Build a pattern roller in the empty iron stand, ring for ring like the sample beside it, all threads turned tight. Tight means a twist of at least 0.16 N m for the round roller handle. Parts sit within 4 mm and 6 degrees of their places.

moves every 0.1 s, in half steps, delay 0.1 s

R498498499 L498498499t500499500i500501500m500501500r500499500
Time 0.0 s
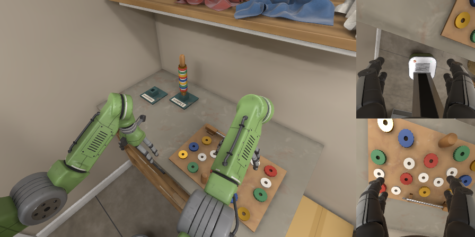C547 R548645331500600500411500545126t518426647i518574647m482574647r482426647e507599267 L449645341500600500589500455126t518574647i518426647m482426647r482574647e403606283

L497498505503502499500t500494500i500506500m500506500r500494500
L496498514507504497500t500488500i500512500m500512500r500488500
L498500529511510497500t500489500i500511500m500511500r500488500
L502500546514518497500t500491500i500511500m500511500r500489500
L506492560514518499500t500494500i500511500m500511500r500489500
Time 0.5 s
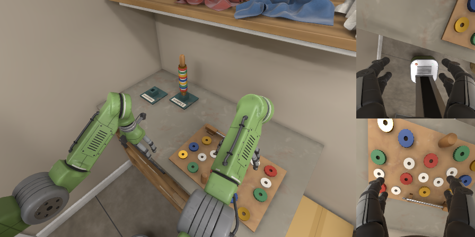C547 R548645331500600500411500545126t518426647i518574647m482574647r482426647e507599267 L449645347502600507586502449105t518561647i518440647m482440647r482560647e404608285

L509480566512516503500t500495500i500511500m500511500r500489500
L507478558511512505500t500495500i500511500m500511500r500489500
L502486543512508503500t500493500i500511500m500511500r500489500
L500494523t500492500i500511500m500511500r500489500
L499496506t500492500i500511500m500511500r500488500
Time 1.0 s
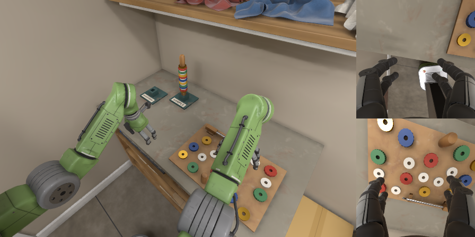C547 R548645331500600500411500545126t518426647i518574647m482574647r482426647e507599267 L451642361500599516580509441078t518550647i518457647m482457647r482543647e408606292

R498498496 L498498499503500499500t500491500i500512500m500512500r500488500
Lt500491500i500512500m500512500r500488500
Lt500491500i500512500m500512500r500488500
Lt500489500i500511500m500511500r500493500
Lt500488500i500506500m500506500r500494500 B501501494
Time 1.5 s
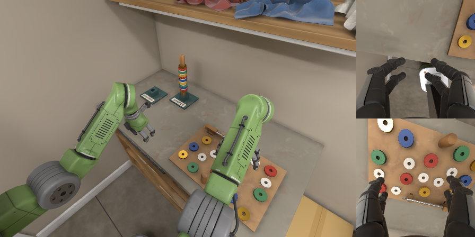C547 R548645331500600500411500545126t518426647i518574647m482574647r482426647e507599267 L451642361501599517580510441046t518536647i518474647m482474647r482526647e408607291

Lt500487500i500504500m500504500r500496500 B503504482
Lt500497499i500506499m500506499r500494499 B506508466
Lt500489497i500519494m500519494r500481494 B508512452
Lt500496500i500500499m500500499r500499500 B510514441
Lt500491498i500507497m500507497r500492497 B512516434
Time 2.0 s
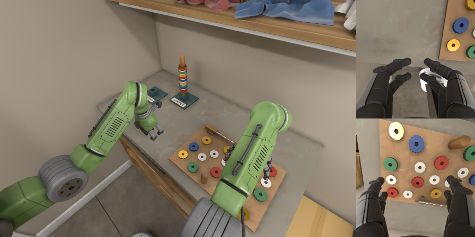C547 R559645318500600500418500557126t518426647i518574647m482574647r482426647e509599261 L467642362503599517571510431017t518521645i518487644m482487644r482513644e415607299

Lt500501502i500491503m500491503r500509503 B513517429
Lt500502501r500507502 B513517427
B512516429
B511515436
Lr500501500 B510513446
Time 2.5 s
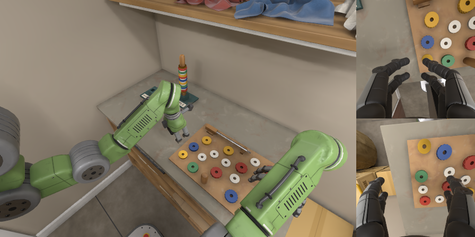C547 R573645292500600500435500576126t518426647i518574647m482574647r482426647e511599248 L496642357507599515551510415027t518522647i518479647m482479647r482522647e429607309

Li500499500m500499500 B508510457
B505506471
B502503486
hold
hold
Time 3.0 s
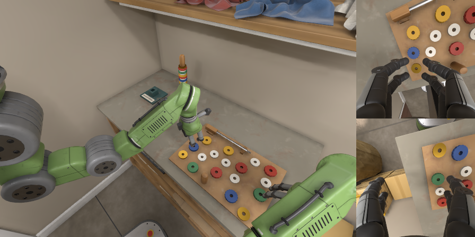C547 R577645281500600500442500582126t518426647i518574647m482574647r482426647e511599244 L506642354508599515543510410027t518522647i518478647m482478647r482522647e435607312

hold
hold
hold
R498502499 L498502499
R498512499e502514501 L498514499e502514501
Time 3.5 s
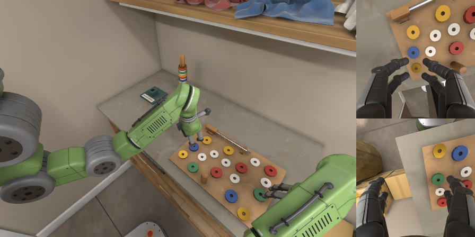C547 R577646281500600500442500582126t518426647i518574647m482574647r482426647e511599244 L506642354508599515543510410028t518522647i518478647m482478647r482522647e435607312

R497528498e502530501 L497530498e502530501
R497540498e502540501 L498538499e502540501
R498538499e503540502 L498536499e503540502
R498526499e503528502 L497526501e503530502
hold
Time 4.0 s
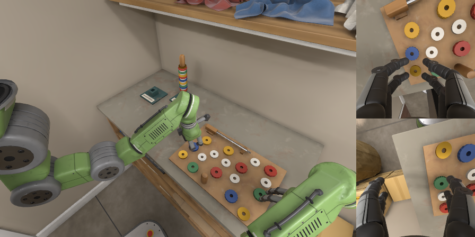C547 R577655281500600500442500582126t518426647i518574647m482574647r482426647e511608244 L505651354508599515543510410028t518522647i518478647m482478647r482522647e435616312

R497498501
hold
hold
hold
L510504504504502498500
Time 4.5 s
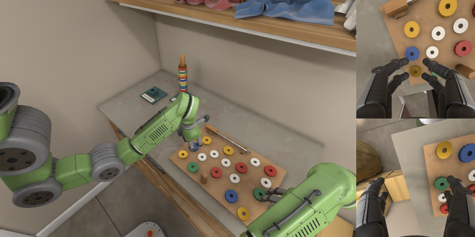C547 R577655281500600500442500582126t518426647i518574647m482574647r482426647e511608244 L505651354509599515543510410028t518522647i518478647m482478647r482522647e435616312

L520506510510506495500
L534508516519510488500
L546508524527510483500
L555508529530510481500
L558506531531510479500
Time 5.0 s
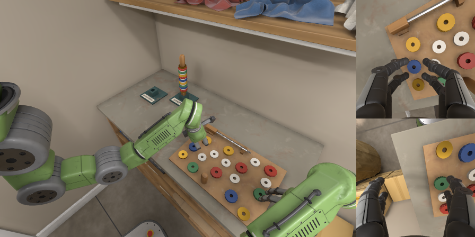C547 R577655281500600500442500582126t518426647i518574647m482574647r482426647e511608244 L516653360520593531538522410028t518522647i518478647m482478647r482522647e437622311

L562504533531510477500
L563500534530508474500
L560498537530506474500
L556496539530504474500
L555494543533502473500
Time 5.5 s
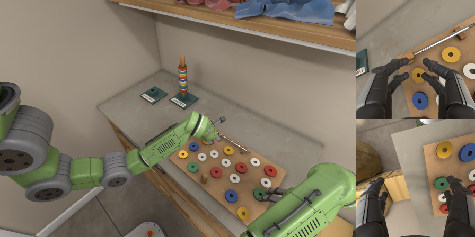C547 R577655281500600500442500582126t518426647i518574647m482574647r482426647e511608244 L533653370540575552539538416028t518522647i518478647m482478647r482522647e439628311

L553494547533502473500
L549494551532502475500
L545494556532502475500
L541494560532504475500
L537494565532506478500
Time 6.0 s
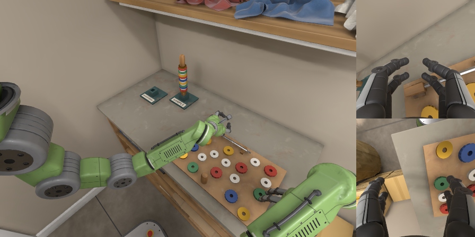C547 R577655281500600500442500582126t518426647i518574647m482574647r482426647e511608244 L547651385555547569547551428028t518522647i518478647m482478647r482522647e442633313

L534498568533508480500
L533502569534510483500
L531508568533516488500
L531510561531522491500
L530514547525528497500
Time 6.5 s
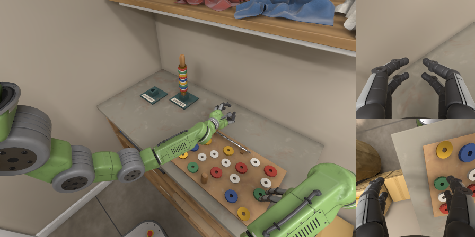C547 R577655281500600500442500582126t518426647i518574647m482574647r482426647e511608244 L557652403568519571547564439028t518522647i518478647m482478647r482522647e447634320

L532514532519534500500
L531508514512536503500
L531502500509536505500
L532490487506536506500
Re503502502 L535486474500538507500e534414544
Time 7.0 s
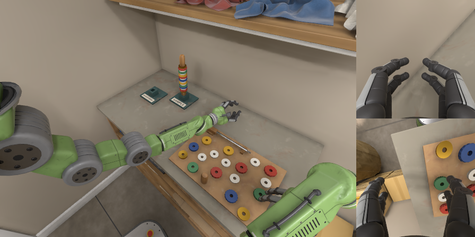C547 R577655281500600500442500582126t518426647i518574647m482574647r482426647e510608244 L567653405586514549525572436028t518522647i518478647m482478647r482522647e454619331

L535482465498538511500
L534480460496538514500e526444530
L529474457496536518500e518462520
L526472455494532525500e517466515
Re503500502 L520464456495528527500e518458509
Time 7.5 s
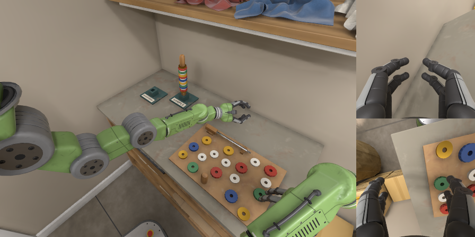C547 R577655281500600500442500582126t518426647i518574647m482574647r482426647e511608244 L577648393594527518493571430028t518522647i518478647m482478647r482522647e459606337

Re503504502 L515460457496522530500e519456507
L506458464497514536500
L499452471499508537500e521454496
Re503504502 L492452479500500538500e519458493
L485452486502492539500e518460490
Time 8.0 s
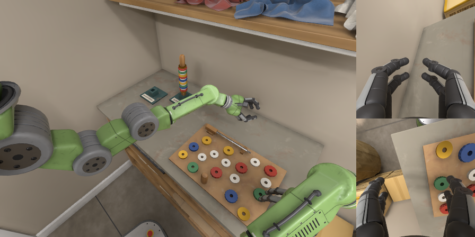C547 R577655281500600500442500582126t518426647i518574647m482574647r482426647e511609244 L578638385583556507464563431028t518522647i518478647m482478647r482522647e462595336

L477456491503488537500e519464488
L470468491501484536500e519476488
L465484492500484535500e520484491
Re503490502 L461500488500486535500e521492492
L458514484499488537500e522496495
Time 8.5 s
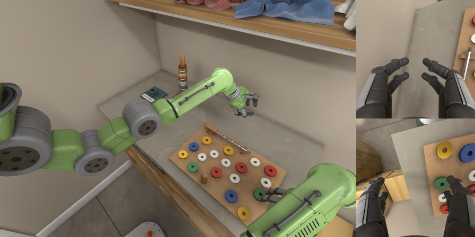C547 R577655281500600500442500582126t518426647i518574647m482574647r482426647e511609244 L570633383559579517454550427028t518522647i518478647m482478647r482522647e466589333

L456528480498492538500e525498497
L455542474495498539500
L455546470493502538500
L454552467491506537500
L453554466490510536500
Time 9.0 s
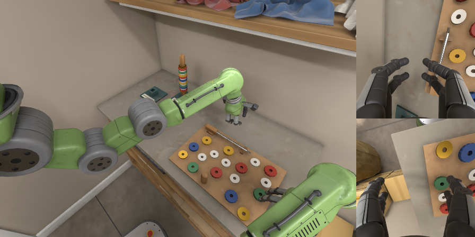C547 R577655281500600500442500582126t518426647i518574647m482574647r482426647e511609244 L558644376528595515441529425028t518522647i518478647m482478647r482522647e471587331

L454554467489512533500
L457548471491510530500
L468538480492508521500
L481528488495504511500
L490518494499502506500
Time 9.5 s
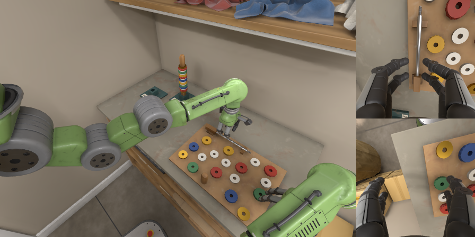C547 R577655281500600500442500582126t518426647i518574647m482574647r482426647e511609244 L548656370507600506431509428028t518522647i518478647m482478647r482522647e475586332

L495510497
L498504499
hold
L496498500
hold
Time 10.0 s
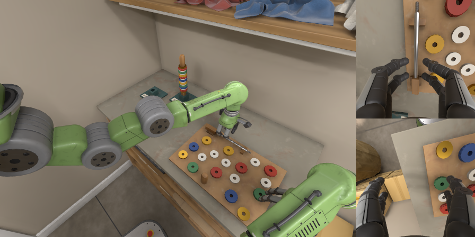C547 R577655281500600500442500582126t518426647i518574647m482574647r482426647e511609244 L548658370505600506431508429028t518522647i518478647m482478647r482522647e475586332

hold
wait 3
L495498497
hold
L495498497
hold
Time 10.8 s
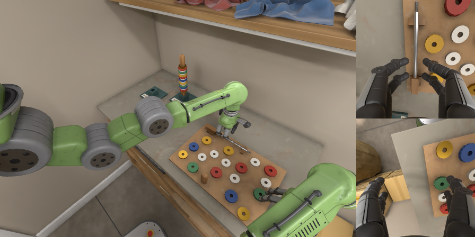C547 R577655281500600500442500582126t518426647i518574647m482574647r482426647e511609244 L548658370505600506431508429028t518522647i518478647m482478647r482522647e475587332

hold
Re503498502 L497508501t500499500i500501500m500501500r500499500e502514504
Re503496502 L497518501e503526502
L498532499
L500536500501498498500
L498532499
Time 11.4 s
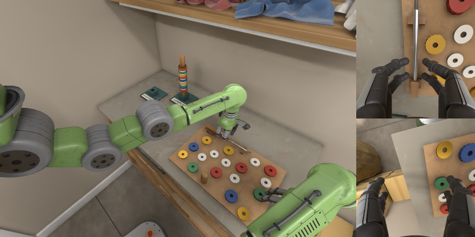C547 R577655281500600500442500582126t518426647i518574647m482574647r482426647e511608244 L548663370505600506431508428026t518521647i518479647m482479647r482521647e475592332

L497522498
L497512498
L498508499
hold
hold
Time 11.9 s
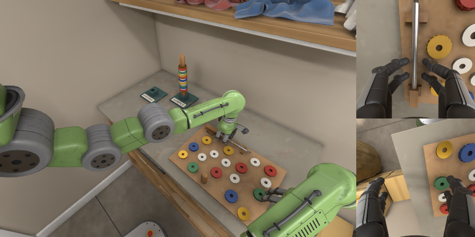C547 R577655281500600500442500582126t518426647i518574647m482574647r482426647e511608244 L549668370506600506431509428026t518521647i518479647m482479647r482521647e476593332

L496498500
hold
Lt500497500i500503500m500503500r500497500
Lt500495500i500505500m500505500r500495500
Lt500495500i500505500m500505500r500495500e502504501
Lt500495500i500505500m500505500r500495500
Lt500499500i500502500m500502500r500499500
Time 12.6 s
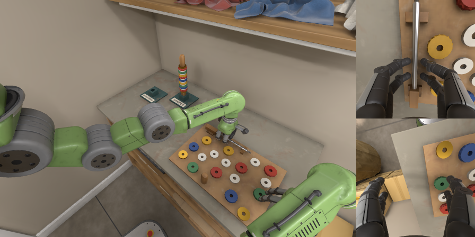C547 R577655281500600500442500582126t518426647i518574647m482574647r482426647e511609244 L548668370506600507431509428016t518516647i518483647m482483647r482516647e475594332

Lt500492496i500512495m500512495r500488495
Lt500498500i500503500m500503500r500498500
Lt500494498i500509497m500509497r500492497
Lt500486494i500519491m500520491r500481491
Lt500480489i500528484m500528484r500471484
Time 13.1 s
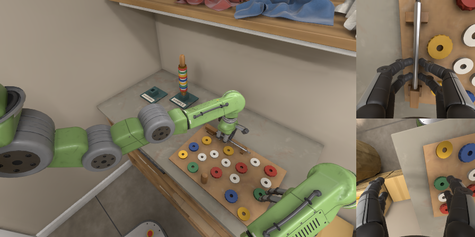C547 R577655281500600500442500582126t518426647i518574647m482574647r482426647e511609244 L548668370506600506431509428007t518512646i518489646m482489646r482512645e475594332

Lt500483491i500524487m500524487r500476487
Lt500485493i500521489m500521489r500478489
Lt500486494i500521490m500520490r500479490
hold
Lt500486494i500520490r500480490
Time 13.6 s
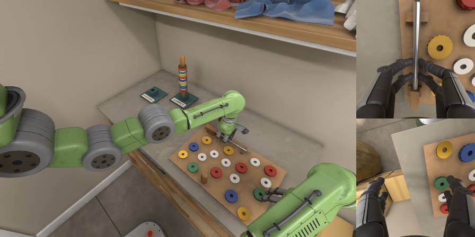C547 R577655281500600500442500582126t518426647i518574647m482574647r482426647e511609244 L548668370506600507431509428006t518511646i518489645m482489645r482511645e475594332

Lt500484492i500524488m500523488r500476488
Lt500475485i500536477m500535477r500464477
L497496501t500472483i500538474m500538474r500462474
Re503498502 L497484501i500538473m500538473r500462473e502506504
L496466500
L491440499500498496500
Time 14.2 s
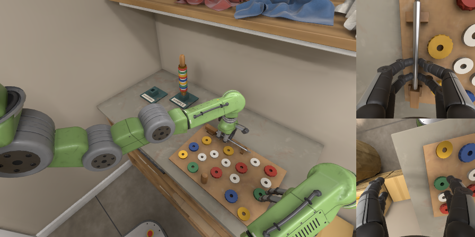C547 R577655281500600500442500582126t518426647i518574647m482574647r482426647e511608244 L549666370506600506431509428005t518510645i518489645m482489645r482510645e475595332

L487414499501494491500
L476398504501490484500
L464392509502484478500
L452396517501480472500
L446402528501478472500
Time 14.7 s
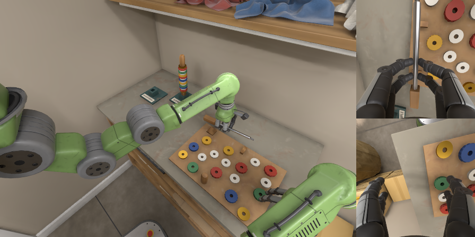C547 R577655281500600500442500582126t518426647i518574647m482574647r482426647e511608244 L544642372520598509440519422005t518510645i518489645m482489645r482510645e461593329

L438410539501476472500
L431420547498474473500
L425430553498474473500
L424436559500474474500
L422442562500474474500
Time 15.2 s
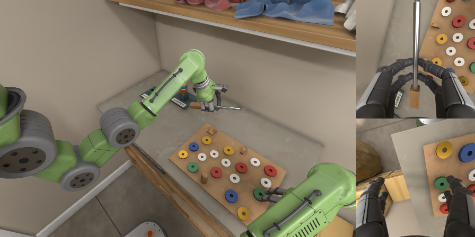C547 R577655281500600500442500582126t518426647i518574647m482574647r482426647e511608244 L527621384543589515466531411005t518510645i518489645m482489645r482510645e443594329

L422446565501474472500
L423450568502474471500
L424454571502476471500
L427458573503478469500
L429462574505480468500
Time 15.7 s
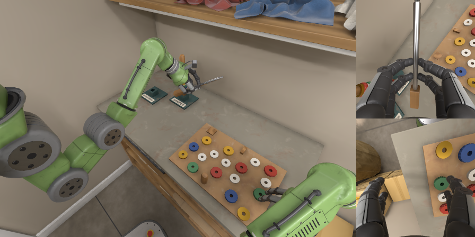C547 R577655281500600500442500582126t518426647i518574647m482574647r482426647e511608244 L507607403560575528497537407005t518510645i518489645m482489645r482510645e430601332

L430468576507482466500
L429470578505484465500
L427474580502484466500
L427478580500484465500
L425484581498484466500
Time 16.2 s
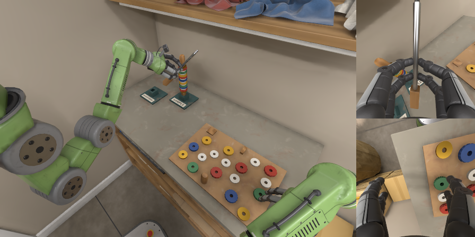C547 R577655281500600500442500582126t518426647i518574647m482574647r482426647e511608244 L489599425575552540523536410005t518510645i518489645m482489645r482510645e420605337

L423490579496484465500
L424498578495482466500
L423510575495482466500
L426526572496478469500
L429544566497476470500
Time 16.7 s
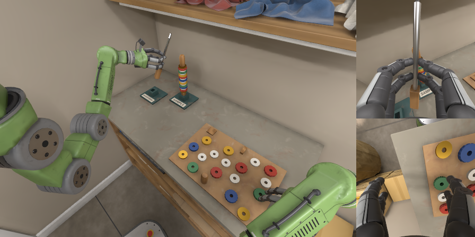C547 R576655282500600500442500582126t518426647i518574647m482574647r482426647e511608244 L469598447581529550546520414005t518510645i518489645m482489645r482510645e412609344

L437560560499474471500
L443574554501472472500
L450584547504470474500
L456590541505472477500
L466584533504476482500
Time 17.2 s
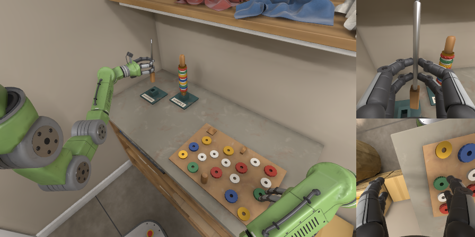C547 R576655282500600500442500582126t518426647i518574647m482574647r482426647e511608244 L453617464572509569569505428005t518510645i518489645m482489645r482510645e408621343

L474574524505480484500
L485554512505486491500
L496536502502492497500
L501518498
L500510496
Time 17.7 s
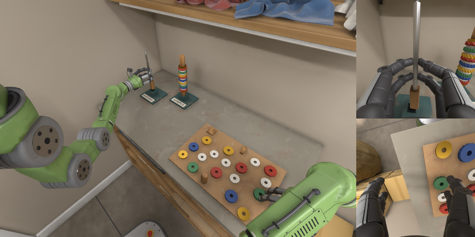C547 R576655282500600500442500582126t518426647i518574647m482574647r482426647e511608244 L447632469562500578578499438005t518510645i518489645m482489645r482510645e408628343

L500502496
hold
hold
hold
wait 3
L503496495
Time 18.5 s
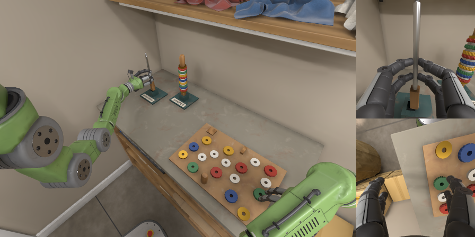C547 R576655282500600500442500582126t518426647i518574647m482574647r482426647e511608244 L447633469562500578578500438005t518510645i518489645m482489645r482510645e409628343

hold
hold
L499494497
Lt500473483i500539473r500463475
hold
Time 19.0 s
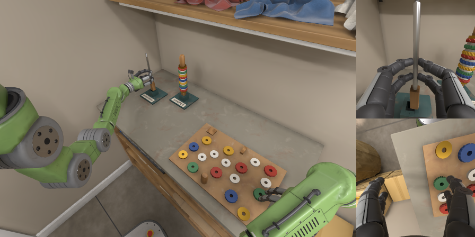C547 R576655282500600500442500582126t518426647i518574647m482574647r482426647e511608244 L448633469563500578578500437005t518510645i518489645m482489645r482510645e409628343

L498498499
L496498500501498498500
L494498501503496499500
L493500503502494501500
L494500506500494500500
L495502504500496500500
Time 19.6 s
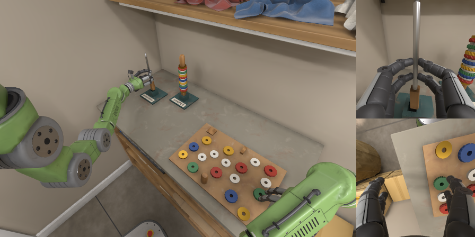C547 R576655282500600500442500582126t518426647i518574647m482574647r482426647e511608244 L447634470560500580580500440005t518510645i518489645m482489645r482510645e409628343

L497504501
L498504499
L499502497
L499502497501498498500
L500504496
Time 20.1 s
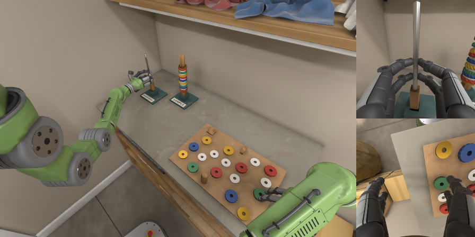C547 R576655282500600500442500582126t518426647i518574647m482574647r482426647e511608244 L446636471559500581581500441005t518510645i518489645m482489645r482510645e409629343

L500504496500500500500
L499506497
L498506499
L499506497
L500506496
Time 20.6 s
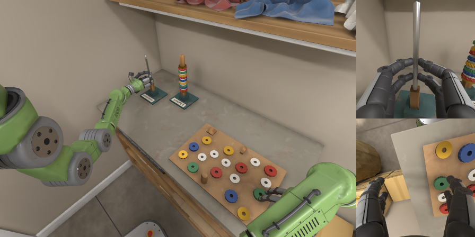C547 R576655282500600500442500582126t518426647i518574647m482574647r482426647e511608244 L446638471559500581581500441005t518510645i518489645m482489645r482510645e409630343

L500506496
L499508497
L499508497
L501508498
L501508498
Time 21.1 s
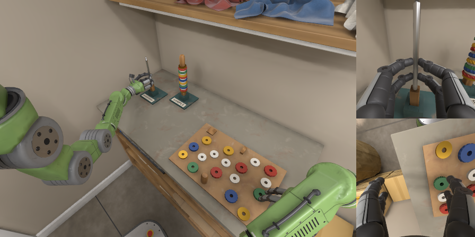C547 R576655282500600500442500582126t518426647i518574647m482574647r482426647e511608244 L446641471559500581581500441005t518510645i518489645m482489645r482510645e409631344

L499506497
L499508497
L499508497
L500508496
L499506497
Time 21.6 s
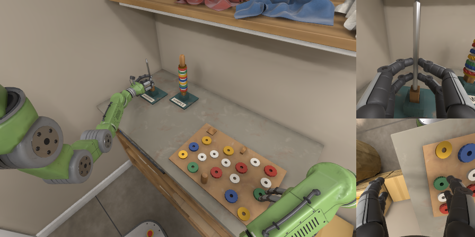C547 R576655282500600500442500582126t518426647i518574647m482574647r482426647e511608244 L446644471559500581581500441005t518510645i518489645m482489645r482510645e409631344

L501506498
L499506497
L499498497
hold
hold
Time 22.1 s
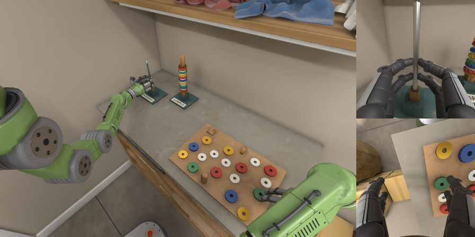C547 R576655281500600500442500582126t518426647i518574647m482574647r482426647e511608244 L446644471559500581581500441005t518510645i518489645m482489645r482510645e409632344

hold
hold
hold
L500498496t500475486i500536476m500535477r500466479
L499498494t500488495i500518492m500518492r500483493
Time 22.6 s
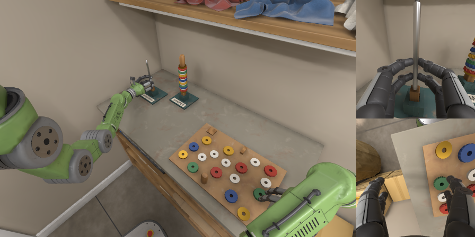C547 R576654282500600500442500582126t518426647i518574647m482574647r482426647e511608244 L446644471559500581581500441005t518510645i518489645m482489645r482510645e409632344

L497498493t500501500i500500501m500501500r500499500
L495498492i500499500m500499500r500501500
Lt500501499i500499499m500499499r500501499
Lt500501499i500499499m500499499r500501499
Lt500503500i500497500m500497500r500503500
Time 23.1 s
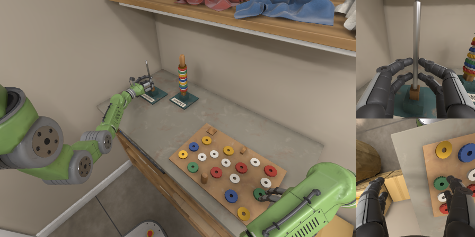C547 R576655282500600500442500582126t518426647i518574647m482574647r482426647e511608244 L445644470559500581581500441010t518513645i518487646m482487646r482513645e409632343

Lt500512501i500488501m500489501r500511501
Lt500513501i500486501m500486501r500514501
Lt500510501r500511501
hold
hold
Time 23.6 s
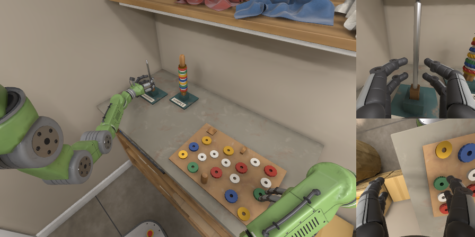C547 R576655282500600500442500582126t518426647i518574647m482574647r482426647e511608244 L445645470559500581581500441037t518526646i518473647m482473647r482526646e409632343

Lt500501500
Lr500501500
hold
Le501486503
R505494491
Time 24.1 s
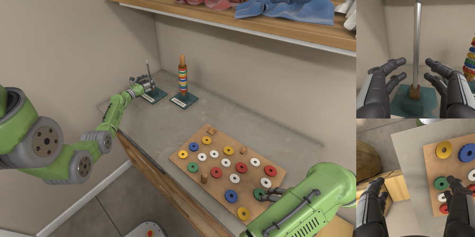C547 R576655282500600500442500582126t518426647i518574647m482574647r482426647e511608244 L445645470559500581581500441039t518528646i518472647m482472647r482528646e409631343

R513488482
R528480470
R542468458
R549464450501500503500
R550464449
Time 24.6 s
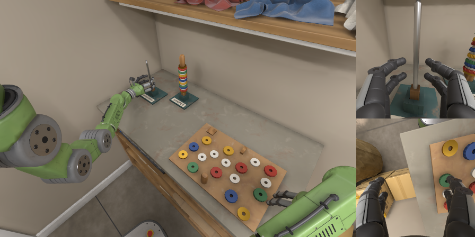C547 R584649275500600500442500582126t518426647i518574647m482574647r482426647e517603242 L445645470559499581581500441039t518528646i518472647m482472647r482528646e409630343

R540470459
R525480471
R510488483
hold
R498498499
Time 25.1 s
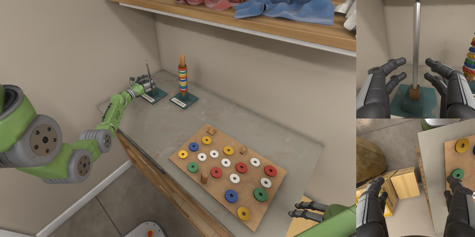C547 R591644267499600500442499582126t518426647i518574647m482574647r482426647e522598240 L445644470559499581581500441039t518528646i518472647m482472647r482528646e409630343

hold
hold
hold
hold
R499498494
hold
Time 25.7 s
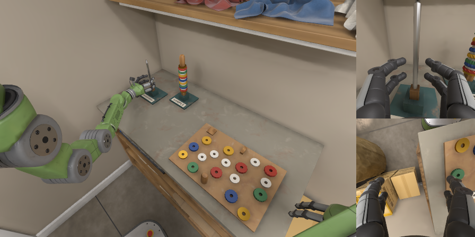C547 R591644267499600500442499582126t518426647i518574647m482574647r482426647e522599240 L445644470559499581581500441039t518528646i518472647m482472647r482528646e409630343

R498498496
R498498499499500502500
hold
L497498493t500506500i500495500m500495500r500505500
L489498484r500506500
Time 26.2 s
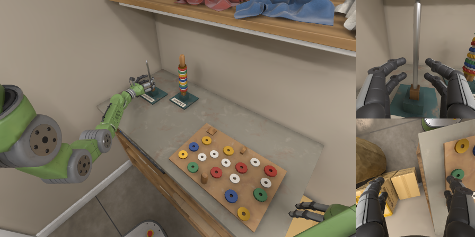C547 R591644267498600499442499582126t518426647i518574647m482574647r482426647e522598240 L445644470559499581581500441040t518528646i518472647m482472647r482528646e409631343

L476496466
L462496446
L461498429502506501500i500499500m500499500
L471500417501516503500
L487500407500524504500
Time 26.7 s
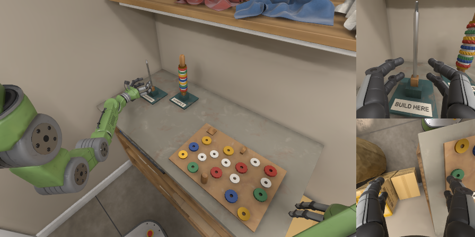C547 R591644267498600499442499582126t518426647i518574647m482574647r482426647e522598240 L438645458561500579579501439050t518533646i518467647m482467647r482533646e406634330

L501502400499532506500
L514502401500538507500
L525498402500540507500
L536496407500540507500
L549494413500540507500
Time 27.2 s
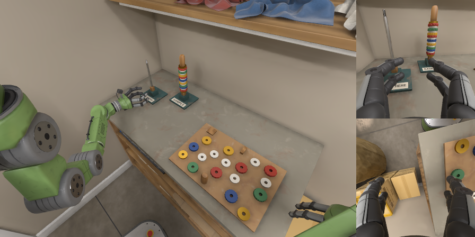C547 R591644267498600499442499582126t518426647i518574647m482574647r482426647e522598240 L441645431581506558558504419050t518534646i518467647m482467647r482533646e405636319

L558490416499540506500
L564488419498542508500
L566490419499542509500
L563494417499540509500
L558496416499540509500
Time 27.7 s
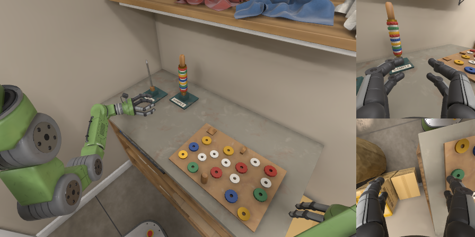C547 R591644267498600499442499582126t518426647i518574647m482574647r482426647e522598240 L458644409595513527526506404050t518534646i518467647m482467647r482533646e407634315

L552498415499540509500
L550498415499540509500
L550498418499540509500
L554496420499540509500
L555498421496540510500
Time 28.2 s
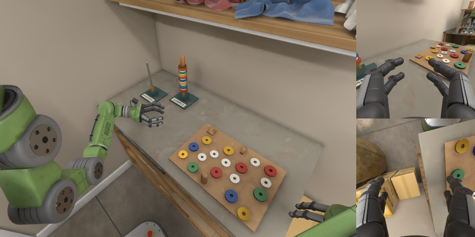C547 R591644267498600499442499582126t518426647i518574647m482574647r482426647e522598240 L472644386597522493491506401050t518534646i518467647m482467646r482533646e410633313

L555504419496540510500
L556514417498540508500
L556526417499538506500
L552542419499536506500
L545552427499532506500
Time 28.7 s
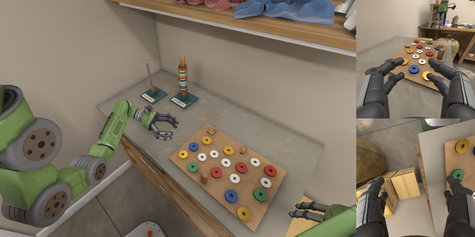C547 R591644267498600499442499582126t518426647i518574647m482574647r482426647e522598240 L487648364587529460458502409050t518534646i518467647m482467647r482533646e413632314

L537554440500524504500
L527548456501516503500
L517538473
L508524486500502500500
L504514493
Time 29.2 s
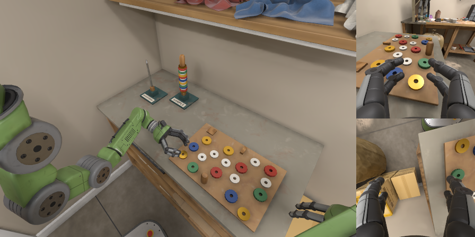C547 R591644267498600500442499582126t518426647i518574647m482574647r482426647e522598240 L494661351579531447444500417050t518534646i518467647m482467646r482533646e415635313

L502508497
hold
hold
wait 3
L497500501
hold
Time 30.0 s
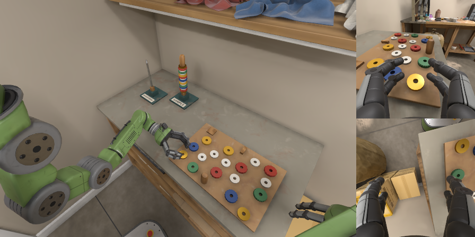C547 R591644267498600500442499582126t518426647i518574647m482574647r482426647e522598240 L495662351579531447444500417050t518534646i518467647m482467647r482533646e415635313

hold
hold
L498508499
L497518498
L497520498
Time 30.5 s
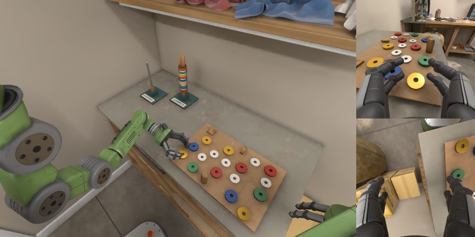C547 R591644267498600500442499582126t518426647i518574647m482574647r482426647e522598240 L495664351579531447444500417050t518534646i518467647m482467647r482533646e415635314

L497520498
L498514499
L498508499
L498504499
hold
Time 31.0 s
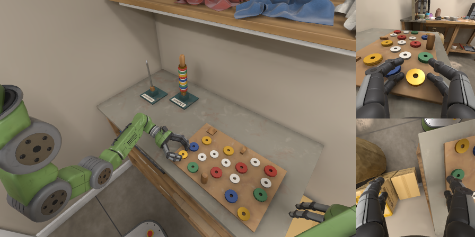C547 R591644267498600500442499582126t518426647i518574647m482574647r482426647e522598240 L495668351579531447444500417050t518534646i518467647m482467646r482534646e415636314

L498502499500500500500
Lm500499500
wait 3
Lt500497500i500503500m500503500r500497500
L498500496t500495500i500505500m500505500r500495500
Li500505500
Lt500496500i500505500m500505500r500495500
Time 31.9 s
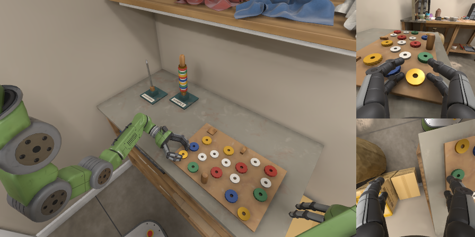C547 R591644267498600500442499582126t518426647i518574647m482574647r482426647e522598240 L495668350579531447444500417044t518530646i518470647m482469647r482531646e415636314

Lt500496500i500504500m500505500r500495500
Lt500496500i500503500
Lt500499500m500502500r500499500
Lt500495499i500510498m500509498r500491498
Lt500489497i500518495m500518495r500482495
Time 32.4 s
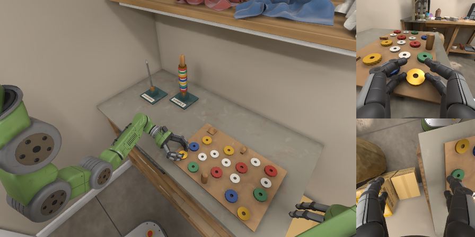C547 R591644267498600500442499582126t518426647i518574647m482574647r482426647e522598240 L495668350579531447444500417034t518525646i518475647m482473647r482528647e415636314

Lt500487496i500520493m500522493r500478493
Lt500504501i500492501m500501500r500497500
Lt500509503i500485504
Lr500497501
Li500494502r500496500
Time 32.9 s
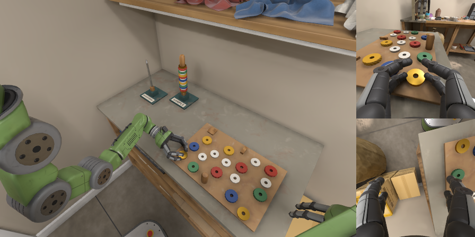C547 R591644267498600500442499582126t518426647i518574647m482574647r482426647e522598240 L495668350579531447444500417028t518523646i518479646m482474647r482527647e415636314

Lr500495500
hold
Lm500503500
Lm500504500r500495499
Lm500505499r500495499
Lr500494499
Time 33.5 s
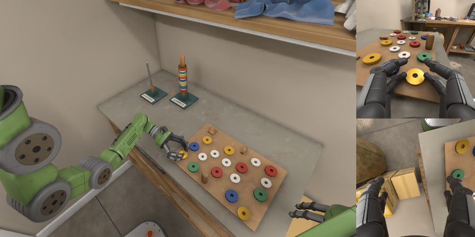C547 R591644267498600500442499582126t518426647i518574647m482574647r482426647e522598240 L495667350579531447444500417033t518524647i518475647m482473647r482526647e415636314

Lm500506499
hold
L498498499m500507499r500494498
L498492499m500507498
L498484499r500493498
L498476499m500508498
L498476499
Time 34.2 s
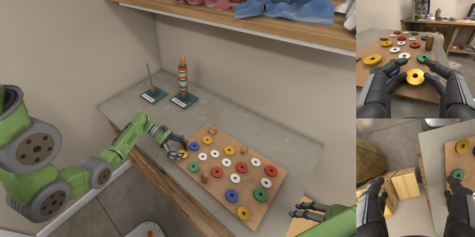C547 R591644267498600500442499582126t518426647i518574647m482574647r482426647e522598240 L495665350579531447444500417033t518524647i518475647m482473647r482526647e415635313

Lm500508498
L498494499r500492498
Lm500509498
hold
L498496499
L498486499r500491498
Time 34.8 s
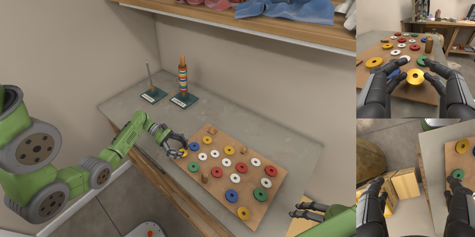C547 R591644267498600500442499582126t518426647i518574647m482574647r482426647e522598240 L495663350579531447444500417033t518524647i518475647m482474647r482526647e415635313

L497472501m500510497
L496448507r500491497
L495428511500498500500
L495408516m500510497r500490497
L495396520500498500500
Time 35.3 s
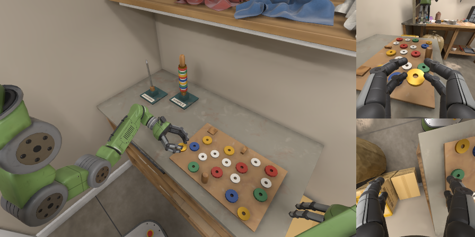C547 R591644267498600500442499582126t518426647i518574647m482574647r482426647e522598240 L494648353579531448445500416033t518524647i518475647m482474647r482526647e415631314

L494392522498496499500m500511497
L493394524498496499500r500489497
L489394526500494500500
L487394529500492500500
L485396533501490498500r500488497
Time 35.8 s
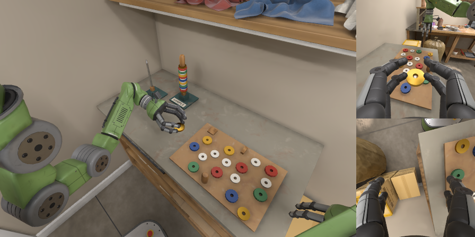C547 R591644267498600500442499582126t518426647i518574647m482574647r482426647e522598240 L492619360582531452450500414033t518524647i518475647m482474646r482526647e416622320

L480400537501488498500
L474402543498484499500m500512497
L467410550498480499500
L460418558501476498500r500487497
L454426563501472498500
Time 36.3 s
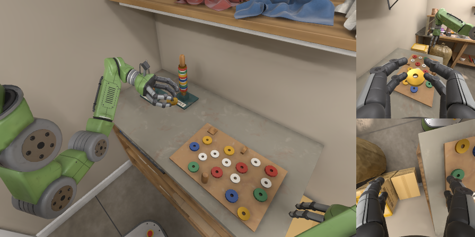C547 R591644267498600500442499582126t518426647i518574647m482574647r482426647e522598240 L485595373589531466464500407033t518524647i518475647m482474646r482526647e415612328

L448438569500468500500
L443448573500466500500r500487497
L441456577500468500500m500513497r500486497
L438462577500472500500
L436466581501478498500
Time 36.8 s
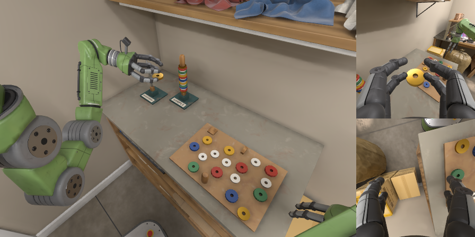C547 R591644267498600500442499582126t518426647i518574647m482574647r482426647e522598240 L471581394595531492491500400033t518524647i518475647m482474647r482526647e410605336

L434470581501484498500
L432476580500488500500m500514497
L429484581500488500500r500486496
L427494580500486500500
L427500577502484501500m500515496
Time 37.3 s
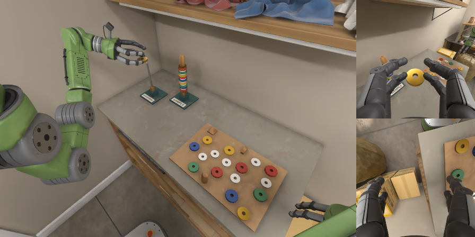C547 R591644267498600499442499582126t518426647i518574647m482574647r482426647e522598240 L452576417595531503503499400033t518524647i518475647m482474647r482526647e402596349

L429506578502480501500
L432514580503476499500
L438524582501476498500r500485496
L447532582500474500500m500516496
L459542585502472501500m500516495
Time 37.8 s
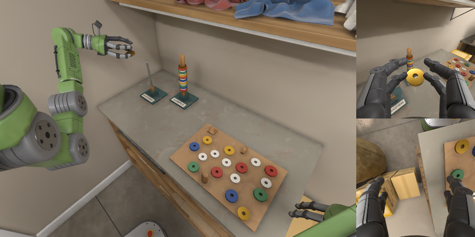C547 R591644267498600499442499582126t518426647i518574647m482574647r482426647e522598240 L435580440593530521523499403033t518524647i518475647m482474647r482526647e394593358

L474552585502472501500r500485495
L490564581502472501500
L503568575502474501500m500516495
L513564562500478500500
L517554548500484500500r500484495
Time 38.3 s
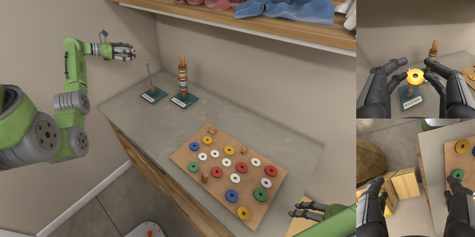C547 R591644267498600499442499582126t518426647i518574647m482574647r482426647e522598240 L432596461586531541543499410033t518524647i518475647m482474647r482526647e395598363

L517542529502490501500m500517495
L515526514502494501500
L511516505
L509508501m500517494
hold
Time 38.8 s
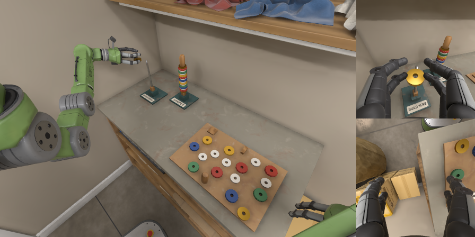C547 R591644267498600499442499582126t518426647i518574647m482574647r482426647e522598240 L436603467584531545548500412033t518524647i518475647m482474647r482526647e397600364

Lr500483495
hold
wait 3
L501496494m500517494r500482494
hold
Le501522503
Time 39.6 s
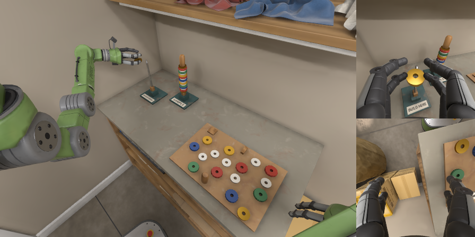C547 R591644267498600499442499582126t518426647i518574647m482574647r482426647e522598240 L436603467584531545548500412033t518524647i518475647m482475646r482526647e397601364

Lm500518495
L499496494r500482494
hold
hold
L509498501r500482494
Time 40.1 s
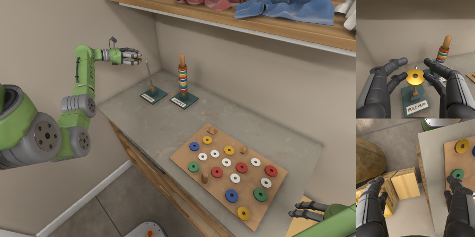C547 R591644267498600499442499582126t518426647i518574647m482574647r482426647e522598240 L436603466584531545548500412033t518524647i518475647m482474647r482525646e397602364

L517498506m500519494
L529498511
L532496513m500520494r500481494
L529496511
L520496505
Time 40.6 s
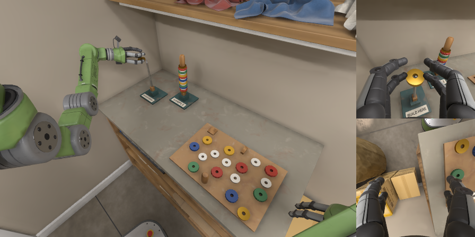C547 R591644267498600499442499582126t518426647i518574647m482574647r482426647e522598240 L443603469584531545547500412033t518524647i518475647m482474647r482525646e400601366

L511496502
L507498500
hold
Lm500521494
hold
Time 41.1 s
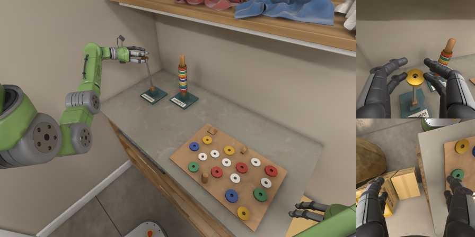C547 R591644267498600499442499582126t518426647i518574647m482574647r482426647e522598240 L445603471584531545548500412033t518524647i518475647m482474647r482525646e401600367

Lr500481495
hold
hold
L499496497r500480494
L504498500r500479494
L508500502
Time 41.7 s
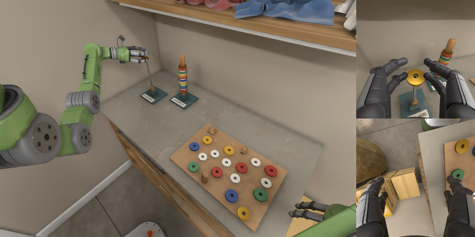C547 R591644267498600499442499582126t518426647i518574647m482574647r482426647e522598240 L445603471584531545548500412033t518524647i518475647m482475647r482526647e401600367

L506506501
L501514498m500521493r500479493
L499526494
L499538494
L499554497r500478493
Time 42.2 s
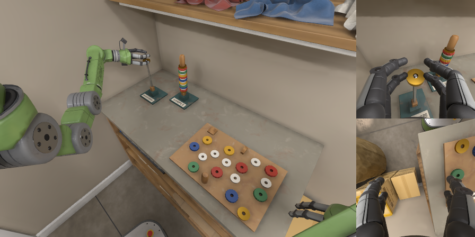C547 R591644267498600499442499582126t518426647i518574647m482574647r482426647e522598240 L446609471584531545548500412033t518524647i518475647m482475647r482526647e402602367

L499570497
L499588497
L499596497r500478492
L499600497
L500596496
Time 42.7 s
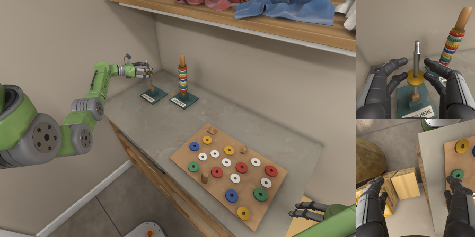C547 R591644267498600499442499582126t518426647i518574647m482574647r482426647e522598240 L446633472584531545547500412033t518524647i518475647m482475647r482526647e402610366

L500580496r500478492
L500562496
L498542496
L498528496r500477492
L499514497
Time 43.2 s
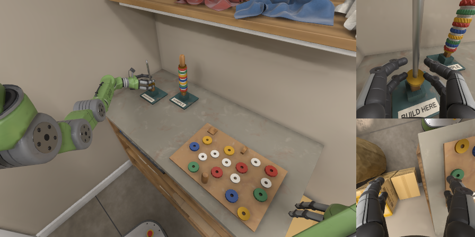C547 R591644267498600499442499582126t518426647i518574647m482574647r482426647e522598240 L446649472584531545548500412033t518524647i518475647m482475647r482526647e401612368

L499506497
L499500497m500522492
hold
L500498496
hold
Lt500503500i500497500m500519493r500479492
Lt500508500i500492500m500513494r500485494
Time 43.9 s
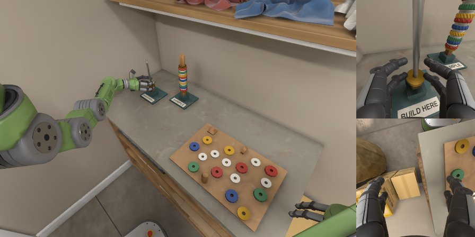C547 R591644267498600499442499582126t518426647i518574647m482574647r482426647e522598240 L447651472584531545548500412033t518525647i518475647m482475647r482525647e402612369

Lt500508500i500492500m500511495r500488494
Lm500511495r500490495
Lm500509496r500491496
Lt500501500m500508497r500492497
Lm500507498r500493498
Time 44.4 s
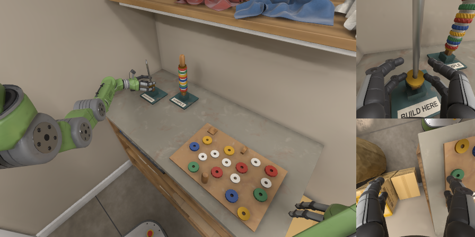C547 R591644267498600499442499582126t518426647i518574647m482574647r482426647e522598240 L447651472584531545548500412050t518533647i518467647m482474645r482526644e402612369

Lm500506499r500495499
Lm500504499r500496499
Lm500503500r500498500
Lm500502500r500499500
Lm500501501r500500501
Lm500500501r500501501
Lm500499501r500502501
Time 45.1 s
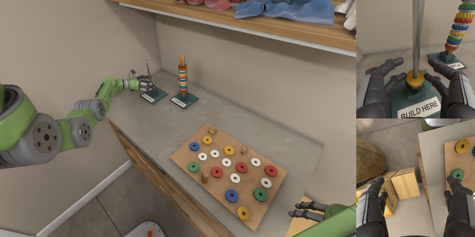C547 R591644267498600499442499582126t518426647i518574647m482574647r482426647e522598240 L447651472584531545548500412050t518533647i518467647m482473646r482528645e402612369

L497496493t500503500i500497500m500495501r500505501
L486496489m500492501r500507501
L471496482i500497500r500507500
L454494472m500495500
L446488462
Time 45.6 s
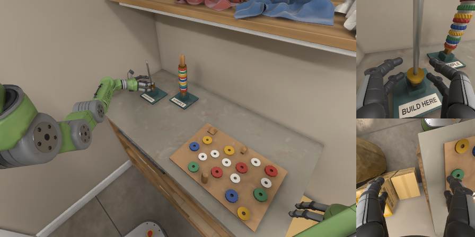C547 R591644267498600499442499582126t518426647i518574647m482574647r482426647e522598240 L442651469584531545548500412055t518536647i518464647m482465647r482535647e399615365

L454478453500504500500r500501500
L469466443500508500500
L483450428501514503500
L492438418501516503500
L502430412499518502500e503514453
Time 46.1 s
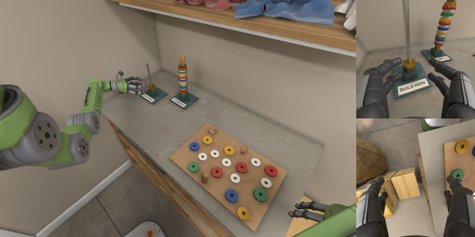C547 R591644267498600499442499582126t518426647i518574647m482574647r482426647e522598240 L433642455586532540542501409056t518536647i518464647m482464647r482536646e396621352

L512430411499518502500e506512459
L526432415498518503500
L542436420499518502500
L560440429499516502500
L574446437499512502500
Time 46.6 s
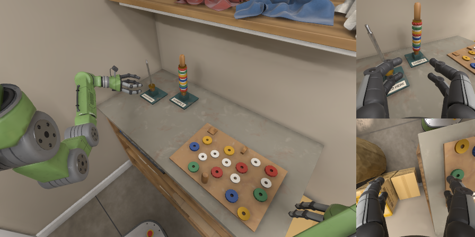C547 R591644267498600499442499582126t518426647i518574647m482574647r482426647e522598240 L439625433589535528530501405056t518536647i518464647m482464647r482536646e400623341

L587452446500510500500
L596460451500508500500
L597466456500508500500
L596470458500508500500
L596472458500508500500
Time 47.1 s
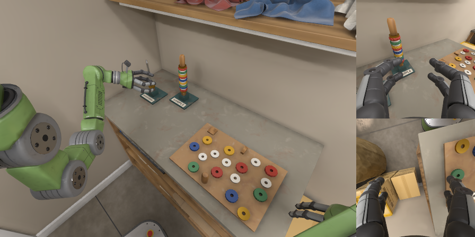C547 R591644267498600499442499582126t518426647i518574647m482574647r482426647e522598240 L464614419590537522523501403056t518536647i518464647m482464647r482536646e409623335

L595474455500510500500
L594474450500512500500
L591476443499512502500
L588478437501512503500
L584482432501512503500
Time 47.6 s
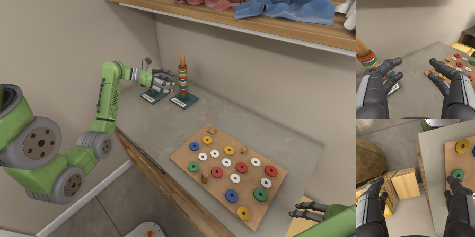C547 R591644267498600499442499582126t518426647i518574647m482574647r482426647e522598240 L490608406591538513514501401056t518536647i518464647m482464647r482536646e417622332

L577486428501512503500
L575492424501512503500
L574496418499508502500
Re502498501 L572500417499504502500e522514471
L570506416499502502500
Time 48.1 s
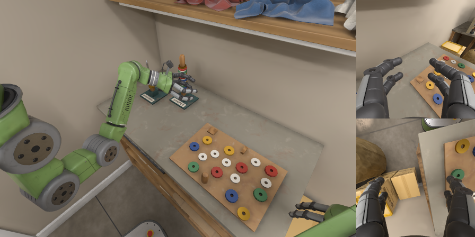C547 R591644267498600499442499582126t518426647i518574647m482574647r482426647e522598240 L511606386591541505505501400056t518536647i518464647m482464647r482536646e424624325

L568510415499500502500
L567516417499498502500
L565524418501496503500
L562530418
L561538420500498500500
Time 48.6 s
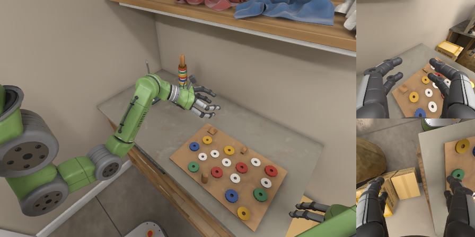C547 R591644267498600500442499582126t518426647i518574647m482574647r482426647e522598240 L530611364590543507507502400056t518536647i518464647m482464647r482536646e427627315

L559548423499498502500
L556558429499500502500
L551568435499504502500
L546576441499508502500
L541582448498510503500
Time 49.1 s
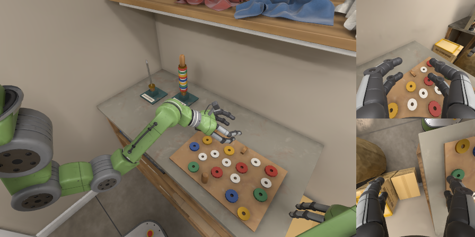C547 R591644267498600500442499582126t518426647i518574647m482574647r482426647e522598240 L546627345589545506506501400056t518536647i518464647m482464647r482536646e428632309

L538588453498510503500
L534592460500512504500
L529590464501512503500
L524580472499510502500
L520568479499508502500
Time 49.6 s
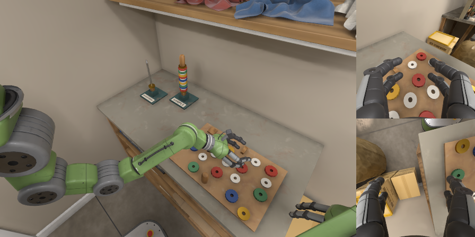C547 R591644267498600500442499582126t518426647i518574647m482574647r482426647e522598240 L556651333587549497496501400056t518536647i518464647m482464647r482536646e430636308

L513546490
L508528495500502500500
L501516498
L500508500
L500504500
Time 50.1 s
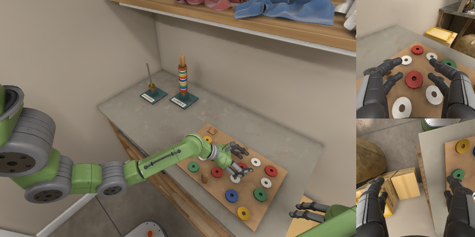C547 R591644267498600500442499582126t518426647i518574647m482574647r482426647e522598240 L559661331587549494493500400056t518536647i518464647m482464647r482536646e432637308

hold
hold
hold
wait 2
L493498503
hold
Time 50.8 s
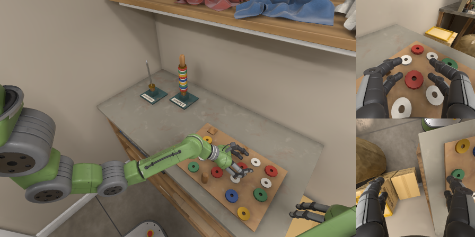C547 R591644267498600500442499582126t518426647i518574647m482574647r482426647e522598240 L559661331587549494493500400056t518536647i518464647m482464647r482536646e432638308

hold
hold
L501508503e505488503
L504516505e507490504
L502522504e507498504
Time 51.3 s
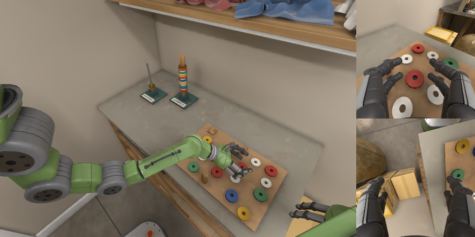C547 R592644267498600500442499582126t518426647i518574647m482574647r482426647e522597240 L560663332587549494493500400056t518536647i518464647m482464647r482536646e432636308

L499522502e503504502
L497514501e503502502
L498508499e503502502
Le503502502
hold
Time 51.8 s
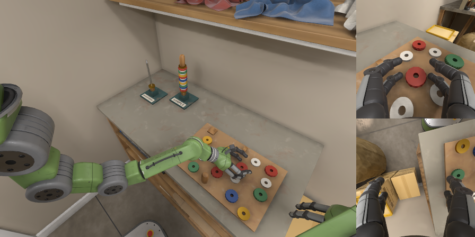C547 R591644267498600500442499582126t518426647i518574647m482574647r482426647e522597240 L560667332587549494493500400056t518536647i518464647m482464647r482536646e433637308

L497498501
hold
Lt500497500i500503500m500503500r500497500
Lt500495500i500505500m500505500r500495500
L496498500t500495500i500505500m500505500
Lt500495500i500505500m500505500r500495500
Lt500495500i500505500m500505500r500495500
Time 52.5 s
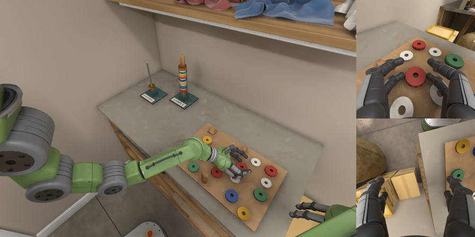C547 R591644267498600500442499582126t518426647i518574647m482574647r482426647e522597240 L560667332587549494493500400046t518531647i518469647m482468647r482532646e432637308

Lt500496499i500506499m500506499r500495499
Lt500490497i500516495m500517495r500484496
Lt500484495i500524491m500527491r500474492
Lt500502501i500497501m500502500r500497500
Li500488504r500498501
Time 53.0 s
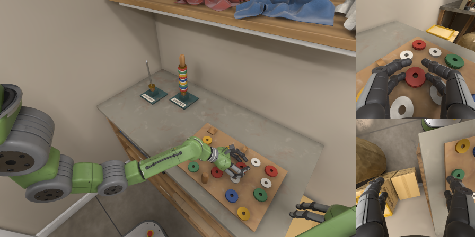C547 R591644267498600500442499582126t518426647i518574647m482574647r482426647e522597240 L560667332587549494493500400014t518517644i518487642m482471646r482529646e432637308

Lm500502501r500497501
Lm500504500r500496500
Lm500505499
L498498499r500495499
L498486499m500506499
L497470501m500506499r500494499
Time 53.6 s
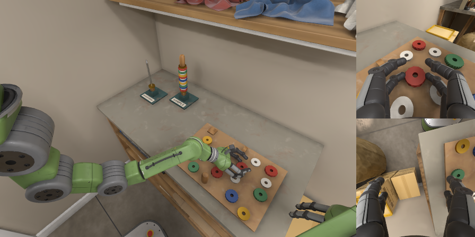C547 R591644267498600500442499582126t518426647i518574647m482574647r482426647e522597240 L560667332587549494493500400038t518527647i518473647m482470647r482530647e432637308

L492444505500498500500m500507499
L489422510r500493498
L483406516500494500500m500508498
L476396523500492500500
L467396531500490500500m500509498r500493498
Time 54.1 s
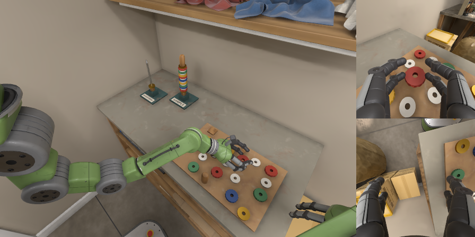C547 R591644267498600500442499582126t518426647i518574647m482574647r482426647e522597240 L557648334587549497496500400038t518527647i518473647m482470647r482530647e432632309

L459402540500490500500r500492498
L449410549500490500500m500509498r500491498
L444416553500492500500
L438424558500492500500
L433432562500492500500m500510497r500490498
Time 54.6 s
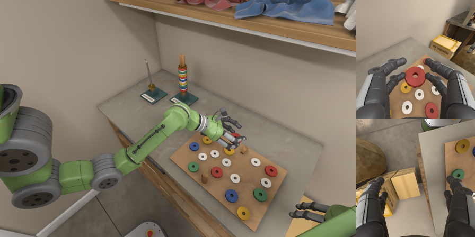C547 R591644267498600500442499582126t518426647i518574647m482574647r482426647e522597240 L545624347587549504505500400038t518527647i518473647m482470647r482530647e429626311

L430438565500492500500
L427444565500492500500m500511497
L425446569500492500500r500489498
L423448568499492502500
L423452568499492502500m500512498r500488498
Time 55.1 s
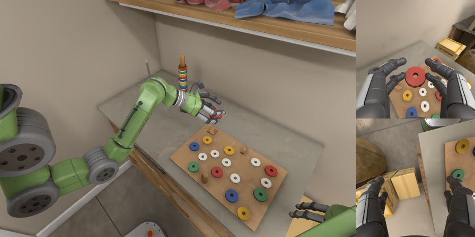C547 R591644267498600500442499582126t518426647i518574647m482574647r482426647e522597240 L526608364587549511512500401038t518527647i518473647m482471646r482530647e425621315

L424454571500492500500
L423456572500490500500
L421456571500490500500m500513497r500487498
L422456570500492500500
L420458568500490500500r500487497
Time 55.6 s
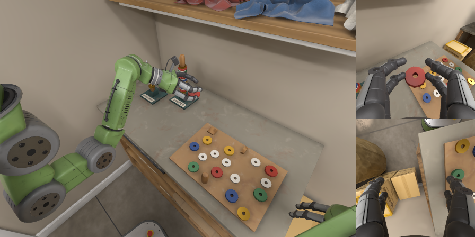C547 R591644267498600500442499582126t518426647i518574647m482574647r482426647e522597240 L506596384585549517520500402038t518527647i518473647m482471647r482529647e422614323

L422458570500488500500m500514497
L422458570502488501500r500486497
L424460571502488501500
L426462574500486500500m500515496r500486496
L429470578500488500500
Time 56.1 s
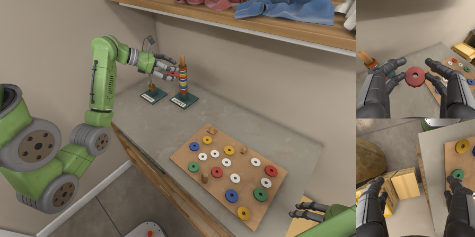C547 R591644267498600500442499582126t518426647i518574647m482574647r482426647e522597240 L485585403583549526530500405038t518527647i518473647m482471647r482529647e417605333

L430478584500492500500
L430484586502494501500m500516496r500485496
L432488587
L431492589501496498500
L431494589m500517495
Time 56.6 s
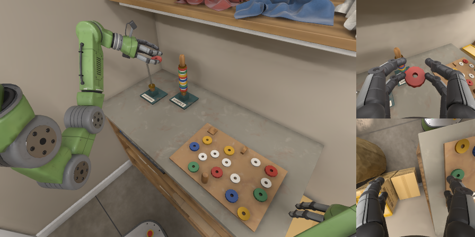C547 R591644267498600500442499582126t518426647i518574647m482574647r482426647e522597240 L467581427582550530535500406038t518527647i518473647m482471647r482529647e411596348

L434500588
L437506591502496501500m500518495
L442514591502494501500r500484496
L448524592502492501500
L458542587502488501500m500518495
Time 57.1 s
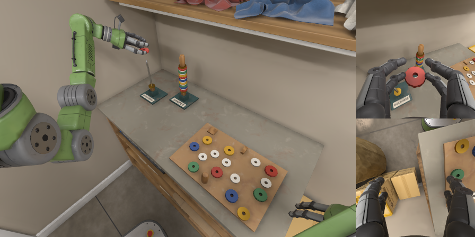C547 R591644267498600499442499582126t518426647i518574647m482574647r482426647e522597240 L450582452581549532537499407038t518527647i518473647m482471647r482529647e403585364

L470558580503486499500r500483495
L486566564503486499500
L497566547502486501500m500519494
L505552526502490501500
L509536512502494501500m500520494
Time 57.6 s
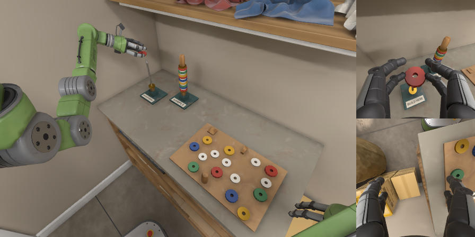C547 R591644267498600499442499582126t518426647i518574647m482574647r482426647e522597240 L444598470577549540546499411038t518527647i518473647m482471647r482529647e402588371

L510522504r500482495
L507512500
hold
Lm500520494r500481495
hold
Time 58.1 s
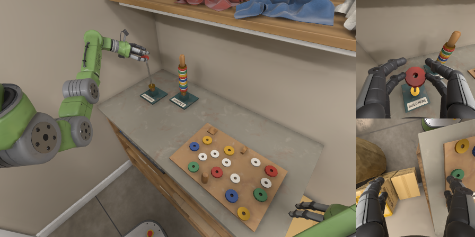C547 R591644267498600499442499582126t518426647i518574647m482574647r482426647e522597240 L445602472577549541548500412038t518527647i518473647m482471647r482529647e403589370

hold
Lm500521494
Lr500480494
L501496494
L502496492
hold
Lm500522494r500479494
hold
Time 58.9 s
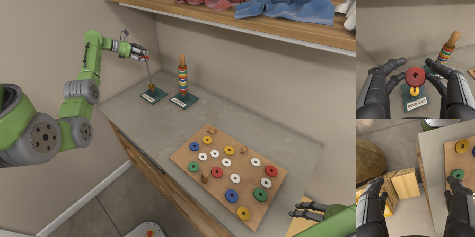C547 R591644267498600499442499582126t518426647i518574647m482574647r482426647e522597240 L446602471576549541548500412038t518527647i518473647m482471647r482529647e403590370

hold
L503498499
L507500500
L507504500m500523493r500478494
L504510498
L499520497
L498532496
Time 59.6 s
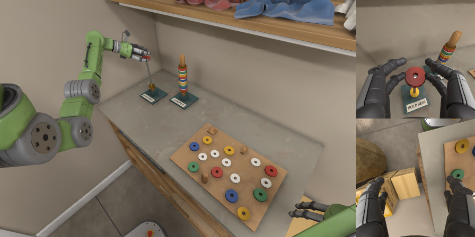C547 R591644267498600499442499582126t518426647i518574647m482574647r482426647e522597240 L447604472577549541548500412038t518527647i518473647m482471647r482529647e404591370

L498546496r500477493
L499558497m500524493
L500576496
L500592496
L499600497
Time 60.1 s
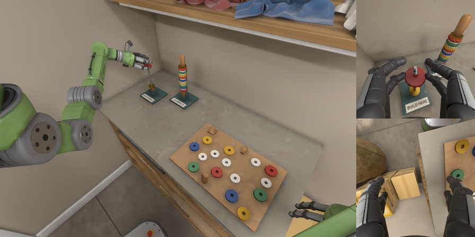C547 R591644267498600499442499582126t518426647i518574647m482574647r482426647e522597240 L447621472577549541547500412038t518527647i518473647m482471647r482529647e404599369

L499600497r500476493
L499588497
L499570497m500525492
L500548496
L499530494
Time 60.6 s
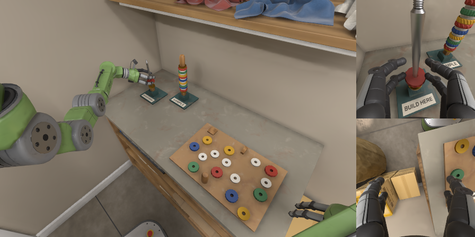C547 R591644267498600499442499582126t518426647i518574647m482574647r482426647e522597240 L447645472577549541547500412038t518527647i518473647m482471647r482529647e404606369

L499516497r500475493
L499508497
L499504497
Lm500526492r500475492
hold
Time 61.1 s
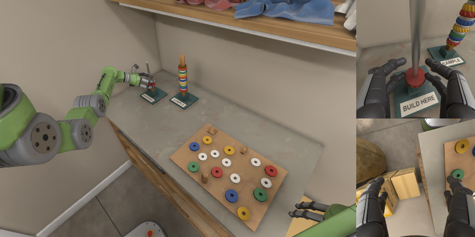C547 R591644267498600499442499582126t518426647i518574647m482574647r482426647e522597240 L447649472577549541547500412038t518527647i518473647m482471647r482529647e404607369

hold
Lt500505500i500495500m500522493r500479493
Lt500510500i500491500m500516494r500484495
Lm500515494r500486495
Lt500505500m500514495r500487495
Lm500512496r500489496
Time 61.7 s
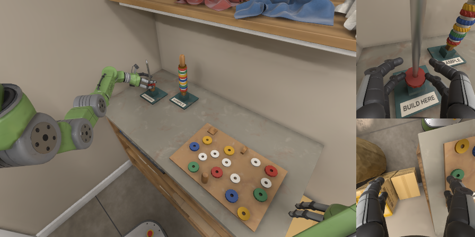C547 R591644267498600499442499582126t518426647i518574647m482574647r482426647e522597240 L447649472577549541548500412055t518536647i518465647m482471646r482529646e404607369

Lm500511497r500490497
Lm500510497r500491498
Lm500508497r500492498
Lm500507498r500494499
Lm500506499r500495499
Lm500505499r500496499
Lm500503500r500498500
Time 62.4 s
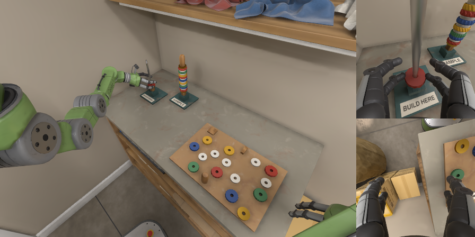C547 R591644267498600499442499582126t518426647i518574647m482574647r482426647e522597240 L447649472577549541548500412056t518536647i518464646m482470645r482530646e404607369

Lm500502500r500499500
Lm500501500r500500501
Lm500500501r500501500
L495496492m500499500r500502500
L484496488m500498500r500502500
L468494480m500497500r500504500
L449492469m500496501r500504501
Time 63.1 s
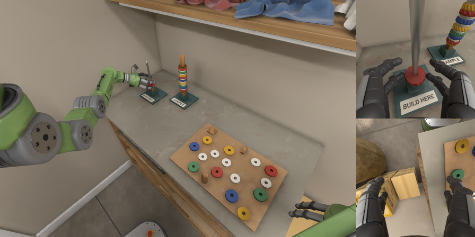C547 R591644267498600499442499582126t518426647i518574647m482574647r482426647e522597240 L445648471576549542548500412056t518537647i518464646m482468646r482533646e402608367

L437486454500502500500m500496501
L438474441501508498500
L450462429501514498500r500501500
L469446420499518497500
L491434415498516499500
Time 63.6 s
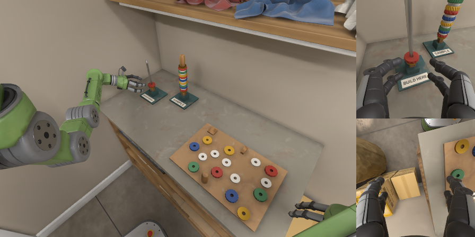C547 R591644267498600499442499582126t518426647i518574647m482574647r482426647e522597240 L430642456579549537542501409056t518537647i518464646m482464647r482536647e396613356

L520428418501512498500
L542428425501508498500
L558428432499506497500
L568428439499502497500
L573430442500500496500
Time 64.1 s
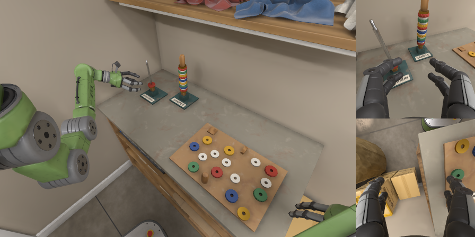C547 R591644267498600499442499582126t518426647i518574647m482574647r482426647e522597240 L439624437582548532536501407056t518537647i518464646m482464647r482537647e402615342

L578432445500500496500
L582434447500498496500
L582438447e531502469
L584442448499496497500e531502472
L586446452499494497500e530500474
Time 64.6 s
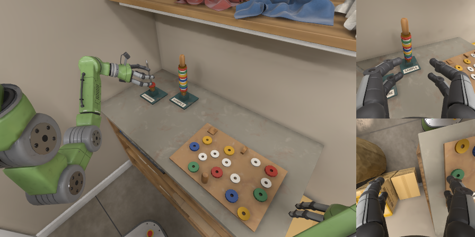C547 R591644267498600499442499582126t518426647i518574647m482574647r482426647e522598240 L460607423582546535539500408056t518537647i518464646m482464647r482537647e410615332

Re502498501 L589448451502494497500e531500477
L590454449502494497500
L590460449502494497500
L592468449502494497500
L595478448501494498500
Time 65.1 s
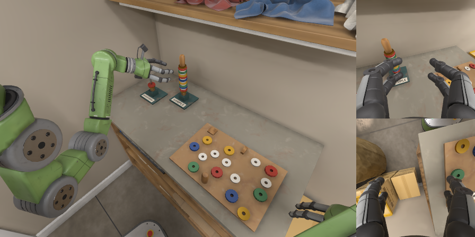C547 R591644267498600499442499582126t518426647i518574647m482574647r482426647e522597240 L485595410580544541545500411056t518537647i518464646m482464647r482537647e418615325

L597490449501494498500
L596504446500494496500
L593516444500494496500
L589524442501494498500
L584530439501496498500
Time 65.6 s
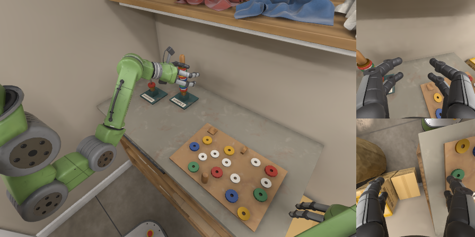C547 R591644267498600499442499582126t518426647i518574647m482574647r482426647e522597240 L511596396578542546551500414056t518537647i518464646m482464647r482537647e425617319

L579534433
L571536426501502498500
L566530419501504498500
L561528413500506500500
L555526410500508500500
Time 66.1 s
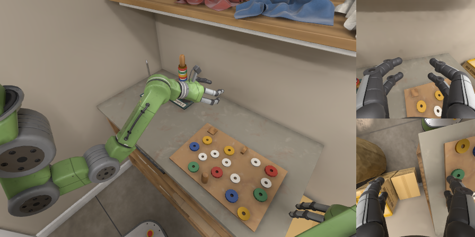C547 R591644267498600499442499582126t518426647i518574647m482574647r482426647e522597240 L532604377579541546550500414056t518537647i518464646m482464647r482537647e429621312

L552528408500510500500
L551532409499510502500
L550540411499508502500
L550548415500506500500
L550552418499506497500
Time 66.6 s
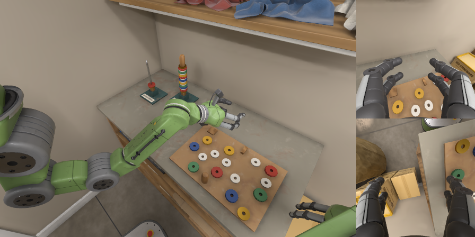C547 R591644267498600500442499582126t518426647i518574647m482574647r482426647e522597240 L546614352581542540544501410056t518537647i518464646m482464647r482537647e431624306

L549560424
L548566429
L549570432
L550572434
L549574439
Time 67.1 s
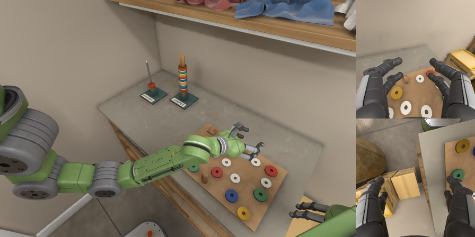C547 R591644267498600500442499582126t518426647i518574647m482574647r482426647e522597240 L561631333582542539543500410056t518537647i518464646m482464647r482537647e436628301

L548576440501500498500
L547578442
L547576447
L541568457498498499500
L531558469
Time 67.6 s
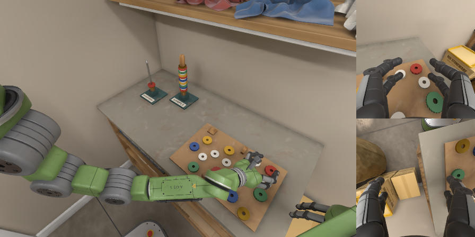C547 R592644267498600500442499582126t518426647i518574647m482574647r482426647e522597240 L575652317582541540543500410056t518537647i518464646m482464647r482537647e447631297

R496498500 L518542485
L511526497
L503514502
L501506503
hold
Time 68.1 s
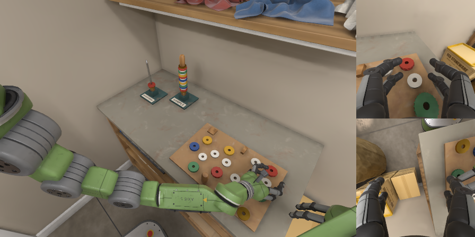C547 R591644267498600500442499582126t518426647i518574647m482574647r482426647e522597240 L579661314582541540544500410056t518537647i518464646m482464647r482537647e451631296

L497500501
hold
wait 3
L495498504
L494500506
hold
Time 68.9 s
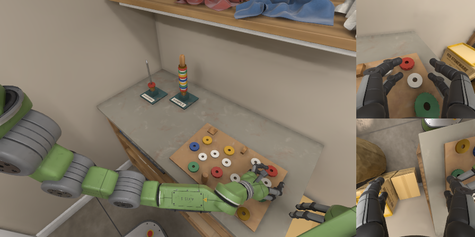C547 R591644267498600500442499582126t518426647i518574647m482574647r482426647e522597240 L579661315582541540544500410056t518537647i518464646m482464647r482537647e450631296

hold
hold
L500508500t500495500i500505500m500504500r500495500e507488500
L502516501t500492499i500512498m500512498r500488498
L500520500t500498500i500502500m500502500r500498500
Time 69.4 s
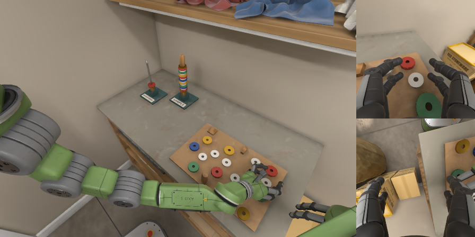C547 R591644267498600500442499582126t518426647i518574647m482574647r482426647e522597240 L579663315582541540544500410048t518532646i518469646m482468646r482532646e451630296

L497520501t500495499i500506499m500506499r500494499
L497514501501500498500t500501501i500497501m500497501r500502501
L497508501
hold
L498500499m500499500
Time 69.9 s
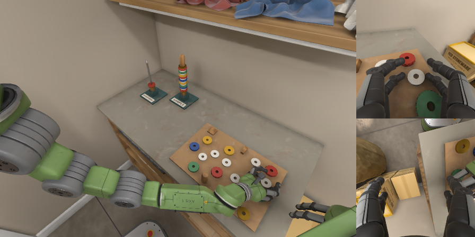C547 R591644267498600500442499582126t518426647i518574647m482574647r482426647e522597240 L580667315582540540544500410047t518532647i518469647m482469647r482531647e451631296

hold
Lr500501500
Lt500496500i500503500m500503500r500497500
L496498502t500494500i500505500m500505500r500495500
Lt500494500
Lt500495500i500505500m500505500r500495500
Lt500496499i500504499m500505499r500495499
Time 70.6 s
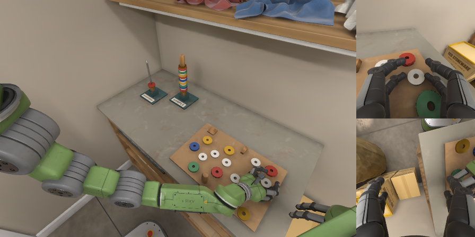C547 R591644267498600500442499582126t518426647i518574647m482574647r482426647e522597240 L579667315582540540544500410037t518526647i518473647m482472647r482527647e451631296

Lt500490497i500513496m500514496r500486496
Lt500500499i500501500m500503500r500498500
hold
Lt500505501
Lt500502501
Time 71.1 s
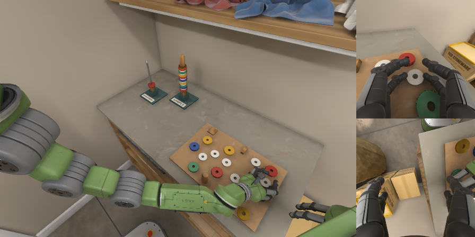C547 R591644267498600500442499582126t518426647i518574647m482574647r482426647e522597240 L579667315582540540544500410029t518523646i518477646m482475647r482525647e451631296

Lm500503500
L497496501
L497484501
L497470501m500503499r500497499
L495450504
L489430510m500504499r500496499
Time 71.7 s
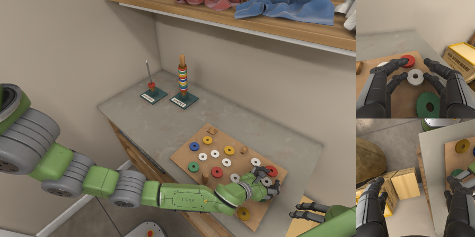C547 R591644267498600500442499582126t518426647i518574647m482574647r482426647e522597240 L579663315582541540544500410032t518524647i518476646m482475647r482525647e450630296

L482410517
L477402526m500504499
L474396531r500496499
L469396535
L464400539r500495499
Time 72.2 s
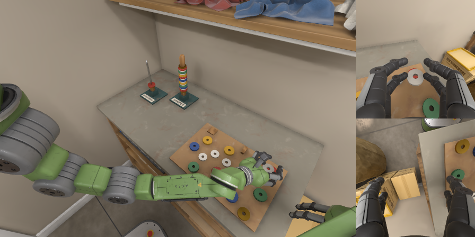C547 R591644267498600500442499582126t518426647i518574647m482574647r482426647e522597240 L574639321582540540544500410032t518524647i518476646m482475647r482525647e446625299

L459404543
L455408547
L449414553m500505498r500495499
L441422558
L436430562r500494499
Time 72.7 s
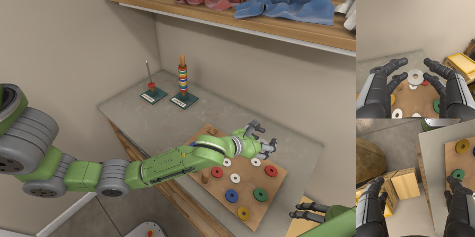C547 R591644267498600500442499582126t518426647i518574647m482574647r482426647e522597240 L563614334582540540544500410032t518524647i518476646m482475647r482525647e440621303

L433438567500498500500
L429444569m500505499
L427452570
L426458572500496500500
Re502498501 L424462573r500494498e480498518
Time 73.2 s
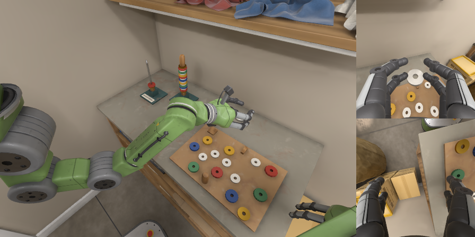C547 R591644267498600500442499582126t518426647i518574647m482574647r482426647e522597240 L545600352582540540544500410032t518524647i518476646m482475646r482525647e432618307

L422466574
L421468576r500493498
L421472576m500506499
L422474577502496501500
L422474577
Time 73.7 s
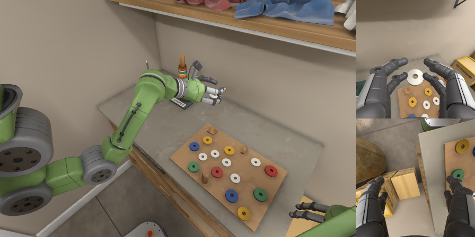C547 R591644267498600500442499582126t518426647i518574647m482574647r482426647e522597240 L524591372582540541545500411032t518524647i518476646m482475647r482524647e426617312

L422476577m500507499
L421478578
L421478578
L421476576
L419478575
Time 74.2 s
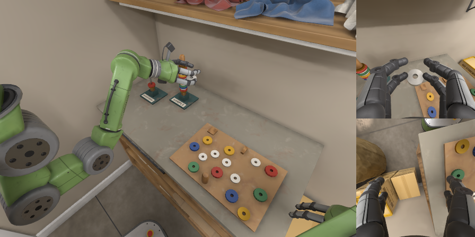C547 R591644267498600500442499582126t518426647i518574647m482574647r482426647e522597240 L504585393581540542546500411032t518524647i518476646m482475647r482524647e421612320

L418478572m500507498
L417480571
L417480571500498500500m500508498
L416480573
L417482571
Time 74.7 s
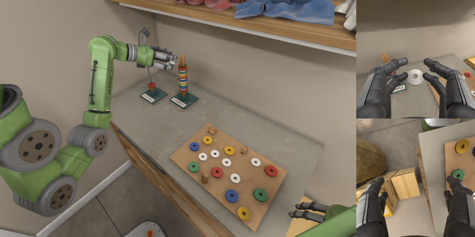C547 R591644267498600500442499582126t518426647i518574647m482574647r482426647e522597240 L482580413581540543546500411032t518524647i518476646m482475647r482524647e416605332

L417486571500498500500
L417488574r500493498
L420492577
L422496577m500508498
L427506580
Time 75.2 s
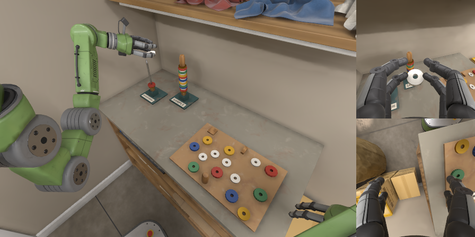C547 R591644267498600500442499582126t518426647i518574647m482574647r482426647e522597240 L460577433581541542547500412032t518524647i518476646m482475647r482524647e408597346

L433516583r500492498
L443532585
L458546584500496500500
L473560582
L486568576m500509497
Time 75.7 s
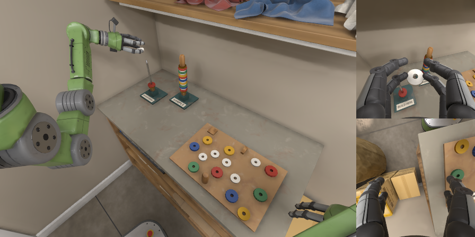C547 R591644267498600499442499582126t518426647i518574647m482574647r482426647e522597240 L445585457581541543547499412032t518524647i518476646m482475647r482524647e402591361

L498568564502498501500
L505562550
L508546529
L510532513
L510518504
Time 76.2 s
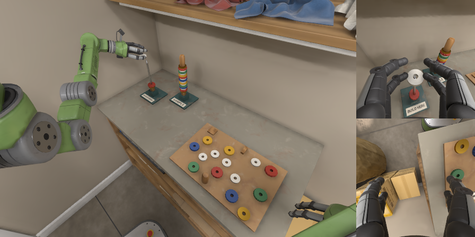C547 R591644267498600499442499582126t518426647i518574647m482574647r482426647e522597240 L444601471581541543547499412032t518524647i518476646m482476646r482525647e402591369

L506510499m500509498
Lr500491498
hold
hold
hold
L500498496
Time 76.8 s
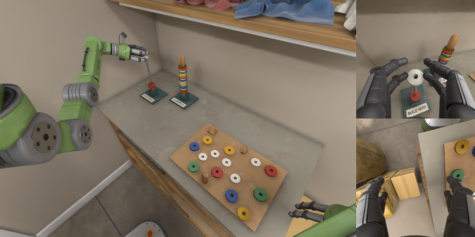C547 R591644267498600499442499582126t518426647i518574647m482574647r482426647e522597240 L446603472580541544548500412032t518524647i518476646m482476646r482525647e402592369

L502498492
hold
Lr500490498
hold
hold
L504498500m500509498
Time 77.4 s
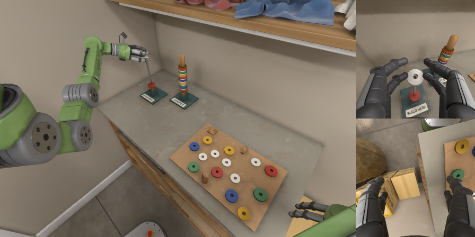C547 R591644267498600499442499582126t518426647i518574647m482574647r482426647e522597240 L446603471580541544548500412032t518524647i518476646m482476647r482524647e402592368

L508500502
L507508500
L502516497
L500530496
L499544497
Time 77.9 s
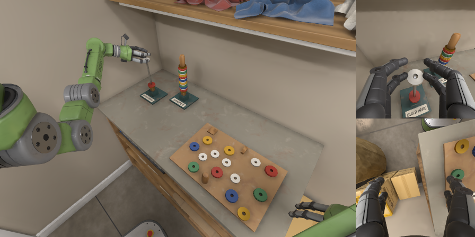C547 R591644267498600499442499582126t518426647i518574647m482574647r482426647e522597240 L447607472580541544548500412032t518524647i518476646m482476647r482524647e403594368

L499566497r500490497
L499584497m500510498
L499600497
L499604497
L499594494
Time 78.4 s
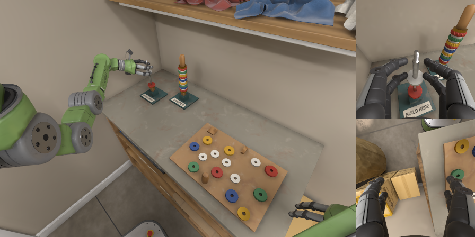C547 R591644267498600499442499582126t518426647i518574647m482574647r482426647e522597240 L447631472580541543547500412032t518524647i518476646m482475647r482524647e403603368

L499578494
L499556497
L499534497
L499518497
L500510496m500511497
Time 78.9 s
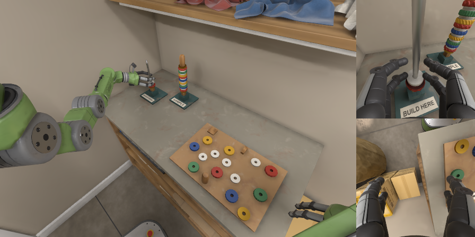C547 R591644267498600499442499582126t518426647i518574647m482574647r482426647e522597240 L447645472580541543548500412032t518524647i518476646m482475647r482524647e403607368

hold
L499498497
hold
hold
Lt500503500i500497500m500508497r500494497
Lt500507500i500492500m500503497r500499497
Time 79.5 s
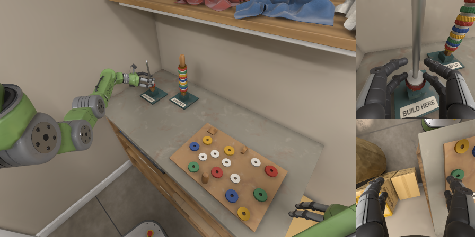C547 R591644267498600499442499582126t518426647i518574647m482574647r482426647e522597240 L447646472580541544548500412033t518525647i518476646m482476647r482524647e403607369

Lt500507500m500501497r500500497
Lm500499498r500501498
Lm500498499r500501500
Lm500498500r500502501
Lm500496501r500503501
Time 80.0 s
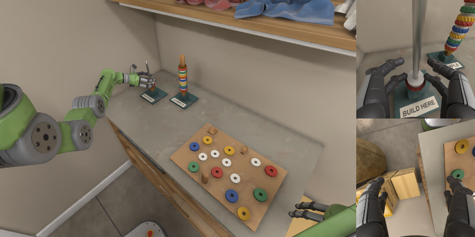C547 R591644267498600499442499582126t518426647i518574647m482574647r482426647e522597240 L447646472580541544548500412047t518531647i518468646m482474644r482527645e403607369

Lm500495502r500504502
hold
hold
L487496490t500505500i500495500m500494501r500506500
L475496483
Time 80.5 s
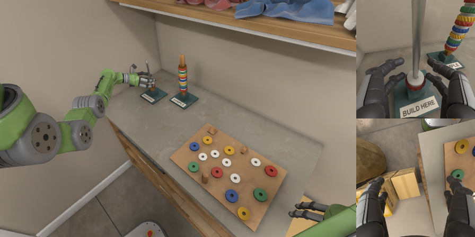C547 R591644267498600499442499582126t518426647i518574647m482574647r482426647e522597240 L446646472580541544548500412049t518533647i518468646m482468646r482532647e403607368

L457494471
L442488464m500498500
L449478457500502500500
L461462453500504500500
L473442441500508500500
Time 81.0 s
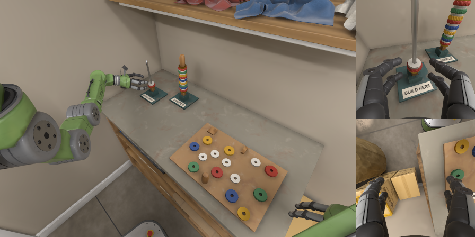C547 R591644267498600499442499582126t518426647i518574647m482574647r482426647e522597240 L434641462580541543547500412056t518536647i518464646m482464647r482536646e398612359

L481426432500510500500
L488416427500512500500
L497412428500512500500
L505410430500514500500
L518410433498514499500
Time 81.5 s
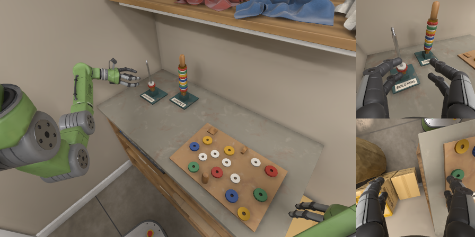C547 R591644267498600499442499582126t518426647i518574647m482574647r482426647e522597240 L432620444584541536539501408056t518536647i518464646m482464647r482536646e397611348

L530412439498516499500
L545414443500518500500
L556416447500518500500
L565420451498516499500
L573426451498516499500
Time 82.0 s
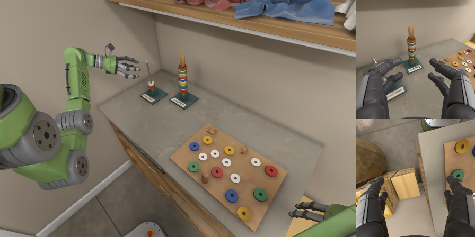C547 R591644267498600499442499582126t518426647i518574647m482574647r482426647e522597240 L444598430587542524527500404056t518536647i518464646m482464647r482536646e401604345

L575432450500516500500
L577438447500516500500
L577446444500516500500
L576452437500514500500
L573458430500514500500
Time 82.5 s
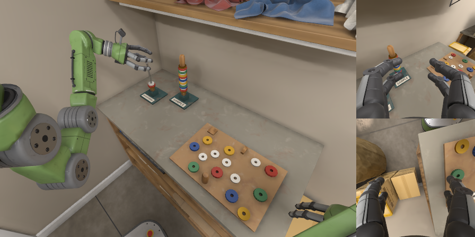C547 R591644267498600499442499582126t518426647i518574647m482574647r482426647e522597240 L465583415590543512514500401056t518536647i518464646m482464647r482536646e409598342

L570464421500512500500
L564472415500512500500
L558480409500512500500
L556488405500510500500
L554494404498510499500
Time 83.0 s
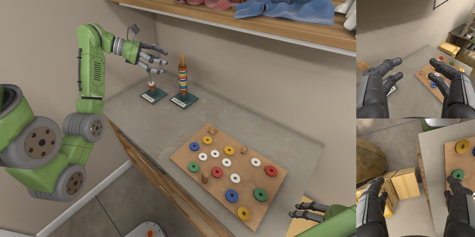C547 R591644267498600499442499582126t518426647i518574647m482574647r482426647e522597240 L483577392590543504504501400056t518536647i518464646m482464647r482536646e415602334

L551498402498508499500
L549500401500508500500
L548504403500508500500
L548508403
L550512404500504500500
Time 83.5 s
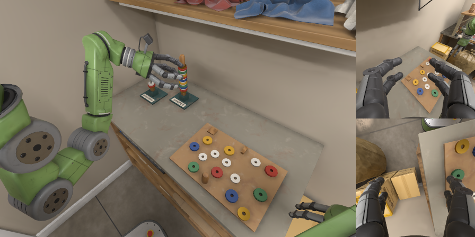C547 R591644267498600499442499582126t518426647i518574647m482574647r482426647e522597240 L497577366590543499499501400056t518536647i518464646m482464647r482536646e420610323

L554514404
L558516406
L561520413497500501500
L565526418497498501500
L568534424500496500500
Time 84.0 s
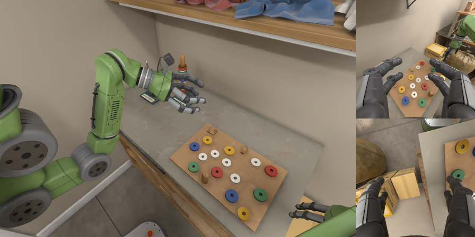C547 R591644267498600500442499582126t518426647i518574647m482574647r482426647e522597240 L513583342590544499499500400056t518536647i518464646m482464647r482536646e422617312

L567542429500494500500
L564556434500494500500
L559568438500494500500
L549578443500494500500
L540586450500494500500
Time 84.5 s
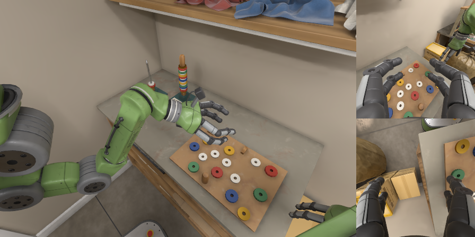C547 R591644267498600500442499582126t518426647i518574647m482574647r482426647e522597240 L530598325590544504504500400056t518536647i518464646m482464647r482536646e423625304

L531594453
L523596455501496498500
L518600459
L514600462498496499500
L511602462
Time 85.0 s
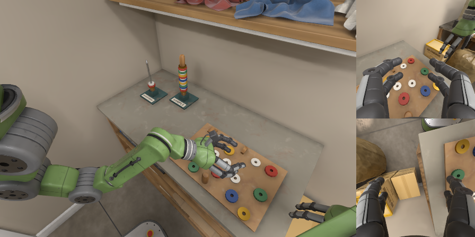C547 R591644267498600500442499582126t518426647i518574647m482574647r482426647e522597240 L537625313590544508509500400056t518536647i518464646m482464647r482536646e414634300

L507604462500498500500
L506602464
L507600466
L506588471500498500500
L506574478
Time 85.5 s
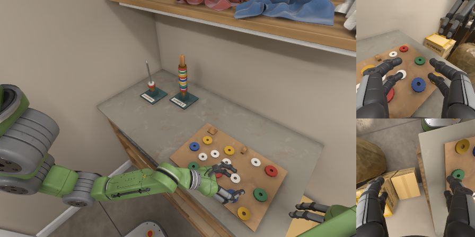C547 R591644267498600500442499582126t518426647i518574647m482574647r482426647e522597240 L540651304589544509510500401056t518536647i518464646m482464647r482536646e409640299

L506554487
L505534496
L503518499
L502510501
L500504500
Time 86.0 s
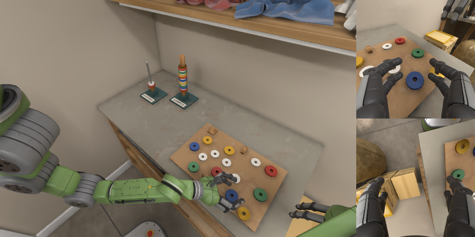C547 R591644267498600500442499582126t518426647i518574647m482574647r482426647e522597240 L542661302589544510510500401056t518536647i518464646m482464647r482536646e409641299

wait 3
Le503536499
L496500502
hold
Le502536501
L497498501
hold
L497500501
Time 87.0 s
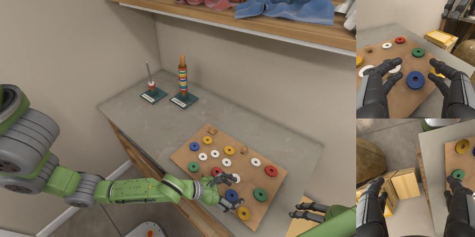C547 R591644267498600500442499582126t518426647i518574647m482574647r482426647e522597240 L542661303589544509510500401056t518536647i518464646m482464647r482536646e409641299

L498506499
L501516498
L501520498
L500518500
L497514501
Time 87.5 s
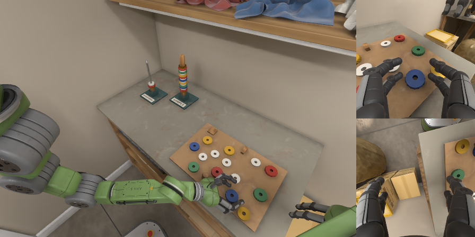C547 R591644267498600500442499582126t518426647i518574647m482574647r482426647e522597240 L543665302589544509510500401056t518536647i518464646m482464647r482536646e409642299

L497510501
hold
L497502501
hold
hold
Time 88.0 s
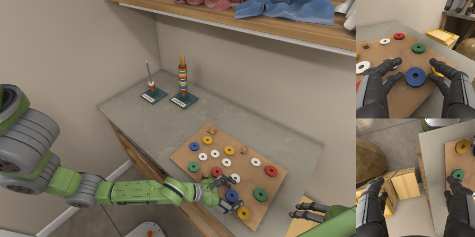C547 R591644267498600500442499582126t518426647i518574647m482574647r482426647e522597240 L542667303589544510510500401056t518536647i518464646m482464647r482536646e409642299

Lt500498500i500502500m500502500r500498500
L498498499t500495500i500505500m500505500r500495500
L499498497m500505500
Lt500495500i500505500m500505500r500495500
Lt500495500i500505500m500505500r500495500
Lt500499500i500501500m500502499r500499500
Lt500494498i500509498m500511497r500490498
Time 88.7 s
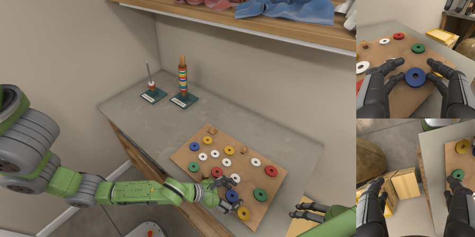C547 R591644267498600500442499582126t518426647i518574647m482574647r482426647e522597240 L543667302589544509510500401042t518529647i518470646m482468647r482532647e409642299

Lt500487496i500520494m500523493r500478494
Lt500481493i500528490m500531489r500469489
Lt500488496i500517494m500526491r500473491
Lt500511504i500485506m500501501r500498501
Li500478508m500502501r500497501
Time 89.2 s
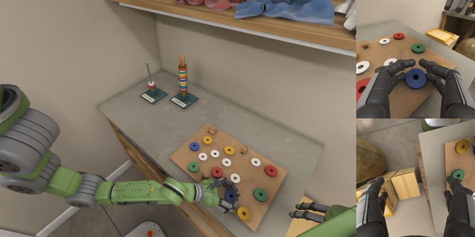C547 R591644267498600500442499582126t518426647i518574647m482574647r482426647e522597240 L543667302589544509510500401002t518512641i518494639m482471646r482529646e409642299

hold
Lm500504500r500495500
Lm500505499
L497496501m500506499r500494499
L497486501m500507499
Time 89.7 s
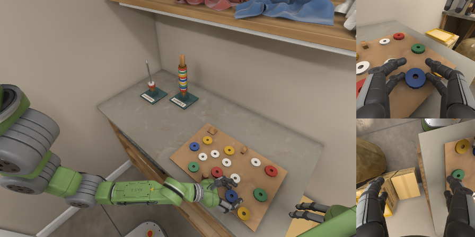C547 R591644267498600500442499582126t518426647i518574647m482574647r482426647e522597240 L543667302589544509510500401038t518527647i518473646m482469647r482530648e409642299

L497472501
L497456505500498500500m500508498r500493498
L495440511500496500500
L494420525499490497500m500509498r500492498
L491408537501484498500
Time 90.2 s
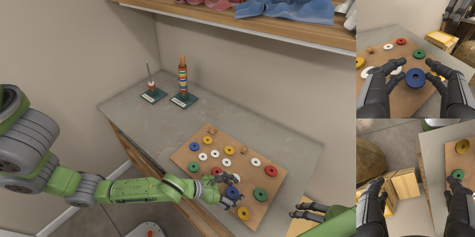C547 R591644267498600500442499582126t518426647i518574647m482574647r482426647e522597240 L542656304589544511513500401038t518527647i518473646m482470647r482530647e410640299

L489402545500482500500m500509498
L490398548500480500500m500510498r500491498
L489398549500480500500
L486400550500482500500m500511497r500490498
L481400554500482500500
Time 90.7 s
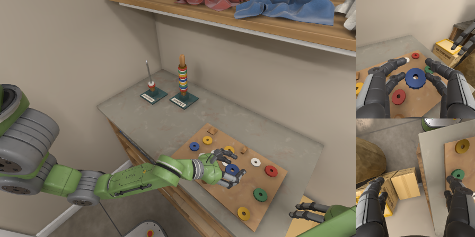C547 R591644267498600500442499582126t518426647i518574647m482574647r482426647e522597240 L540630317586544526529500404038t518527647i518473646m482470647r482530647e417635300

L480402556500482500500m500512497r500489498
L476406558500484500500
L471410562500486500500
L466414566500486500500m500512497r500488497
L460420569502488501500m500513497
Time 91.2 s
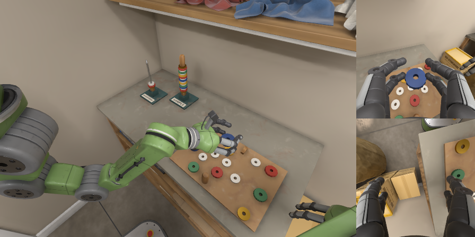C547 R591644267498600500442499582126t518426647i518574647m482574647r482426647e522597240 L534604333582544538542499409038t518527647i518473646m482470647r482530647e425627302

L452430574502492501500r500487497
L445436579m500514497
L441448581r500486497
L435456582e497484531
L432464585500502500500m500515497e500492538
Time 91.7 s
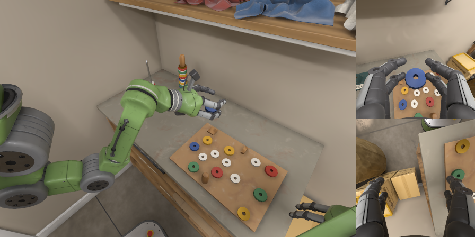C547 R591644267498600500442499582126t518426647i518574647m482574647r482426647e522597240 L520588354580544541546500411038t518527647i518473646m482470647r482530647e426620308

L430470586500504500500r500485497e497490543
L429476588500504500500m500516496e492490547
L428480587500504500500e492490551
L429482588500504500500r500484496e490488555
L431482589500504500500m500517496e487482555
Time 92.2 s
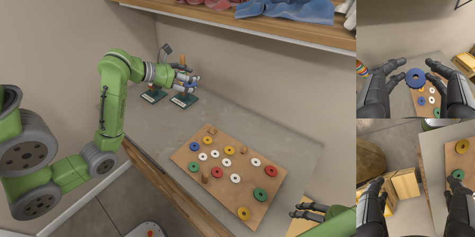C547 R591644267498600500442499582126t518426647i518574647m482574647r482426647e522597240 L502581377581544538543500409038t518527647i518473646m482471647r482529647e424617321

L433484590
L435486591500502500500m500517495r500483496
L435484591
L433486590m500518495
L433486590
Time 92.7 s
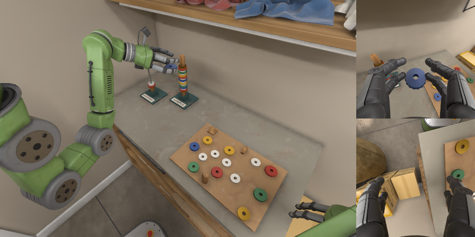C547 R591644267498600500442499582126t518426647i518574647m482574647r482426647e522597240 L484577402582544536540500408038t518527647i518473646m482471647r482529647e419609336

L433488590m500518495r500482495
L432488587501500498500
L430492586m500519494r500481495
L429496588e471472559
L431502589
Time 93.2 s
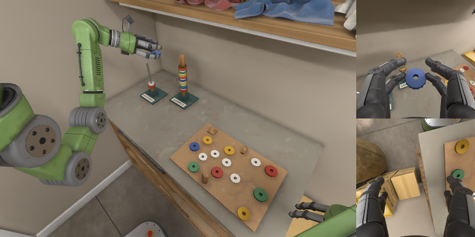C547 R591644267498600500442499582126t518426647i518574647m482574647r482426647e522597240 L466575427583544535539499408038t518527647i518473646m482471647r482529647e410600351

L436510590m500520494
L440518590502496501500r500480494
L448532588502494501500
L457546586502492501500
L466560582502490501500m500521494r500479494
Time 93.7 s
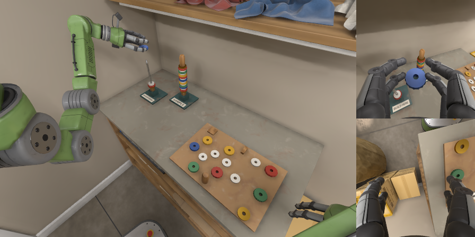C547 R591644267498600499442499582126t518426647i518574647m482574647r482426647e522597240 L450580451582544536541500409038t518527647i518473646m482471647r482529647e403593364

L475570576501490498500
L485572566501490498500
L494566552502492501500
L502550532502494501500m500522494r500478494
L505534515
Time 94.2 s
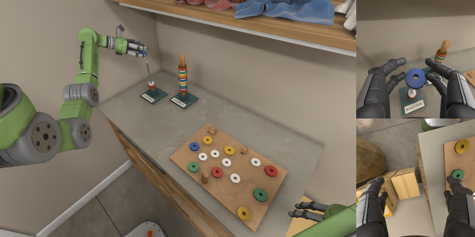C547 R591644267498600499442499582126t518426647i518574647m482574647r482426647e522597240 L445598470580544541546499411038t518527647i518473646m482471647r482529647e402594371

L507522504m500522493
L506514499
Lm500523493r500477493
L502500497
hold
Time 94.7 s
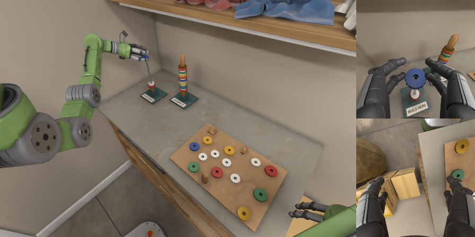C547 R591644267498600499442499582126t518426647i518574647m482574647r482426647e522597240 L446602472579543542547500412038t518527647i518473646m482471647r482529647e402595371

Lm500524493
Lr500476493
L500496496m500524492
L501496494
L502494492m500525492
Lr500475493
hold
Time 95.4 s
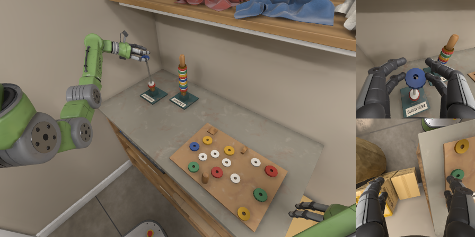C547 R591644267498600499442499582126t518426647i518574647m482574647r482426647e522597240 L447602471579544543547500412038t518527647i518473646m482471647r482529647e403596370

hold
L504500500r500475492
L508502502m500526491
L506504501r500474492
L501510498
L499520497m500527491
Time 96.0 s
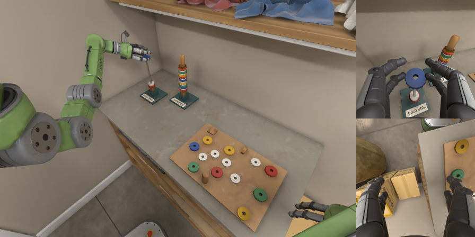C547 R591644267498600499442499582126t518426647i518574647m482574647r482426647e522597240 L448603472579543542547500412038t518527647i518473646m482471647r482529647e403596371

L498528496
L498538496
L499550497r500473491
L500570496
L500586496m500528490
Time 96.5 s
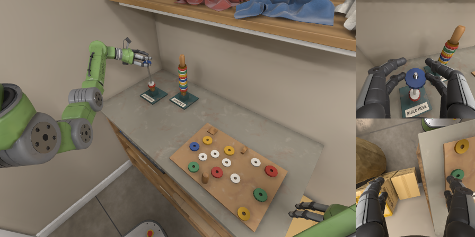C547 R591644267498600499442499582126t518426647i518574647m482574647r482426647e522597240 L448614472579543542547500412038t518527647i518473646m482471647r482529647e404601369

L499594497
L499592497
L499578497
L500560496m500529490r500472491
L499540494
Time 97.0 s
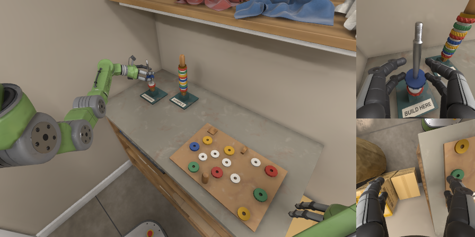C547 R591644267498600499442499582126t518426647i518574647m482574647r482426647e522597240 L448638472580543542547500412038t518527647i518473646m482471647r482529647e404608368

L500524496
L499512497r500472490
L499508497
Lm500530489
Lr500472490
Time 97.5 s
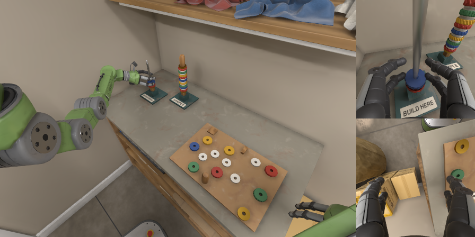C547 R591644267498600499442499582126t518426647i518574647m482574647r482426647e522597240 L448644472579543542547500412038t518527647i518473646m482471647r482529647e404609369

Lr500471490
Lm500531489
hold
hold
L499500497
hold
Lm500532488
Lr500470490
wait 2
Lt500506500i500494500m500527490r500476491
Lt500509500i500491500m500523491r500480493
Lm500521492r500481493
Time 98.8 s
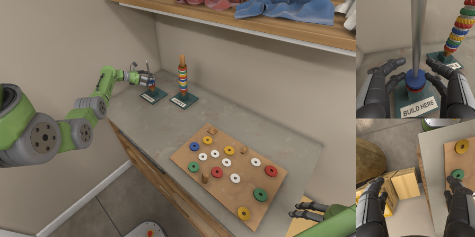C547 R591644267498600499442499582126t518426647i518574647m482574647r482426647e522597240 L448644472579543543547500412048t518532647i518468647m482471646r482529646e404609369

Lm500520493r500482494
Lm500518493r500484494
Lm500517494r500485495
Lm500516495r500486496
Lm500514496r500487497
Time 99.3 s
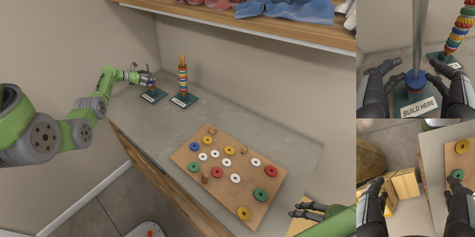C547 R591644267498600499442499582126t518426647i518574647m482574647r482426647e522597240 L448644472579543542547500412056t518536647i518464646m482471645r482530645e404609369

Lm500513496r500488497
Lm500511497r500490498
Lm500510498r500491499
Lm500509498r500492499
Lm500508499r500493499
Lm500506499r500494499
Lm500505499r500496500
L493498493m500504500r500497500
L482496487m500503500r500498500
L464494478m500501500r500499500
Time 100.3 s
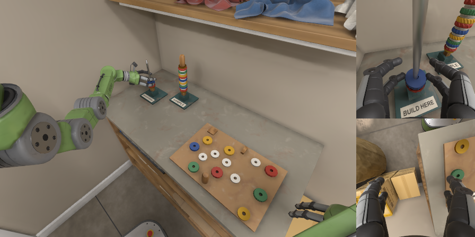C547 R591644267498600499442499582126t518426647i518574647m482574647r482426647e522597240 L447644472579544542547500412056t518536647i518464646m482470646r482531646e403610368

L447490468m500499500r500500501
L441488454500504500500m500498500r500502500
L453486438500514500500m500494501r500505501
L468484422500524500500m500494501r500506500
L480480406500534500500m500495501e483514473
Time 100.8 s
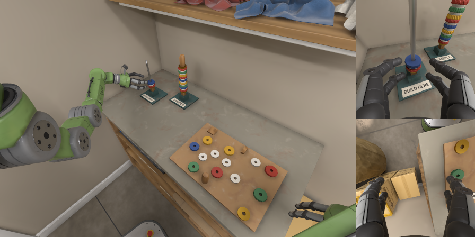C547 R591644267498600499442499582126t518426647i518574647m482574647r482426647e522597240 L434642460582544538542500409056t518536647i518464646m482467646r482533647e397616359

L489476395500538500500
L499474391500540500500
L510472391501538498500
L524470395499534497500
L539468398498532499500
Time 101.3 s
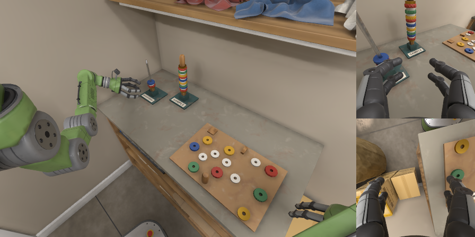C547 R591644267498600499442499582126t518426647i518574647m482574647r482426647e522597240 L434636432589544511512501401056t518536647i518464646m482464647r482537646e397619349

L552466403498528499500
L564468410498522499500
L573470416498520499500
L580470420500518500500
L584472425501514498500e534512460
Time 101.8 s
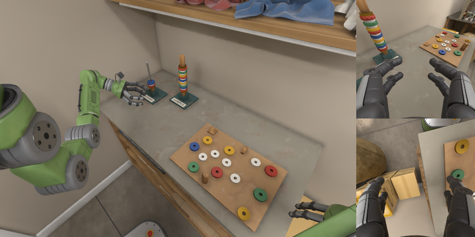C547 R591644267498600499442499582126t518426647i518574647m482574647r482426647e522597240 L450629408589544493493500400056t518536647i518464646m482464647r482537646e405620337

L587474427499514497500e533514462
L588478430498514499500e530514467
L590482431498512499500
L590486431499512497500
L590488431499512497500
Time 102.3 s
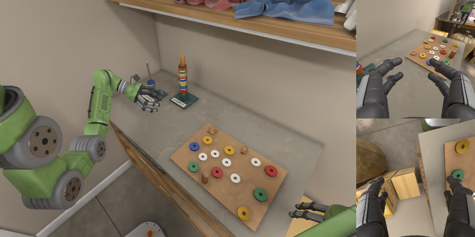C547 R591644267498600499442499582126t518426647i518574647m482574647r482426647e522597240 L473623389588544484482500402056t518536647i518464646m482464647r482537646e412624327

L591492429499514497500
L590494431500514500500
L590498431500514500500
L590500431501512498500
L588502430499512497500
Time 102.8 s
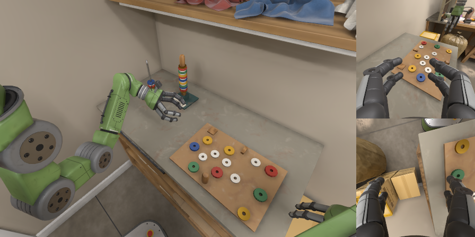C547 R591644267498600499442499582126t518426647i518574647m482574647r482426647e522597240 L497622371586544474471500404056t518536647i518464646m482464647r482537646e418626321

L587504427498514499500
L587506427500516500500
L584508427501516498500
L583510426499516497500
L582512424499516497500
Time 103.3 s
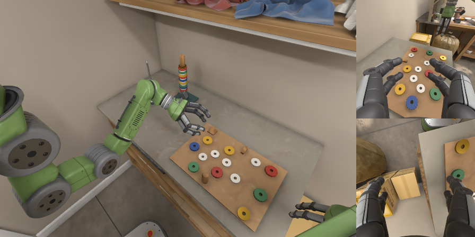C547 R591644267498600499442499582126t518426647i518574647m482574647r482426647e522597240 L520624352581544462458500409056t518536647i518464646m482464647r482537646e426627320

L581516421500516500500
L580520420500516500500
L575524419501516498500
L573532420501516498500
L570538424499514497500
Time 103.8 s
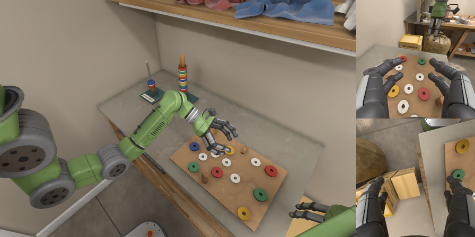C547 R591644267498600499442499582126t518426647i518574647m482574647r482426647e522597240 L542630330575544451445500417056t518536647i518464646m482464647r482537646e436627318

L568546427498512499500
L566556430500510500500
L564564434
L562570437501502498500
L555570445501502498500
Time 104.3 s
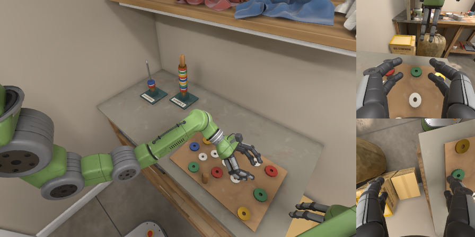C547 R591644267498600500442499582126t518426647i518574647m482574647r482426647e522597240 L560645312570544444438500422056t518536647i518464646m482464647r482537646e447628315

L546566456
L533554469
L519538481
L509524489
L503514495
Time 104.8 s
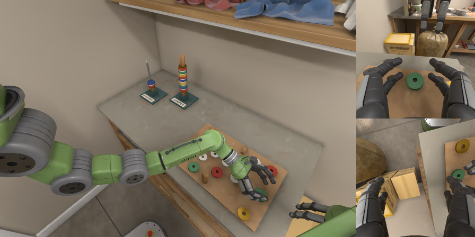C547 R591644267498600500442499582126t518426647i518574647m482574647r482426647e522597240 L570659303570544443437500423056t518536647i518464646m482464647r482537646e452629314

L501506498
L498502499
hold
hold
hold
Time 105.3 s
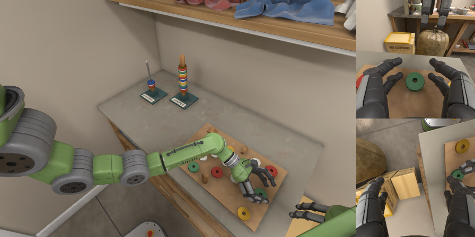C547 R591644267498600500442499582126t518426647i518574647m482574647r482426647e522597240 L570661302570544444437500422056t518536647i518464646m482464647r482537646e453630314

hold
L497498501
L495498504
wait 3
L497508501e505486503
L497518501e505488503
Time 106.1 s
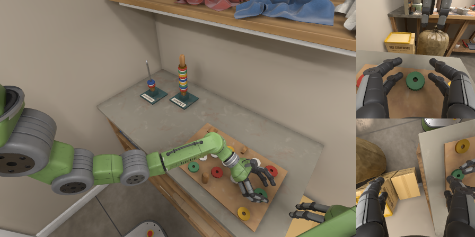C547 R591644267498600500442499582126t518426647i518574647m482574647r482426647e522597240 L570661303570544444437500422056t518536647i518464646m482464647r482537646e452629314

L496520500e503496502
L496522500e503504502
L497514501e505502503
L497508501e503500502
Le503500502
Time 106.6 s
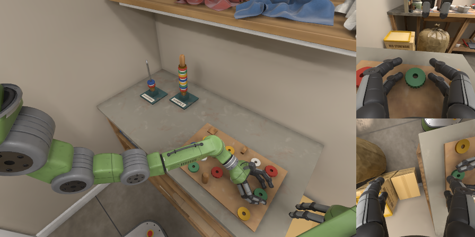C547 R591644267498600500442499582126t518426647i518574647m482574647r482426647e522597240 L570666303570544443437500422056t518536647i518464646m482464647r482537646e453629314

hold
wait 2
Lt500495500i500505500m500505500r500495500
hold
Lt500495500i500505500m500505500r500495500
Lt500495500i500505500m500506500r500495500
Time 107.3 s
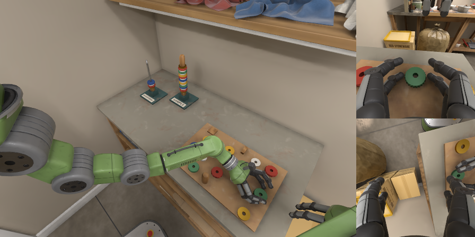C547 R591644267498600500442499582126t518426647i518574647m482574647r482426647e522597240 L570667303570544444437500422048t518532647i518468647m482468647r482533646e453629314

Li500504500r500495500
Lt500493498i500510498m500511497r500489498
Lt500486495i500521493m500523492r500477493
Lt500484494i500525491m500529490r500472490
Lt500505502i500493502m500501500r500497500
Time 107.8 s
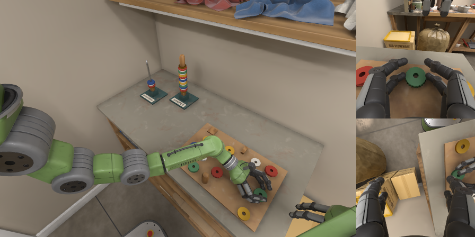C547 R591644267498600500442499582126t518426647i518574647m482574647r482426647e522597240 L570667303570544444437500422019t518519643i518484643m482472646r482530646e453629314

Lm500501501r500496501
Lr500496500
Lr500494500
Lm500504500r500494499
L498492499m500505499r500494499
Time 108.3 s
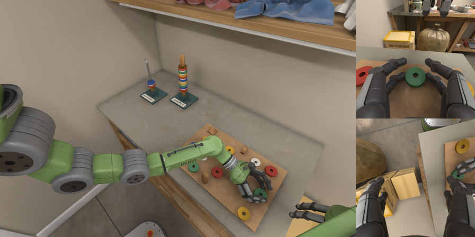C547 R591644267498600500442499582126t518426647i518574647m482574647r482426647e522597240 L570667303570544444437500422038t518527646i518473646m482469647r482530647e453629314

L498480499m500506499r500494498
L494456501r500493498
L492428505500498500500m500507499
L490406508
L485394512500496500500m500508498r500493498
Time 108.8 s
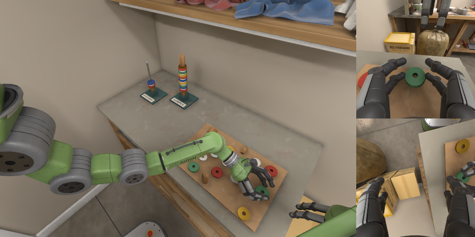C547 R591644267498600500442499582126t518426647i518574647m482574647r482426647e522597240 L569655303570544444438500422038t518527646i518473646m482469647r482529647e451627314

L481392519498494499500m500509498r500492498
L475392525498492499500
L468396532500492500500m500509498
L463400538500490500500m500510498r500491498
L456408546500488500500
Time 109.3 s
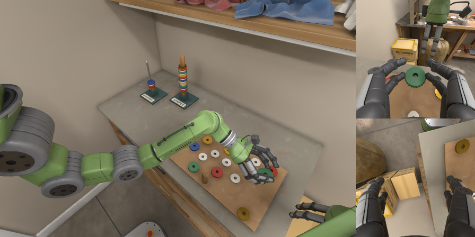C547 R591644267498600500442499582126t518426647i518574647m482574647r482426647e522597240 L563627310574544449443500418038t518527646i518473646m482470647r482530647e447621315

Re503498502 L449416553500488500500m500510498r500490498e482486515
L443422559500488500500m500511498e479486515
L440428564500486500500r500489498e478486517
L437436569500486500500m500512497
L433444571500486500500
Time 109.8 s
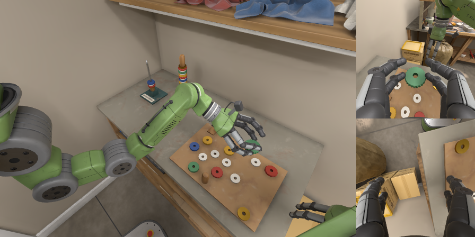C547 R591644267498600500442499582126t518426647i518574647m482574647r482426647e522596240 L549606325580544459455501411038t518527646i518473646m482471647r482530647e440617318

L432448573499488502500r500488497
L431452575499490502500m500512497
L430458579500490500500r500487497
L429464581500492500500
L428468583500494500500m500513497r500486497
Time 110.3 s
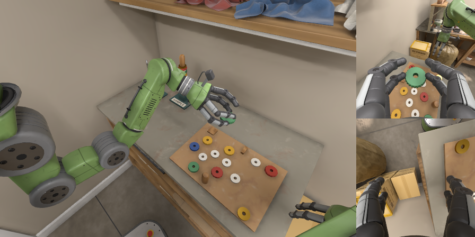C547 R591644267498600500442499582126t518426647i518574647m482574647r482426647e522596240 L531593346584544468465500407038t518527646i518473646m482471647r482530647e434612324

L428472583
L427476584500498500500r500485496
L427480584
L427484584m500514497
L429484585r500484496e482476552
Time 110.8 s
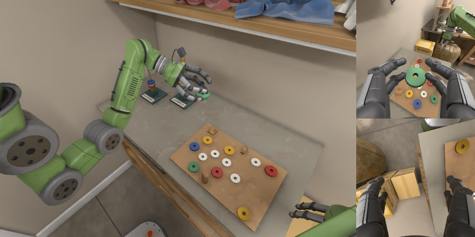C547 R591644267498600500442499582126t518426647i518574647m482574647r482426647e522596240 L513587368585544470467500406038t518527646i518473646m482471647r482530647e428605335

L429486585500498500500
L428488587m500515497
L429490585500496500500r500483496
L430488584500494500500
L430490584500490500500
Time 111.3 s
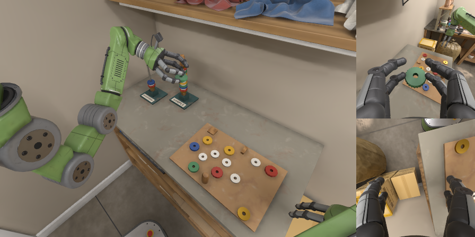C547 R591644267498600500442499582126t518426647i518574647m482574647r482426647e521596240 L494584392585544472469500405038t518527646i518473646m482471647r482529647e421597348

L428488583502488501500m500516496r500483495
L428488583502484501500
L430488584502482501500m500517496r500482495
L432490585500478500500
L433490583500476500500
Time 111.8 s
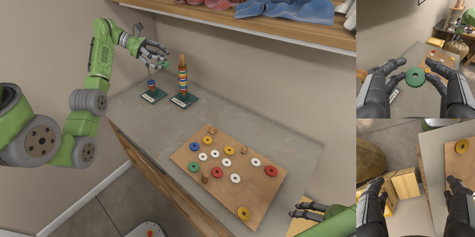C547 R591644267498600500442499582126t518426647i518574647m482574647r482426647e521596240 L475581416588544482481500402038t518527646i518473646m482471647r482529647e413588359

L433490583500472500500m500518495r500482495
L433492583503470499500r500481495
Re503498502 L434496584503468499500e469500528
L436500585502464501500m500519495
L442508587502462501500
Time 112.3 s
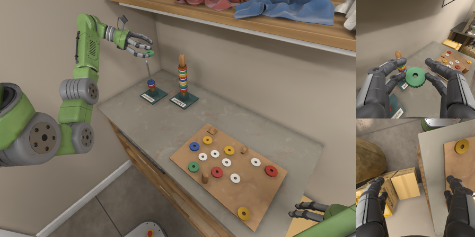C547 R591644267498600499442499582126t518426647i518574647m482574647r482426647e521596240 L457580440590544505506499400038t518527646i518473646m482471647r482529647e404585367

L447520587502462501500r500480495
L456540583500462500500m500520495
L467556581502462501500
L482566571503466499500
L494568555503474499500m500520494r500479494
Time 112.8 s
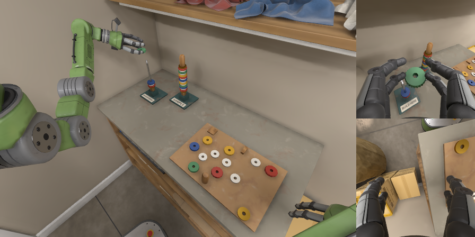C547 R591644267498600499442499582126t518426647i518574647m482574647r482426647e522596240 L444589463583544533537499407038t518527646i518473646m482471647r482529647e401589370

L504558535502482501500
L508542517502490501500m500521494
L509526505502494501500
L506514501r500478493
L503506499
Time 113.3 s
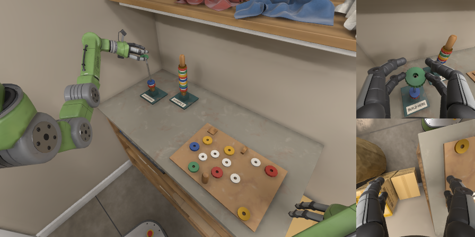C547 R591644267498600499442499582126t518426647i518574647m482574647r482426647e521596240 L445602471579544543547500412038t518527646i518473646m482471647r482529647e402595370

Lm500521494
Lm500522494
Lr500477493
hold
Lm500522493
L500496496
L502496492m500523493r500476492
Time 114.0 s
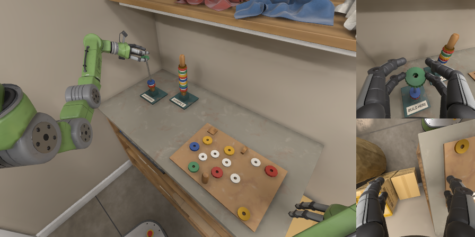C547 R591644267498600499442499582126t518426647i518574647m482574647r482426647e521596240 L445602471579544543548500412038t518527646i518473646m482471647r482529647e402595370

hold
L501498494
hold
hold
L504498500r500475492
L509500505m500524492
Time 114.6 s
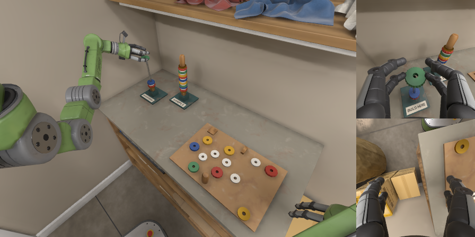C547 R591644267498600499442499582126t518426647i518574647m482574647r482426647e521596240 L446602471579544543548500412038t518527646i518473646m482471647r482529647e403595370

L505508503r500475491
L501514498
L498524496
L498536496
L499556497r500474491
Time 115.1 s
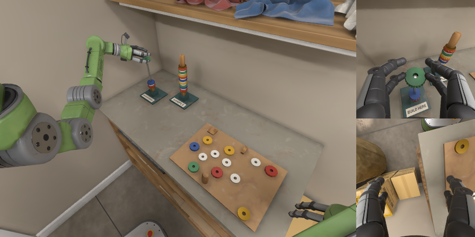C547 R591644267498600499442499582126t518426647i518574647m482574647r482426647e521596240 L447607472579544543548500412038t518527646i518473646m482471647r482529647e403598370

L500570496m500525492
L500586496
L499596497
L499590497
L500574496
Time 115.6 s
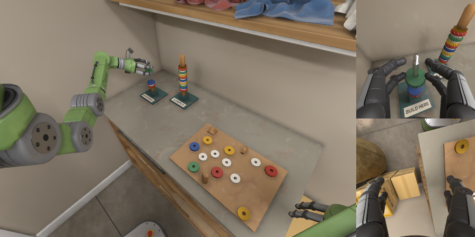C547 R591644267498600499442499582126t518426647i518574647m482574647r482426647e521596240 L447629472579544543548500412038t518527646i518473646m482471647r482529647e403606368

L499548494m500526492r500473490
L498530496
L499516497
L499508497
hold
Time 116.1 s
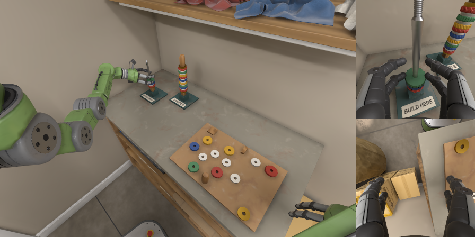C547 R591644267498600499442499582126t518426647i518574647m482574647r482426647e521596240 L447640472579544543548500412038t518527646i518473646m482471647r482529647e403609368

hold
Lm500527491r500472490
hold
Lt500504500i500497500m500524492r500475490
Lt500509500i500491500m500518494r500481492
Lm500516494r500483493
Lm500515495r500484494
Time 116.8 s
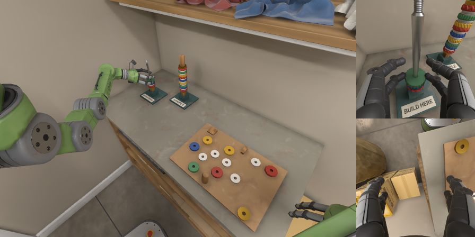C547 R591644267498600499442499582126t518426647i518574647m482574647r482426647e521596240 L447640472579544543548500412049t518533646i518468646m482471646r482529646e403609368

Lt500502500m500514495r500486495
Lm500513496r500487496
Lm500511497r500488497
Lm500510497r500489497
Lm500509498r500491498
Lm500508498r500492498
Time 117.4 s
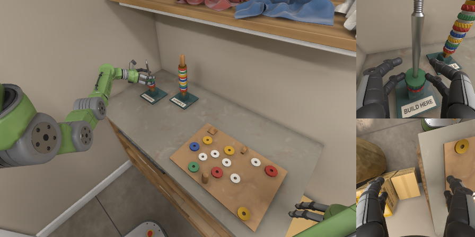C547 R591644267498600499442499582126t518426647i518574647m482574647r482426647e521596240 L447640472579544543548500412056t518536646i518464646m482470645r482530645e403609368

Lm500506499r500494499
Lm500505499r500495499
Lm500504500r500496500
Lm500502500r500497500
Lm500501500r500498500
Lm500500501r500499500
L489498491m500499501r500500501
L475496483m500499501r500502501
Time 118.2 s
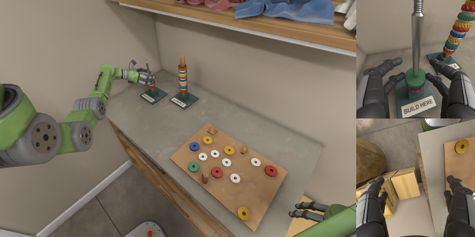C547 R591644267498600499442499582126t518426647i518574647m482574647r482426647e521596240 L447640472579544543548500412056t518536646i518464646m482469646r482530646e403609367

L454494472m500497500r500504500
L440490461500502500500m500496500r500505500
L439486446500508500500m500496500
L449480431501516498500r500503500
L465474415499524497500
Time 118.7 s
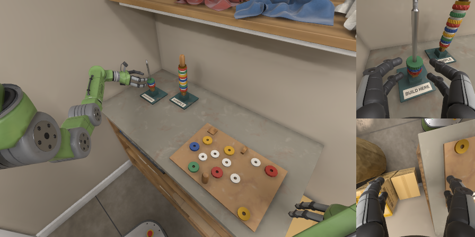C547 R591644267498600499442499582126t518426647i518574647m482574647r482426647e521596240 L434638462580544540545500411056t518536646i518464646m482465647r482535646e397614359

L483468405499530497500
L507464401499536497500
L529462403501538498500
L550462411500538500500
L562466418498536499500
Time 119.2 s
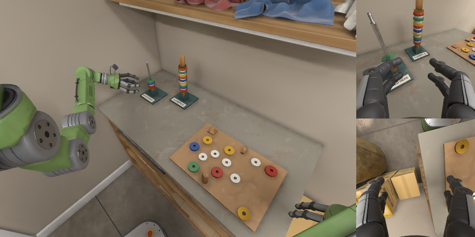C547 R591644267498600499442499582126t518426647i518574647m482574647r482426647e522596240 L435630437589543517519500402056t518536646i518464646m482464647r482536646e397615351

L571466422498536499500
L578468426499534497500
L581468430499532497500
L584468432498532499500
L585468435498530499500
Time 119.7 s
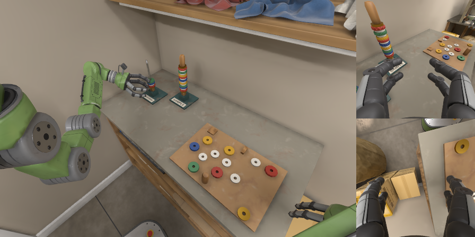C547 R591644267498600499442499582126t518426647i518574647m482574647r482426647e522596240 L454622417590542491490500401056t518536646i518464646m482464647r482536646e405612348

L586470436498528499500
L588472437498526499500
L587472438501522498500
L586478436501516498500
L586480433500512500500
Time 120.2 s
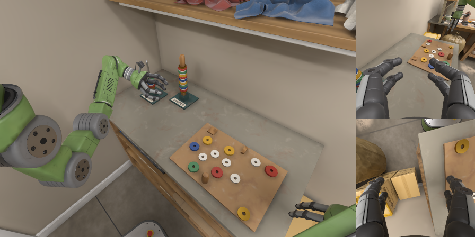C547 R591644267498600499442499582126t518426647i518574647m482574647r482426647e521596240 L477615400586542471468500405056t518536646i518464646m482464647r482536646e415611344

L582486428
L576492422
L570496416499502497500
L567498414
L564502415499504497500
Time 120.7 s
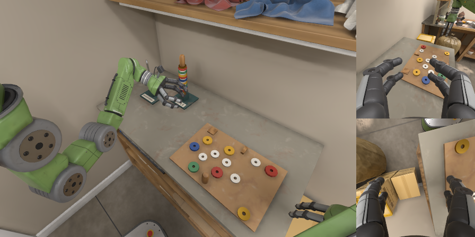C547 R591644267498600499442499582126t518426647i518574647m482574647r482426647e521596240 L499613380584542467464499407056t518536646i518464646m482464647r482536646e422616332

L564506415
L564512415
L562518414498504499500
L561526416498506499500
L560532417501506498500
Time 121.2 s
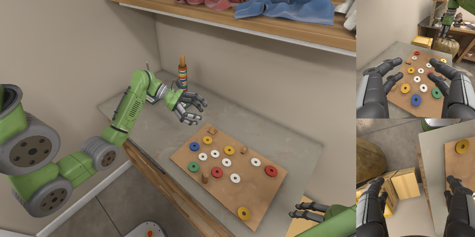C547 R591644267498600499442499582126t518426647i518574647m482574647r482426647e522596240 L517616357584541464461499408056t518536646i518464646m482464647r482536646e424622320

L558542421501506498500
L557550427499508497500
L555560433498508499500
L552568438500510500500
L550574442500510500500
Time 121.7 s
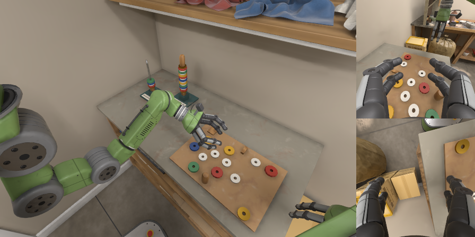C547 R591644267498600500442499582126t518426647i518574647m482574647r482426647e522596240 L533629337581541459455500411056t518536646i518464646m482464647r482536646e426627314

L547580447499510497500
L544584452501510498500
L541584457500510500500
L536576464500508500500
L529566471500506500500
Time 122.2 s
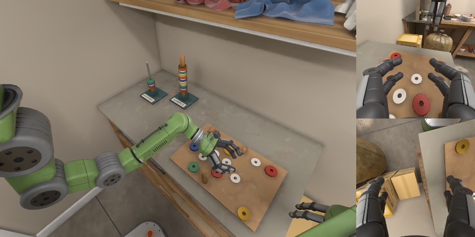C547 R591644267498600500442499582126t518426647i518574647m482574647r482426647e521596240 L545651323577541451446500416056t518536646i518464646m482464647r482536646e432632313

L518546483500504500500
L511530490
L505518496
L501510498
L498504499
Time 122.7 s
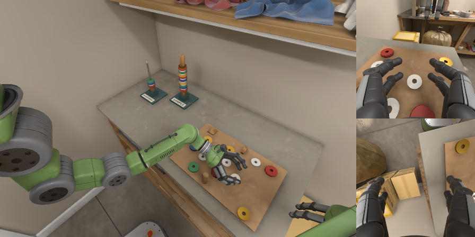C547 R591644267498600500442499582126t518426647i518574647m482574647r482426647e521596240 L550661319576541449444500417056t518536646i518464646m482464647r482536646e434633314

hold
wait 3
L496500502
L495500504
hold
hold
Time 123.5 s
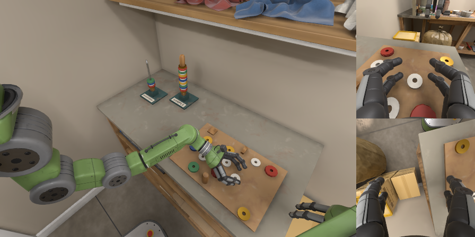C547 R591644267498600500442499582126t518426647i518574647m482574647r482426647e521596240 L549662320576541449444500417056t518536646i518464646m482464647r482536646e434633314

L498508499t500499500i500501500m500501500r500499500
L498518499
L498522499t500491499i500513498m500513498r500487498
L497518501t500498500i500502500m500502500r500498500
L497514501t500495499i500506499m500507499r500494499
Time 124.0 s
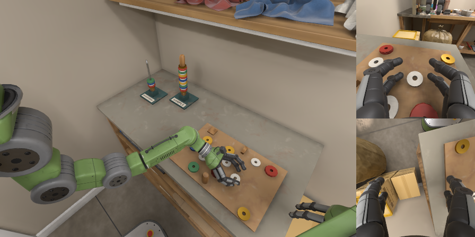C547 R591644267498600500442499582126t518426647i518574647m482574647r482426647e521596240 L550666320576541449444500417045t518531646i518470645m482470646r482530645e435634314

L497510501t500501501i500498501m500498501r500502501
L498504499
Li500498501
Lm500498501
Lm500498500
Lt500497500i500502500m500502500r500498500
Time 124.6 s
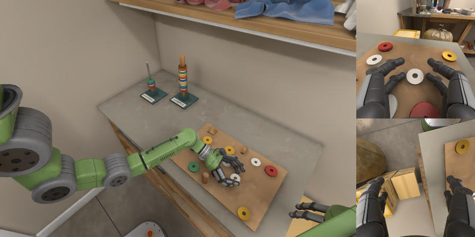C547 R591644267498600500442499582126t518426647i518574647m482574647r482426647e521596240 L550667320576541449444500417047t518532647i518469646m482470647r482531646e435635314

Lt500494500i500505500m500505500r500495500
hold
Lt500495500i500505500m500505500r500496500
Lt500496499i500504499m500505499r500496499
Lt500490497i500513497m500515496r500486497
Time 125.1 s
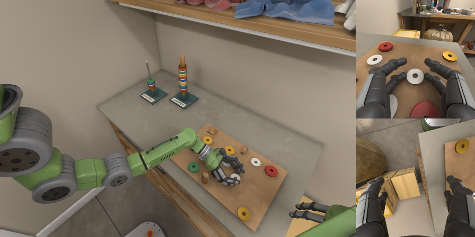C547 R591644267498600500442499582126t518426647i518574647m482574647r482426647e521596240 L550667320576541449444500417033t518524647i518475646m482473647r482527646e435635314

Lt500485494i500521492m500524491r500478492
Lt500488496i500518494m500523492r500479493
Lt500508503i500491503m500502500r500500501
Lm500503500
hold
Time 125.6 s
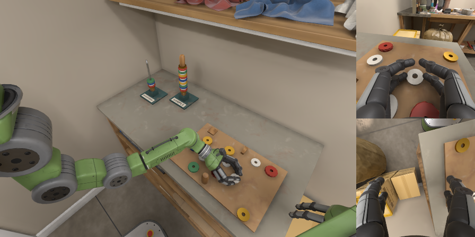C547 R591644267498600500442499582126t518426647i518574647m482574647r482426647e521596240 L549667320576541449444500417022t518520646i518482645m482474647r482526647e435635314

Lm500504500
hold
Lm500505500r500497500
L500496500
L498484499r500496500
L497464501m500505499r500495499
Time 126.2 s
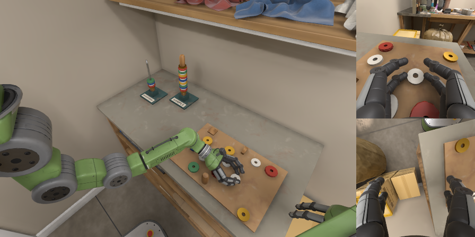C547 R591644267498600500442499582126t518426647i518574647m482574647r482426647e521596240 L550666320576541449444500417031t518524647i518477646m482475648r482527648e435634314

L493440503
L488420509501496498500r500494499
L477404514500492500500m500506498r500494499
L471396520498490499500
L465394526498488499500r500493498
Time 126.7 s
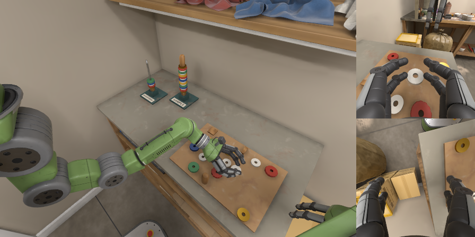C547 R591644267498600500442499582126t518426647i518574647m482574647r482426647e521596240 L546645323578541453449500414031t518524647i518476646m482475647r482526648e431630313

L461400533500488500500m500506498
L457404539500490500500m500507498r500492498
L453410546500492500500
L448416555500492500500r500492498
L443424561500494500500
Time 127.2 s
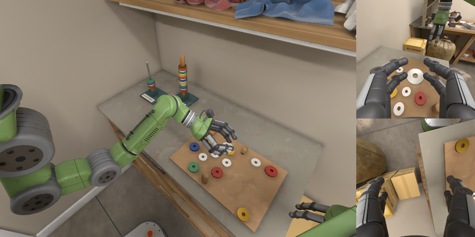C547 R591644267498600500442499582126t518426647i518574647m482574647r482426647e522596240 L534620334583541461458500409031t518524647i518476646m482474647r482525647e427624314

L442430568500494500500m500508497
L440436571500494500500m500509497r500492497
L437440572500494500500r500491497
L436444573500494500500
Re502498501 L435446575500494500500e498482546
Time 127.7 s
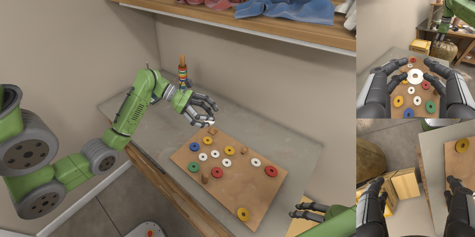C547 R591644267498600500442499582126t518426647i518574647m482574647r482426647e522596240 L518603353585541466463500407031t518524647i518476646m482474647r482525646e425617321

L434450577500494500500m500510498e496482549
L433452579500492500500r500491498e494478548
L432454580500492500500m500510497e490476550
L430458579500490500500m500511497e487478551
L429460578500488500500r500490498
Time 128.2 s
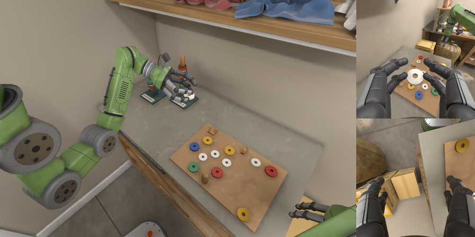C547 R591644267498600500442499582126t518426647i518574647m482574647r482426647e521596240 L501591375587541473470500405031t518524647i518476646m482475647r482525646e423611334

L430462576500486500500
L429464578500484500500m500511497
L429468578501482498500
L427472577500480500500m500512497
L429476578500478500500r500489498
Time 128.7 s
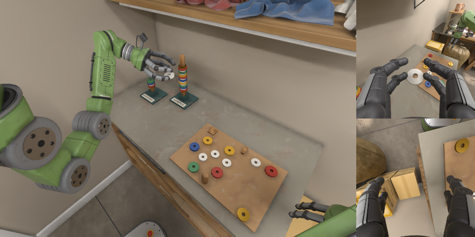C547 R591644267498600500442499582126t518426647i518574647m482574647r482426647e521596240 L482582396590540486485499401031t518524647i518476646m482475647r482525647e416603344

L427478580502476501500
L429482581502474501500m500512497
L433484583500474500500
L434488584500474500500r500488497
L436492585503474499500m500513497
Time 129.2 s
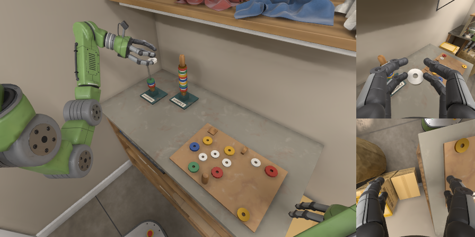C547 R591644267498600500442499582126t518426647i518574647m482574647r482426647e521596240 L463578420591541506507499400031t518524647i518476646m482475647r482525647e407596353

L438496589503476499500
L442500591500476500500
Re502498501 L445506593500474500500r500488496e479490539
L451516592502474501500m500513496r500487496
L460532593502474501500
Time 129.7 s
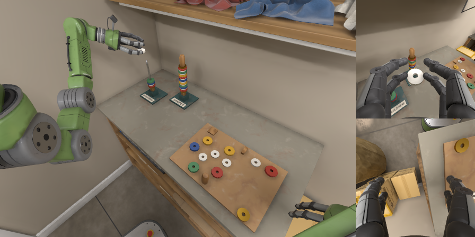C547 R591644267498600500442499582126t518426647i518574647m482574647r482426647e521595240 L448579445588541525528499404031t518524647i518476646m482475647r482525647e401592363

L471546590503474499500
L484562584503476499500m500514496
L494570574502480501500r500487496
L504572559502484501500
L509562543502488501500m500514495
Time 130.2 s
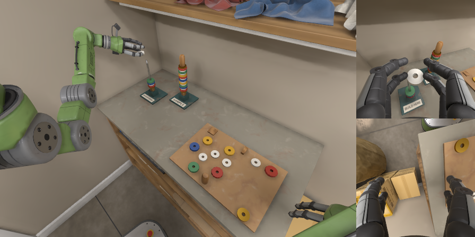C547 R591644267498600499442499582126t518426647i518574647m482574647r482426647e521595240 L443595467582541540544499410031t518524647i518476646m482475647r482525647e400594369

L512546526502492501500
L512530512
L509520501
L506510499500498500500m500515495r500486496
hold
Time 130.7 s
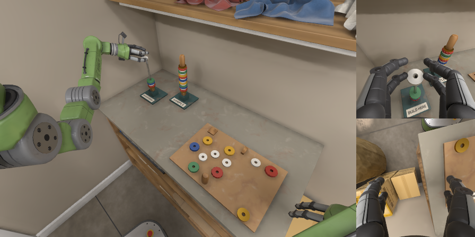C547 R591644267498600499442499582126t518426647i518574647m482574647r482426647e521595240 L445603471580541543547500412031t518524647i518476646m482475647r482525647e402597370

hold
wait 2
L500496496
L502496492
Lr500485496
hold
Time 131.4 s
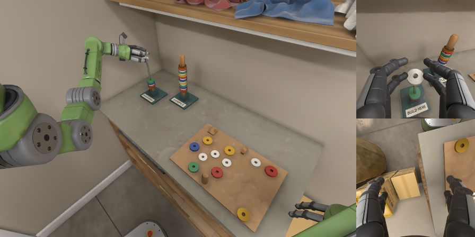C547 R591644267498600499442499582126t518426647i518574647m482574647r482426647e521595240 L446603471580541543548500412031t518524647i518476646m482475646r482525647e402597369

Lm500516496
hold
Lm500516495r500485495
L504498500m500516495
L508500502
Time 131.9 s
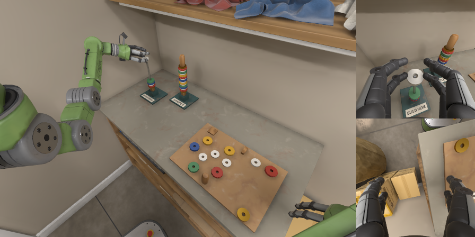C547 R591644267498600499442499582126t518426647i518574647m482574647r482426647e521595240 L446603471580541543548500412031t518524647i518476646m482475647r482524646e402597369

L504508500
L502518497
L500530496m500517495r500485496
L500540496
L498556496
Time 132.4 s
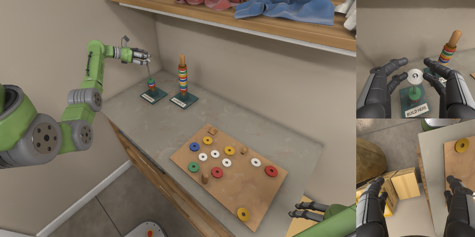C547 R591644267498600499442499582126t518426647i518574647m482574647r482426647e521595240 L447610472580541543548500412031t518524647i518476646m482475647r482525646e403600369

L498570496
L499582497m500517494
L499584497r500484495
L500574496
L500556496m500517494
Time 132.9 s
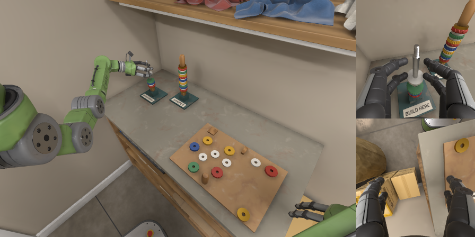C547 R591644267498600499442499582126t518426647i518574647m482574647r482426647e521595240 L447631472580541543547500412031t518524647i518476646m482476647r482525646e403608367

L500536496
L499522497
L499510497
L499506497
Lr500483495
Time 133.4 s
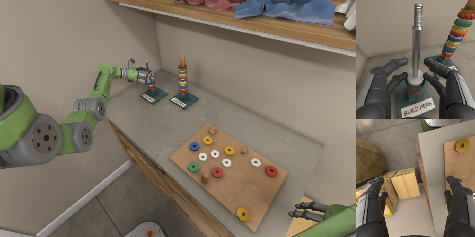C547 R591644267498600499442499582126t518426647i518574647m482574647r482426647e521595240 L447638472580541543548500412031t518524647i518476646m482476647r482525646e403610367

Lm500518494
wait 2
Lt500503500i500496500m500514495r500486496
Lt500508500i500492501m500509496r500491497
Li500493500m500508496r500493497
Lm500507496r500494497
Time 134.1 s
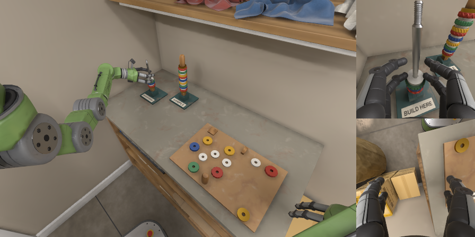C547 R591644267498600499442499582126t518426647i518574647m482574647r482426647e521595240 L447638472580541543548500412041t518529647i518472647m482475646r482525646e403610367

Li500498500m500506497r500495498
Lm500505498r500496498
Lm500504499r500497499
Lm500503500r500498499
Lm500501500r500499500
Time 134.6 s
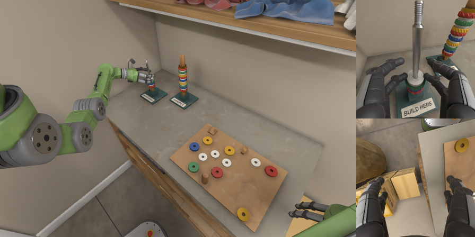C547 R591644267498600499442499582126t518426647i518574647m482574647r482426647e521595240 L447638472580541543548500412047t518532647i518469647m482475645r482526645e403610367

Lm500501500r500499500
Lm500499500r500500501
L497496493t500502500i500498500m500496501r500503501
L487496490t500505500i500495500m500492501r500508501
L473496483m500491501r500509500
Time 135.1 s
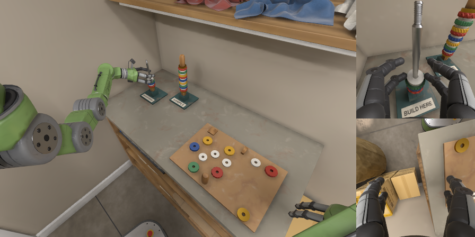C547 R591644267498600499442499582126t518426647i518574647m482574647r482426647e521595240 L447638471580541543548500412049t518533647i518468647m482472646r482528646e403610367

L454494472r500507500
L438490460
L440484444500506500500
L450476432500512500500
L464464417500516500500
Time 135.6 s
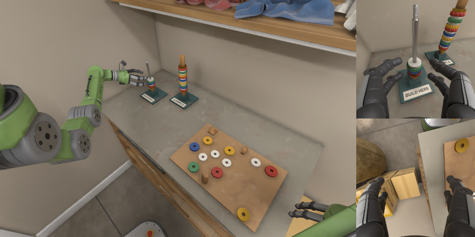C547 R591644267498600499442499582126t518426647i518574647m482574647r482426647e521595240 L433635462581541542546500411056t518537647i518464647m482464646r482536646e397615358

L479456408500518500500
L500452404500516500500
L523448406500512500500
L544448412
Re502498501 L559450419e529520450
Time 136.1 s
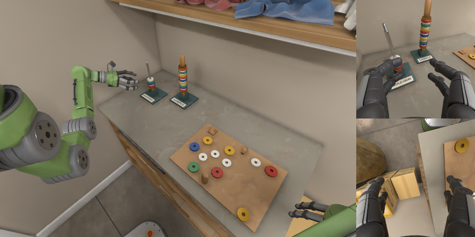C547 R591644267498600499442499582126t518426647i518574647m482574647r482426647e521595240 L433624438585542533536501407057t518537647i518464647m482464646r482536646e398620343

L570452424
L578456430498502499500
L583460434
L585466435500504500500
L585476435500510500500
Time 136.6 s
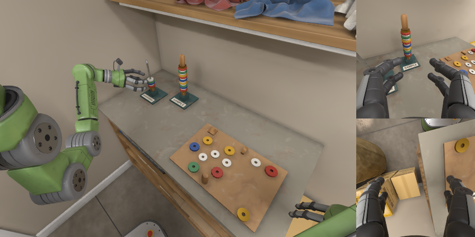C547 R591644267498600499442499582126t518426647i518574647m482574647r482426647e521595240 L453613419585542533536500407057t518537647i518464647m482464646r482536646e407623330

L588488437498514499500
L588500441498518499500
L587512443501522498500
L587522446501524498500
L586528447500524500500
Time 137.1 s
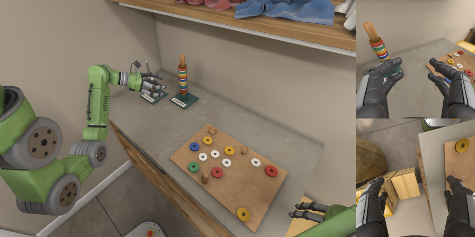C547 R591644267498600499442499582126t518426647i518574647m482574647r482426647e521595240 L477612403589542520522501402057t518537647i518464647m482464646r482536646e413625325

Re502508501 L585534449499524502500e513502498
L584540451499522502500
L581546451500520500500
L577552451500518500500
L571562452499516502500
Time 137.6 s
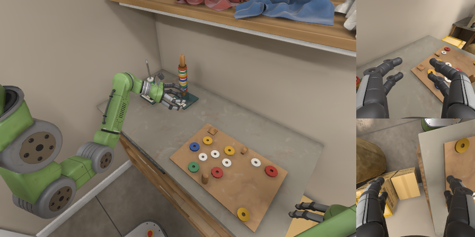C547 R591644267498600499442499582126t518426647i518574647m482574647r482426647e521596240 L500623390590543502502500400057t518537647i518464647m482464646r482536646e418628322

L564568453500514500500
L560572452500512500500
L555576452500510500500
L550580453500510500500
L546582456500510500500
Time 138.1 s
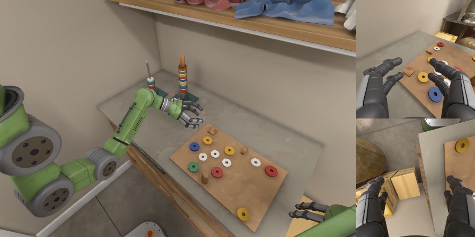C547 R591644267498600500442499582126t518426647i518574647m482574647r482426647e521596240 L517643377589544491490500401057t518537647i518464647m482464646r482536646e421633318

L539572463500508500500
L531558472
L519542484501502498500
L511528493
L505516496
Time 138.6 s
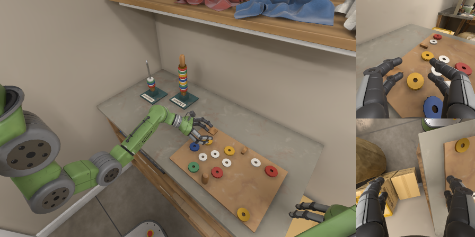C547 R591644267498600500442499582126t518426647i518574647m482574647r482426647e521596240 L526659369589544486484500401057t518537647i518464647m482464646r482536646e423637317

L502508497
hold
L498500499
Le504508505
hold
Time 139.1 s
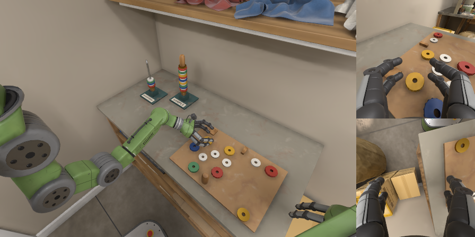C547 R591644267498600500442499582126t518426647i518574647m482574647r482426647e521596240 L527661369589544486485500401057t518537647i518464647m482464646r482536646e423637317

hold
L497508501e502486504
L497518501e502488504
L497522501e502498504
L496522500e501506503
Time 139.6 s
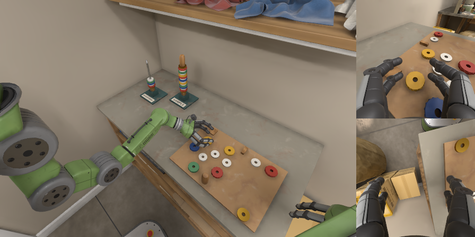C547 R591644267498600500442499582126t518426647i518574647m482574647r482426647e521596240 L527664369589544486484500401057t518537647i518464647m482464646r482536646e423636317

L498512499500500500500e502504504
L498508499e503502502
Le503500502
hold
hold
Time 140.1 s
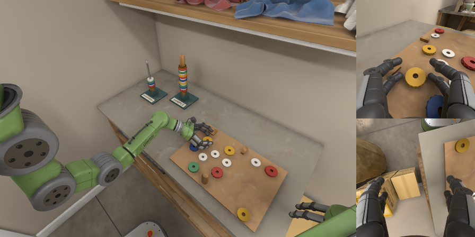C547 R591644267498600500442499582126t518426647i518574647m482574647r482426647e521596240 L527667369589544486484500401057t518537647i518464647m482464646r482536646e423637317

hold
hold
hold
L497500501
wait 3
Lt500495500i500505500m500505500r500495500
L498498496
Lt500495500i500505500r500495500
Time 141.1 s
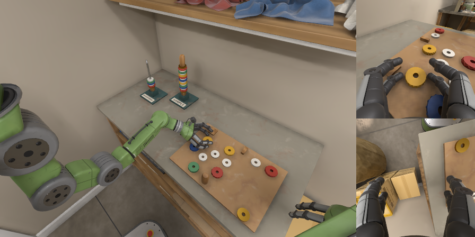C547 R591644267498600500442499582126t518426647i518574647m482574647r482426647e521596240 L527667369589544486484500401050t518533647i518467647m482467646r482533646e423637317

L499500497t500495500i500505500m500505500r500495500
Lt500499500i500501500m500501500r500499500
Lt500491498i500512497m500512498r500488498
L498498499t500483495i500524493m500524493r500476493
Lt500480493i500529489m500530489r500470489
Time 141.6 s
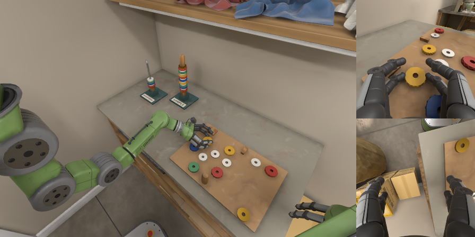C547 R591644267498600500442499582126t518426647i518574647m482574647r482426647e521596240 L527667369589544486484500401025t518522645i518480644m482471646r482529646e423637317

Lt500506501i500492502m500501500r500499500
Li500482506
Lt500513505m500501501r500498501
Lm500503500r500497500
Lt500501501r500496500
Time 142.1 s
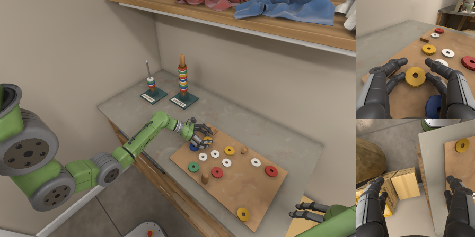C547 R591644267498600500442499582126t518426647i518574647m482574647r482426647e521596240 L527667369589544486484500401038t518527647i518473647m482470647r482530647e423637317

Lm500504500r500496499
Lr500495499
Lm500505499
Lr500495499
L498494499m500506499
L498482499m500506499r500494499
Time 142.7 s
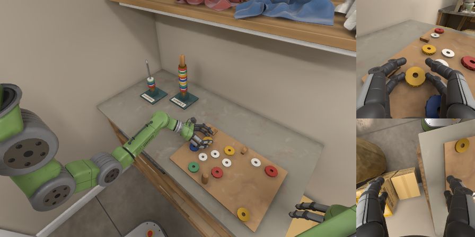C547 R591644267498600500442499582126t518426647i518574647m482574647r482426647e521596240 L527667369589544486484500401038t518527647i518473647m482470647r482529647e423637317

L497464501
L495436504m500507499r500493499
L494412510
L488398519500498500500m500507498r500493498
L484394530m500508498r500492498
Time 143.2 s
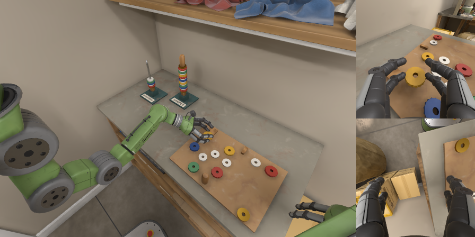C547 R591644267498600500442499582126t518426647i518574647m482574647r482426647e521596240 L526652370589544486485500401038t518527647i518473647m482471647r482529647e424633319

L479394539500496500500
L473398547500494500500m500508498
L465408556500494500500r500491498
L459416564500494500500
L452422567500492500500m500509498
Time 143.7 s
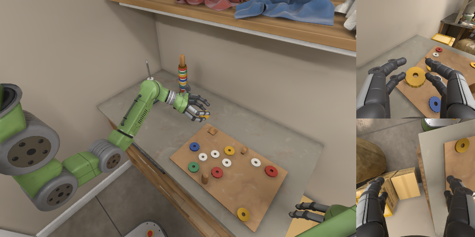C547 R591644267498600500442499582126t518426647i518574647m482574647r482426647e521596240 L519625383589544491489500401038t518527647i518473647m482471647r482529647e426623328

L448426569500492500500r500490498
L442430568500492500500
L436434566500490500500m500510498
L431436563500490500500r500490497e485468543
L427436561500490500500r500489497e482466545
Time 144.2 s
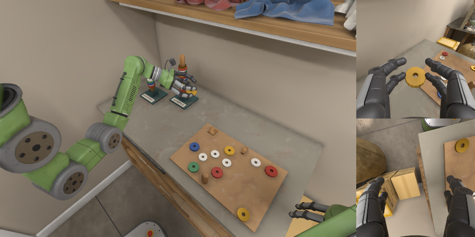C547 R591644267498600500442499582126t518426647i518574647m482574647r482426647e521596240 L504607402590544498497500400038t518527647i518473647m482471647r482529647e423613340

L426440560500490500500e480466544
L421444560500490500500
L419448559500490500500m500511497r500489497
L418452560502488501500
L417458562502486501500m500512497r500488497
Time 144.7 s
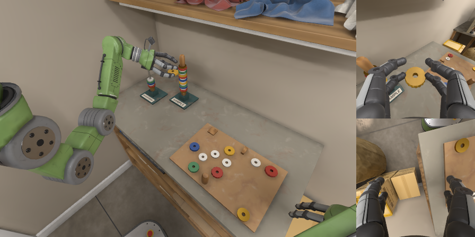C547 R591644267498600500442499582126t518426647i518574647m482574647r482426647e521596240 L484592419590544505506499400038t518527647i518473647m482471647r482529646e416603351

L418464565501484498500
L418470569501482498500
L418478572500482500500m500512497
L421486576500480500500r500487497
L424494578502478501500m500513497
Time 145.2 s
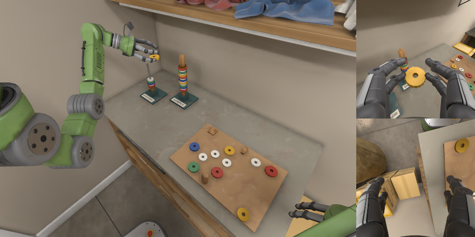C547 R591644267498600500442499582126t518426647i518574647m482574647r482426647e521595240 L462584438588544518521499402038t518527647i518473647m482471647r482529646e407594360

L429504581502476501500
L437516583502476501500
L449534584502476501500r500486497
L464550579502476501500m500514497
L485562563500480500500
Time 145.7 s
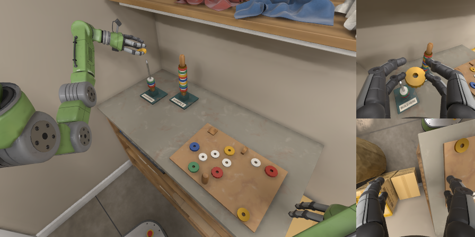C547 R591644267498600500442499582126t518426647i518574647m482574647r482426647e521596240 L445589461582544535540500408038t518527647i518473647m482471647r482529647e401590368

L502562546502486501500
L510548525502492501500
L511530509m500515497r500485497
L509518501
L506510499
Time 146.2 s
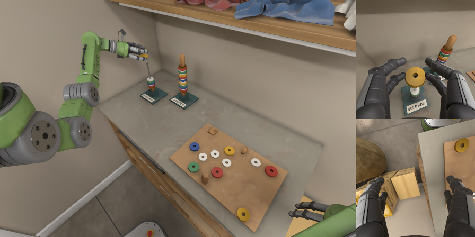C547 R591644267498600499442499582126t518426647i518574647m482574647r482426647e521596240 L445601471579544542547500412038t518527647i518473647m482471647r482529647e402594370

L504504498501498498500m500515496
hold
L500498496r500484496
Lm500516496
hold
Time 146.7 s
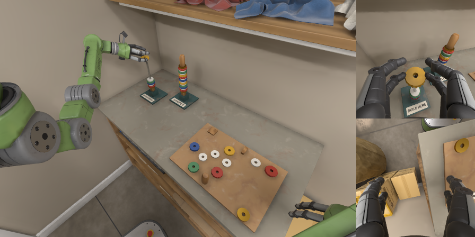C547 R591644267498600499442499582126t518426647i518574647m482574647r482426647e521596240 L445603471579544543548500412038t518527647i518473647m482472647r482529647e402595370

hold
L500496496r500483496
L501496494
Lm500516495r500483495
Lm500517495
hold
Lr500482495
L503498499
L506500501
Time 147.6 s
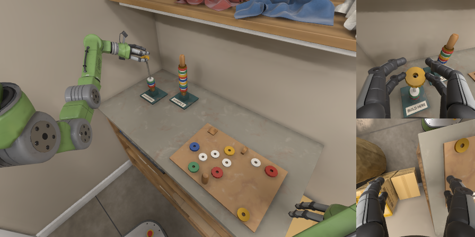C547 R591644267498600499442499582126t518426647i518574647m482574647r482426647e521596240 L446602471579544543548500412038t518527647i518473647m482472647r482529647e403595369

L506504501
L503510499r500482494
L499520497m500518495
L500530496
L500542496
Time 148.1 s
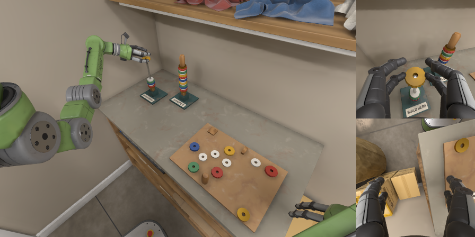C547 R591644267498600499442499582126t518426647i518574647m482574647r482426647e521596240 L447606472579544543548500412038t518527647i518473647m482472647r482528647e403597369

L499554497r500481495
L498572496
L498586496
L499580497
L499566497
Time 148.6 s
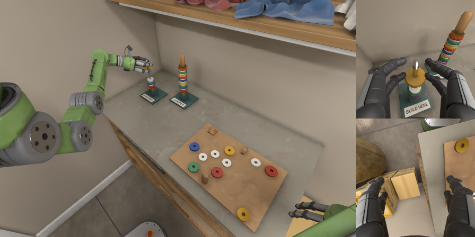C547 R591644267498600499442499582126t518426647i518574647m482574647r482426647e521596240 L447625472579544543548500412038t518527647i518473647m482472647r482528647e403604368

L500546496m500519494r500480494
L500530496
L500516496
L500510496
L499504497
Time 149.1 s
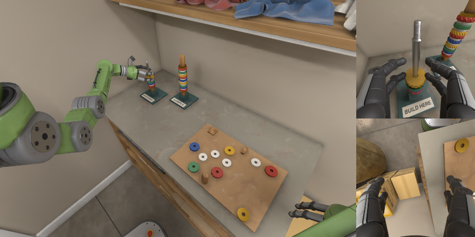C547 R591644267498600499442499582126t518426647i518574647m482574647r482426647e521596240 L447635472579544543548500412038t518527647i518473647m482472647r482528646e403607367

hold
Lm500520494
Lr500479494
Lt500501499i500499500m500519494r500480494
Lt500507500i500493500m500513496r500486496
Lt500509500i500491500m500509496r500490496
Lm500508497r500491497
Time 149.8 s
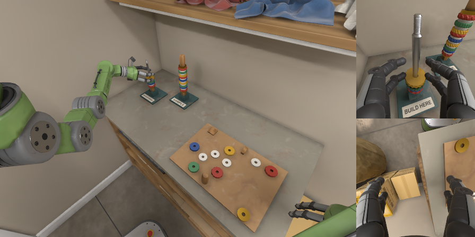C547 R591644267498600499442499582126t518426647i518574647m482574647r482426647e521596240 L447636472579544543548500412046t518531647i518469647m482471646r482529646e403607368

Lm500507497r500493497
Lm500506498r500494498
Lm500504499r500495498
Lm500503500r500497499
Lm500502500r500498500
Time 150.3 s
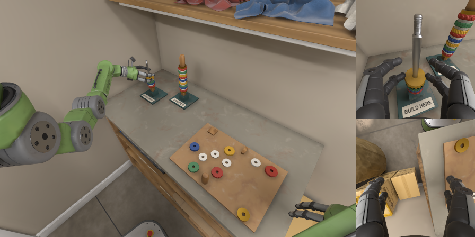C547 R591644267498600499442499582126t518426647i518574647m482574647r482426647e521595240 L447636472579544543548500412056t518536647i518464647m482470645r482529645e403607368

Lm500501500r500499500
Lm500499500r500501500
Lr500502500
Lm500498501r500503501
Lm500496501r500504501
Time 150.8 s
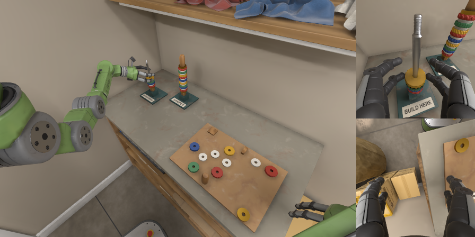C547 R591644267498600499442499582126t518426647i518574647m482574647r482426647e521596240 L447636472579544543548500412056t518536647i518464647m482469646r482531646e403607368

L498496496m500495501r500505501
L489496491
L475496483
L455494470
L438492460500502500500
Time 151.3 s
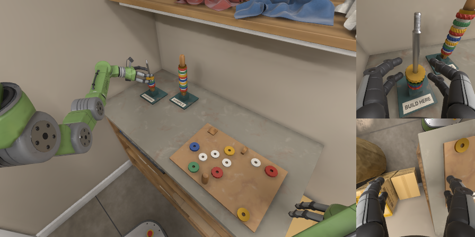C547 R591644267498600499442499582126t518426647i518574647m482574647r482426647e521595240 L442635469579544543548500412056t518536647i518464647m482464647r482536647e401609365

L439492443500510500500
L448490428500520500500
L471492409500528500500
L497494397500534500500e495520466
L528498397499534497500e508526467
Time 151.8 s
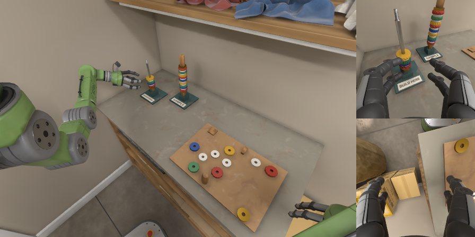C547 R591644267498600499442499582126t518426647i518574647m482574647r482426647e521596240 L432634448585544529532500405056t518536647i518464647m482464647r482536647e396614355

L550500404499532497500
L568502413499528497500
L577502416498524499500
L583502422498520499500
L585502426499518497500
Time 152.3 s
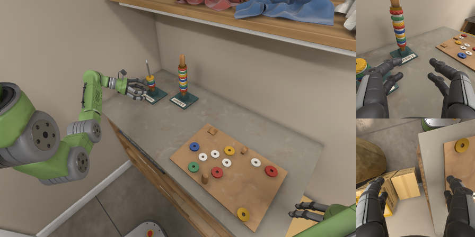C547 R591644267498600499442499582126t518426647i518574647m482574647r482426647e521595240 L449635425590543509510500401056t518536647i518464647m482464647r482536647e403621344

L589500428499514497500
L592498430501512498500
L591498432501512498500
L592498434498510499500
L591496436498508499500
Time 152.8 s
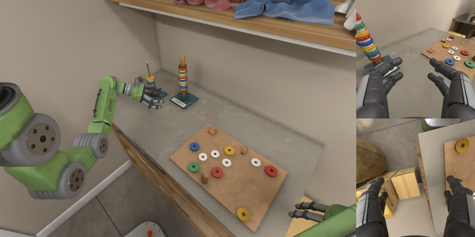C547 R591644267498600499442499582126t518426647i518574647m482574647r482426647e521595240 L474635407590543500500500400056t518536647i518464647m482464647r482536647e411626332

L591496436501508498500
L593494437501506498500
L593494437498506499500
L592494439498506499500
L590492441501506498500
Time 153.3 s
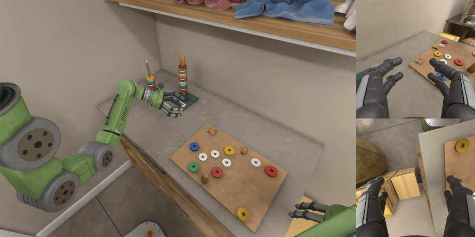C547 R591644267498600499442499582126t518426647i518574647m482574647r482426647e521595240 L499634391590543494494499400056t518536647i518464647m482464647r482536647e418628324

L590490441501508498500
L593490440500508500500
L593492440500508500500
L592492442501510498500
L590492441499510497500
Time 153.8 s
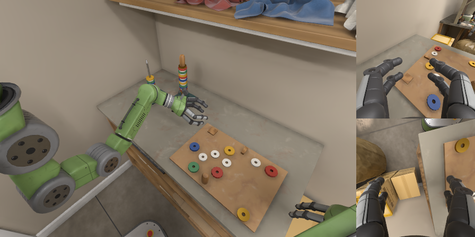C547 R591644267498600499442499582126t518426647i518574647m482574647r482426647e521595240 L524632375590542488486500401056t518536647i518464647m482464647r482536647e425628322

L590494441498512499500
L590500441500512500500
L590508441501514498500
L588522441501514498500
L583532441498514499500
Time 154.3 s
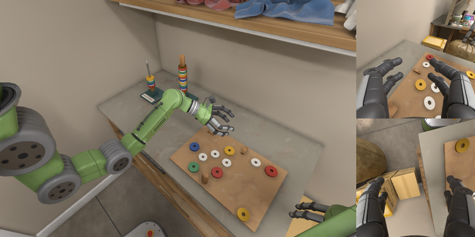C547 R591644267498600500442499582126t518426647i518574647m482574647r482426647e521595240 L549634358588542477475500403056t518536647i518464647m482464647r482536647e437626324

L578546442498514499500
L572556443501512498500
L567566448501512498500
L561572451501512498500
L552568457501510498500
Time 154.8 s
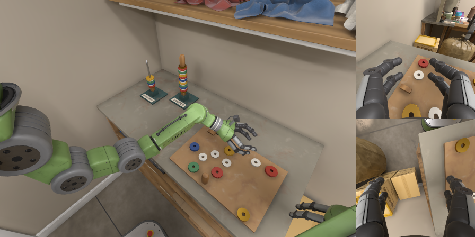C547 R591644267498600500442499582126t518426647i518574647m482574647r482426647e521596240 L569649343585541466463500407056t518536647i518464647m482464647r482536647e449625324

L542560467500506500500
L527546479500504500500
L513532490
L506518494
L501510498
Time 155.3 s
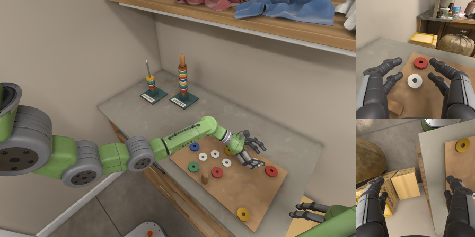C547 R591644267498600500442499582126t518426647i518574647m482574647r482426647e521595240 L576661337583541463459500409056t518536647i518464647m482464647r482536647e456625324

L500506500
hold
hold
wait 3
L493498503
hold
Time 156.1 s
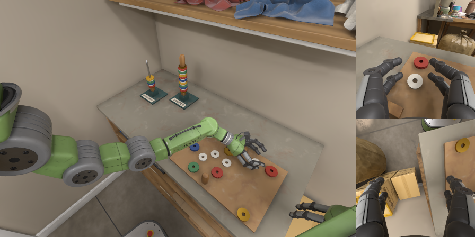C547 R591644267498600500442499582126t518426647i518574647m482574647r482426647e521595240 L577662337583541463459500409056t518536647i518464647m482464647r482536647e456625324

L496498502
hold
hold
L499508497t500499500i500501500m500501500r500499500
L500516496
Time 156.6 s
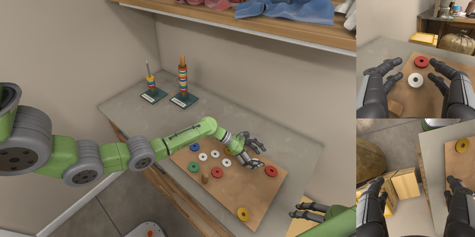C547 R591644267498600500442499582126t518426647i518574647m482574647r482426647e521595240 L577662338583541463459500409056t518536647i518464647m482464647r482536647e456625325

L498520496t500491499i500513498m500513498r500487498
L497520498t500498500i500502500m500502500r500498500
L497516501t500493499i500509499m500509499r500491499
L497508501t500501500i500498501m500498501r500502501
L497502501
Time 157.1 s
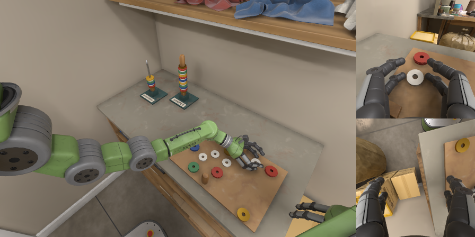C547 R591644267498600500442499582126t518426647i518574647m482574647r482426647e521595240 L577667337583541463459500409041t518529646i518472646m482472646r482528646e457625325

hold
Lm500498500
Lr500502500
hold
Lr500503500
L497500498
hold
Lm500499500
hold
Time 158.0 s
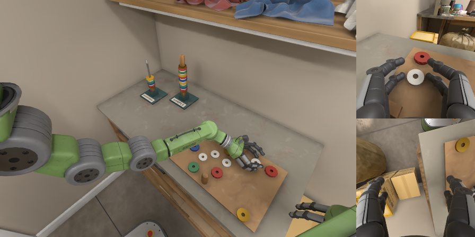C547 R591644267498600500442499582126t518426647i518574647m482574647r482426647e521595240 L577667337583541463459500409046t518532646i518469647m482469646r482531646e457625325

hold
Lt500496500i500505500m500505500r500496500
L498500499
Lt500496500i500505500
Lt500496500i500504500m500505500r500495500
Lt500496500
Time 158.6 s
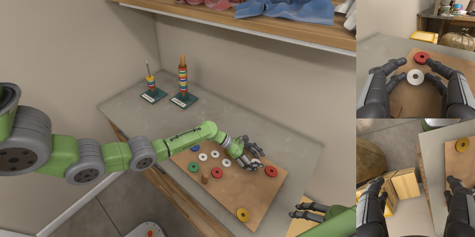C547 R591644267498600500442499582126t518426647i518574647m482574647r482426647e521595240 L577667337583541463459500409036t518527646i518475647m482473647r482529646e457625325

Lr500495500
L497500501t500495499i500509498m500508498r500492498
Lt500490497i500517495m500517495r500483495
Lt500501500i500498500m500501500r500497500
hold
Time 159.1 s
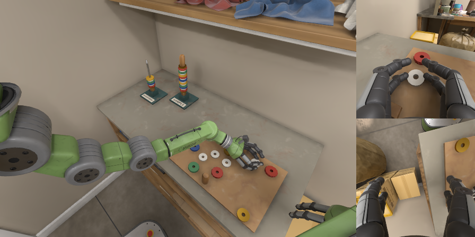C547 R591644267498600500442499582126t518426647i518574647m482574647r482426647e521595240 L577667337583541463459500409016t518518645i518486644m482477646r482526646e457625325

Lt500506502
Lr500497500
Lm500501500
L498494499r500496500
L498480499
L494458501
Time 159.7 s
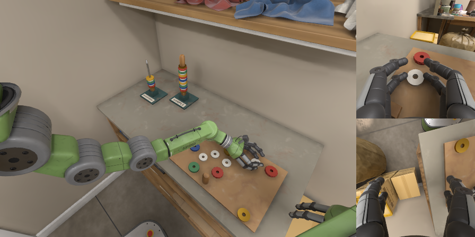C547 R591644267498600500442499582126t518426647i518574647m482574647r482426647e521595240 L577667337583541463459500409032t518524647i518476646m482474647r482525647e457625325

L489436503498498499500m500503499
L481420505498496499500
L469404509500494500500r500496499
L461396514500492500500m500504499
L457396516500492500500e471496494
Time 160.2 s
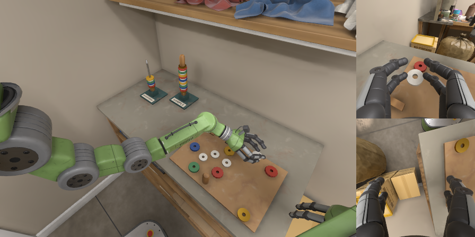C547 R591644267498600500442499582126t518426647i518574647m482574647r482426647e521595240 L572647339585541466463500407032t518524647i518476646m482474647r482525647e450624322

L454398518500492500500r500496498e475496499
L450400523500490500500m500505499
L446402530498486499500
L440410536498484499500
L435418545500484500500
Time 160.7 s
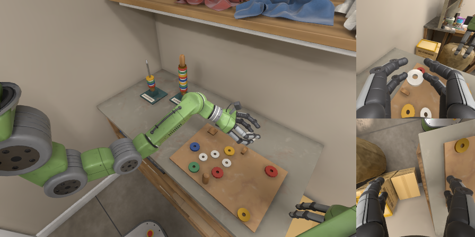C547 R591644267498600500442499582126t518426647i518574647m482574647r482426647e521595240 L559621345588541476474500404032t518524647i518476646m482475647r482525646e442622321

L430426553500482500500m500506499r500495499
L427434558500480500500
L426444563500478500500
L425452569500478500500
L423460572500478500500m500506499
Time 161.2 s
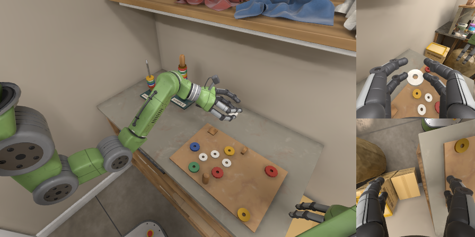C547 R591644267498600500442499582126t518426647i518574647m482574647r482426647e521595240 L541604361591541493492500400032t518524647i518476646m482475647r482525646e434619323

L422464574500478500500
L423466575500478500500r500494499
L424470578500480500500
L424472578500484500500
L426472579500488500500m500506498
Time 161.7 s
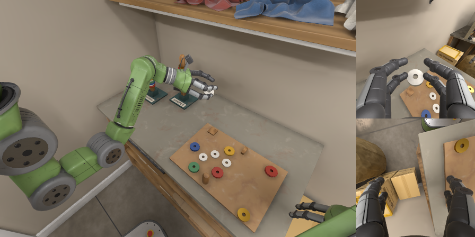C547 R591644267498600500442499582126t518426647i518574647m482574647r482426647e521595240 L520595382591541510511499401032t518524647i518476646m482475647r482525647e427616327

L426470582502492501500
L425472581
L423472579500498500500r500493498
L421474576
L417476574
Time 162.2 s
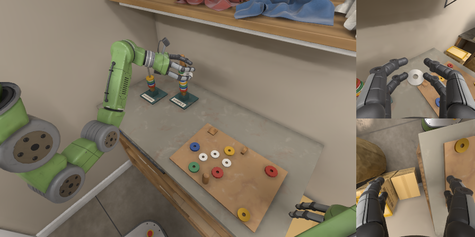C547 R591644267498600500442499582126t518426647i518574647m482574647r482426647e521595240 L501587404590541514516500401032t518524647i518476646m482476647r482525647e422608339

L417478574500496500500m500507498e474474550
L416480573r500493498e471478550
L416482573502496501500e467474550
L416484573502494501500r500492498
L417486571500492500500
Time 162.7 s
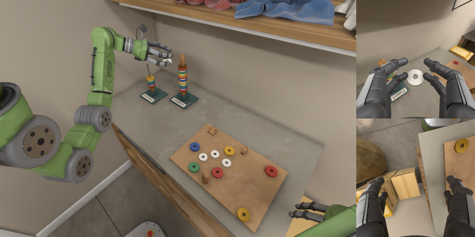C547 R591644267498600500442499582126t518426647i518574647m482574647r482426647e521595240 L478582424590541516518500402032t518524647i518476646m482476646r482525647e414600352

L417490571501492498500m500507499
L417494574502492501500
L421500576502490501500
L427508577500486500500
L432522580500482500500m500508498
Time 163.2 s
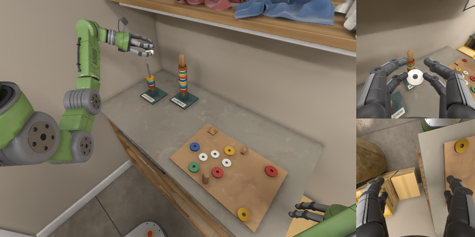C547 R591644267498600500442499582126t518426647i518574647m482574647r482426647e521595240 L457581445589541523525500403032t518524647i518476646m482475647r482525647e404591363

L444538580502480501500
L459554578502476501500r500492498
L476564570502474501500
L490566558502478501500r500491498
L500556538502484501500
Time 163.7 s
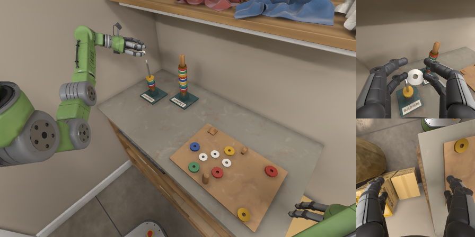C547 R591644267498600499442499582126t518426647i518574647m482574647r482426647e521595240 L445594466583541538542500409032t518524647i518476646m482475647r482524647e401592369

L506540520500490500500
L509526508501494498500
L506514501m500509497
L504506498
hold
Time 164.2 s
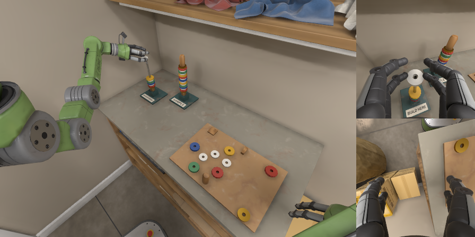C547 R591644267498600499442499582126t518426647i518574647m482574647r482426647e521595240 L446603471581540543548500412032t518524647i518476646m482476647r482524647e402596369

L502498497r500491498
hold
L500498496
hold
L504498498r500490498
L507500500
L507506500m500509498
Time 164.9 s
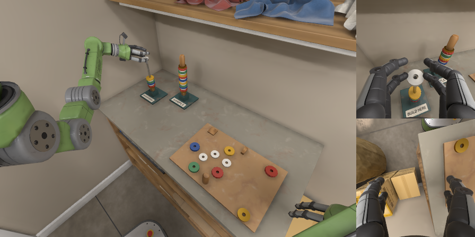C547 R591644267498600499442499582126t518426647i518574647m482574647r482426647e521595240 L447603472581540543548500412032t518524647i518476646m482476646r482525647e403596369

L504514498
L501528498r500490497
L499540497
L500558496m500509498
L500576496
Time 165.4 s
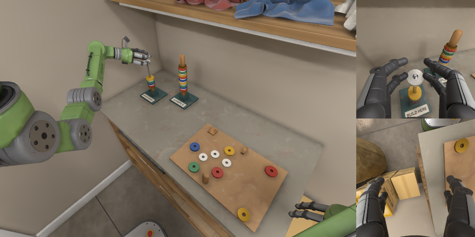C547 R591644267498600499442499582126t518426647i518574647m482574647r482426647e521595240 L447611472581540543548500412032t518524647i518476646m482476647r482524647e403600368

L499582497r500490497
L498576496
L498558496
L500536496m500510498
L499518497
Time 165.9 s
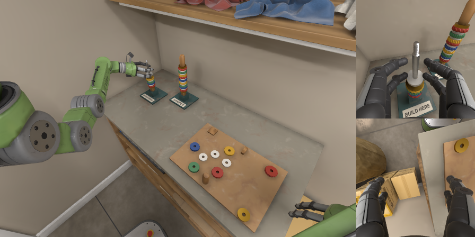C547 R591644267498600499442499582126t518426647i518574647m482574647r482426647e521595240 L447630472581540543548500412032t518524647i518476646m482475647r482524647e403606367

L500512496
L499504497
L499500497
Lm500511497
Lr500491497
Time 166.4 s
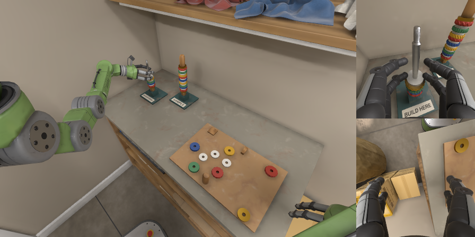C547 R591644267498600499442499582126t518426647i518574647m482574647r482426647e521595240 L447633472581540543548500412032t518524647i518476646m482475647r482524647e403607367

hold
hold
L500496496
L501494494m500511497
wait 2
L500498496t500501500i500499500m500510497r500492497
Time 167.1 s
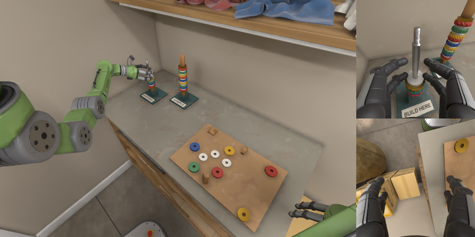C547 R591644267498600499442499582126t518426647i518574647m482574647r482426647e521595240 L448633472580540544548500412032t518524647i518476646m482476647r482524647e403607367

Lt500507500i500493500m500503497r500498497
Lm500502498r500500498
Lm500500498r500501498
Lm500500499r500502500
Li500499500m500499499r500502500
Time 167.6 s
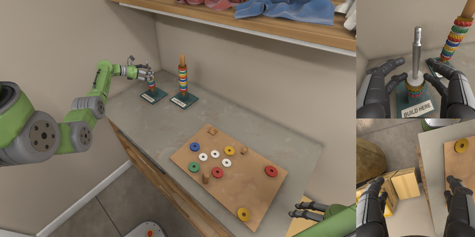C547 R591644267498600499442499582126t518426647i518574647m482574647r482426647e521595240 L448633472580540543548500412046t518531647i518469646m482474645r482526644e403607367

Lm500498500r500504501
Lm500497501r500504502
Lm500497501r500504502
Lm500497501
Lm500497501
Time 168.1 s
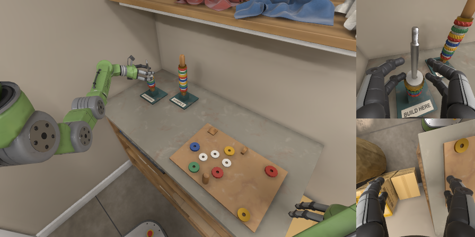C547 R591644267498600499442499582126t518426647i518574647m482574647r482426647e521595240 L448633471580540543548500412046t518531647i518469646m482470646r482531647e403607367

Lt500501500i500499500m500497501r500501500
L491496492t500505500i500494500m500494501r500505500
L481494486t500505500
L461494476i500496500m500496500
L440492463
L435490449500506500500
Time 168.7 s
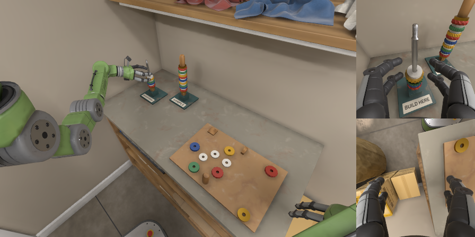C547 R591644267498600499442499582126t518426647i518574647m482574647r482426647e521595240 L440632467580540544548500412056t518536647i518464646m482464647r482536647e400610363

L443488432500514500500
L462484416499522502500
L480480403499530502500
L506474398500536500500
L530472401500538500500
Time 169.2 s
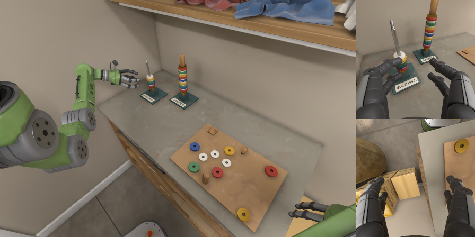C547 R591644267498600499442499582126t518426647i518574647m482574647r482426647e521595240 L432628445587541527529500404056t518536647i518464646m482464647r482536647e395613354

L552474408500538500500
L565476413500536500500
L574480418499532502500
L579486422499528502500e534510479
L582492424500524500500
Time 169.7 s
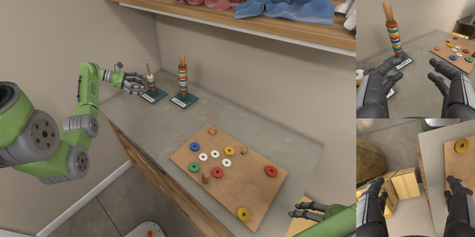C547 R591644267498600499442499582126t518426647i518574647m482574647r482426647e521595240 L449623422590543502501501400056t518536647i518464646m482464647r482536647e402614347

L583498422500520500500
L584504425498516499500
L585510426498514499500
L583516426500512500500
L580520427500514500500
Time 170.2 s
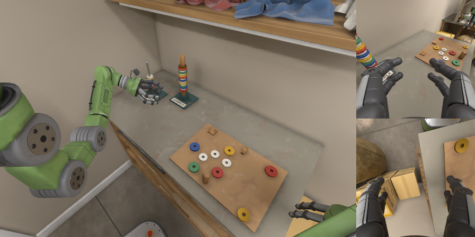C547 R591644267498600499442499582126t518426647i518574647m482574647r482426647e521595240 L471625402589543490488501401056t518536647i518464646m482464647r482536647e411620335

L577528428500516500500
L573536427500516500500
L568546427498516499500
L562552430498516499500
L557558430500514500500
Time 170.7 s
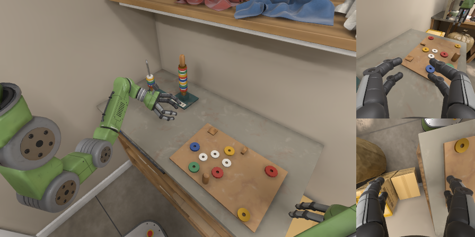C547 R591644267498600499442499582126t518426647i518574647m482574647r482426647e521596240 L491636383587544477474500403056t518536647i518464646m482464647r482536647e416626325

L556560429500514500500
L555562430500514500500
L552562434500514500500
L548560440500512500500
L539554451500510500500
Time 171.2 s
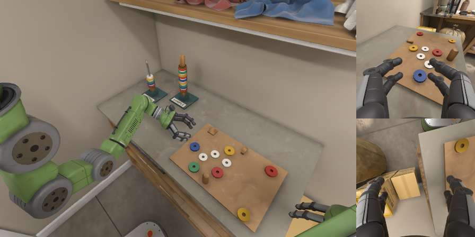C547 R591644267498600500442499582126t518426647i518574647m482574647r482426647e521596240 L506653365583544466462500407056t518536647i518464646m482464647r482536647e418632318

L527544467500506500500
L516530482
L507518493
L502512497
hold
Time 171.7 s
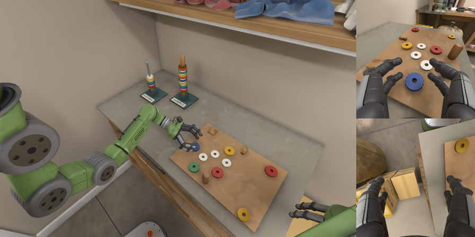C547 R591644267498600500442499582126t518426647i518574647m482574647r482426647e521596240 L510661360582544464460500409056t518536647i518464646m482464647r482536647e419634316

hold
L498498499
hold
L498500499
L497500501
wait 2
L497508501
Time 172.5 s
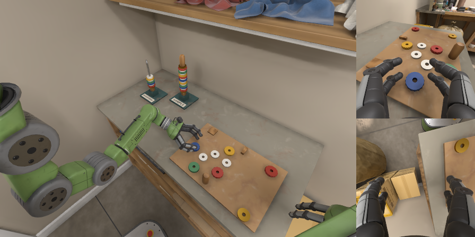C547 R591644267498600500442499582126t518426647i518574647m482574647r482426647e521596240 L510661360582544464460500408056t518536647i518464646m482464647r482536647e419634316

L497518501
L497522501
L498520499
L498514499
L498508499
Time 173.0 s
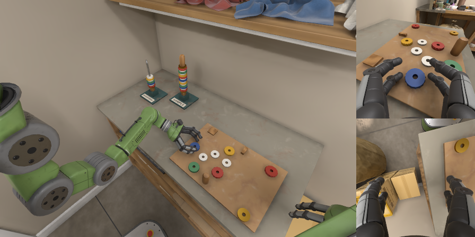C547 R591644267498600500442499582126t518426647i518574647m482574647r482426647e521596240 L510666360582544464460500409056t518536647i518464646m482464647r482536647e419635317

hold
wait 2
Lt500495500i500505500m500505500r500495500
hold
Lt500495500i500505500m500505500r500495500
Lt500495500i500505500m500505500r500495500
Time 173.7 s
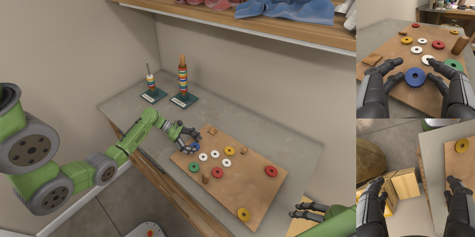C547 R591644267498600500442499582126t518426647i518574647m482574647r482426647e521596240 L510667360582544464460500408048t518532647i518468646m482467647r482532647e419635317

Lt500499500i500501500m500502500r500498500
Lt500491498i500513497m500513497r500487497
Lt500484495i500524493m500525492r500475492
Lt500480493i500528490m500530489r500470489
Lt500506502i500492503m500501500r500499500
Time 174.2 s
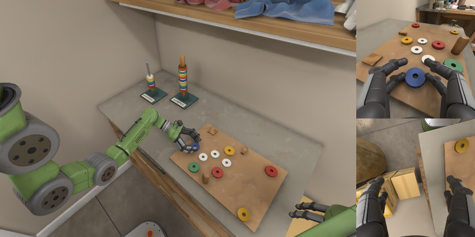C547 R591644267498600500442499582126t518426647i518574647m482574647r482426647e521596240 L510667360582544464460500408016t518518643i518486642m482471646r482528646e419635317

hold
Lm500502500
Lm500503500
Lm500504500r500497500
L498492499
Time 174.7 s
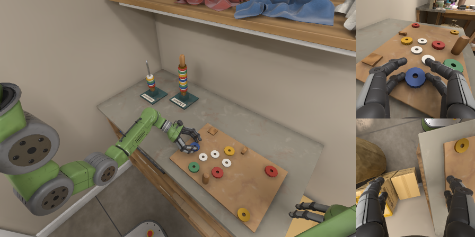C547 R591644267498600500442499582126t518426647i518574647m482574647r482426647e521596240 L510667360582544464460500408037t518527647i518473647m482470647r482530647e419635317

L498480499m500505500r500496500
L496458502r500495500
L494436506m500505499
L490416513r500494499
L484400518e506478520
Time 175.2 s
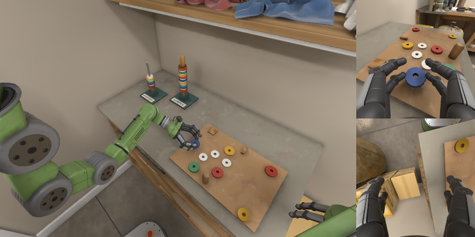C547 R591644267498600500442499582126t518426647i518574647m482574647r482426647e521596240 L510656361582544464460500408038t518527647i518473647m482471647r482530648e419632318

L480394525500498500500m500506499e508478526
L477394530r500493499
L473396537500496500500m500506498r500493498
L468400544500492500500m500507498
L462408550498488499500r500492498
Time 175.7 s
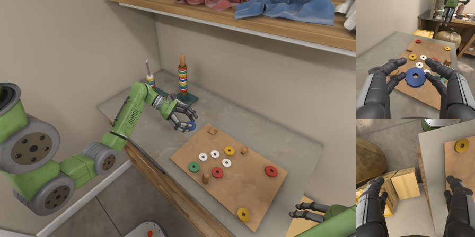C547 R591644267498600500442499582126t518426647i518574647m482574647r482426647e521595240 L504629370583545467463500407038t518527647i518473647m482471647r482529647e420624325

L455416557498486499500
L450424566500482500500m500508498r500492498
L447434571500480500500
L443440573501478498500r500491498
L442446575501476498500
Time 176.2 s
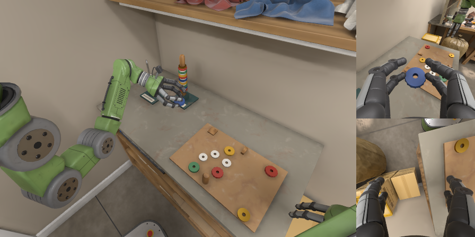C547 R591644267498600500442499582126t518426647i518574647m482574647r482426647e521595240 L491608388587544480478499403038t518527647i518473647m482471647r482529647e418615335

L440448576500474500500m500509498
L438448574502474501500
L436450573502474501500r500490498
L434450572500476500500m500510498
L433452574500476500500
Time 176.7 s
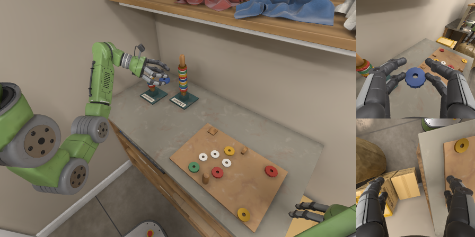C547 R591644267498600500442499582126t518426647i518574647m482574647r482426647e521595240 L475595409590544500500500400038t518527647i518473647m482471647r482529647e412606344

L434458577502478501500r500490497
L436466581503478499500m500511498
L438474586501480498500r500489497
L438482589500480500500
L442490591502480501500
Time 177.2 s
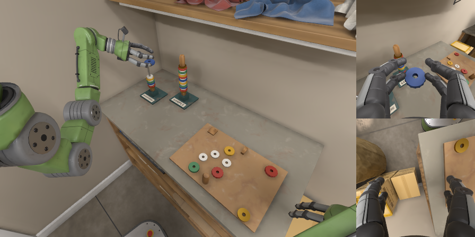C547 R591644267498600500442499582126t518426647i518574647m482574647r482426647e521595240 L458585432588544517519499402038t518527647i518473647m482471647r482528646e405596356

L446498591502478501500m500512497
Re502498501 L450506593500478500500e482482545
L459520594503478499500r500489498
L471538593503476499500m500513497
L487550582502476501500r500488498
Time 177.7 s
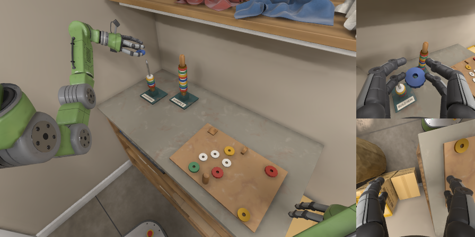C547 R591644267498600499442499582126t518426647i518574647m482574647r482426647e521595240 L445588458584544532536500407038t518527647i518473647m482471647r482529647e400591368

L503560563502480501500
L514554539502486501500m500513497
L515542518r500487497
L510526506
L507516500m500514497
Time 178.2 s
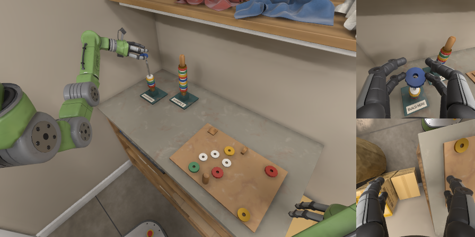C547 R591644267498600499442499582126t518426647i518574647m482574647r482426647e521595240 L445601471579544542547500412038t518527647i518473647m482471647r482529647e402594370

L504506498r500486497
hold
hold
Lr500486496
hold
L500496496m500515496r500485496
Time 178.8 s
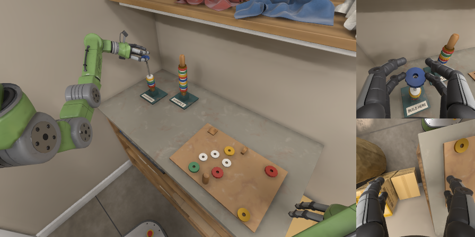C547 R591644267498600499442499582126t518426647i518574647m482574647r482426647e521595240 L446602472579544543547500412038t518527647i518473647m482471647r482529647e403594370

L501496494
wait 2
Lm500516496r500485496
hold
L501498498
L504500500
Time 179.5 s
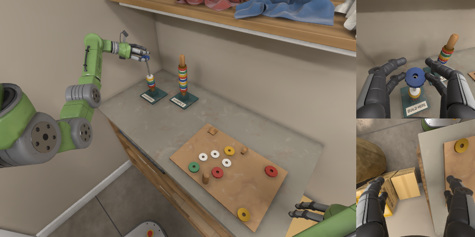C547 R591644267498600499442499582126t518426647i518574647m482574647r482426647e521595240 L446602471579544543547500412038t518527647i518473647m482471647r482528647e403595370

L506504501m500516495r500484496
L503508499m500517495
L500518496
L499532494
L499548497
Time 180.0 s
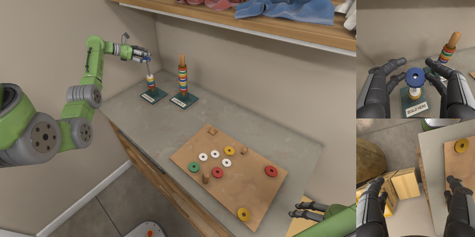C547 R591644267498600499442499582126t518426647i518574647m482574647r482426647e521595240 L447607472579544542547500412038t518527647i518473647m482472647r482529647e403597370

L499566497m500517495
L499574497
L499578497r500483495
L498568496
L499546494m500518495
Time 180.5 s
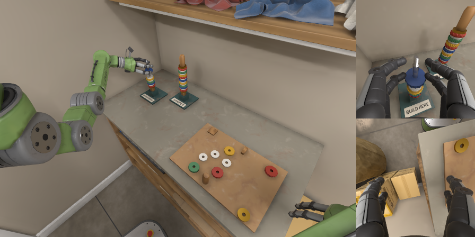C547 R591644267498600499442499582126t518426647i518574647m482574647r482426647e521595240 L447626472579544542547500412038t518527647i518473647m482472647r482528647e403604368

L500524496
L500514496
L499506497r500482495
hold
hold
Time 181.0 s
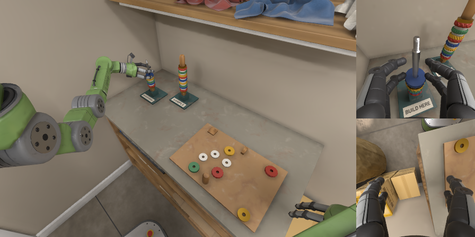C547 R591644267498600499442499582126t518426647i518574647m482574647r482426647e521595240 L447631472579544543547500412038t518527647i518473647m482472647r482528647e403606368

hold
Lm500519495
Lt500506500i500494500m500513496r500487496
Lt500509500i500491500m500508497r500492497
Lt500508500m500507497r500494497
Li500495500m500505497r500495497
Lm500504498r500496498
Lm500502499r500497499
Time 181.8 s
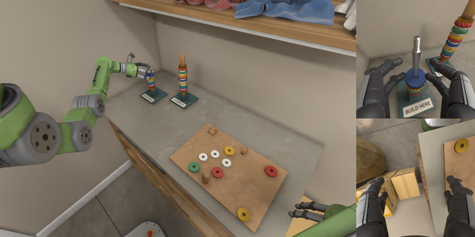C547 R591644267498600499442499582126t518426647i518574647m482574647r482426647e521595240 L447631472579544542547500412055t518536647i518464647m482471645r482529645e403606368

Lm500501500r500498500
Lm500500501r500499500
Lm500499501r500501501
Lm500498500r500502501
Lm500498500r500503501
Lm500496501r500504501
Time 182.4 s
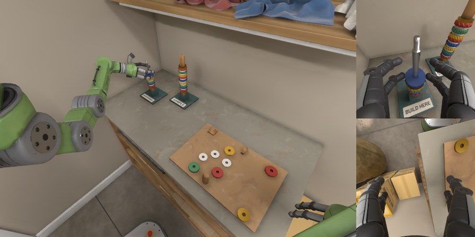C547 R591644267498600499442499582126t518426647i518574647m482574647r482426647e521595240 L447631472579544542547500412056t518536647i518464647m482468646r482532646e403606368

Lm500495501r500505501
L494496494
L484496488r500502500
L465494476
L444494465
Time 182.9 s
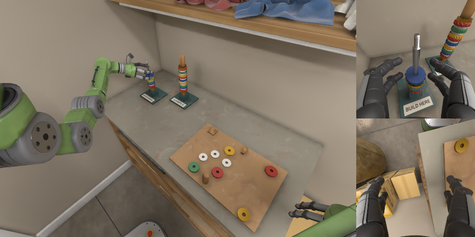C547 R591644267498600499442499582126t518426647i518574647m482574647r482426647e521595240 L444630470579544543548500412056t518536647i518464647m482464647r482536647e402607366

L435488453
L440482437500504500500
L455474421500506500500
L475466407500506500500
L502460405500506500500
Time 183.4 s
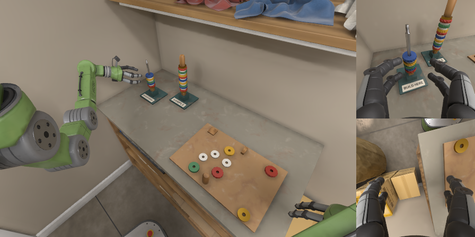C547 R591644267498600499442499582126t518426647i518574647m482574647r482426647e521595240 L430625452580544541546501411056t518536647i518464647m482464647r482536647e397615353

L534456410
L557454418499504497500
L572456425499506497500
L578462430499508497500
L583468434499510497500
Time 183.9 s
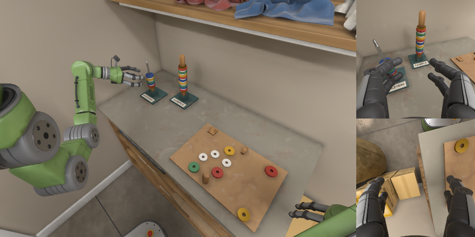C547 R591644267498600499442499582126t518426647i518574647m482574647r482426647e521595240 L445614432581544539543500410056t518536647i518464647m482464647r482536647e403619338

L586474433499512497500
L587480434499516497500
L586486433499522497500
L585494435501526498500
L583504434499528497500
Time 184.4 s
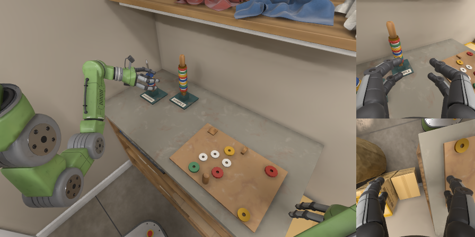C547 R591644267498600499442499582126t518426647i518574647m482574647r482426647e521595240 L468610414587543526529500404056t518536647i518464647m482464647r482536647e410621330

L582510431499532497500
L581516430499532497500
L578520430501532498500
L574524428501532498500
L572530429500530500500
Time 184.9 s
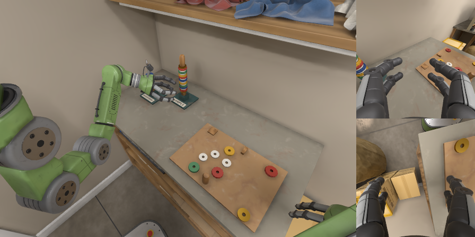C547 R591644267498600499442499582126t518426647i518574647m482574647r482426647e521595240 L490615395591541501501500400056t518536647i518464647m482464647r482536647e416622327

L570536428498526499500
L568538427498520499500
L566540428501516498500
L564546427501512498500
L561550427500510500500
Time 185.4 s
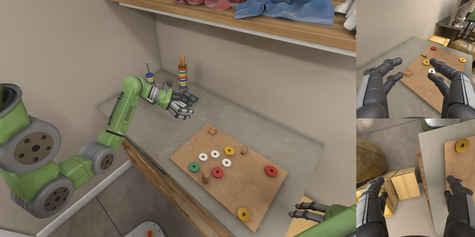C547 R591644267498600499442499582126t518426647i518574647m482574647r482426647e521595240 L509626375590541485483500401056t518536647i518464647m482464647r482536647e419627320

L558554428500508500500
L554560432
L551566435500504500500
L551572440
L550576446498504499500
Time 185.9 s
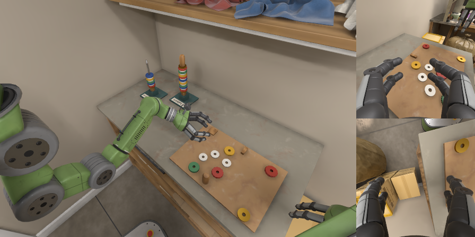C547 R591644267498600500442499582126t518426647i518574647m482574647r482426647e521595240 L524643357589542480478500402056t518536647i518464647m482464647r482536647e420633312

L542576455
L534568467501502498500
L524554480501502498500
L515538488
L508524495
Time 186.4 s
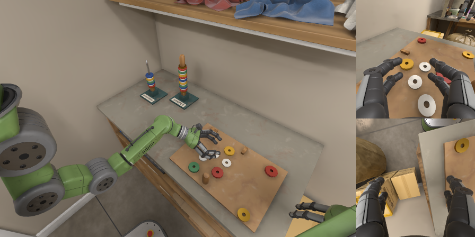C547 R591644267498600500442499582126t518426647i518574647m482574647r482426647e521595240 L533659349589541478476500403056t518536647i518464647m482464647r482536647e421637310

L504514498
hold
L498500499
L498500499
hold
hold
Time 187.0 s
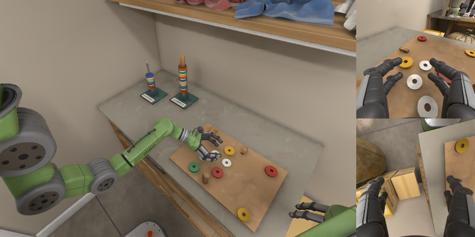C547 R591644267498600500442499582126t518426647i518574647m482574647r482426647e521595240 L534662349589541478476500403056t518536647i518464647m482464647r482536647e421637311

hold
L497498501
L496500502
L496500502
hold
L497498501
hold
L498500499t500498500i500503500m500502500r500498500
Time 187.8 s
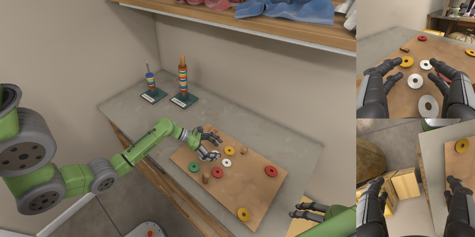C547 R591644267498600500442499582126t518426647i518574647m482574647r482426647e521595240 L533662350589541478476500403056t518536647i518464647m482464647r482536647e421637311

L498508499t500497500i500504500m500504500r500496500
L497516498t500487498i500519496m500519496r500481496
L497520498t500497500i500503500m500504500r500497500
L497520501t500490498i500513497m500514497r500486497
L499514502t500504501i500493502m500494502r500506502
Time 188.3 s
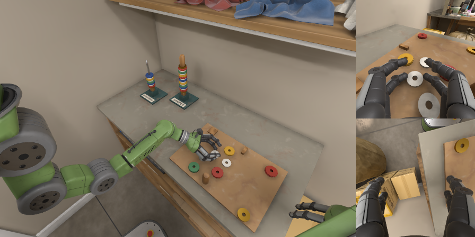C547 R591644267498600500442499582126t518426647i518574647m482574647r482426647e521595240 L533666349589541478476500403037t518528646i518475646m482475645r482526645e421638311

L498508499i500494501m500494501r500506501
L497508498m500491501r500508501
Lm500496500
Lr500502500
hold
Lt500498500i500502500m500501500r500499500
Lt500495500i500505500m500504500r500496500
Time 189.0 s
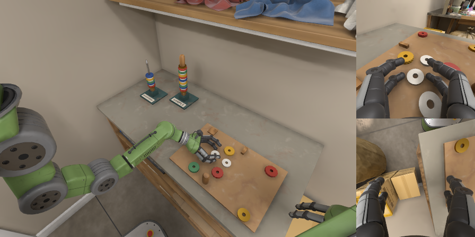C547 R591644267498600500442499582126t518426647i518574647m482574647r482426647e521595240 L533667349589541478476500403046t518531647i518469647m482469646r482531646e421638311

L498498499t500495500
Lt500495500i500505500m500504500r500495500
Lm500504500r500495500
Lt500499500i500501500m500501500r500499500
Lt500495498i500507498m500507498r500493498
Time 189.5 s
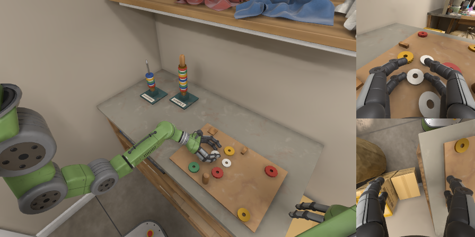C547 R591644267498600500442499582126t518426647i518574647m482574647r482426647e521595240 L533667349589541478476500403033t518525647i518475646m482473646r482527647e421638311

Lt500489497i500515496m500516496r500485496
Lt500485495i500521493m500522493r500478493
Lt500504502i500495502m500501501r500498501
Lm500501501
Lt500510503m500501501
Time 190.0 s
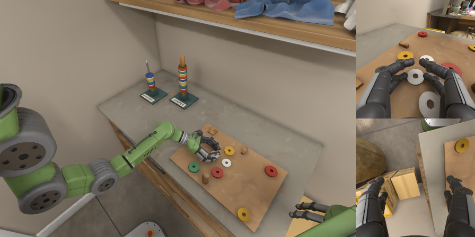C547 R591644267498600500442499582126t518426647i518574647m482574647r482426647e521595240 L533667349589541478476500403022t518520646i518482645m482474647r482526647e421638311

hold
L498498499m500503500r500497499
L498488499m500504500r500496499
L498472499
L496448502m500505499r500496499
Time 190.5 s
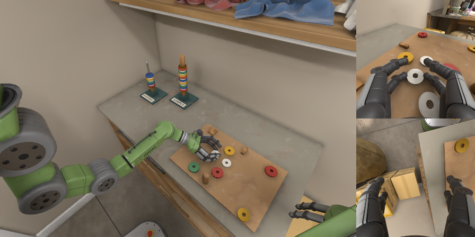C547 R591644267498600500442499582126t518426647i518574647m482574647r482426647e521595240 L533665349589541478476500403031t518524646i518477647m482474648r482526647e421638310

L493424507500498500500r500495499
L489406514500496500500m500505499
L485394521500494500500m500505499
L479394527500494500500m500506498r500494498
L474394531500494500500
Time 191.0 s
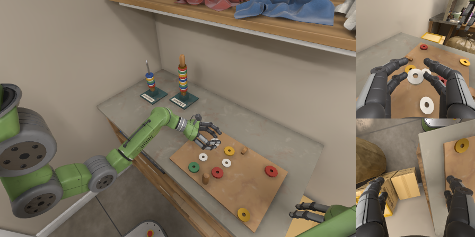C547 R591644267498600500442499582126t518426647i518574647m482574647r482426647e521595240 L530640354589541482480500402031t518524646i518477647m482475647r482526647e421632312

L468398537500492500500m500506498
L465402542500492500500r500493498
L457410551500492500500m500506498
L450418558500490500500
L442428563500490500500m500507498
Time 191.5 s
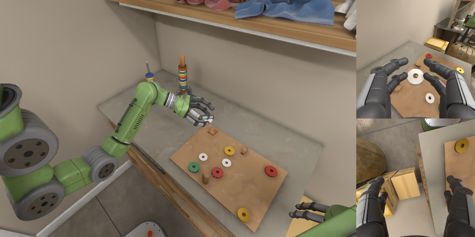C547 R591644267498600500442499582126t518426647i518574647m482574647r482426647e521595240 L520615367590541489488500401031t518524646i518477647m482475646r482526647e422624318

L440434567500490500500r500492498
L437440569500490500500m500507499
L433444571500490500500
L431450570500490500500r500491498
L429450569501490498500m500508498
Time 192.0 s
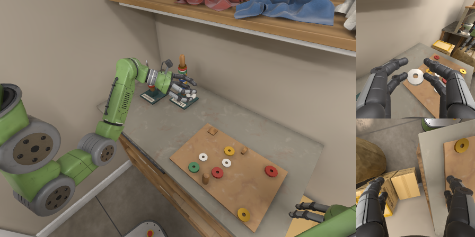C547 R591644267498600500442499582126t518426647i518574647m482574647r482426647e521595240 L503600386591541497497500400031t518524646i518477647m482475647r482525647e421616328

L427452570501492498500
L427454570500494500500r500491498
L427456573500492500500
L426462574500490500500m500509498r500490498
L427468577502490501500
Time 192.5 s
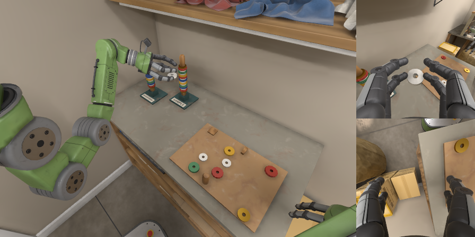C547 R591644267498600500442499582126t518426647i518574647m482574647r482426647e521595240 L484588406591540503504499400031t518524646i518477647m482475647r482525647e416606341

L429472578502490501500
L429478578500488500500r500490497
L429480581500486500500
L430484584502486501500m500510498
L432488585502484501500r500490497
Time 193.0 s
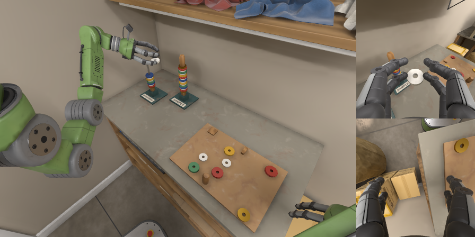C547 R591644267498600500442499582126t518426647i518574647m482574647r482426647e521595240 L465582428590541512514500401031t518524646i518477647m482475647r482525647e408596354

L433496586500482500500
L437500588500482500500r500489497
L441510588502480501500m500511497
L448524588503476499500
L461542586503474499500
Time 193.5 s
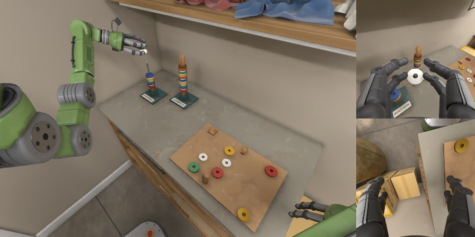C547 R591644267498600499442499582126t518426647i518574647m482574647r482426647e521595240 L448584453587541527529499404031t518524646i518476647m482475647r482525647e401589365

L473556582502474501500
L487564567502474501500m500512497
L499564551502478501500
L507552530502486501500
L510536513502492501500r500488496
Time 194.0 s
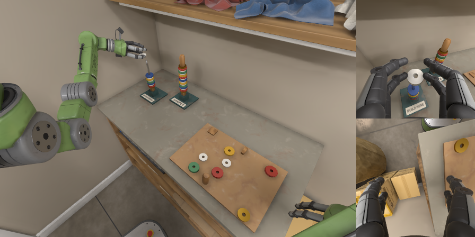C547 R591644267498600499442499582126t518426647i518574647m482574647r482426647e521595240 L444599470581541542546500411031t518524646i518476647m482475647r482525647e401593369

L510524504
L506512499
L504504498m500513497
hold
Lm500513496
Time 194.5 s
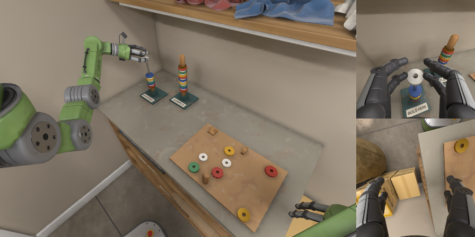C547 R591644267498600499442499582126t518426647i518574647m482574647r482426647e521595240 L446603471580541544548500412031t518524646i518476647m482475647r482525647e402595369

hold
hold
Lr500487496
L499496494
L500496493
Lr500486496
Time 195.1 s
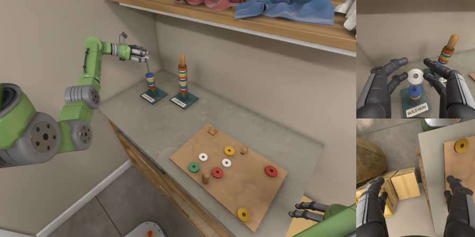C547 R591644267498600499442499582126t518426647i518574647m482574647r482426647e521595240 L446603471580541544548500412031t518524646i518476647m482476646r482525647e402595369

hold
hold
L504498500
L506500501r500485496
L506508499
L502514497
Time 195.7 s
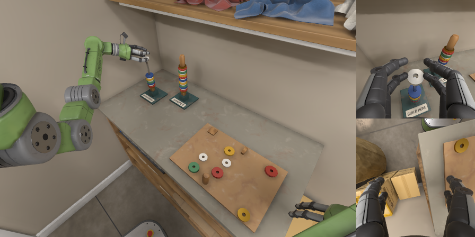C547 R591644267498600499442499582126t518426647i518574647m482574647r482426647e521595240 L447603472580541544548500412031t518524646i518476647m482476647r482525647e403595369

L499524497
L499536497m500513497r500485496
L499556497
L500566496
L500566496m500514496r500485496
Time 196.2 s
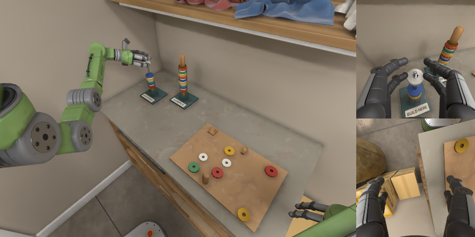C547 R591644267498600499442499582126t518426647i518574647m482574647r482426647e521595240 L447614472580541544548500412031t518524646i518476647m482475647r482524647e403601368

L499558497
L499542497
L498528496
L499514494r500485495
L500508496m500515496
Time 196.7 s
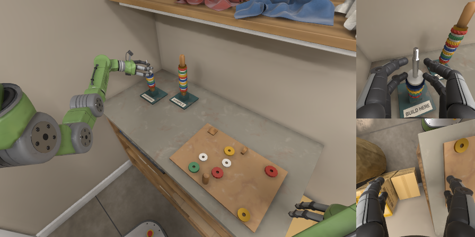C547 R591644267498600499442499582126t518426647i518574647m482574647r482426647e521595240 L447627472580541544548500412031t518524646i518476647m482475647r482524647e403605367

hold
hold
Lm500515495
hold
Lt500503500i500497500m500513496r500487496
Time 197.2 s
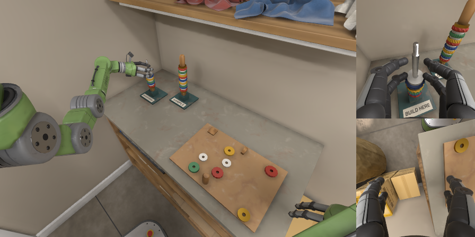C547 R591644267498600499442499582126t518426647i518574647m482574647r482426647e521595240 L447628472580541544548500412031t518524646i518476647m482475647r482524647e403605367

Lt500508500i500492500m500507497r500493497
Lt500507500m500506497r500494497
Lm500504497r500495497
Lm500503498r500496497
Lm500502499r500497498
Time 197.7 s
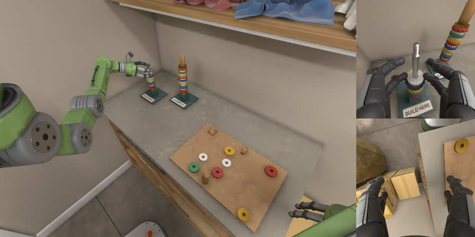C547 R591644267498600499442499582126t518426647i518574647m482574647r482426647e521595240 L447628472580541544548500412046t518531647i518469647m482474645r482525645e403605367

Lm500502499r500499499
Lm500501500r500499500
Lm500500501r500501500
Lm500499501r500502501
Lm500499501r500502501
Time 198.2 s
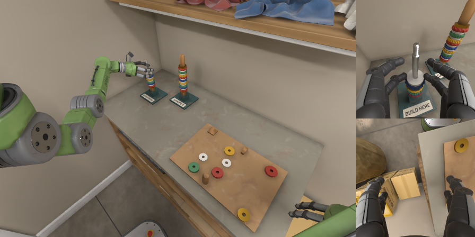C547 R591644267498600499442499582126t518426647i518574647m482574647r482426647e521595240 L447628472580541544548500412047t518531647i518469647m482473646r482526645e403605367

Lm500497501r500504502
L496498495t500503500i500497500m500493501r500507501
L486496489t500505500i500495500m500492500r500508501
L468494480
L447494468m500496500
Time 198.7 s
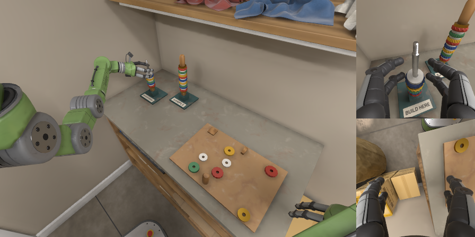C547 R591644267498600499442499582126t518426647i518574647m482574647r482426647e521595240 L445628470580541544548500412053t518535646i518466647m482466647r482534647e402606365

L436492456500502500500r500502500
L439492435500510500500
L451494416500518500500
L468500403500524500500
L486504393500528500500
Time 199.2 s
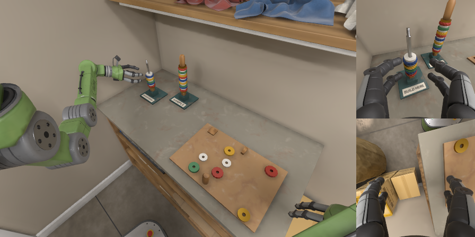C547 R591644267498600499442499582126t518426647i518574647m482574647r482426647e521595240 L431627454583541538541501409056t518536646i518464647m482464647r482536647e395612355

L509510390500530500500
L532516395498532499500
L551520402498532499500
L565522409500532500500
L576524415500530500500
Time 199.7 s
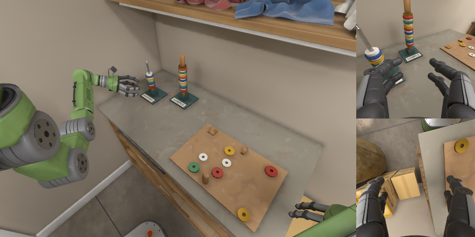C547 R591644267498600499442499582126t518426647i518574647m482574647r482426647e521595240 L437631427590541515516501401056t518536646i518464647m482464647r482537647e399618342

L580526420500530500500
L580524423500530500500
L584522425498532499500
L585522426498534499500
L587522427500534500500
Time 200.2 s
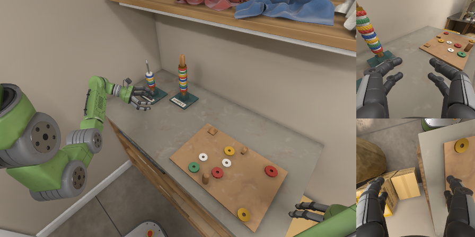C547 R591644267498600499442499582126t518426647i518574647m482574647r482426647e521595240 L459637406590542491490501401056t518536646i518464647m482464647r482537647e408621335

L586518429500536500500
L585514430500538500500
L585512430500540500500
L584508432500540500500
L582506431500540500500
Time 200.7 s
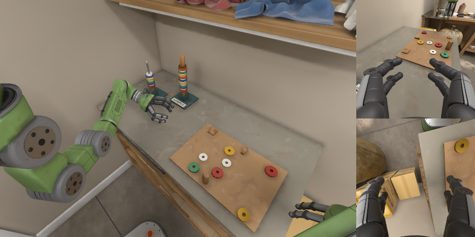C547 R591644267498600499442499582126t518426647i518574647m482574647r482426647e521595240 L482642387582542461457501410056t518536646i518464647m482464647r482537647e417620336

L581502430500538500500
L582500428500538500500
L582496424500538500500
L580496423500538500500
L580496423500538500500
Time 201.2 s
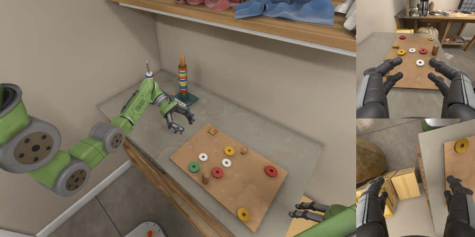C547 R591644267498600499442499582126t518426647i518574647m482574647r482426647e521595240 L504643367563542435428501431056t518536646i518464647m482464647r482537647e431616339

L578498419500538500500
L576500418502538501500
L573506416502538501500
L565514418500538500500
L552532419501538498500
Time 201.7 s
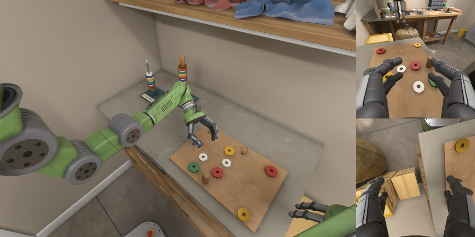C547 R591644267498600499442499582126t518426647i518574647m482574647r482426647e521595240 L524644344535543417408500462056t518536646i518464647m482464647r482537647e451609341

L539546425503536499500
L522556438502530501500
L509556451502522501500
L501546468502512501500
L497530482
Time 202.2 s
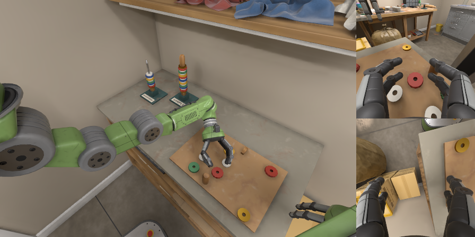C547 R592644267498600500442499582126t518426647i518574647m482574647r482426647e521595240 L532657328510543410401499489056t518536646i518464647m482464647r482537647e465608340

L496516491501500498500
L496510495
L497502498
hold
hold
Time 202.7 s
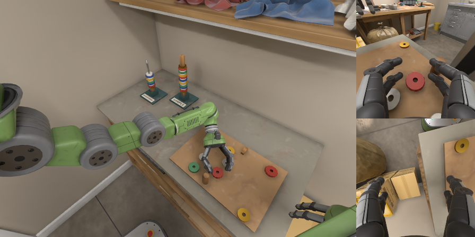C547 R591644267498600500442499582126t518426647i518574647m482574647r482426647e521595240 L532661326509544410401500490056t518536646i518464647m482464647r482537647e466610339

hold
hold
L494498499
L493498500
L493498500
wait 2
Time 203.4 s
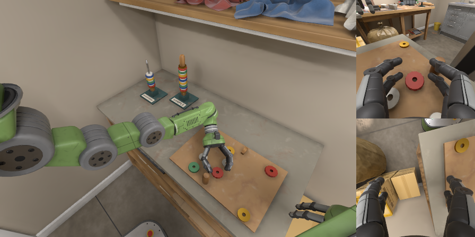C547 R591644267498600500442499582126t518426647i518574647m482574647r482426647e521595240 L531661326509544411401500490056t518536646i518464647m482464647r482537647e465610339

hold
L497506498
L498514496
L498518496
L497518498
L496514500
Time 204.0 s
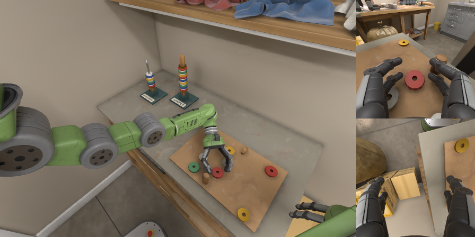C547 R591644267498600500442499582126t518426647i518574647m482574647r482426647e521595240 L532665326509543410401500490056t518536646i518464647m482464647r482537647e466611340

L497508498
hold
hold
L494498499
hold
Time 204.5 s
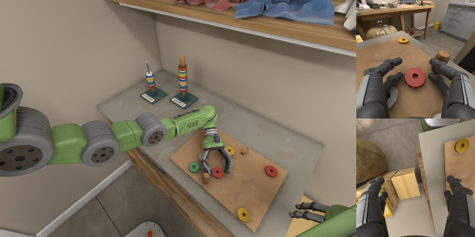C547 R591644267498600500442499582126t518426647i518574647m482574647r482426647e521595240 L531667326509544411401500490056t518536646i518464647m482464647r482537647e466611340

Lt500497500i500503500m500503500r500497500
Lt500495500i500505500m500505500r500495500
Lt500495500i500505500m500505500r500495500
L495496497t500495500i500505500m500505500r500495500
Lt500495500i500505500m500505500r500495500
Lt500492498i500512497m500512497r500488497
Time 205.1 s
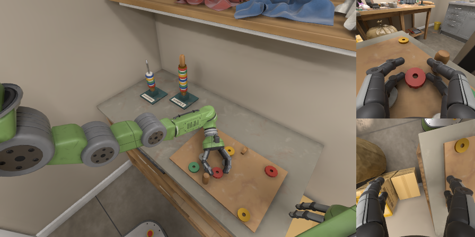C547 R591644267498600500442499582126t518426647i518574647m482574647r482426647e521595240 L531667326509544411401500490043t518529647i518470647m482469647r482531647e466611340

Lt500484495i500524492m500525492r500475492
Lt500481493i500528488m500531488r500469488
Lt500506502i500492503m500502501r500498500
hold
hold
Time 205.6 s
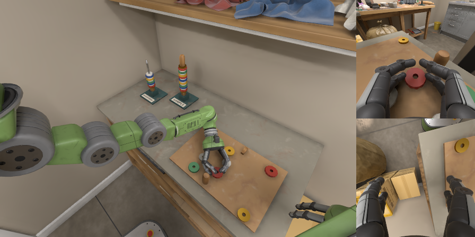C547 R591644267498600500442499582126t518426647i518574647m482574647r482426647e521595240 L531667326509544410401500490026t518523645i518481645m482470647r482530647e466611340

Lr500496500
Li500497500m500504499
L494496499m500505499r500495500
L494486499
L496470500m500505499r500494499
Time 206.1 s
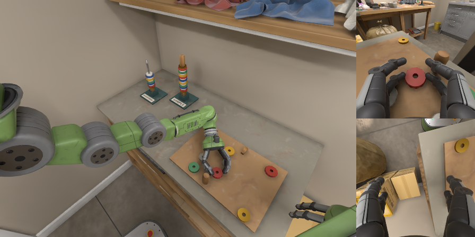C547 R591644267498600500442499582126t518426647i518574647m482574647r482426647e521595240 L531666326509544411401500490039t518528646i518473647m482470647r482530648e466611340

L494446501500496500500m500506499
L490424505500490500500r500493498
L484406511500482500500m500507499
L479396515498476499500r500493498
L476392520498474499500m500508498r500493498e446490485
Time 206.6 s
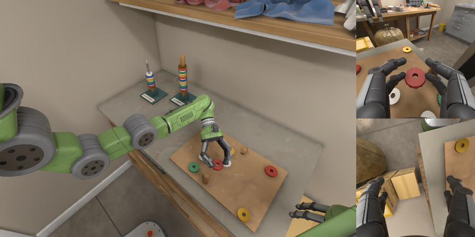C547 R591644267498600500442499582126t518426647i518574647m482574647r482426647e521595240 L529646328521545413403500477039t518528646i518473647m482470647r482529647e455608336

L474394526497472501500r500492498
L473396533497470501500
L471400536497470501500m500508498
L465404542498468499500m500509498r500491498
L460410550500466500500
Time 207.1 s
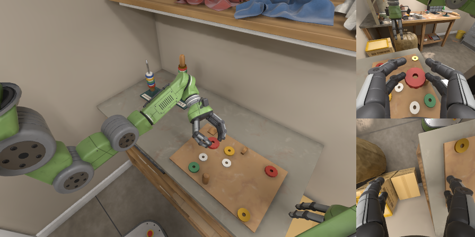C547 R591644267498600500442499582126t518426647i518574647m482574647r482426647e521595240 L523619338545544422413500450039t518528646i518473647m482471647r482529647e441604332

L454418559500464500500r500490498e457490502
L452428567498464499500m500510498
L448442574498464499500
L447450578500464500500r500489498
L445460581500464500500m500511498
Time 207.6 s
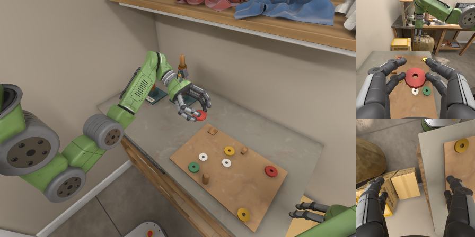C547 R591644267498600500442499582126t518426647i518574647m482574647r482426647e521595240 L511601357568544442435500424039t518528646i518473647m482471647r482529647e429601332

L444462583500466500500
L442468587500468500500r500488497
L442472587500470500500m500511497
L444474588500472500500m500512497
L444474588500474500500
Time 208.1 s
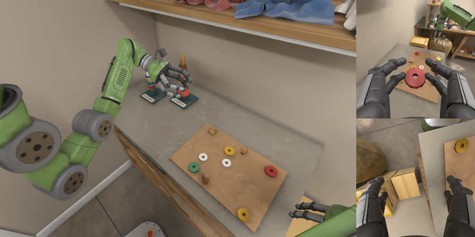C547 R591644267498600500442499582126t518426647i518574647m482574647r482426647e521595240 L496592381582544464460500408039t518528646i518473647m482471647r482529647e422598338

L444476588500478500500r500487497
L444476588502480501500
L440478585502480501500m500513497
L439480584501480498500r500486496
L436482585501478498500
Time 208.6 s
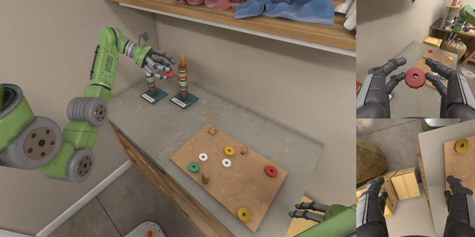C547 R591644267498600500442499582126t518426647i518574647m482574647r482426647e521595240 L481586406588544480478499402039t518528646i518473647m482471647r482529647e416591349

L435484582502476501500
L434486581502476501500m500514497r500486496
L434490581502474501500r500485496
L435492582500472500500
L435494582500472500500
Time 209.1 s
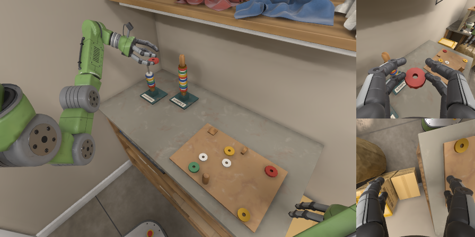C547 R591644267498600500442499582126t518426647i518574647m482574647r482426647e521595240 L463583429590544500500499400039t518528646i518473647m482471647r482529647e408586358

L437496583502472501500m500515496
L439502584503470499500r500484496
L443512585503468499500
L449522586502466501500m500516496
L462536585502466501500
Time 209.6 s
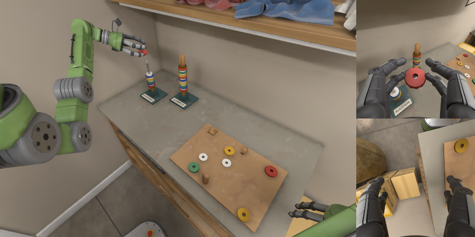C547 R591644267498600499442499582126t518426647i518574647m482574647r482426647e521595240 L447586454587544524527499404039t518528646i518473647m482471647r482529647e401584366

L477550580502468501500
L490558566502472501500r500483496
L501556548502478501500m500517496
L509544527502486501500
L513530510502492501500
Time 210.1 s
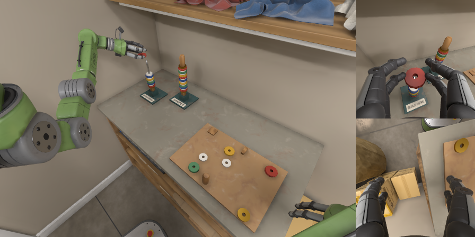C547 R591644267498600499442499582126t518426647i518574647m482574647r482426647e521595240 L444599470579544541546499411039t518528646i518473647m482471647r482529647e401589369

L509518501r500482495
L506510499m500517495
Lm500518495
hold
Lr500481495
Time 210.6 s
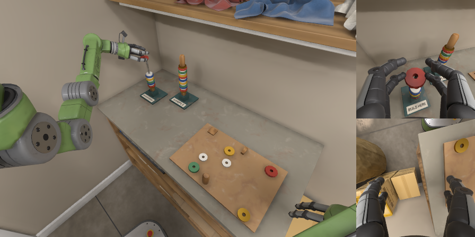C547 R591644267498600499442499582126t518426647i518574647m482574647r482426647e521595240 L445602471579544543548500412039t518528646i518473647m482471647r482529647e402591369

hold
L500498496
hold
L501498494m500519495r500480495
L504498493
hold
Lr500480494
hold
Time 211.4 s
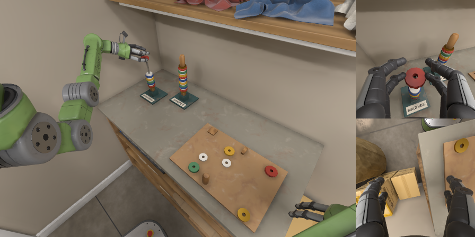C547 R591644267498600499442499582126t518426647i518574647m482574647r482426647e521595240 L446603471579544543548500412039t518528646i518473647m482471647r482529647e403591368

Lm500520495
Lr500479494
L503498499
L506498501m500520494
L508498502
L506498501m500521494r500479493
L503506499
L500514496r500478493
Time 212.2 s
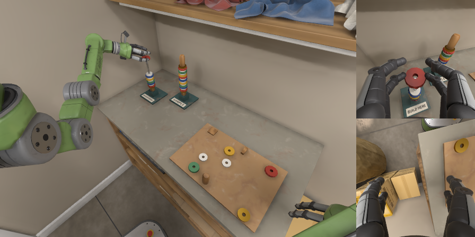C547 R591644267498600499442499582126t518426647i518574647m482574647r482426647e521595240 L447603472579544543548500412039t518528646i518473647m482471647r482529647e403591369

L500524496
L499534497
L499550497m500522494
L499560497r500478493
L498562496m500522493
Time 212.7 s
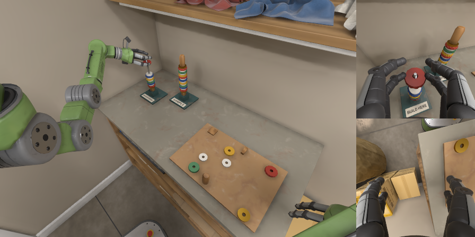C547 R591644267498600499442499582126t518426647i518574647m482574647r482426647e521595240 L447613472579544543548500412039t518528646i518473647m482471647r482528647e404597368

L498552496
L499538494
L500524496
L500514496m500523493r500477492
L499506497
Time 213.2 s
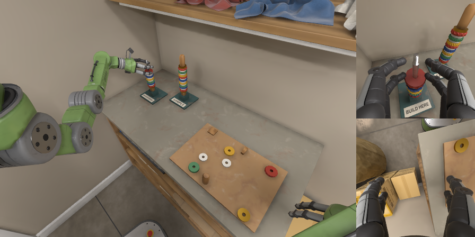C547 R591644267498600499442499582126t518426647i518574647m482574647r482426647e521595240 L447625472579544543548500412039t518528646i518473647m482471647r482528647e404601368

L499500497
L499498497
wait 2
Lt500504500i500496500m500520493r500480493
Lt500509500i500491500m500514495r500486495
Lm500512495r500488495
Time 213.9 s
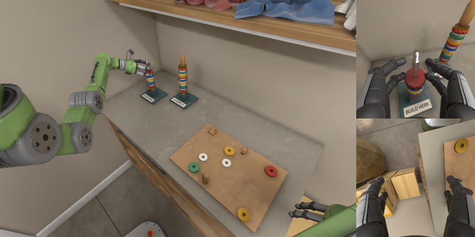C547 R591644267498600499442499582126t518426647i518574647m482574647r482426647e521595240 L447626472579544543548500412043t518530646i518471647m482471646r482529646e404601368

Lm500511496r500489496
Lm500509497r500490496
Lm500508498r500491497
Lm500507498r500493498
Lm500506499r500494499
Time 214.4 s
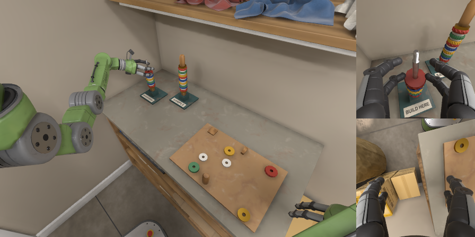C547 R591644267498600499442499582126t518426647i518574647m482574647r482426647e521595240 L447626472579544543548500412056t518536646i518464647m482471645r482529645e404601368

Lm500504499r500495499
Lm500503500r500497500
Lm500502500r500498500
Lm500501500r500499500
Lm500500501r500500501
L496496495m500499501r500501501
L487496490m500498501r500502501
L474496482m500496500r500504500
L454492472m500496500r500505500
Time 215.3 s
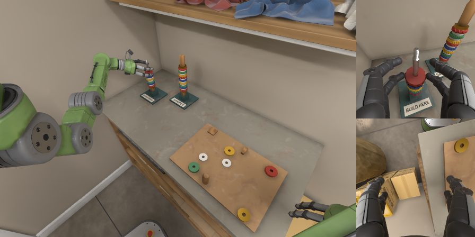C547 R591644267498600499442499582126t518426647i518574647m482574647r482426647e521595240 L445626470579544543548500412056t518536646i518464647m482468647r482532646e402602366

L441490459m500496500
L445480448500502500500
L458468434501504498500
L469454417500506500500
L478446406498506499500
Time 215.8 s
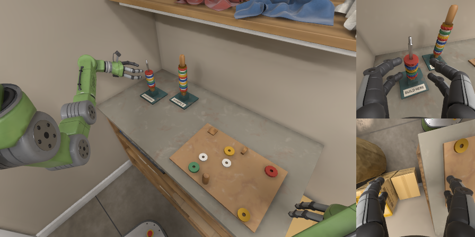C547 R591644267498600499442499582126t518426647i518574647m482574647r482426647e521595240 L432619456579544542547501412056t518536646i518464647m482464646r482536646e397607355

L488442401498506499500
L502446401500508500500
L522448403500510500500
L543454407498510499500
L565462418498508499500
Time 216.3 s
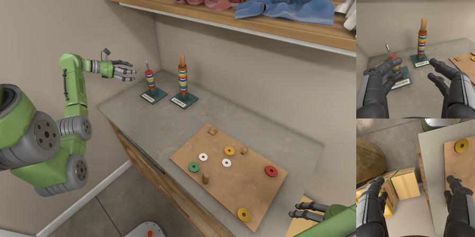C547 R591644267498600499442499582126t518426647i518574647m482574647r482426647e521595240 L435606430581544538542501409056t518536646i518464647m482464646r482536646e400609338

L582470428498508499500
L594478438498508499500
L600484444500508500500
L601488450501508498500
L602490452
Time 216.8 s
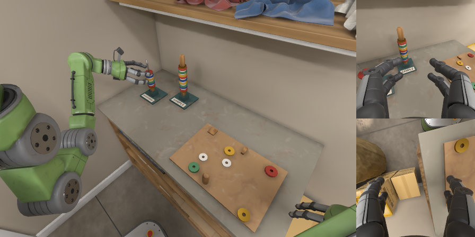C547 R591644267498600499442499582126t518426647i518574647m482574647r482426647e521595240 L460600414583544534537501407056t518536646i518464647m482464646r482536646e408611327

L603490455498504499500
L603492455498504499500
L602494457500504500500
L600496456
L600500451501500498500
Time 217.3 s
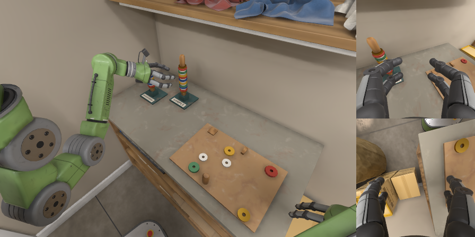C547 R591644267498600499442499582126t518426647i518574647m482574647r482426647e521595240 L488599403584545531535500406056t518536646i518464647m482464646r482536646e416613322

L598506448501498498500
L595512445501494498500
L593518444498492499500
L589526442500490500500
L586534440500488500500
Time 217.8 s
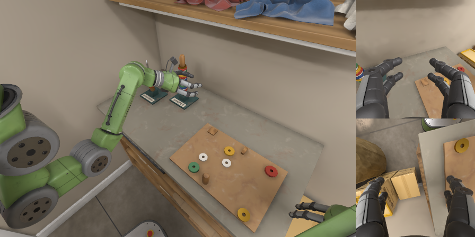C547 R591644267498600499442499582126t518426647i518574647m482574647r482426647e521595240 L514603389582544536540500409056t518536646i518464647m482464646r482536646e421616315

L580546439501486498500
L574552440501488498500
L568562439500492500500
L560568441500496500500
L552578443
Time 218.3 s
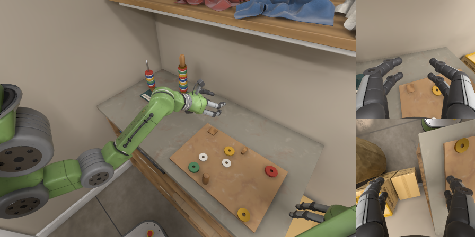C547 R591644267498600500442499582126t518426647i518574647m482574647r482426647e521595240 L534618373578544544549500413056t518536646i518464647m482464646r482536646e424621309

L545584446501504498500
L539588449501508498500
L533592450500510500500
L528592451500512500500
L526594455500514500500
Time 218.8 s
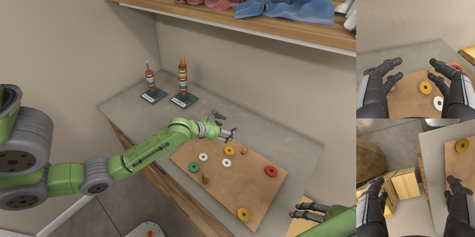C547 R591644267498600500442499582126t518426647i518574647m482574647r482426647e521595240 L545643359581544539543501410056t518536646i518464647m482464646r482536646e424628305

L522584464498512499500
L517570473498510499500
L512552484
L508532495500504500500
L504518500
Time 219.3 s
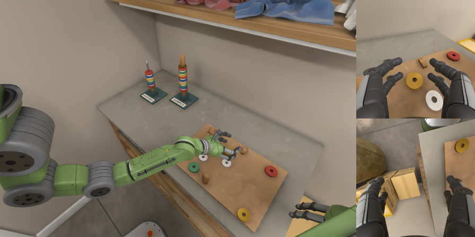C547 R591644267498600500442499582126t518426647i518574647m482574647r482426647e521595240 L550660352584544532536500407056t518536646i518464647m482464646r482536646e425632305

L502508501
hold
L497500501
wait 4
L497498501
L496498502
L496498502
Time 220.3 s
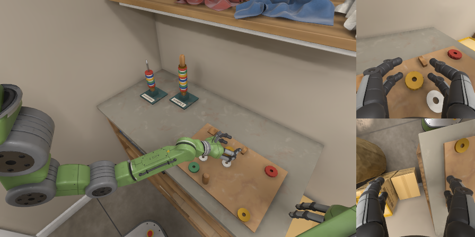C547 R591644267498600500442499582126t518426647i518574647m482574647r482426647e521595240 L551661353584544532536500407056t518536646i518464647m482464646r482536646e425633306

hold
hold
L499508502
L500518504
L498520503
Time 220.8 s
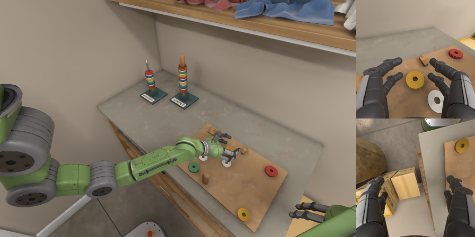C547 R591644267498600500442499582126t518426647i518574647m482574647r482426647e521595240 L551663354584544532536500407056t518536646i518464647m482464646r482536646e426633306

L497518501
L497516501
L498510499
hold
L498500499
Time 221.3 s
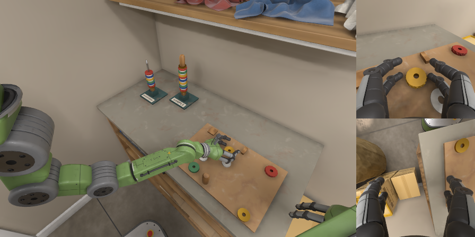C547 R591644267498600500442499582126t518426647i518574647m482574647r482426647e521595240 L551667354584544532536500407056t518536646i518464647m482464646r482536646e426634306

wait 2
Lt500497500i500503500m500503500r500497500
Lt500495500i500505500m500505500r500495500
Lt500495500
Lt500495500i500505500m500505500r500495500
Lt500495500i500505500m500505500r500495500
Li500505499m500505499r500495499
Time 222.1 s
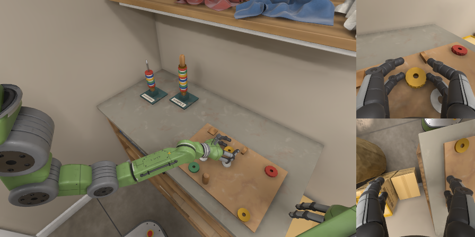C547 R591644267498600500442499582126t518426647i518574647m482574647r482426647e521595240 L551667354584544532536500407045t518530647i518469647m482469647r482531646e426634306

Lt500488497i500518495m500518495r500482496
Lt500481494i500528490m500529490r500471490
Lt500502501i500497502m500502501r500498501
hold
Li500483505
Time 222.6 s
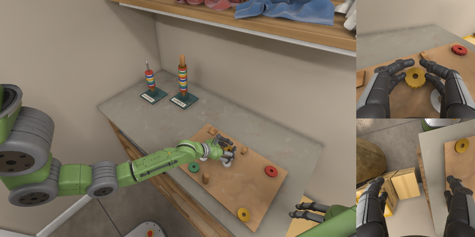C547 R591644267498600500442499582126t518426647i518574647m482574647r482426647e521595240 L551667354584544532536500407019t518520645i518485644m482471647r482529647e426634306

hold
Lm500504499r500496499
L498496499
L498486499m500505499
L497470501m500505499r500495499
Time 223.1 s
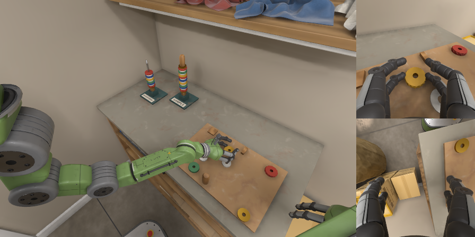C547 R591644267498600500442499582126t518426647i518574647m482574647r482426647e521595240 L551666354584545532536500407038t518527647i518473647m482470647r482530647e426634306

L493446503
L491424506m500506499
L487404513m500506498r500494498
L480396521
L474396526m500506498
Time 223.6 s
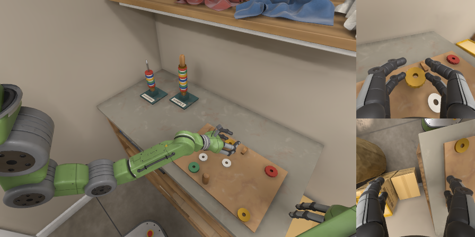C547 R591644267498600500442499582126t518426647i518574647m482574647r482426647e521595240 L549648356584544532536500407038t518527647i518473647m482471647r482529647e425629306

L467398531500498500500m500507499r500493499
L461402537m500507499
L455406543500498500500
L446416549500496500500r500492499
L441422553m500508498
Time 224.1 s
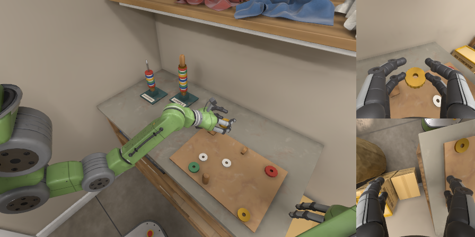C547 R591644267498600500442499582126t518426647i518574647m482574647r482426647e521595240 L539622366583544533537500407038t518527647i518473647m482471647r482529647e424622309

Re502498501 L437430557500496500500e500490519
L433436560500496500500r500491498e503496523
L429440562500494500500m500509499
L427444565
L425448564500496500500m500509498r500490498
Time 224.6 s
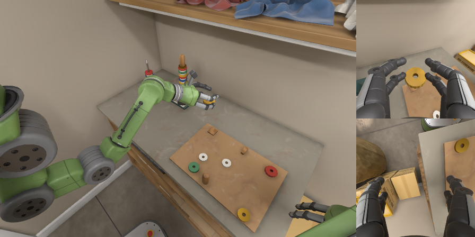C547 R591644267498600500442499582126t518426647i518574647m482574647r482426647e521595240 L522605382582544536540500409038t518527647i518473647m482471647r482529647e423618314

L422450565500494500500
L422452565500494500500m500510498
L422454565502494501500r500490497
L424456563m500510498r500489497
L421456564500496500500
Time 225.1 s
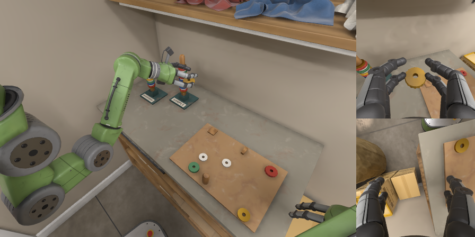C547 R591644267498600500442499582126t518426647i518574647m482574647r482426647e521595240 L501592399581544540544500410038t518527647i518473647m482471647r482529647e421611323

L418458565
L418462565m500511497
L418470569r500489497
L420476573
L421480576m500512497r500488497
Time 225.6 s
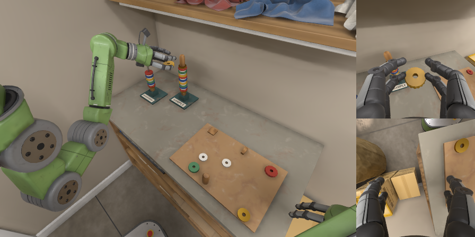C547 R591644267498600500442499582126t518426647i518574647m482574647r482426647e521595240 L480582418580544540545500411038t518527647i518473647m482471647r482529647e416603336

L423484575
L422488577
L424492578
L426498582502496501500m500513497r500487497
L430504584
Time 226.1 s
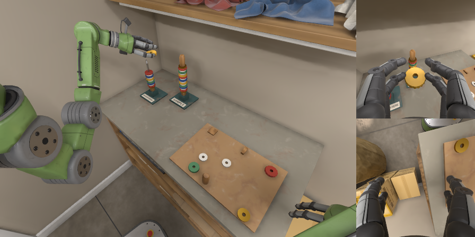C547 R591644267498600500442499582126t518426647i518574647m482574647r482426647e521595240 L460580439580544540545500411038t518527647i518473647m482471647r482529646e408593351

L437516583
L444530583
L458548580501496498500m500514497
L473562575
L489570559502496501500r500486497
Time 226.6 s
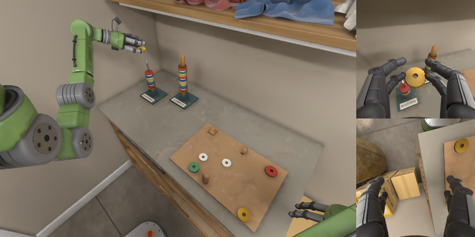C547 R591644267498600499442499582126t518426647i518574647m482574647r482426647e521595240 L445588462580544541546499411038t518527647i518473647m482471647r482529646e402587365

L502564543
L509548524
L508532510m500515496
L508520502
L506510499500498500500r500485497
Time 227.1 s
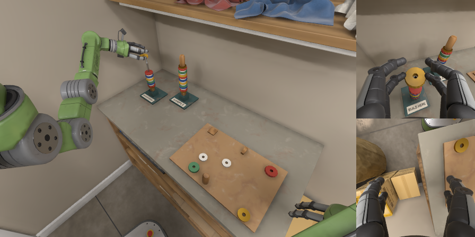C547 R591644267498600499442499582126t518426647i518574647m482574647r482426647e521595240 L445601471579544542547500412038t518527647i518473647m482471647r482529647e402590369

L504504498
Lm500515496
hold
Lm500516496
Lr500484496
hold
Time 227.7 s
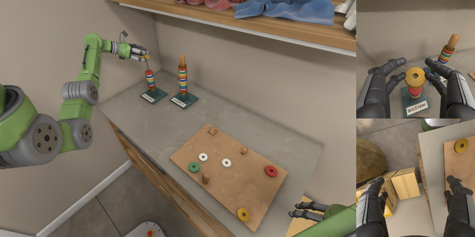C547 R591644267498600499442499582126t518426647i518574647m482574647r482426647e521595240 L446602472579544543548500412038t518527647i518473647m482472647r482529647e403590369

L500496493
hold
hold
L500498496m500517496r500483496
Lr500483495
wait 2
L504498498r500483495
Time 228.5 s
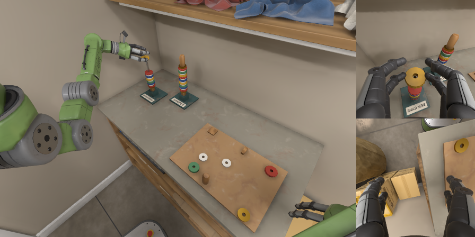C547 R591644267498600499442499582126t518426647i518574647m482574647r482426647e521595240 L446602471579544543548500412038t518527647i518473647m482471647r482528647e403591369

L509500501m500518495
L506504501
L501510498
L499520497r500482495
L498530496
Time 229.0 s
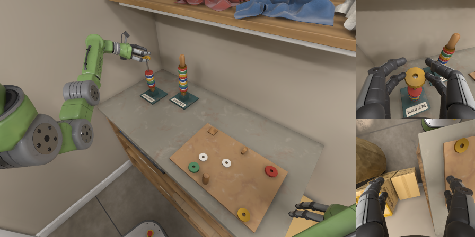C547 R591644267498600499442499582126t518426647i518574647m482574647r482426647e521595240 L447604472579544543548500412038t518527647i518473647m482471647r482528647e403592369

L499542494
L499550497m500519495
L499552497
L500548496m500519494e503512495
Re502494501 L500536496e501510498
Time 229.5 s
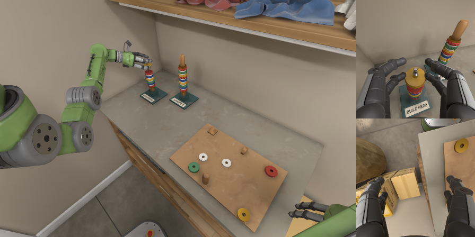C547 R591644267498600499442499582126t518426647i518574647m482574647r482426647e521595240 L447617472579544543548500412038t518527647i518473647m482471647r482528647e403597368

L500522496r500482494
L498514496m500519494
L499506497r500481494
Lm500520494
hold
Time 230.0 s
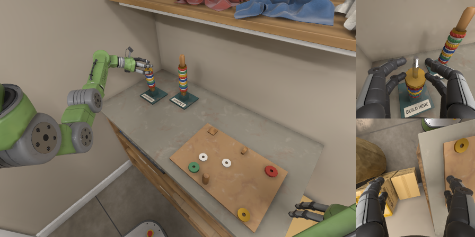C547 R591644267498600499442499582126t518426647i518574647m482574647r482426647e521594240 L447623472579544543548500412038t518527647i518473647m482472646r482528646e404599368

hold
Lt500506500i500495500m500514496r500486496
Lt500510500i500491500m500509497r500491497
Lm500508497r500492497
Lm500506497r500494497
Lm500505498r500495498
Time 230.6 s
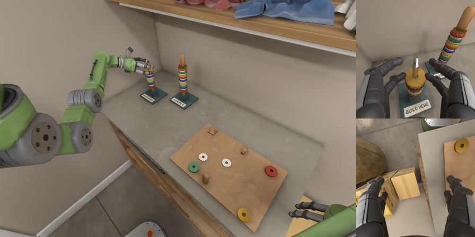C547 R591644267498600499442499582126t518426647i518574647m482574647r482426647e521594240 L447623472579544543548500412056t518536647i518464646m482471645r482529645e404599368

Lm500504498r500496498
Lm500503499r500498499
Lm500501500r500499500
Lm500500501r500500501
Lm500499500r500501500
Lm500498500r500502501
Lm500497500r500503501
Lm500496501r500505501
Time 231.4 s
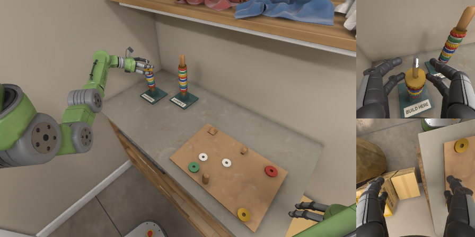C547 R591644267498600499442499582126t518426647i518574647m482574647r482426647e521594240 L447623472579544543548500412057t518537647i518464646m482469645r482532646e404599368

L493498493m500496501
L481496486m500497501r500503500
L463494477m500498500
L444490465
L438486452501504498500m500499500
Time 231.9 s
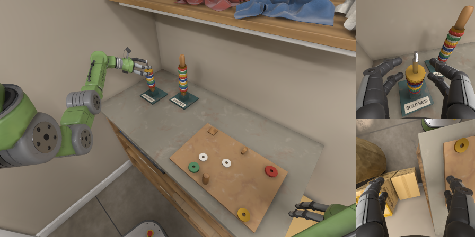C547 R591644267498600499442499582126t518426647i518574647m482574647r482426647e521594240 L442622469579544543548500412057t518537647i518464646m482464647r482536646e400601364

L445476436501512498500
L458462423500518500500
L467450412500524500500
L481440409499528497500
L497428414499528497500
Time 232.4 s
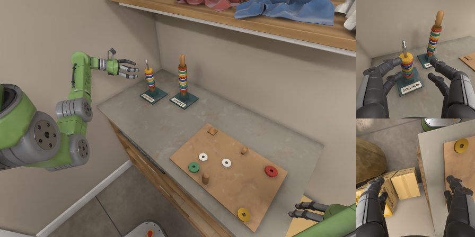C547 R591644267498600499442499582126t518426647i518574647m482574647r482426647e521594240 L430614450584544533536500407057t518537647i518464646m482464647r482536646e395601355

L519420423499526497500
L541418434499522497500
L563426440499516497500
L582440443499508497500
L593458444501500498500
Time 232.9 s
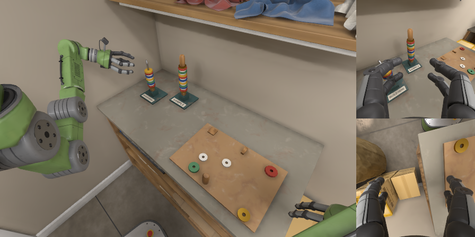C547 R591644267498600499442499582126t518426647i518574647m482574647r482426647e521594240 L439594432589542518520500402057t518537647i518464646m482464647r482536646e399595348

L600472444501496498500
L601484442501492498500
L600494444500488500500
L600500444498486499500
L600504444498484499500
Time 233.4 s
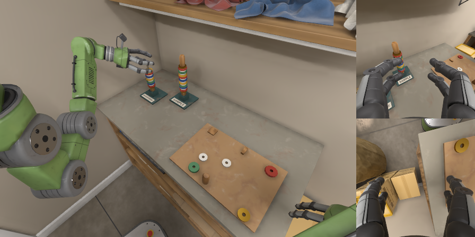C547 R591644267498600499442499582126t518426647i518574647m482574647r482426647e521594240 L466590418587542525528500404057t518537647i518464646m482464647r482536646e411603333

L598510443500484500500
L598514443500482500500
L597516442500480500500
L597518442500480500500
L595522441500478500500
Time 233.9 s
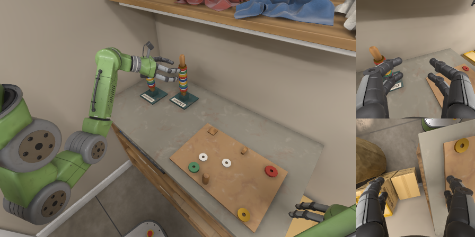C547 R591644267498600499442499582126t518426647i518574647m482574647r482426647e521594240 L493593403582542540544500410057t518537647i518464646m482464647r482536646e418612319

L592524442500474500500
L590530438500470500500
L585536435503468499500
L574544428503468499500
L560558424503468499500
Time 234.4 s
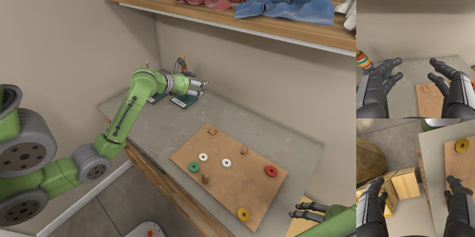C547 R591644267498600499442499582126t518426647i518574647m482574647r482426647e521594240 L518602387569542560566500424057t518537647i518464646m482464647r482536646e423617309

L539570425503474499500
L516580428501486498500
L498586431501498498500
L487590433501508498500
L481592439500516500500
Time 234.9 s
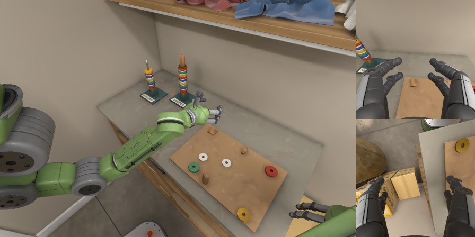C547 R591644267498600500442499582126t518426647i518574647m482574647r482426647e521594240 L525622367560540569575500434057t518537647i518464646m482464647r482536646e416625302

L477594441500520500500
L477594441500524500500
L476594443500526500500
L478588449498526499500
L481580458498524499500
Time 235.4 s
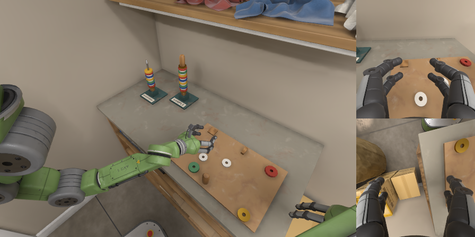C547 R591644267498600500442499582126t518426647i518574647m482574647r482426647e521594240 L520647351573541556561500420057t518537647i518464646m482464647r482536646e398630297

L489564472500518500500
L497546486
L502528497500504500500
L503518499
L502508501
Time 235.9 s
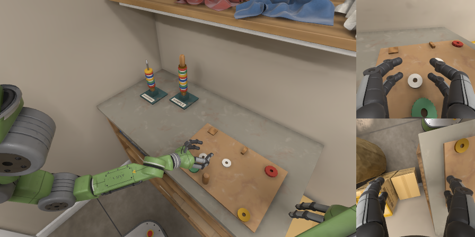C547 R591644267498600500442499582126t518426647i518574647m482574647r482426647e521594240 L519661346578541547551500414057t518537647i518464646m482464647r482536646e395632295

hold
hold
hold
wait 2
L496500502
hold
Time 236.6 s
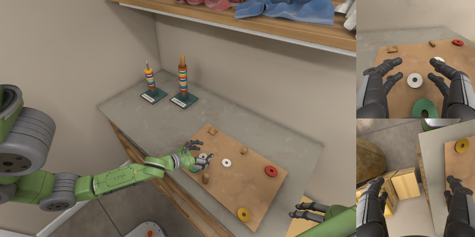C547 R591644267498600500442499582126t518426647i518574647m482574647r482426647e521594240 L519662346578541547551500414057t518537647i518464646m482464647r482536646e395632295

hold
hold
L499508502t500495500i500505500m500505500r500495500
L501518503t500492498i500512498m500512498r500489498
L500522500t500498500i500502500m500502500r500498500
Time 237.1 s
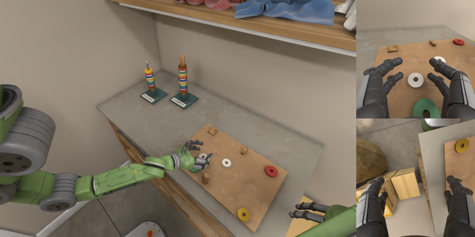C547 R591644267498600500442499582126t518426647i518574647m482574647r482426647e521594240 L519664347578541547551500414048t518532646i518468646m482468646r482532646e396633295

L498520499t500494499i500508499m500508499r500492499
L498514499t500500501i500497501m500498501r500502501
L497508501
Lm500496501
L498500499t500501500
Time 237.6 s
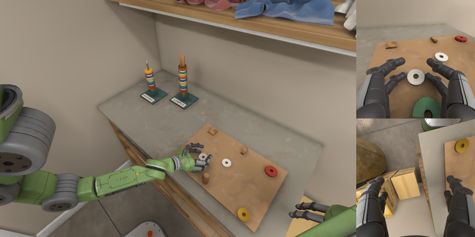C547 R591644267498600500442499582126t518426647i518574647m482574647r482426647e521594240 L519667347578541547551500414046t518531647i518469647m482469647r482531646e396634296

L498500499
hold
Lt500497500i500503500m500503500r500498500
Lt500495500i500505500m500505500r500495500
Lt500495500
Lt500495500i500505500m500505500r500495500
Lt500496499i500505499m500506499r500495499
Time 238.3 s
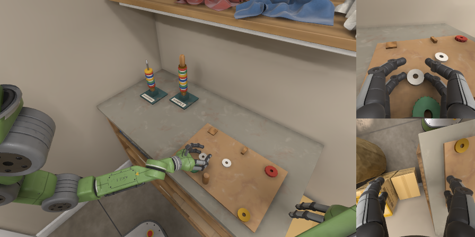C547 R591644267498600500442499582126t518426647i518574647m482574647r482426647e521594240 L519667347578541547551500414036t518526647i518473647m482472647r482527646e396634296

Lt500489497i500516496m500518495r500484496
Lt500482494i500525491m500528490r500474491
L497498501t500503501i500497501m500501500r500499500
Lr500499501
hold
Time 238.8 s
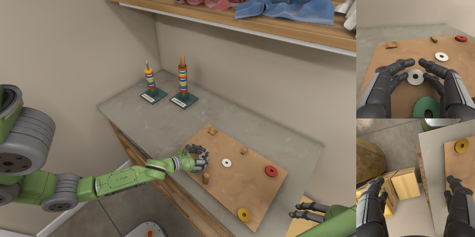C547 R591644267498600500442499582126t518426647i518574647m482574647r482426647e521594240 L519667347578541547551500414022t518520646i518482645m482475647r482525647e396634295

Lm500502500
hold
Lm500503500r500497499
hold
Lm500504499
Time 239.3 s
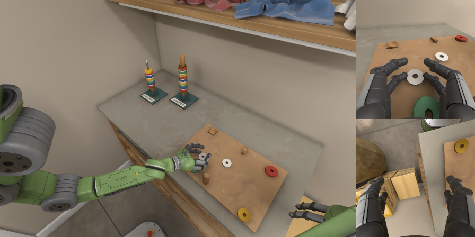C547 R591644267498600500442499582126t518426647i518574647m482574647r482426647e521594240 L519667347578541547551500414032t518524646i518476646m482474647r482525647e396634295

L498500499r500497499
L498496499r500496499
L498484499m500504499
L498466499m500505499
L502440501500498500500
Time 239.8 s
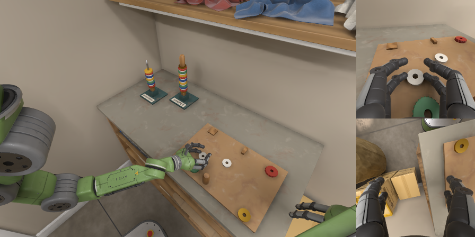C547 R591644267498600500442499582126t518426647i518574647m482574647r482426647e521594240 L519664347578541547551500414032t518524646i518476646m482475647r482525647e396633295

L503416502500496500500r500495499
L508400502500496500500m500505499
L511392505500494500500
L512388507500492500500m500506499
L511388509500492500500r500494499
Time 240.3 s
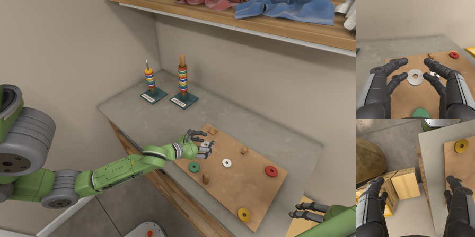C547 R591644267498600500442499582126t518426647i518574647m482574647r482426647e521594240 L521638348576541551556500417032t518524646i518476646m482475647r482525647e400628297

L510388511500492500500
L508388514500492500500e553482514
L504390517500492500500r500493498e559488515
Re502498501 L501390522500492500500m500506498e568490519
L497390531500492500500
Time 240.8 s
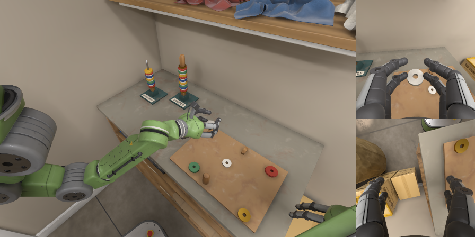C547 R591644267498600500442499582126t518426647i518574647m482574647r482426647e521594240 L523609353572541556561500421032t518524646i518476646m482475647r482525647e415624301

L492394540500492500500r500493498
L481404550500492500500m500507498
L473412559500492500500
L463426571500494500500r500493498
L456440583500494500500r500492498
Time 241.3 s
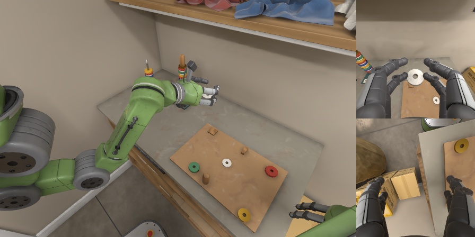C547 R591644267498600500442499582126t518426647i518574647m482574647r482426647e521594240 L519584367568541560566500425032t518524646i518476646m482475647r482525647e427614307

L448454588
L443464589501496498500
L437472591
L434476588m500508498
L430478586500500500500
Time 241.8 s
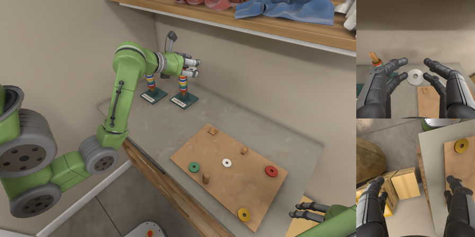C547 R591644267498600500442499582126t518426647i518574647m482574647r482426647e521594240 L504575391567541562568500427032t518524646i518476646m482475647r482525647e428610319

L429480585500502500500
L426478582500504500500r500491497
L421478578502506501500
L419476575502508501500
L417474571501508498500r500491498
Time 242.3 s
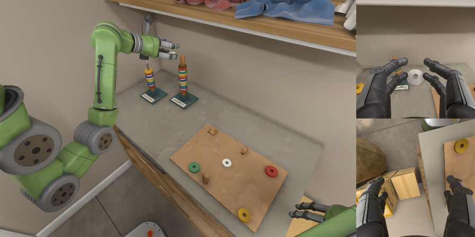C547 R591644267498600500442499582126t518426647i518574647m482574647r482426647e521594240 L484569413570541558564500423032t518524646i518476646m482475647r482525646e422603332

L415476570501510498500
L413480569500514500500m500509498
L411486568500516500500
L411498568500516500500
L413514569501518498500
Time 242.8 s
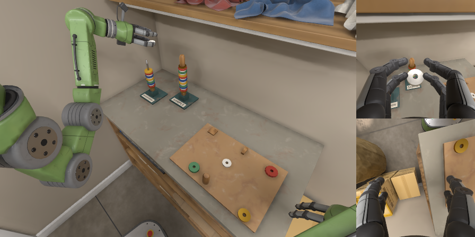C547 R591644267498600500442499582126t518426647i518574647m482574647r482426647e521594240 L461566432577541548553500415032t518524646i518476646m482475647r482525647e411593347

L418528569501518498500
L428546568500516500500r500490497
L442560568500514500500
L458572568m500510498
L474576569
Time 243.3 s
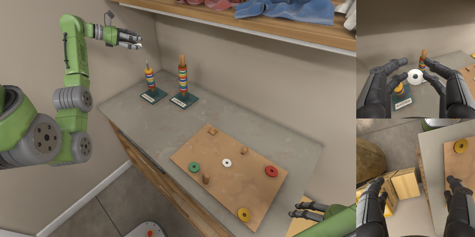C547 R591644267498600499442499582126t518426647i518574647m482574647r482426647e521594240 L444579451584541537540499409032t518524646i518476646m482475647r482524646e401589360

L489578571502494501500r500490498
L502576569502490501500m500510498
L510568560502488501500
L513556548502488501500r500489497
L513540529
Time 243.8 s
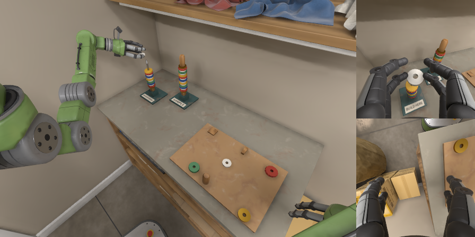C547 R591644267498600499442499582126t518426647i518574647m482574647r482426647e521594240 L444598469581541542546500411032t518524646i518476646m482475647r482525647e401591368

L512528512
L510516504
L507510500
L502502497500498500500m500511497
Lr500489497
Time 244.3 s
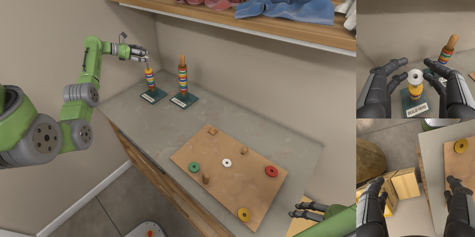C547 R591644267498600499442499582126t518426647i518574647m482574647r482426647e521594240 L446603471580541543547500412032t518524646i518476646m482475647r482525647e402593369

hold
Lr500488497
hold
hold
L501496494
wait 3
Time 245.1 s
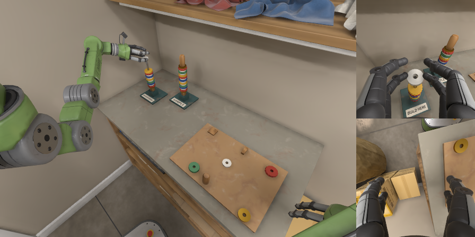C547 R591644267498600499442499582126t518426647i518574647m482574647r482426647e521594240 L446603471580541543548500412032t518524646i518476646m482475647r482524647e402593368

L506498499m500511496
L510502499r500488496
L508508498
L502514497m500511497
L500526496
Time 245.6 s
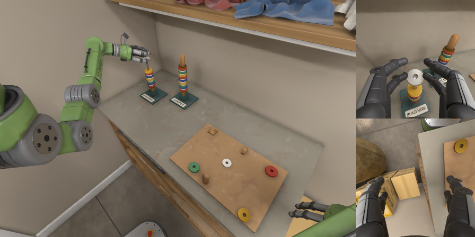C547 R591644267498600499442499582126t518426647i518574647m482574647r482426647e521594240 L447605472580541543548500412032t518524646i518476646m482475646r482524647e403594369

L500538496m500512497
L499548497
L499550497
L498544496
L500528496
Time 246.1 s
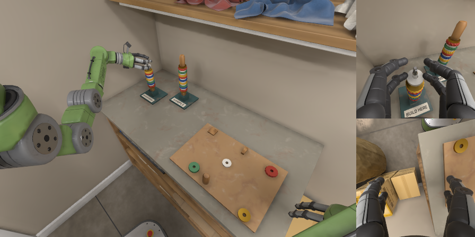C547 R591644267498600499442499582126t518426647i518574647m482574647r482426647e521594240 L447617472580541543548500412032t518524646i518476646m482475646r482524646e403600368

L500516496
L500508496
Lm500513497
hold
hold
Lt500506500i500494500m500506498r500494497
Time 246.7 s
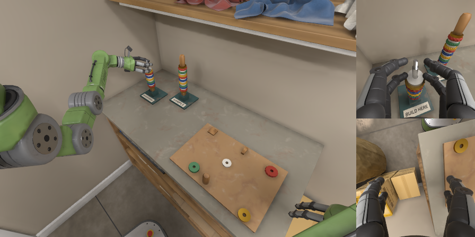C547 R591644267498600499442499582126t518426647i518574647m482574647r482426647e521594240 L447620471580541543548500412032t518524646i518476646m482475647r482524646e403601367

Lt500507500i500492500m500504498r500497498
Lt500506500m500502498r500498498
Li500497500m500501499r500499499
Lm500500499r500500499
Lm500500499r500501500
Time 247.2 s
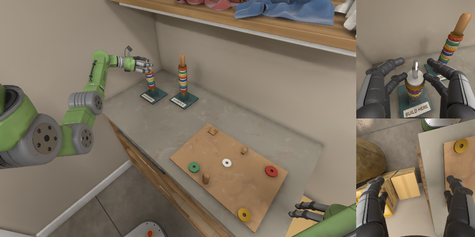C547 R591644267498600499442499582126t518426647i518574647m482574647r482426647e521594240 L447620471580541543548500412046t518531647i518469646m482474646r482526645e403601367

Lm500499500r500502500
Lm500498500r500503500
Lm500497501r500505501
Lm500496501
Lr500503501
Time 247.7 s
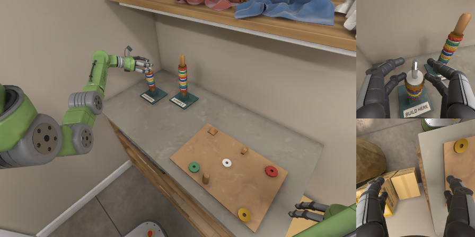C547 R591644267498600499442499582126t518426647i518574647m482574647r482426647e521594240 L447620471580541543548500412046t518531647i518469646m482471646r482530646e403601367

L493498493t500505500i500495500m500493501r500506501e499492497
L482496487e495494492
L466494479m500495500e487504487
L445496467r500502500
L437494454500504500500
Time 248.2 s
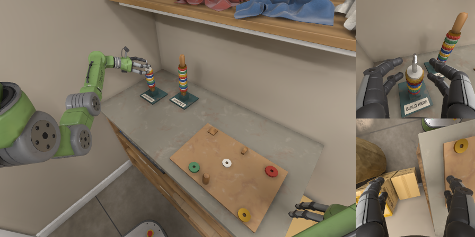C547 R591644267498600499442499582126t518426647i518574647m482574647r482426647e521594240 L440620468580541544548500412056t518536647i518464646m482464647r482536647e400602364

L442496438500510500500
L457498422500518500500
L474500404500526500500
L499502398500530500500
L522504399499532502500
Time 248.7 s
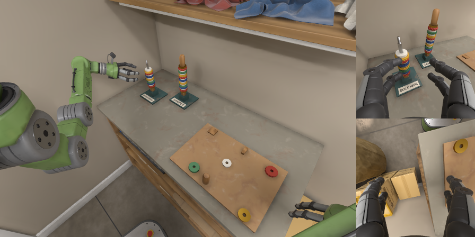C547 R591644267498600499442499582126t518426647i518574647m482574647r482426647e521594240 L431620446586541530533501406056t518536647i518464646m482463647r482536647e396607353

L544504402499532502500
L559504407500530500500
L570506414500528500500
L574504418498526499500
L576504422498526499500
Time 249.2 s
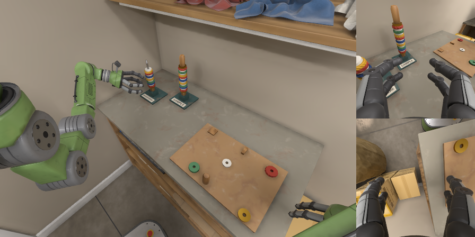C547 R591644267498600499442499582126t518426647i518574647m482574647r482426647e521594240 L447621422590542509509501400056t518536647i518464646m482463647r482536647e402611342

L578504423498524499500
L580506423500522500500
L580506423500522500500
L579508422498520499500
L578508423498516499500
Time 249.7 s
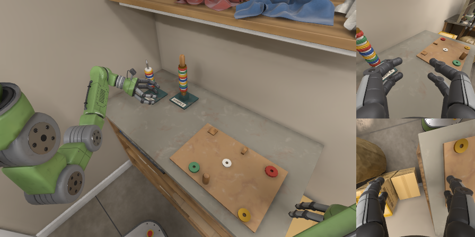C547 R591644267498600499442499582126t518426647i518574647m482574647r482426647e521594240 L468623402590543492491500400056t518536647i518464646m482463647r482536647e409614332

L574510421500516500500
L572512417500518500500
Re502498501 L568512415500520500500e516520466
L562514414500524500500
L556520412498528499500
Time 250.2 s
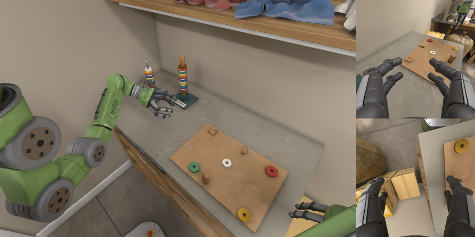C547 R591644267498600500442499582126t518426647i518574647m482574647r482426647e521594240 L486627380587543477474501403056t518536647i518464646m482463647r482536647e414619322

L550528411498530499500
L543538411500532500500
L537548413500530500500
L533554415500528500500
L531560418499528502500
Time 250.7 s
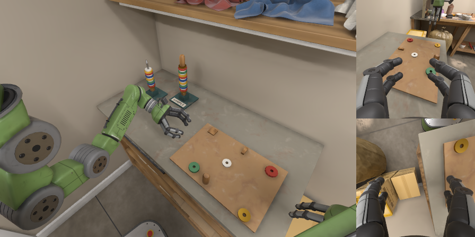C547 R591644267498600500442499582126t518426647i518574647m482574647r482426647e521593240 L498638356578543455449500414056t518536647i518464646m482463647r482536647e417622316

L529564422499526502500
L528566423500524500500
L524564430500522500500
L519556442500518500500
L515544460500510500500
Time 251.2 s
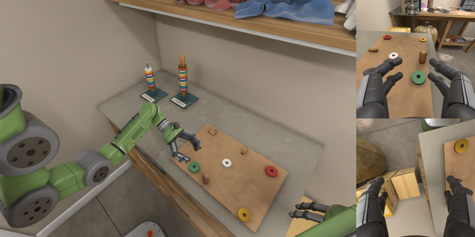C547 R591644267498600500442499582126t518426647i518574647m482574647r482426647e521593240 L505655337566544439432500426056t518536647i518464646m482463647r482536647e419627313

L509534477500504500500
L505522489500502500500
L501512494
L499506497
L498502499
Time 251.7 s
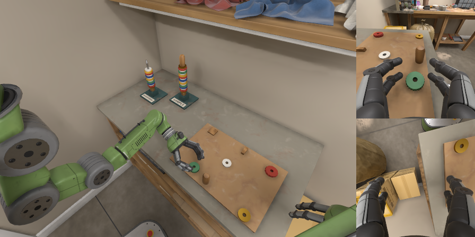C547 R591644267498600500442499582126t518426647i518574647m482574647r482426647e521593240 L507661333564544437430499428056t518536647i518464646m482463647r482536647e419629312

hold
L498498499
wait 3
L497500501
L496500502
hold
hold
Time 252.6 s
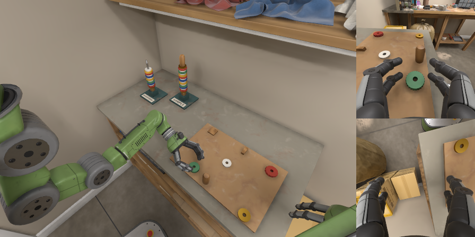C547 R591644267498600500442499582126t518426647i518574647m482574647r482426647e521593240 L507661334564544437431499428056t518536647i518464646m482463647r482536647e419629312

hold
L499508497
L500516496
L500520496
L499520497
L497514498
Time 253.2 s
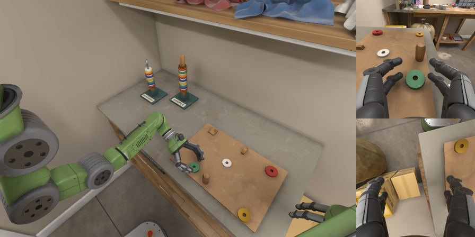C547 R591644267498600500442499582126t518426647i518574647m482574647r482426647e521593240 L507665333564544437430499428056t518536647i518464646m482463647r482536647e419630312

L496508500
L497504501
hold
hold
Lt500497500i500503500m500503500r500497500
Lt500495500i500505500m500505500r500495500
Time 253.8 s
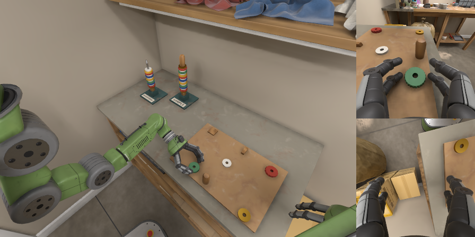C547 R591644267498600500442499582126t518426647i518574647m482574647r482426647e521593240 L507667333564544437431499428055t518536647i518464646m482464647r482536647e419630312

Lt500495500m500505500r500495500
Lt500495500i500505500m500505500r500495500
Lt500495500i500505500m500505500r500495500
Lt500496499i500506499m500506499r500494499
Lt500488497i500517495m500518495r500482495
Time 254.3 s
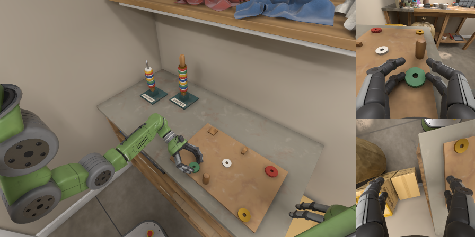C547 R591644267498600500442499582126t518426647i518574647m482574647r482426647e521593240 L507667333564544437431499428039t518528646i518472646m482470647r482530647e419630312

Lt500482494i500526491m500528490r500471490
Lt500503501i500496501m500502500r500499500
Li500487504r500499500
Li500484505
Lm500503500r500497500
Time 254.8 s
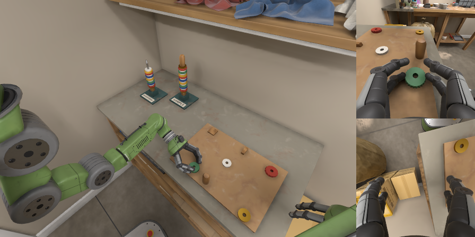C547 R591644267498600500442499582126t518426647i518574647m482574647r482426647e521593240 L507667333564544437431499428036t518527646i518475646m482470647r482530647e419630312

hold
L498496499m500504500
L498486499r500496499
L498470499m500505500r500495499
L498446503
L496424510500498500500m500506499r500495499
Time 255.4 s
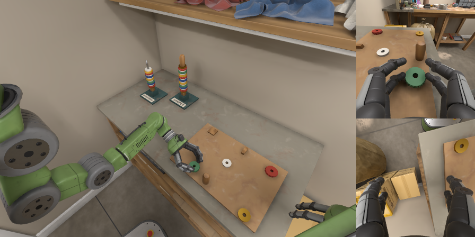C547 R591644267498600500442499582126t518426647i518574647m482574647r482426647e521593240 L507662333564544438431499428038t518528646i518473646m482470647r482530647e419629312

L496406518500496500500r500494499
L495398527500494500500
L492396540500492500500m500506498r500493499
L490400548498492499500m500507498
L486406557498490499500
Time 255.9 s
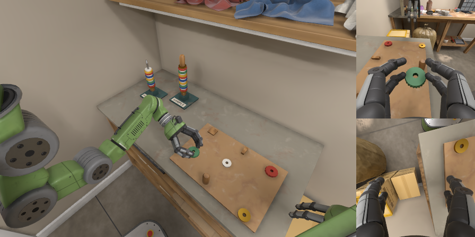C547 R591644267498600500442499582126t518426647i518574647m482574647r482426647e521593240 L506637341568544441435499424039t518528646i518473646m482471647r482529647e420620316

L482412564500488500500r500492498
L478420574501486498500m500507498
L474428580501486498500
L469436584500484500500m500508498r500491498
L467442588500482500500
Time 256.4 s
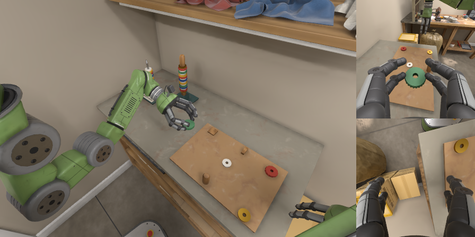C547 R591644267498600500442499582126t518426647i518574647m482574647r482426647e521593240 L501615361574544450444500417039t518528646i518473646m482471647r482529647e422610327

L466448590500480500500m500509498
L463450590500480500500r500491498
L460452588500478500500
L457452589503476499500r500490498
L454452587503474499500m500510498
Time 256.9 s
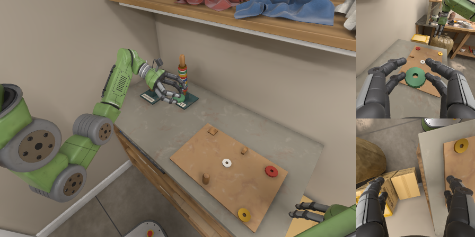C547 R591644267498600500442499582126t518426647i518574647m482574647r482426647e521593240 L492602386582544464460499408039t518528646i518473646m482471647r482529647e420601340

L450452585500472500500
L447452582500470500500
L445454581500468500500m500511498r500489498
L444456580502466501500
L442458579503466499500
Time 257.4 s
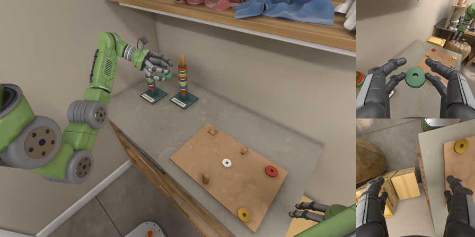C547 R591644267498600500442499582126t518426647i518574647m482574647r482426647e521593240 L478589409589544486485499401039t518528646i518473646m482471647r482529647e414594349

L437462579503464499500
L435470580500464500500m500512498r500488497
L435476582500466500500
L434484584502468501500
L436494585502468501500
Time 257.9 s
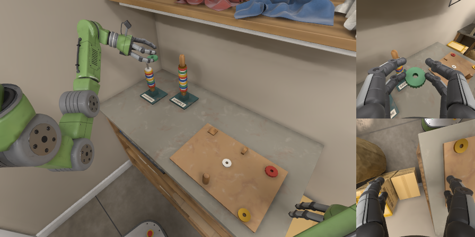C547 R591644267498600500442499582126t518426647i518574647m482574647r482426647e521593240 L462581432589544514516499401039t518528646i518473646m482471647r482529647e407588356

L438504586503470499500m500513497
L440516585503472499500r500487497
L444526588502472501500
L459544585502476501500m500513496
L475560579502480501500m500514496
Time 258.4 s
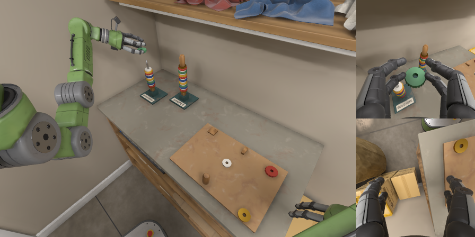C547 R591644267498600500442499582126t518426647i518574647m482574647r482426647e521593240 L446584457582544535539499408039t518528646i518473646m482471647r482529647e401586365

L492568563502486501500
L505566545502490501500r500486496
L511552523
L513536510m500514496
L509522501
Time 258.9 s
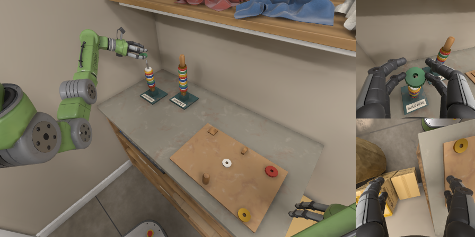C547 R591644267498600499442499582126t518426647i518574647m482574647r482426647e521593240 L445600470579545542547500412039t518528646i518473646m482471647r482529647e402590369

L506512499
Lm500515496r500485496
hold
hold
L500498496
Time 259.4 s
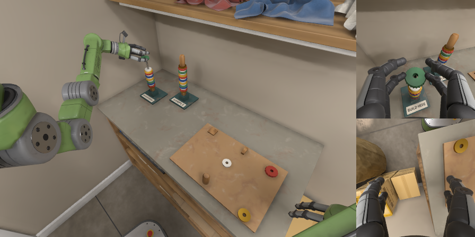C547 R591644267498600499442499582126t518426647i518574647m482574647r482426647e521593240 L446603471579545543548500412039t518528646i518473646m482472647r482529647e403591369

L502498497
L506498499r500484496
L508500502
L506506501m500516496
L503514499
L499524497
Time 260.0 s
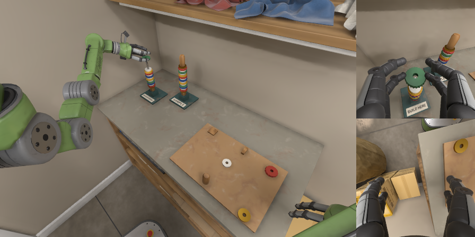C547 R591644267498600499442499582126t518426647i518574647m482574647r482426647e521593240 L447604472579545542547500412039t518528646i518473646m482472647r482529647e403591369

L499532494r500483495
L499542494
L499544497
L499536497m500517495
L499526497
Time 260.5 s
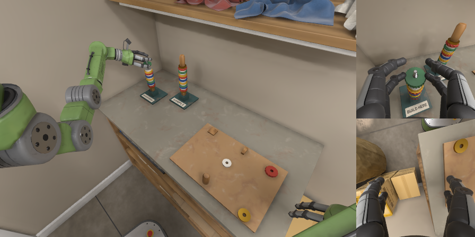C547 R591644267498600499442499582126t518426647i518574647m482574647r482426647e521593240 L447614472579545542547500412039t518528646i518473646m482471647r482528647e403596368

L499514497r500483495
L500508496
Lr500482495
hold
Lm500518495
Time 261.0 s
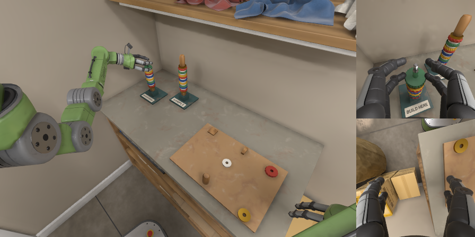C547 R591644267498600499442499582126t518426647i518574647m482574647r482426647e521593240 L447618472579545543548500412039t518528646i518473646m482472647r482528647e404597368

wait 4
L499498494r500481495
Lm500519495
L500498496
hold
hold
Lt500502500i500498500m500518495r500482495
Lt500507500i500492500m500511496r500488496
Lt500509500i500491500m500508497r500492497
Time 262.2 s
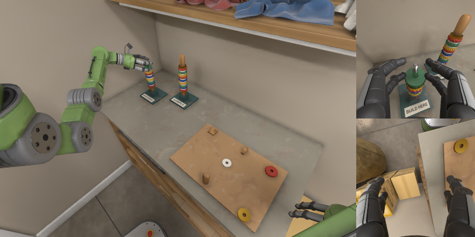C547 R591644267498600499442499582126t518426647i518574647m482574647r482426647e521593240 L447618472579545543548500412043t518530646i518470646m482471647r482528646e404598368

Lm500507497r500493497
Lt500503500m500506498r500495498
Lm500505498r500496498
Lm500504499r500498499
Lm500502499r500499500
Lm500501500r500500501
Lm500499500r500501500
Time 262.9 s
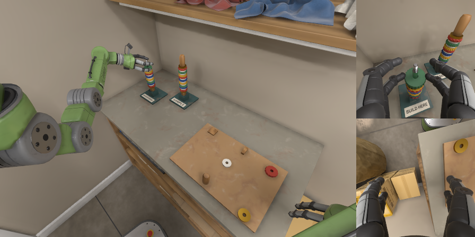C547 R591644267498600499442499582126t518426647i518574647m482574647r482426647e521593240 L447618472579545543548500412056t518536646i518464646m482470645r482530645e404598368

Lr500502500
Lm500498500r500503500
L491496492m500497501r500505501
L479496485m500496501
L459494475m500496501r500503501
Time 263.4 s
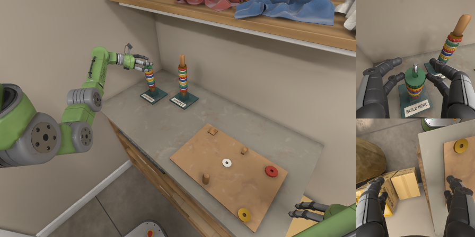C547 R591644267498600499442499582126t518426647i518574647m482574647r482426647e521593240 L446618471579545543548500412056t518536646i518464646m482467646r482534646e403598367

L440490463
L433486445501502498500r500501500
L439482427501506498500m500499500
L460478412498512499500
L486474400498516499500
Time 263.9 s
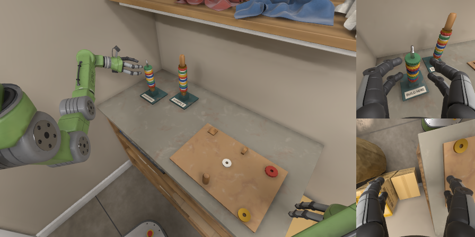C547 R591644267498600499442499582126t518426647i518574647m482574647r482426647e521593240 L431615458580544541546500411057t518536646i518464646m482464646r482536647e396603356

L514472396501520498500
L538472399501522498500
L558474406498524499500
L566476412498524499500
L573476416498524499500
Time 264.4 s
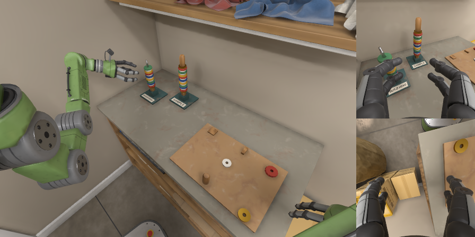C547 R591644267498600499442499582126t518426647i518574647m482574647r482426647e521593240 L439608432586543527530500405057t518536646i518464646m482464646r482536647e401607342

L577478421498522499500
L582480424498520499500
L585484426498518499500
L590488431501516498500
L592492434501512498500
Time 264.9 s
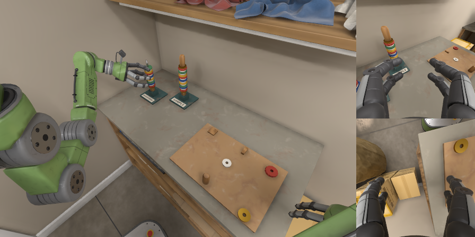C547 R591644267498600499442499582126t518426647i518574647m482574647r482426647e521593240 L461604412589543513514500401057t518536646i518464646m482464646r482536647e408608332

L594496435498510499500
L594502438498510499500
L592510439499510497500
L589516440501510498500
L586524436500512500500
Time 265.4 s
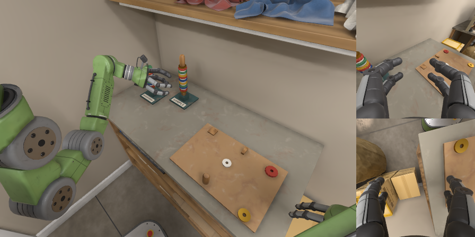C547 R591644267498600499442499582126t518426647i518574647m482574647r482426647e521593240 L486605395590543505506499400057t518536646i518464646m482464646r482536647e415612323

L583530434500514500500
L579534433499516497500
L575536431499518497500
L572542429499518497500
L569546430501518498500
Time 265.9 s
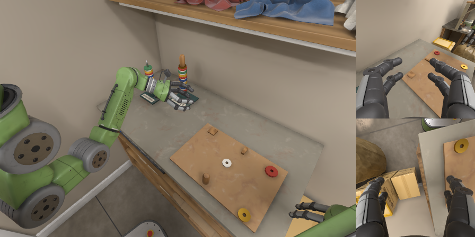C547 R591644267498600499442499582126t518426647i518574647m482574647r482426647e521593240 L508614377590542492492499400057t518536646i518464646m482464646r482536647e419617318

L566552430500518500500
L563554431500518500500
L560560433499518497500
L556564436499518497500
L552570438500516500500
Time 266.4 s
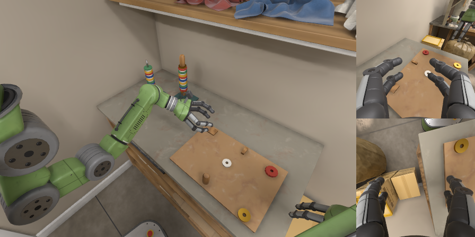C547 R591644267498600500442499582126t518426647i518574647m482574647r482426647e521593240 L526629358588542477475500403057t518536646i518464646m482464646r482536647e423622315

L550574442500516500500
L549580443499514497500
L545582446499512497500
L538578453500510500500
L532570463500508500500
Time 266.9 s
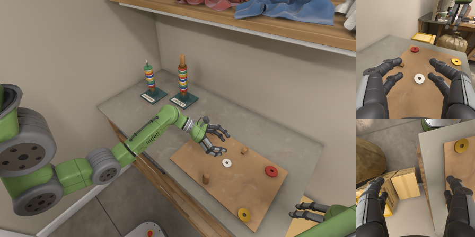C547 R591644267498600500442499582126t518426647i518574647m482574647r482426647e521593240 L540650342584541466462499407057t518536646i518464646m482464646r482536647e428628315

L522554476
L513536487501502498500
L507520493
L502512497500500500500
L500504500
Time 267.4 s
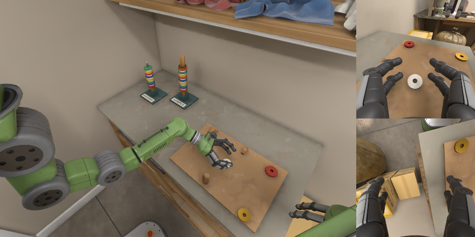C547 R591644267498600500442499582126t518426647i518574647m482574647r482426647e521593240 L545661337583541463459500409057t518536646i518464646m482464646r482536647e430630315

hold
hold
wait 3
L494500501
hold
hold
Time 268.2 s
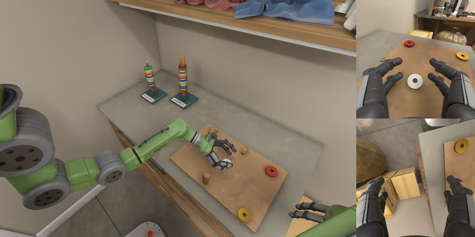C547 R591644267498600500442499582126t518426647i518574647m482574647r482426647e521593240 L544662338583541463460500409057t518536646i518464646m482464646r482536647e430630315

hold
L498508499t500496500i500504500m500504500r500496500
L498518499i500506499m500506499r500494499
L498520499t500485497i500521495m500521495r500479495
L497518501t500498500i500502500m500502500r500498500
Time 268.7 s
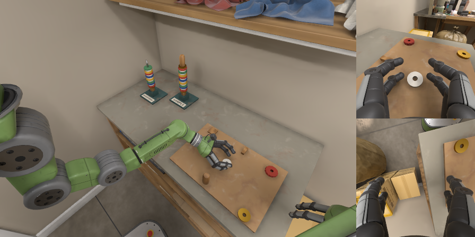C547 R591644267498600500442499582126t518426647i518574647m482574647r482426647e521593240 L545665338583541463460500409042t518530646i518472645m482472645r482528645e430631315

L496514500
L496510500
L498504499i500496501m500496501r500504501
hold
hold
hold
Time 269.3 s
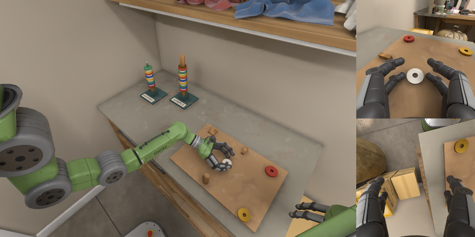C547 R591644267498600500442499582126t518426647i518574647m482574647r482426647e521593240 L544667338583541463460500409047t518531646i518469646m482469646r482531647e430632315

Lt500495500i500505500m500504500r500495500
hold
Lt500495500m500505500r500495500
Lt500496500i500504500m500505500r500496500
Lt500496499i500506499m500506499r500494499
L498498499t500489497i500516495m500517495r500483495
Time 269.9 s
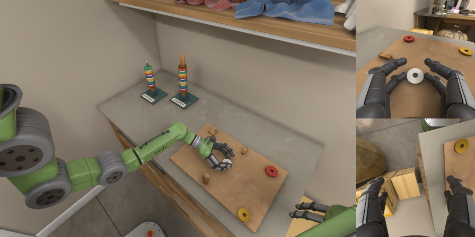C547 R591644267498600500442499582126t518426647i518574647m482574647r482426647e521593240 L544667338583541463460500409033t518524646i518475646m482473647r482526647e430632315

Lt500483493i500525490m500527489r500473489
Lt500487495i500519493m500524491r500475491
Lt500509504i500488505m500501501r500500501
Lt500514506r500500501
hold
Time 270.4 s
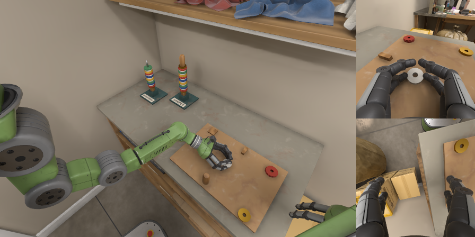C547 R591644267498600500442499582126t518426647i518574647m482574647r482426647e521593240 L544667338583541463460500409021t518520646i518483645m482474647r482526647e430632315

Lm500503500r500498500
Lr500497499
Lt500506500i500494500m500498500r500502499
Lt500508500i500492500m500495499r500505499
Lm500494499r500506499
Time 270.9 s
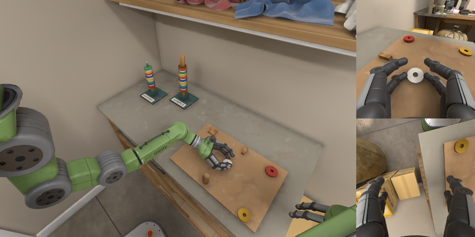C547 R591644267498600500442499582126t518426647i518574647m482574647r482426647e521593240 L544667338583541463460500409040t518528647i518473647m482473647r482528647e430632315

Lr500504500
Lm500498500
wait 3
L497490501
L497480501
L498472499
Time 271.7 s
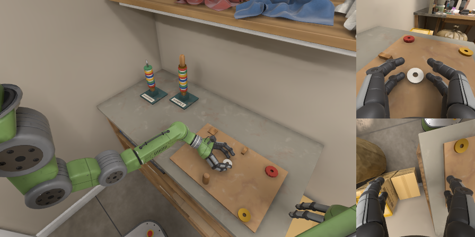C547 R591644267498600500442499582126t518426647i518574647m482574647r482426647e521593240 L544666338583541463460500409046t518531647i518469647m482468647r482532646e430631315

L498470499
L499478497
L502490497
L502498497
L501502498
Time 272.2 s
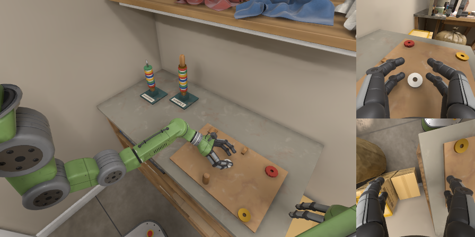C547 R591644267498600500442499582126t518426647i518574647m482574647r482426647e521593240 L545661337583541463460500409046t518531647i518469647m482468647r482532646e430630315

L499502497
hold
hold
hold
L498508499
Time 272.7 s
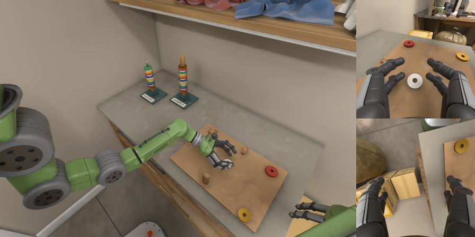C547 R591644267498600500442499582126t518426647i518574647m482574647r482426647e521593240 L545662337583541463460500409046t518531647i518469647m482468647r482532646e430630315

L499518497
L499522497
L498520499
L498516499
L498508499
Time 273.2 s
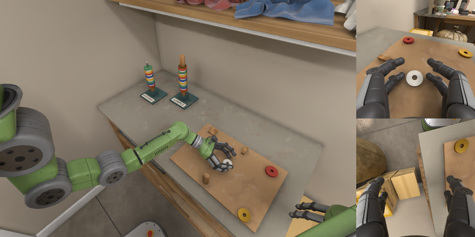C547 R591644267498600500442499582126t518426647i518574647m482574647r482426647e521593240 L546667337583541463459500409046t518531647i518469647m482468647r482532646e431632315

L498502499
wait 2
L497500501t500495500i500505500m500505500r500495500
L497502501
Lt500495500i500505500m500505500r500495500
Lt500496500i500504500m500505500r500495500
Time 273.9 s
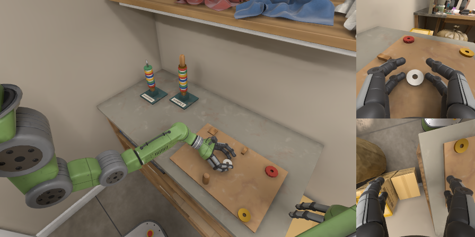C547 R591644267498600500442499582126t518426647i518574647m482574647r482426647e521593240 L546667337584541463460500409038t518527647i518473647m482471647r482528646e431632315

Lt500497499i500504499m500504499r500497499
Lt500490497i500514496m500515496r500486496
Lt500484495i500523492m500524492r500477492
Lm500524492
Lt500508502i500489503m500503500r500501501
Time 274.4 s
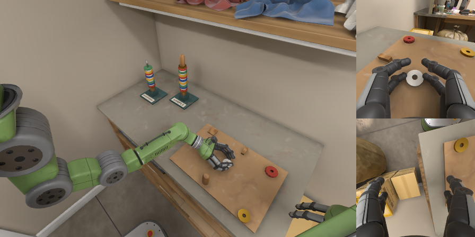C547 R591644267498600500442499582126t518426647i518574647m482574647r482426647e521593240 L546667337584541463460500409006t518513643i518491642m482474646r482523645e431632315

Lt500513504i500482506
Lm500504501r500501502
Lr500500501
hold
Lm500505500r500498500
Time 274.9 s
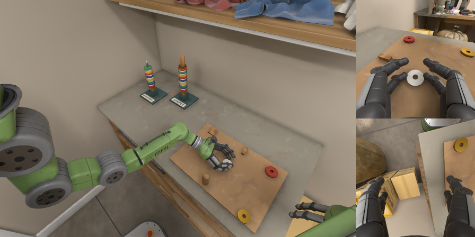C547 R591644267498600500442499582126t518426647i518574647m482574647r482426647e521593240 L546667337584541463460500409031t518523646i518476646m482475647r482526647e431632315

Lm500505499
L498492499r500497499
L498478499r500496499
L496450502
L494426506m500505498r500495498
L489406514500498500500r500494498
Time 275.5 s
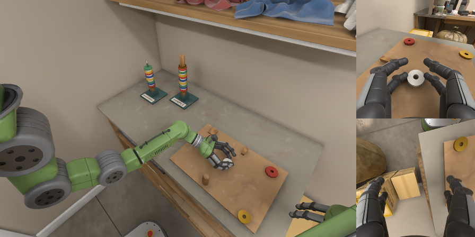C547 R591644267498600500442499582126t518426647i518574647m482574647r482426647e521593240 L545660337583541463460500409031t518523646i518476646m482475647r482527647e430629315

L481396523500496500500
L475394534500494500500
L470398541500492500500r500493498
L465406549500490500500
L458414557500490500500
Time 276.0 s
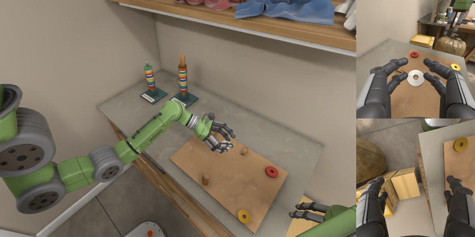C547 R591644267498600500442499582126t518426647i518574647m482574647r482426647e521593240 L540634346585541468465500406031t518523646i518476646m482475647r482526647e428622317

L451420564500490500500m500506498r500493499
L448426569498488499500
L446432573500488500500r500492499
L442436575500488500500m500507498e496480530
L442442575501488498500e495486535
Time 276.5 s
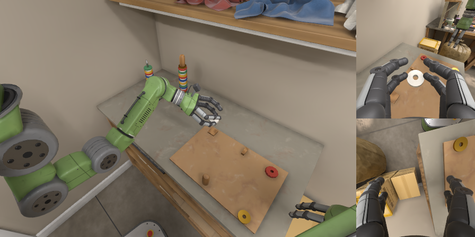C547 R591644267498600500442499582126t518426647i518574647m482574647r482426647e521594240 L527614364588541477475500403031t518523646i518476646m482475646r482525647e426616323

L441446577501486498500m500507499r500492498e494482536
L440446578500486500500e495476539
L437448579500486500500m500508499r500491498e493480545
L436452581500486500500e491482549
L437454579500488500500e489476549
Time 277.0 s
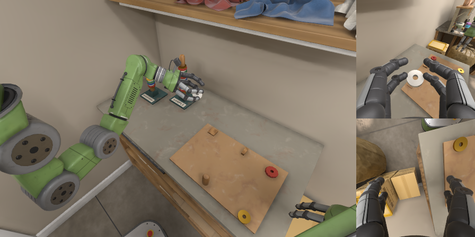C547 R591644267498600500442499582126t518426647i518574647m482574647r482426647e521594240 L511600386591541488487500401031t518523646i518476646m482475647r482525647e424611333

L435456580502488501500m500509498e487472548
L430460579502488501500
L427464577500488500500
L425466576500488500500
L425470576500486500500m500510497
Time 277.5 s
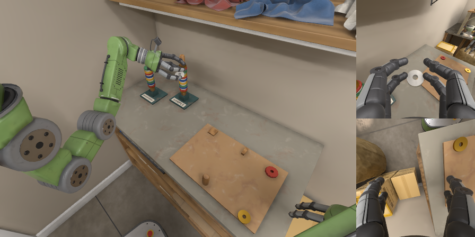C547 R591644267498600500442499582126t518426647i518574647m482574647r482426647e521593240 L493589408591541498498499400031t518523646i518476646m482475647r482525647e419602346

L423472575500484500500r500491497
L423474575502484501500
L423476575502484501500m500510498r500490497
L423478575500482500500
L423480575501482498500
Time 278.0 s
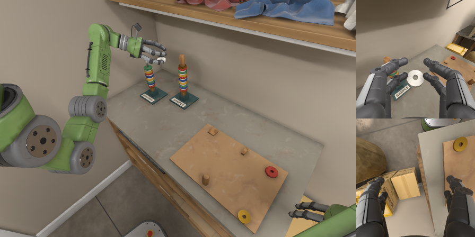C547 R591644267498600500442499582126t518426647i518574647m482574647r482426647e521593240 L472583429591541510511499401031t518523646i518476646m482475647r482525647e411593357

L424486578503480499500
L426494579502478501500m500511497
L430506579502478501500
L435520582502476501500r500489497
L450542582500474500500
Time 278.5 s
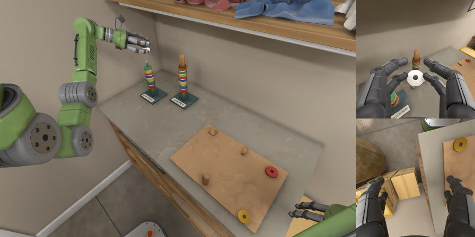C547 R591644267498600500442499582126t518426647i518574647m482574647r482426647e521593240 L452582452587541526529500404031t518523646i518476646m482475647r482525647e402587366

L466562575500474500500
L480572563502478501500m500511497
L491570549502482501500
L502558532502486501500
L508542514m500512497
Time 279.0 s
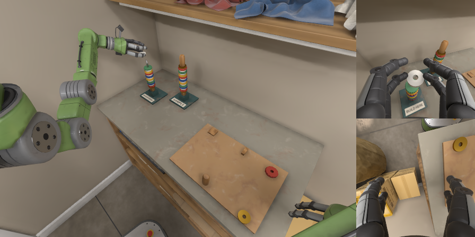C547 R591644267498600499442499582126t518426647i518574647m482574647r482426647e521593240 L445598470581541541546499411031t518523646i518476646m482475647r482525647e402591369

L510524504r500488497
L507514500
hold
hold
L499498497
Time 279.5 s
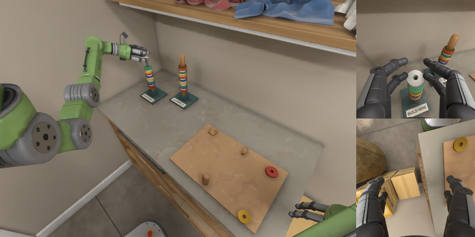C547 R591644267498600499442499582126t518426647i518574647m482574647r482426647e521593240 L446603472580541543547500412031t518523646i518476646m482475647r482525647e403593369

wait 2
Lr500487497
L500496496
L502496492
Lm500513496
hold
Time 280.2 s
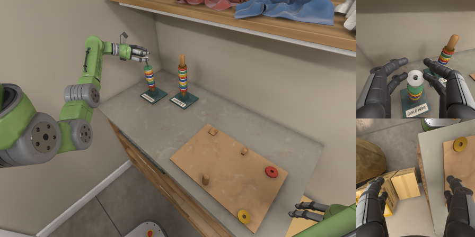C547 R591644267498600499442499582126t518426647i518574647m482574647r482426647e521593240 L447603471580541543548500412031t518523646i518476646m482475647r482525647e403594369

hold
L506498499
L510502499
L507508497r500486496
L502518497
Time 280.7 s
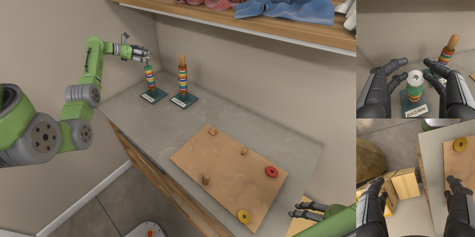C547 R591644267498600499442499582126t518426647i518574647m482574647r482426647e521593240 L448604472580541543547500412031t518523646i518476646m482476647r482525647e403594369

L499530497
L498538496
L498538496
L500530496
L500518496
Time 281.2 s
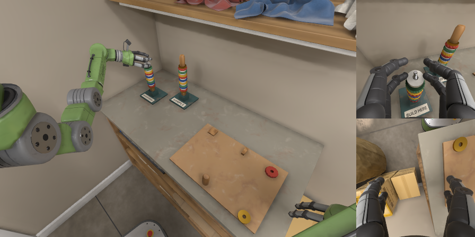C547 R591644267498600499442499582126t518426647i518574647m482574647r482426647e521593240 L448614472580541543547500412031t518523646i518476646m482476647r482525647e403598368

L499510497
hold
hold
hold
Lt500506500i500494500m500507497r500492496
Lt500508500i500492500m500504498r500495497
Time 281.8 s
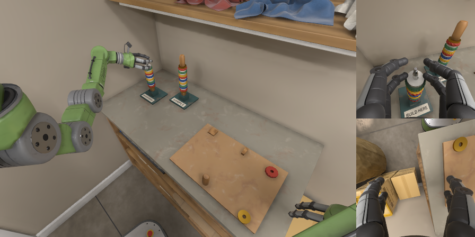C547 R591644267498600499442499582126t518426647i518574647m482574647r482426647e521593240 L448615472580541543547500412033t518525646i518475646m482475646r482524646e403599368

Lm500503498r500496497
Lm500502498r500497498
Lm500502499r500499499
Lm500501499r500500499
Lm500500499r500501500
Lm500499500r500502501
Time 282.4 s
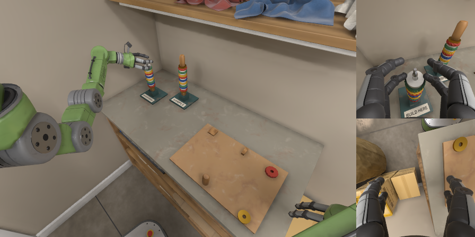C547 R591644267498600499442499582126t518426647i518574647m482574647r482426647e521593240 L448615472580541543547500412047t518531646i518468646m482473645r482526644e403599368

Lm500498500r500503501
Lm500498501r500504501
Lm500497501r500504501
Lt500501500i500499500m500496501r500504501
L492496490t500505500i500495500m500493501r500507501
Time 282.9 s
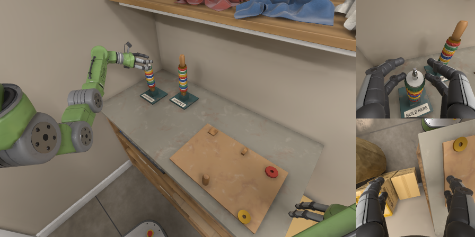C547 R591644267498600499442499582126t518426647i518574647m482574647r482426647e521593240 L448615472580541543547500412047t518531646i518468646m482470646r482530646e403599368

L479496485
L459494475
L440490463m500498500
L435492446500506500500
L442492429500514500500
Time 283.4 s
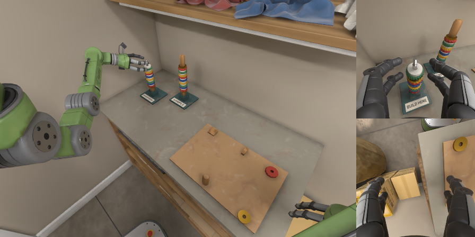C547 R591644267498600499442499582126t518426647i518574647m482574647r482426647e521593240 L438614466580541543547500412056t518536646i518464646m482464647r482536647e398602362

L462492413500520500500
L482490400500524500500
L508490395500524500500
L535490397500522500500e517526449
L557492404498518499500e526528450
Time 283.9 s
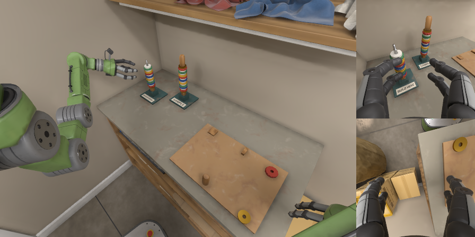C547 R591644267498600499442499582126t518426647i518574647m482574647r482426647e521593240 L433612442586541529532501405056t518536646i518464646m482464646r482536647e397608349

L569492411498516499500e531526449
L577492416498514499500e533522450
L583494422500512500500e536520449
L587494427500510500500e535520451
L591494429498508499500e534520453
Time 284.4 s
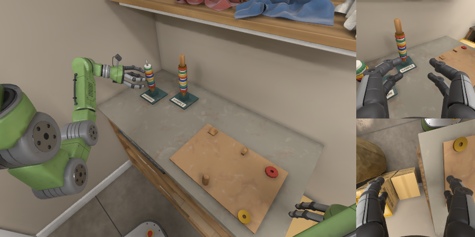C547 R591644267498600499442499582126t518426647i518574647m482574647r482426647e521594240 L453611420589542520522501402056t518536646i518464646m482464646r482536647e406615335

Re502498501 L592496434498506499500e531520461
L594498438500508500500
L597500445500508500500
L597502449500506500500
L597506449500506500500
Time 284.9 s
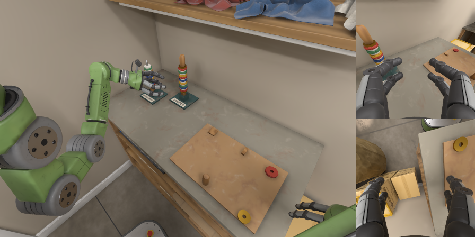C547 R591644267498600500442499582126t518426647i518574647m482574647r482426647e521593240 L478611404589542515516500401056t518536646i518464646m482464646r482536647e413619325

L597510449500508500500
L594514447500508500500
L592514446500508500500
L590516441500510500500
L588516437500510500500
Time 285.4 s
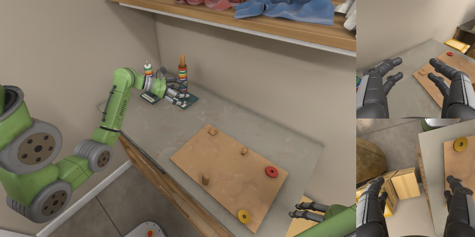C547 R591644267498600499442499582126t518426647i518574647m482574647r482426647e521593240 L504614390590543509509500400056t518536646i518464646m482464646r482536647e420622321

L585516435500510500500
L583516434500510500500
L583518434500510500500
L583520434498510499500
L581522433499510497500
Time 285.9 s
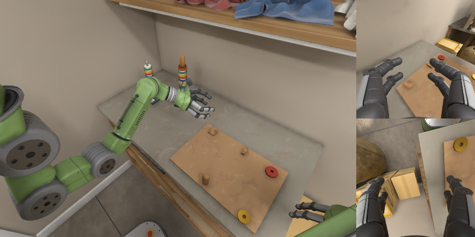C547 R591644267498600499442499582126t518426647i518574647m482574647r482426647e521593240 L528619372590544500500500400056t518536646i518464646m482464646r482536647e426623318

L581524433501510498500
L581524433500510500500
L581526433500510500500
L580530434500510500500
L580532434500508500500
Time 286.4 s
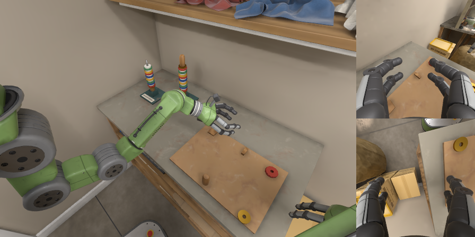C547 R591644267498600500442499582126t518426647i518574647m482574647r482426647e521593240 L551626354590544492491500400056t518536646i518464646m482464646r482536647e435624317

L578536435500508500500
L575542438501506498500
L575550443501506498500
L571558445500504500500
L567566452
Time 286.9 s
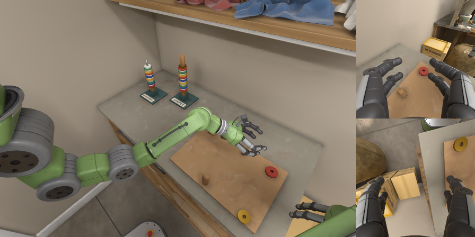C547 R591644267498600500442499582126t518426647i518574647m482574647r482426647e521593240 L572638337589544486484500401056t518536646i518464646m482464646r482536647e447624315

L564574457
L553574467500500500500
L542568474
L528552485
L515534495
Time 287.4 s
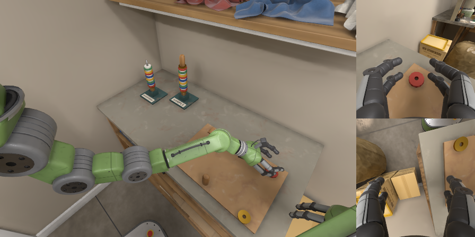C547 R591644267498600500442499582126t518426647i518574647m482574647r482426647e521593240 L588657326588544485484500401056t518536646i518464646m482464646r482536647e458624314

L507522500
L502512501
L499506502
L497500501
hold
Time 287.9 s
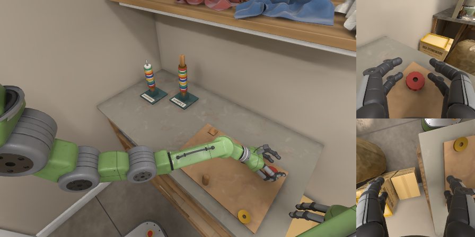C547 R591644267498600500442499582126t518426647i518574647m482574647r482426647e521593240 L590661326589544486484500401056t518536646i518464646m482464646r482536647e460624314

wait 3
L496498502
L495500504
hold
L496498502
hold
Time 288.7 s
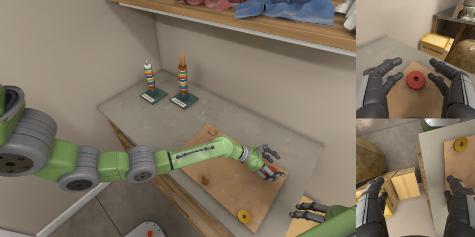C547 R591644267498600500442499582126t518426647i518574647m482574647r482426647e521593240 L589662326589544486484500401056t518536646i518464646m482464646r482536647e460624314

hold
L498506496e507486500
L500514493e509488501
Re503496502 L500518496e509498501
L498520499
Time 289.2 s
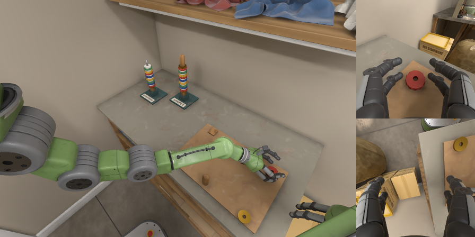C547 R591644267498600500442499582126t518426647i518574647m482574647r482426647e521593240 L590665326589544486484500401056t518536646i518464646m482464646r482536647e461623314

L497510501
L496506500
L496502500
hold
hold
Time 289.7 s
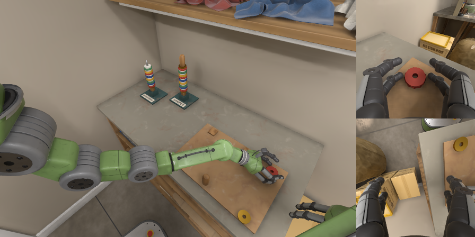C547 R591644267498600500442499582126t518426647i518574647m482574647r482426647e521593240 L590667326589544486484500401056t518536646i518464646m482464646r482536647e461624314

hold
Lt500495500i500505500m500505500r500495500
L500498500
Lt500495500i500505500m500505500r500495500
Lt500495500i500505500m500505500r500495500
Lt500499500i500501500m500501500r500499500
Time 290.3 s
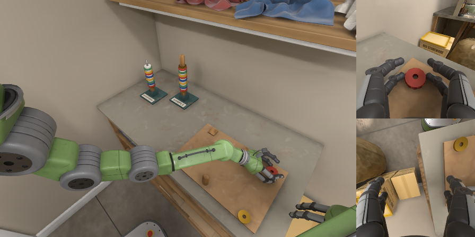C547 R591644267498600500442499582126t518426647i518574647m482574647r482426647e521593240 L590667326589544486484500401045t518530646i518469646m482469647r482531647e461624314

Lt500492498i500512497m500512497r500487497
Lt500484495i500524492m500525492r500474492
Lt500478493i500531488m500534487r500466487
Lt500505502i500492503m500502500r500499500
Lt500513505m500502501
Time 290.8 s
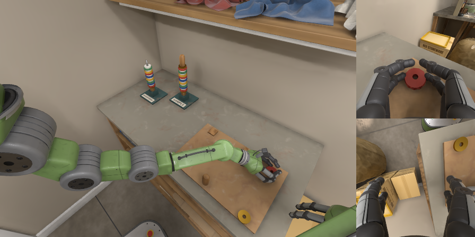C547 R591644267498600500442499582126t518426647i518574647m482574647r482426647e521593240 L590667326589544486484500401004t518513642i518493640m482471646r482528646e461624314

hold
Lm500504500r500497500
hold
Lm500505499r500496500
Lm500506499
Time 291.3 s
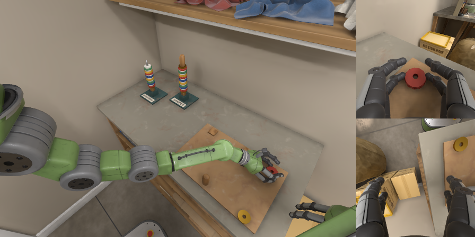C547 R591644267498600500442499582126t518426647i518574647m482574647r482426647e521593240 L590667326589544486484500401038t518527647i518473647m482470647r482530647e461624314

Lr500495500
Lm500506499
L497490501m500506499r500494499
L497478501m500507499r500493499
L494458501r500493498
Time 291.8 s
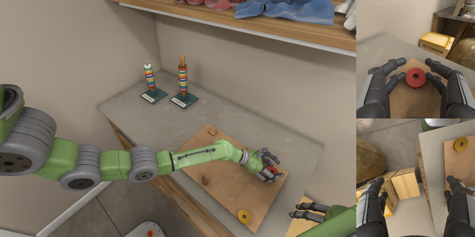C547 R591644267498600500442499582126t518426647i518574647m482574647r482426647e521593240 L590665326589544486484500401038t518527647i518473647m482471647r482530648e461623314

L489436503m500507498r500492498
L483414504
L475400506500502500500m500508498r500492498
L468394511
L459396517498502499500m500509498r500492498
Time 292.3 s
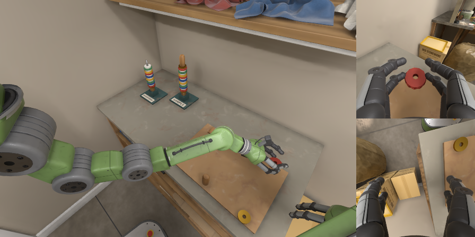C547 R591644267498600500442499582126t518426647i518574647m482574647r482426647e521593240 L585643327589544485483500401038t518527647i518473647m482471647r482529647e456619314

L452402525r500491498
L445408532m500510498
L438416539500498500500
L433422544500496500500r500490498
L427430549499494502500m500511498
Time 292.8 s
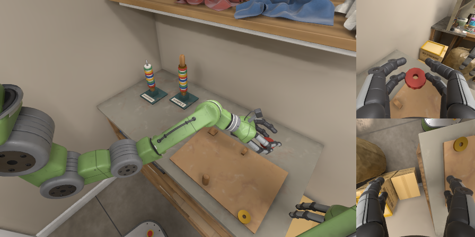C547 R591644267498600500442499582126t518426647i518574647m482574647r482426647e521592240 L571619336589544486485500401038t518527647i518473647m482471647r482529647e447615315

L424438554499492502500
L422446558500492500500m500511497r500489497
L420450561500492500500
L419454563500492500500m500512497
L417458562500492500500
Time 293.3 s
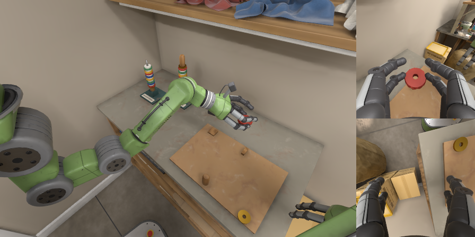C547 R591644267498600500442499582126t518426647i518574647m482574647r482426647e521592240 L550605352590544493493500400038t518527647i518473647m482471647r482529647e437613318

L416460564500490500500r500488497
L417462566500490500500m500513497
L417464566500492500500
L418466565500492500500
L417466566500492500500m500514497
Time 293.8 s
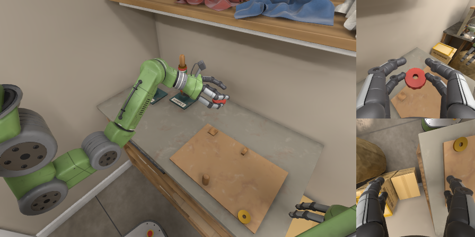C547 R591644267498600500442499582126t518426647i518574647m482574647r482426647e521593240 L529595369590544501501500400038t518527647i518473647m482471647r482529647e428610321

L415468565499492502500r500487497
L415468565499492502500m500514496
L417468566500494500500
L418470569m500515496
L417472571r500486497
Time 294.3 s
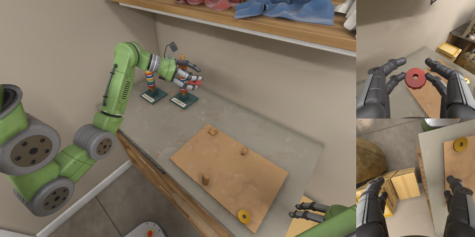C547 R591644267498600500442499582126t518426647i518574647m482574647r482426647e521593240 L507587387590544506506500400038t518527647i518473647m482471647r482529647e423605328

L418474572
L422476574500496500500m500515496
L423480575502494501500r500485497
L425482576502492501500m500516496
L427484577500488500500
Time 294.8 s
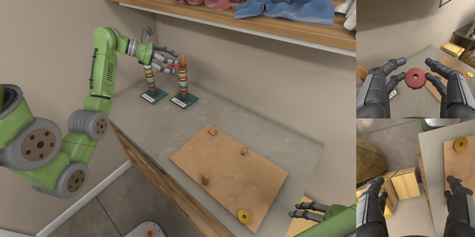C547 R591644267498600500442499582126t518426647i518574647m482574647r482426647e521593240 L486581408589544509510500400038t518527647i518473647m482471647r482529647e417598340

L426486579500486500500r500484497
L426488579500486500500r500484496
L429490578500486500500m500517496
L429494578502484501500
L430496579502482501500r500483496
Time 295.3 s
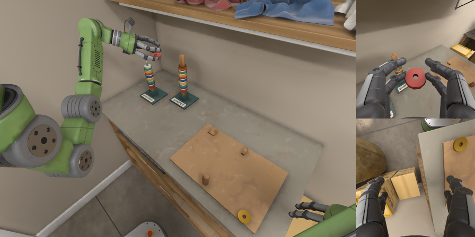C547 R591644267498600500442499582126t518426647i518574647m482574647r482426647e521593240 L467579430588544519521499402038t518527647i518473647m482471647r482529647e410591352

L431500582500482500500
L433504583501482498500
L439514584503482499500m500518495r500483495
L446528584502482501500
L457544582502480501500
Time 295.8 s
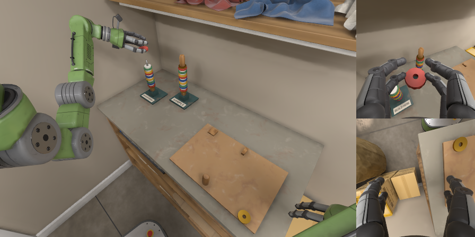C547 R591644267498600500442499582126t518426647i518574647m482574647r482426647e521593240 L449582453584544532536499407038t518527647i518472647m482471647r482529647e403585363

L471560578502480501500r500482495
L485568566502484501500m500519495
L497568550502488501500
L506556532502490501500
L509540515
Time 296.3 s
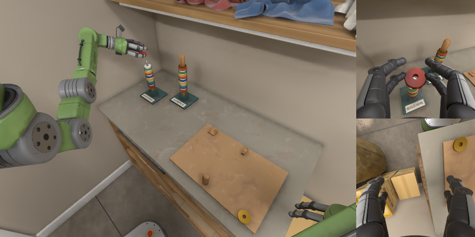C547 R591644267498600499442499582126t518426647i518574647m482574647r482426647e521593240 L445598470579544541546500411038t518527647i518472647m482471647r482529647e402588369

L509524505
L507514500m500520494
L504508498r500481494
hold
hold
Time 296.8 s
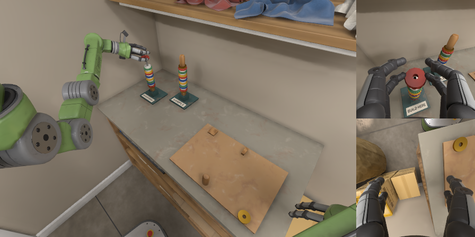C547 R591644267498600499442499582126t518426647i518574647m482574647r482426647e521593240 L446602471579544542547500412038t518527647i518472647m482471647r482528647e403590369

Lm500521494
hold
Lr500481494
hold
L501496494
L502496492m500522493r500480494
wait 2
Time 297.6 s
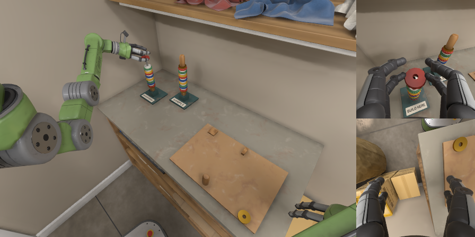C547 R591644267498600499442499582126t518426647i518574647m482574647r482426647e521593240 L447602471579544543547500412038t518527647i518472647m482471647r482528646e403591369

hold
L503498502
L507502504m500523493
L505508503
L501514498r500479494
L498522496
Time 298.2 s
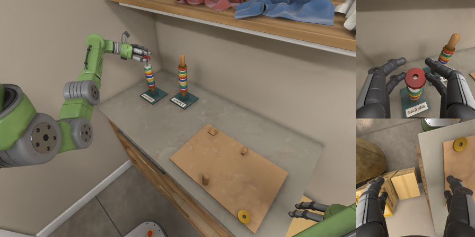C547 R591644267498600499442499582126t518426647i518574647m482574647r482426647e521593240 L448604472579544542547500412038t518527647i518472647m482471647r482528647e404591369

L499532494
L500534496
L499528497m500524492
L499520497
L499510497
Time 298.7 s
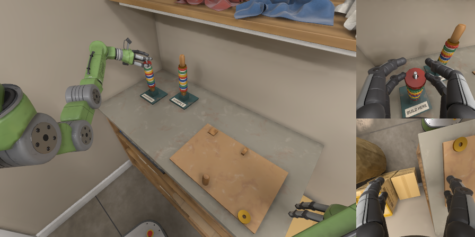C547 R591644267498600499442499582126t518426647i518574647m482574647r482426647e521593240 L448612472579544543547500412038t518527647i518472647m482471647r482528647e404595369

L500504496r500478494
hold
Lm500525492
Lr500478493
L499498497t500503500i500498500m500522493r500480494
Lt500509500i500492500m500516494r500486495
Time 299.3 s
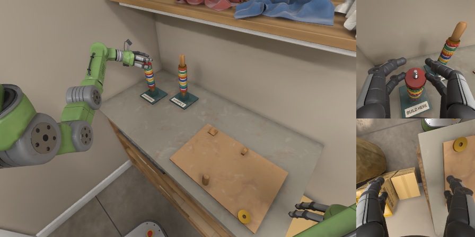C547 R591644267498600499442499582126t518426647i518574647m482574647r482426647e521593240 L448613472579544543547500412039t518528647i518472647m482472647r482529647e404595369

Lt500509500i500491500m500514495r500489496
Lm500512495r500490496
Lm500511496r500491497
Li500499500m500509497r500492498
Lm500508498r500493498
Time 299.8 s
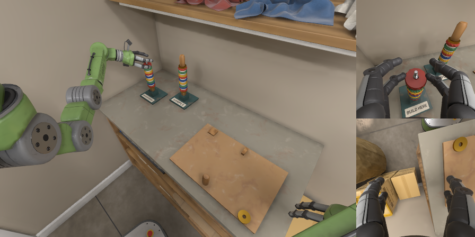C547 R591644267498600499442499582126t518426647i518574647m482574647r482426647e521593240 L448613472579544543547500412056t518536647i518464647m482472645r482530645e404595369

Lm500506499r500494499
Lm500505499r500495499
Lm500503500r500496500
Lm500502500r500498500
Lm500501500r500499500
Lm500499500r500499500
Lm500499500r500501500
Lm500498501r500502501
L498498496m500497501r500504501
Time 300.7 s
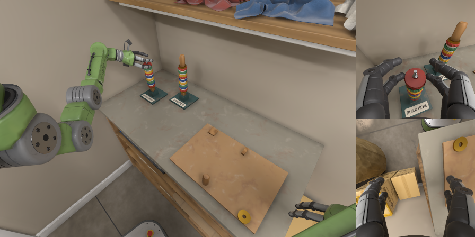C547 R591644267498600499442499582126t518426647i518574647m482574647r482426647e521593240 L448613472579544542547500412056t518536647i518464647m482469646r482531646e404595369

L487496490m500496501r500505501
L474494482m500496500
L454492472
L440492461
L440488444499508497500
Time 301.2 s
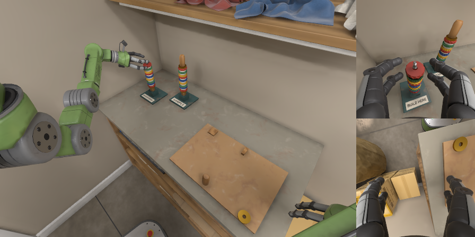C547 R591644267498600499442499582126t518426647i518574647m482574647r482426647e521593240 L439612467579544543548500412056t518536647i518464647m482464646r482536647e400598364

L452484429500518496500
L470476411501526494500
L488466401500530496500
L510456400500526496500
L530448406500520496500
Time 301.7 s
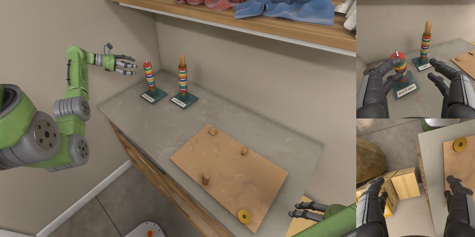C547 R591644267498600499442499582126t518426647i518574647m482574647r482426647e521593240 L433605444587541527530500405057t518536647i518464647m482464646r482536647e396600354

L546444413499516497500
L559442419
L568442424498506499500
L573444427
L574450428
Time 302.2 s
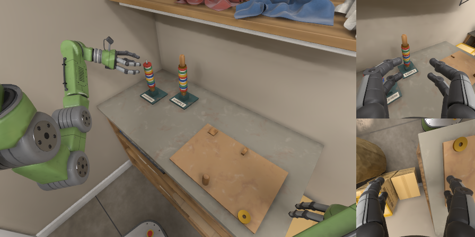C547 R591644267498600499442499582126t518426647i518574647m482574647r482426647e521593240 L448591423589540521524499403057t518536647i518464647m482464646r482536647e402600342

L577454428
L580460427501502498500
L581464425
L580470427499502497500
L579474424
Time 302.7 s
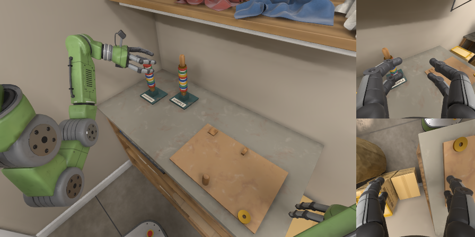C547 R591644267498600499442499582126t518426647i518574647m482574647r482426647e521593240 L470581404589539521523499403057t518536647i518464647m482464646r482536647e410605332

L579480424
L580484423
L579486422
L577488421
L574492421501502498500
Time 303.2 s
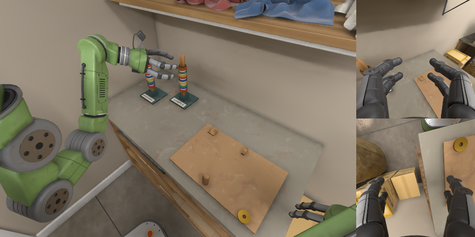C547 R591644267498600499442499582126t518426647i518574647m482574647r482426647e521593240 L492577384590539521523499403057t518536647i518464647m482464646r482536647e418610323

L574494418
L572496417499504497500
L571496415
L566500412
L563502409501504498500
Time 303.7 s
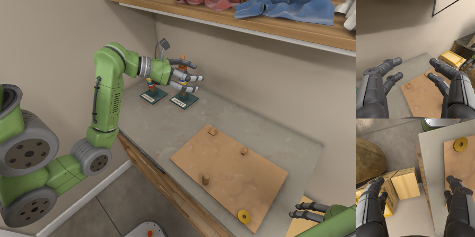C547 R591644267498600499442499582126t518426647i518574647m482574647r482426647e521593240 L512576362590538520522499402057t518536647i518464647m482464646r482536647e423613314

L557510408501506498500
L550518407499506497500
L541530406499506497500
L535544409499506497500
L532558414501508498500
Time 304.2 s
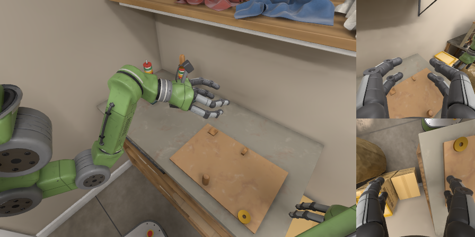C547 R591644267498600500442499582126t518426647i518574647m482574647r482426647e521593240 L525583337592536516517499402057t518536647i518464647m482464646r482536647e422619306

L528568421501508498500
L524576426499506497500
L524582430499506497500
L524584435499506497500
L523588439501506498500
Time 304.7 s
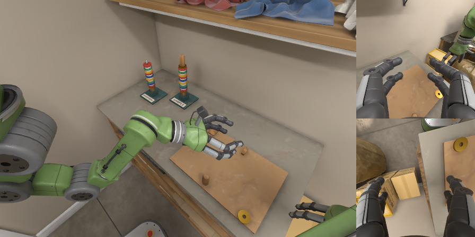C547 R591644267498600500442499582126t518426647i518574647m482574647r482426647e521593240 L533604317593535511512499401057t518536647i518464647m482464646r482536647e414629300

L522590441501506498500
L521592443499506497500
L521592443499506497500
L520590444499506497500
L519592446501506498500
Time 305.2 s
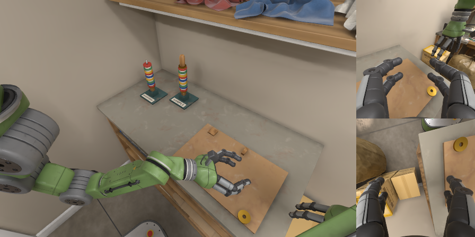C547 R591644267498600500442499582126t518426647i518574647m482574647r482426647e521593240 L540628301594533507507499400057t518536647i518464647m482464646r482536647e409636299

L521594447501506498500
L521592447499506497500
L520592449499506497500
L520582456
L518570467
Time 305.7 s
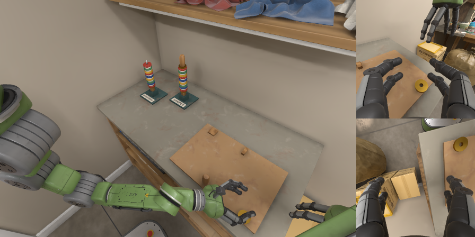C547 R591644267498600500442499582126t518426647i518574647m482574647r482426647e521593240 L546653288595531503503500400057t518536647i518464647m482464646r482536647e411641299

L514550478500502500500
L509532489
L507518497
L503508499
L499504502
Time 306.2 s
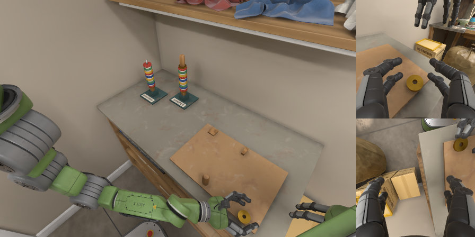C547 R591644267498600500442499582126t518426647i518574647m482574647r482426647e521593240 L549661284595531502502500400057t518536647i518464647m482464646r482536647e414643298

hold
hold
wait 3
L496500502
L495500504
hold
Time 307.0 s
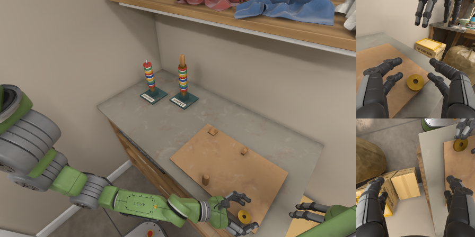C547 R591644267498600500442499582126t518426647i518574647m482574647r482426647e521593240 L549662285595532502502500400057t518536647i518464647m482464646r482536647e414643299

hold
L498508499t500498500i500502500m500502500r500498500
L498518496t500497500i500504500m500504500r500496500
L498522496t500490498i500515498m500515498r500485497
L498520499t500497500i500503500m500503500r500496500
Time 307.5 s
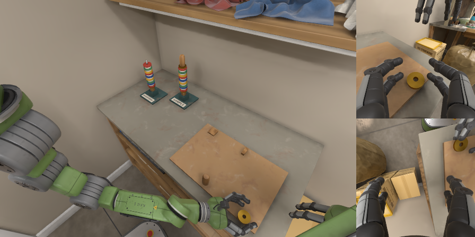C547 R591644267498600500442499582126t518426647i518574647m482574647r482426647e521593240 L549665285595531502502500400047t518532646i518469646m482469646r482531646e414643298

L497516501t500501500i500498500m500498500r500503500
L496510502m500494501
L497504501r500505500
Lr500502500
Lm500497500
hold
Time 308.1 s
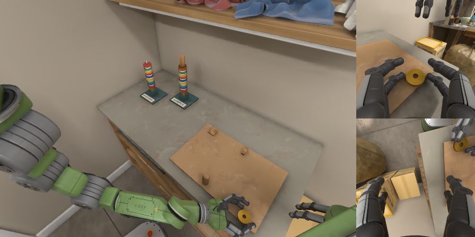C547 R591644267498600500442499582126t518426647i518574647m482574647r482426647e521593240 L549667285595531502502500400050t518533646i518467646m482467646r482533646e414644298

hold
Lt500496500i500503500m500503500r500497500
L496500502t500495500i500504500m500504500r500495500
Lt500495500i500504500
Lt500495500i500504500m500504500r500495500
Lt500496500i500504500m500504500r500495500
Li500504500m500504500
L498500499m500505500r500500501
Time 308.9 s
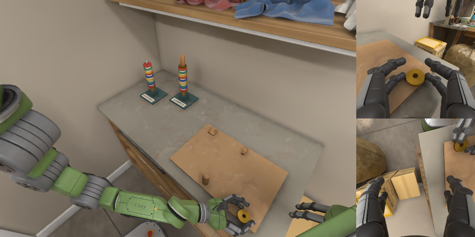C547 R591644267498600500442499582126t518426647i518574647m482574647r482426647e521593240 L549667285595531502502500400036t518525646i518473646m482470646r482529647e414644299

Lt500498499i500503499m500504499r500496499
Lt500492498i500510497m500512497r500488497
Lt500487496i500517494m500519494r500480493
Li500515495m500520494r500479493
Lt500508502i500492503m500504500r500498500
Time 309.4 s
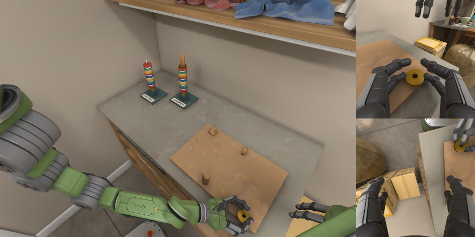C547 R591644267498600500442499582126t518426647i518574647m482574647r482426647e521593240 L549667285595531502502500400008t518513643i518489641m482472646r482525645e414644298

Lr500499501
Lt500510503m500505500r500498501
Lm500506500
Lm500507500r500496500
Lm500508499r500495500
Lm500508499r500494500
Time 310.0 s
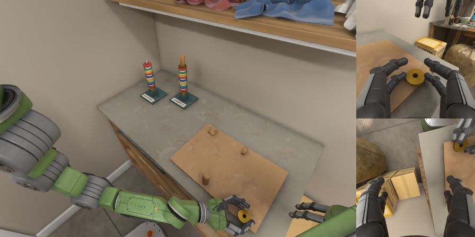C547 R591644267498600500442499582126t518426647i518574647m482574647r482426647e521593240 L549667285595531502502500400033t518525646i518476646m482472648r482528647e414644298

Lm500508499
Lm500509498r500493499
hold
L497498501m500510498r500492498
L497490501m500510497
L497482501m500510497r500491497
L498476499m500511497r500490497
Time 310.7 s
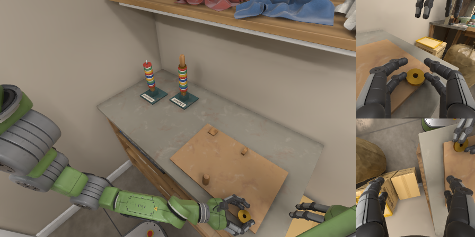C547 R591644267498600500442499582126t518426647i518574647m482574647r482426647e521593240 L549666285595532502502500400033t518525646i518476646m482473647r482528648e413643299

L498478499
L498484499m500511497r500489497
hold
Lm500512496r500488496
hold
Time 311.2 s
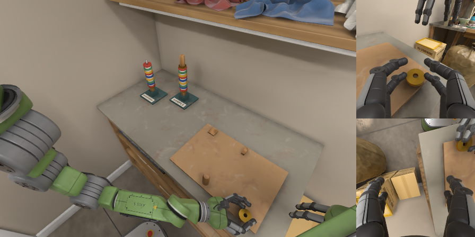C547 R591644267498600500442499582126t518426647i518574647m482574647r482426647e521593240 L549663285595532502502500400033t518525646i518476646m482473647r482527647e414643299

L497494501r500488497
L497484501m500513496r500488497
L495470504r500487497
L492450509m500514496
L490430517
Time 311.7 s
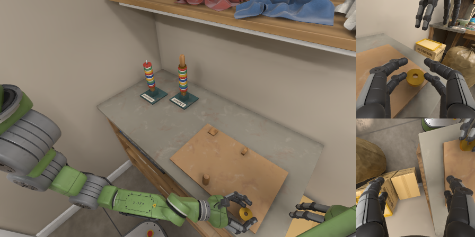C547 R591644267498600500442499582126t518426647i518574647m482574647r482426647e521593240 L548657286595532502502500400033t518525647i518476646m482473647r482527646e413642299

L488410523m500515496r500486497
L486396527
L483392527r500485497
L484392530501498498500m500516495
L484392530
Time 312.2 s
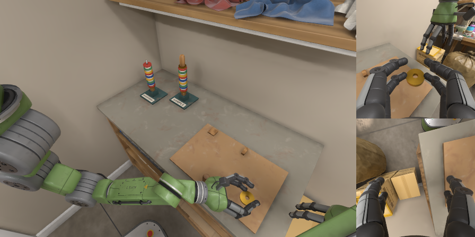C547 R591644267498600500442499582126t518426647i518574647m482574647r482426647e521593240 L545631293595531502502500400033t518525647i518476646m482473647r482527647e413637299

L484394534500498500500r500484496
L481394538m500517495
L479396541500498500500
L479400546500496500500r500483495
L478402552m500518495
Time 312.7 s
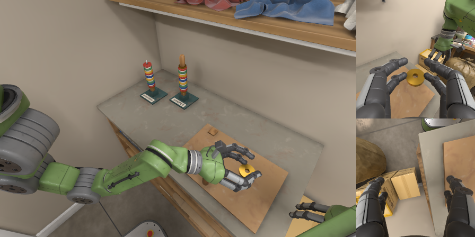C547 R591644267498600500442499582126t518426647i518574647m482574647r482426647e521593240 L541603303595531504504500400033t518525647i518476646m482473647r482527647e419629300

L472410560500496500500
L469418570500494500500r500482495
L467430581500492500500m500519495
L464444588501492498500e521482523
Re502500501 L460462595501492498500m500519494e518494528
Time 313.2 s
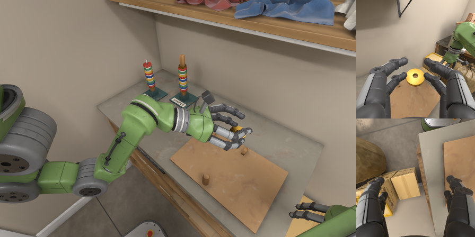C547 R591644267498600500442499582126t518426647i518574647m482574647r482426647e521593240 L533583323595531508509500400033t518525647i518476646m482473647r482527647e425622304

L458474599500490500500r500481495e508492529
L457484600500490500500m500520494e499490525
L454492601500490500500r500481494e494494525
L451500599500488500500r500480494e492498525
L448500597500488500500m500521493e492498525
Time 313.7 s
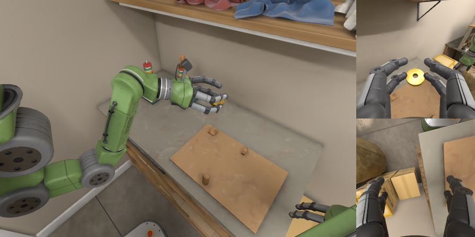C547 R591644267498600500442499582126t518426647i518574647m482574647r482426647e521592240 L522580350594531516517500402033t518525647i518476646m482473647r482526647e424620311

L442496594500488500500e496502530
L436494592500488500500e495502535
L432492587500490500500r500479494e491496534
L428486583500492500500m500522492e487490532
L422484577500492500500r500479493e486488534
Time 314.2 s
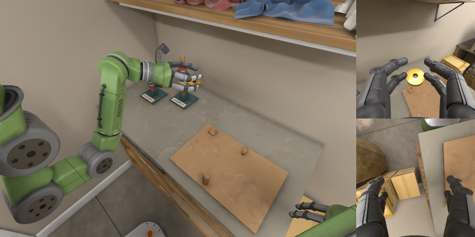C547 R591644267498600500442499582126t518426647i518574647m482574647r482426647e521592240 L505578375592531524526499403033t518525647i518476646m482474647r482526647e422619319

L421484576500492500500e484486534
L421482576502492501500m500522492r500478493e484490544
L421482576502494501500m500523492e485488552
L421484576500494500500
L421484576500494500500
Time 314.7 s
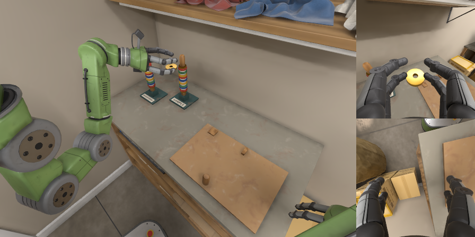C547 R591644267498600500442499582126t518426647i518574647m482574647r482426647e521592240 L484574396590531529531500405033t518525647i518476646m482474647r482526647e416615331

L419486575500494500500
L421486576m500524492r500477492
L422488577500494500500
L423492579
L425496581500494500500
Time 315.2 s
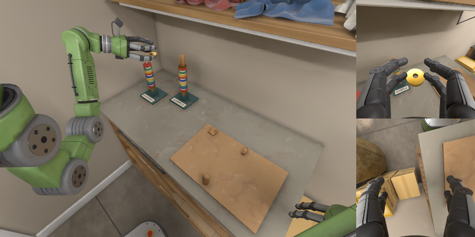C547 R591644267498600500442499582126t518426647i518574647m482574647r482426647e521592240 L463571417589532533534499406033t518525647i518476646m482474647r482526647e408607343

L427500580503492499500m500525491r500476492
L433506583503492499500
L438514586500494500500
L446526589500492500500
L456540588502490501500m500526491
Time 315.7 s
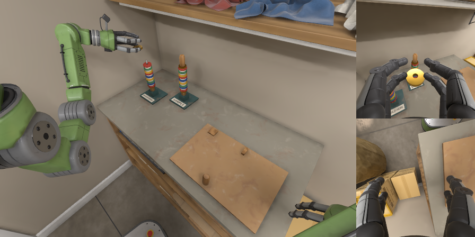C547 R591644267498600500442499582126t518426647i518574647m482574647r482426647e521592240 L445574441588531537539499408033t518525647i518476646m482474647r482526647e400600356

L471552585502490501500r500475491
L485562582500492500500
L497572578500492500500m500526490
L506576570502490501500
L514572558502490501500m500527490
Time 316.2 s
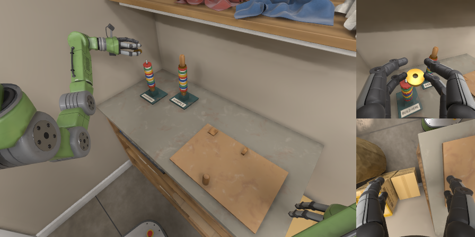C547 R591644267498600499442499582126t518426647i518574647m482574647r482426647e521592240 L441592463585531542545499411033t518525647i518476646m482474647r482526647e399599365

L517560541r500474491
L516542524
L514528511
L510514504m500528490
L507508500500498500500
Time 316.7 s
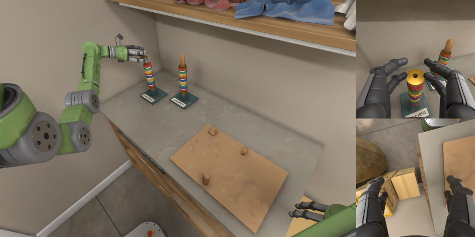C547 R591644267498600499442499582126t518426647i518574647m482574647r482426647e521592240 L444602471584531545547500412033t518525647i518476646m482474647r482526647e400600368

Lm500528489
Lr500473490
L500498496
Lm500529489
hold
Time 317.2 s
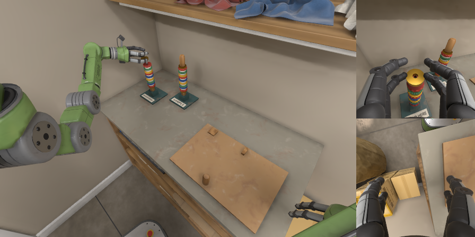C547 R591644267498600499442499582126t518426647i518574647m482574647r482426647e521592240 L445603471584531545548500412033t518525647i518476646m482474647r482526647e401601367

L504496498
L506498499
L507498500m500530488r500472490
L507500500
L504504498
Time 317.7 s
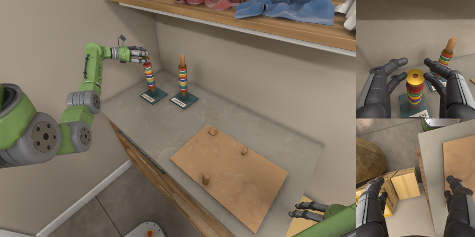C547 R591644267498600499442499582126t518426647i518574647m482574647r482426647e521592240 L446604471584531545547500412033t518525647i518476646m482474647r482526647e402601368

L499512497
L498518496
L499522497m500531488
L500518496r500471489
L500514496
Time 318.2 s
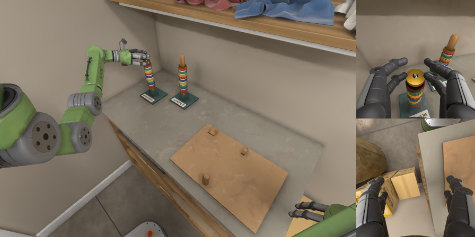C547 R591644267498600499442499582126t518426647i518574647m482574647r482426647e521592240 L447609471584531545547500412033t518525647i518476646m482474647r482526647e402603367

L499508497m500531487
L499504497
hold
hold
Lm500532487r500470489
hold
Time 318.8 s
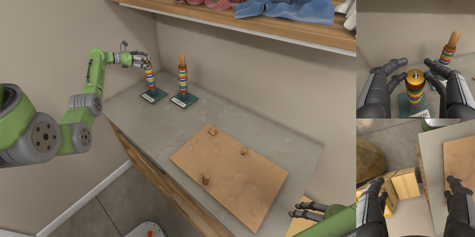C547 R591644267498600499442499582126t518426647i518574647m482574647r482426647e521592240 L447610472584531545548500412033t518525647i518476646m482474647r482526647e402603367

hold
hold
L500496493
Lr500469488
Lm500533486
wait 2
Lt500504500i500495500m500529487r500473489
Lt500509500i500491500m500524489r500478491
Lm500523490r500479492
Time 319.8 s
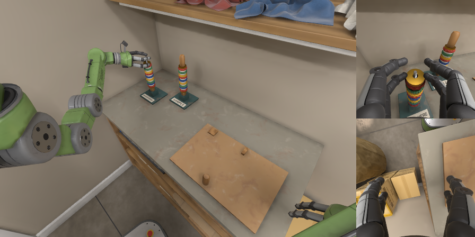C547 R591644267498600499442499582126t518426647i518574647m482574647r482426647e521592240 L447610471584531545548500412037t518527647i518473646m482474646r482526646e402604367

Lm500521491r500481492
Lm500520492r500482493
Lm500519493r500483494
Lm500517493r500484495
Lm500516494r500485495
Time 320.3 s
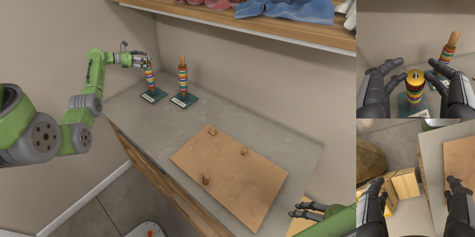C547 R591644267498600499442499582126t518426647i518574647m482574647r482426647e521592240 L447610471584531545548500412051t518534647i518467646m482474645r482527645e402604367

Lm500515495r500486496
Lm500514496r500488497
Lm500512496r500489497
Lm500511497r500490498
Lm500510497r500491498
Lm500509498r500492498
L495496492m500507499r500493499
L484496488m500506499r500495499
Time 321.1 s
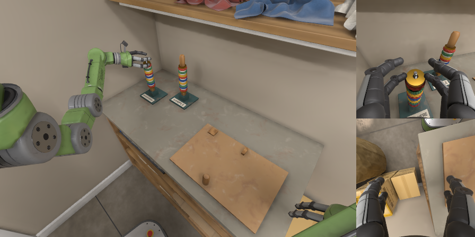C547 R591644267498600499442499582126t518426647i518574647m482574647r482426647e521592240 L447610471584531545548500412051t518534647i518467646m482473645r482527645e402604367

L467494477m500505499r500496499
L445492467m500504499r500497500
L436494451500504500500m500502500r500499500
L442498434500510500500m500494501r500506501
L459502418501518503500m500491502r500508501
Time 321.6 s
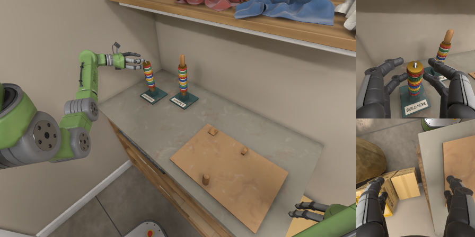C547 R591644267498600499442499582126t518426647i518574647m482574647r482426647e521592240 L435609463584531544546500411051t518534647i518467646m482476645r482525645e396608360

L474506404501528503500r500507501e485522467
L492506394501534503500m500495501e490522470
L513504391499536502500
L533500393499536502500
L548500398499536502500
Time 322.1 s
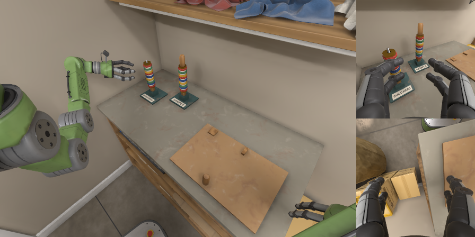C547 R591644267498600499442499582126t518426647i518574647m482574647r482426647e521592240 L432611436592533522523501403051t518534647i518467646m482467647r482533646e395614350

L557500404499536502500
L565500409500536500500
L572500410500534500500
L574500414500532500500
L577500416499530502500
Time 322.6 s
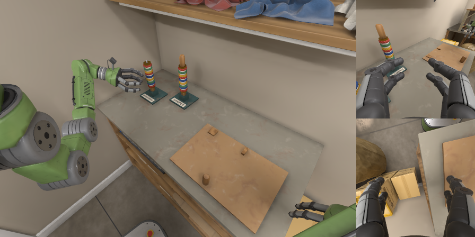C547 R591644267498600499442499582126t518426647i518574647m482574647r482426647e521592240 L449611411594534495494502400051t518534647i518467646m482467647r482533646e403616342

L582500419499526502500
L584502420500524500500
L585506423500522500500
L585508426500518500500
L585510426500516500500
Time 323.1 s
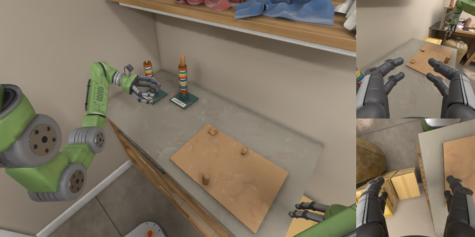C547 R591644267498600499442499582126t518426647i518574647m482574647r482426647e521592240 L471613390590536476473502404051t518534647i518467646m482467647r482533646e411619333

L584512425499516502500
L580516423499516502500
Re502498501 L576518418500518500500e522524471
L570522414500518500500
L564526410500520500500
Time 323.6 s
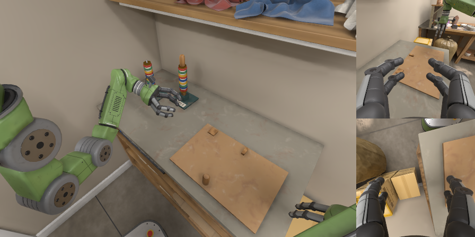C547 R591644267498600500442499582126t518426647i518574647m482574647r482426647e521592240 L492617370585537463459501409051t518534647i518467646m482467647r482533646e418625324

L557530408500522500500
L550534407500524500500
L546538406500526500500
L541544406499526502500
L538550408499524502500
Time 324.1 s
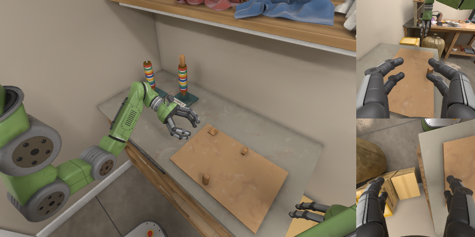C547 R591644267498600499442499582126t518426647i518574647m482574647r482426647e521592240 L507626345575538446441501419051t518534647i518467646m482467647r482533646e420629317

L536558412500524500500
L532568417502522501500
L528568428501518503500
L523566439499514502500
L517556457500510500500
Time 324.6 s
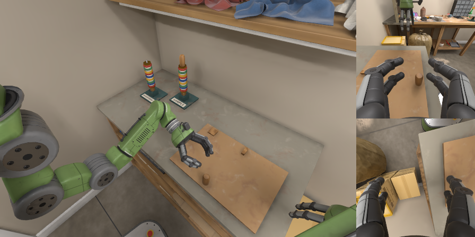C547 R591644267498600500442499582126t518426647i518574647m482574647r482426647e521592240 L515643323563539432427500432051t518534647i518467646m482467647r482533646e422634312

L511540474
L506526487
L501516494500500500500
L500508496
L499502497
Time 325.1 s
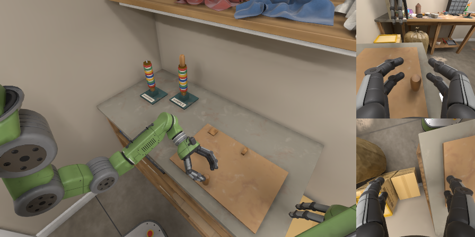C547 R591644267498600500442499582126t518426647i518574647m482574647r482426647e521592240 L518652318560539430424500435051t518534647i518467646m482467647r482533646e422635311

hold
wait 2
L497498501
L496498502
L496500502
hold
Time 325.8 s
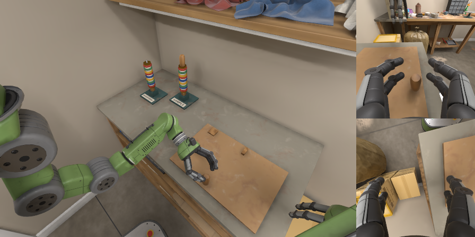C547 R591644267498600500442499582126t518426647i518574647m482574647r482426647e521592240 L518652318560539430424500434051t518534647i518467646m482467647r482533646e422636311

hold
hold
L497506498t500495500i500505500m500505500r500495500e500488500
L498516496e498490499
L499526494t500495500e499500497
Re502500501 L499532494t500493499i500511498m500511498r500490498e499512497
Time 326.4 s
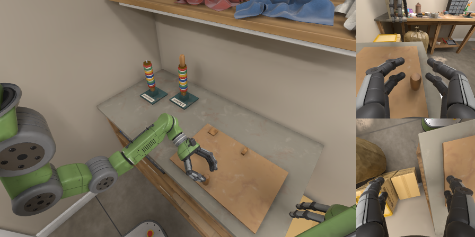C547 R591644267498600500442499582126t518426647i518574647m482574647r482426647e521591240 L518654317560539430424500435043t518530647i518470646m482471647r482529646e422635310

L499526497t500499500i500501500m500501500r500499500
L498520499
L498512499
L497508498
hold
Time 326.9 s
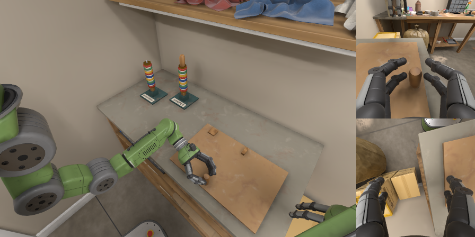C547 R591644267498600500442499582126t518426647i518574647m482574647r482426647e521591240 L518660317560539430424500435039t518528647i518473646m482473647r482527646e421636310

L497500501
hold
hold
Lt500497500i500502500m500503500r500498500
Lt500492500i500508500m500509500r500492500
Lt500497499i500505499m500505499r500496499
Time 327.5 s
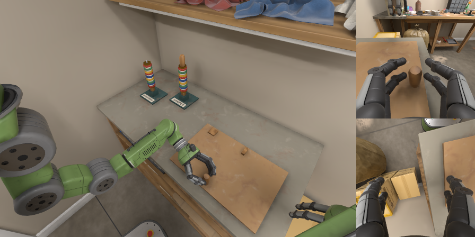C547 R591644267498600500442499582126t518426647i518574647m482574647r482426647e521591240 L518661317560539430424500434034t518524647i518475646m482475647r482525646e421636310

Lt500487496i500520494m500520494r500481494
Lt500496500i500503500m500503500r500497500
Li500501502m500498501r500503501
Lt500500501i500502501m500508498r500493499
Lt500487494i500521491m500525489r500476490
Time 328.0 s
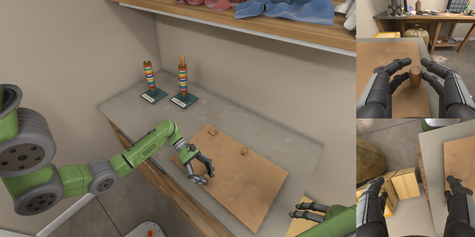C547 R591644267498600500442499582126t518426647i518574647m482574647r482426647e521591240 L518661317560539430424500434018t518518646i518483646m482479647r482522646e421636310

Lt500477488i500534480m500537480r500463481
Lt500484491i500523486m500533483r500467483
Lt500494498i500508496m500526489r500474489
Lt500502501i500498501m500517494r500483494
Lt500509503i500489505m500507498r500494498
Lt500511503i500486505m500503499r500498499
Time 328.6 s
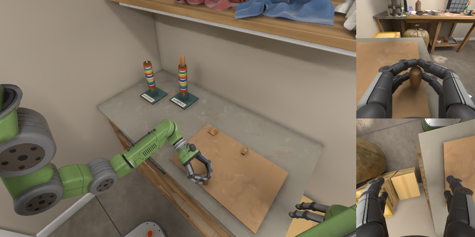C547 R591644267498600500442499582126t518426647i518574647m482574647r482426647e521591240 L518661317560539430424500434001t518511643i518495641m482481646r482521646e421636310

Lt500506502i500491503m500506498r500494499
Lt500495498i500505497m500515494r500485495
Lt500484494i500521490m500527488r500472489
L498498499t500478488i500530482m500538479r500462479
L498488499t500485492i500521488m500536481r500464481
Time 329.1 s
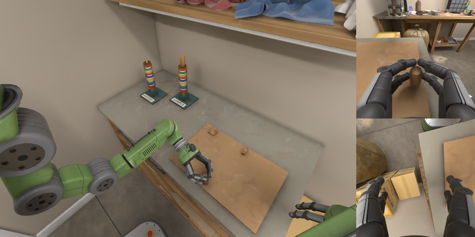C547 R591644267498600500442499582126t518426647i518574647m482574647r482426647e521591240 L518661317560539430424500434000t518508641i518498639m482482645r482520646e421636310

L498474499t500494497i500509496m500528487r500472487
L497462501t500501500i500499501m500519493r500481493
L500454504500498500500t500508502i500490504m500509497r500491497
L506456520501494498500t500511504i500484506m500502500r500498500
L511462535500490496500t500506503i500490504m500507498r500493498
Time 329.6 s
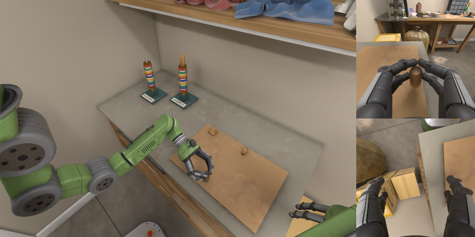C547 R591644267498600500442499582126t518426647i518574647m482574647r482426647e521591240 L519651319562539432426501433009t518515644i518490643m482481646r482521646e422634311

L511472535500490496500t500494498i500507497m500518493r500482493
L509480527501492498500t500482492i500525487m500531485r500469485
L505488515t500479489i500529483m500537479r500463480
Lt500488494i500517490m500534482r500466483
Lt500495498i500506497m500526488r500474489
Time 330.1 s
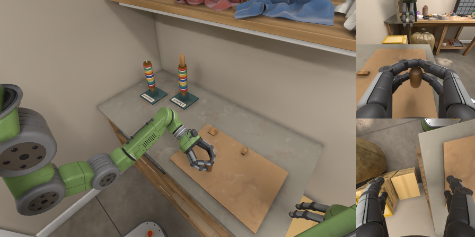C547 R591644267498600500442499582126t518426647i518574647m482574647r482426647e521591240 L521647325566538436430502429000t518508641i518498639m482482646r482520645e424633313

Lt500502501i500497502m500517494r500483495
Lt500509503i500488505m500507498r500493498
Lt500511504i500485506m500502500r500497500 B501500498
Lt500506502i500491503m500506498r500493498 B503501495
Lt500494498i500507497m500517494r500483494 B506502492
Lt500483492i500523488m500529486r500471486 B508502489
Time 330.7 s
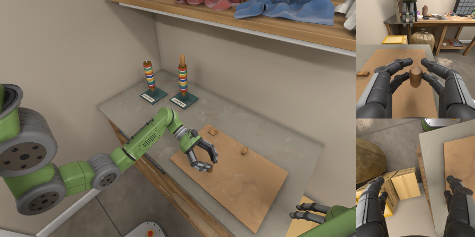C547 R592644266498600500443499582126t518426647i518574647m482574647r482426647e521591239 L522647324566538435429502430016t518518645i518485645m482480646r482521646e425633314

L499500502t500479489i500529483m500537479r500463480 B509502487
Lt500487494i500518490m500534482r500466483 B509502486
Lt500495498i500507497m500526488r500474489 B509502487
Lt500502501i500498502m500517494r500483494 B508502489
Lt500509503i500489505m500507498r500493498 B506502491
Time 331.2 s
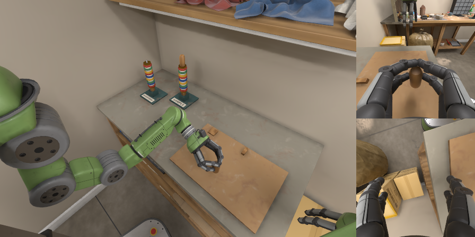C547 R596644262498600500447499585126t518426647i518574647m482574647r482426647e524591238 L530647323562538432426502433000t518509642i518497640m482481646r482520645e431633317

Lt500511504i500485506m500503500r500498500 B504501493
Lt500506502i500491503m500507498r500493498
Lt500494498i500508496m500518493r500482494
Lt500482492i500524487m500530485r500470486
Lt500479489i500529483m500537479r500463480
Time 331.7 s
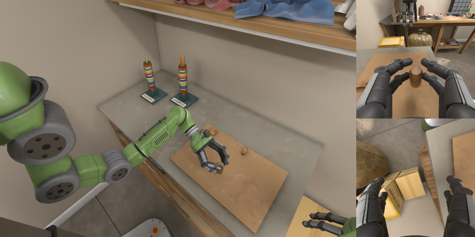C547 R597644260498600500448499586126t518426647i518574647m482574647r482426647e525591238 L532647323561538431425502434006t518513643i518491642m482481646r482521646e433633318

Lt500488494i500517491m500534482r500466483
Lt500495498i500507497m500527488r500473488
Lt500501500i500498501m500518493r500482493
Lt500508503i500489505m500508498r500492498
Lt500511504i500484506m500503500r500498500
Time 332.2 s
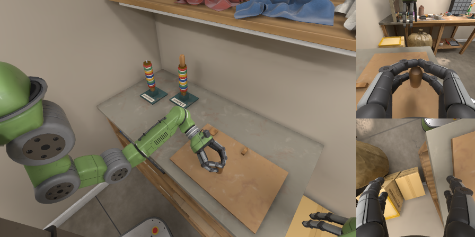C547 R597644260498600500448499586126t518426647i518574647m482574647r482426647e525591238 L532647323561538431425502434000t518510642i518497640m482481646r482520646e433633318

Lt500507503i500490504m500506498r500494499
Lt500495498i500506497m500517493r500483494
Lt500483493i500522489m500529486r500471487
Lt500479489i500528483m500536480r500463480
Lt500487493i500518489m500534482r500466482
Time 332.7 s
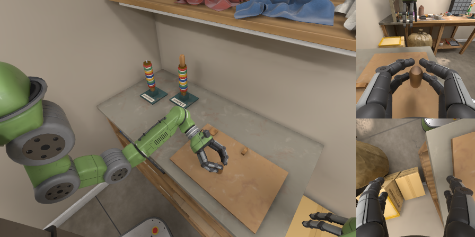C547 R597644260498600500448499586126t518426647i518574647m482574647r482426647e525591238 L532647323561538431425502434000t518509641i518497639m482482646r482520646e433633318

L497498501t500496498i500507497m500526488r500474488
L495488511500496500500t500503501i500497502m500517494r500484494
L493476524500490500500t500509503i500488505m500507498r500494498
L489464538500482500500t500511504i500485506m500502500r500498500
L486454550500476500500t500506502i500491503m500506498r500494498
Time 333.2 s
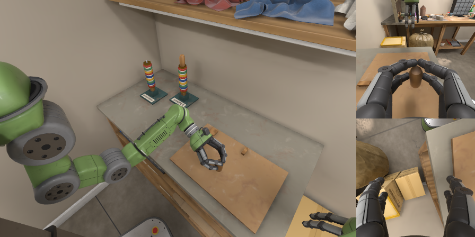C547 R597644260498600500448499586126t518426647i518574647m482574647r482426647e525591238 L531644326565539434428502430007t518514643i518491642m482481646r482522646e432632318

L482442564500472500500t500493497i500509496m500518492r500481493
L481432573500466500500t500480491i500526486m500532483r500467484
L481428577498464499500t500475487i500533479m500541475r500458476
L480430579498464499500t500485492i500521487m500538478r500460478
L481430580501464498500t500491496i500512494m500532484r500467484
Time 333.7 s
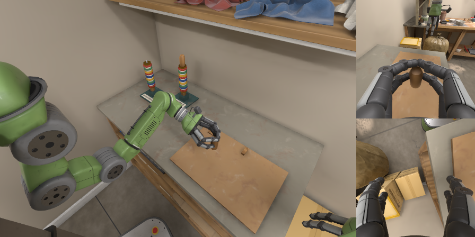C547 R597644260498600500448499586126t518426647i518574647m482574647r482426647e525591238 L527627345581538455451501413000t518508641i518498638m482482645r482520645e428629318

L482430578500464500500t500498499i500504499m500524490r500476490
L481430577500462500500t500504501i500495502m500514495r500485495
L480432579500462500500t500511504i500486506m500504499r500495499
L481434580500462500500t500511504i500484506m500502500r500497500
L481436580501462498500t500501500i500497501m500512496r500488496
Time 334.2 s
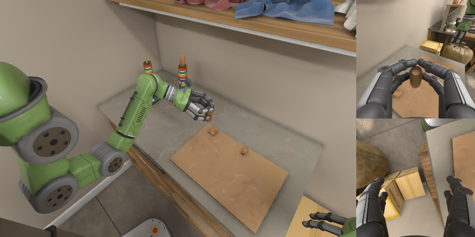C547 R597644260498600500448499586126t518426647i518574647m482574647r482426647e525591238 L523609368591538485483501401010t518516644i518490643m482480646r482521646e429624323

L480440579501462498500t500487494i500517491m500525489r500475489
L478446578500460500500t500476488i500532481m500538479r500462479
L476452574500460500500t500480489i500528482m500540476r500460477
L472456572500462500500t500488494i500516491m500537480r500464481
L467464569502462501500t500495498i500507497m500528487r500472488
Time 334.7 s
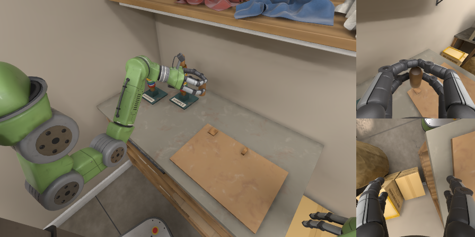C547 R597644260498600500448499586126t518426647i518574647m482574647r482426647e525591238 L517595390591538517518501402000t518508641i518498638m482482645r482520645e430619328

L461472568502460501500t500502501i500498502m500519493r500481493
L455480566501460498500t500508503i500490504m500509497r500491497
L448486562501462498500t500512504i500484506m500502500r500498500
L441494558500462500500t500507502i500490504m500506498r500494498e494506501
Re503500502 L436500555500460500500t500494498i500507497m500519493r500481493e496510500
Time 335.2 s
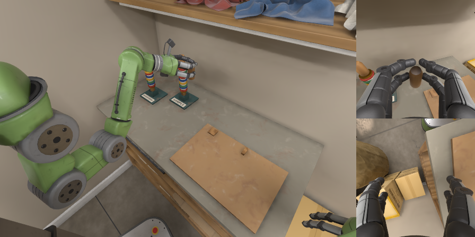C547 R597644260498600500448499586126t518426647i518574647m482574647r482426647e525591238 L505589409580538547551501414015t518518644i518487644m482480646r482521646e429618329

L433504552502460501500t500480491i500526486m500533483r500467484
L430506549502462501500t500475487i500533479m500542475r500458476
L428510545499462502500t500485492i500521487m500539477r500461478
L428510540500460500500t500492496i500512494m500532483r500468484
L432508538500460500500t500498499i500503499m500524489r500477490
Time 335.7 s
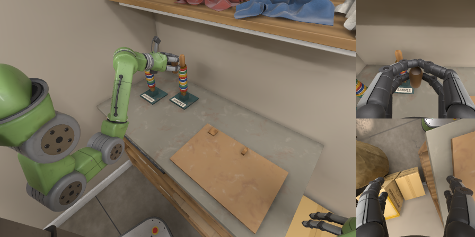C547 R597644260498600500448499586126t518426647i518574647m482574647r482426647e525591238 L486590423558538572578500437000t518508641i518498638m482482646r482520645e427620327

L438506537500462500500t500505502i500494503m500514495r500486495
L444504538499462502500t500511504i500485506m500504499r500496499
L449504541499460502500t500511504i500484506m500503500r500497500
L454502544500460500500t500501500i500498501m500512496r500488496
L458502549500462500500t500487494i500517491m500526488r500475489
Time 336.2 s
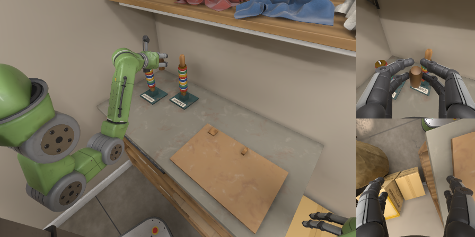C547 R597644260498600500448499586126t518426647i518574647m482574647r482426647e525591238 L470591435529538587595500468019t518519645i518485645m482480646r482522646e429620329

L460502553499462502500t500476488i500532481m500538478r500462479
L463502557499462502500t500479489i500528482m500540476r500460477
L463502560500462500500t500488494i500516491m500536480r500463481
L464502562500460500500t500495498i500507497m500528487r500472488
L465502565500460500500t500502500i500498501m500519492r500481493
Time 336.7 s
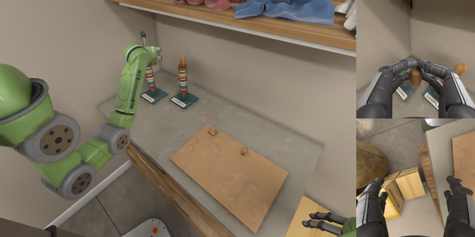C547 R597644260498600500448499586126t518426647i518574647m482574647r482426647e525591238 L459592451498539592600500503000t518508641i518498639m482482645r482520645e434615340

L466504566502462501500t500509503i500490504m500509497r500491497
L465504568501462503500t500512505i500484507m500502500r500498500
L465504568499462502500t500507503i500490504m500507498r500493498
L467504564500464500500t500492497i500510496m500521492r500478492
L471506559500468500500t500478489i500529483m500536481r500464481
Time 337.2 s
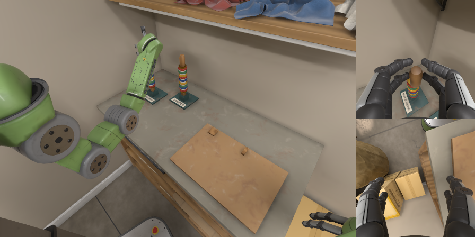C547 R597644260498600500448499586126t518426647i518574647m482574647r482426647e525591238 L448593469465539585593500537017t518519645i518485644m482480646r482521646e442605356

L477506545500478500500t500475487i500532479m500541475r500459476
L484508526500488500500t500487493i500518489m500538478r500462479
L491510511500494500500t500493496i500510495m500531484r500469485
L495506504t500500499i500501500m500522490r500478491
L500504500t500506502i500492504m500513496r500487496
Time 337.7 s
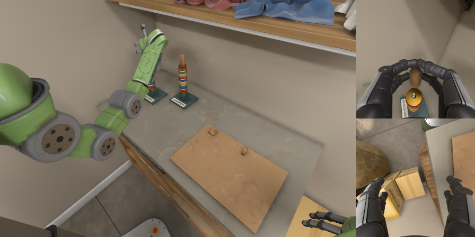C547 R597644260498600500448499586126t518426647i518574647m482574647r482426647e525591238 L443595478453539579586500551000t518509641i518498639m482482646r482520645e443600363

Lt500512505i500483507m500503500r500498500
Lt500511504m500503499
Lt500499500i500501499m500514495r500486495
Lt500484493i500522489m500528487r500471487
Lt500473486i500535478m500540476r500459476
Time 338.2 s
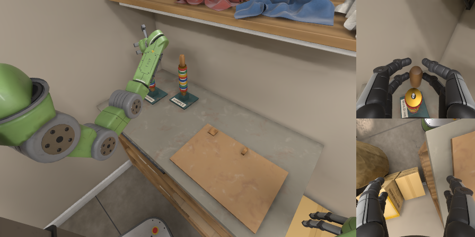C547 R597644260498600500448499586126t518426647i518574647m482574647r482426647e525591238 L444596478453539579586500551013t518517644i518487643m482481646r482521646e444600363

Lt500480489i500527483m500540475
Lt500489494i500515491m500536480r500464481
L499498494t500496498i500506497m500528487r500473488
Lt500502501i500497502m500518493r500482493
Lt500509504i500488506m500509498r500492498
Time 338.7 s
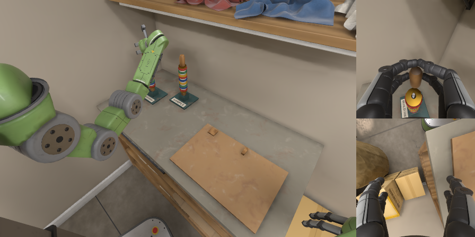C547 R597644260498600500448499586126t518426647i518574647m482574647r482426647e525591238 L444596478453539579586500551000t518510641i518497639m482481646r482520646e443601363

Lt500512505i500483507m500502500r500498500
Lt500507502i500490504m500506498r500494498
Lt500493497i500509496m500519492r500481493
Lt500481491i500526486m500532484r500468485
Lt500477488i500532480m500539477r500460478
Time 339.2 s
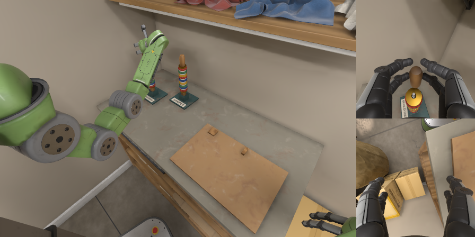C547 R597644260498600500448499586126t518426647i518574647m482574647r482426647e525591238 L444596478453539579586500551000t518510641i518496640m482481646r482521646e444601363

Lt500486493i500519488m500537479r500462480
L500496496t500494497i500508496m500529486r500471486
L500498493t500500501i500499501m500520492r500480492
L501498491t500507503i500490505m500511497r500490497
L502500489t500512504i500484506m500503499r500498499
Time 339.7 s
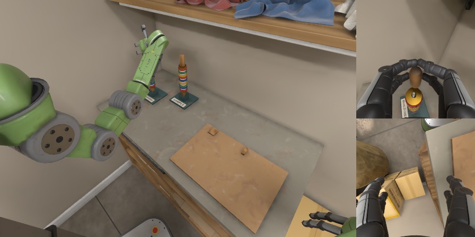C547 R597644260498600500448499586126t518426647i518574647m482574647r482426647e525591238 L444596477453539579586500551000t518511642i518495640m482481646r482521646e444601363

L503500488t500510503m500503499
L503500488t500498499i500503499m500514495r500486495
L501498487t500484493i500521489m500527487r500472488
L501500487t500474487i500535479m500540477r500459478
L503500488m500541475r500459476
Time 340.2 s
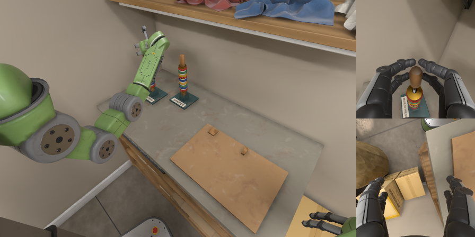C547 R597644260498600500448499586126t518426647i518574647m482574647r482426647e525591238 L445596475453539579586500551000t518508641i518498638m482481645r482520645e444602361

L503500488t500489495i500515492m500535481r500465482
L501500487t500495498i500506498m500527488r500473489
L501500487t500502501i500497502m500518493r500482494
L502502489t500509503i500488505m500508498r500492498
L502504492t500512504i500484506m500502500r500498500
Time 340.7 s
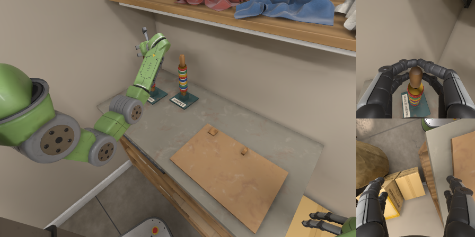C547 R597644260498600500448499586126t518426647i518574647m482574647r482426647e525591238 L446597472453539579586500551001t518512643i518495641m482481646r482521646e444604359

L500506496t500505502i500492503m500508497r500492497
L499508497t500492497i500510496m500521492r500480492
L498510496t500479490i500527485m500533482r500466483
L498510496t500477488i500531480m500540476r500460477
L498508496t500487493i500518489m500537479r500463480
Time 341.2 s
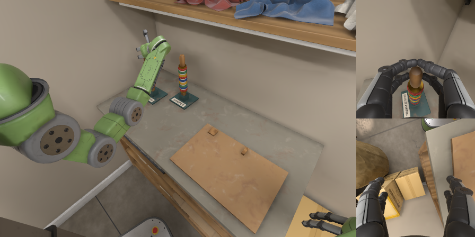C547 R597644260498600500448499586126t518426647i518574647m482574647r482426647e525591238 L446600472453539579586500551000t518508641i518498639m482482645r482520646e444605358

L499506497t500494498i500508496m500528487r500471487
L499506497t500501501i500499501m500519493r500480493
L499498497t500508503i500490504m500510497r500490497
Lt500512504i500484507m500502500r500497500
L498498499i500486505r500497499
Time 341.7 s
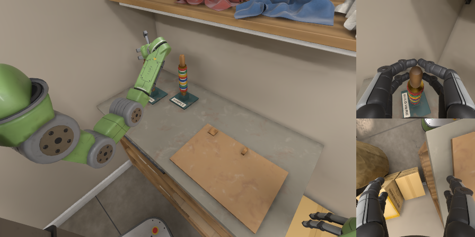C547 R597644260498600500448499586126t518426647i518574647m482574647r482426647e525591238 L446600472453539579586500551010t518516644i518490643m482481646r482521646e444606358

Lt500505501i500493502m500503499
Lt500501500
Lt500499500i500501500
Lt500490497i500513495m500516494r500484494
Lt500479492i500528487m500531485r500469486
L497498498500508500500t500473486i500536478m500542475r500458476
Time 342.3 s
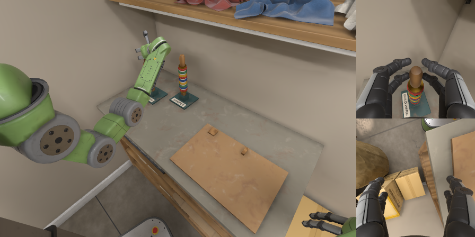C547 R597644260498600500448499586126t518426647i518574647m482574647r482426647e525591238 L446600472453539579586500551009t518514644i518490643m482481646r482521646e444606358

L497498498500518500500t500483491i500523486m500539477r500460478
L495500497500534500500t500491495i500512493m500531484r500468484
L493500496500548500500t500498499i500503499m500522491r500477491
L491500495500558500500t500505501i500493503m500513496r500487496
L490500496500560500500t500512504i500484506m500503500r500497500
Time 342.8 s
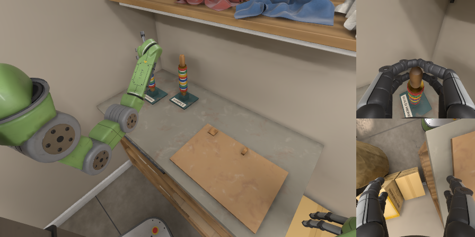C547 R597644260498600500448499586126t518426647i518574647m482574647r482426647e525591238 L446600472477539589597500525000t518509642i518498640m482482646r482521646e434612351

L492500498500560500500m500502499
L493500500500560500500t500500501i500499501m500512496r500487496
L493500500500560500500t500487495i500517493m500523490r500475490
L493500500500562500500t500477489i500530483m500535481r500463480
L492500502500562500500m500535480r500463480
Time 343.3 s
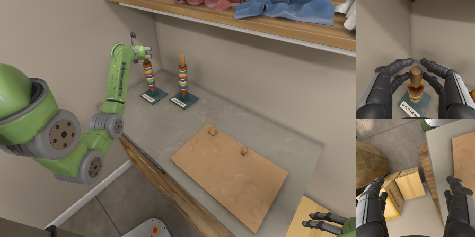C547 R597644260498600500448499586126t518426647i518574647m482574647r482426647e525591238 L446600472526539588596501471000t518510642i518495641m482482646r482521646e421613350

L492498502500562500500t500493496i500510494m500529486r500470486
L492498502498562499500t500501500i500501500m500520492r500479492
L493498503498562499500t500507502i500491504m500510497r500489496
L493500503500560500500t500512504i500484506m500502500r500497499
L493498503500560500500t500509503i500486505
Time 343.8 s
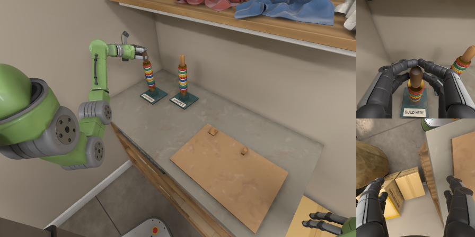C547 R597644260498600500448499586126t518426647i518574647m482574647r482426647e525591238 L446600472569540561566501425003t518513643i518494641m482481646r482522646e410603365

L494498501500552500500t500497499i500502499m500513495r500485495
L496498500500538500500t500483493i500522489m500528487r500471487
L498496496500522500500t500474487i500535478m500540476r500458476
Li500527483
Lt500490495i500515492m500534482r500464482
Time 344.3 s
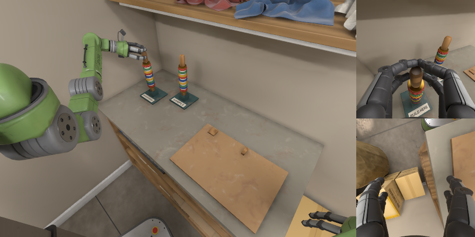C547 R597644260498600500448499586126t518426647i518574647m482574647r482426647e525591238 L446600472586539533535501407000t518508641i518498638m482482645r482521646e405590376

L500496496500500500500t500496498i500506497m500525488r500473488
Lt500503501i500497502m500516494r500482494
Lt500510503i500488505m500507498r500492498
Lt500512504i500484506m500502500r500497499
Li500486505m500501500r500498499
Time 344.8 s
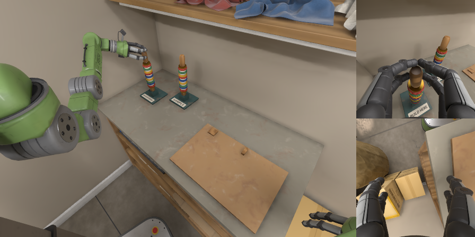C547 R597644260498600500448499586126t518426647i518574647m482574647r482426647e525591238 L446600472586539533535501406007t518515643i518492642m482481646r482521646e405590377

Lt500508502i500488503m500497500r500501500
L498498496500498500500t500507501i500489502m500494500r500504500
Lt500506501i500491501m500493500r500505500
L499498497500498500500
L500498496r500502500
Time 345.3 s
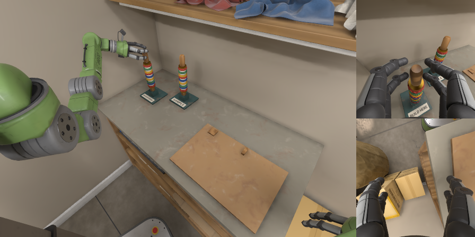C547 R597644260498600500448499586126t518426647i518574647m482574647r482426647e525591238 L446600472586539534536500407037t518527646i518474647m482474646r482526646e405591376

L500498496500498500500m500499500
Lt500499500i500501500
L500498496500490500500i500501500
L499500494499480502500
L501504491498460503500
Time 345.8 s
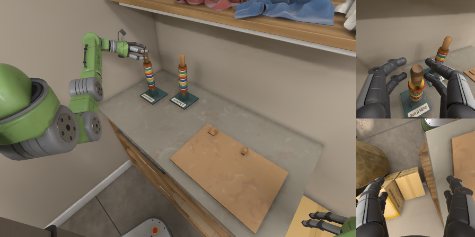C547 R597644260498600500448499586126t518426647i518574647m482574647r482426647e525591238 L446601472583540538542500409038t518527646i518473647m482473646r482527646e406594373

L504504490498440503500
L505506489498426503500
L507504488497418505500
L508506491495416504500
L507508493496414502500
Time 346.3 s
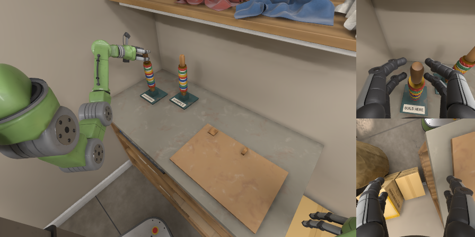C547 R597644260498600500448499586126t518426647i518574647m482574647r482426647e525591238 L446603471545544577586500450037t518527646i518473647m482473646r482527646e419610352

L508508495494412501500
L508508498494412501500
L510506499494414501500
L510508499496418500500
L507504500497434501500
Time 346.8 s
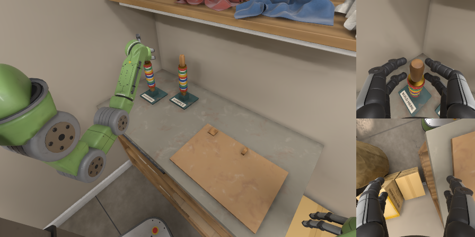C547 R597644260498600500448499586126t518426647i518574647m482574647r482426647e525591238 L446605471479549585597499525037t518527646i518473647m482473646r482527646e437605353

L504502498497454501500
L499500497497474501500
hold
L498498496500498500500
hold
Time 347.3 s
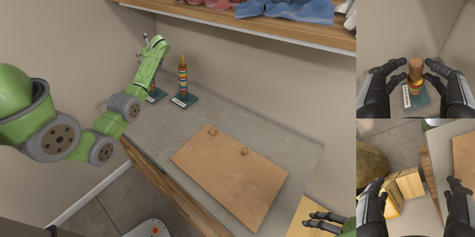C547 R597644260498600500448499586126t518426647i518574647m482574647r482426647e525591238 L446606471455550574585500552037t518527646i518473647m482473646r482527646e443600359

Li500501500
Lt500495500i500505500m500504500r500495500
L501500498500502500500
Lt500495500i500505500m500504500r500495500
L498498496500502500500t500496500i500505500m500504500r500495500
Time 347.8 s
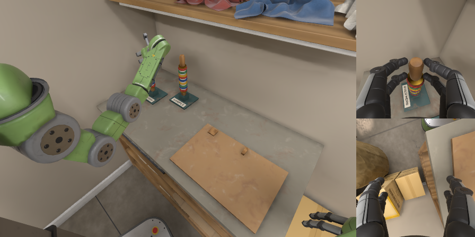C547 R597644260498600500448499586126t518426647i518574647m482574647r482426647e525591238 L447606471455550574586500551029t518522646i518477647m482476646r482523646e443600358

Lt500497500m500504500r500496500
L498498499500502500500m500504500
L498498499500508500500t500498499i500505498m500503499r500496498
L498498496500518500500t500493497i500512495m500510496r500488495
L493500496500534500500t500488496i500518493m500517494r500482493
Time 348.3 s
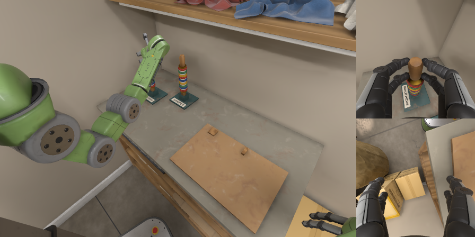C547 R597644260498600500448499586126t518426647i518574647m482574647r482426647e525591238 L447606471459550576588500547020t518518646i518482646m482480646r482520646e441602357

L490498494500554500500t500489496i500518493m500516494r500482493
L487498494500566500500t500488495i500519492m500518493r500480492
L488498497500574500500t500489495i500518493m500516494r500481493
L488498500500576500500t500490496i500516494m500514495r500483494
L490498501501578498500t500491496i500515494r500484494
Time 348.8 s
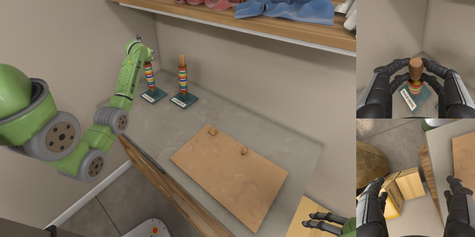C547 R597644260498600500448499586126t518426647i518574647m482574647r482426647e525591238 L446606471505551586600500494016t519516645i518484645m482482645r482518645e426608349

L489498503501578498500m500513496r500484495
L489498503501578498500t499491497r500485495
L491498504501578498500
L490500505501578498500
L491498506500574500500i500514495m500512496
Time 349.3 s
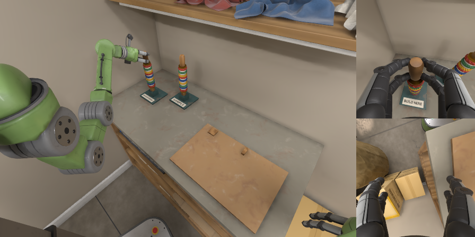C547 R597644260498600500448499586126t518426647i518574647m482574647r482426647e525591238 L446606471559550563573500431017t518517646i518484645m482482645r482518645e412600362

L492498505500568500500t500492496i500513495m500511496r500486495
Re502498501 L495498504501556498500t500493497i500511496m500510497r500488496e470434583
L497498501501540498500t500494497m500509497
L497496498500524500500t500492497i500513495m500511496r500487495
Lt500491497i500514495m500512496r500485495
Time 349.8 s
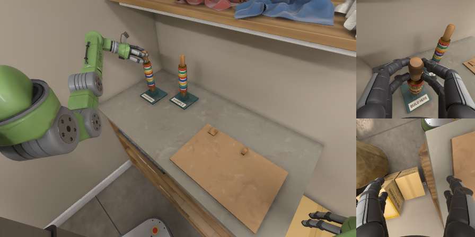C547 R597644260498600500448499586126t518426647i518574647m482574647r482426647e525591238 L445606472583550526530500405017t519517645i518483645m482482645r482519645e405583380

Lt500490496i500515494m500513495r500484494
L500496496
Lt499491497i500514495m500512496r500485495
hold
hold
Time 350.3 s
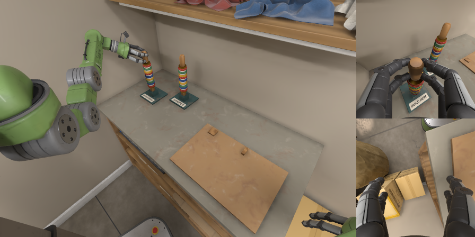C547 R597644260498600500448499586126t518426647i518574647m482574647r482426647e525591238 L445606472583550524528500404017t518517646i518483646m482482645r482518645e405583381

Lt500492497i500513496m500511497r500487496
L500496496t500493497i500512496m500510497r500488496
Li500511496m500509497r500489496
Lt500494497i500510496m500508497r500490497
Lt500494498
Lt500495498i500508497m500506498r500492498
Lt500498499i500503499m500502499r500497499
Lt500501500i500499500m500499500r500501500
L500496496501490498500i500499500m500499500
L501496494501480498500t500502500i500499500m500498500r500502500
L501500491500462500500t500502500i500498500m500498500r500502500
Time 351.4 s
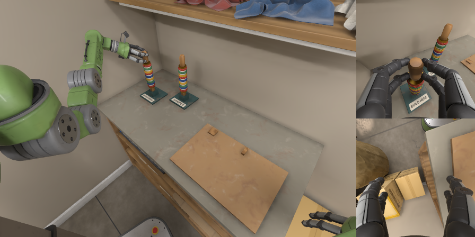C547 R597644260498600500448499586126t518426647i518574647m482574647r482426647e525591238 L445606472581550530535500406022t519519646i518481646m482479645r482521646e406587377

L502500489500446500500t500503500i500497500m500497500r500503500
L506498487500434500500m500499500
L509496489500426500500r500501500
L508498491502422501500t500501500i500498500r500499500
L507500493502422501500t500501500i500498500m500500501r500500501
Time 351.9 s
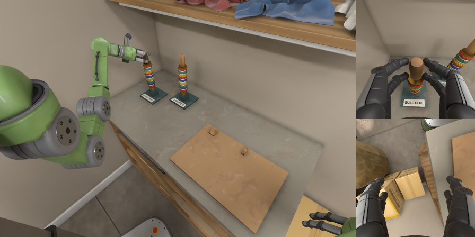C547 R597644260498600500448499586126t518426647i518574647m482574647r482426647e525591238 L446606471549551571583500444028t519522646i518478646m482477645r482523646e416605356

L509500494500422500500t500502500m500499500
L509502496500420500500m500498500r500501500
L508502498500420500500i500499500m500499500r500501500
L508504498499420502500t500501501m500499501
L510502499499424502500
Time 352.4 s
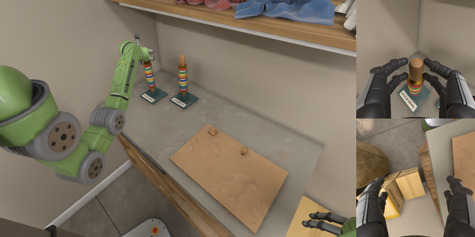C547 R597644260498600500448499586126t518426647i518574647m482574647r482426647e525591238 L446606471490550586599499512032t519524646i518476646m482476646r482524646e431606350

L509500501501430503500
L504500500501446503500
L501500498499466502500
L499500497500482500500
L498498496
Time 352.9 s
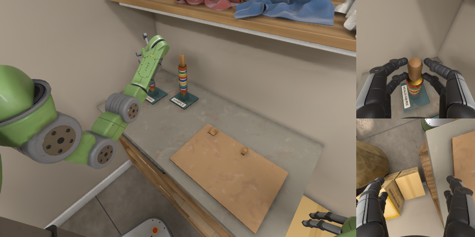C547 R597644260498600500448499586126t518426647i518574647m482574647r482426647e525591238 L447606471456550575586500551033t519525647i518476646m482476647r482524646e443599358

hold
hold
hold
hold
L498500499
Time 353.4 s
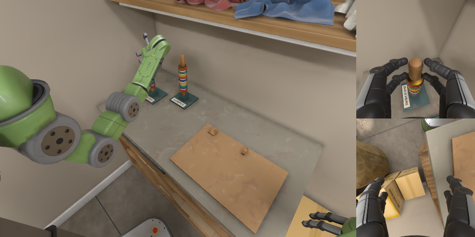C547 R597644260498600500448499586126t518426647i518574647m482574647r482426647e525591238 L447606471455549574586500552033t519525647i518476646m482476647r482524646e443599358

L497502498
L497502498
hold
hold
L499498497t500498500m500501500r500499500
L500498496500502500500t500494500i500504500m500505500r500495500
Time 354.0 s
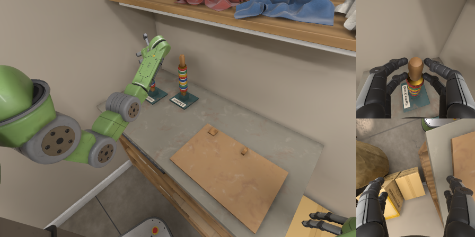C547 R597644260498600500448499586126t518426647i518574647m482574647r482426647e525591238 L447606471455550574586500552032t519524647i518476646m482476647r482524646e443599358

Lm500505500
L498496496500504500500i500504500m500505500r500496500
L497496498500512500500t500498499m500503499r500498499
L495498497500522500500t500494498i500507498m500509497r500492497
L491500495498542499500t500490496i500512495m500515494r500486495
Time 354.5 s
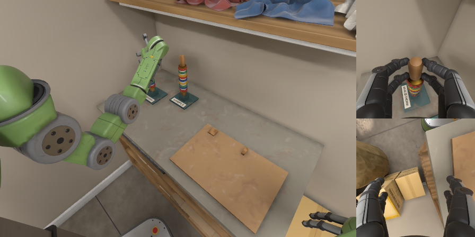C547 R597644260498600500448499586126t518426647i518574647m482574647r482426647e525591238 L447606471462550578590500544021t519518646i518481646m482480646r482520646e440601356

L490500494498560499500i500511496m500514495
L489498495500570500500t500493497i500509497m500512496
L488498497500576500500i500508498
L488500500500578500500
L489500503501578498500i500508497m500512496
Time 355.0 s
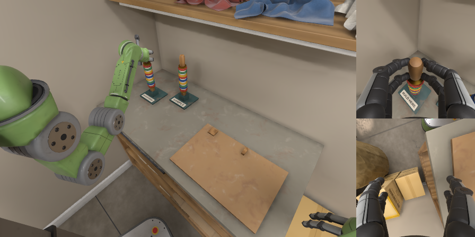C547 R597644260498600500448499586126t518426647i518574647m482574647r482426647e525591238 L446606471515551585598500482018t519516646i518483645m482481646r482519646e425607348

L491500504501578498500
L491500504501578498500
L490500505501578498500
L490498505501578498500
L490498505500572500500
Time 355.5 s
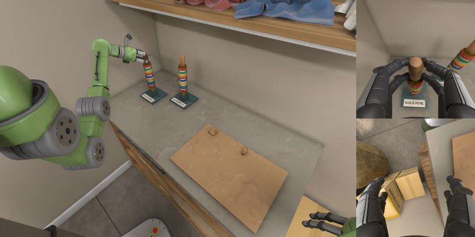C547 R597644260498600500448499586126t518426647i518574647m482574647r482426647e525591238 L446606471567550555564500423018t519516646i518483645m482481646r482519646e411598364

Re502498501 L492498505500566500500e465432596
L494496501501550498500
L498496499500534500500i500509497r500486495
L499496497500518500500
hold
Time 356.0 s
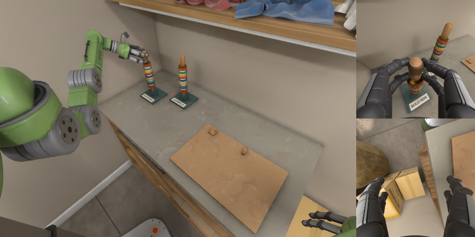C547 R597644260498600500448499586126t518426647i518574647m482574647r482426647e525591238 L445606472583550524528500404018t519516646i518483645m482481646r482519646e405583381

hold
hold
hold
hold
L499496494
L499494494
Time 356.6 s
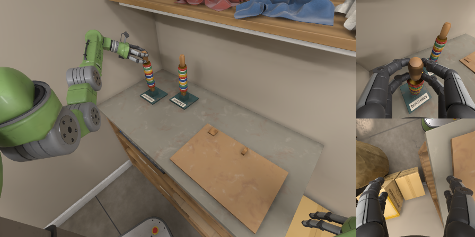C547 R597644260498600500448499586126t518426647i518574647m482574647r482426647e525591238 L445606472583550524528500404017t519516646i518483645m482481646r482519646e405583380

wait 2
Lt500496498i500505498m500508498r500491497
L499494494501498498500t500499500i500501500m500501500r500498500
L500494493501490498500t500501500i500499500m500499500r500501500
L500494493500478500500t500501500i500499500m500499500r500501500
L502496492500460500500t500502500i500498500m500499500r500502500
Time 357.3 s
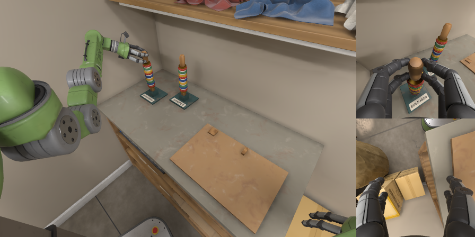C547 R597644260498600500448499586126t518426647i518574647m482574647r482426647e525591238 L445606472582550529533500406020t519518646i518481646m482479646r482521646e406587377

L505498489500444500500t500503500i500498500m500498500r500503500
L506500487500432500500i500497500m500497500
L507498488500426500500m500499500r500501500
L508500491500422500500i500499500
L507500493502422501500t500502500i500499500
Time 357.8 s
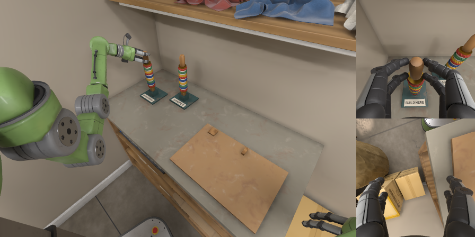C547 R597644260498600500448499586126t518426647i518574647m482574647r482426647e525591238 L446606471553551568579500439027t519521646i518478646m482477646r482523646e417604355

L509500494502422501500i500499500m500499500r500501500
L509500496500422500500t500502500i500498500
L508502498500420500500t500502500i500498500
L510502499499420502500i500499501
L510502499499424502500i500499501
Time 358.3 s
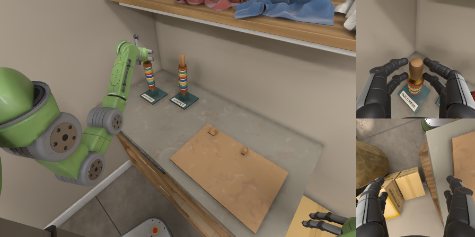C547 R597644260498600500448499586126t518426647i518574647m482574647r482426647e525591238 L446606471495550586600499506032t519524646i518476646m482476646r482524646e432605350

L507500500501432503500
L504500500501448503500
L503500499499468502500
L499500497500484500500
L496498495500494500500
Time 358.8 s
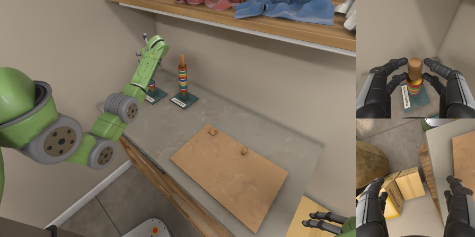C547 R597644260498600500448499586126t518426647i518574647m482574647r482426647e524591238 L447606471456550575586500551033t519525646i518475647m482476646r482524646e443598358

hold
L499498497
hold
hold
L498500499
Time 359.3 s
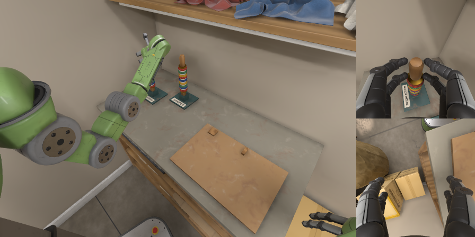C547 R597644260498600500448499586126t518426647i518574647m482574647r482426647e525591238 L447606471455550574586500552033t519525646i518475647m482476646r482524646e443598358

L498502499
hold
hold
hold
Lt500496500i500505500m500504500r500495500
L498498496500502500500
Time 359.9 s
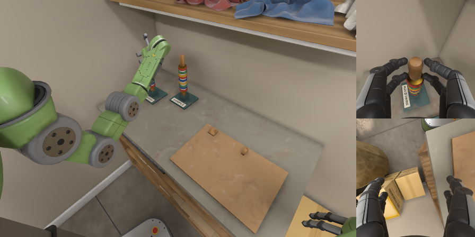C547 R597644260498600500448499586126t518426647i518574647m482574647r482426647e525591238 L447606471455550574586500552033t519524646i518476647m482476646r482524646e443598358

Lt500496500i500505500m500504500
Li500504499m500503499r500496499
L497496498500502500500t500490497i500516494m500516495r500484494
L497498498500504500500t499482493i500527488m500526489r500473488
L497498498500512500500
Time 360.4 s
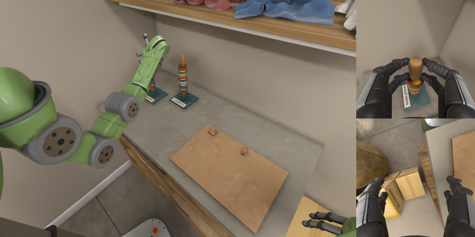C547 R597644260498600500448499586126t518426647i518574647m482574647r482426647e525591238 L447606471457550575587500550019t519518646i518483646m482482645r482519646e442599357

L496498495500522500500t500487494i500522490m500521491r500477490
L493498496500542500500t500489496i500519492m500518493r500480492
L491500495500560500500t500491496i500517493m500516494r500482493
L489500495500570500500t500492497i500516494m500515494r500484494
Re503498502 L488500497501574498500i500515494m500514495e440526479
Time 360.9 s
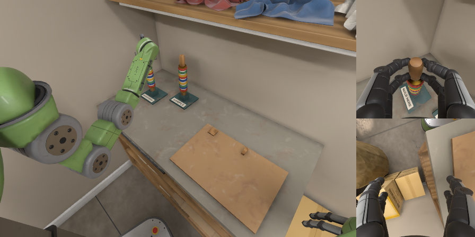C547 R597644260498600500448499586126t518426647i518574647m482574647r482426647e525591238 L447606471485551585599500517018t519517645i518483646m482482645r482518646e431605349

Re503496502 L487500502501578498500t500492497i500514494r500485494e442522499
L489500503502578501500e446504519
L491500504502578501500t500493497r500485495e447486536
L491500504501578498500r500484494e447474556
L488500504499578497500
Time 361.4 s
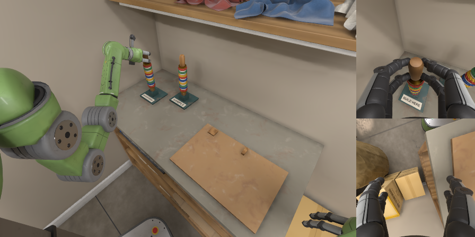C547 R597644260498600500448499586126t518426647i518574647m482574647r482426647e525590238 L446606471543551574586501449018t519517645i518483646m482483645r482518646e417604355

L490500505501578498500t500491497i500516494m500515495r500482494
L491498506501572498500t500490496i500517493m500517493r500481493
L492498505500564500500e465428591
Re502500501 L494498501500550500500e473446578
L498496499501534498500m500516494e486462553
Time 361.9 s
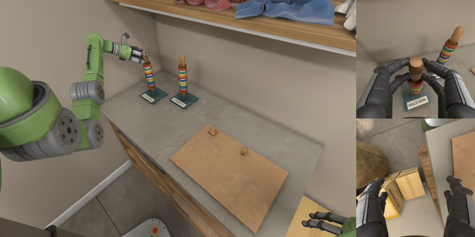C547 R597644260498600500448499586126t518426647i518574647m482574647r482426647e525590238 L445606472580551533539500408018t519517645i518483646m482483645r482518646e406588377

L499496497501518498500
hold
hold
hold
hold
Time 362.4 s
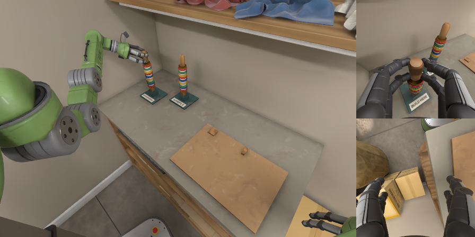C547 R597644260498600500448499586126t518426647i518574647m482574647r482426647e525590238 L445606472583550524528500404018t519517645i518483646m482483645r482518646e405585381

hold
hold
L499494494
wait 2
Lt499492497i500514494m500514495r500484494
L500494496500498500500t500497499i500506498m500506498r500493498
L500494496500490500500t500501500i500499500m500499500r500501500
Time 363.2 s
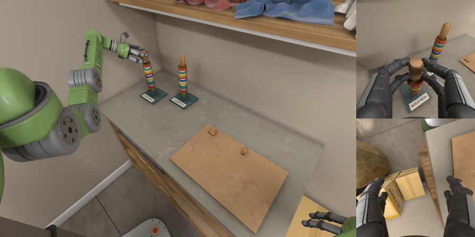C547 R597644260498600500448499586126t518426647i518574647m482574647r482426647e525590238 L445606472583550524528500404018t519517645i518483646m482482645r482518646e405585380

Re502498501 L500496493501478498500e509550470
L502496489501460498500t500501500i500499500m500499500r500502500
L503498488500444500500t500502500i500498500m500498500r500502500
L506500487500432500500t500503500r500502500
L507500488500426500500
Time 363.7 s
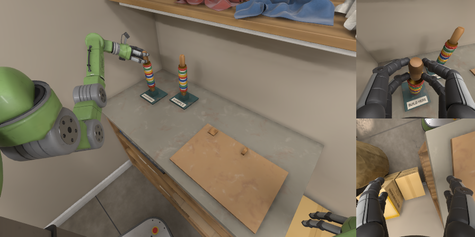C547 R597644260498600500448499586126t518426647i518574647m482574647r482426647e525590238 L445606471570551551559500419024t519520646i518480646m482480646r482521646e411603365

L508500491500422500500r500501500
L509500494500422500500i500497500m500498500r500501500
Re500500500 L508502495502422501500t500501500r500502500e558530458
L508502495502420501500t500502501i500497500m500498501r500502501e562516479
L509502496500420500500m500498501e567500499
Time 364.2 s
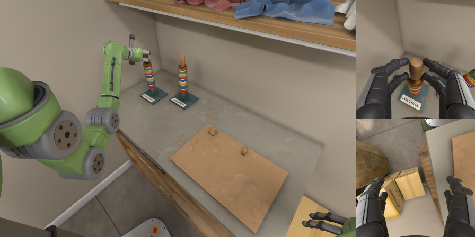C547 R597644260498600500448499586126t518426647i518574647m482574647r482426647e525590238 L446606471520550584597500478029t519523646i518477646m482477646r482523646e426612351

L510502499499420502500
L509502501499424502500
L509502501499432502500
L506500499499448502500
L501500498499466502500
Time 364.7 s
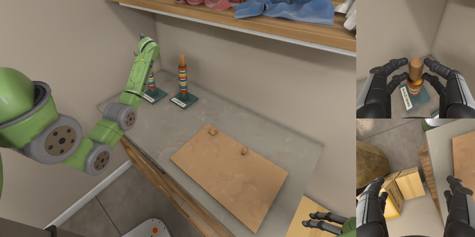C547 R597644260498600500448499586126t518426647i518574647m482574647r482426647e524590238 L447605471464550579591499542032t519524646i518476646m482476647r482524647e441605358

L499500497499484502500
hold
L498500496
hold
hold
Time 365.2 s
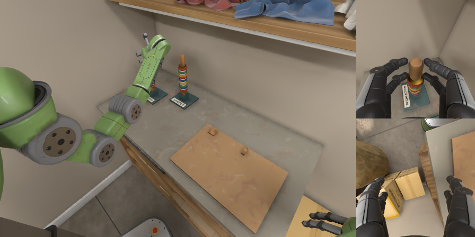C547 R597644260498600500448499586126t518426647i518574647m482574647r482426647e524590238 L447605471455550574586500552032t519524646i518476646m482476647r482524647e443603359

hold
L498500499
L498502499
hold
hold
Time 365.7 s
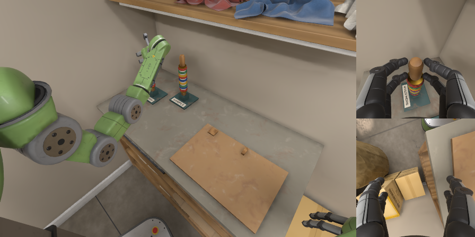C547 R597644260498600500448499586126t518426647i518574647m482574647r482426647e524590238 L447606471455550574586500552032t519524646i518476646m482476647r482524647e443603360

hold
Lt500495500i500504500m500505500r500495500
hold
L497498498500502500500i500504500m500505500r500495500
L497498498500504500500t500498499i500504499m500504498r500495498
L497498498500512500500t500492497i500511496m500512495r500487495
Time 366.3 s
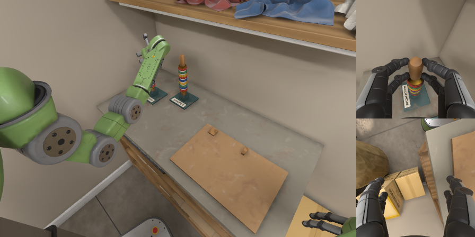C547 R597644260498600500448499586126t518426647i518574647m482574647r482426647e524590238 L447606471456550575586500550023t519519646i518480646m482481647r482520647e443604359

L496498495500522500500t500493498i500510497m500511496r500488496
L491498495500542500500t500493498i500511497m500513496r500487496
L490498494500560500500r500486495
L489498495500572500500
L488498497500576500500t499493497i500510496
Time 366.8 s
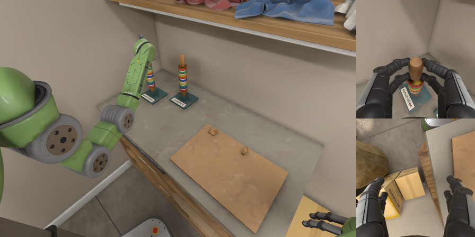C547 R597644260498600500448499586126t518426647i518574647m482574647r482426647e524590238 L446606471491550586599501510018t519517646i518483646m482482646r482518646e432611352

L488500500501576498500
L489500503501578498500
L489500503500578500500t500494498i500509497m500511496r500488496
L489500503500578500500m500512496r500487495
L490500505501580498500
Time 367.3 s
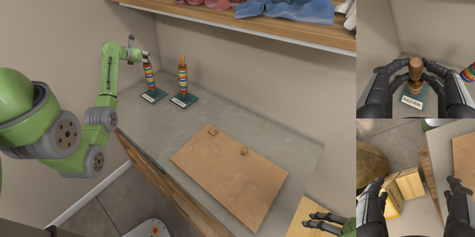C547 R597644260498600500448499586126t518426647i518574647m482574647r482426647e525590238 L446606471548551572583501444018t519517645i518483645m482482646r482518646e416608357

L490500505499578497500
L491498506500572500500
L492498505500566500500
L494498501500550500500t500495498i500508497m500510497r500488496
Re500500500 L497496498500534500500t500494498i500509497m500511497r500487496e485450552
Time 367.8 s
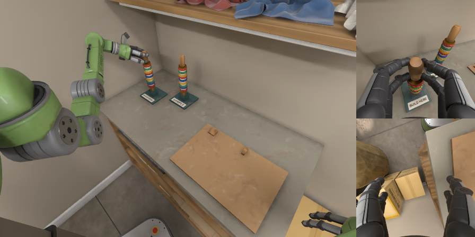C547 R597644260498600500448499586126t518426647i518574647m482574647r482426647e525590238 L445606472581550531535500406018t519517645i518483645m482482646r482518646e406588377

L498496496500518500500t500497499i500505498m500507498r500491497
hold
hold
hold
hold
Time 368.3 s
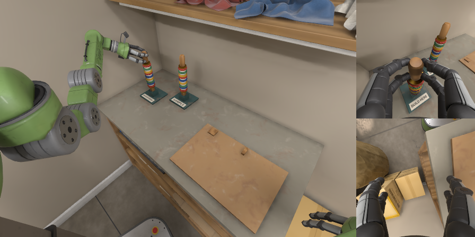C547 R597644260498600500448499586126t518426647i518574647m482574647r482426647e525590238 L445606472583550524528500404018t519517646i518483645m482482646r482518646e405585381

L499496497
L500494496
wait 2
Lm500507498r500492498
L499494494501498498500t500499499i500502499m500503499r500497499
L499494494501488498500t500501500i500499500m500499500r500501500
L500496493500478500500t500501500i500499500m500499500
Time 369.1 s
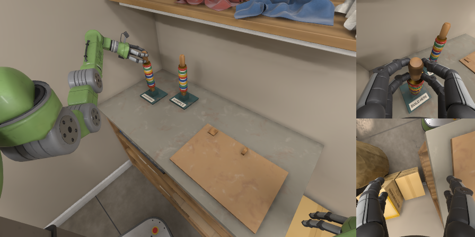C547 R597644260498600500448499586126t518426647i518574647m482574647r482426647e525590238 L445606472583550525529500404020t519518646i518482646m482481646r482519646e405588379

L502496489500462500500t500502500i500498500m500498500r500502500
L505498489500444500500t500502500i500498500m500498500r500502500
L505500489500432500500t500503500i500497500m500497500r500503500
L506500490500426500500
L508500491500422500500i500499500
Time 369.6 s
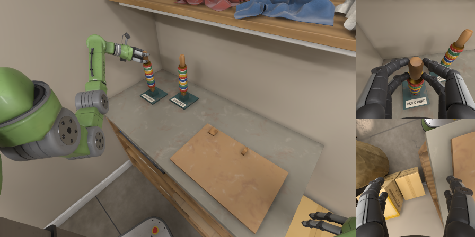C547 R597644260498600500448499586126t518426647i518574647m482574647r482426647e525590238 L445606471562551560570500428027t519522646i518479646m482478646r482522646e414606360

Re501500503 L510500492502422501500t500501500i500499500r500501500e557546441
L509500494502422501500t500501500i500499500m500499500r500501500
L508502495500420500500t500502500i500498500r500501500
L508502498500420500500m500499500
L510502499499420502500r500501500
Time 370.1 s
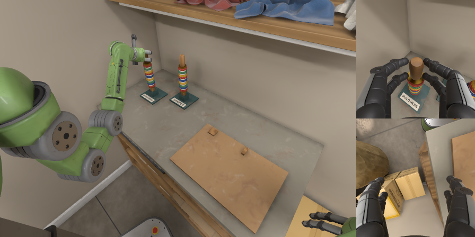C547 R597644260498600500448499586126t518426647i518574647m482574647r482426647e525590238 L446605471507550586600499492031t519524646i518477646m482476646r482524646e429611351

L509502501499424502500t500501501i500499501
L509502501499432502500
L504500500501450503500
L501498498501468503500
L499500497500484500500
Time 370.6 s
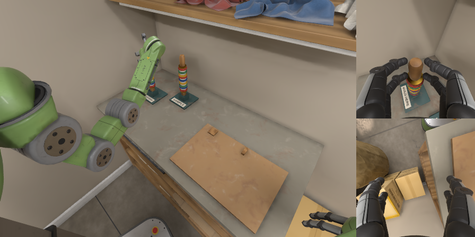C547 R597644260498600500448499586126t518426647i518574647m482574647r482426647e524590238 L447606471459549577588500547033t519525647i518475647m482476646r482524646e442604358

L498498496498494499500
hold
hold
hold
hold
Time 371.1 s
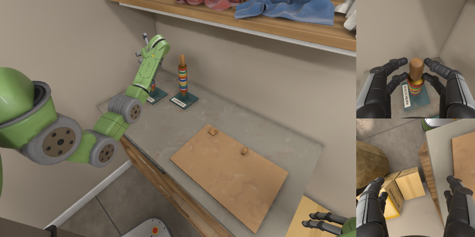C547 R597644260498600500448499586126t518426647i518574647m482574647r482426647e524590238 L447606471455550574586500552033t519525647i518475647m482476646r482524646e443603359

L498500499
L498502499
hold
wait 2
Lt500494500i500505500m500504500r500495500
hold
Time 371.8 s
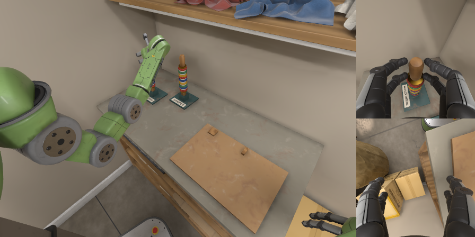C547 R597644260498600500448499586126t518426647i518574647m482574647r482426647e524590238 L447606471455550574586500552033t519525647i518475647m482476646r482524646e443603359

L499498497500502500500i500505500m500504500
L499498497500504500500t500497499i500505499m500504499r500496499
L497498498500512500500t500492497i500512496m500511496r500489496
L495498497500522500500t500488495i500516493m500516494r500484494
L491498495500542500500t500490497i500514495
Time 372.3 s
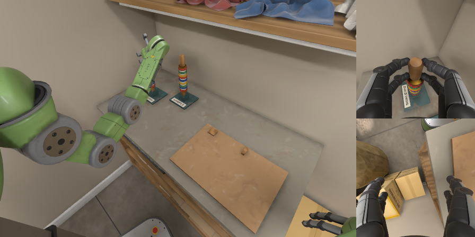C547 R597644260498600500448499586126t518426647i518574647m482574647r482426647e524590238 L447606471460550577589500546018t519517646i518483646m482481645r482519646e441605357

L490498494500560500500t500492497i500511496m500512496r500486495
L487498494500570500500
L488498497500576500500t499493497i500510496m500510497r500488496
L488500500503578499500i500509497m500509498r500489497
L489500503503578499500t499494498i500508497
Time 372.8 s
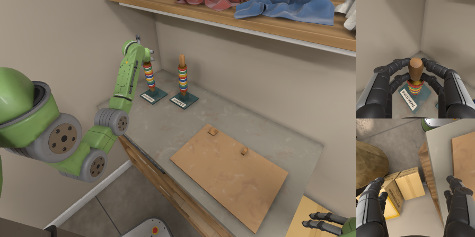C547 R597644260498600500448499586126t518426647i518574647m482574647r482426647e525590238 L446606471509551586599500489017t519517646i518484645m482482645r482519646e425611350

L491500504501578498500t500494498r500490497
L491500504500578500500m500508498
L490500505500578500500t500495498i500507498r500491497e447458571
L490500505501578498500i500506498m500507498e450446585
L491498506501574498500
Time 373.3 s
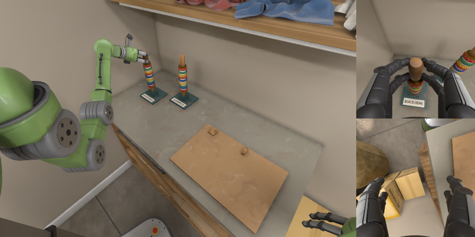C547 R597644260498600500448499586126t518426647i518574647m482574647r482426647e525590238 L446606471562551560569500428017t519517646i518483646m482482645r482519646e411602365

L492498505501566498500i500506498m500506499r500492498
L494498501501550498500t500496498
L497496498500534500500
L498496496500518500500e495470527
Lt499494498i500507498m500507498r500490497
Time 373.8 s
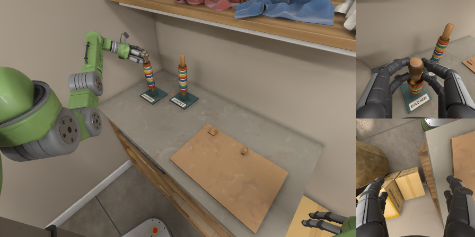C547 R597644260498600500448499586126t518426647i518574647m482574647r482426647e525590238 L445606472583550525528500404018t519517646i518483646m482482646r482519646e405585381

Li500508497m500508497r500489496
Lm500509497
Lm500508498r500490497
hold
Li500507498r500491497
L500494496t500495498
hold
Lm500507498
Li500506498
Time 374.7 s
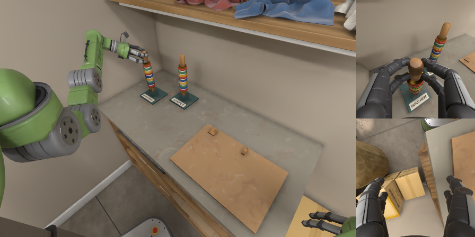C547 R597644260498600500448499586126t518426647i518574647m482574647r482426647e525590238 L445606472583550524528500404018t519517646i518483646m482482646r482519646e405585381

hold
Lt500497499i500504499m500504499r500495499
Lt500499500i500501500m500501500r500499500
L499496494500496500500t500501500i500499500m500499500r500501500
L499496494500486500500t500501500i500499500m500499500r500501500
L500498493501472498500t500502500i500498500m500498500r500502500
L502500489500456500500t500503500i500498500m500498500r500503500
L505500489500440500500t500503500i500497500m500497500r500504500
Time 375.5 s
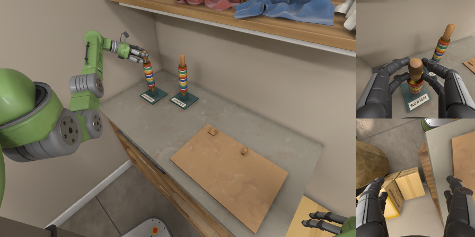C547 R597644260498600500448499586126t518426647i518574647m482574647r482426647e525590238 L445606472579550536542500409023t519520646i518480647m482479646r482521646e408595372

L507498488500430500500m500498500r500502500
Re502498501 L507498488500424500500t500502500i500497500m500499500e550572423
L508498491500422500500
L509500494500422500500i500498500m500499500
L508502495502422501500t500501500r500501500
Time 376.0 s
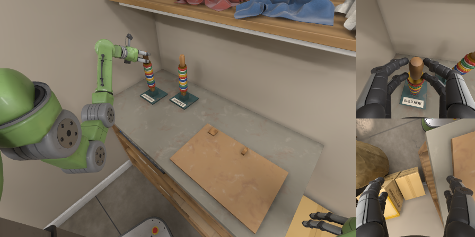C547 R597644260498600500448499586126t518426647i518574647m482574647r482426647e525590238 L446606471539551577589500455030t519523646i518477647m482477646r482524646e420611353

L509502496502420501500t500501500
L510502499500420500500
L510502499499422502500
L507502500499426502500
L507500500499436502500
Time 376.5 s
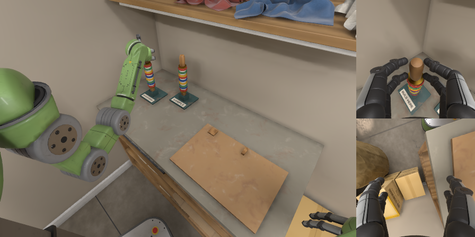C547 R597644260498600500448499586126t518426647i518574647m482574647r482426647e525590238 L446606471480550584597499524032t519524646i518476647m482476646r482524646e437608354

L504498500501454503500
L501500498501472503500
L498500496
L498498496498496499500
hold
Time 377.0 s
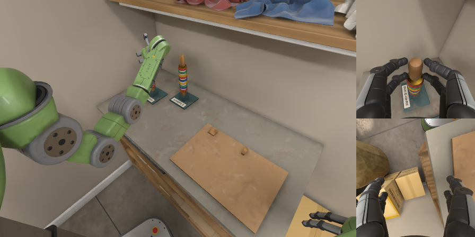C547 R597644260498600500448499586126t518426647i518574647m482574647r482426647e524590238 L447606471455549575586500552032t519524646i518476647m482476646r482524646e443603359

L499500497500500500500
hold
hold
hold
hold
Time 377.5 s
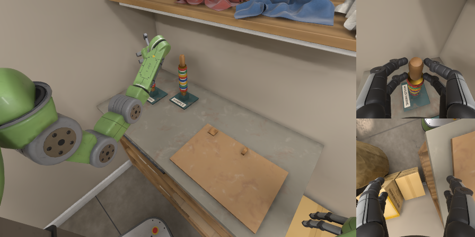C547 R597644260498600500448499586126t518426647i518574647m482574647r482426647e524590238 L447606471455550574585500552032t519524646i518476647m482476646r482524646e443603359

L497498498
L496500500
L497500498
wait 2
Lt500499500i500502500
L499498497500502500500t500495500i500505500m500504500r500496500
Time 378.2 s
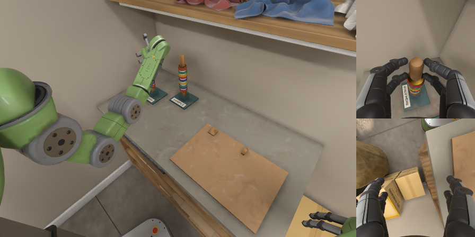C547 R597644260498600500448499586126t518426647i518574647m482574647r482426647e524590238 L447606471455550574586500552032t519524646i518476647m482476646r482524646e443603359

Li500505500
Lt500496500i500504500r500496500
L498498499500502500500i500504499m500502500
L497500498500504500500t500491497i500514495m500513496r500487496
L496500495500512500500t500484494i500523490m500523491r500477491
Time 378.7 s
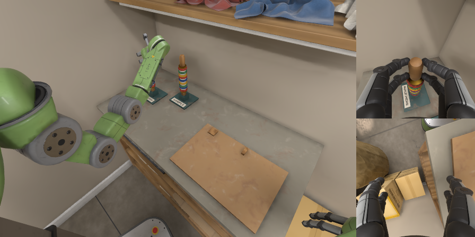C547 R597644260498600500448499586126t518426647i518574647m482574647r482426647e524590238 L447606471457550575587500550020t519518646i518482646m482481646r482520646e443603359

L496498495500522500500t500485493r500477490
L493500496500542500500t500488495i500518493m500517493r500481493
L490500496500560500500t500491497i500515495m500514495r500485495
L488500497500570500500t500492497i500513495m500513495r500486495
L487500499500576500500t500493497m500512496r500487496
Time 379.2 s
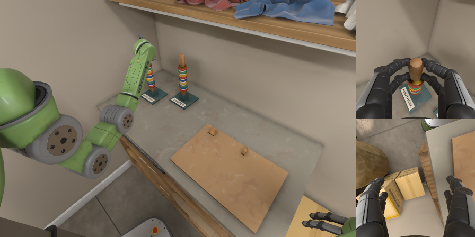C547 R597644260498600500448499586126t518426647i518574647m482574647r482426647e525590238 L446606471491551586599500510017t519517646i518483646m482482646r482519646e431610351

L488500500501578498500i500511495m500511496r500488496
L490500501501578498500t499494498i500511496
L491500504501578498500
L490500505500578500500t500492497i500513495m500513496r500486495e448472555
L490500505500578500500e449458572
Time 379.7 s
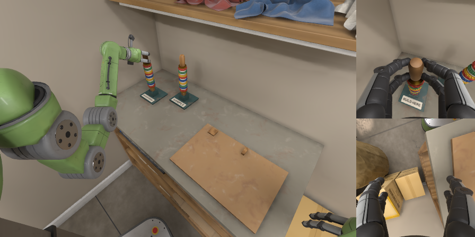C547 R597644260498600500448499586126t518426647i518574647m482574647r482426647e525590238 L446606471549551571583500444018t518517646i518483646m482482645r482520646e416608357

L490500505501578498500t500492497e449444584
L490500505501572498500
L492500505500566500500
L496498502500550500500
L497498501500534500500
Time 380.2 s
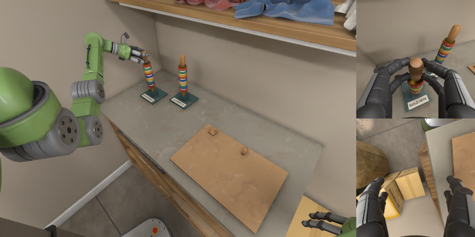C547 R597644260498600500448499586126t518426647i518574647m482574647r482426647e525590238 L445606472581550531535500406017t519517646i518483646m482482645r482520646e406589377

L498498499500518500500e493470526
hold
hold
hold
L499498497
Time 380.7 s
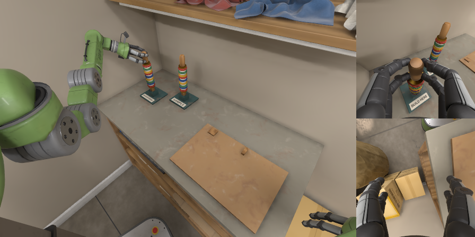C547 R597644260498600500448499586126t518426647i518574647m482574647r482426647e525590238 L445606472583551524528500404017t519517646i518483646m482482645r482520646e405585381

hold
Lt500495499i500507498m500507498r500491498
Lt500499500i500501500m500501500r500498500
L500498496501496498500t500501500i500499500m500499500r500501500
L500498496501486498500t500501500i500499500m500499500r500501500
L500500493500472500500t500502500i500499500m500498500r500502500
L502500489500456500500t500502500i500498500m500498500r500502500
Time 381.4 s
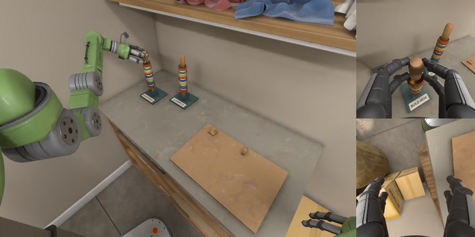C547 R597644260498600500448499586126t518426647i518574647m482574647r482426647e525590238 L445607472580550533538500407022t519519646i518481646m482479646r482522646e406591376

L505498489500440500500t500503500i500497500m500498500r500503500
L507496488500430500500m500499500r500501500
Re502498501 L507496488500424500500i500498500e550572423
L508498491503422499500t500501500i500498500e555556430
L509500494502422501500m500499500e556536443
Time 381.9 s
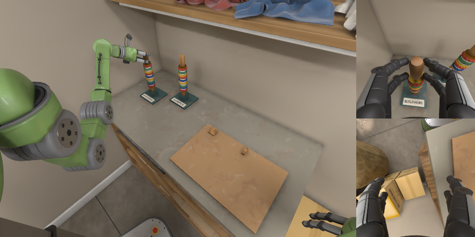C547 R597644260498600500448499586126t518426647i518574647m482574647r482426647e525590238 L445606471545550574586500449028t519522646i518478646m482478646r482524646e417610356

L508502495500422500500t500501500i500498500r500501500e559518461
L509502496500420500500t500501500m500498500e563506482
L510502499500420500500e566492503
L510502499499422502500t500501500e570480524
L507500500499426502500
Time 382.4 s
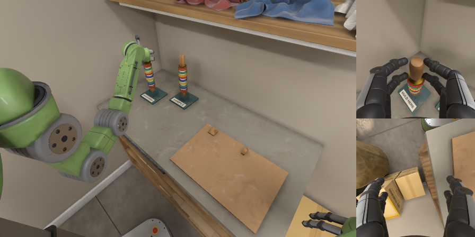C547 R597644260498600500448499586126t518426647i518574647m482574647r482426647e525590238 L446606471485550585598499517032t519524646i518476646m482476646r482524646e433610352

L507500500499436502500
L504500500501454503500
L501500498501472503500
hold
L498498496498496499500
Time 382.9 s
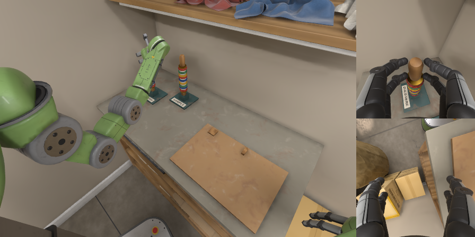C547 R597644260498600500448499586126t518426647i518574647m482574647r482426647e524590238 L447606471455549575586500551032t519524646i518476646m482476646r482524646e443603359

hold
L499498497500500500500
Lt500497500i500504500m500503500r500497500
L498500499t500496500i500505500r500495500
L498500499500502500500t500496500m500504500
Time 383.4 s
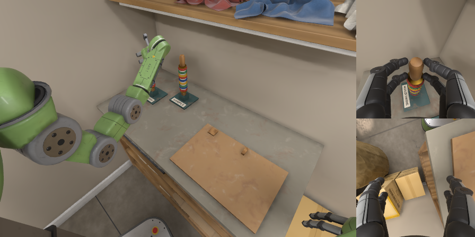C547 R597644260498600500448499586126t518426647i518574647m482574647r482426647e524590238 L447606471455550574586500552027t519522646i518479646m482477646r482522646e443603359

Lt500497500i500503500m500504500r500496500
L498498496500502500500t500496499i500506498m500505499r500495498
Lt500490496i500516494m500515495r500484494
L499498497500504500500t500487495i500519492m500518493r500480492
L497498498500514500500t500489496r500481493
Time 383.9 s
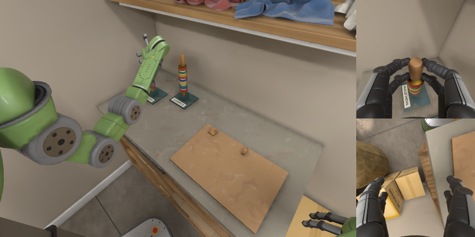C547 R597644260498600500448499586126t518426647i518574647m482574647r482426647e524590238 L447607471457550575587500550017t519517645i518484645m482482645r482518646e443604359

L495498497500528500500i500516494m500516494r500482493
L491500495500546500500t500491497i500515494m500515495r500484494
L490500494500562500500t499492497i500514495m500514495
L489500495500572500500i500513495r500485495
L488500497500576500500t500493497m500513495r500486495
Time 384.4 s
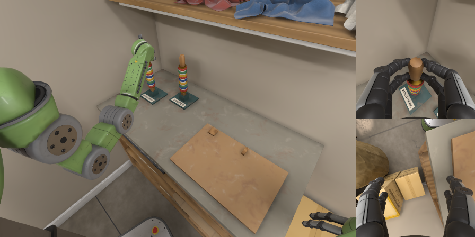C547 R597644260498600500448499586126t518426647i518574647m482574647r482426647e524590238 L446607471494551586600500507017t518517645i518484645m482482645r482518646e431611351

L488500500500576500500i500512495m500512496
L489500503500576500500i500512496
L490500505501578498500i500513495
L490500505501578498500t500492497m500514495r500484494
L490500505500578500500
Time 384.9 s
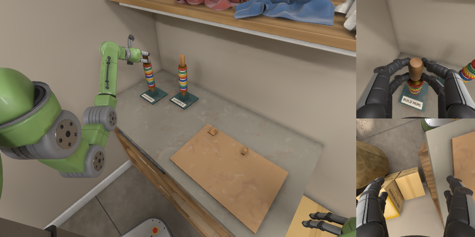C547 R597644260498600500448499586126t518426647i518574647m482574647r482426647e525590238 L446607471551550570581500441017t519517645i518484645m482482645r482518646e416607357

L490500505500578500500
L492500505501572498500
L492500505501562498500
Re502498501 L494498501500546500500e478436571
L497498498500530500500
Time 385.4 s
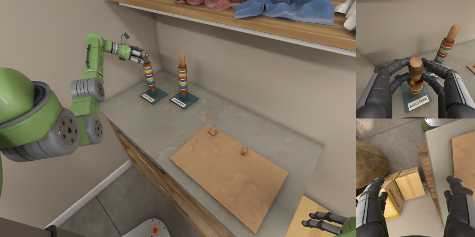C547 R597644260498600500448499586126t518426647i518574647m482574647r482426647e525590238 L445607472581550530534500406017t519517645i518484645m482482645r482518646e406589378

L499498497500516500500e496478526
hold
hold
hold
hold
hold
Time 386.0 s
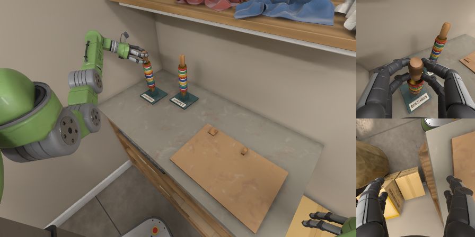C547 R597644260498600500448499586126t518426647i518574647m482574647r482426647e525590238 L445607472583550524528500404017t519517645i518484645m482482645r482518646e405586381

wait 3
Lt500496499i500507498m500507498r500492498
L500498496500498500500t500499500i500501500m500501500r500499500
L500498496500490500500t500501500i500499500m500499500r500501500
L501498494500478500500t500501500i500499500m500499500r500501500
L502500492500460500500t500502500i500498500m500498500r500502500
L504498490500444500500t500503500i500498500m500498500r500503500
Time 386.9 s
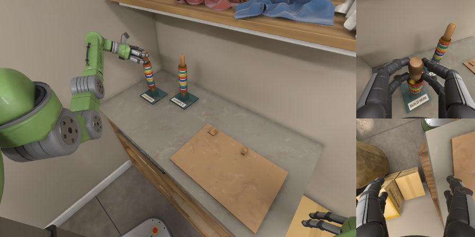C547 R597644260498600499448499586126t518426647i518574647m482574647r482426647e525590238 L445607472578551537544500410022t519519646i518481646m482480646r482520646e407595374

Re502498501 L506496487503432499500i500498500m500498500e540588419
L507496488503426499500i500498500m500499500e550578418
Re502498501 L509500489500422500500t500501500i500497500e553560429
L507500493500422500500t500502500i500497500m500499500r500501500
L508500495500420500500m500498500
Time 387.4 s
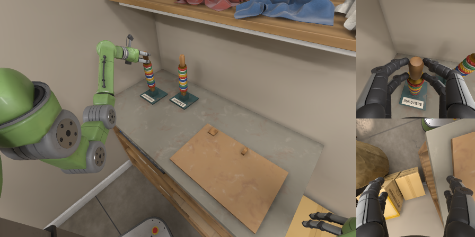C547 R597644260498600500448499586126t518426647i518574647m482574647r482426647e525590238 L446606471537550578590500457028t519522646i518478646m482478646r482523646e419612354

L509504496500420500500i500498500r500501500
L511502497500420500500t499501500
L510502499499422502500t499501501m500499501
L509502501499424502500
L507502500499432502500r500501500
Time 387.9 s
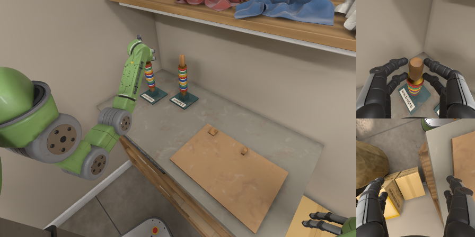C547 R597644260498600500448499586126t518426647i518574647m482574647r482426647e525590238 L447606471477550584596499527032t518524647i518476646m482475647r482524646e436610354

L506500499501448503500
L503500499499466502500
L499500497499484502500
hold
hold
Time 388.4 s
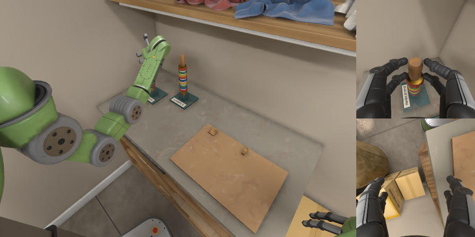C547 R597644260498600500448499586126t518426647i518574647m482574647r482426647e524590238 L447606471455549574586500552032t518524647i518476646m482475647r482525646e444604359

hold
hold
hold
hold
L498500499
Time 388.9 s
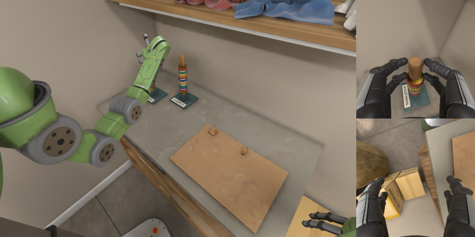C547 R597644260498600500448499586126t518426647i518574647m482574647r482426647e524590238 L447607471455550574586500552032t518524647i518476646m482475647r482525646e444604359

hold
hold
hold
Lt500494500i500504500m500505500r500496500
L499496497
L498496496501502498500i500504501m500505500r500496501
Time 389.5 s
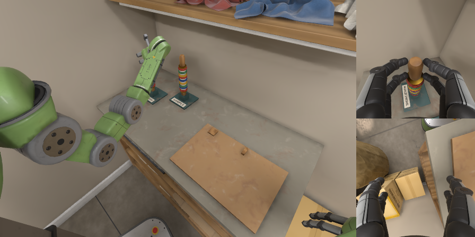C547 R597644260498600500448499586126t518426647i518574647m482574647r482426647e524590238 L447607471455550574586500552025t518520647i518478646m482479647r482522646e444604360

L498496496501504498500i500501500m500502499r500499500
L497498498500512500500t500495498i500506498m500508497r500494498
L495500497500522500500t500491497i500511496m500513496r500489496
L493500496498542499500i500511496m500512496r500489496
L491500495498560499500i500508497m500510497r500491497
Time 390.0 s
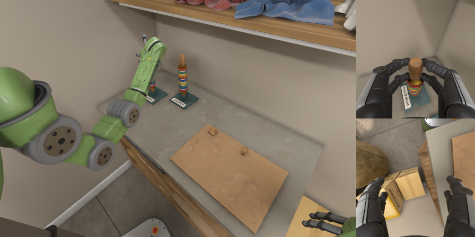C547 R597644260498600500448499586126t518426647i518574647m482574647r482426647e524590238 L447607471469550581594500535018t518517646i518483645m482482646r482518646e439608356

L489500495500572500500t500494498i500506498m500509498r500492498
L488500497502576501500t500495498i500505499m500508498r500494498
L488500500500576500500i500504499m500507498
L489500503501576498500t500496499i500504499m500506499r500495499
L489500503501578498500i500503499m500505499r500496499e443486535
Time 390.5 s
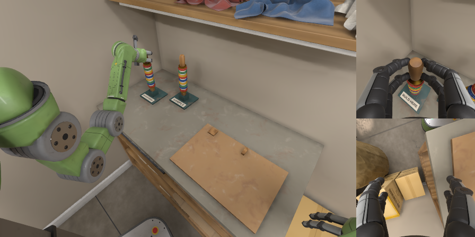C547 R597644260498600500448499586126t518426647i518574647m482574647r482426647e525590238 L446607471526551582595500469019t518517646i518482646m482482646r482519646e422612352

L488500504501578498500t500497499e445474555
L490500505500580500500i500502499m500504499r500497499e446458573
L491500506500578500500t500498499i500501500m500503500r500498500
L491500506498572499500m500502500
L492500505498566499500i500501500r500498499
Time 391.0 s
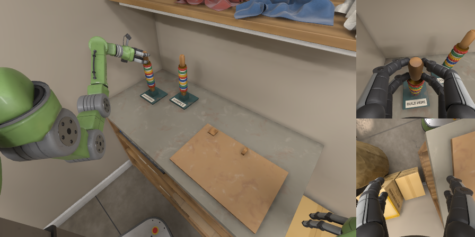C547 R597644260498600500448499586126t518426647i518574647m482574647r482426647e525590238 L445607472573550546553500415020t519518647i518481646m482481646r482520646e409599370

L494498501501550498500
L497496498501534498500
L498496496500518500500i500502499m500503499r500497499e495468527
Lt500496499i500503499m500504499r500496499
hold
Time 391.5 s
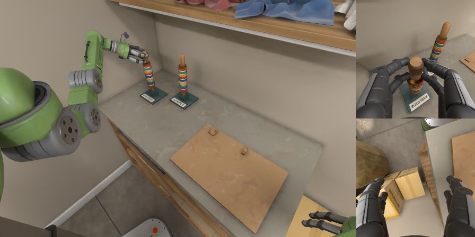C547 R597644260498600500448499586126t518426647i518574647m482574647r482426647e525590238 L445607472583550524527500404020t519518646i518482646m482481646r482519646e405586381

Li500504499m500505499r500495499
Li500503499m500504499r500496499
Lt499497499i500502499m500503499r500497499
Lt499498499i500501499m500502499r500498499
L500494496t500499499i501500500r501499500
Lt500498499i501501500
L499494494t500496499i501504499m501505499r501496499
Lt500493497i501508497m501509497r501491497
hold
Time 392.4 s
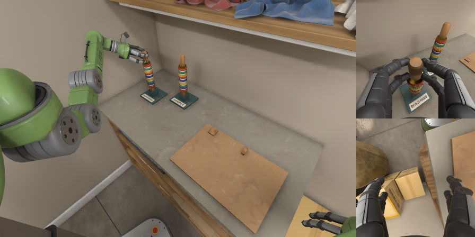C547 R597644260498600500448499586126t518426647i518574647m482574647r482426647e525590238 L445607472583550524528500404019t518517646i518482646m482481646r482519646e405586381

Lt500495498i501506498m501507498r501494498
Li501505498
Lt500498499i500502499m500503499r500497499
Lt500500499i500499500m500501500r500499500
L500494496500492500500t500501500m500499500r500501500
L499496494500482500500t500501500i500499500m500498500r500502500
L501500491500468500500t500502500i500498500m500498500r500502500
L502500489501452498500t500503500i500497500m500497500r500503500
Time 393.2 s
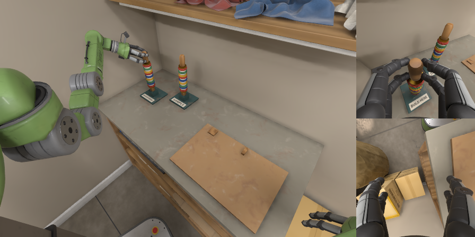C547 R597644260498600500448499586126t518426647i518574647m482574647r482426647e525590238 L445606472580551532536500407022t518519646i518480646m482479646r482520646e407593375

L505500489501436498500t500503500i500497500m500498500
Re502498501 L507498488500428500500i500499500r500501500e545582420
L509498489500424500500t500502500i500499500
L508500491500422500500m500499500r500501500
L509502494500420500500t500502500i500499500
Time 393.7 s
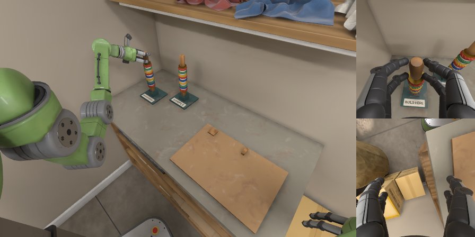C547 R597644260498600500448499586126t518426647i518574647m482574647r482426647e525590238 L446606471547550573584500446029t518523646i518478646m482477646r482522646e418611355

L509500496500420500500i500498500
L508502498500420500500i500498501r500501501
L508502498500420500500
L510500499499422502500m500499500
L509502501499428502500
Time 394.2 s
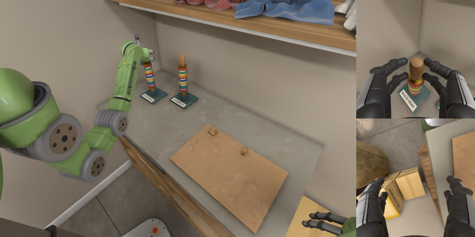C547 R597644260498600500448499586126t518426647i518574647m482574647r482426647e525590238 L446606471488550586599499515033t518524646i518475647m482476646r482524647e434610353

L507500500501442503500
L503500499501460503500
L499500497499478502500
hold
L498498496
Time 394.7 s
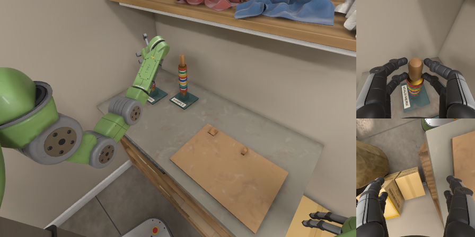C547 R597644260498600500448499586126t518426647i518574647m482574647r482426647e524590238 L447606471456549575586500551033t518524646i518475647m482475646r482524647e443604359

L499500497500498500500
hold
hold
hold
hold
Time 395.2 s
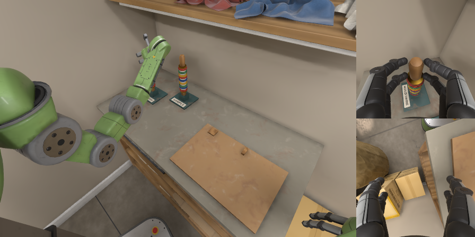C547 R597644260498600500448499586126t518426647i518574647m482574647r482426647e524590238 L447606471455549574585500552033t518524646i518475647m482475646r482524647e444604359

hold
L497498498
hold
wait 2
L498498499500502500500t500496501i500505500m500504501r500494500
hold
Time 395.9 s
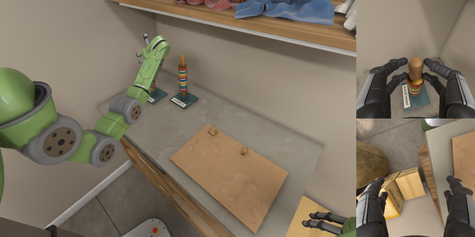C547 R597644260498600500448499586126t518426647i518574647m482574647r482426647e524590238 L447606471455550574586500552031t518523646i518476647m482476646r482523647e443604359

L498498496t500496500i500505500m500505500
L498500496500502500500t500497499i500505499m500505499r500495499
Lt500492497i500512496m500513496r500487496
L497498498500504500500t500488495i500518493m500518493r500481492
L497498498500512500500t500500501i500499501m500501500r500499500
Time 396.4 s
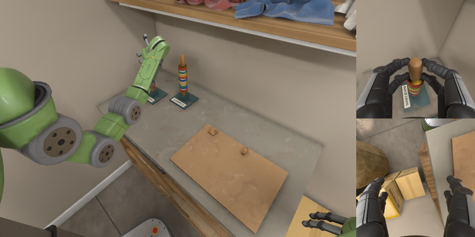C547 R597644260498600500448499586126t518426647i518574647m482574647r482426647e524590238 L447607471457550575587500550018t518517645i518483646m482481646r482519647e443604359

L496498495500522500500t500502501
L491500495500542500500
L490500496500560500500t500500501r500498499
L489498495500570500500
L488498497500576500500i500501499
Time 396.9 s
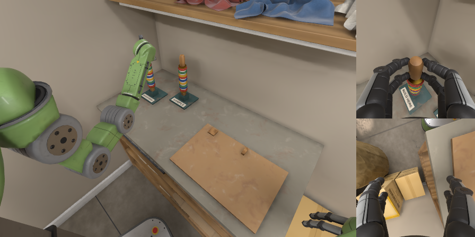C547 R597644260498600500448499586126t518426647i518574647m482574647r482426647e524590238 L446607471491550586599500510023t518519647i518480647m482481647r482520647e432611352

Re503498502 L488498500501578498500m500502500r500498499e439514500
Re502504501 L489498503501578498500t500499499r500497499
L489498503500578500500
L489498503500578500500
L491496504501578498500t500499499i500502500
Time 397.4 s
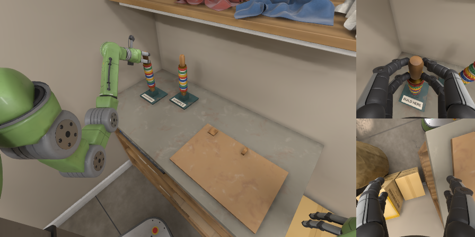C547 R597644260498600500448499586126t518426647i518574647m482574647r482426647e525590238 L446607471548551571583501444022t518519647i518481647m482481647r482519647e416610357

L490496505499578497500
L491496506499572497500t500498499
L492496505500566500500r500497499
L494494501500550500500i500502499
Re502498501 L498494499500534500500e486446550
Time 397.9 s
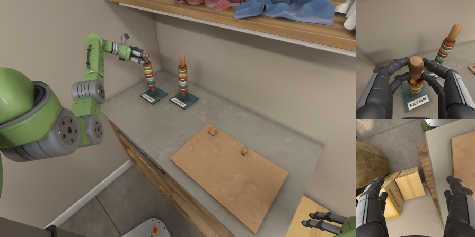C547 R597644260498600500448499586126t518426647i518574647m482574647r482426647e525590238 L445607472581550530535500406022t519519647i518481647m482481647r482519646e406589377

L499494497500518500500m500502499r500496499
L499494494
Lt500498499
hold
Lt500500499i500500499m500500499r500499499
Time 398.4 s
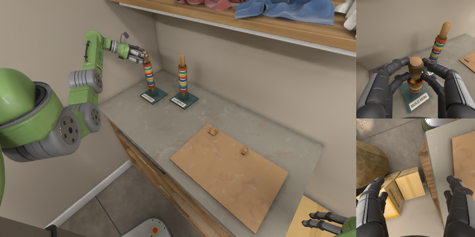C547 R597644260498600500448499586126t518426647i518574647m482574647r482426647e525590238 L445607472583550524528500404022t518519646i518481647m482481647r482519646e405586381

Lt500505500i500496499m500495499r500503500
L499496497501498498500t500506500i500495499m500494499r500504500
L500498496501490498500i500495500m500495500r500505500
L500500493500480500500i500497501
L502500492500464500500i500499501r500502500
L504498490500448500500m500500501
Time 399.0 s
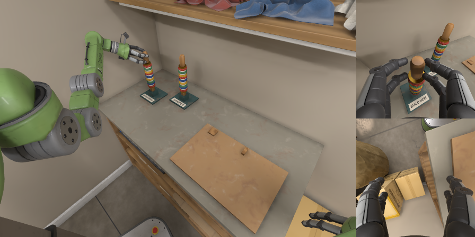C547 R597644260498600500448499586126t518426647i518574647m482574647r482426647e525590238 L445607472580550533538500408033t518525646i518475646m482475646r482524646e407594375

L506498487500436500500
L507496488502426501500
L506498490500422500500
L508500491500422500500
Re502498501 L509502494500422500500e559532457
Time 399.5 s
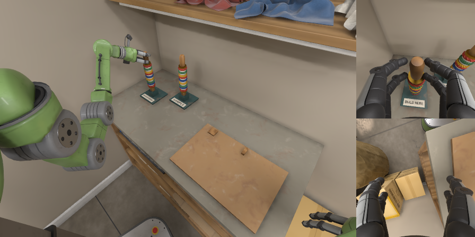C547 R597644260498600500448499586126t518426647i518574647m482574647r482426647e525590238 L445606471545550574586500449033t518525646i518475647m482475647r482524646e419611354

L509502496500420500500
L508502498500420500500
L510502499499420502500
L509502501499424502500
L509500501501430503500
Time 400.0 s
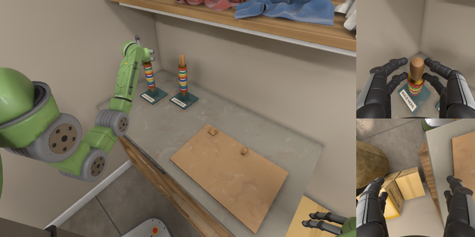C547 R597644260498600500448499586126t518426647i518574647m482574647r482426647e525590238 L446606471485550585598499518033t518525646i518475647m482475647r482524646e435610354

L507500500501444503500
L504498498499462502500
L499500497499480502500
hold
hold
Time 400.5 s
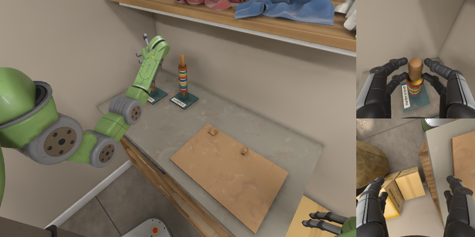C547 R597644260498600500448499586126t518426647i518574647m482574647r482426647e524590238 L447607471455549574585500552033t518525646i518475647m482475647r482524646e443604359

hold
hold
hold
hold
L500500500
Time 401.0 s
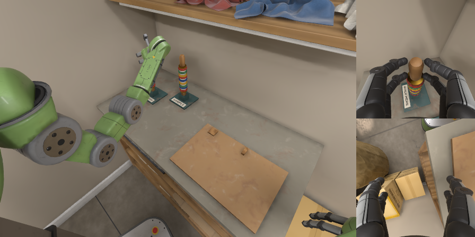C547 R597644260498600500448499586126t518426647i518574647m482574647r482426647e524590238 L447607471455550574586500552033t518525646i518475647m482475647r482524646e443604360

hold
hold
L499498494i500501500m500502500
Lt500496501i500505500m500506500r500496501
L498498496500502500500
Lt500496500i500505500r500495500
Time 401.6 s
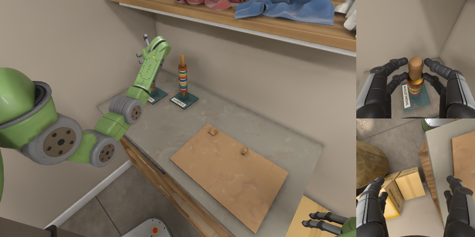C547 R597644260498600500448499586126t518426647i518574647m482574647r482426647e524590238 L447607471455550574586500552029t518523647i518478647m482479647r482523647e443604359

L498498496501502498500t500496499i500505499m500505499r500494499
L499498497501504498500t500491497i500513496m500514495r500486495
L497498498500512500500t500487495i500519492m500521492r500480492
L495498497500522500500t500493497i500511496m500513495r500488495
L493498496500542500500t500495498i500508497m500510496r500490496
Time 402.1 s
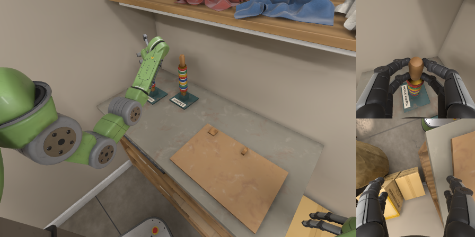C547 R597644260498600500448499586126t518426647i518574647m482574647r482426647e524590238 L447607471461550577589500546018t519518646i518484646m482483646r482519646e441606357

L491498495500560500500i500507498m500509497r500490497
L487500494500570500500m500510497r500489496
L488500497500576500500t500493498i500509497m500512497r500487496
L488500500500578500500m500512496r500487495
L490500501500578500500
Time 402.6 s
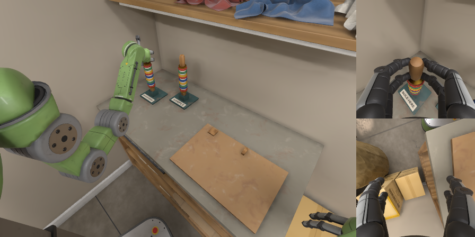C547 R597644260498600500448499586126t518426647i518574647m482574647r482426647e525590238 L446607471510550586599500489018t519518646i518484646m482483646r482519646e425612351

L491500504500576500500t500495498i500508497m500510496r500489496
L491500504501578498500i500507497m500509497r500490497
L491500504501578498500t500496499i500506498r500491498e448458569
L490500505500576500500m500508498e450442585
L491498506500572500500t499495498i500507497m500509497r500489496e456428590
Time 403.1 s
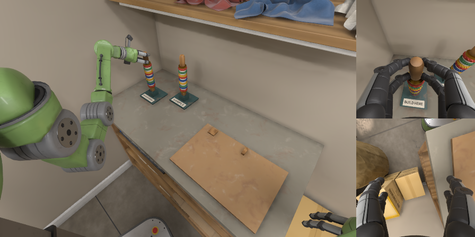C547 R597644260498600500448499586126t518426647i518574647m482574647r482426647e525590238 L446607471563550560569501427018t519518646i518483646m482483646r482519646e411603365

L492498505498566499500t499496498i500506498m500508498r500491497e464414588
Re503508502 L494498501498550499500i500505498m500507498r500492497e473420570
L496498500501534498500i500506498r500490497
L498496496502518501500t500494498i500508497m500510497r500488496
Lt500493497i500510496m500512496r500486495
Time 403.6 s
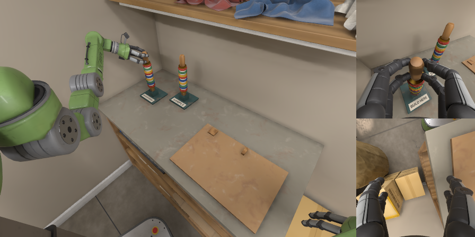C547 R597644260498600500448499586126t518426647i518574647m482574647r482426647e525591238 L445607472583550525529500404019t518518646i518483646m482483646r482519646e405586381

L500498496500500500500
Lt500493498
Li500511496m500513495r500486495
L499496497t500492497m500514495r500485495
Lt500495498i500507497m500508497r500491497
Lt500499500i500501500m500501500r500498500
L499498497501494498500t500501500i500499500m500499500r500501500
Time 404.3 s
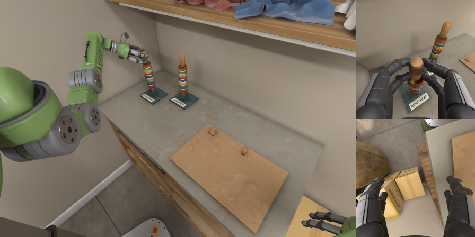C547 R597644260498600500448499586126t518426647i518574647m482574647r482426647e525591238 L445607472583550524528500404018t519518646i518483646m482482646r482519646e405586381

L499498494501486498500t500502500i500499500m500499500r500502500
L501498491500474500500t500502500i500498500m500498500r500502500
L504498490500456500500t500503500i500498500m500498500r500503500
L505498489500440500500i500497500m500497500r500503500
L506498487500430500500m500498500r500502500
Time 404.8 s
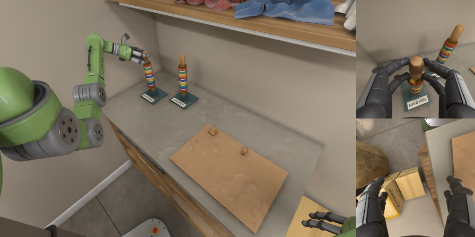C547 R597644260498600500448499586126t518426647i518574647m482574647r482426647e525591238 L445607472571551549557500418026t519522646i518480646m482479646r482523646e410600368

L506498490501424498500i500498500m500497500
L508500491501422498500i500498500
L509500494500422500500t500501500i500498500m500498500
L509500496499420502500t500502500i500498500
L509502496499420502500r500501500
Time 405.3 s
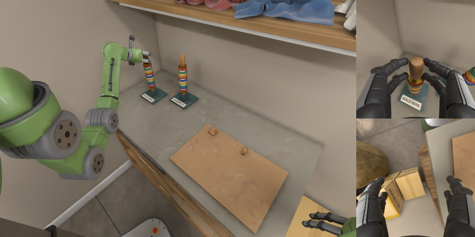C547 R597644260498600500448499586126t518426647i518574647m482574647r482426647e525591238 L446607471522551584597500475030t519523646i518477646m482476646r482524646e423611351

L511502497502420501500
L510502499502422501500
L509502501499426502500
L506500501499436502500
L504500500499454502500
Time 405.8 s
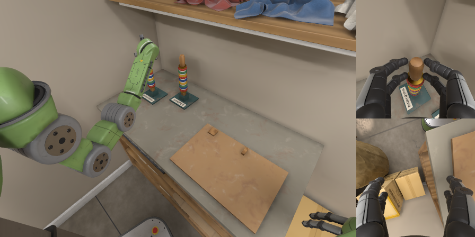C547 R597644260498600500448499586126t518426647i518574647m482574647r482426647e525591238 L447607471465550579591499541032t519524646i518476646m482476646r482525646e440605356

L501500498499472502500
hold
L498498496500496500500
hold
Le504514505
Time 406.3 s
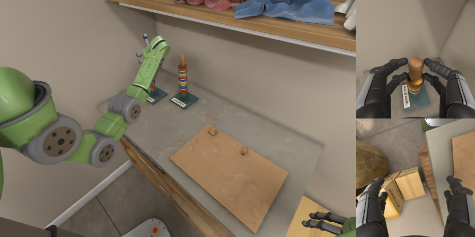C547 R597644260498600500448499586126t518426647i518574647m482574647r482426647e524591238 L447606471455550574585499552032t519524646i518476646m482476646r482525646e443602359

Re503498502 L499500497e503514507
hold
hold
Lt500497500i500503500m500503500r500497500
L497498498500502500500i500504500m500504500r500496500
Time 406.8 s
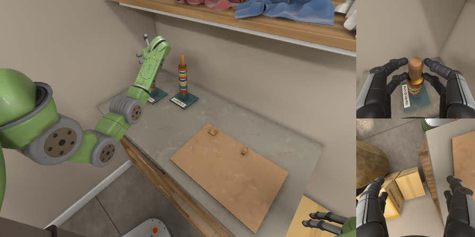C547 R597644260498600500448499586126t518426647i518574647m482574647r482426647e525591238 L447607471455550574585500552031t519524646i518477646m482476646r482524646e444604360

Lt500496500m500504500r500496500
L499498497500502500500t500496500i500503500m500503500r500496500
Lt500494498i500510497m500510497r500489497
L499498497500504500500t500485494i500523491m500523490r500476490
L497498498500512500500t500480491i500530486m500531485r500469485
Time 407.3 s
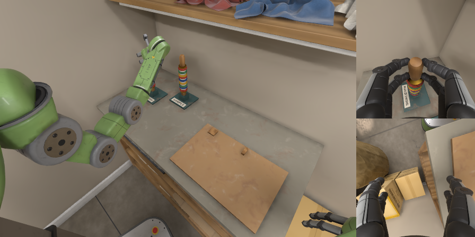C547 R597644260498600500448499586126t518426647i518574647m482574647r482426647e525591238 L447607471457550575587500550018t519518645i518483645m482481646r482519646e443605359

L495498497500522500500t500483493i500525488m500528487r500472487
L491498495500542500500t500486494i500521490m500524490r500475489
L490498494500560500500t499488495i500518492m500521492r500477491
L486500496503570499500t499490496i500516493m500519493r500479492
L487500499503576499500i500515493m500518493r500481492
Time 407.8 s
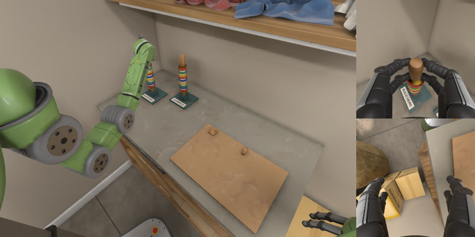C547 R597644260498600500448499586126t518426647i518574647m482574647r482426647e525591238 L446607471491551586599500510016t519517645i518485645m482483645r482519646e432612352

L488500500502578501500t500491496i500514494m500517494r500482493
L490500501502578501500i500513494m500516494
L491500504501576498500t500492497i500513495m500515495r500483494
L490500505501578498500r500482493
L490500505501578498500
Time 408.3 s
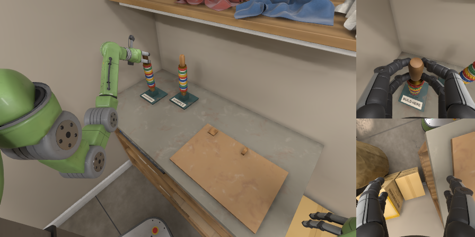C547 R597644260498600500448499586126t518426647i518574647m482574647r482426647e525591238 L446607471549551571583500444016t519517645i518484645m482483645r482519646e416609357

L490500505501578498500
L491500506501572498500
L492498505501566498500
L496498502500550500500
Re502498501 L497498501500534500500e486450550
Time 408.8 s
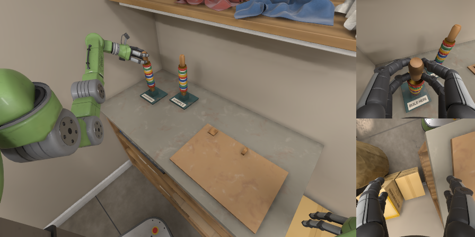C547 R597644260498600500448499586126t518426647i518574647m482574647r482426647e525591238 L445607472581550530535500406016t519517645i518484645m482483645r482519646e406589377

L498496496503518499500
hold
Li500512495m500514496r500483494
hold
hold
hold
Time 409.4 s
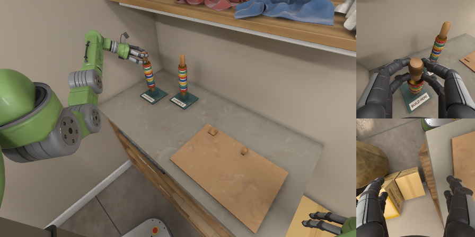C547 R597644260498600500448499586126t518426647i518574647m482574647r482426647e525590238 L445607472583550524528500404016t519517645i518484645m482482645r482519646e405586381

hold
L500494496
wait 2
Lt499494497i500510496m500511496r500486495
L500494496501496498500t500497499i500504499m500505499r500494499
L500496496501488498500t500501500i500499500m500500501r500501500
L501496494501478498500m500499500
L501498491500462500500t500502500i500499500m500499500r500501500
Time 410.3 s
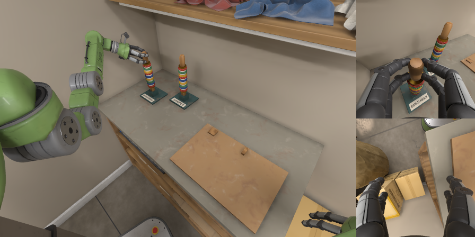C547 R597644260498600500448499586126t518426647i518574647m482574647r482426647e525590238 L445607472581550529534500406020t519518646i518482646m482481646r482521646e406591377

L503498488500446500500t500502500i500498500m500498500r500502500
L506498487500432500500t500502500m500498500r500502500
L507498488501426498500i500498499m500498499r500502500
L508500491501422498500m500499499r500500499
Re502498501 L507502493500422500500e556544443
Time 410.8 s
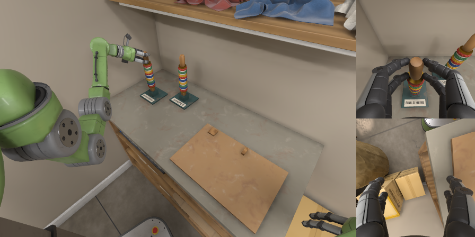C547 R597644260498600500448499586126t518426647i518574647m482574647r482426647e525590238 L446606471553550568579500439025t519521646i518480646m482478646r482523646e417609357

L508502495500420500500r500499500e560528459
L509502496500420500500e563510478
L509502496499420502500t500501500i500498501r500501501e565496498
L508500498499420502500t500502501i500497501m500499501e567482518
L509502501499424502500
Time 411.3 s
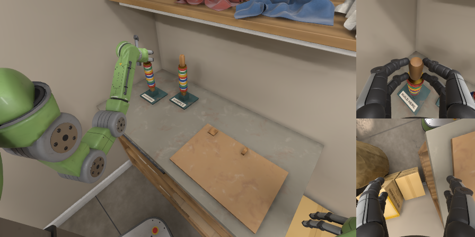C547 R597644260498600500448499586126t518426647i518574647m482574647r482426647e525590238 L446606471495550586600499507027t519522646i518479646m482478645r482523646e432611352

L509502501499432502500m500498501
L504500500499448502500t500501500r500501500
L501500498499468502500
L499500497499484502500i500499500
hold
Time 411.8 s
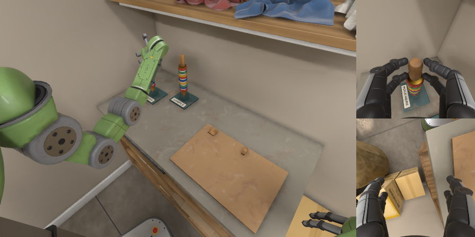C547 R597644260498600500448499586126t518426647i518574647m482574647r482426647e524590238 L447606471456550575586499551031t519524646i518477646m482476646r482524646e443604359

hold
hold
Lt499501500
hold
L498500499
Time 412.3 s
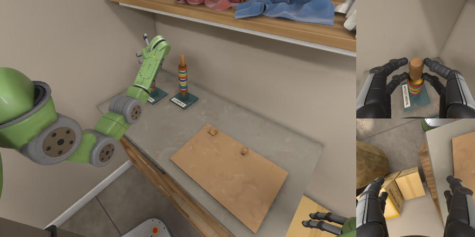C547 R597644260498600500448499586126t518426647i518574647m482574647r482426647e524590238 L447606471455550574585500552032t518524646i518476646m482476646r482524646e444604360

L497502498
hold
hold
hold
Lt500498500i500501500m500502500r500498500
Lt500495500i500504500m500505500r500496500
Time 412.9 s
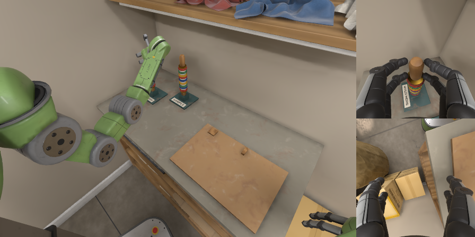C547 R597644260498600500448499586126t518426647i518574647m482574647r482426647e524590238 L447607471455550574586500552032t518524646i518476646m482476646r482524646e443604360

L499496497500502500500r500496500
Lt500496500i500504500r500496500
L499498497501502498500m500503499r500497499
L498498496501504498500t500491497i500513496m500515495r500486495
L497498498500512500500t500484493i500523490m500525489r500476489
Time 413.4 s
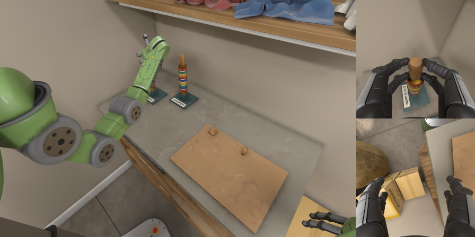C547 R597644260498600500448499586126t518426647i518574647m482574647r482426647e524590238 L447607471457550575587499550021t518519646i518482646m482480646r482520646e443604359

L495498497500522500500m500525489r500476490
L493498496500542500500t500487495i500517493m500521491r500480492
L491500495500560500500t500489495i500515493m500520492r500481493
L487500494502570501500i500515494m500519493r500482494
L488500497502576501500t500490496
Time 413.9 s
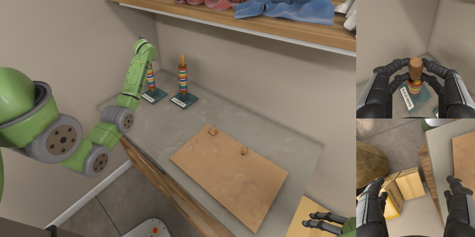C547 R597644260498600500448499586126t518426647i518574647m482574647r482426647e524590238 L446607471491551586599500510018t518517645i518483645m482482646r482519645e432611352

L488500500500578500500
L489500503501578498500
L489500503501578498500
L490500505501578498500
L490500505501578498500
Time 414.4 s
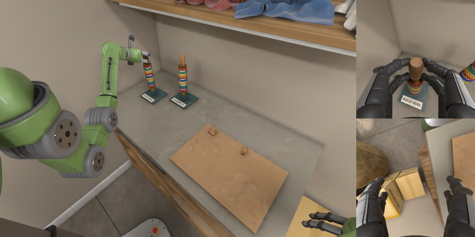C547 R597644260498600500448499586126t518426647i518574647m482574647r482426647e525590238 L446607471549551571582500443018t518517646i518483645m482482646r482519646e416609357

L490500505501576498500i500514495m500518493
L492500505501572498500
L492498505500566500500
L493498503500550500500
Re500500500 L497498501501534498500e486452550
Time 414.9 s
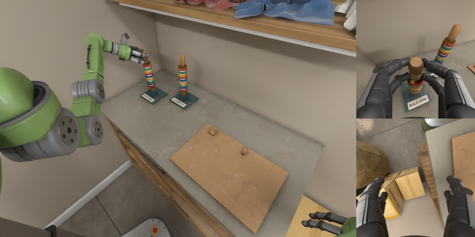C547 R597644260498600500448499586126t518426647i518574647m482574647r482426647e525590238 L445607472581550531535500406018t518517645i518483645m482482646r482519646e406589377

L499496497501518498500
hold
hold
hold
hold
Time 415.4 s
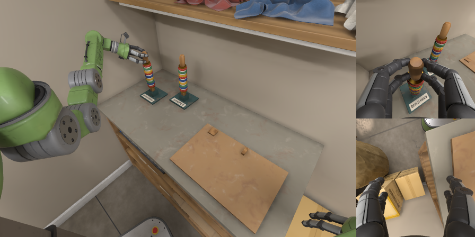C547 R597644260498600500448499586126t518426647i518574647m482574647r482426647e525590238 L445607472583550524528500404018t518517645i518483645m482482646r482519646e405586381

L500496496m500517493r500483493
L500494496
hold
L499494494i500515494m500518493r500482494
hold
hold
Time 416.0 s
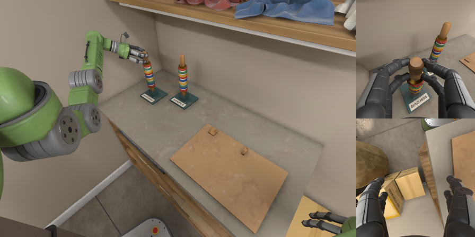C547 R597644260498600500448499586126t518426647i518574647m482574647r482426647e525590238 L445607472583550524528500404018t518517645i518483645m482482646r482519646e405586381

hold
Lt500494498i500509497m500511497r500490497
L500494496500496500500t500499500i500501500m500501500r500499500
L500496496500488500500t500501500i500499500m500499500r500501500
L500496493501478498500t500501500i500499500m500499500r500501500
L502498489501462498500t500502500i500498500m500499500r500502500
L503500488500446500500t500502500i500498500m500498500r500502500
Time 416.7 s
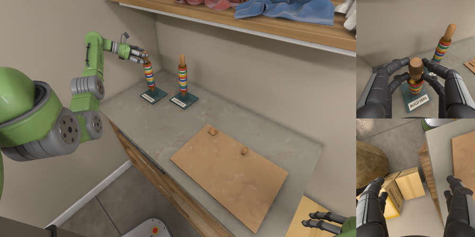C547 R597644260498600500448499586126t518426647i518574647m482574647r482426647e525590238 L445607472578550538544500410023t518520646i518481646m482479646r482521646e407595374

L505500489500432500500
Re502500501 L506498490500426500500e548576422
L508500491500422500500t500501500i500499500
L510500492500420500500
L509500494500420500500t500501500i500498500m500499500
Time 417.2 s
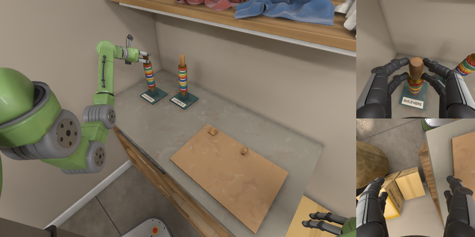C547 R597644260498600500448499586126t518426647i518574647m482574647r482426647e525590238 L446607471537550578591500458027t518522646i518479646m482477646r482523646e420612354

L508500495500422500500t500502500r500501500
L508502498499422502500i500498500m500499500
L510502499499420502500m500499500r500502500
L509502501501424503500t500501500
L509502501501432503500m500499500
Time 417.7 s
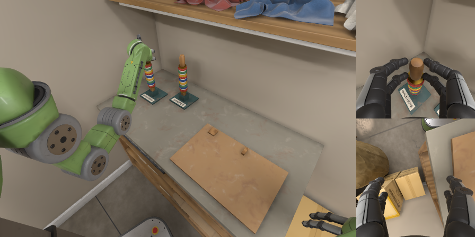C547 R597644260498600500448499586126t518426647i518574647m482574647r482426647e525590238 L446606471477550584596499527031t518524646i518476646m482476647r482524646e436609354

L506500499499448502500
L504498498499466502500
L499500497500484500500
Li500499500
hold
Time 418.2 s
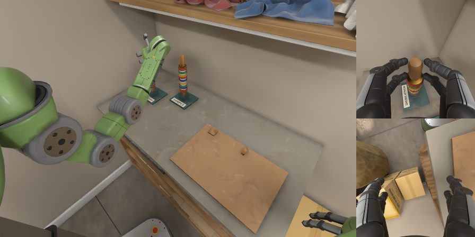C547 R597644260498600500448499586126t518426647i518574647m482574647r482426647e524590238 L447606471455549575585499552032t518524646i518476646m482476647r482525646e443604359

hold
hold
hold
L498500499
L498502499
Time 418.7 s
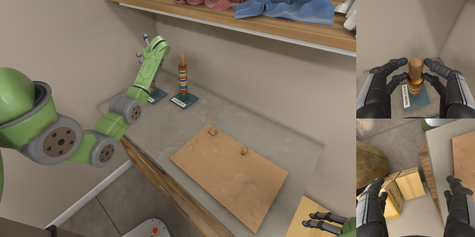C547 R597644260498600500448499586126t518426647i518574647m482574647r482426647e524590238 L447607471455550574586499552033t518524646i518475646m482476647r482525646e443604359

hold
hold
hold
Lt500496500i500504500m500505500r500496500
hold
L498498496500502500500t500496500m500505500
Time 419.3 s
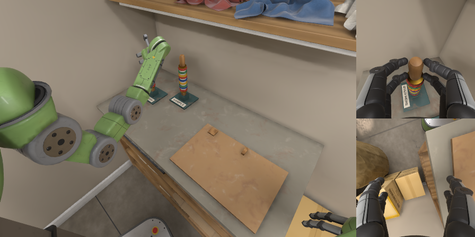C547 R597644260498600500448499586126t518426647i518574647m482574647r482426647e524590238 L447607471455550574586499552027t518521646i518478646m482479647r482522646e443604359

Lt500497500i500504500r500496500
Lt500494499i500509498m500510497r500491498
L498498499500504500500t500485495i500521492m500522491r500479492
L497498498500512500500t500480491i500527487m500530485r500472487
L495498497500522500500t500485493i500521490m500524489r500478490
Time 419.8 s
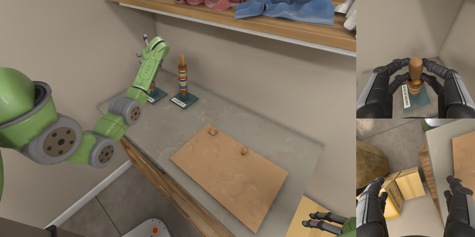C547 R597644260498600500448499586126t518426647i518574647m482574647r482426647e524590238 L447607471459550576588500548017t518517646i518484645m482483645r482518646e442605358

L493498496500542500500t500489495i500515494m500518493r500483493
L491498495500560500500t500492497i500512496m500515495r500486495
L487498494500570500500t500492497i500510496m500513495r500487495
L488498497500576500500t500492497m500513496r500488496
L488498500501578498500t500493497i500510496m500512496
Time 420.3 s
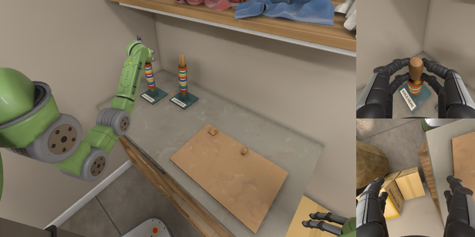C547 R597644260498600500448499586126t518426647i518574647m482574647r482426647e525590238 L446607471503551586600500496018t519517646i518483645m482483646r482518646e428612351

L489500503503578499500
L491500504503576499500e446488535
L491498504500578500500e448474555
L490498505500578500500t500491497i500511496m500514495r500486495e447456571
L490498505501578498500e449440584
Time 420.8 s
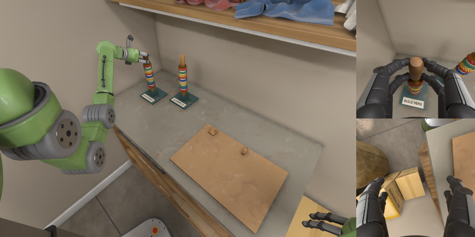C547 R597644260498600500448499586126t518426647i518574647m482574647r482426647e525590238 L446607471558551564574501433018t519517646i518483645m482483646r482519646e414606361

L490498505501572498500
L492498505501566498500
L494498501500550500500
L498496499500534500500t500493497i500510496m500512496r500488496
L499496497500518500500
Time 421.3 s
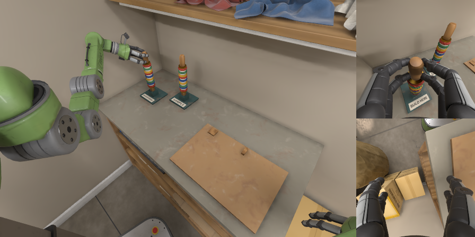C547 R597644260498600500448499586126t518426647i518574647m482574647r482426647e525590238 L445607472582550526530500405018t519517646i518483645m482483646r482519646e405587380

Le499494509
hold
Li500511496m500513496r500487495
hold
hold
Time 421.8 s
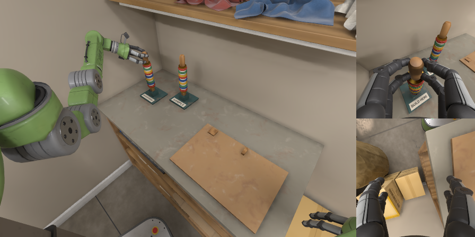C547 R597644260498600500448499586126t518426647i518574647m482574647r482426647e525590238 L445607472583550524528500404018t519517646i518483645m482482646r482518646e405586381

hold
L499494494
L499492494
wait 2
Lt500495498i500507497m500508497r500492497
L499494494501496498500t500499500i500501500m500501500r500498500
L500494493501488498500t500501500i500499500m500499500r500501500
L500494493501478498500t500501500i500499500m500499500r500501500
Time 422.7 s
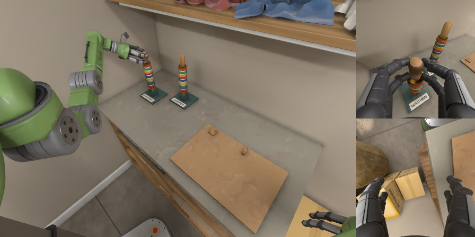C547 R597644260498600500448499586126t518426647i518574647m482574647r482426647e525590238 L445607472582550528532500405021t519518646i518481646m482481646r482519646e405588379

L501498491500462500500t500502500i500499500m500498500r500502500
L505500489500446500500t500502500i500498500m500498500r500502500
L507500488500432500500t500502500i500497500m500498500r500503500
L507500488500426500500i500498500r500501500
Re502498501 L506500490500422500500e553560429
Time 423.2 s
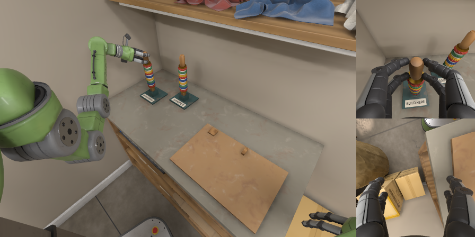C547 R597644260498600500448499586126t518426647i518574647m482574647r482426647e525590238 L445607471558550564575500433027t519522646i518478646m482478646r482523646e414607360

L507500493500422500500t500501500i500499500m500498500r500501500
L508500495500420500500t500502500i500498500m500498500
L509502496500420500500m500498500
L511502497500420500500r500501500
L510504499499420502500t500501500i500499500m500499500
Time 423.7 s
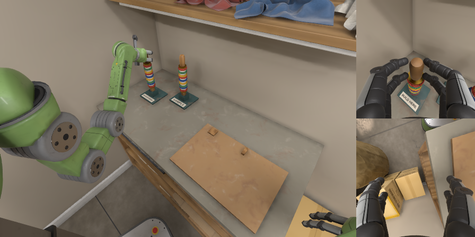C547 R597644260498600500448499586126t518426647i518574647m482574647r482426647e525590238 L446606471501550587600499499031t519523646i518477646m482476646r482523646e429612351

L509504501499424502500
L507502500499432502500
L504500500499450502500
L503498499499468502500
L499498497499484502500
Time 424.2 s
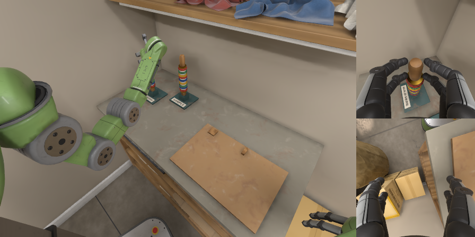C547 R597644260498600500448499586126t518426647i518574647m482574647r482426647e524590238 L447606471457550575587499550032t519524646i518476646m482476646r482524646e443604359

hold
L498500496500498500500
hold
hold
hold
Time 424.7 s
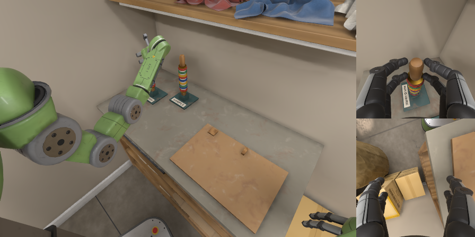C547 R597644260498600500448499586126t518426647i518574647m482574647r482426647e524590238 L447606471455550574585499552032t519524646i518476646m482476646r482524646e443603359

hold
L497500498
hold
L497500498
hold
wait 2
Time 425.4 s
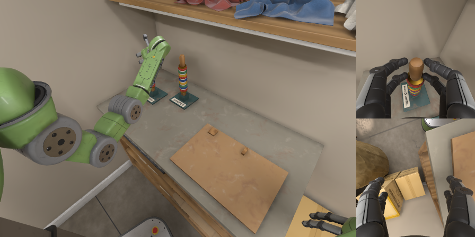C547 R597644260498600500448499586126t518426647i518574647m482574647r482426647e524590238 L447607471455550574585500552032t519524646i518476646m482476646r482524646e443603359

Lt500496500i500504500m500505500r500496500
L499498497500502500500
hold
L498498496500502500500t500498500i500503500m500504499r500497500
Lt500489497i500516495m500516494r500484495
L498500496500504500500t500481492i500527488m500528487r500473488
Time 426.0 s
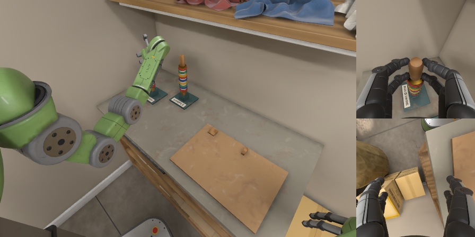C547 R597644260498600500448499586126t518426647i518574647m482574647r482426647e524590238 L447607471456550575586500551020t519518646i518482646m482482646r482519646e443604359

L498498496500512500500t500481491i500527487m500528486r500472486
L495498497500522500500t500486494i500521490m500523490r500477490
L492500498500542500500t499489495i500517492m500520492r500480492
L490500496500560500500t499490496i500515493m500518493r500482493
L489500495503570499500t499491497i500514494m500516494r500484494
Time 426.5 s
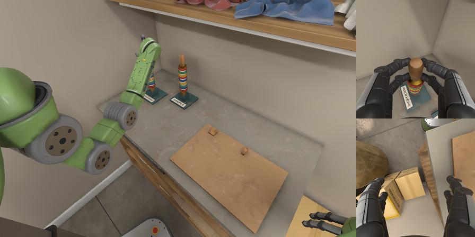C547 R597644260498600500448499586126t518426647i518574647m482574647r482426647e524590238 L446607471480551584597500523016t519517645i518484645m482483645r482518645e435609353

L488500497503574499500i500513495
L488500500502578501500t500492497m500515495r500484494
L489500503502578501500i500512495e443500517
L491500504501578498500m500514495r500485495e446488535
L491500504501578498500i500512495e446472554
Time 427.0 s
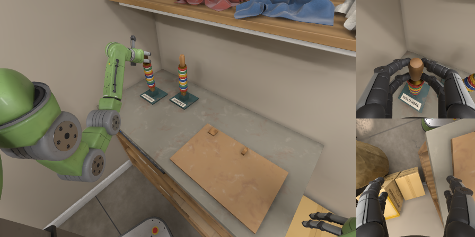C547 R597644260498600500448499586126t518426647i518574647m482574647r482426647e525590238 L446607471538551577590500456017t519517645i518484645m482483645r482518645e419611354

L490500505501578498500e448458569
L490500505501578498500t500493497i500511495
L491500506501572498500
L494500506501566498500
L496498502500550500500t499492497i500512496m500513496r500483494
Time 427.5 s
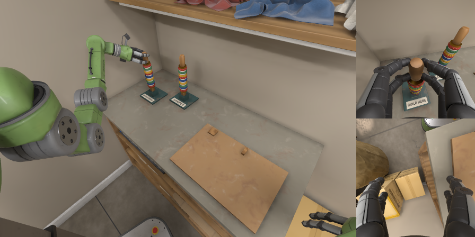C547 R597644260498600500448499586126t518426647i518574647m482574647r482426647e525590238 L445607472578550537543500410017t519517645i518484645m482484644r482519646e407594374

L496498500500534500500t499490496i500512495m500513496r500481492
Re500500500 L497498498501518498500i500512495m500513496r500480492e492474528
hold
Li500511496m500512497r500481492
hold
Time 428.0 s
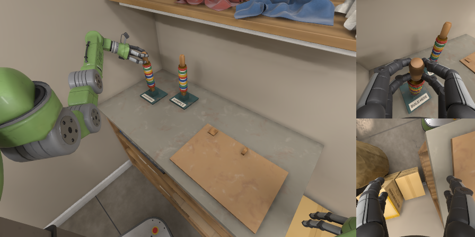C547 R597644260498600500448499586126t518426647i518574647m482574647r482426647e525590238 L445607472583550525529500404016t519517646i518485645m482484644r482520646e405586381

Lt499492497i500509497m500510498r500484494
Lt500497499i500504499m500504499r500493498
Lt500501500i500500499m500501500r500501500
L500498496503492499500t500501500i500499500m500499500r500501500
L501498494502482501500t500501500i500499500m500498500r500501500
L504498490500466500500t500501500i500498500m500497500r500501500
L504498490501448498500t500502500i500498500m500497500r500502500
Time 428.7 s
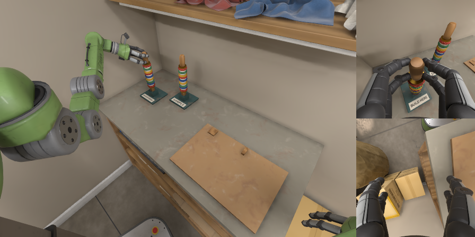C547 R597644260498600499448499586126t518426647i518574647m482574647r482426647e525590238 L445607472578551536542500409022t519520646i518482645m482482644r482522647e407594374

L505498489501434498500i500498500r500502500
L507496488500426500500m500499500
L507498488500424500500t500501500i500498500
Re500500500 L508500491500422500500i500497500m500499501e554546439
L509500494500420500500t500502500i500497501m500497502e559532454
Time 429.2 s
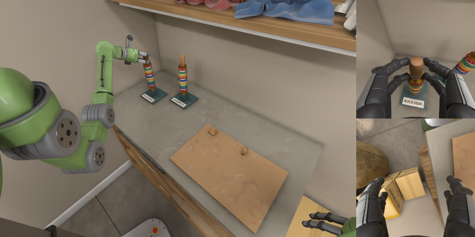C547 R597644260498600500448499586126t518426647i518574647m482574647r482426647e525590238 L446607471539550577589500455027t519522646i518479645m482480645r482524647e419611354

L509500496500420500500i500497501e562514472
L508502498500420500500t499501500m500497501e562500494
L510502499500420500500i500498500
L509502501499424502500
L509502501499430502500i500499500
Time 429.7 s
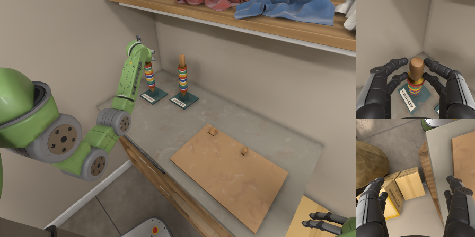C547 R597644260498600500448499586126t518426647i518574647m482574647r482426647e525590238 L446607471479550584597499524032t518524646i518476646m482476646r482524647e435610353

L506500499501444503500
L504498498501464503500t500501500
L499498497499482502500
hold
L498500496500498500500
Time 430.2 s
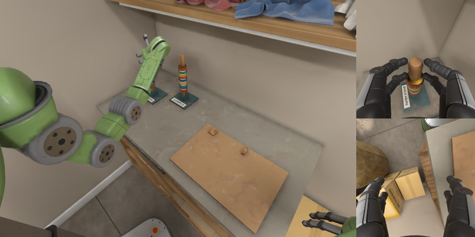C547 R597644260498600500448499586126t518426647i518574647m482574647r482426647e524590238 L447607471455549574586500552033t518525646i518476646m482476646r482524647e443604359

hold
hold
hold
L498498499
Lt500497500i500503500m500503500r500496500
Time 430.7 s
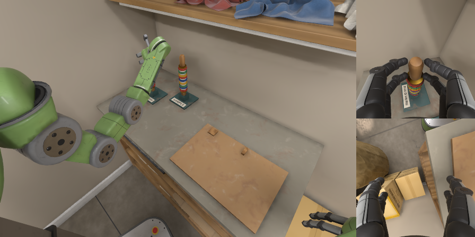C547 R597644260498600500448499586126t518426647i518574647m482574647r482426647e524590238 L447607471455549574585500552033t518525646i518476646m482476646r482524647e443604359

Lt500496500i500504500m500504500r500495500
L498500496498502499500t500496500m500504500r500495500
Lm500501500r500499500
L498498499500502500500t500492497i500512496m500513496r500487495
L498498499t500483494i500525490m500525490r500475489
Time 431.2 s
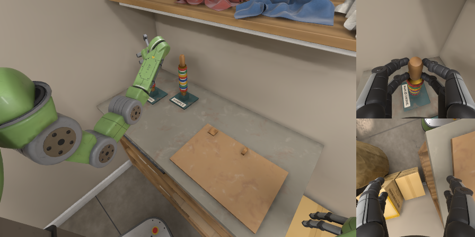C547 R597644260498600500448499586126t518426647i518574647m482574647r482426647e524590238 L447607471456550575586500551022t518519646i518481646m482481646r482519646e443604359

L497498498500504500500t500479491i500530485m500531485r500469484
L498498496500514500500t500485494i500522490m500524489r500475489
L496498495500526500500t500488495i500520492m500521491r500478491
L491498495500546500500t500489496i500518493m500518493r500480492
L489500495502564501500t500490496i500516494m500516494r500481493
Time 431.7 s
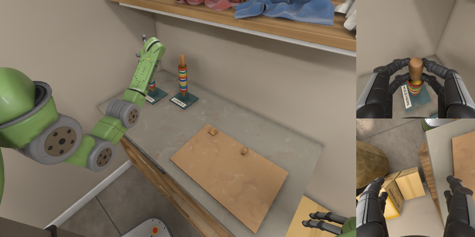C547 R597644260498600500448499586126t518426647i518574647m482574647r482426647e524590238 L447607471472551581594500533017t519517646i518485645m482484644r482519646e438608355

L488500497503572499500t500490496i500513495m500514496r500481493
L489500498503576499500t499491496i500511496m500511497r500482493
L490500501502578501500t499492496i500509496m500509498r500482493
L489500503502578501500t499492497i500508497m500507499r500483494
L491498504503580499500i500510496r500481492
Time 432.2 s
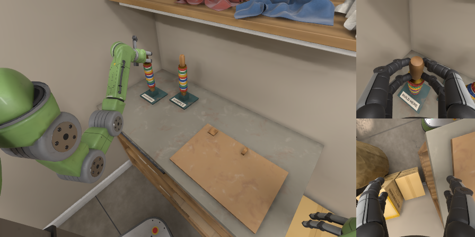C547 R597644260498600500448499586126t518426647i518574647m482574647r482426647e525590238 L446607471528551581594500467021t519519646i518482645m482485644r482517646e422611352

L490500505503580499500t500487495i500517494m500510498r500482493
L490500508501580498500t500486494i500518493
L492500509501578498500t499488495r500484494
L493498507502572497500i500516494m500509497r500486494
L497498505502564497500t499488495i500515495m500506499r500486494
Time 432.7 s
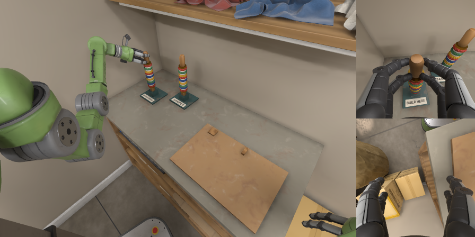C547 R597644260498600500448499586126t518426647i518574647m482574647r482426647e525590238 L445608472574551545552500415023t519521647i518482645m482487643r482517646e408597370

L501496503503550499500
Re500500500 L500496500502532501500t500484493i501517494e486452550
L499496497500516500500t500485494
L500496496t500486494i501517494m501502500r501490496
Lt500489496i501514495m500504498r501501501
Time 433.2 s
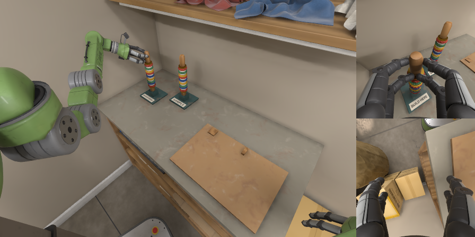C547 R597644260498600500448499586126t518426647i518574647m482574647r482426647e525590238 L445607472583550524528500404023t518520646i518481646m482491643r482506641e405586381

Lt500492497i501510497m500500499r501511505
Li501510497m500499500r501511505
Li501510497m500497501r501507503
L500496496t500494498i501507498m500496502r500497499
Lt500495498i501506498r500496498
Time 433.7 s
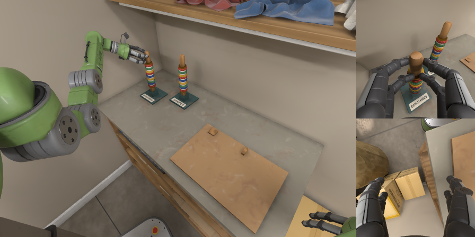C547 R597644260498600500448499586126t518426647i518574647m482574647r482426647e525590238 L445607472583550524528500404024t518520646i518480646m482489643r482515646e405586381

Lt500494498i501507498
L500496496i501508498
Li501508498m500500499r500499500
Li501508498
Lt500497499i501504499m500501500
Lt501500500i500501500m500500501r500501500
Lt500501500i500499500m500499501
Lt500502500i500498500m500497500r500503500
Lt500502500i500498500m500497500r500503500
Lt500503500i500497500m500496500r500504500
Lt500505500i500494500m500489501r500511501
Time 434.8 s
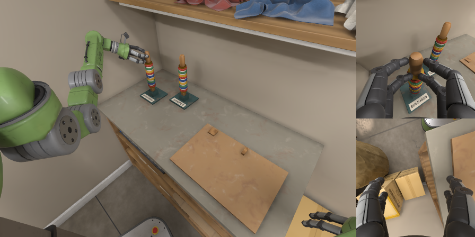C547 R597644260498600500448499586126t518426647i518574647m482574647r482426647e525590238 L445607472583550524528500404030t519523646i518477646m482486644r482514644e405586381

Li500494500m500489502r500512502
Li500496500m500490502r500510502
Li500499500r500506501
hold
hold
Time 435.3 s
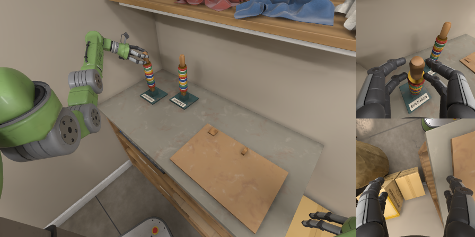C547 R597644260498600500448499586126t518426647i518574647m482574647r482426647e525590238 L445607472583550524528500404040t519528646i518472646m482473646r482527646e405586381

Lm500501500
Lm500501500
L499496494502498501500t500492498i500512497m500512497r500489497
L499496494502488501500t500498500i500502500m500502500r500499500
L501498494500476500500t500496499i500506499m500507499r500494499
L502500492500460500500t500487496i500518494m500518494r500482494
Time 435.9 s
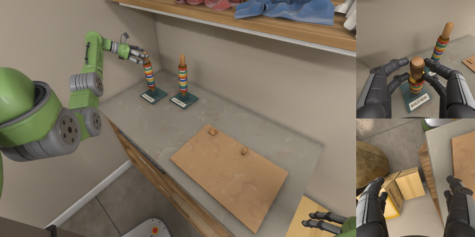C547 R597644260498600500448499586126t518426647i518574647m482574647r482426647e525590238 L445607472580550532537500407031t519524646i518477646m482479646r482523645e406591377

L504498490501448498500t500481493i500527489m500526489r500473489
L503496488501454498500t500504502i500494502m500492502r500506502
L502496492501468498500t500507503i500490503m500490503r500508504
L500496496501482498500t500508503i500490503m500490502r500510504
L499500497t500503501m500495501r500506502
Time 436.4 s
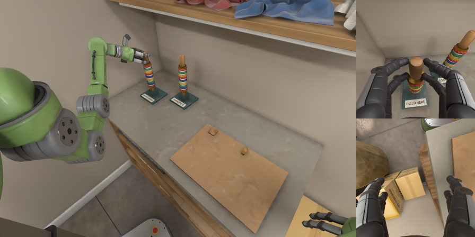C547 R597644260498600500448499586126t518426647i518574647m482574647r482426647e525590238 L445607471565550557566500425034t519525647i518475647m482475647r482525647e411604364

Li500499500m500500499r500501500
Lt500499499i500502499r500499499
Lm500502500r500498499
hold
Lt500495500i500505500m500504500r500495500
L499498497500502500500m500505500
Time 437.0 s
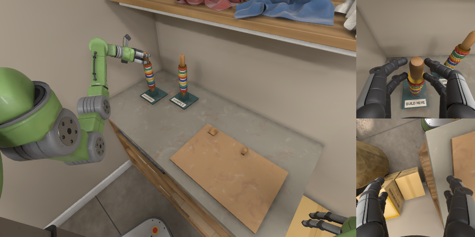C547 R597644260498600500448499586126t518426647i518574647m482574647r482426647e525590238 L445607471565550558566500425033t519525646i518475647m482476647r482525647e411604363

Lt500495500i500505500m500505500r500495500
Lt500496500i500505500m500505500r500495500
L498498496500502500500t500493497i500511496m500511496r500488496
Lt500483492i500525488m500525488r500474488
Lt500478489i500532483m500533483r500466482
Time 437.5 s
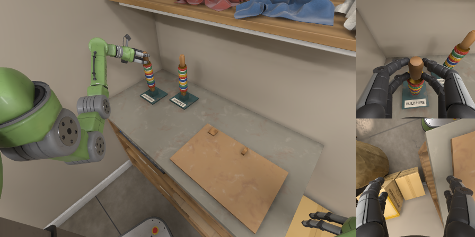C547 R597644260498600500448499586126t518426647i518574647m482574647r482426647e525590238 L445607471566550556565500424020t519518646i518482646m482481646r482519646e411604364

L499496497500502500500t500480491i500528486m500529485r500470485
L499496497501506498500
L498496499501512498500m500528486
L498496499501518498500t499481491m500528487r500472487
L498496499503522499500
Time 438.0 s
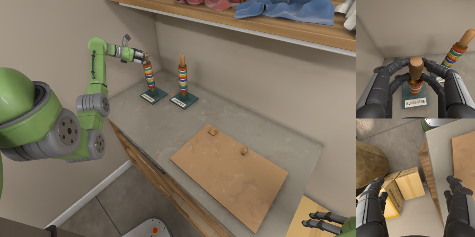C547 R597644260498600500448499586126t518426647i518574647m482574647r482426647e525590238 L445607471569551551560500420017t519517645i518484645m482483645r482517645e410601367

L497496501503524499500
L497496501501524498500
L498496499501524498500
L498496499501526498500i500526488m500526488
L498496499501524498500
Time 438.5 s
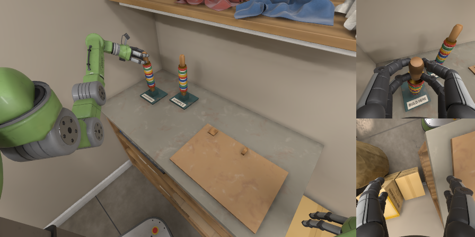C547 R597644260498600500448499586126t518426647i518574647m482574647r482426647e525590238 L445607472579551535541500409016t519517645i518484645m482484644r482518645e407591376

L497496498504522498500
L498496496504516498500i500524488m500523490r500470485
L498496496
Lt499482491m500522491
hold
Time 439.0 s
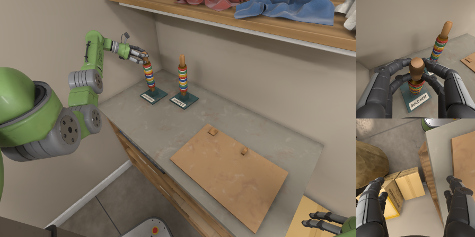C547 R597644260498600500448499586126t518426647i518574647m482574647r482426647e525590238 L445607472582551525530500404016t519517646i518485645m482485643r482519646e405586380

hold
hold
L499496494
hold
L497496493
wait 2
Lt499481491i500523489m500521493
Lt499485494i500518493m500516495r500476490
Lt500495498i500506498m500506499r500491497
Lt500501500i500499500m500501500r500501500
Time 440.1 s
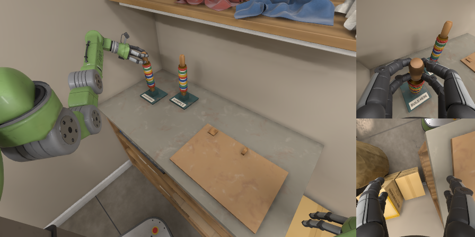C547 R597644260498600500448499586126t518426647i518574647m482574647r482426647e525590238 L445607472582551525529500404015t519516646i518485645m482484644r482519646e405586380

L500496496t500502500m500499500r500501500
Lt500502500i500499500r500502500
Lt500502500i500498500m500498500r500502500
Lt500506500i500493500m500494500r500505500
Lt499508500i500490500m500490501r500506500
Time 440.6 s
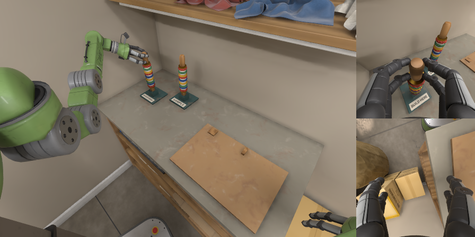C547 R597644260498600500448499586126t518426647i518574647m482574647r482426647e525590238 L445607471583550525528500404025t519522646i518481646m482480644r482523646e405586380

Li500492501m500492502
hold
hold
Li500499500
Li500499500
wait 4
L499498497
hold
hold
L488492493
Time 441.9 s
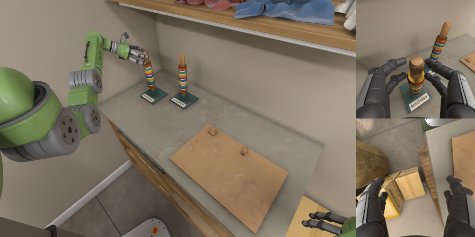C547 R597644260498600500448499586126t518426647i518574647m482574647r482426647e525590238 L445607472583550525528500404039t518528646i518472647m482472646r482528646e405586380

L479486489499500502500
L473484486498494508500
L474486484498488515500
L478486482496482521500
L483486482496478526500
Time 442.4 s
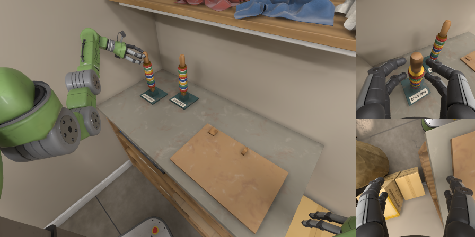C547 R597644260498600500448499586126t518426647i518574647m482574647r482426647e525590238 L439605469577556529534501406039t518528646i518472647m482472646r482528646e405586376

L484482481498474527500
L482476480499472525500
L478468475501468522500
L474460470501466517500
L469452462502466508500
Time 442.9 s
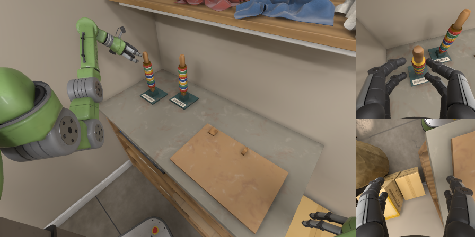C547 R597644260498600500448499586126t518426647i518574647m482574647r482426647e525590238 L433599465553571546557510418039t518528646i518472647m482472646r482528646e409589366

L465446457502470501500
L467454458497482489500
L476468462494498480500
L486484466492514474500
L497492467494524475500
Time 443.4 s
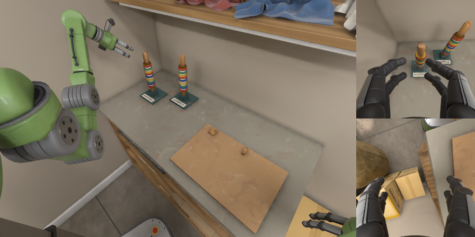C547 R597644260498600500448499586126t518426647i518574647m482574647r482426647e525590238 L426588455550569553570504428039t518528646i518472647m482472646r482528646e406588359

L506496464496532479500
L515496460499536483500
L523500455503536488500
L531508453507536493500
L543520453511534490500
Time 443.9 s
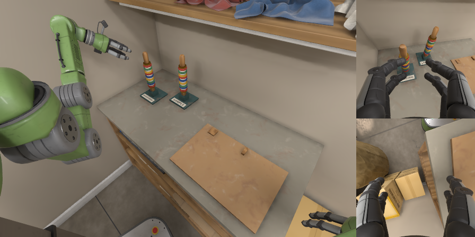C547 R597644260498600500448499586126t518426647i518574647m482574647r482426647e525590238 L430588445573559534546494411039t518528646i518472647m482472646r482528646e403587357

L549528458513530490500
L543528468512520488500
L531520479508510491500
L516510489
L504502493
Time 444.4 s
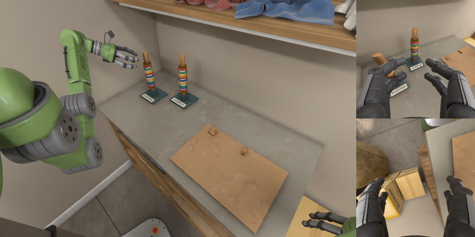C547 R597644260498600500448499586126t518426647i518574647m482574647r482426647e525590238 L441594437583550524528500404039t518528646i518472647m482472646r482528646e406594353

L498500496501500498500
hold
L499498497
hold
hold
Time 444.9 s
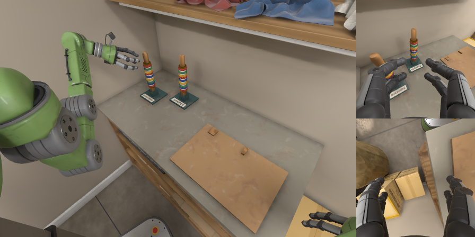C547 R597644260498600500448499586126t518426647i518574647m482574647r482426647e525590238 L441594436583550525528500404039t518528646i518472647m482472646r482528646e406595352

hold
hold
hold
hold
hold
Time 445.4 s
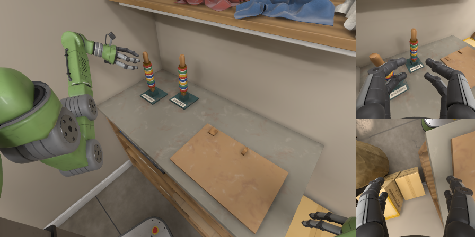C547 R597644260498600500448499586126t518426647i518574647m482574647r482426647e525590238 L441594436583550525528500404039t518528646i518472647m482472646r482528646e406595352

hold
hold
hold
hold
hold
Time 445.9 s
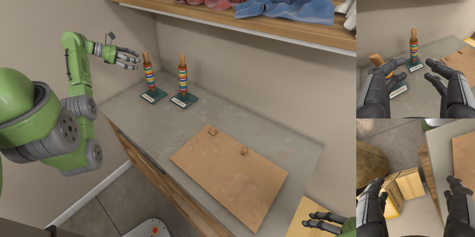C547 R597644260498600500448499586126t518426647i518574647m482574647r482426647e525590238 L441594436583550525528500404039t518528646i518472647m482472646r482528646e406595352

done
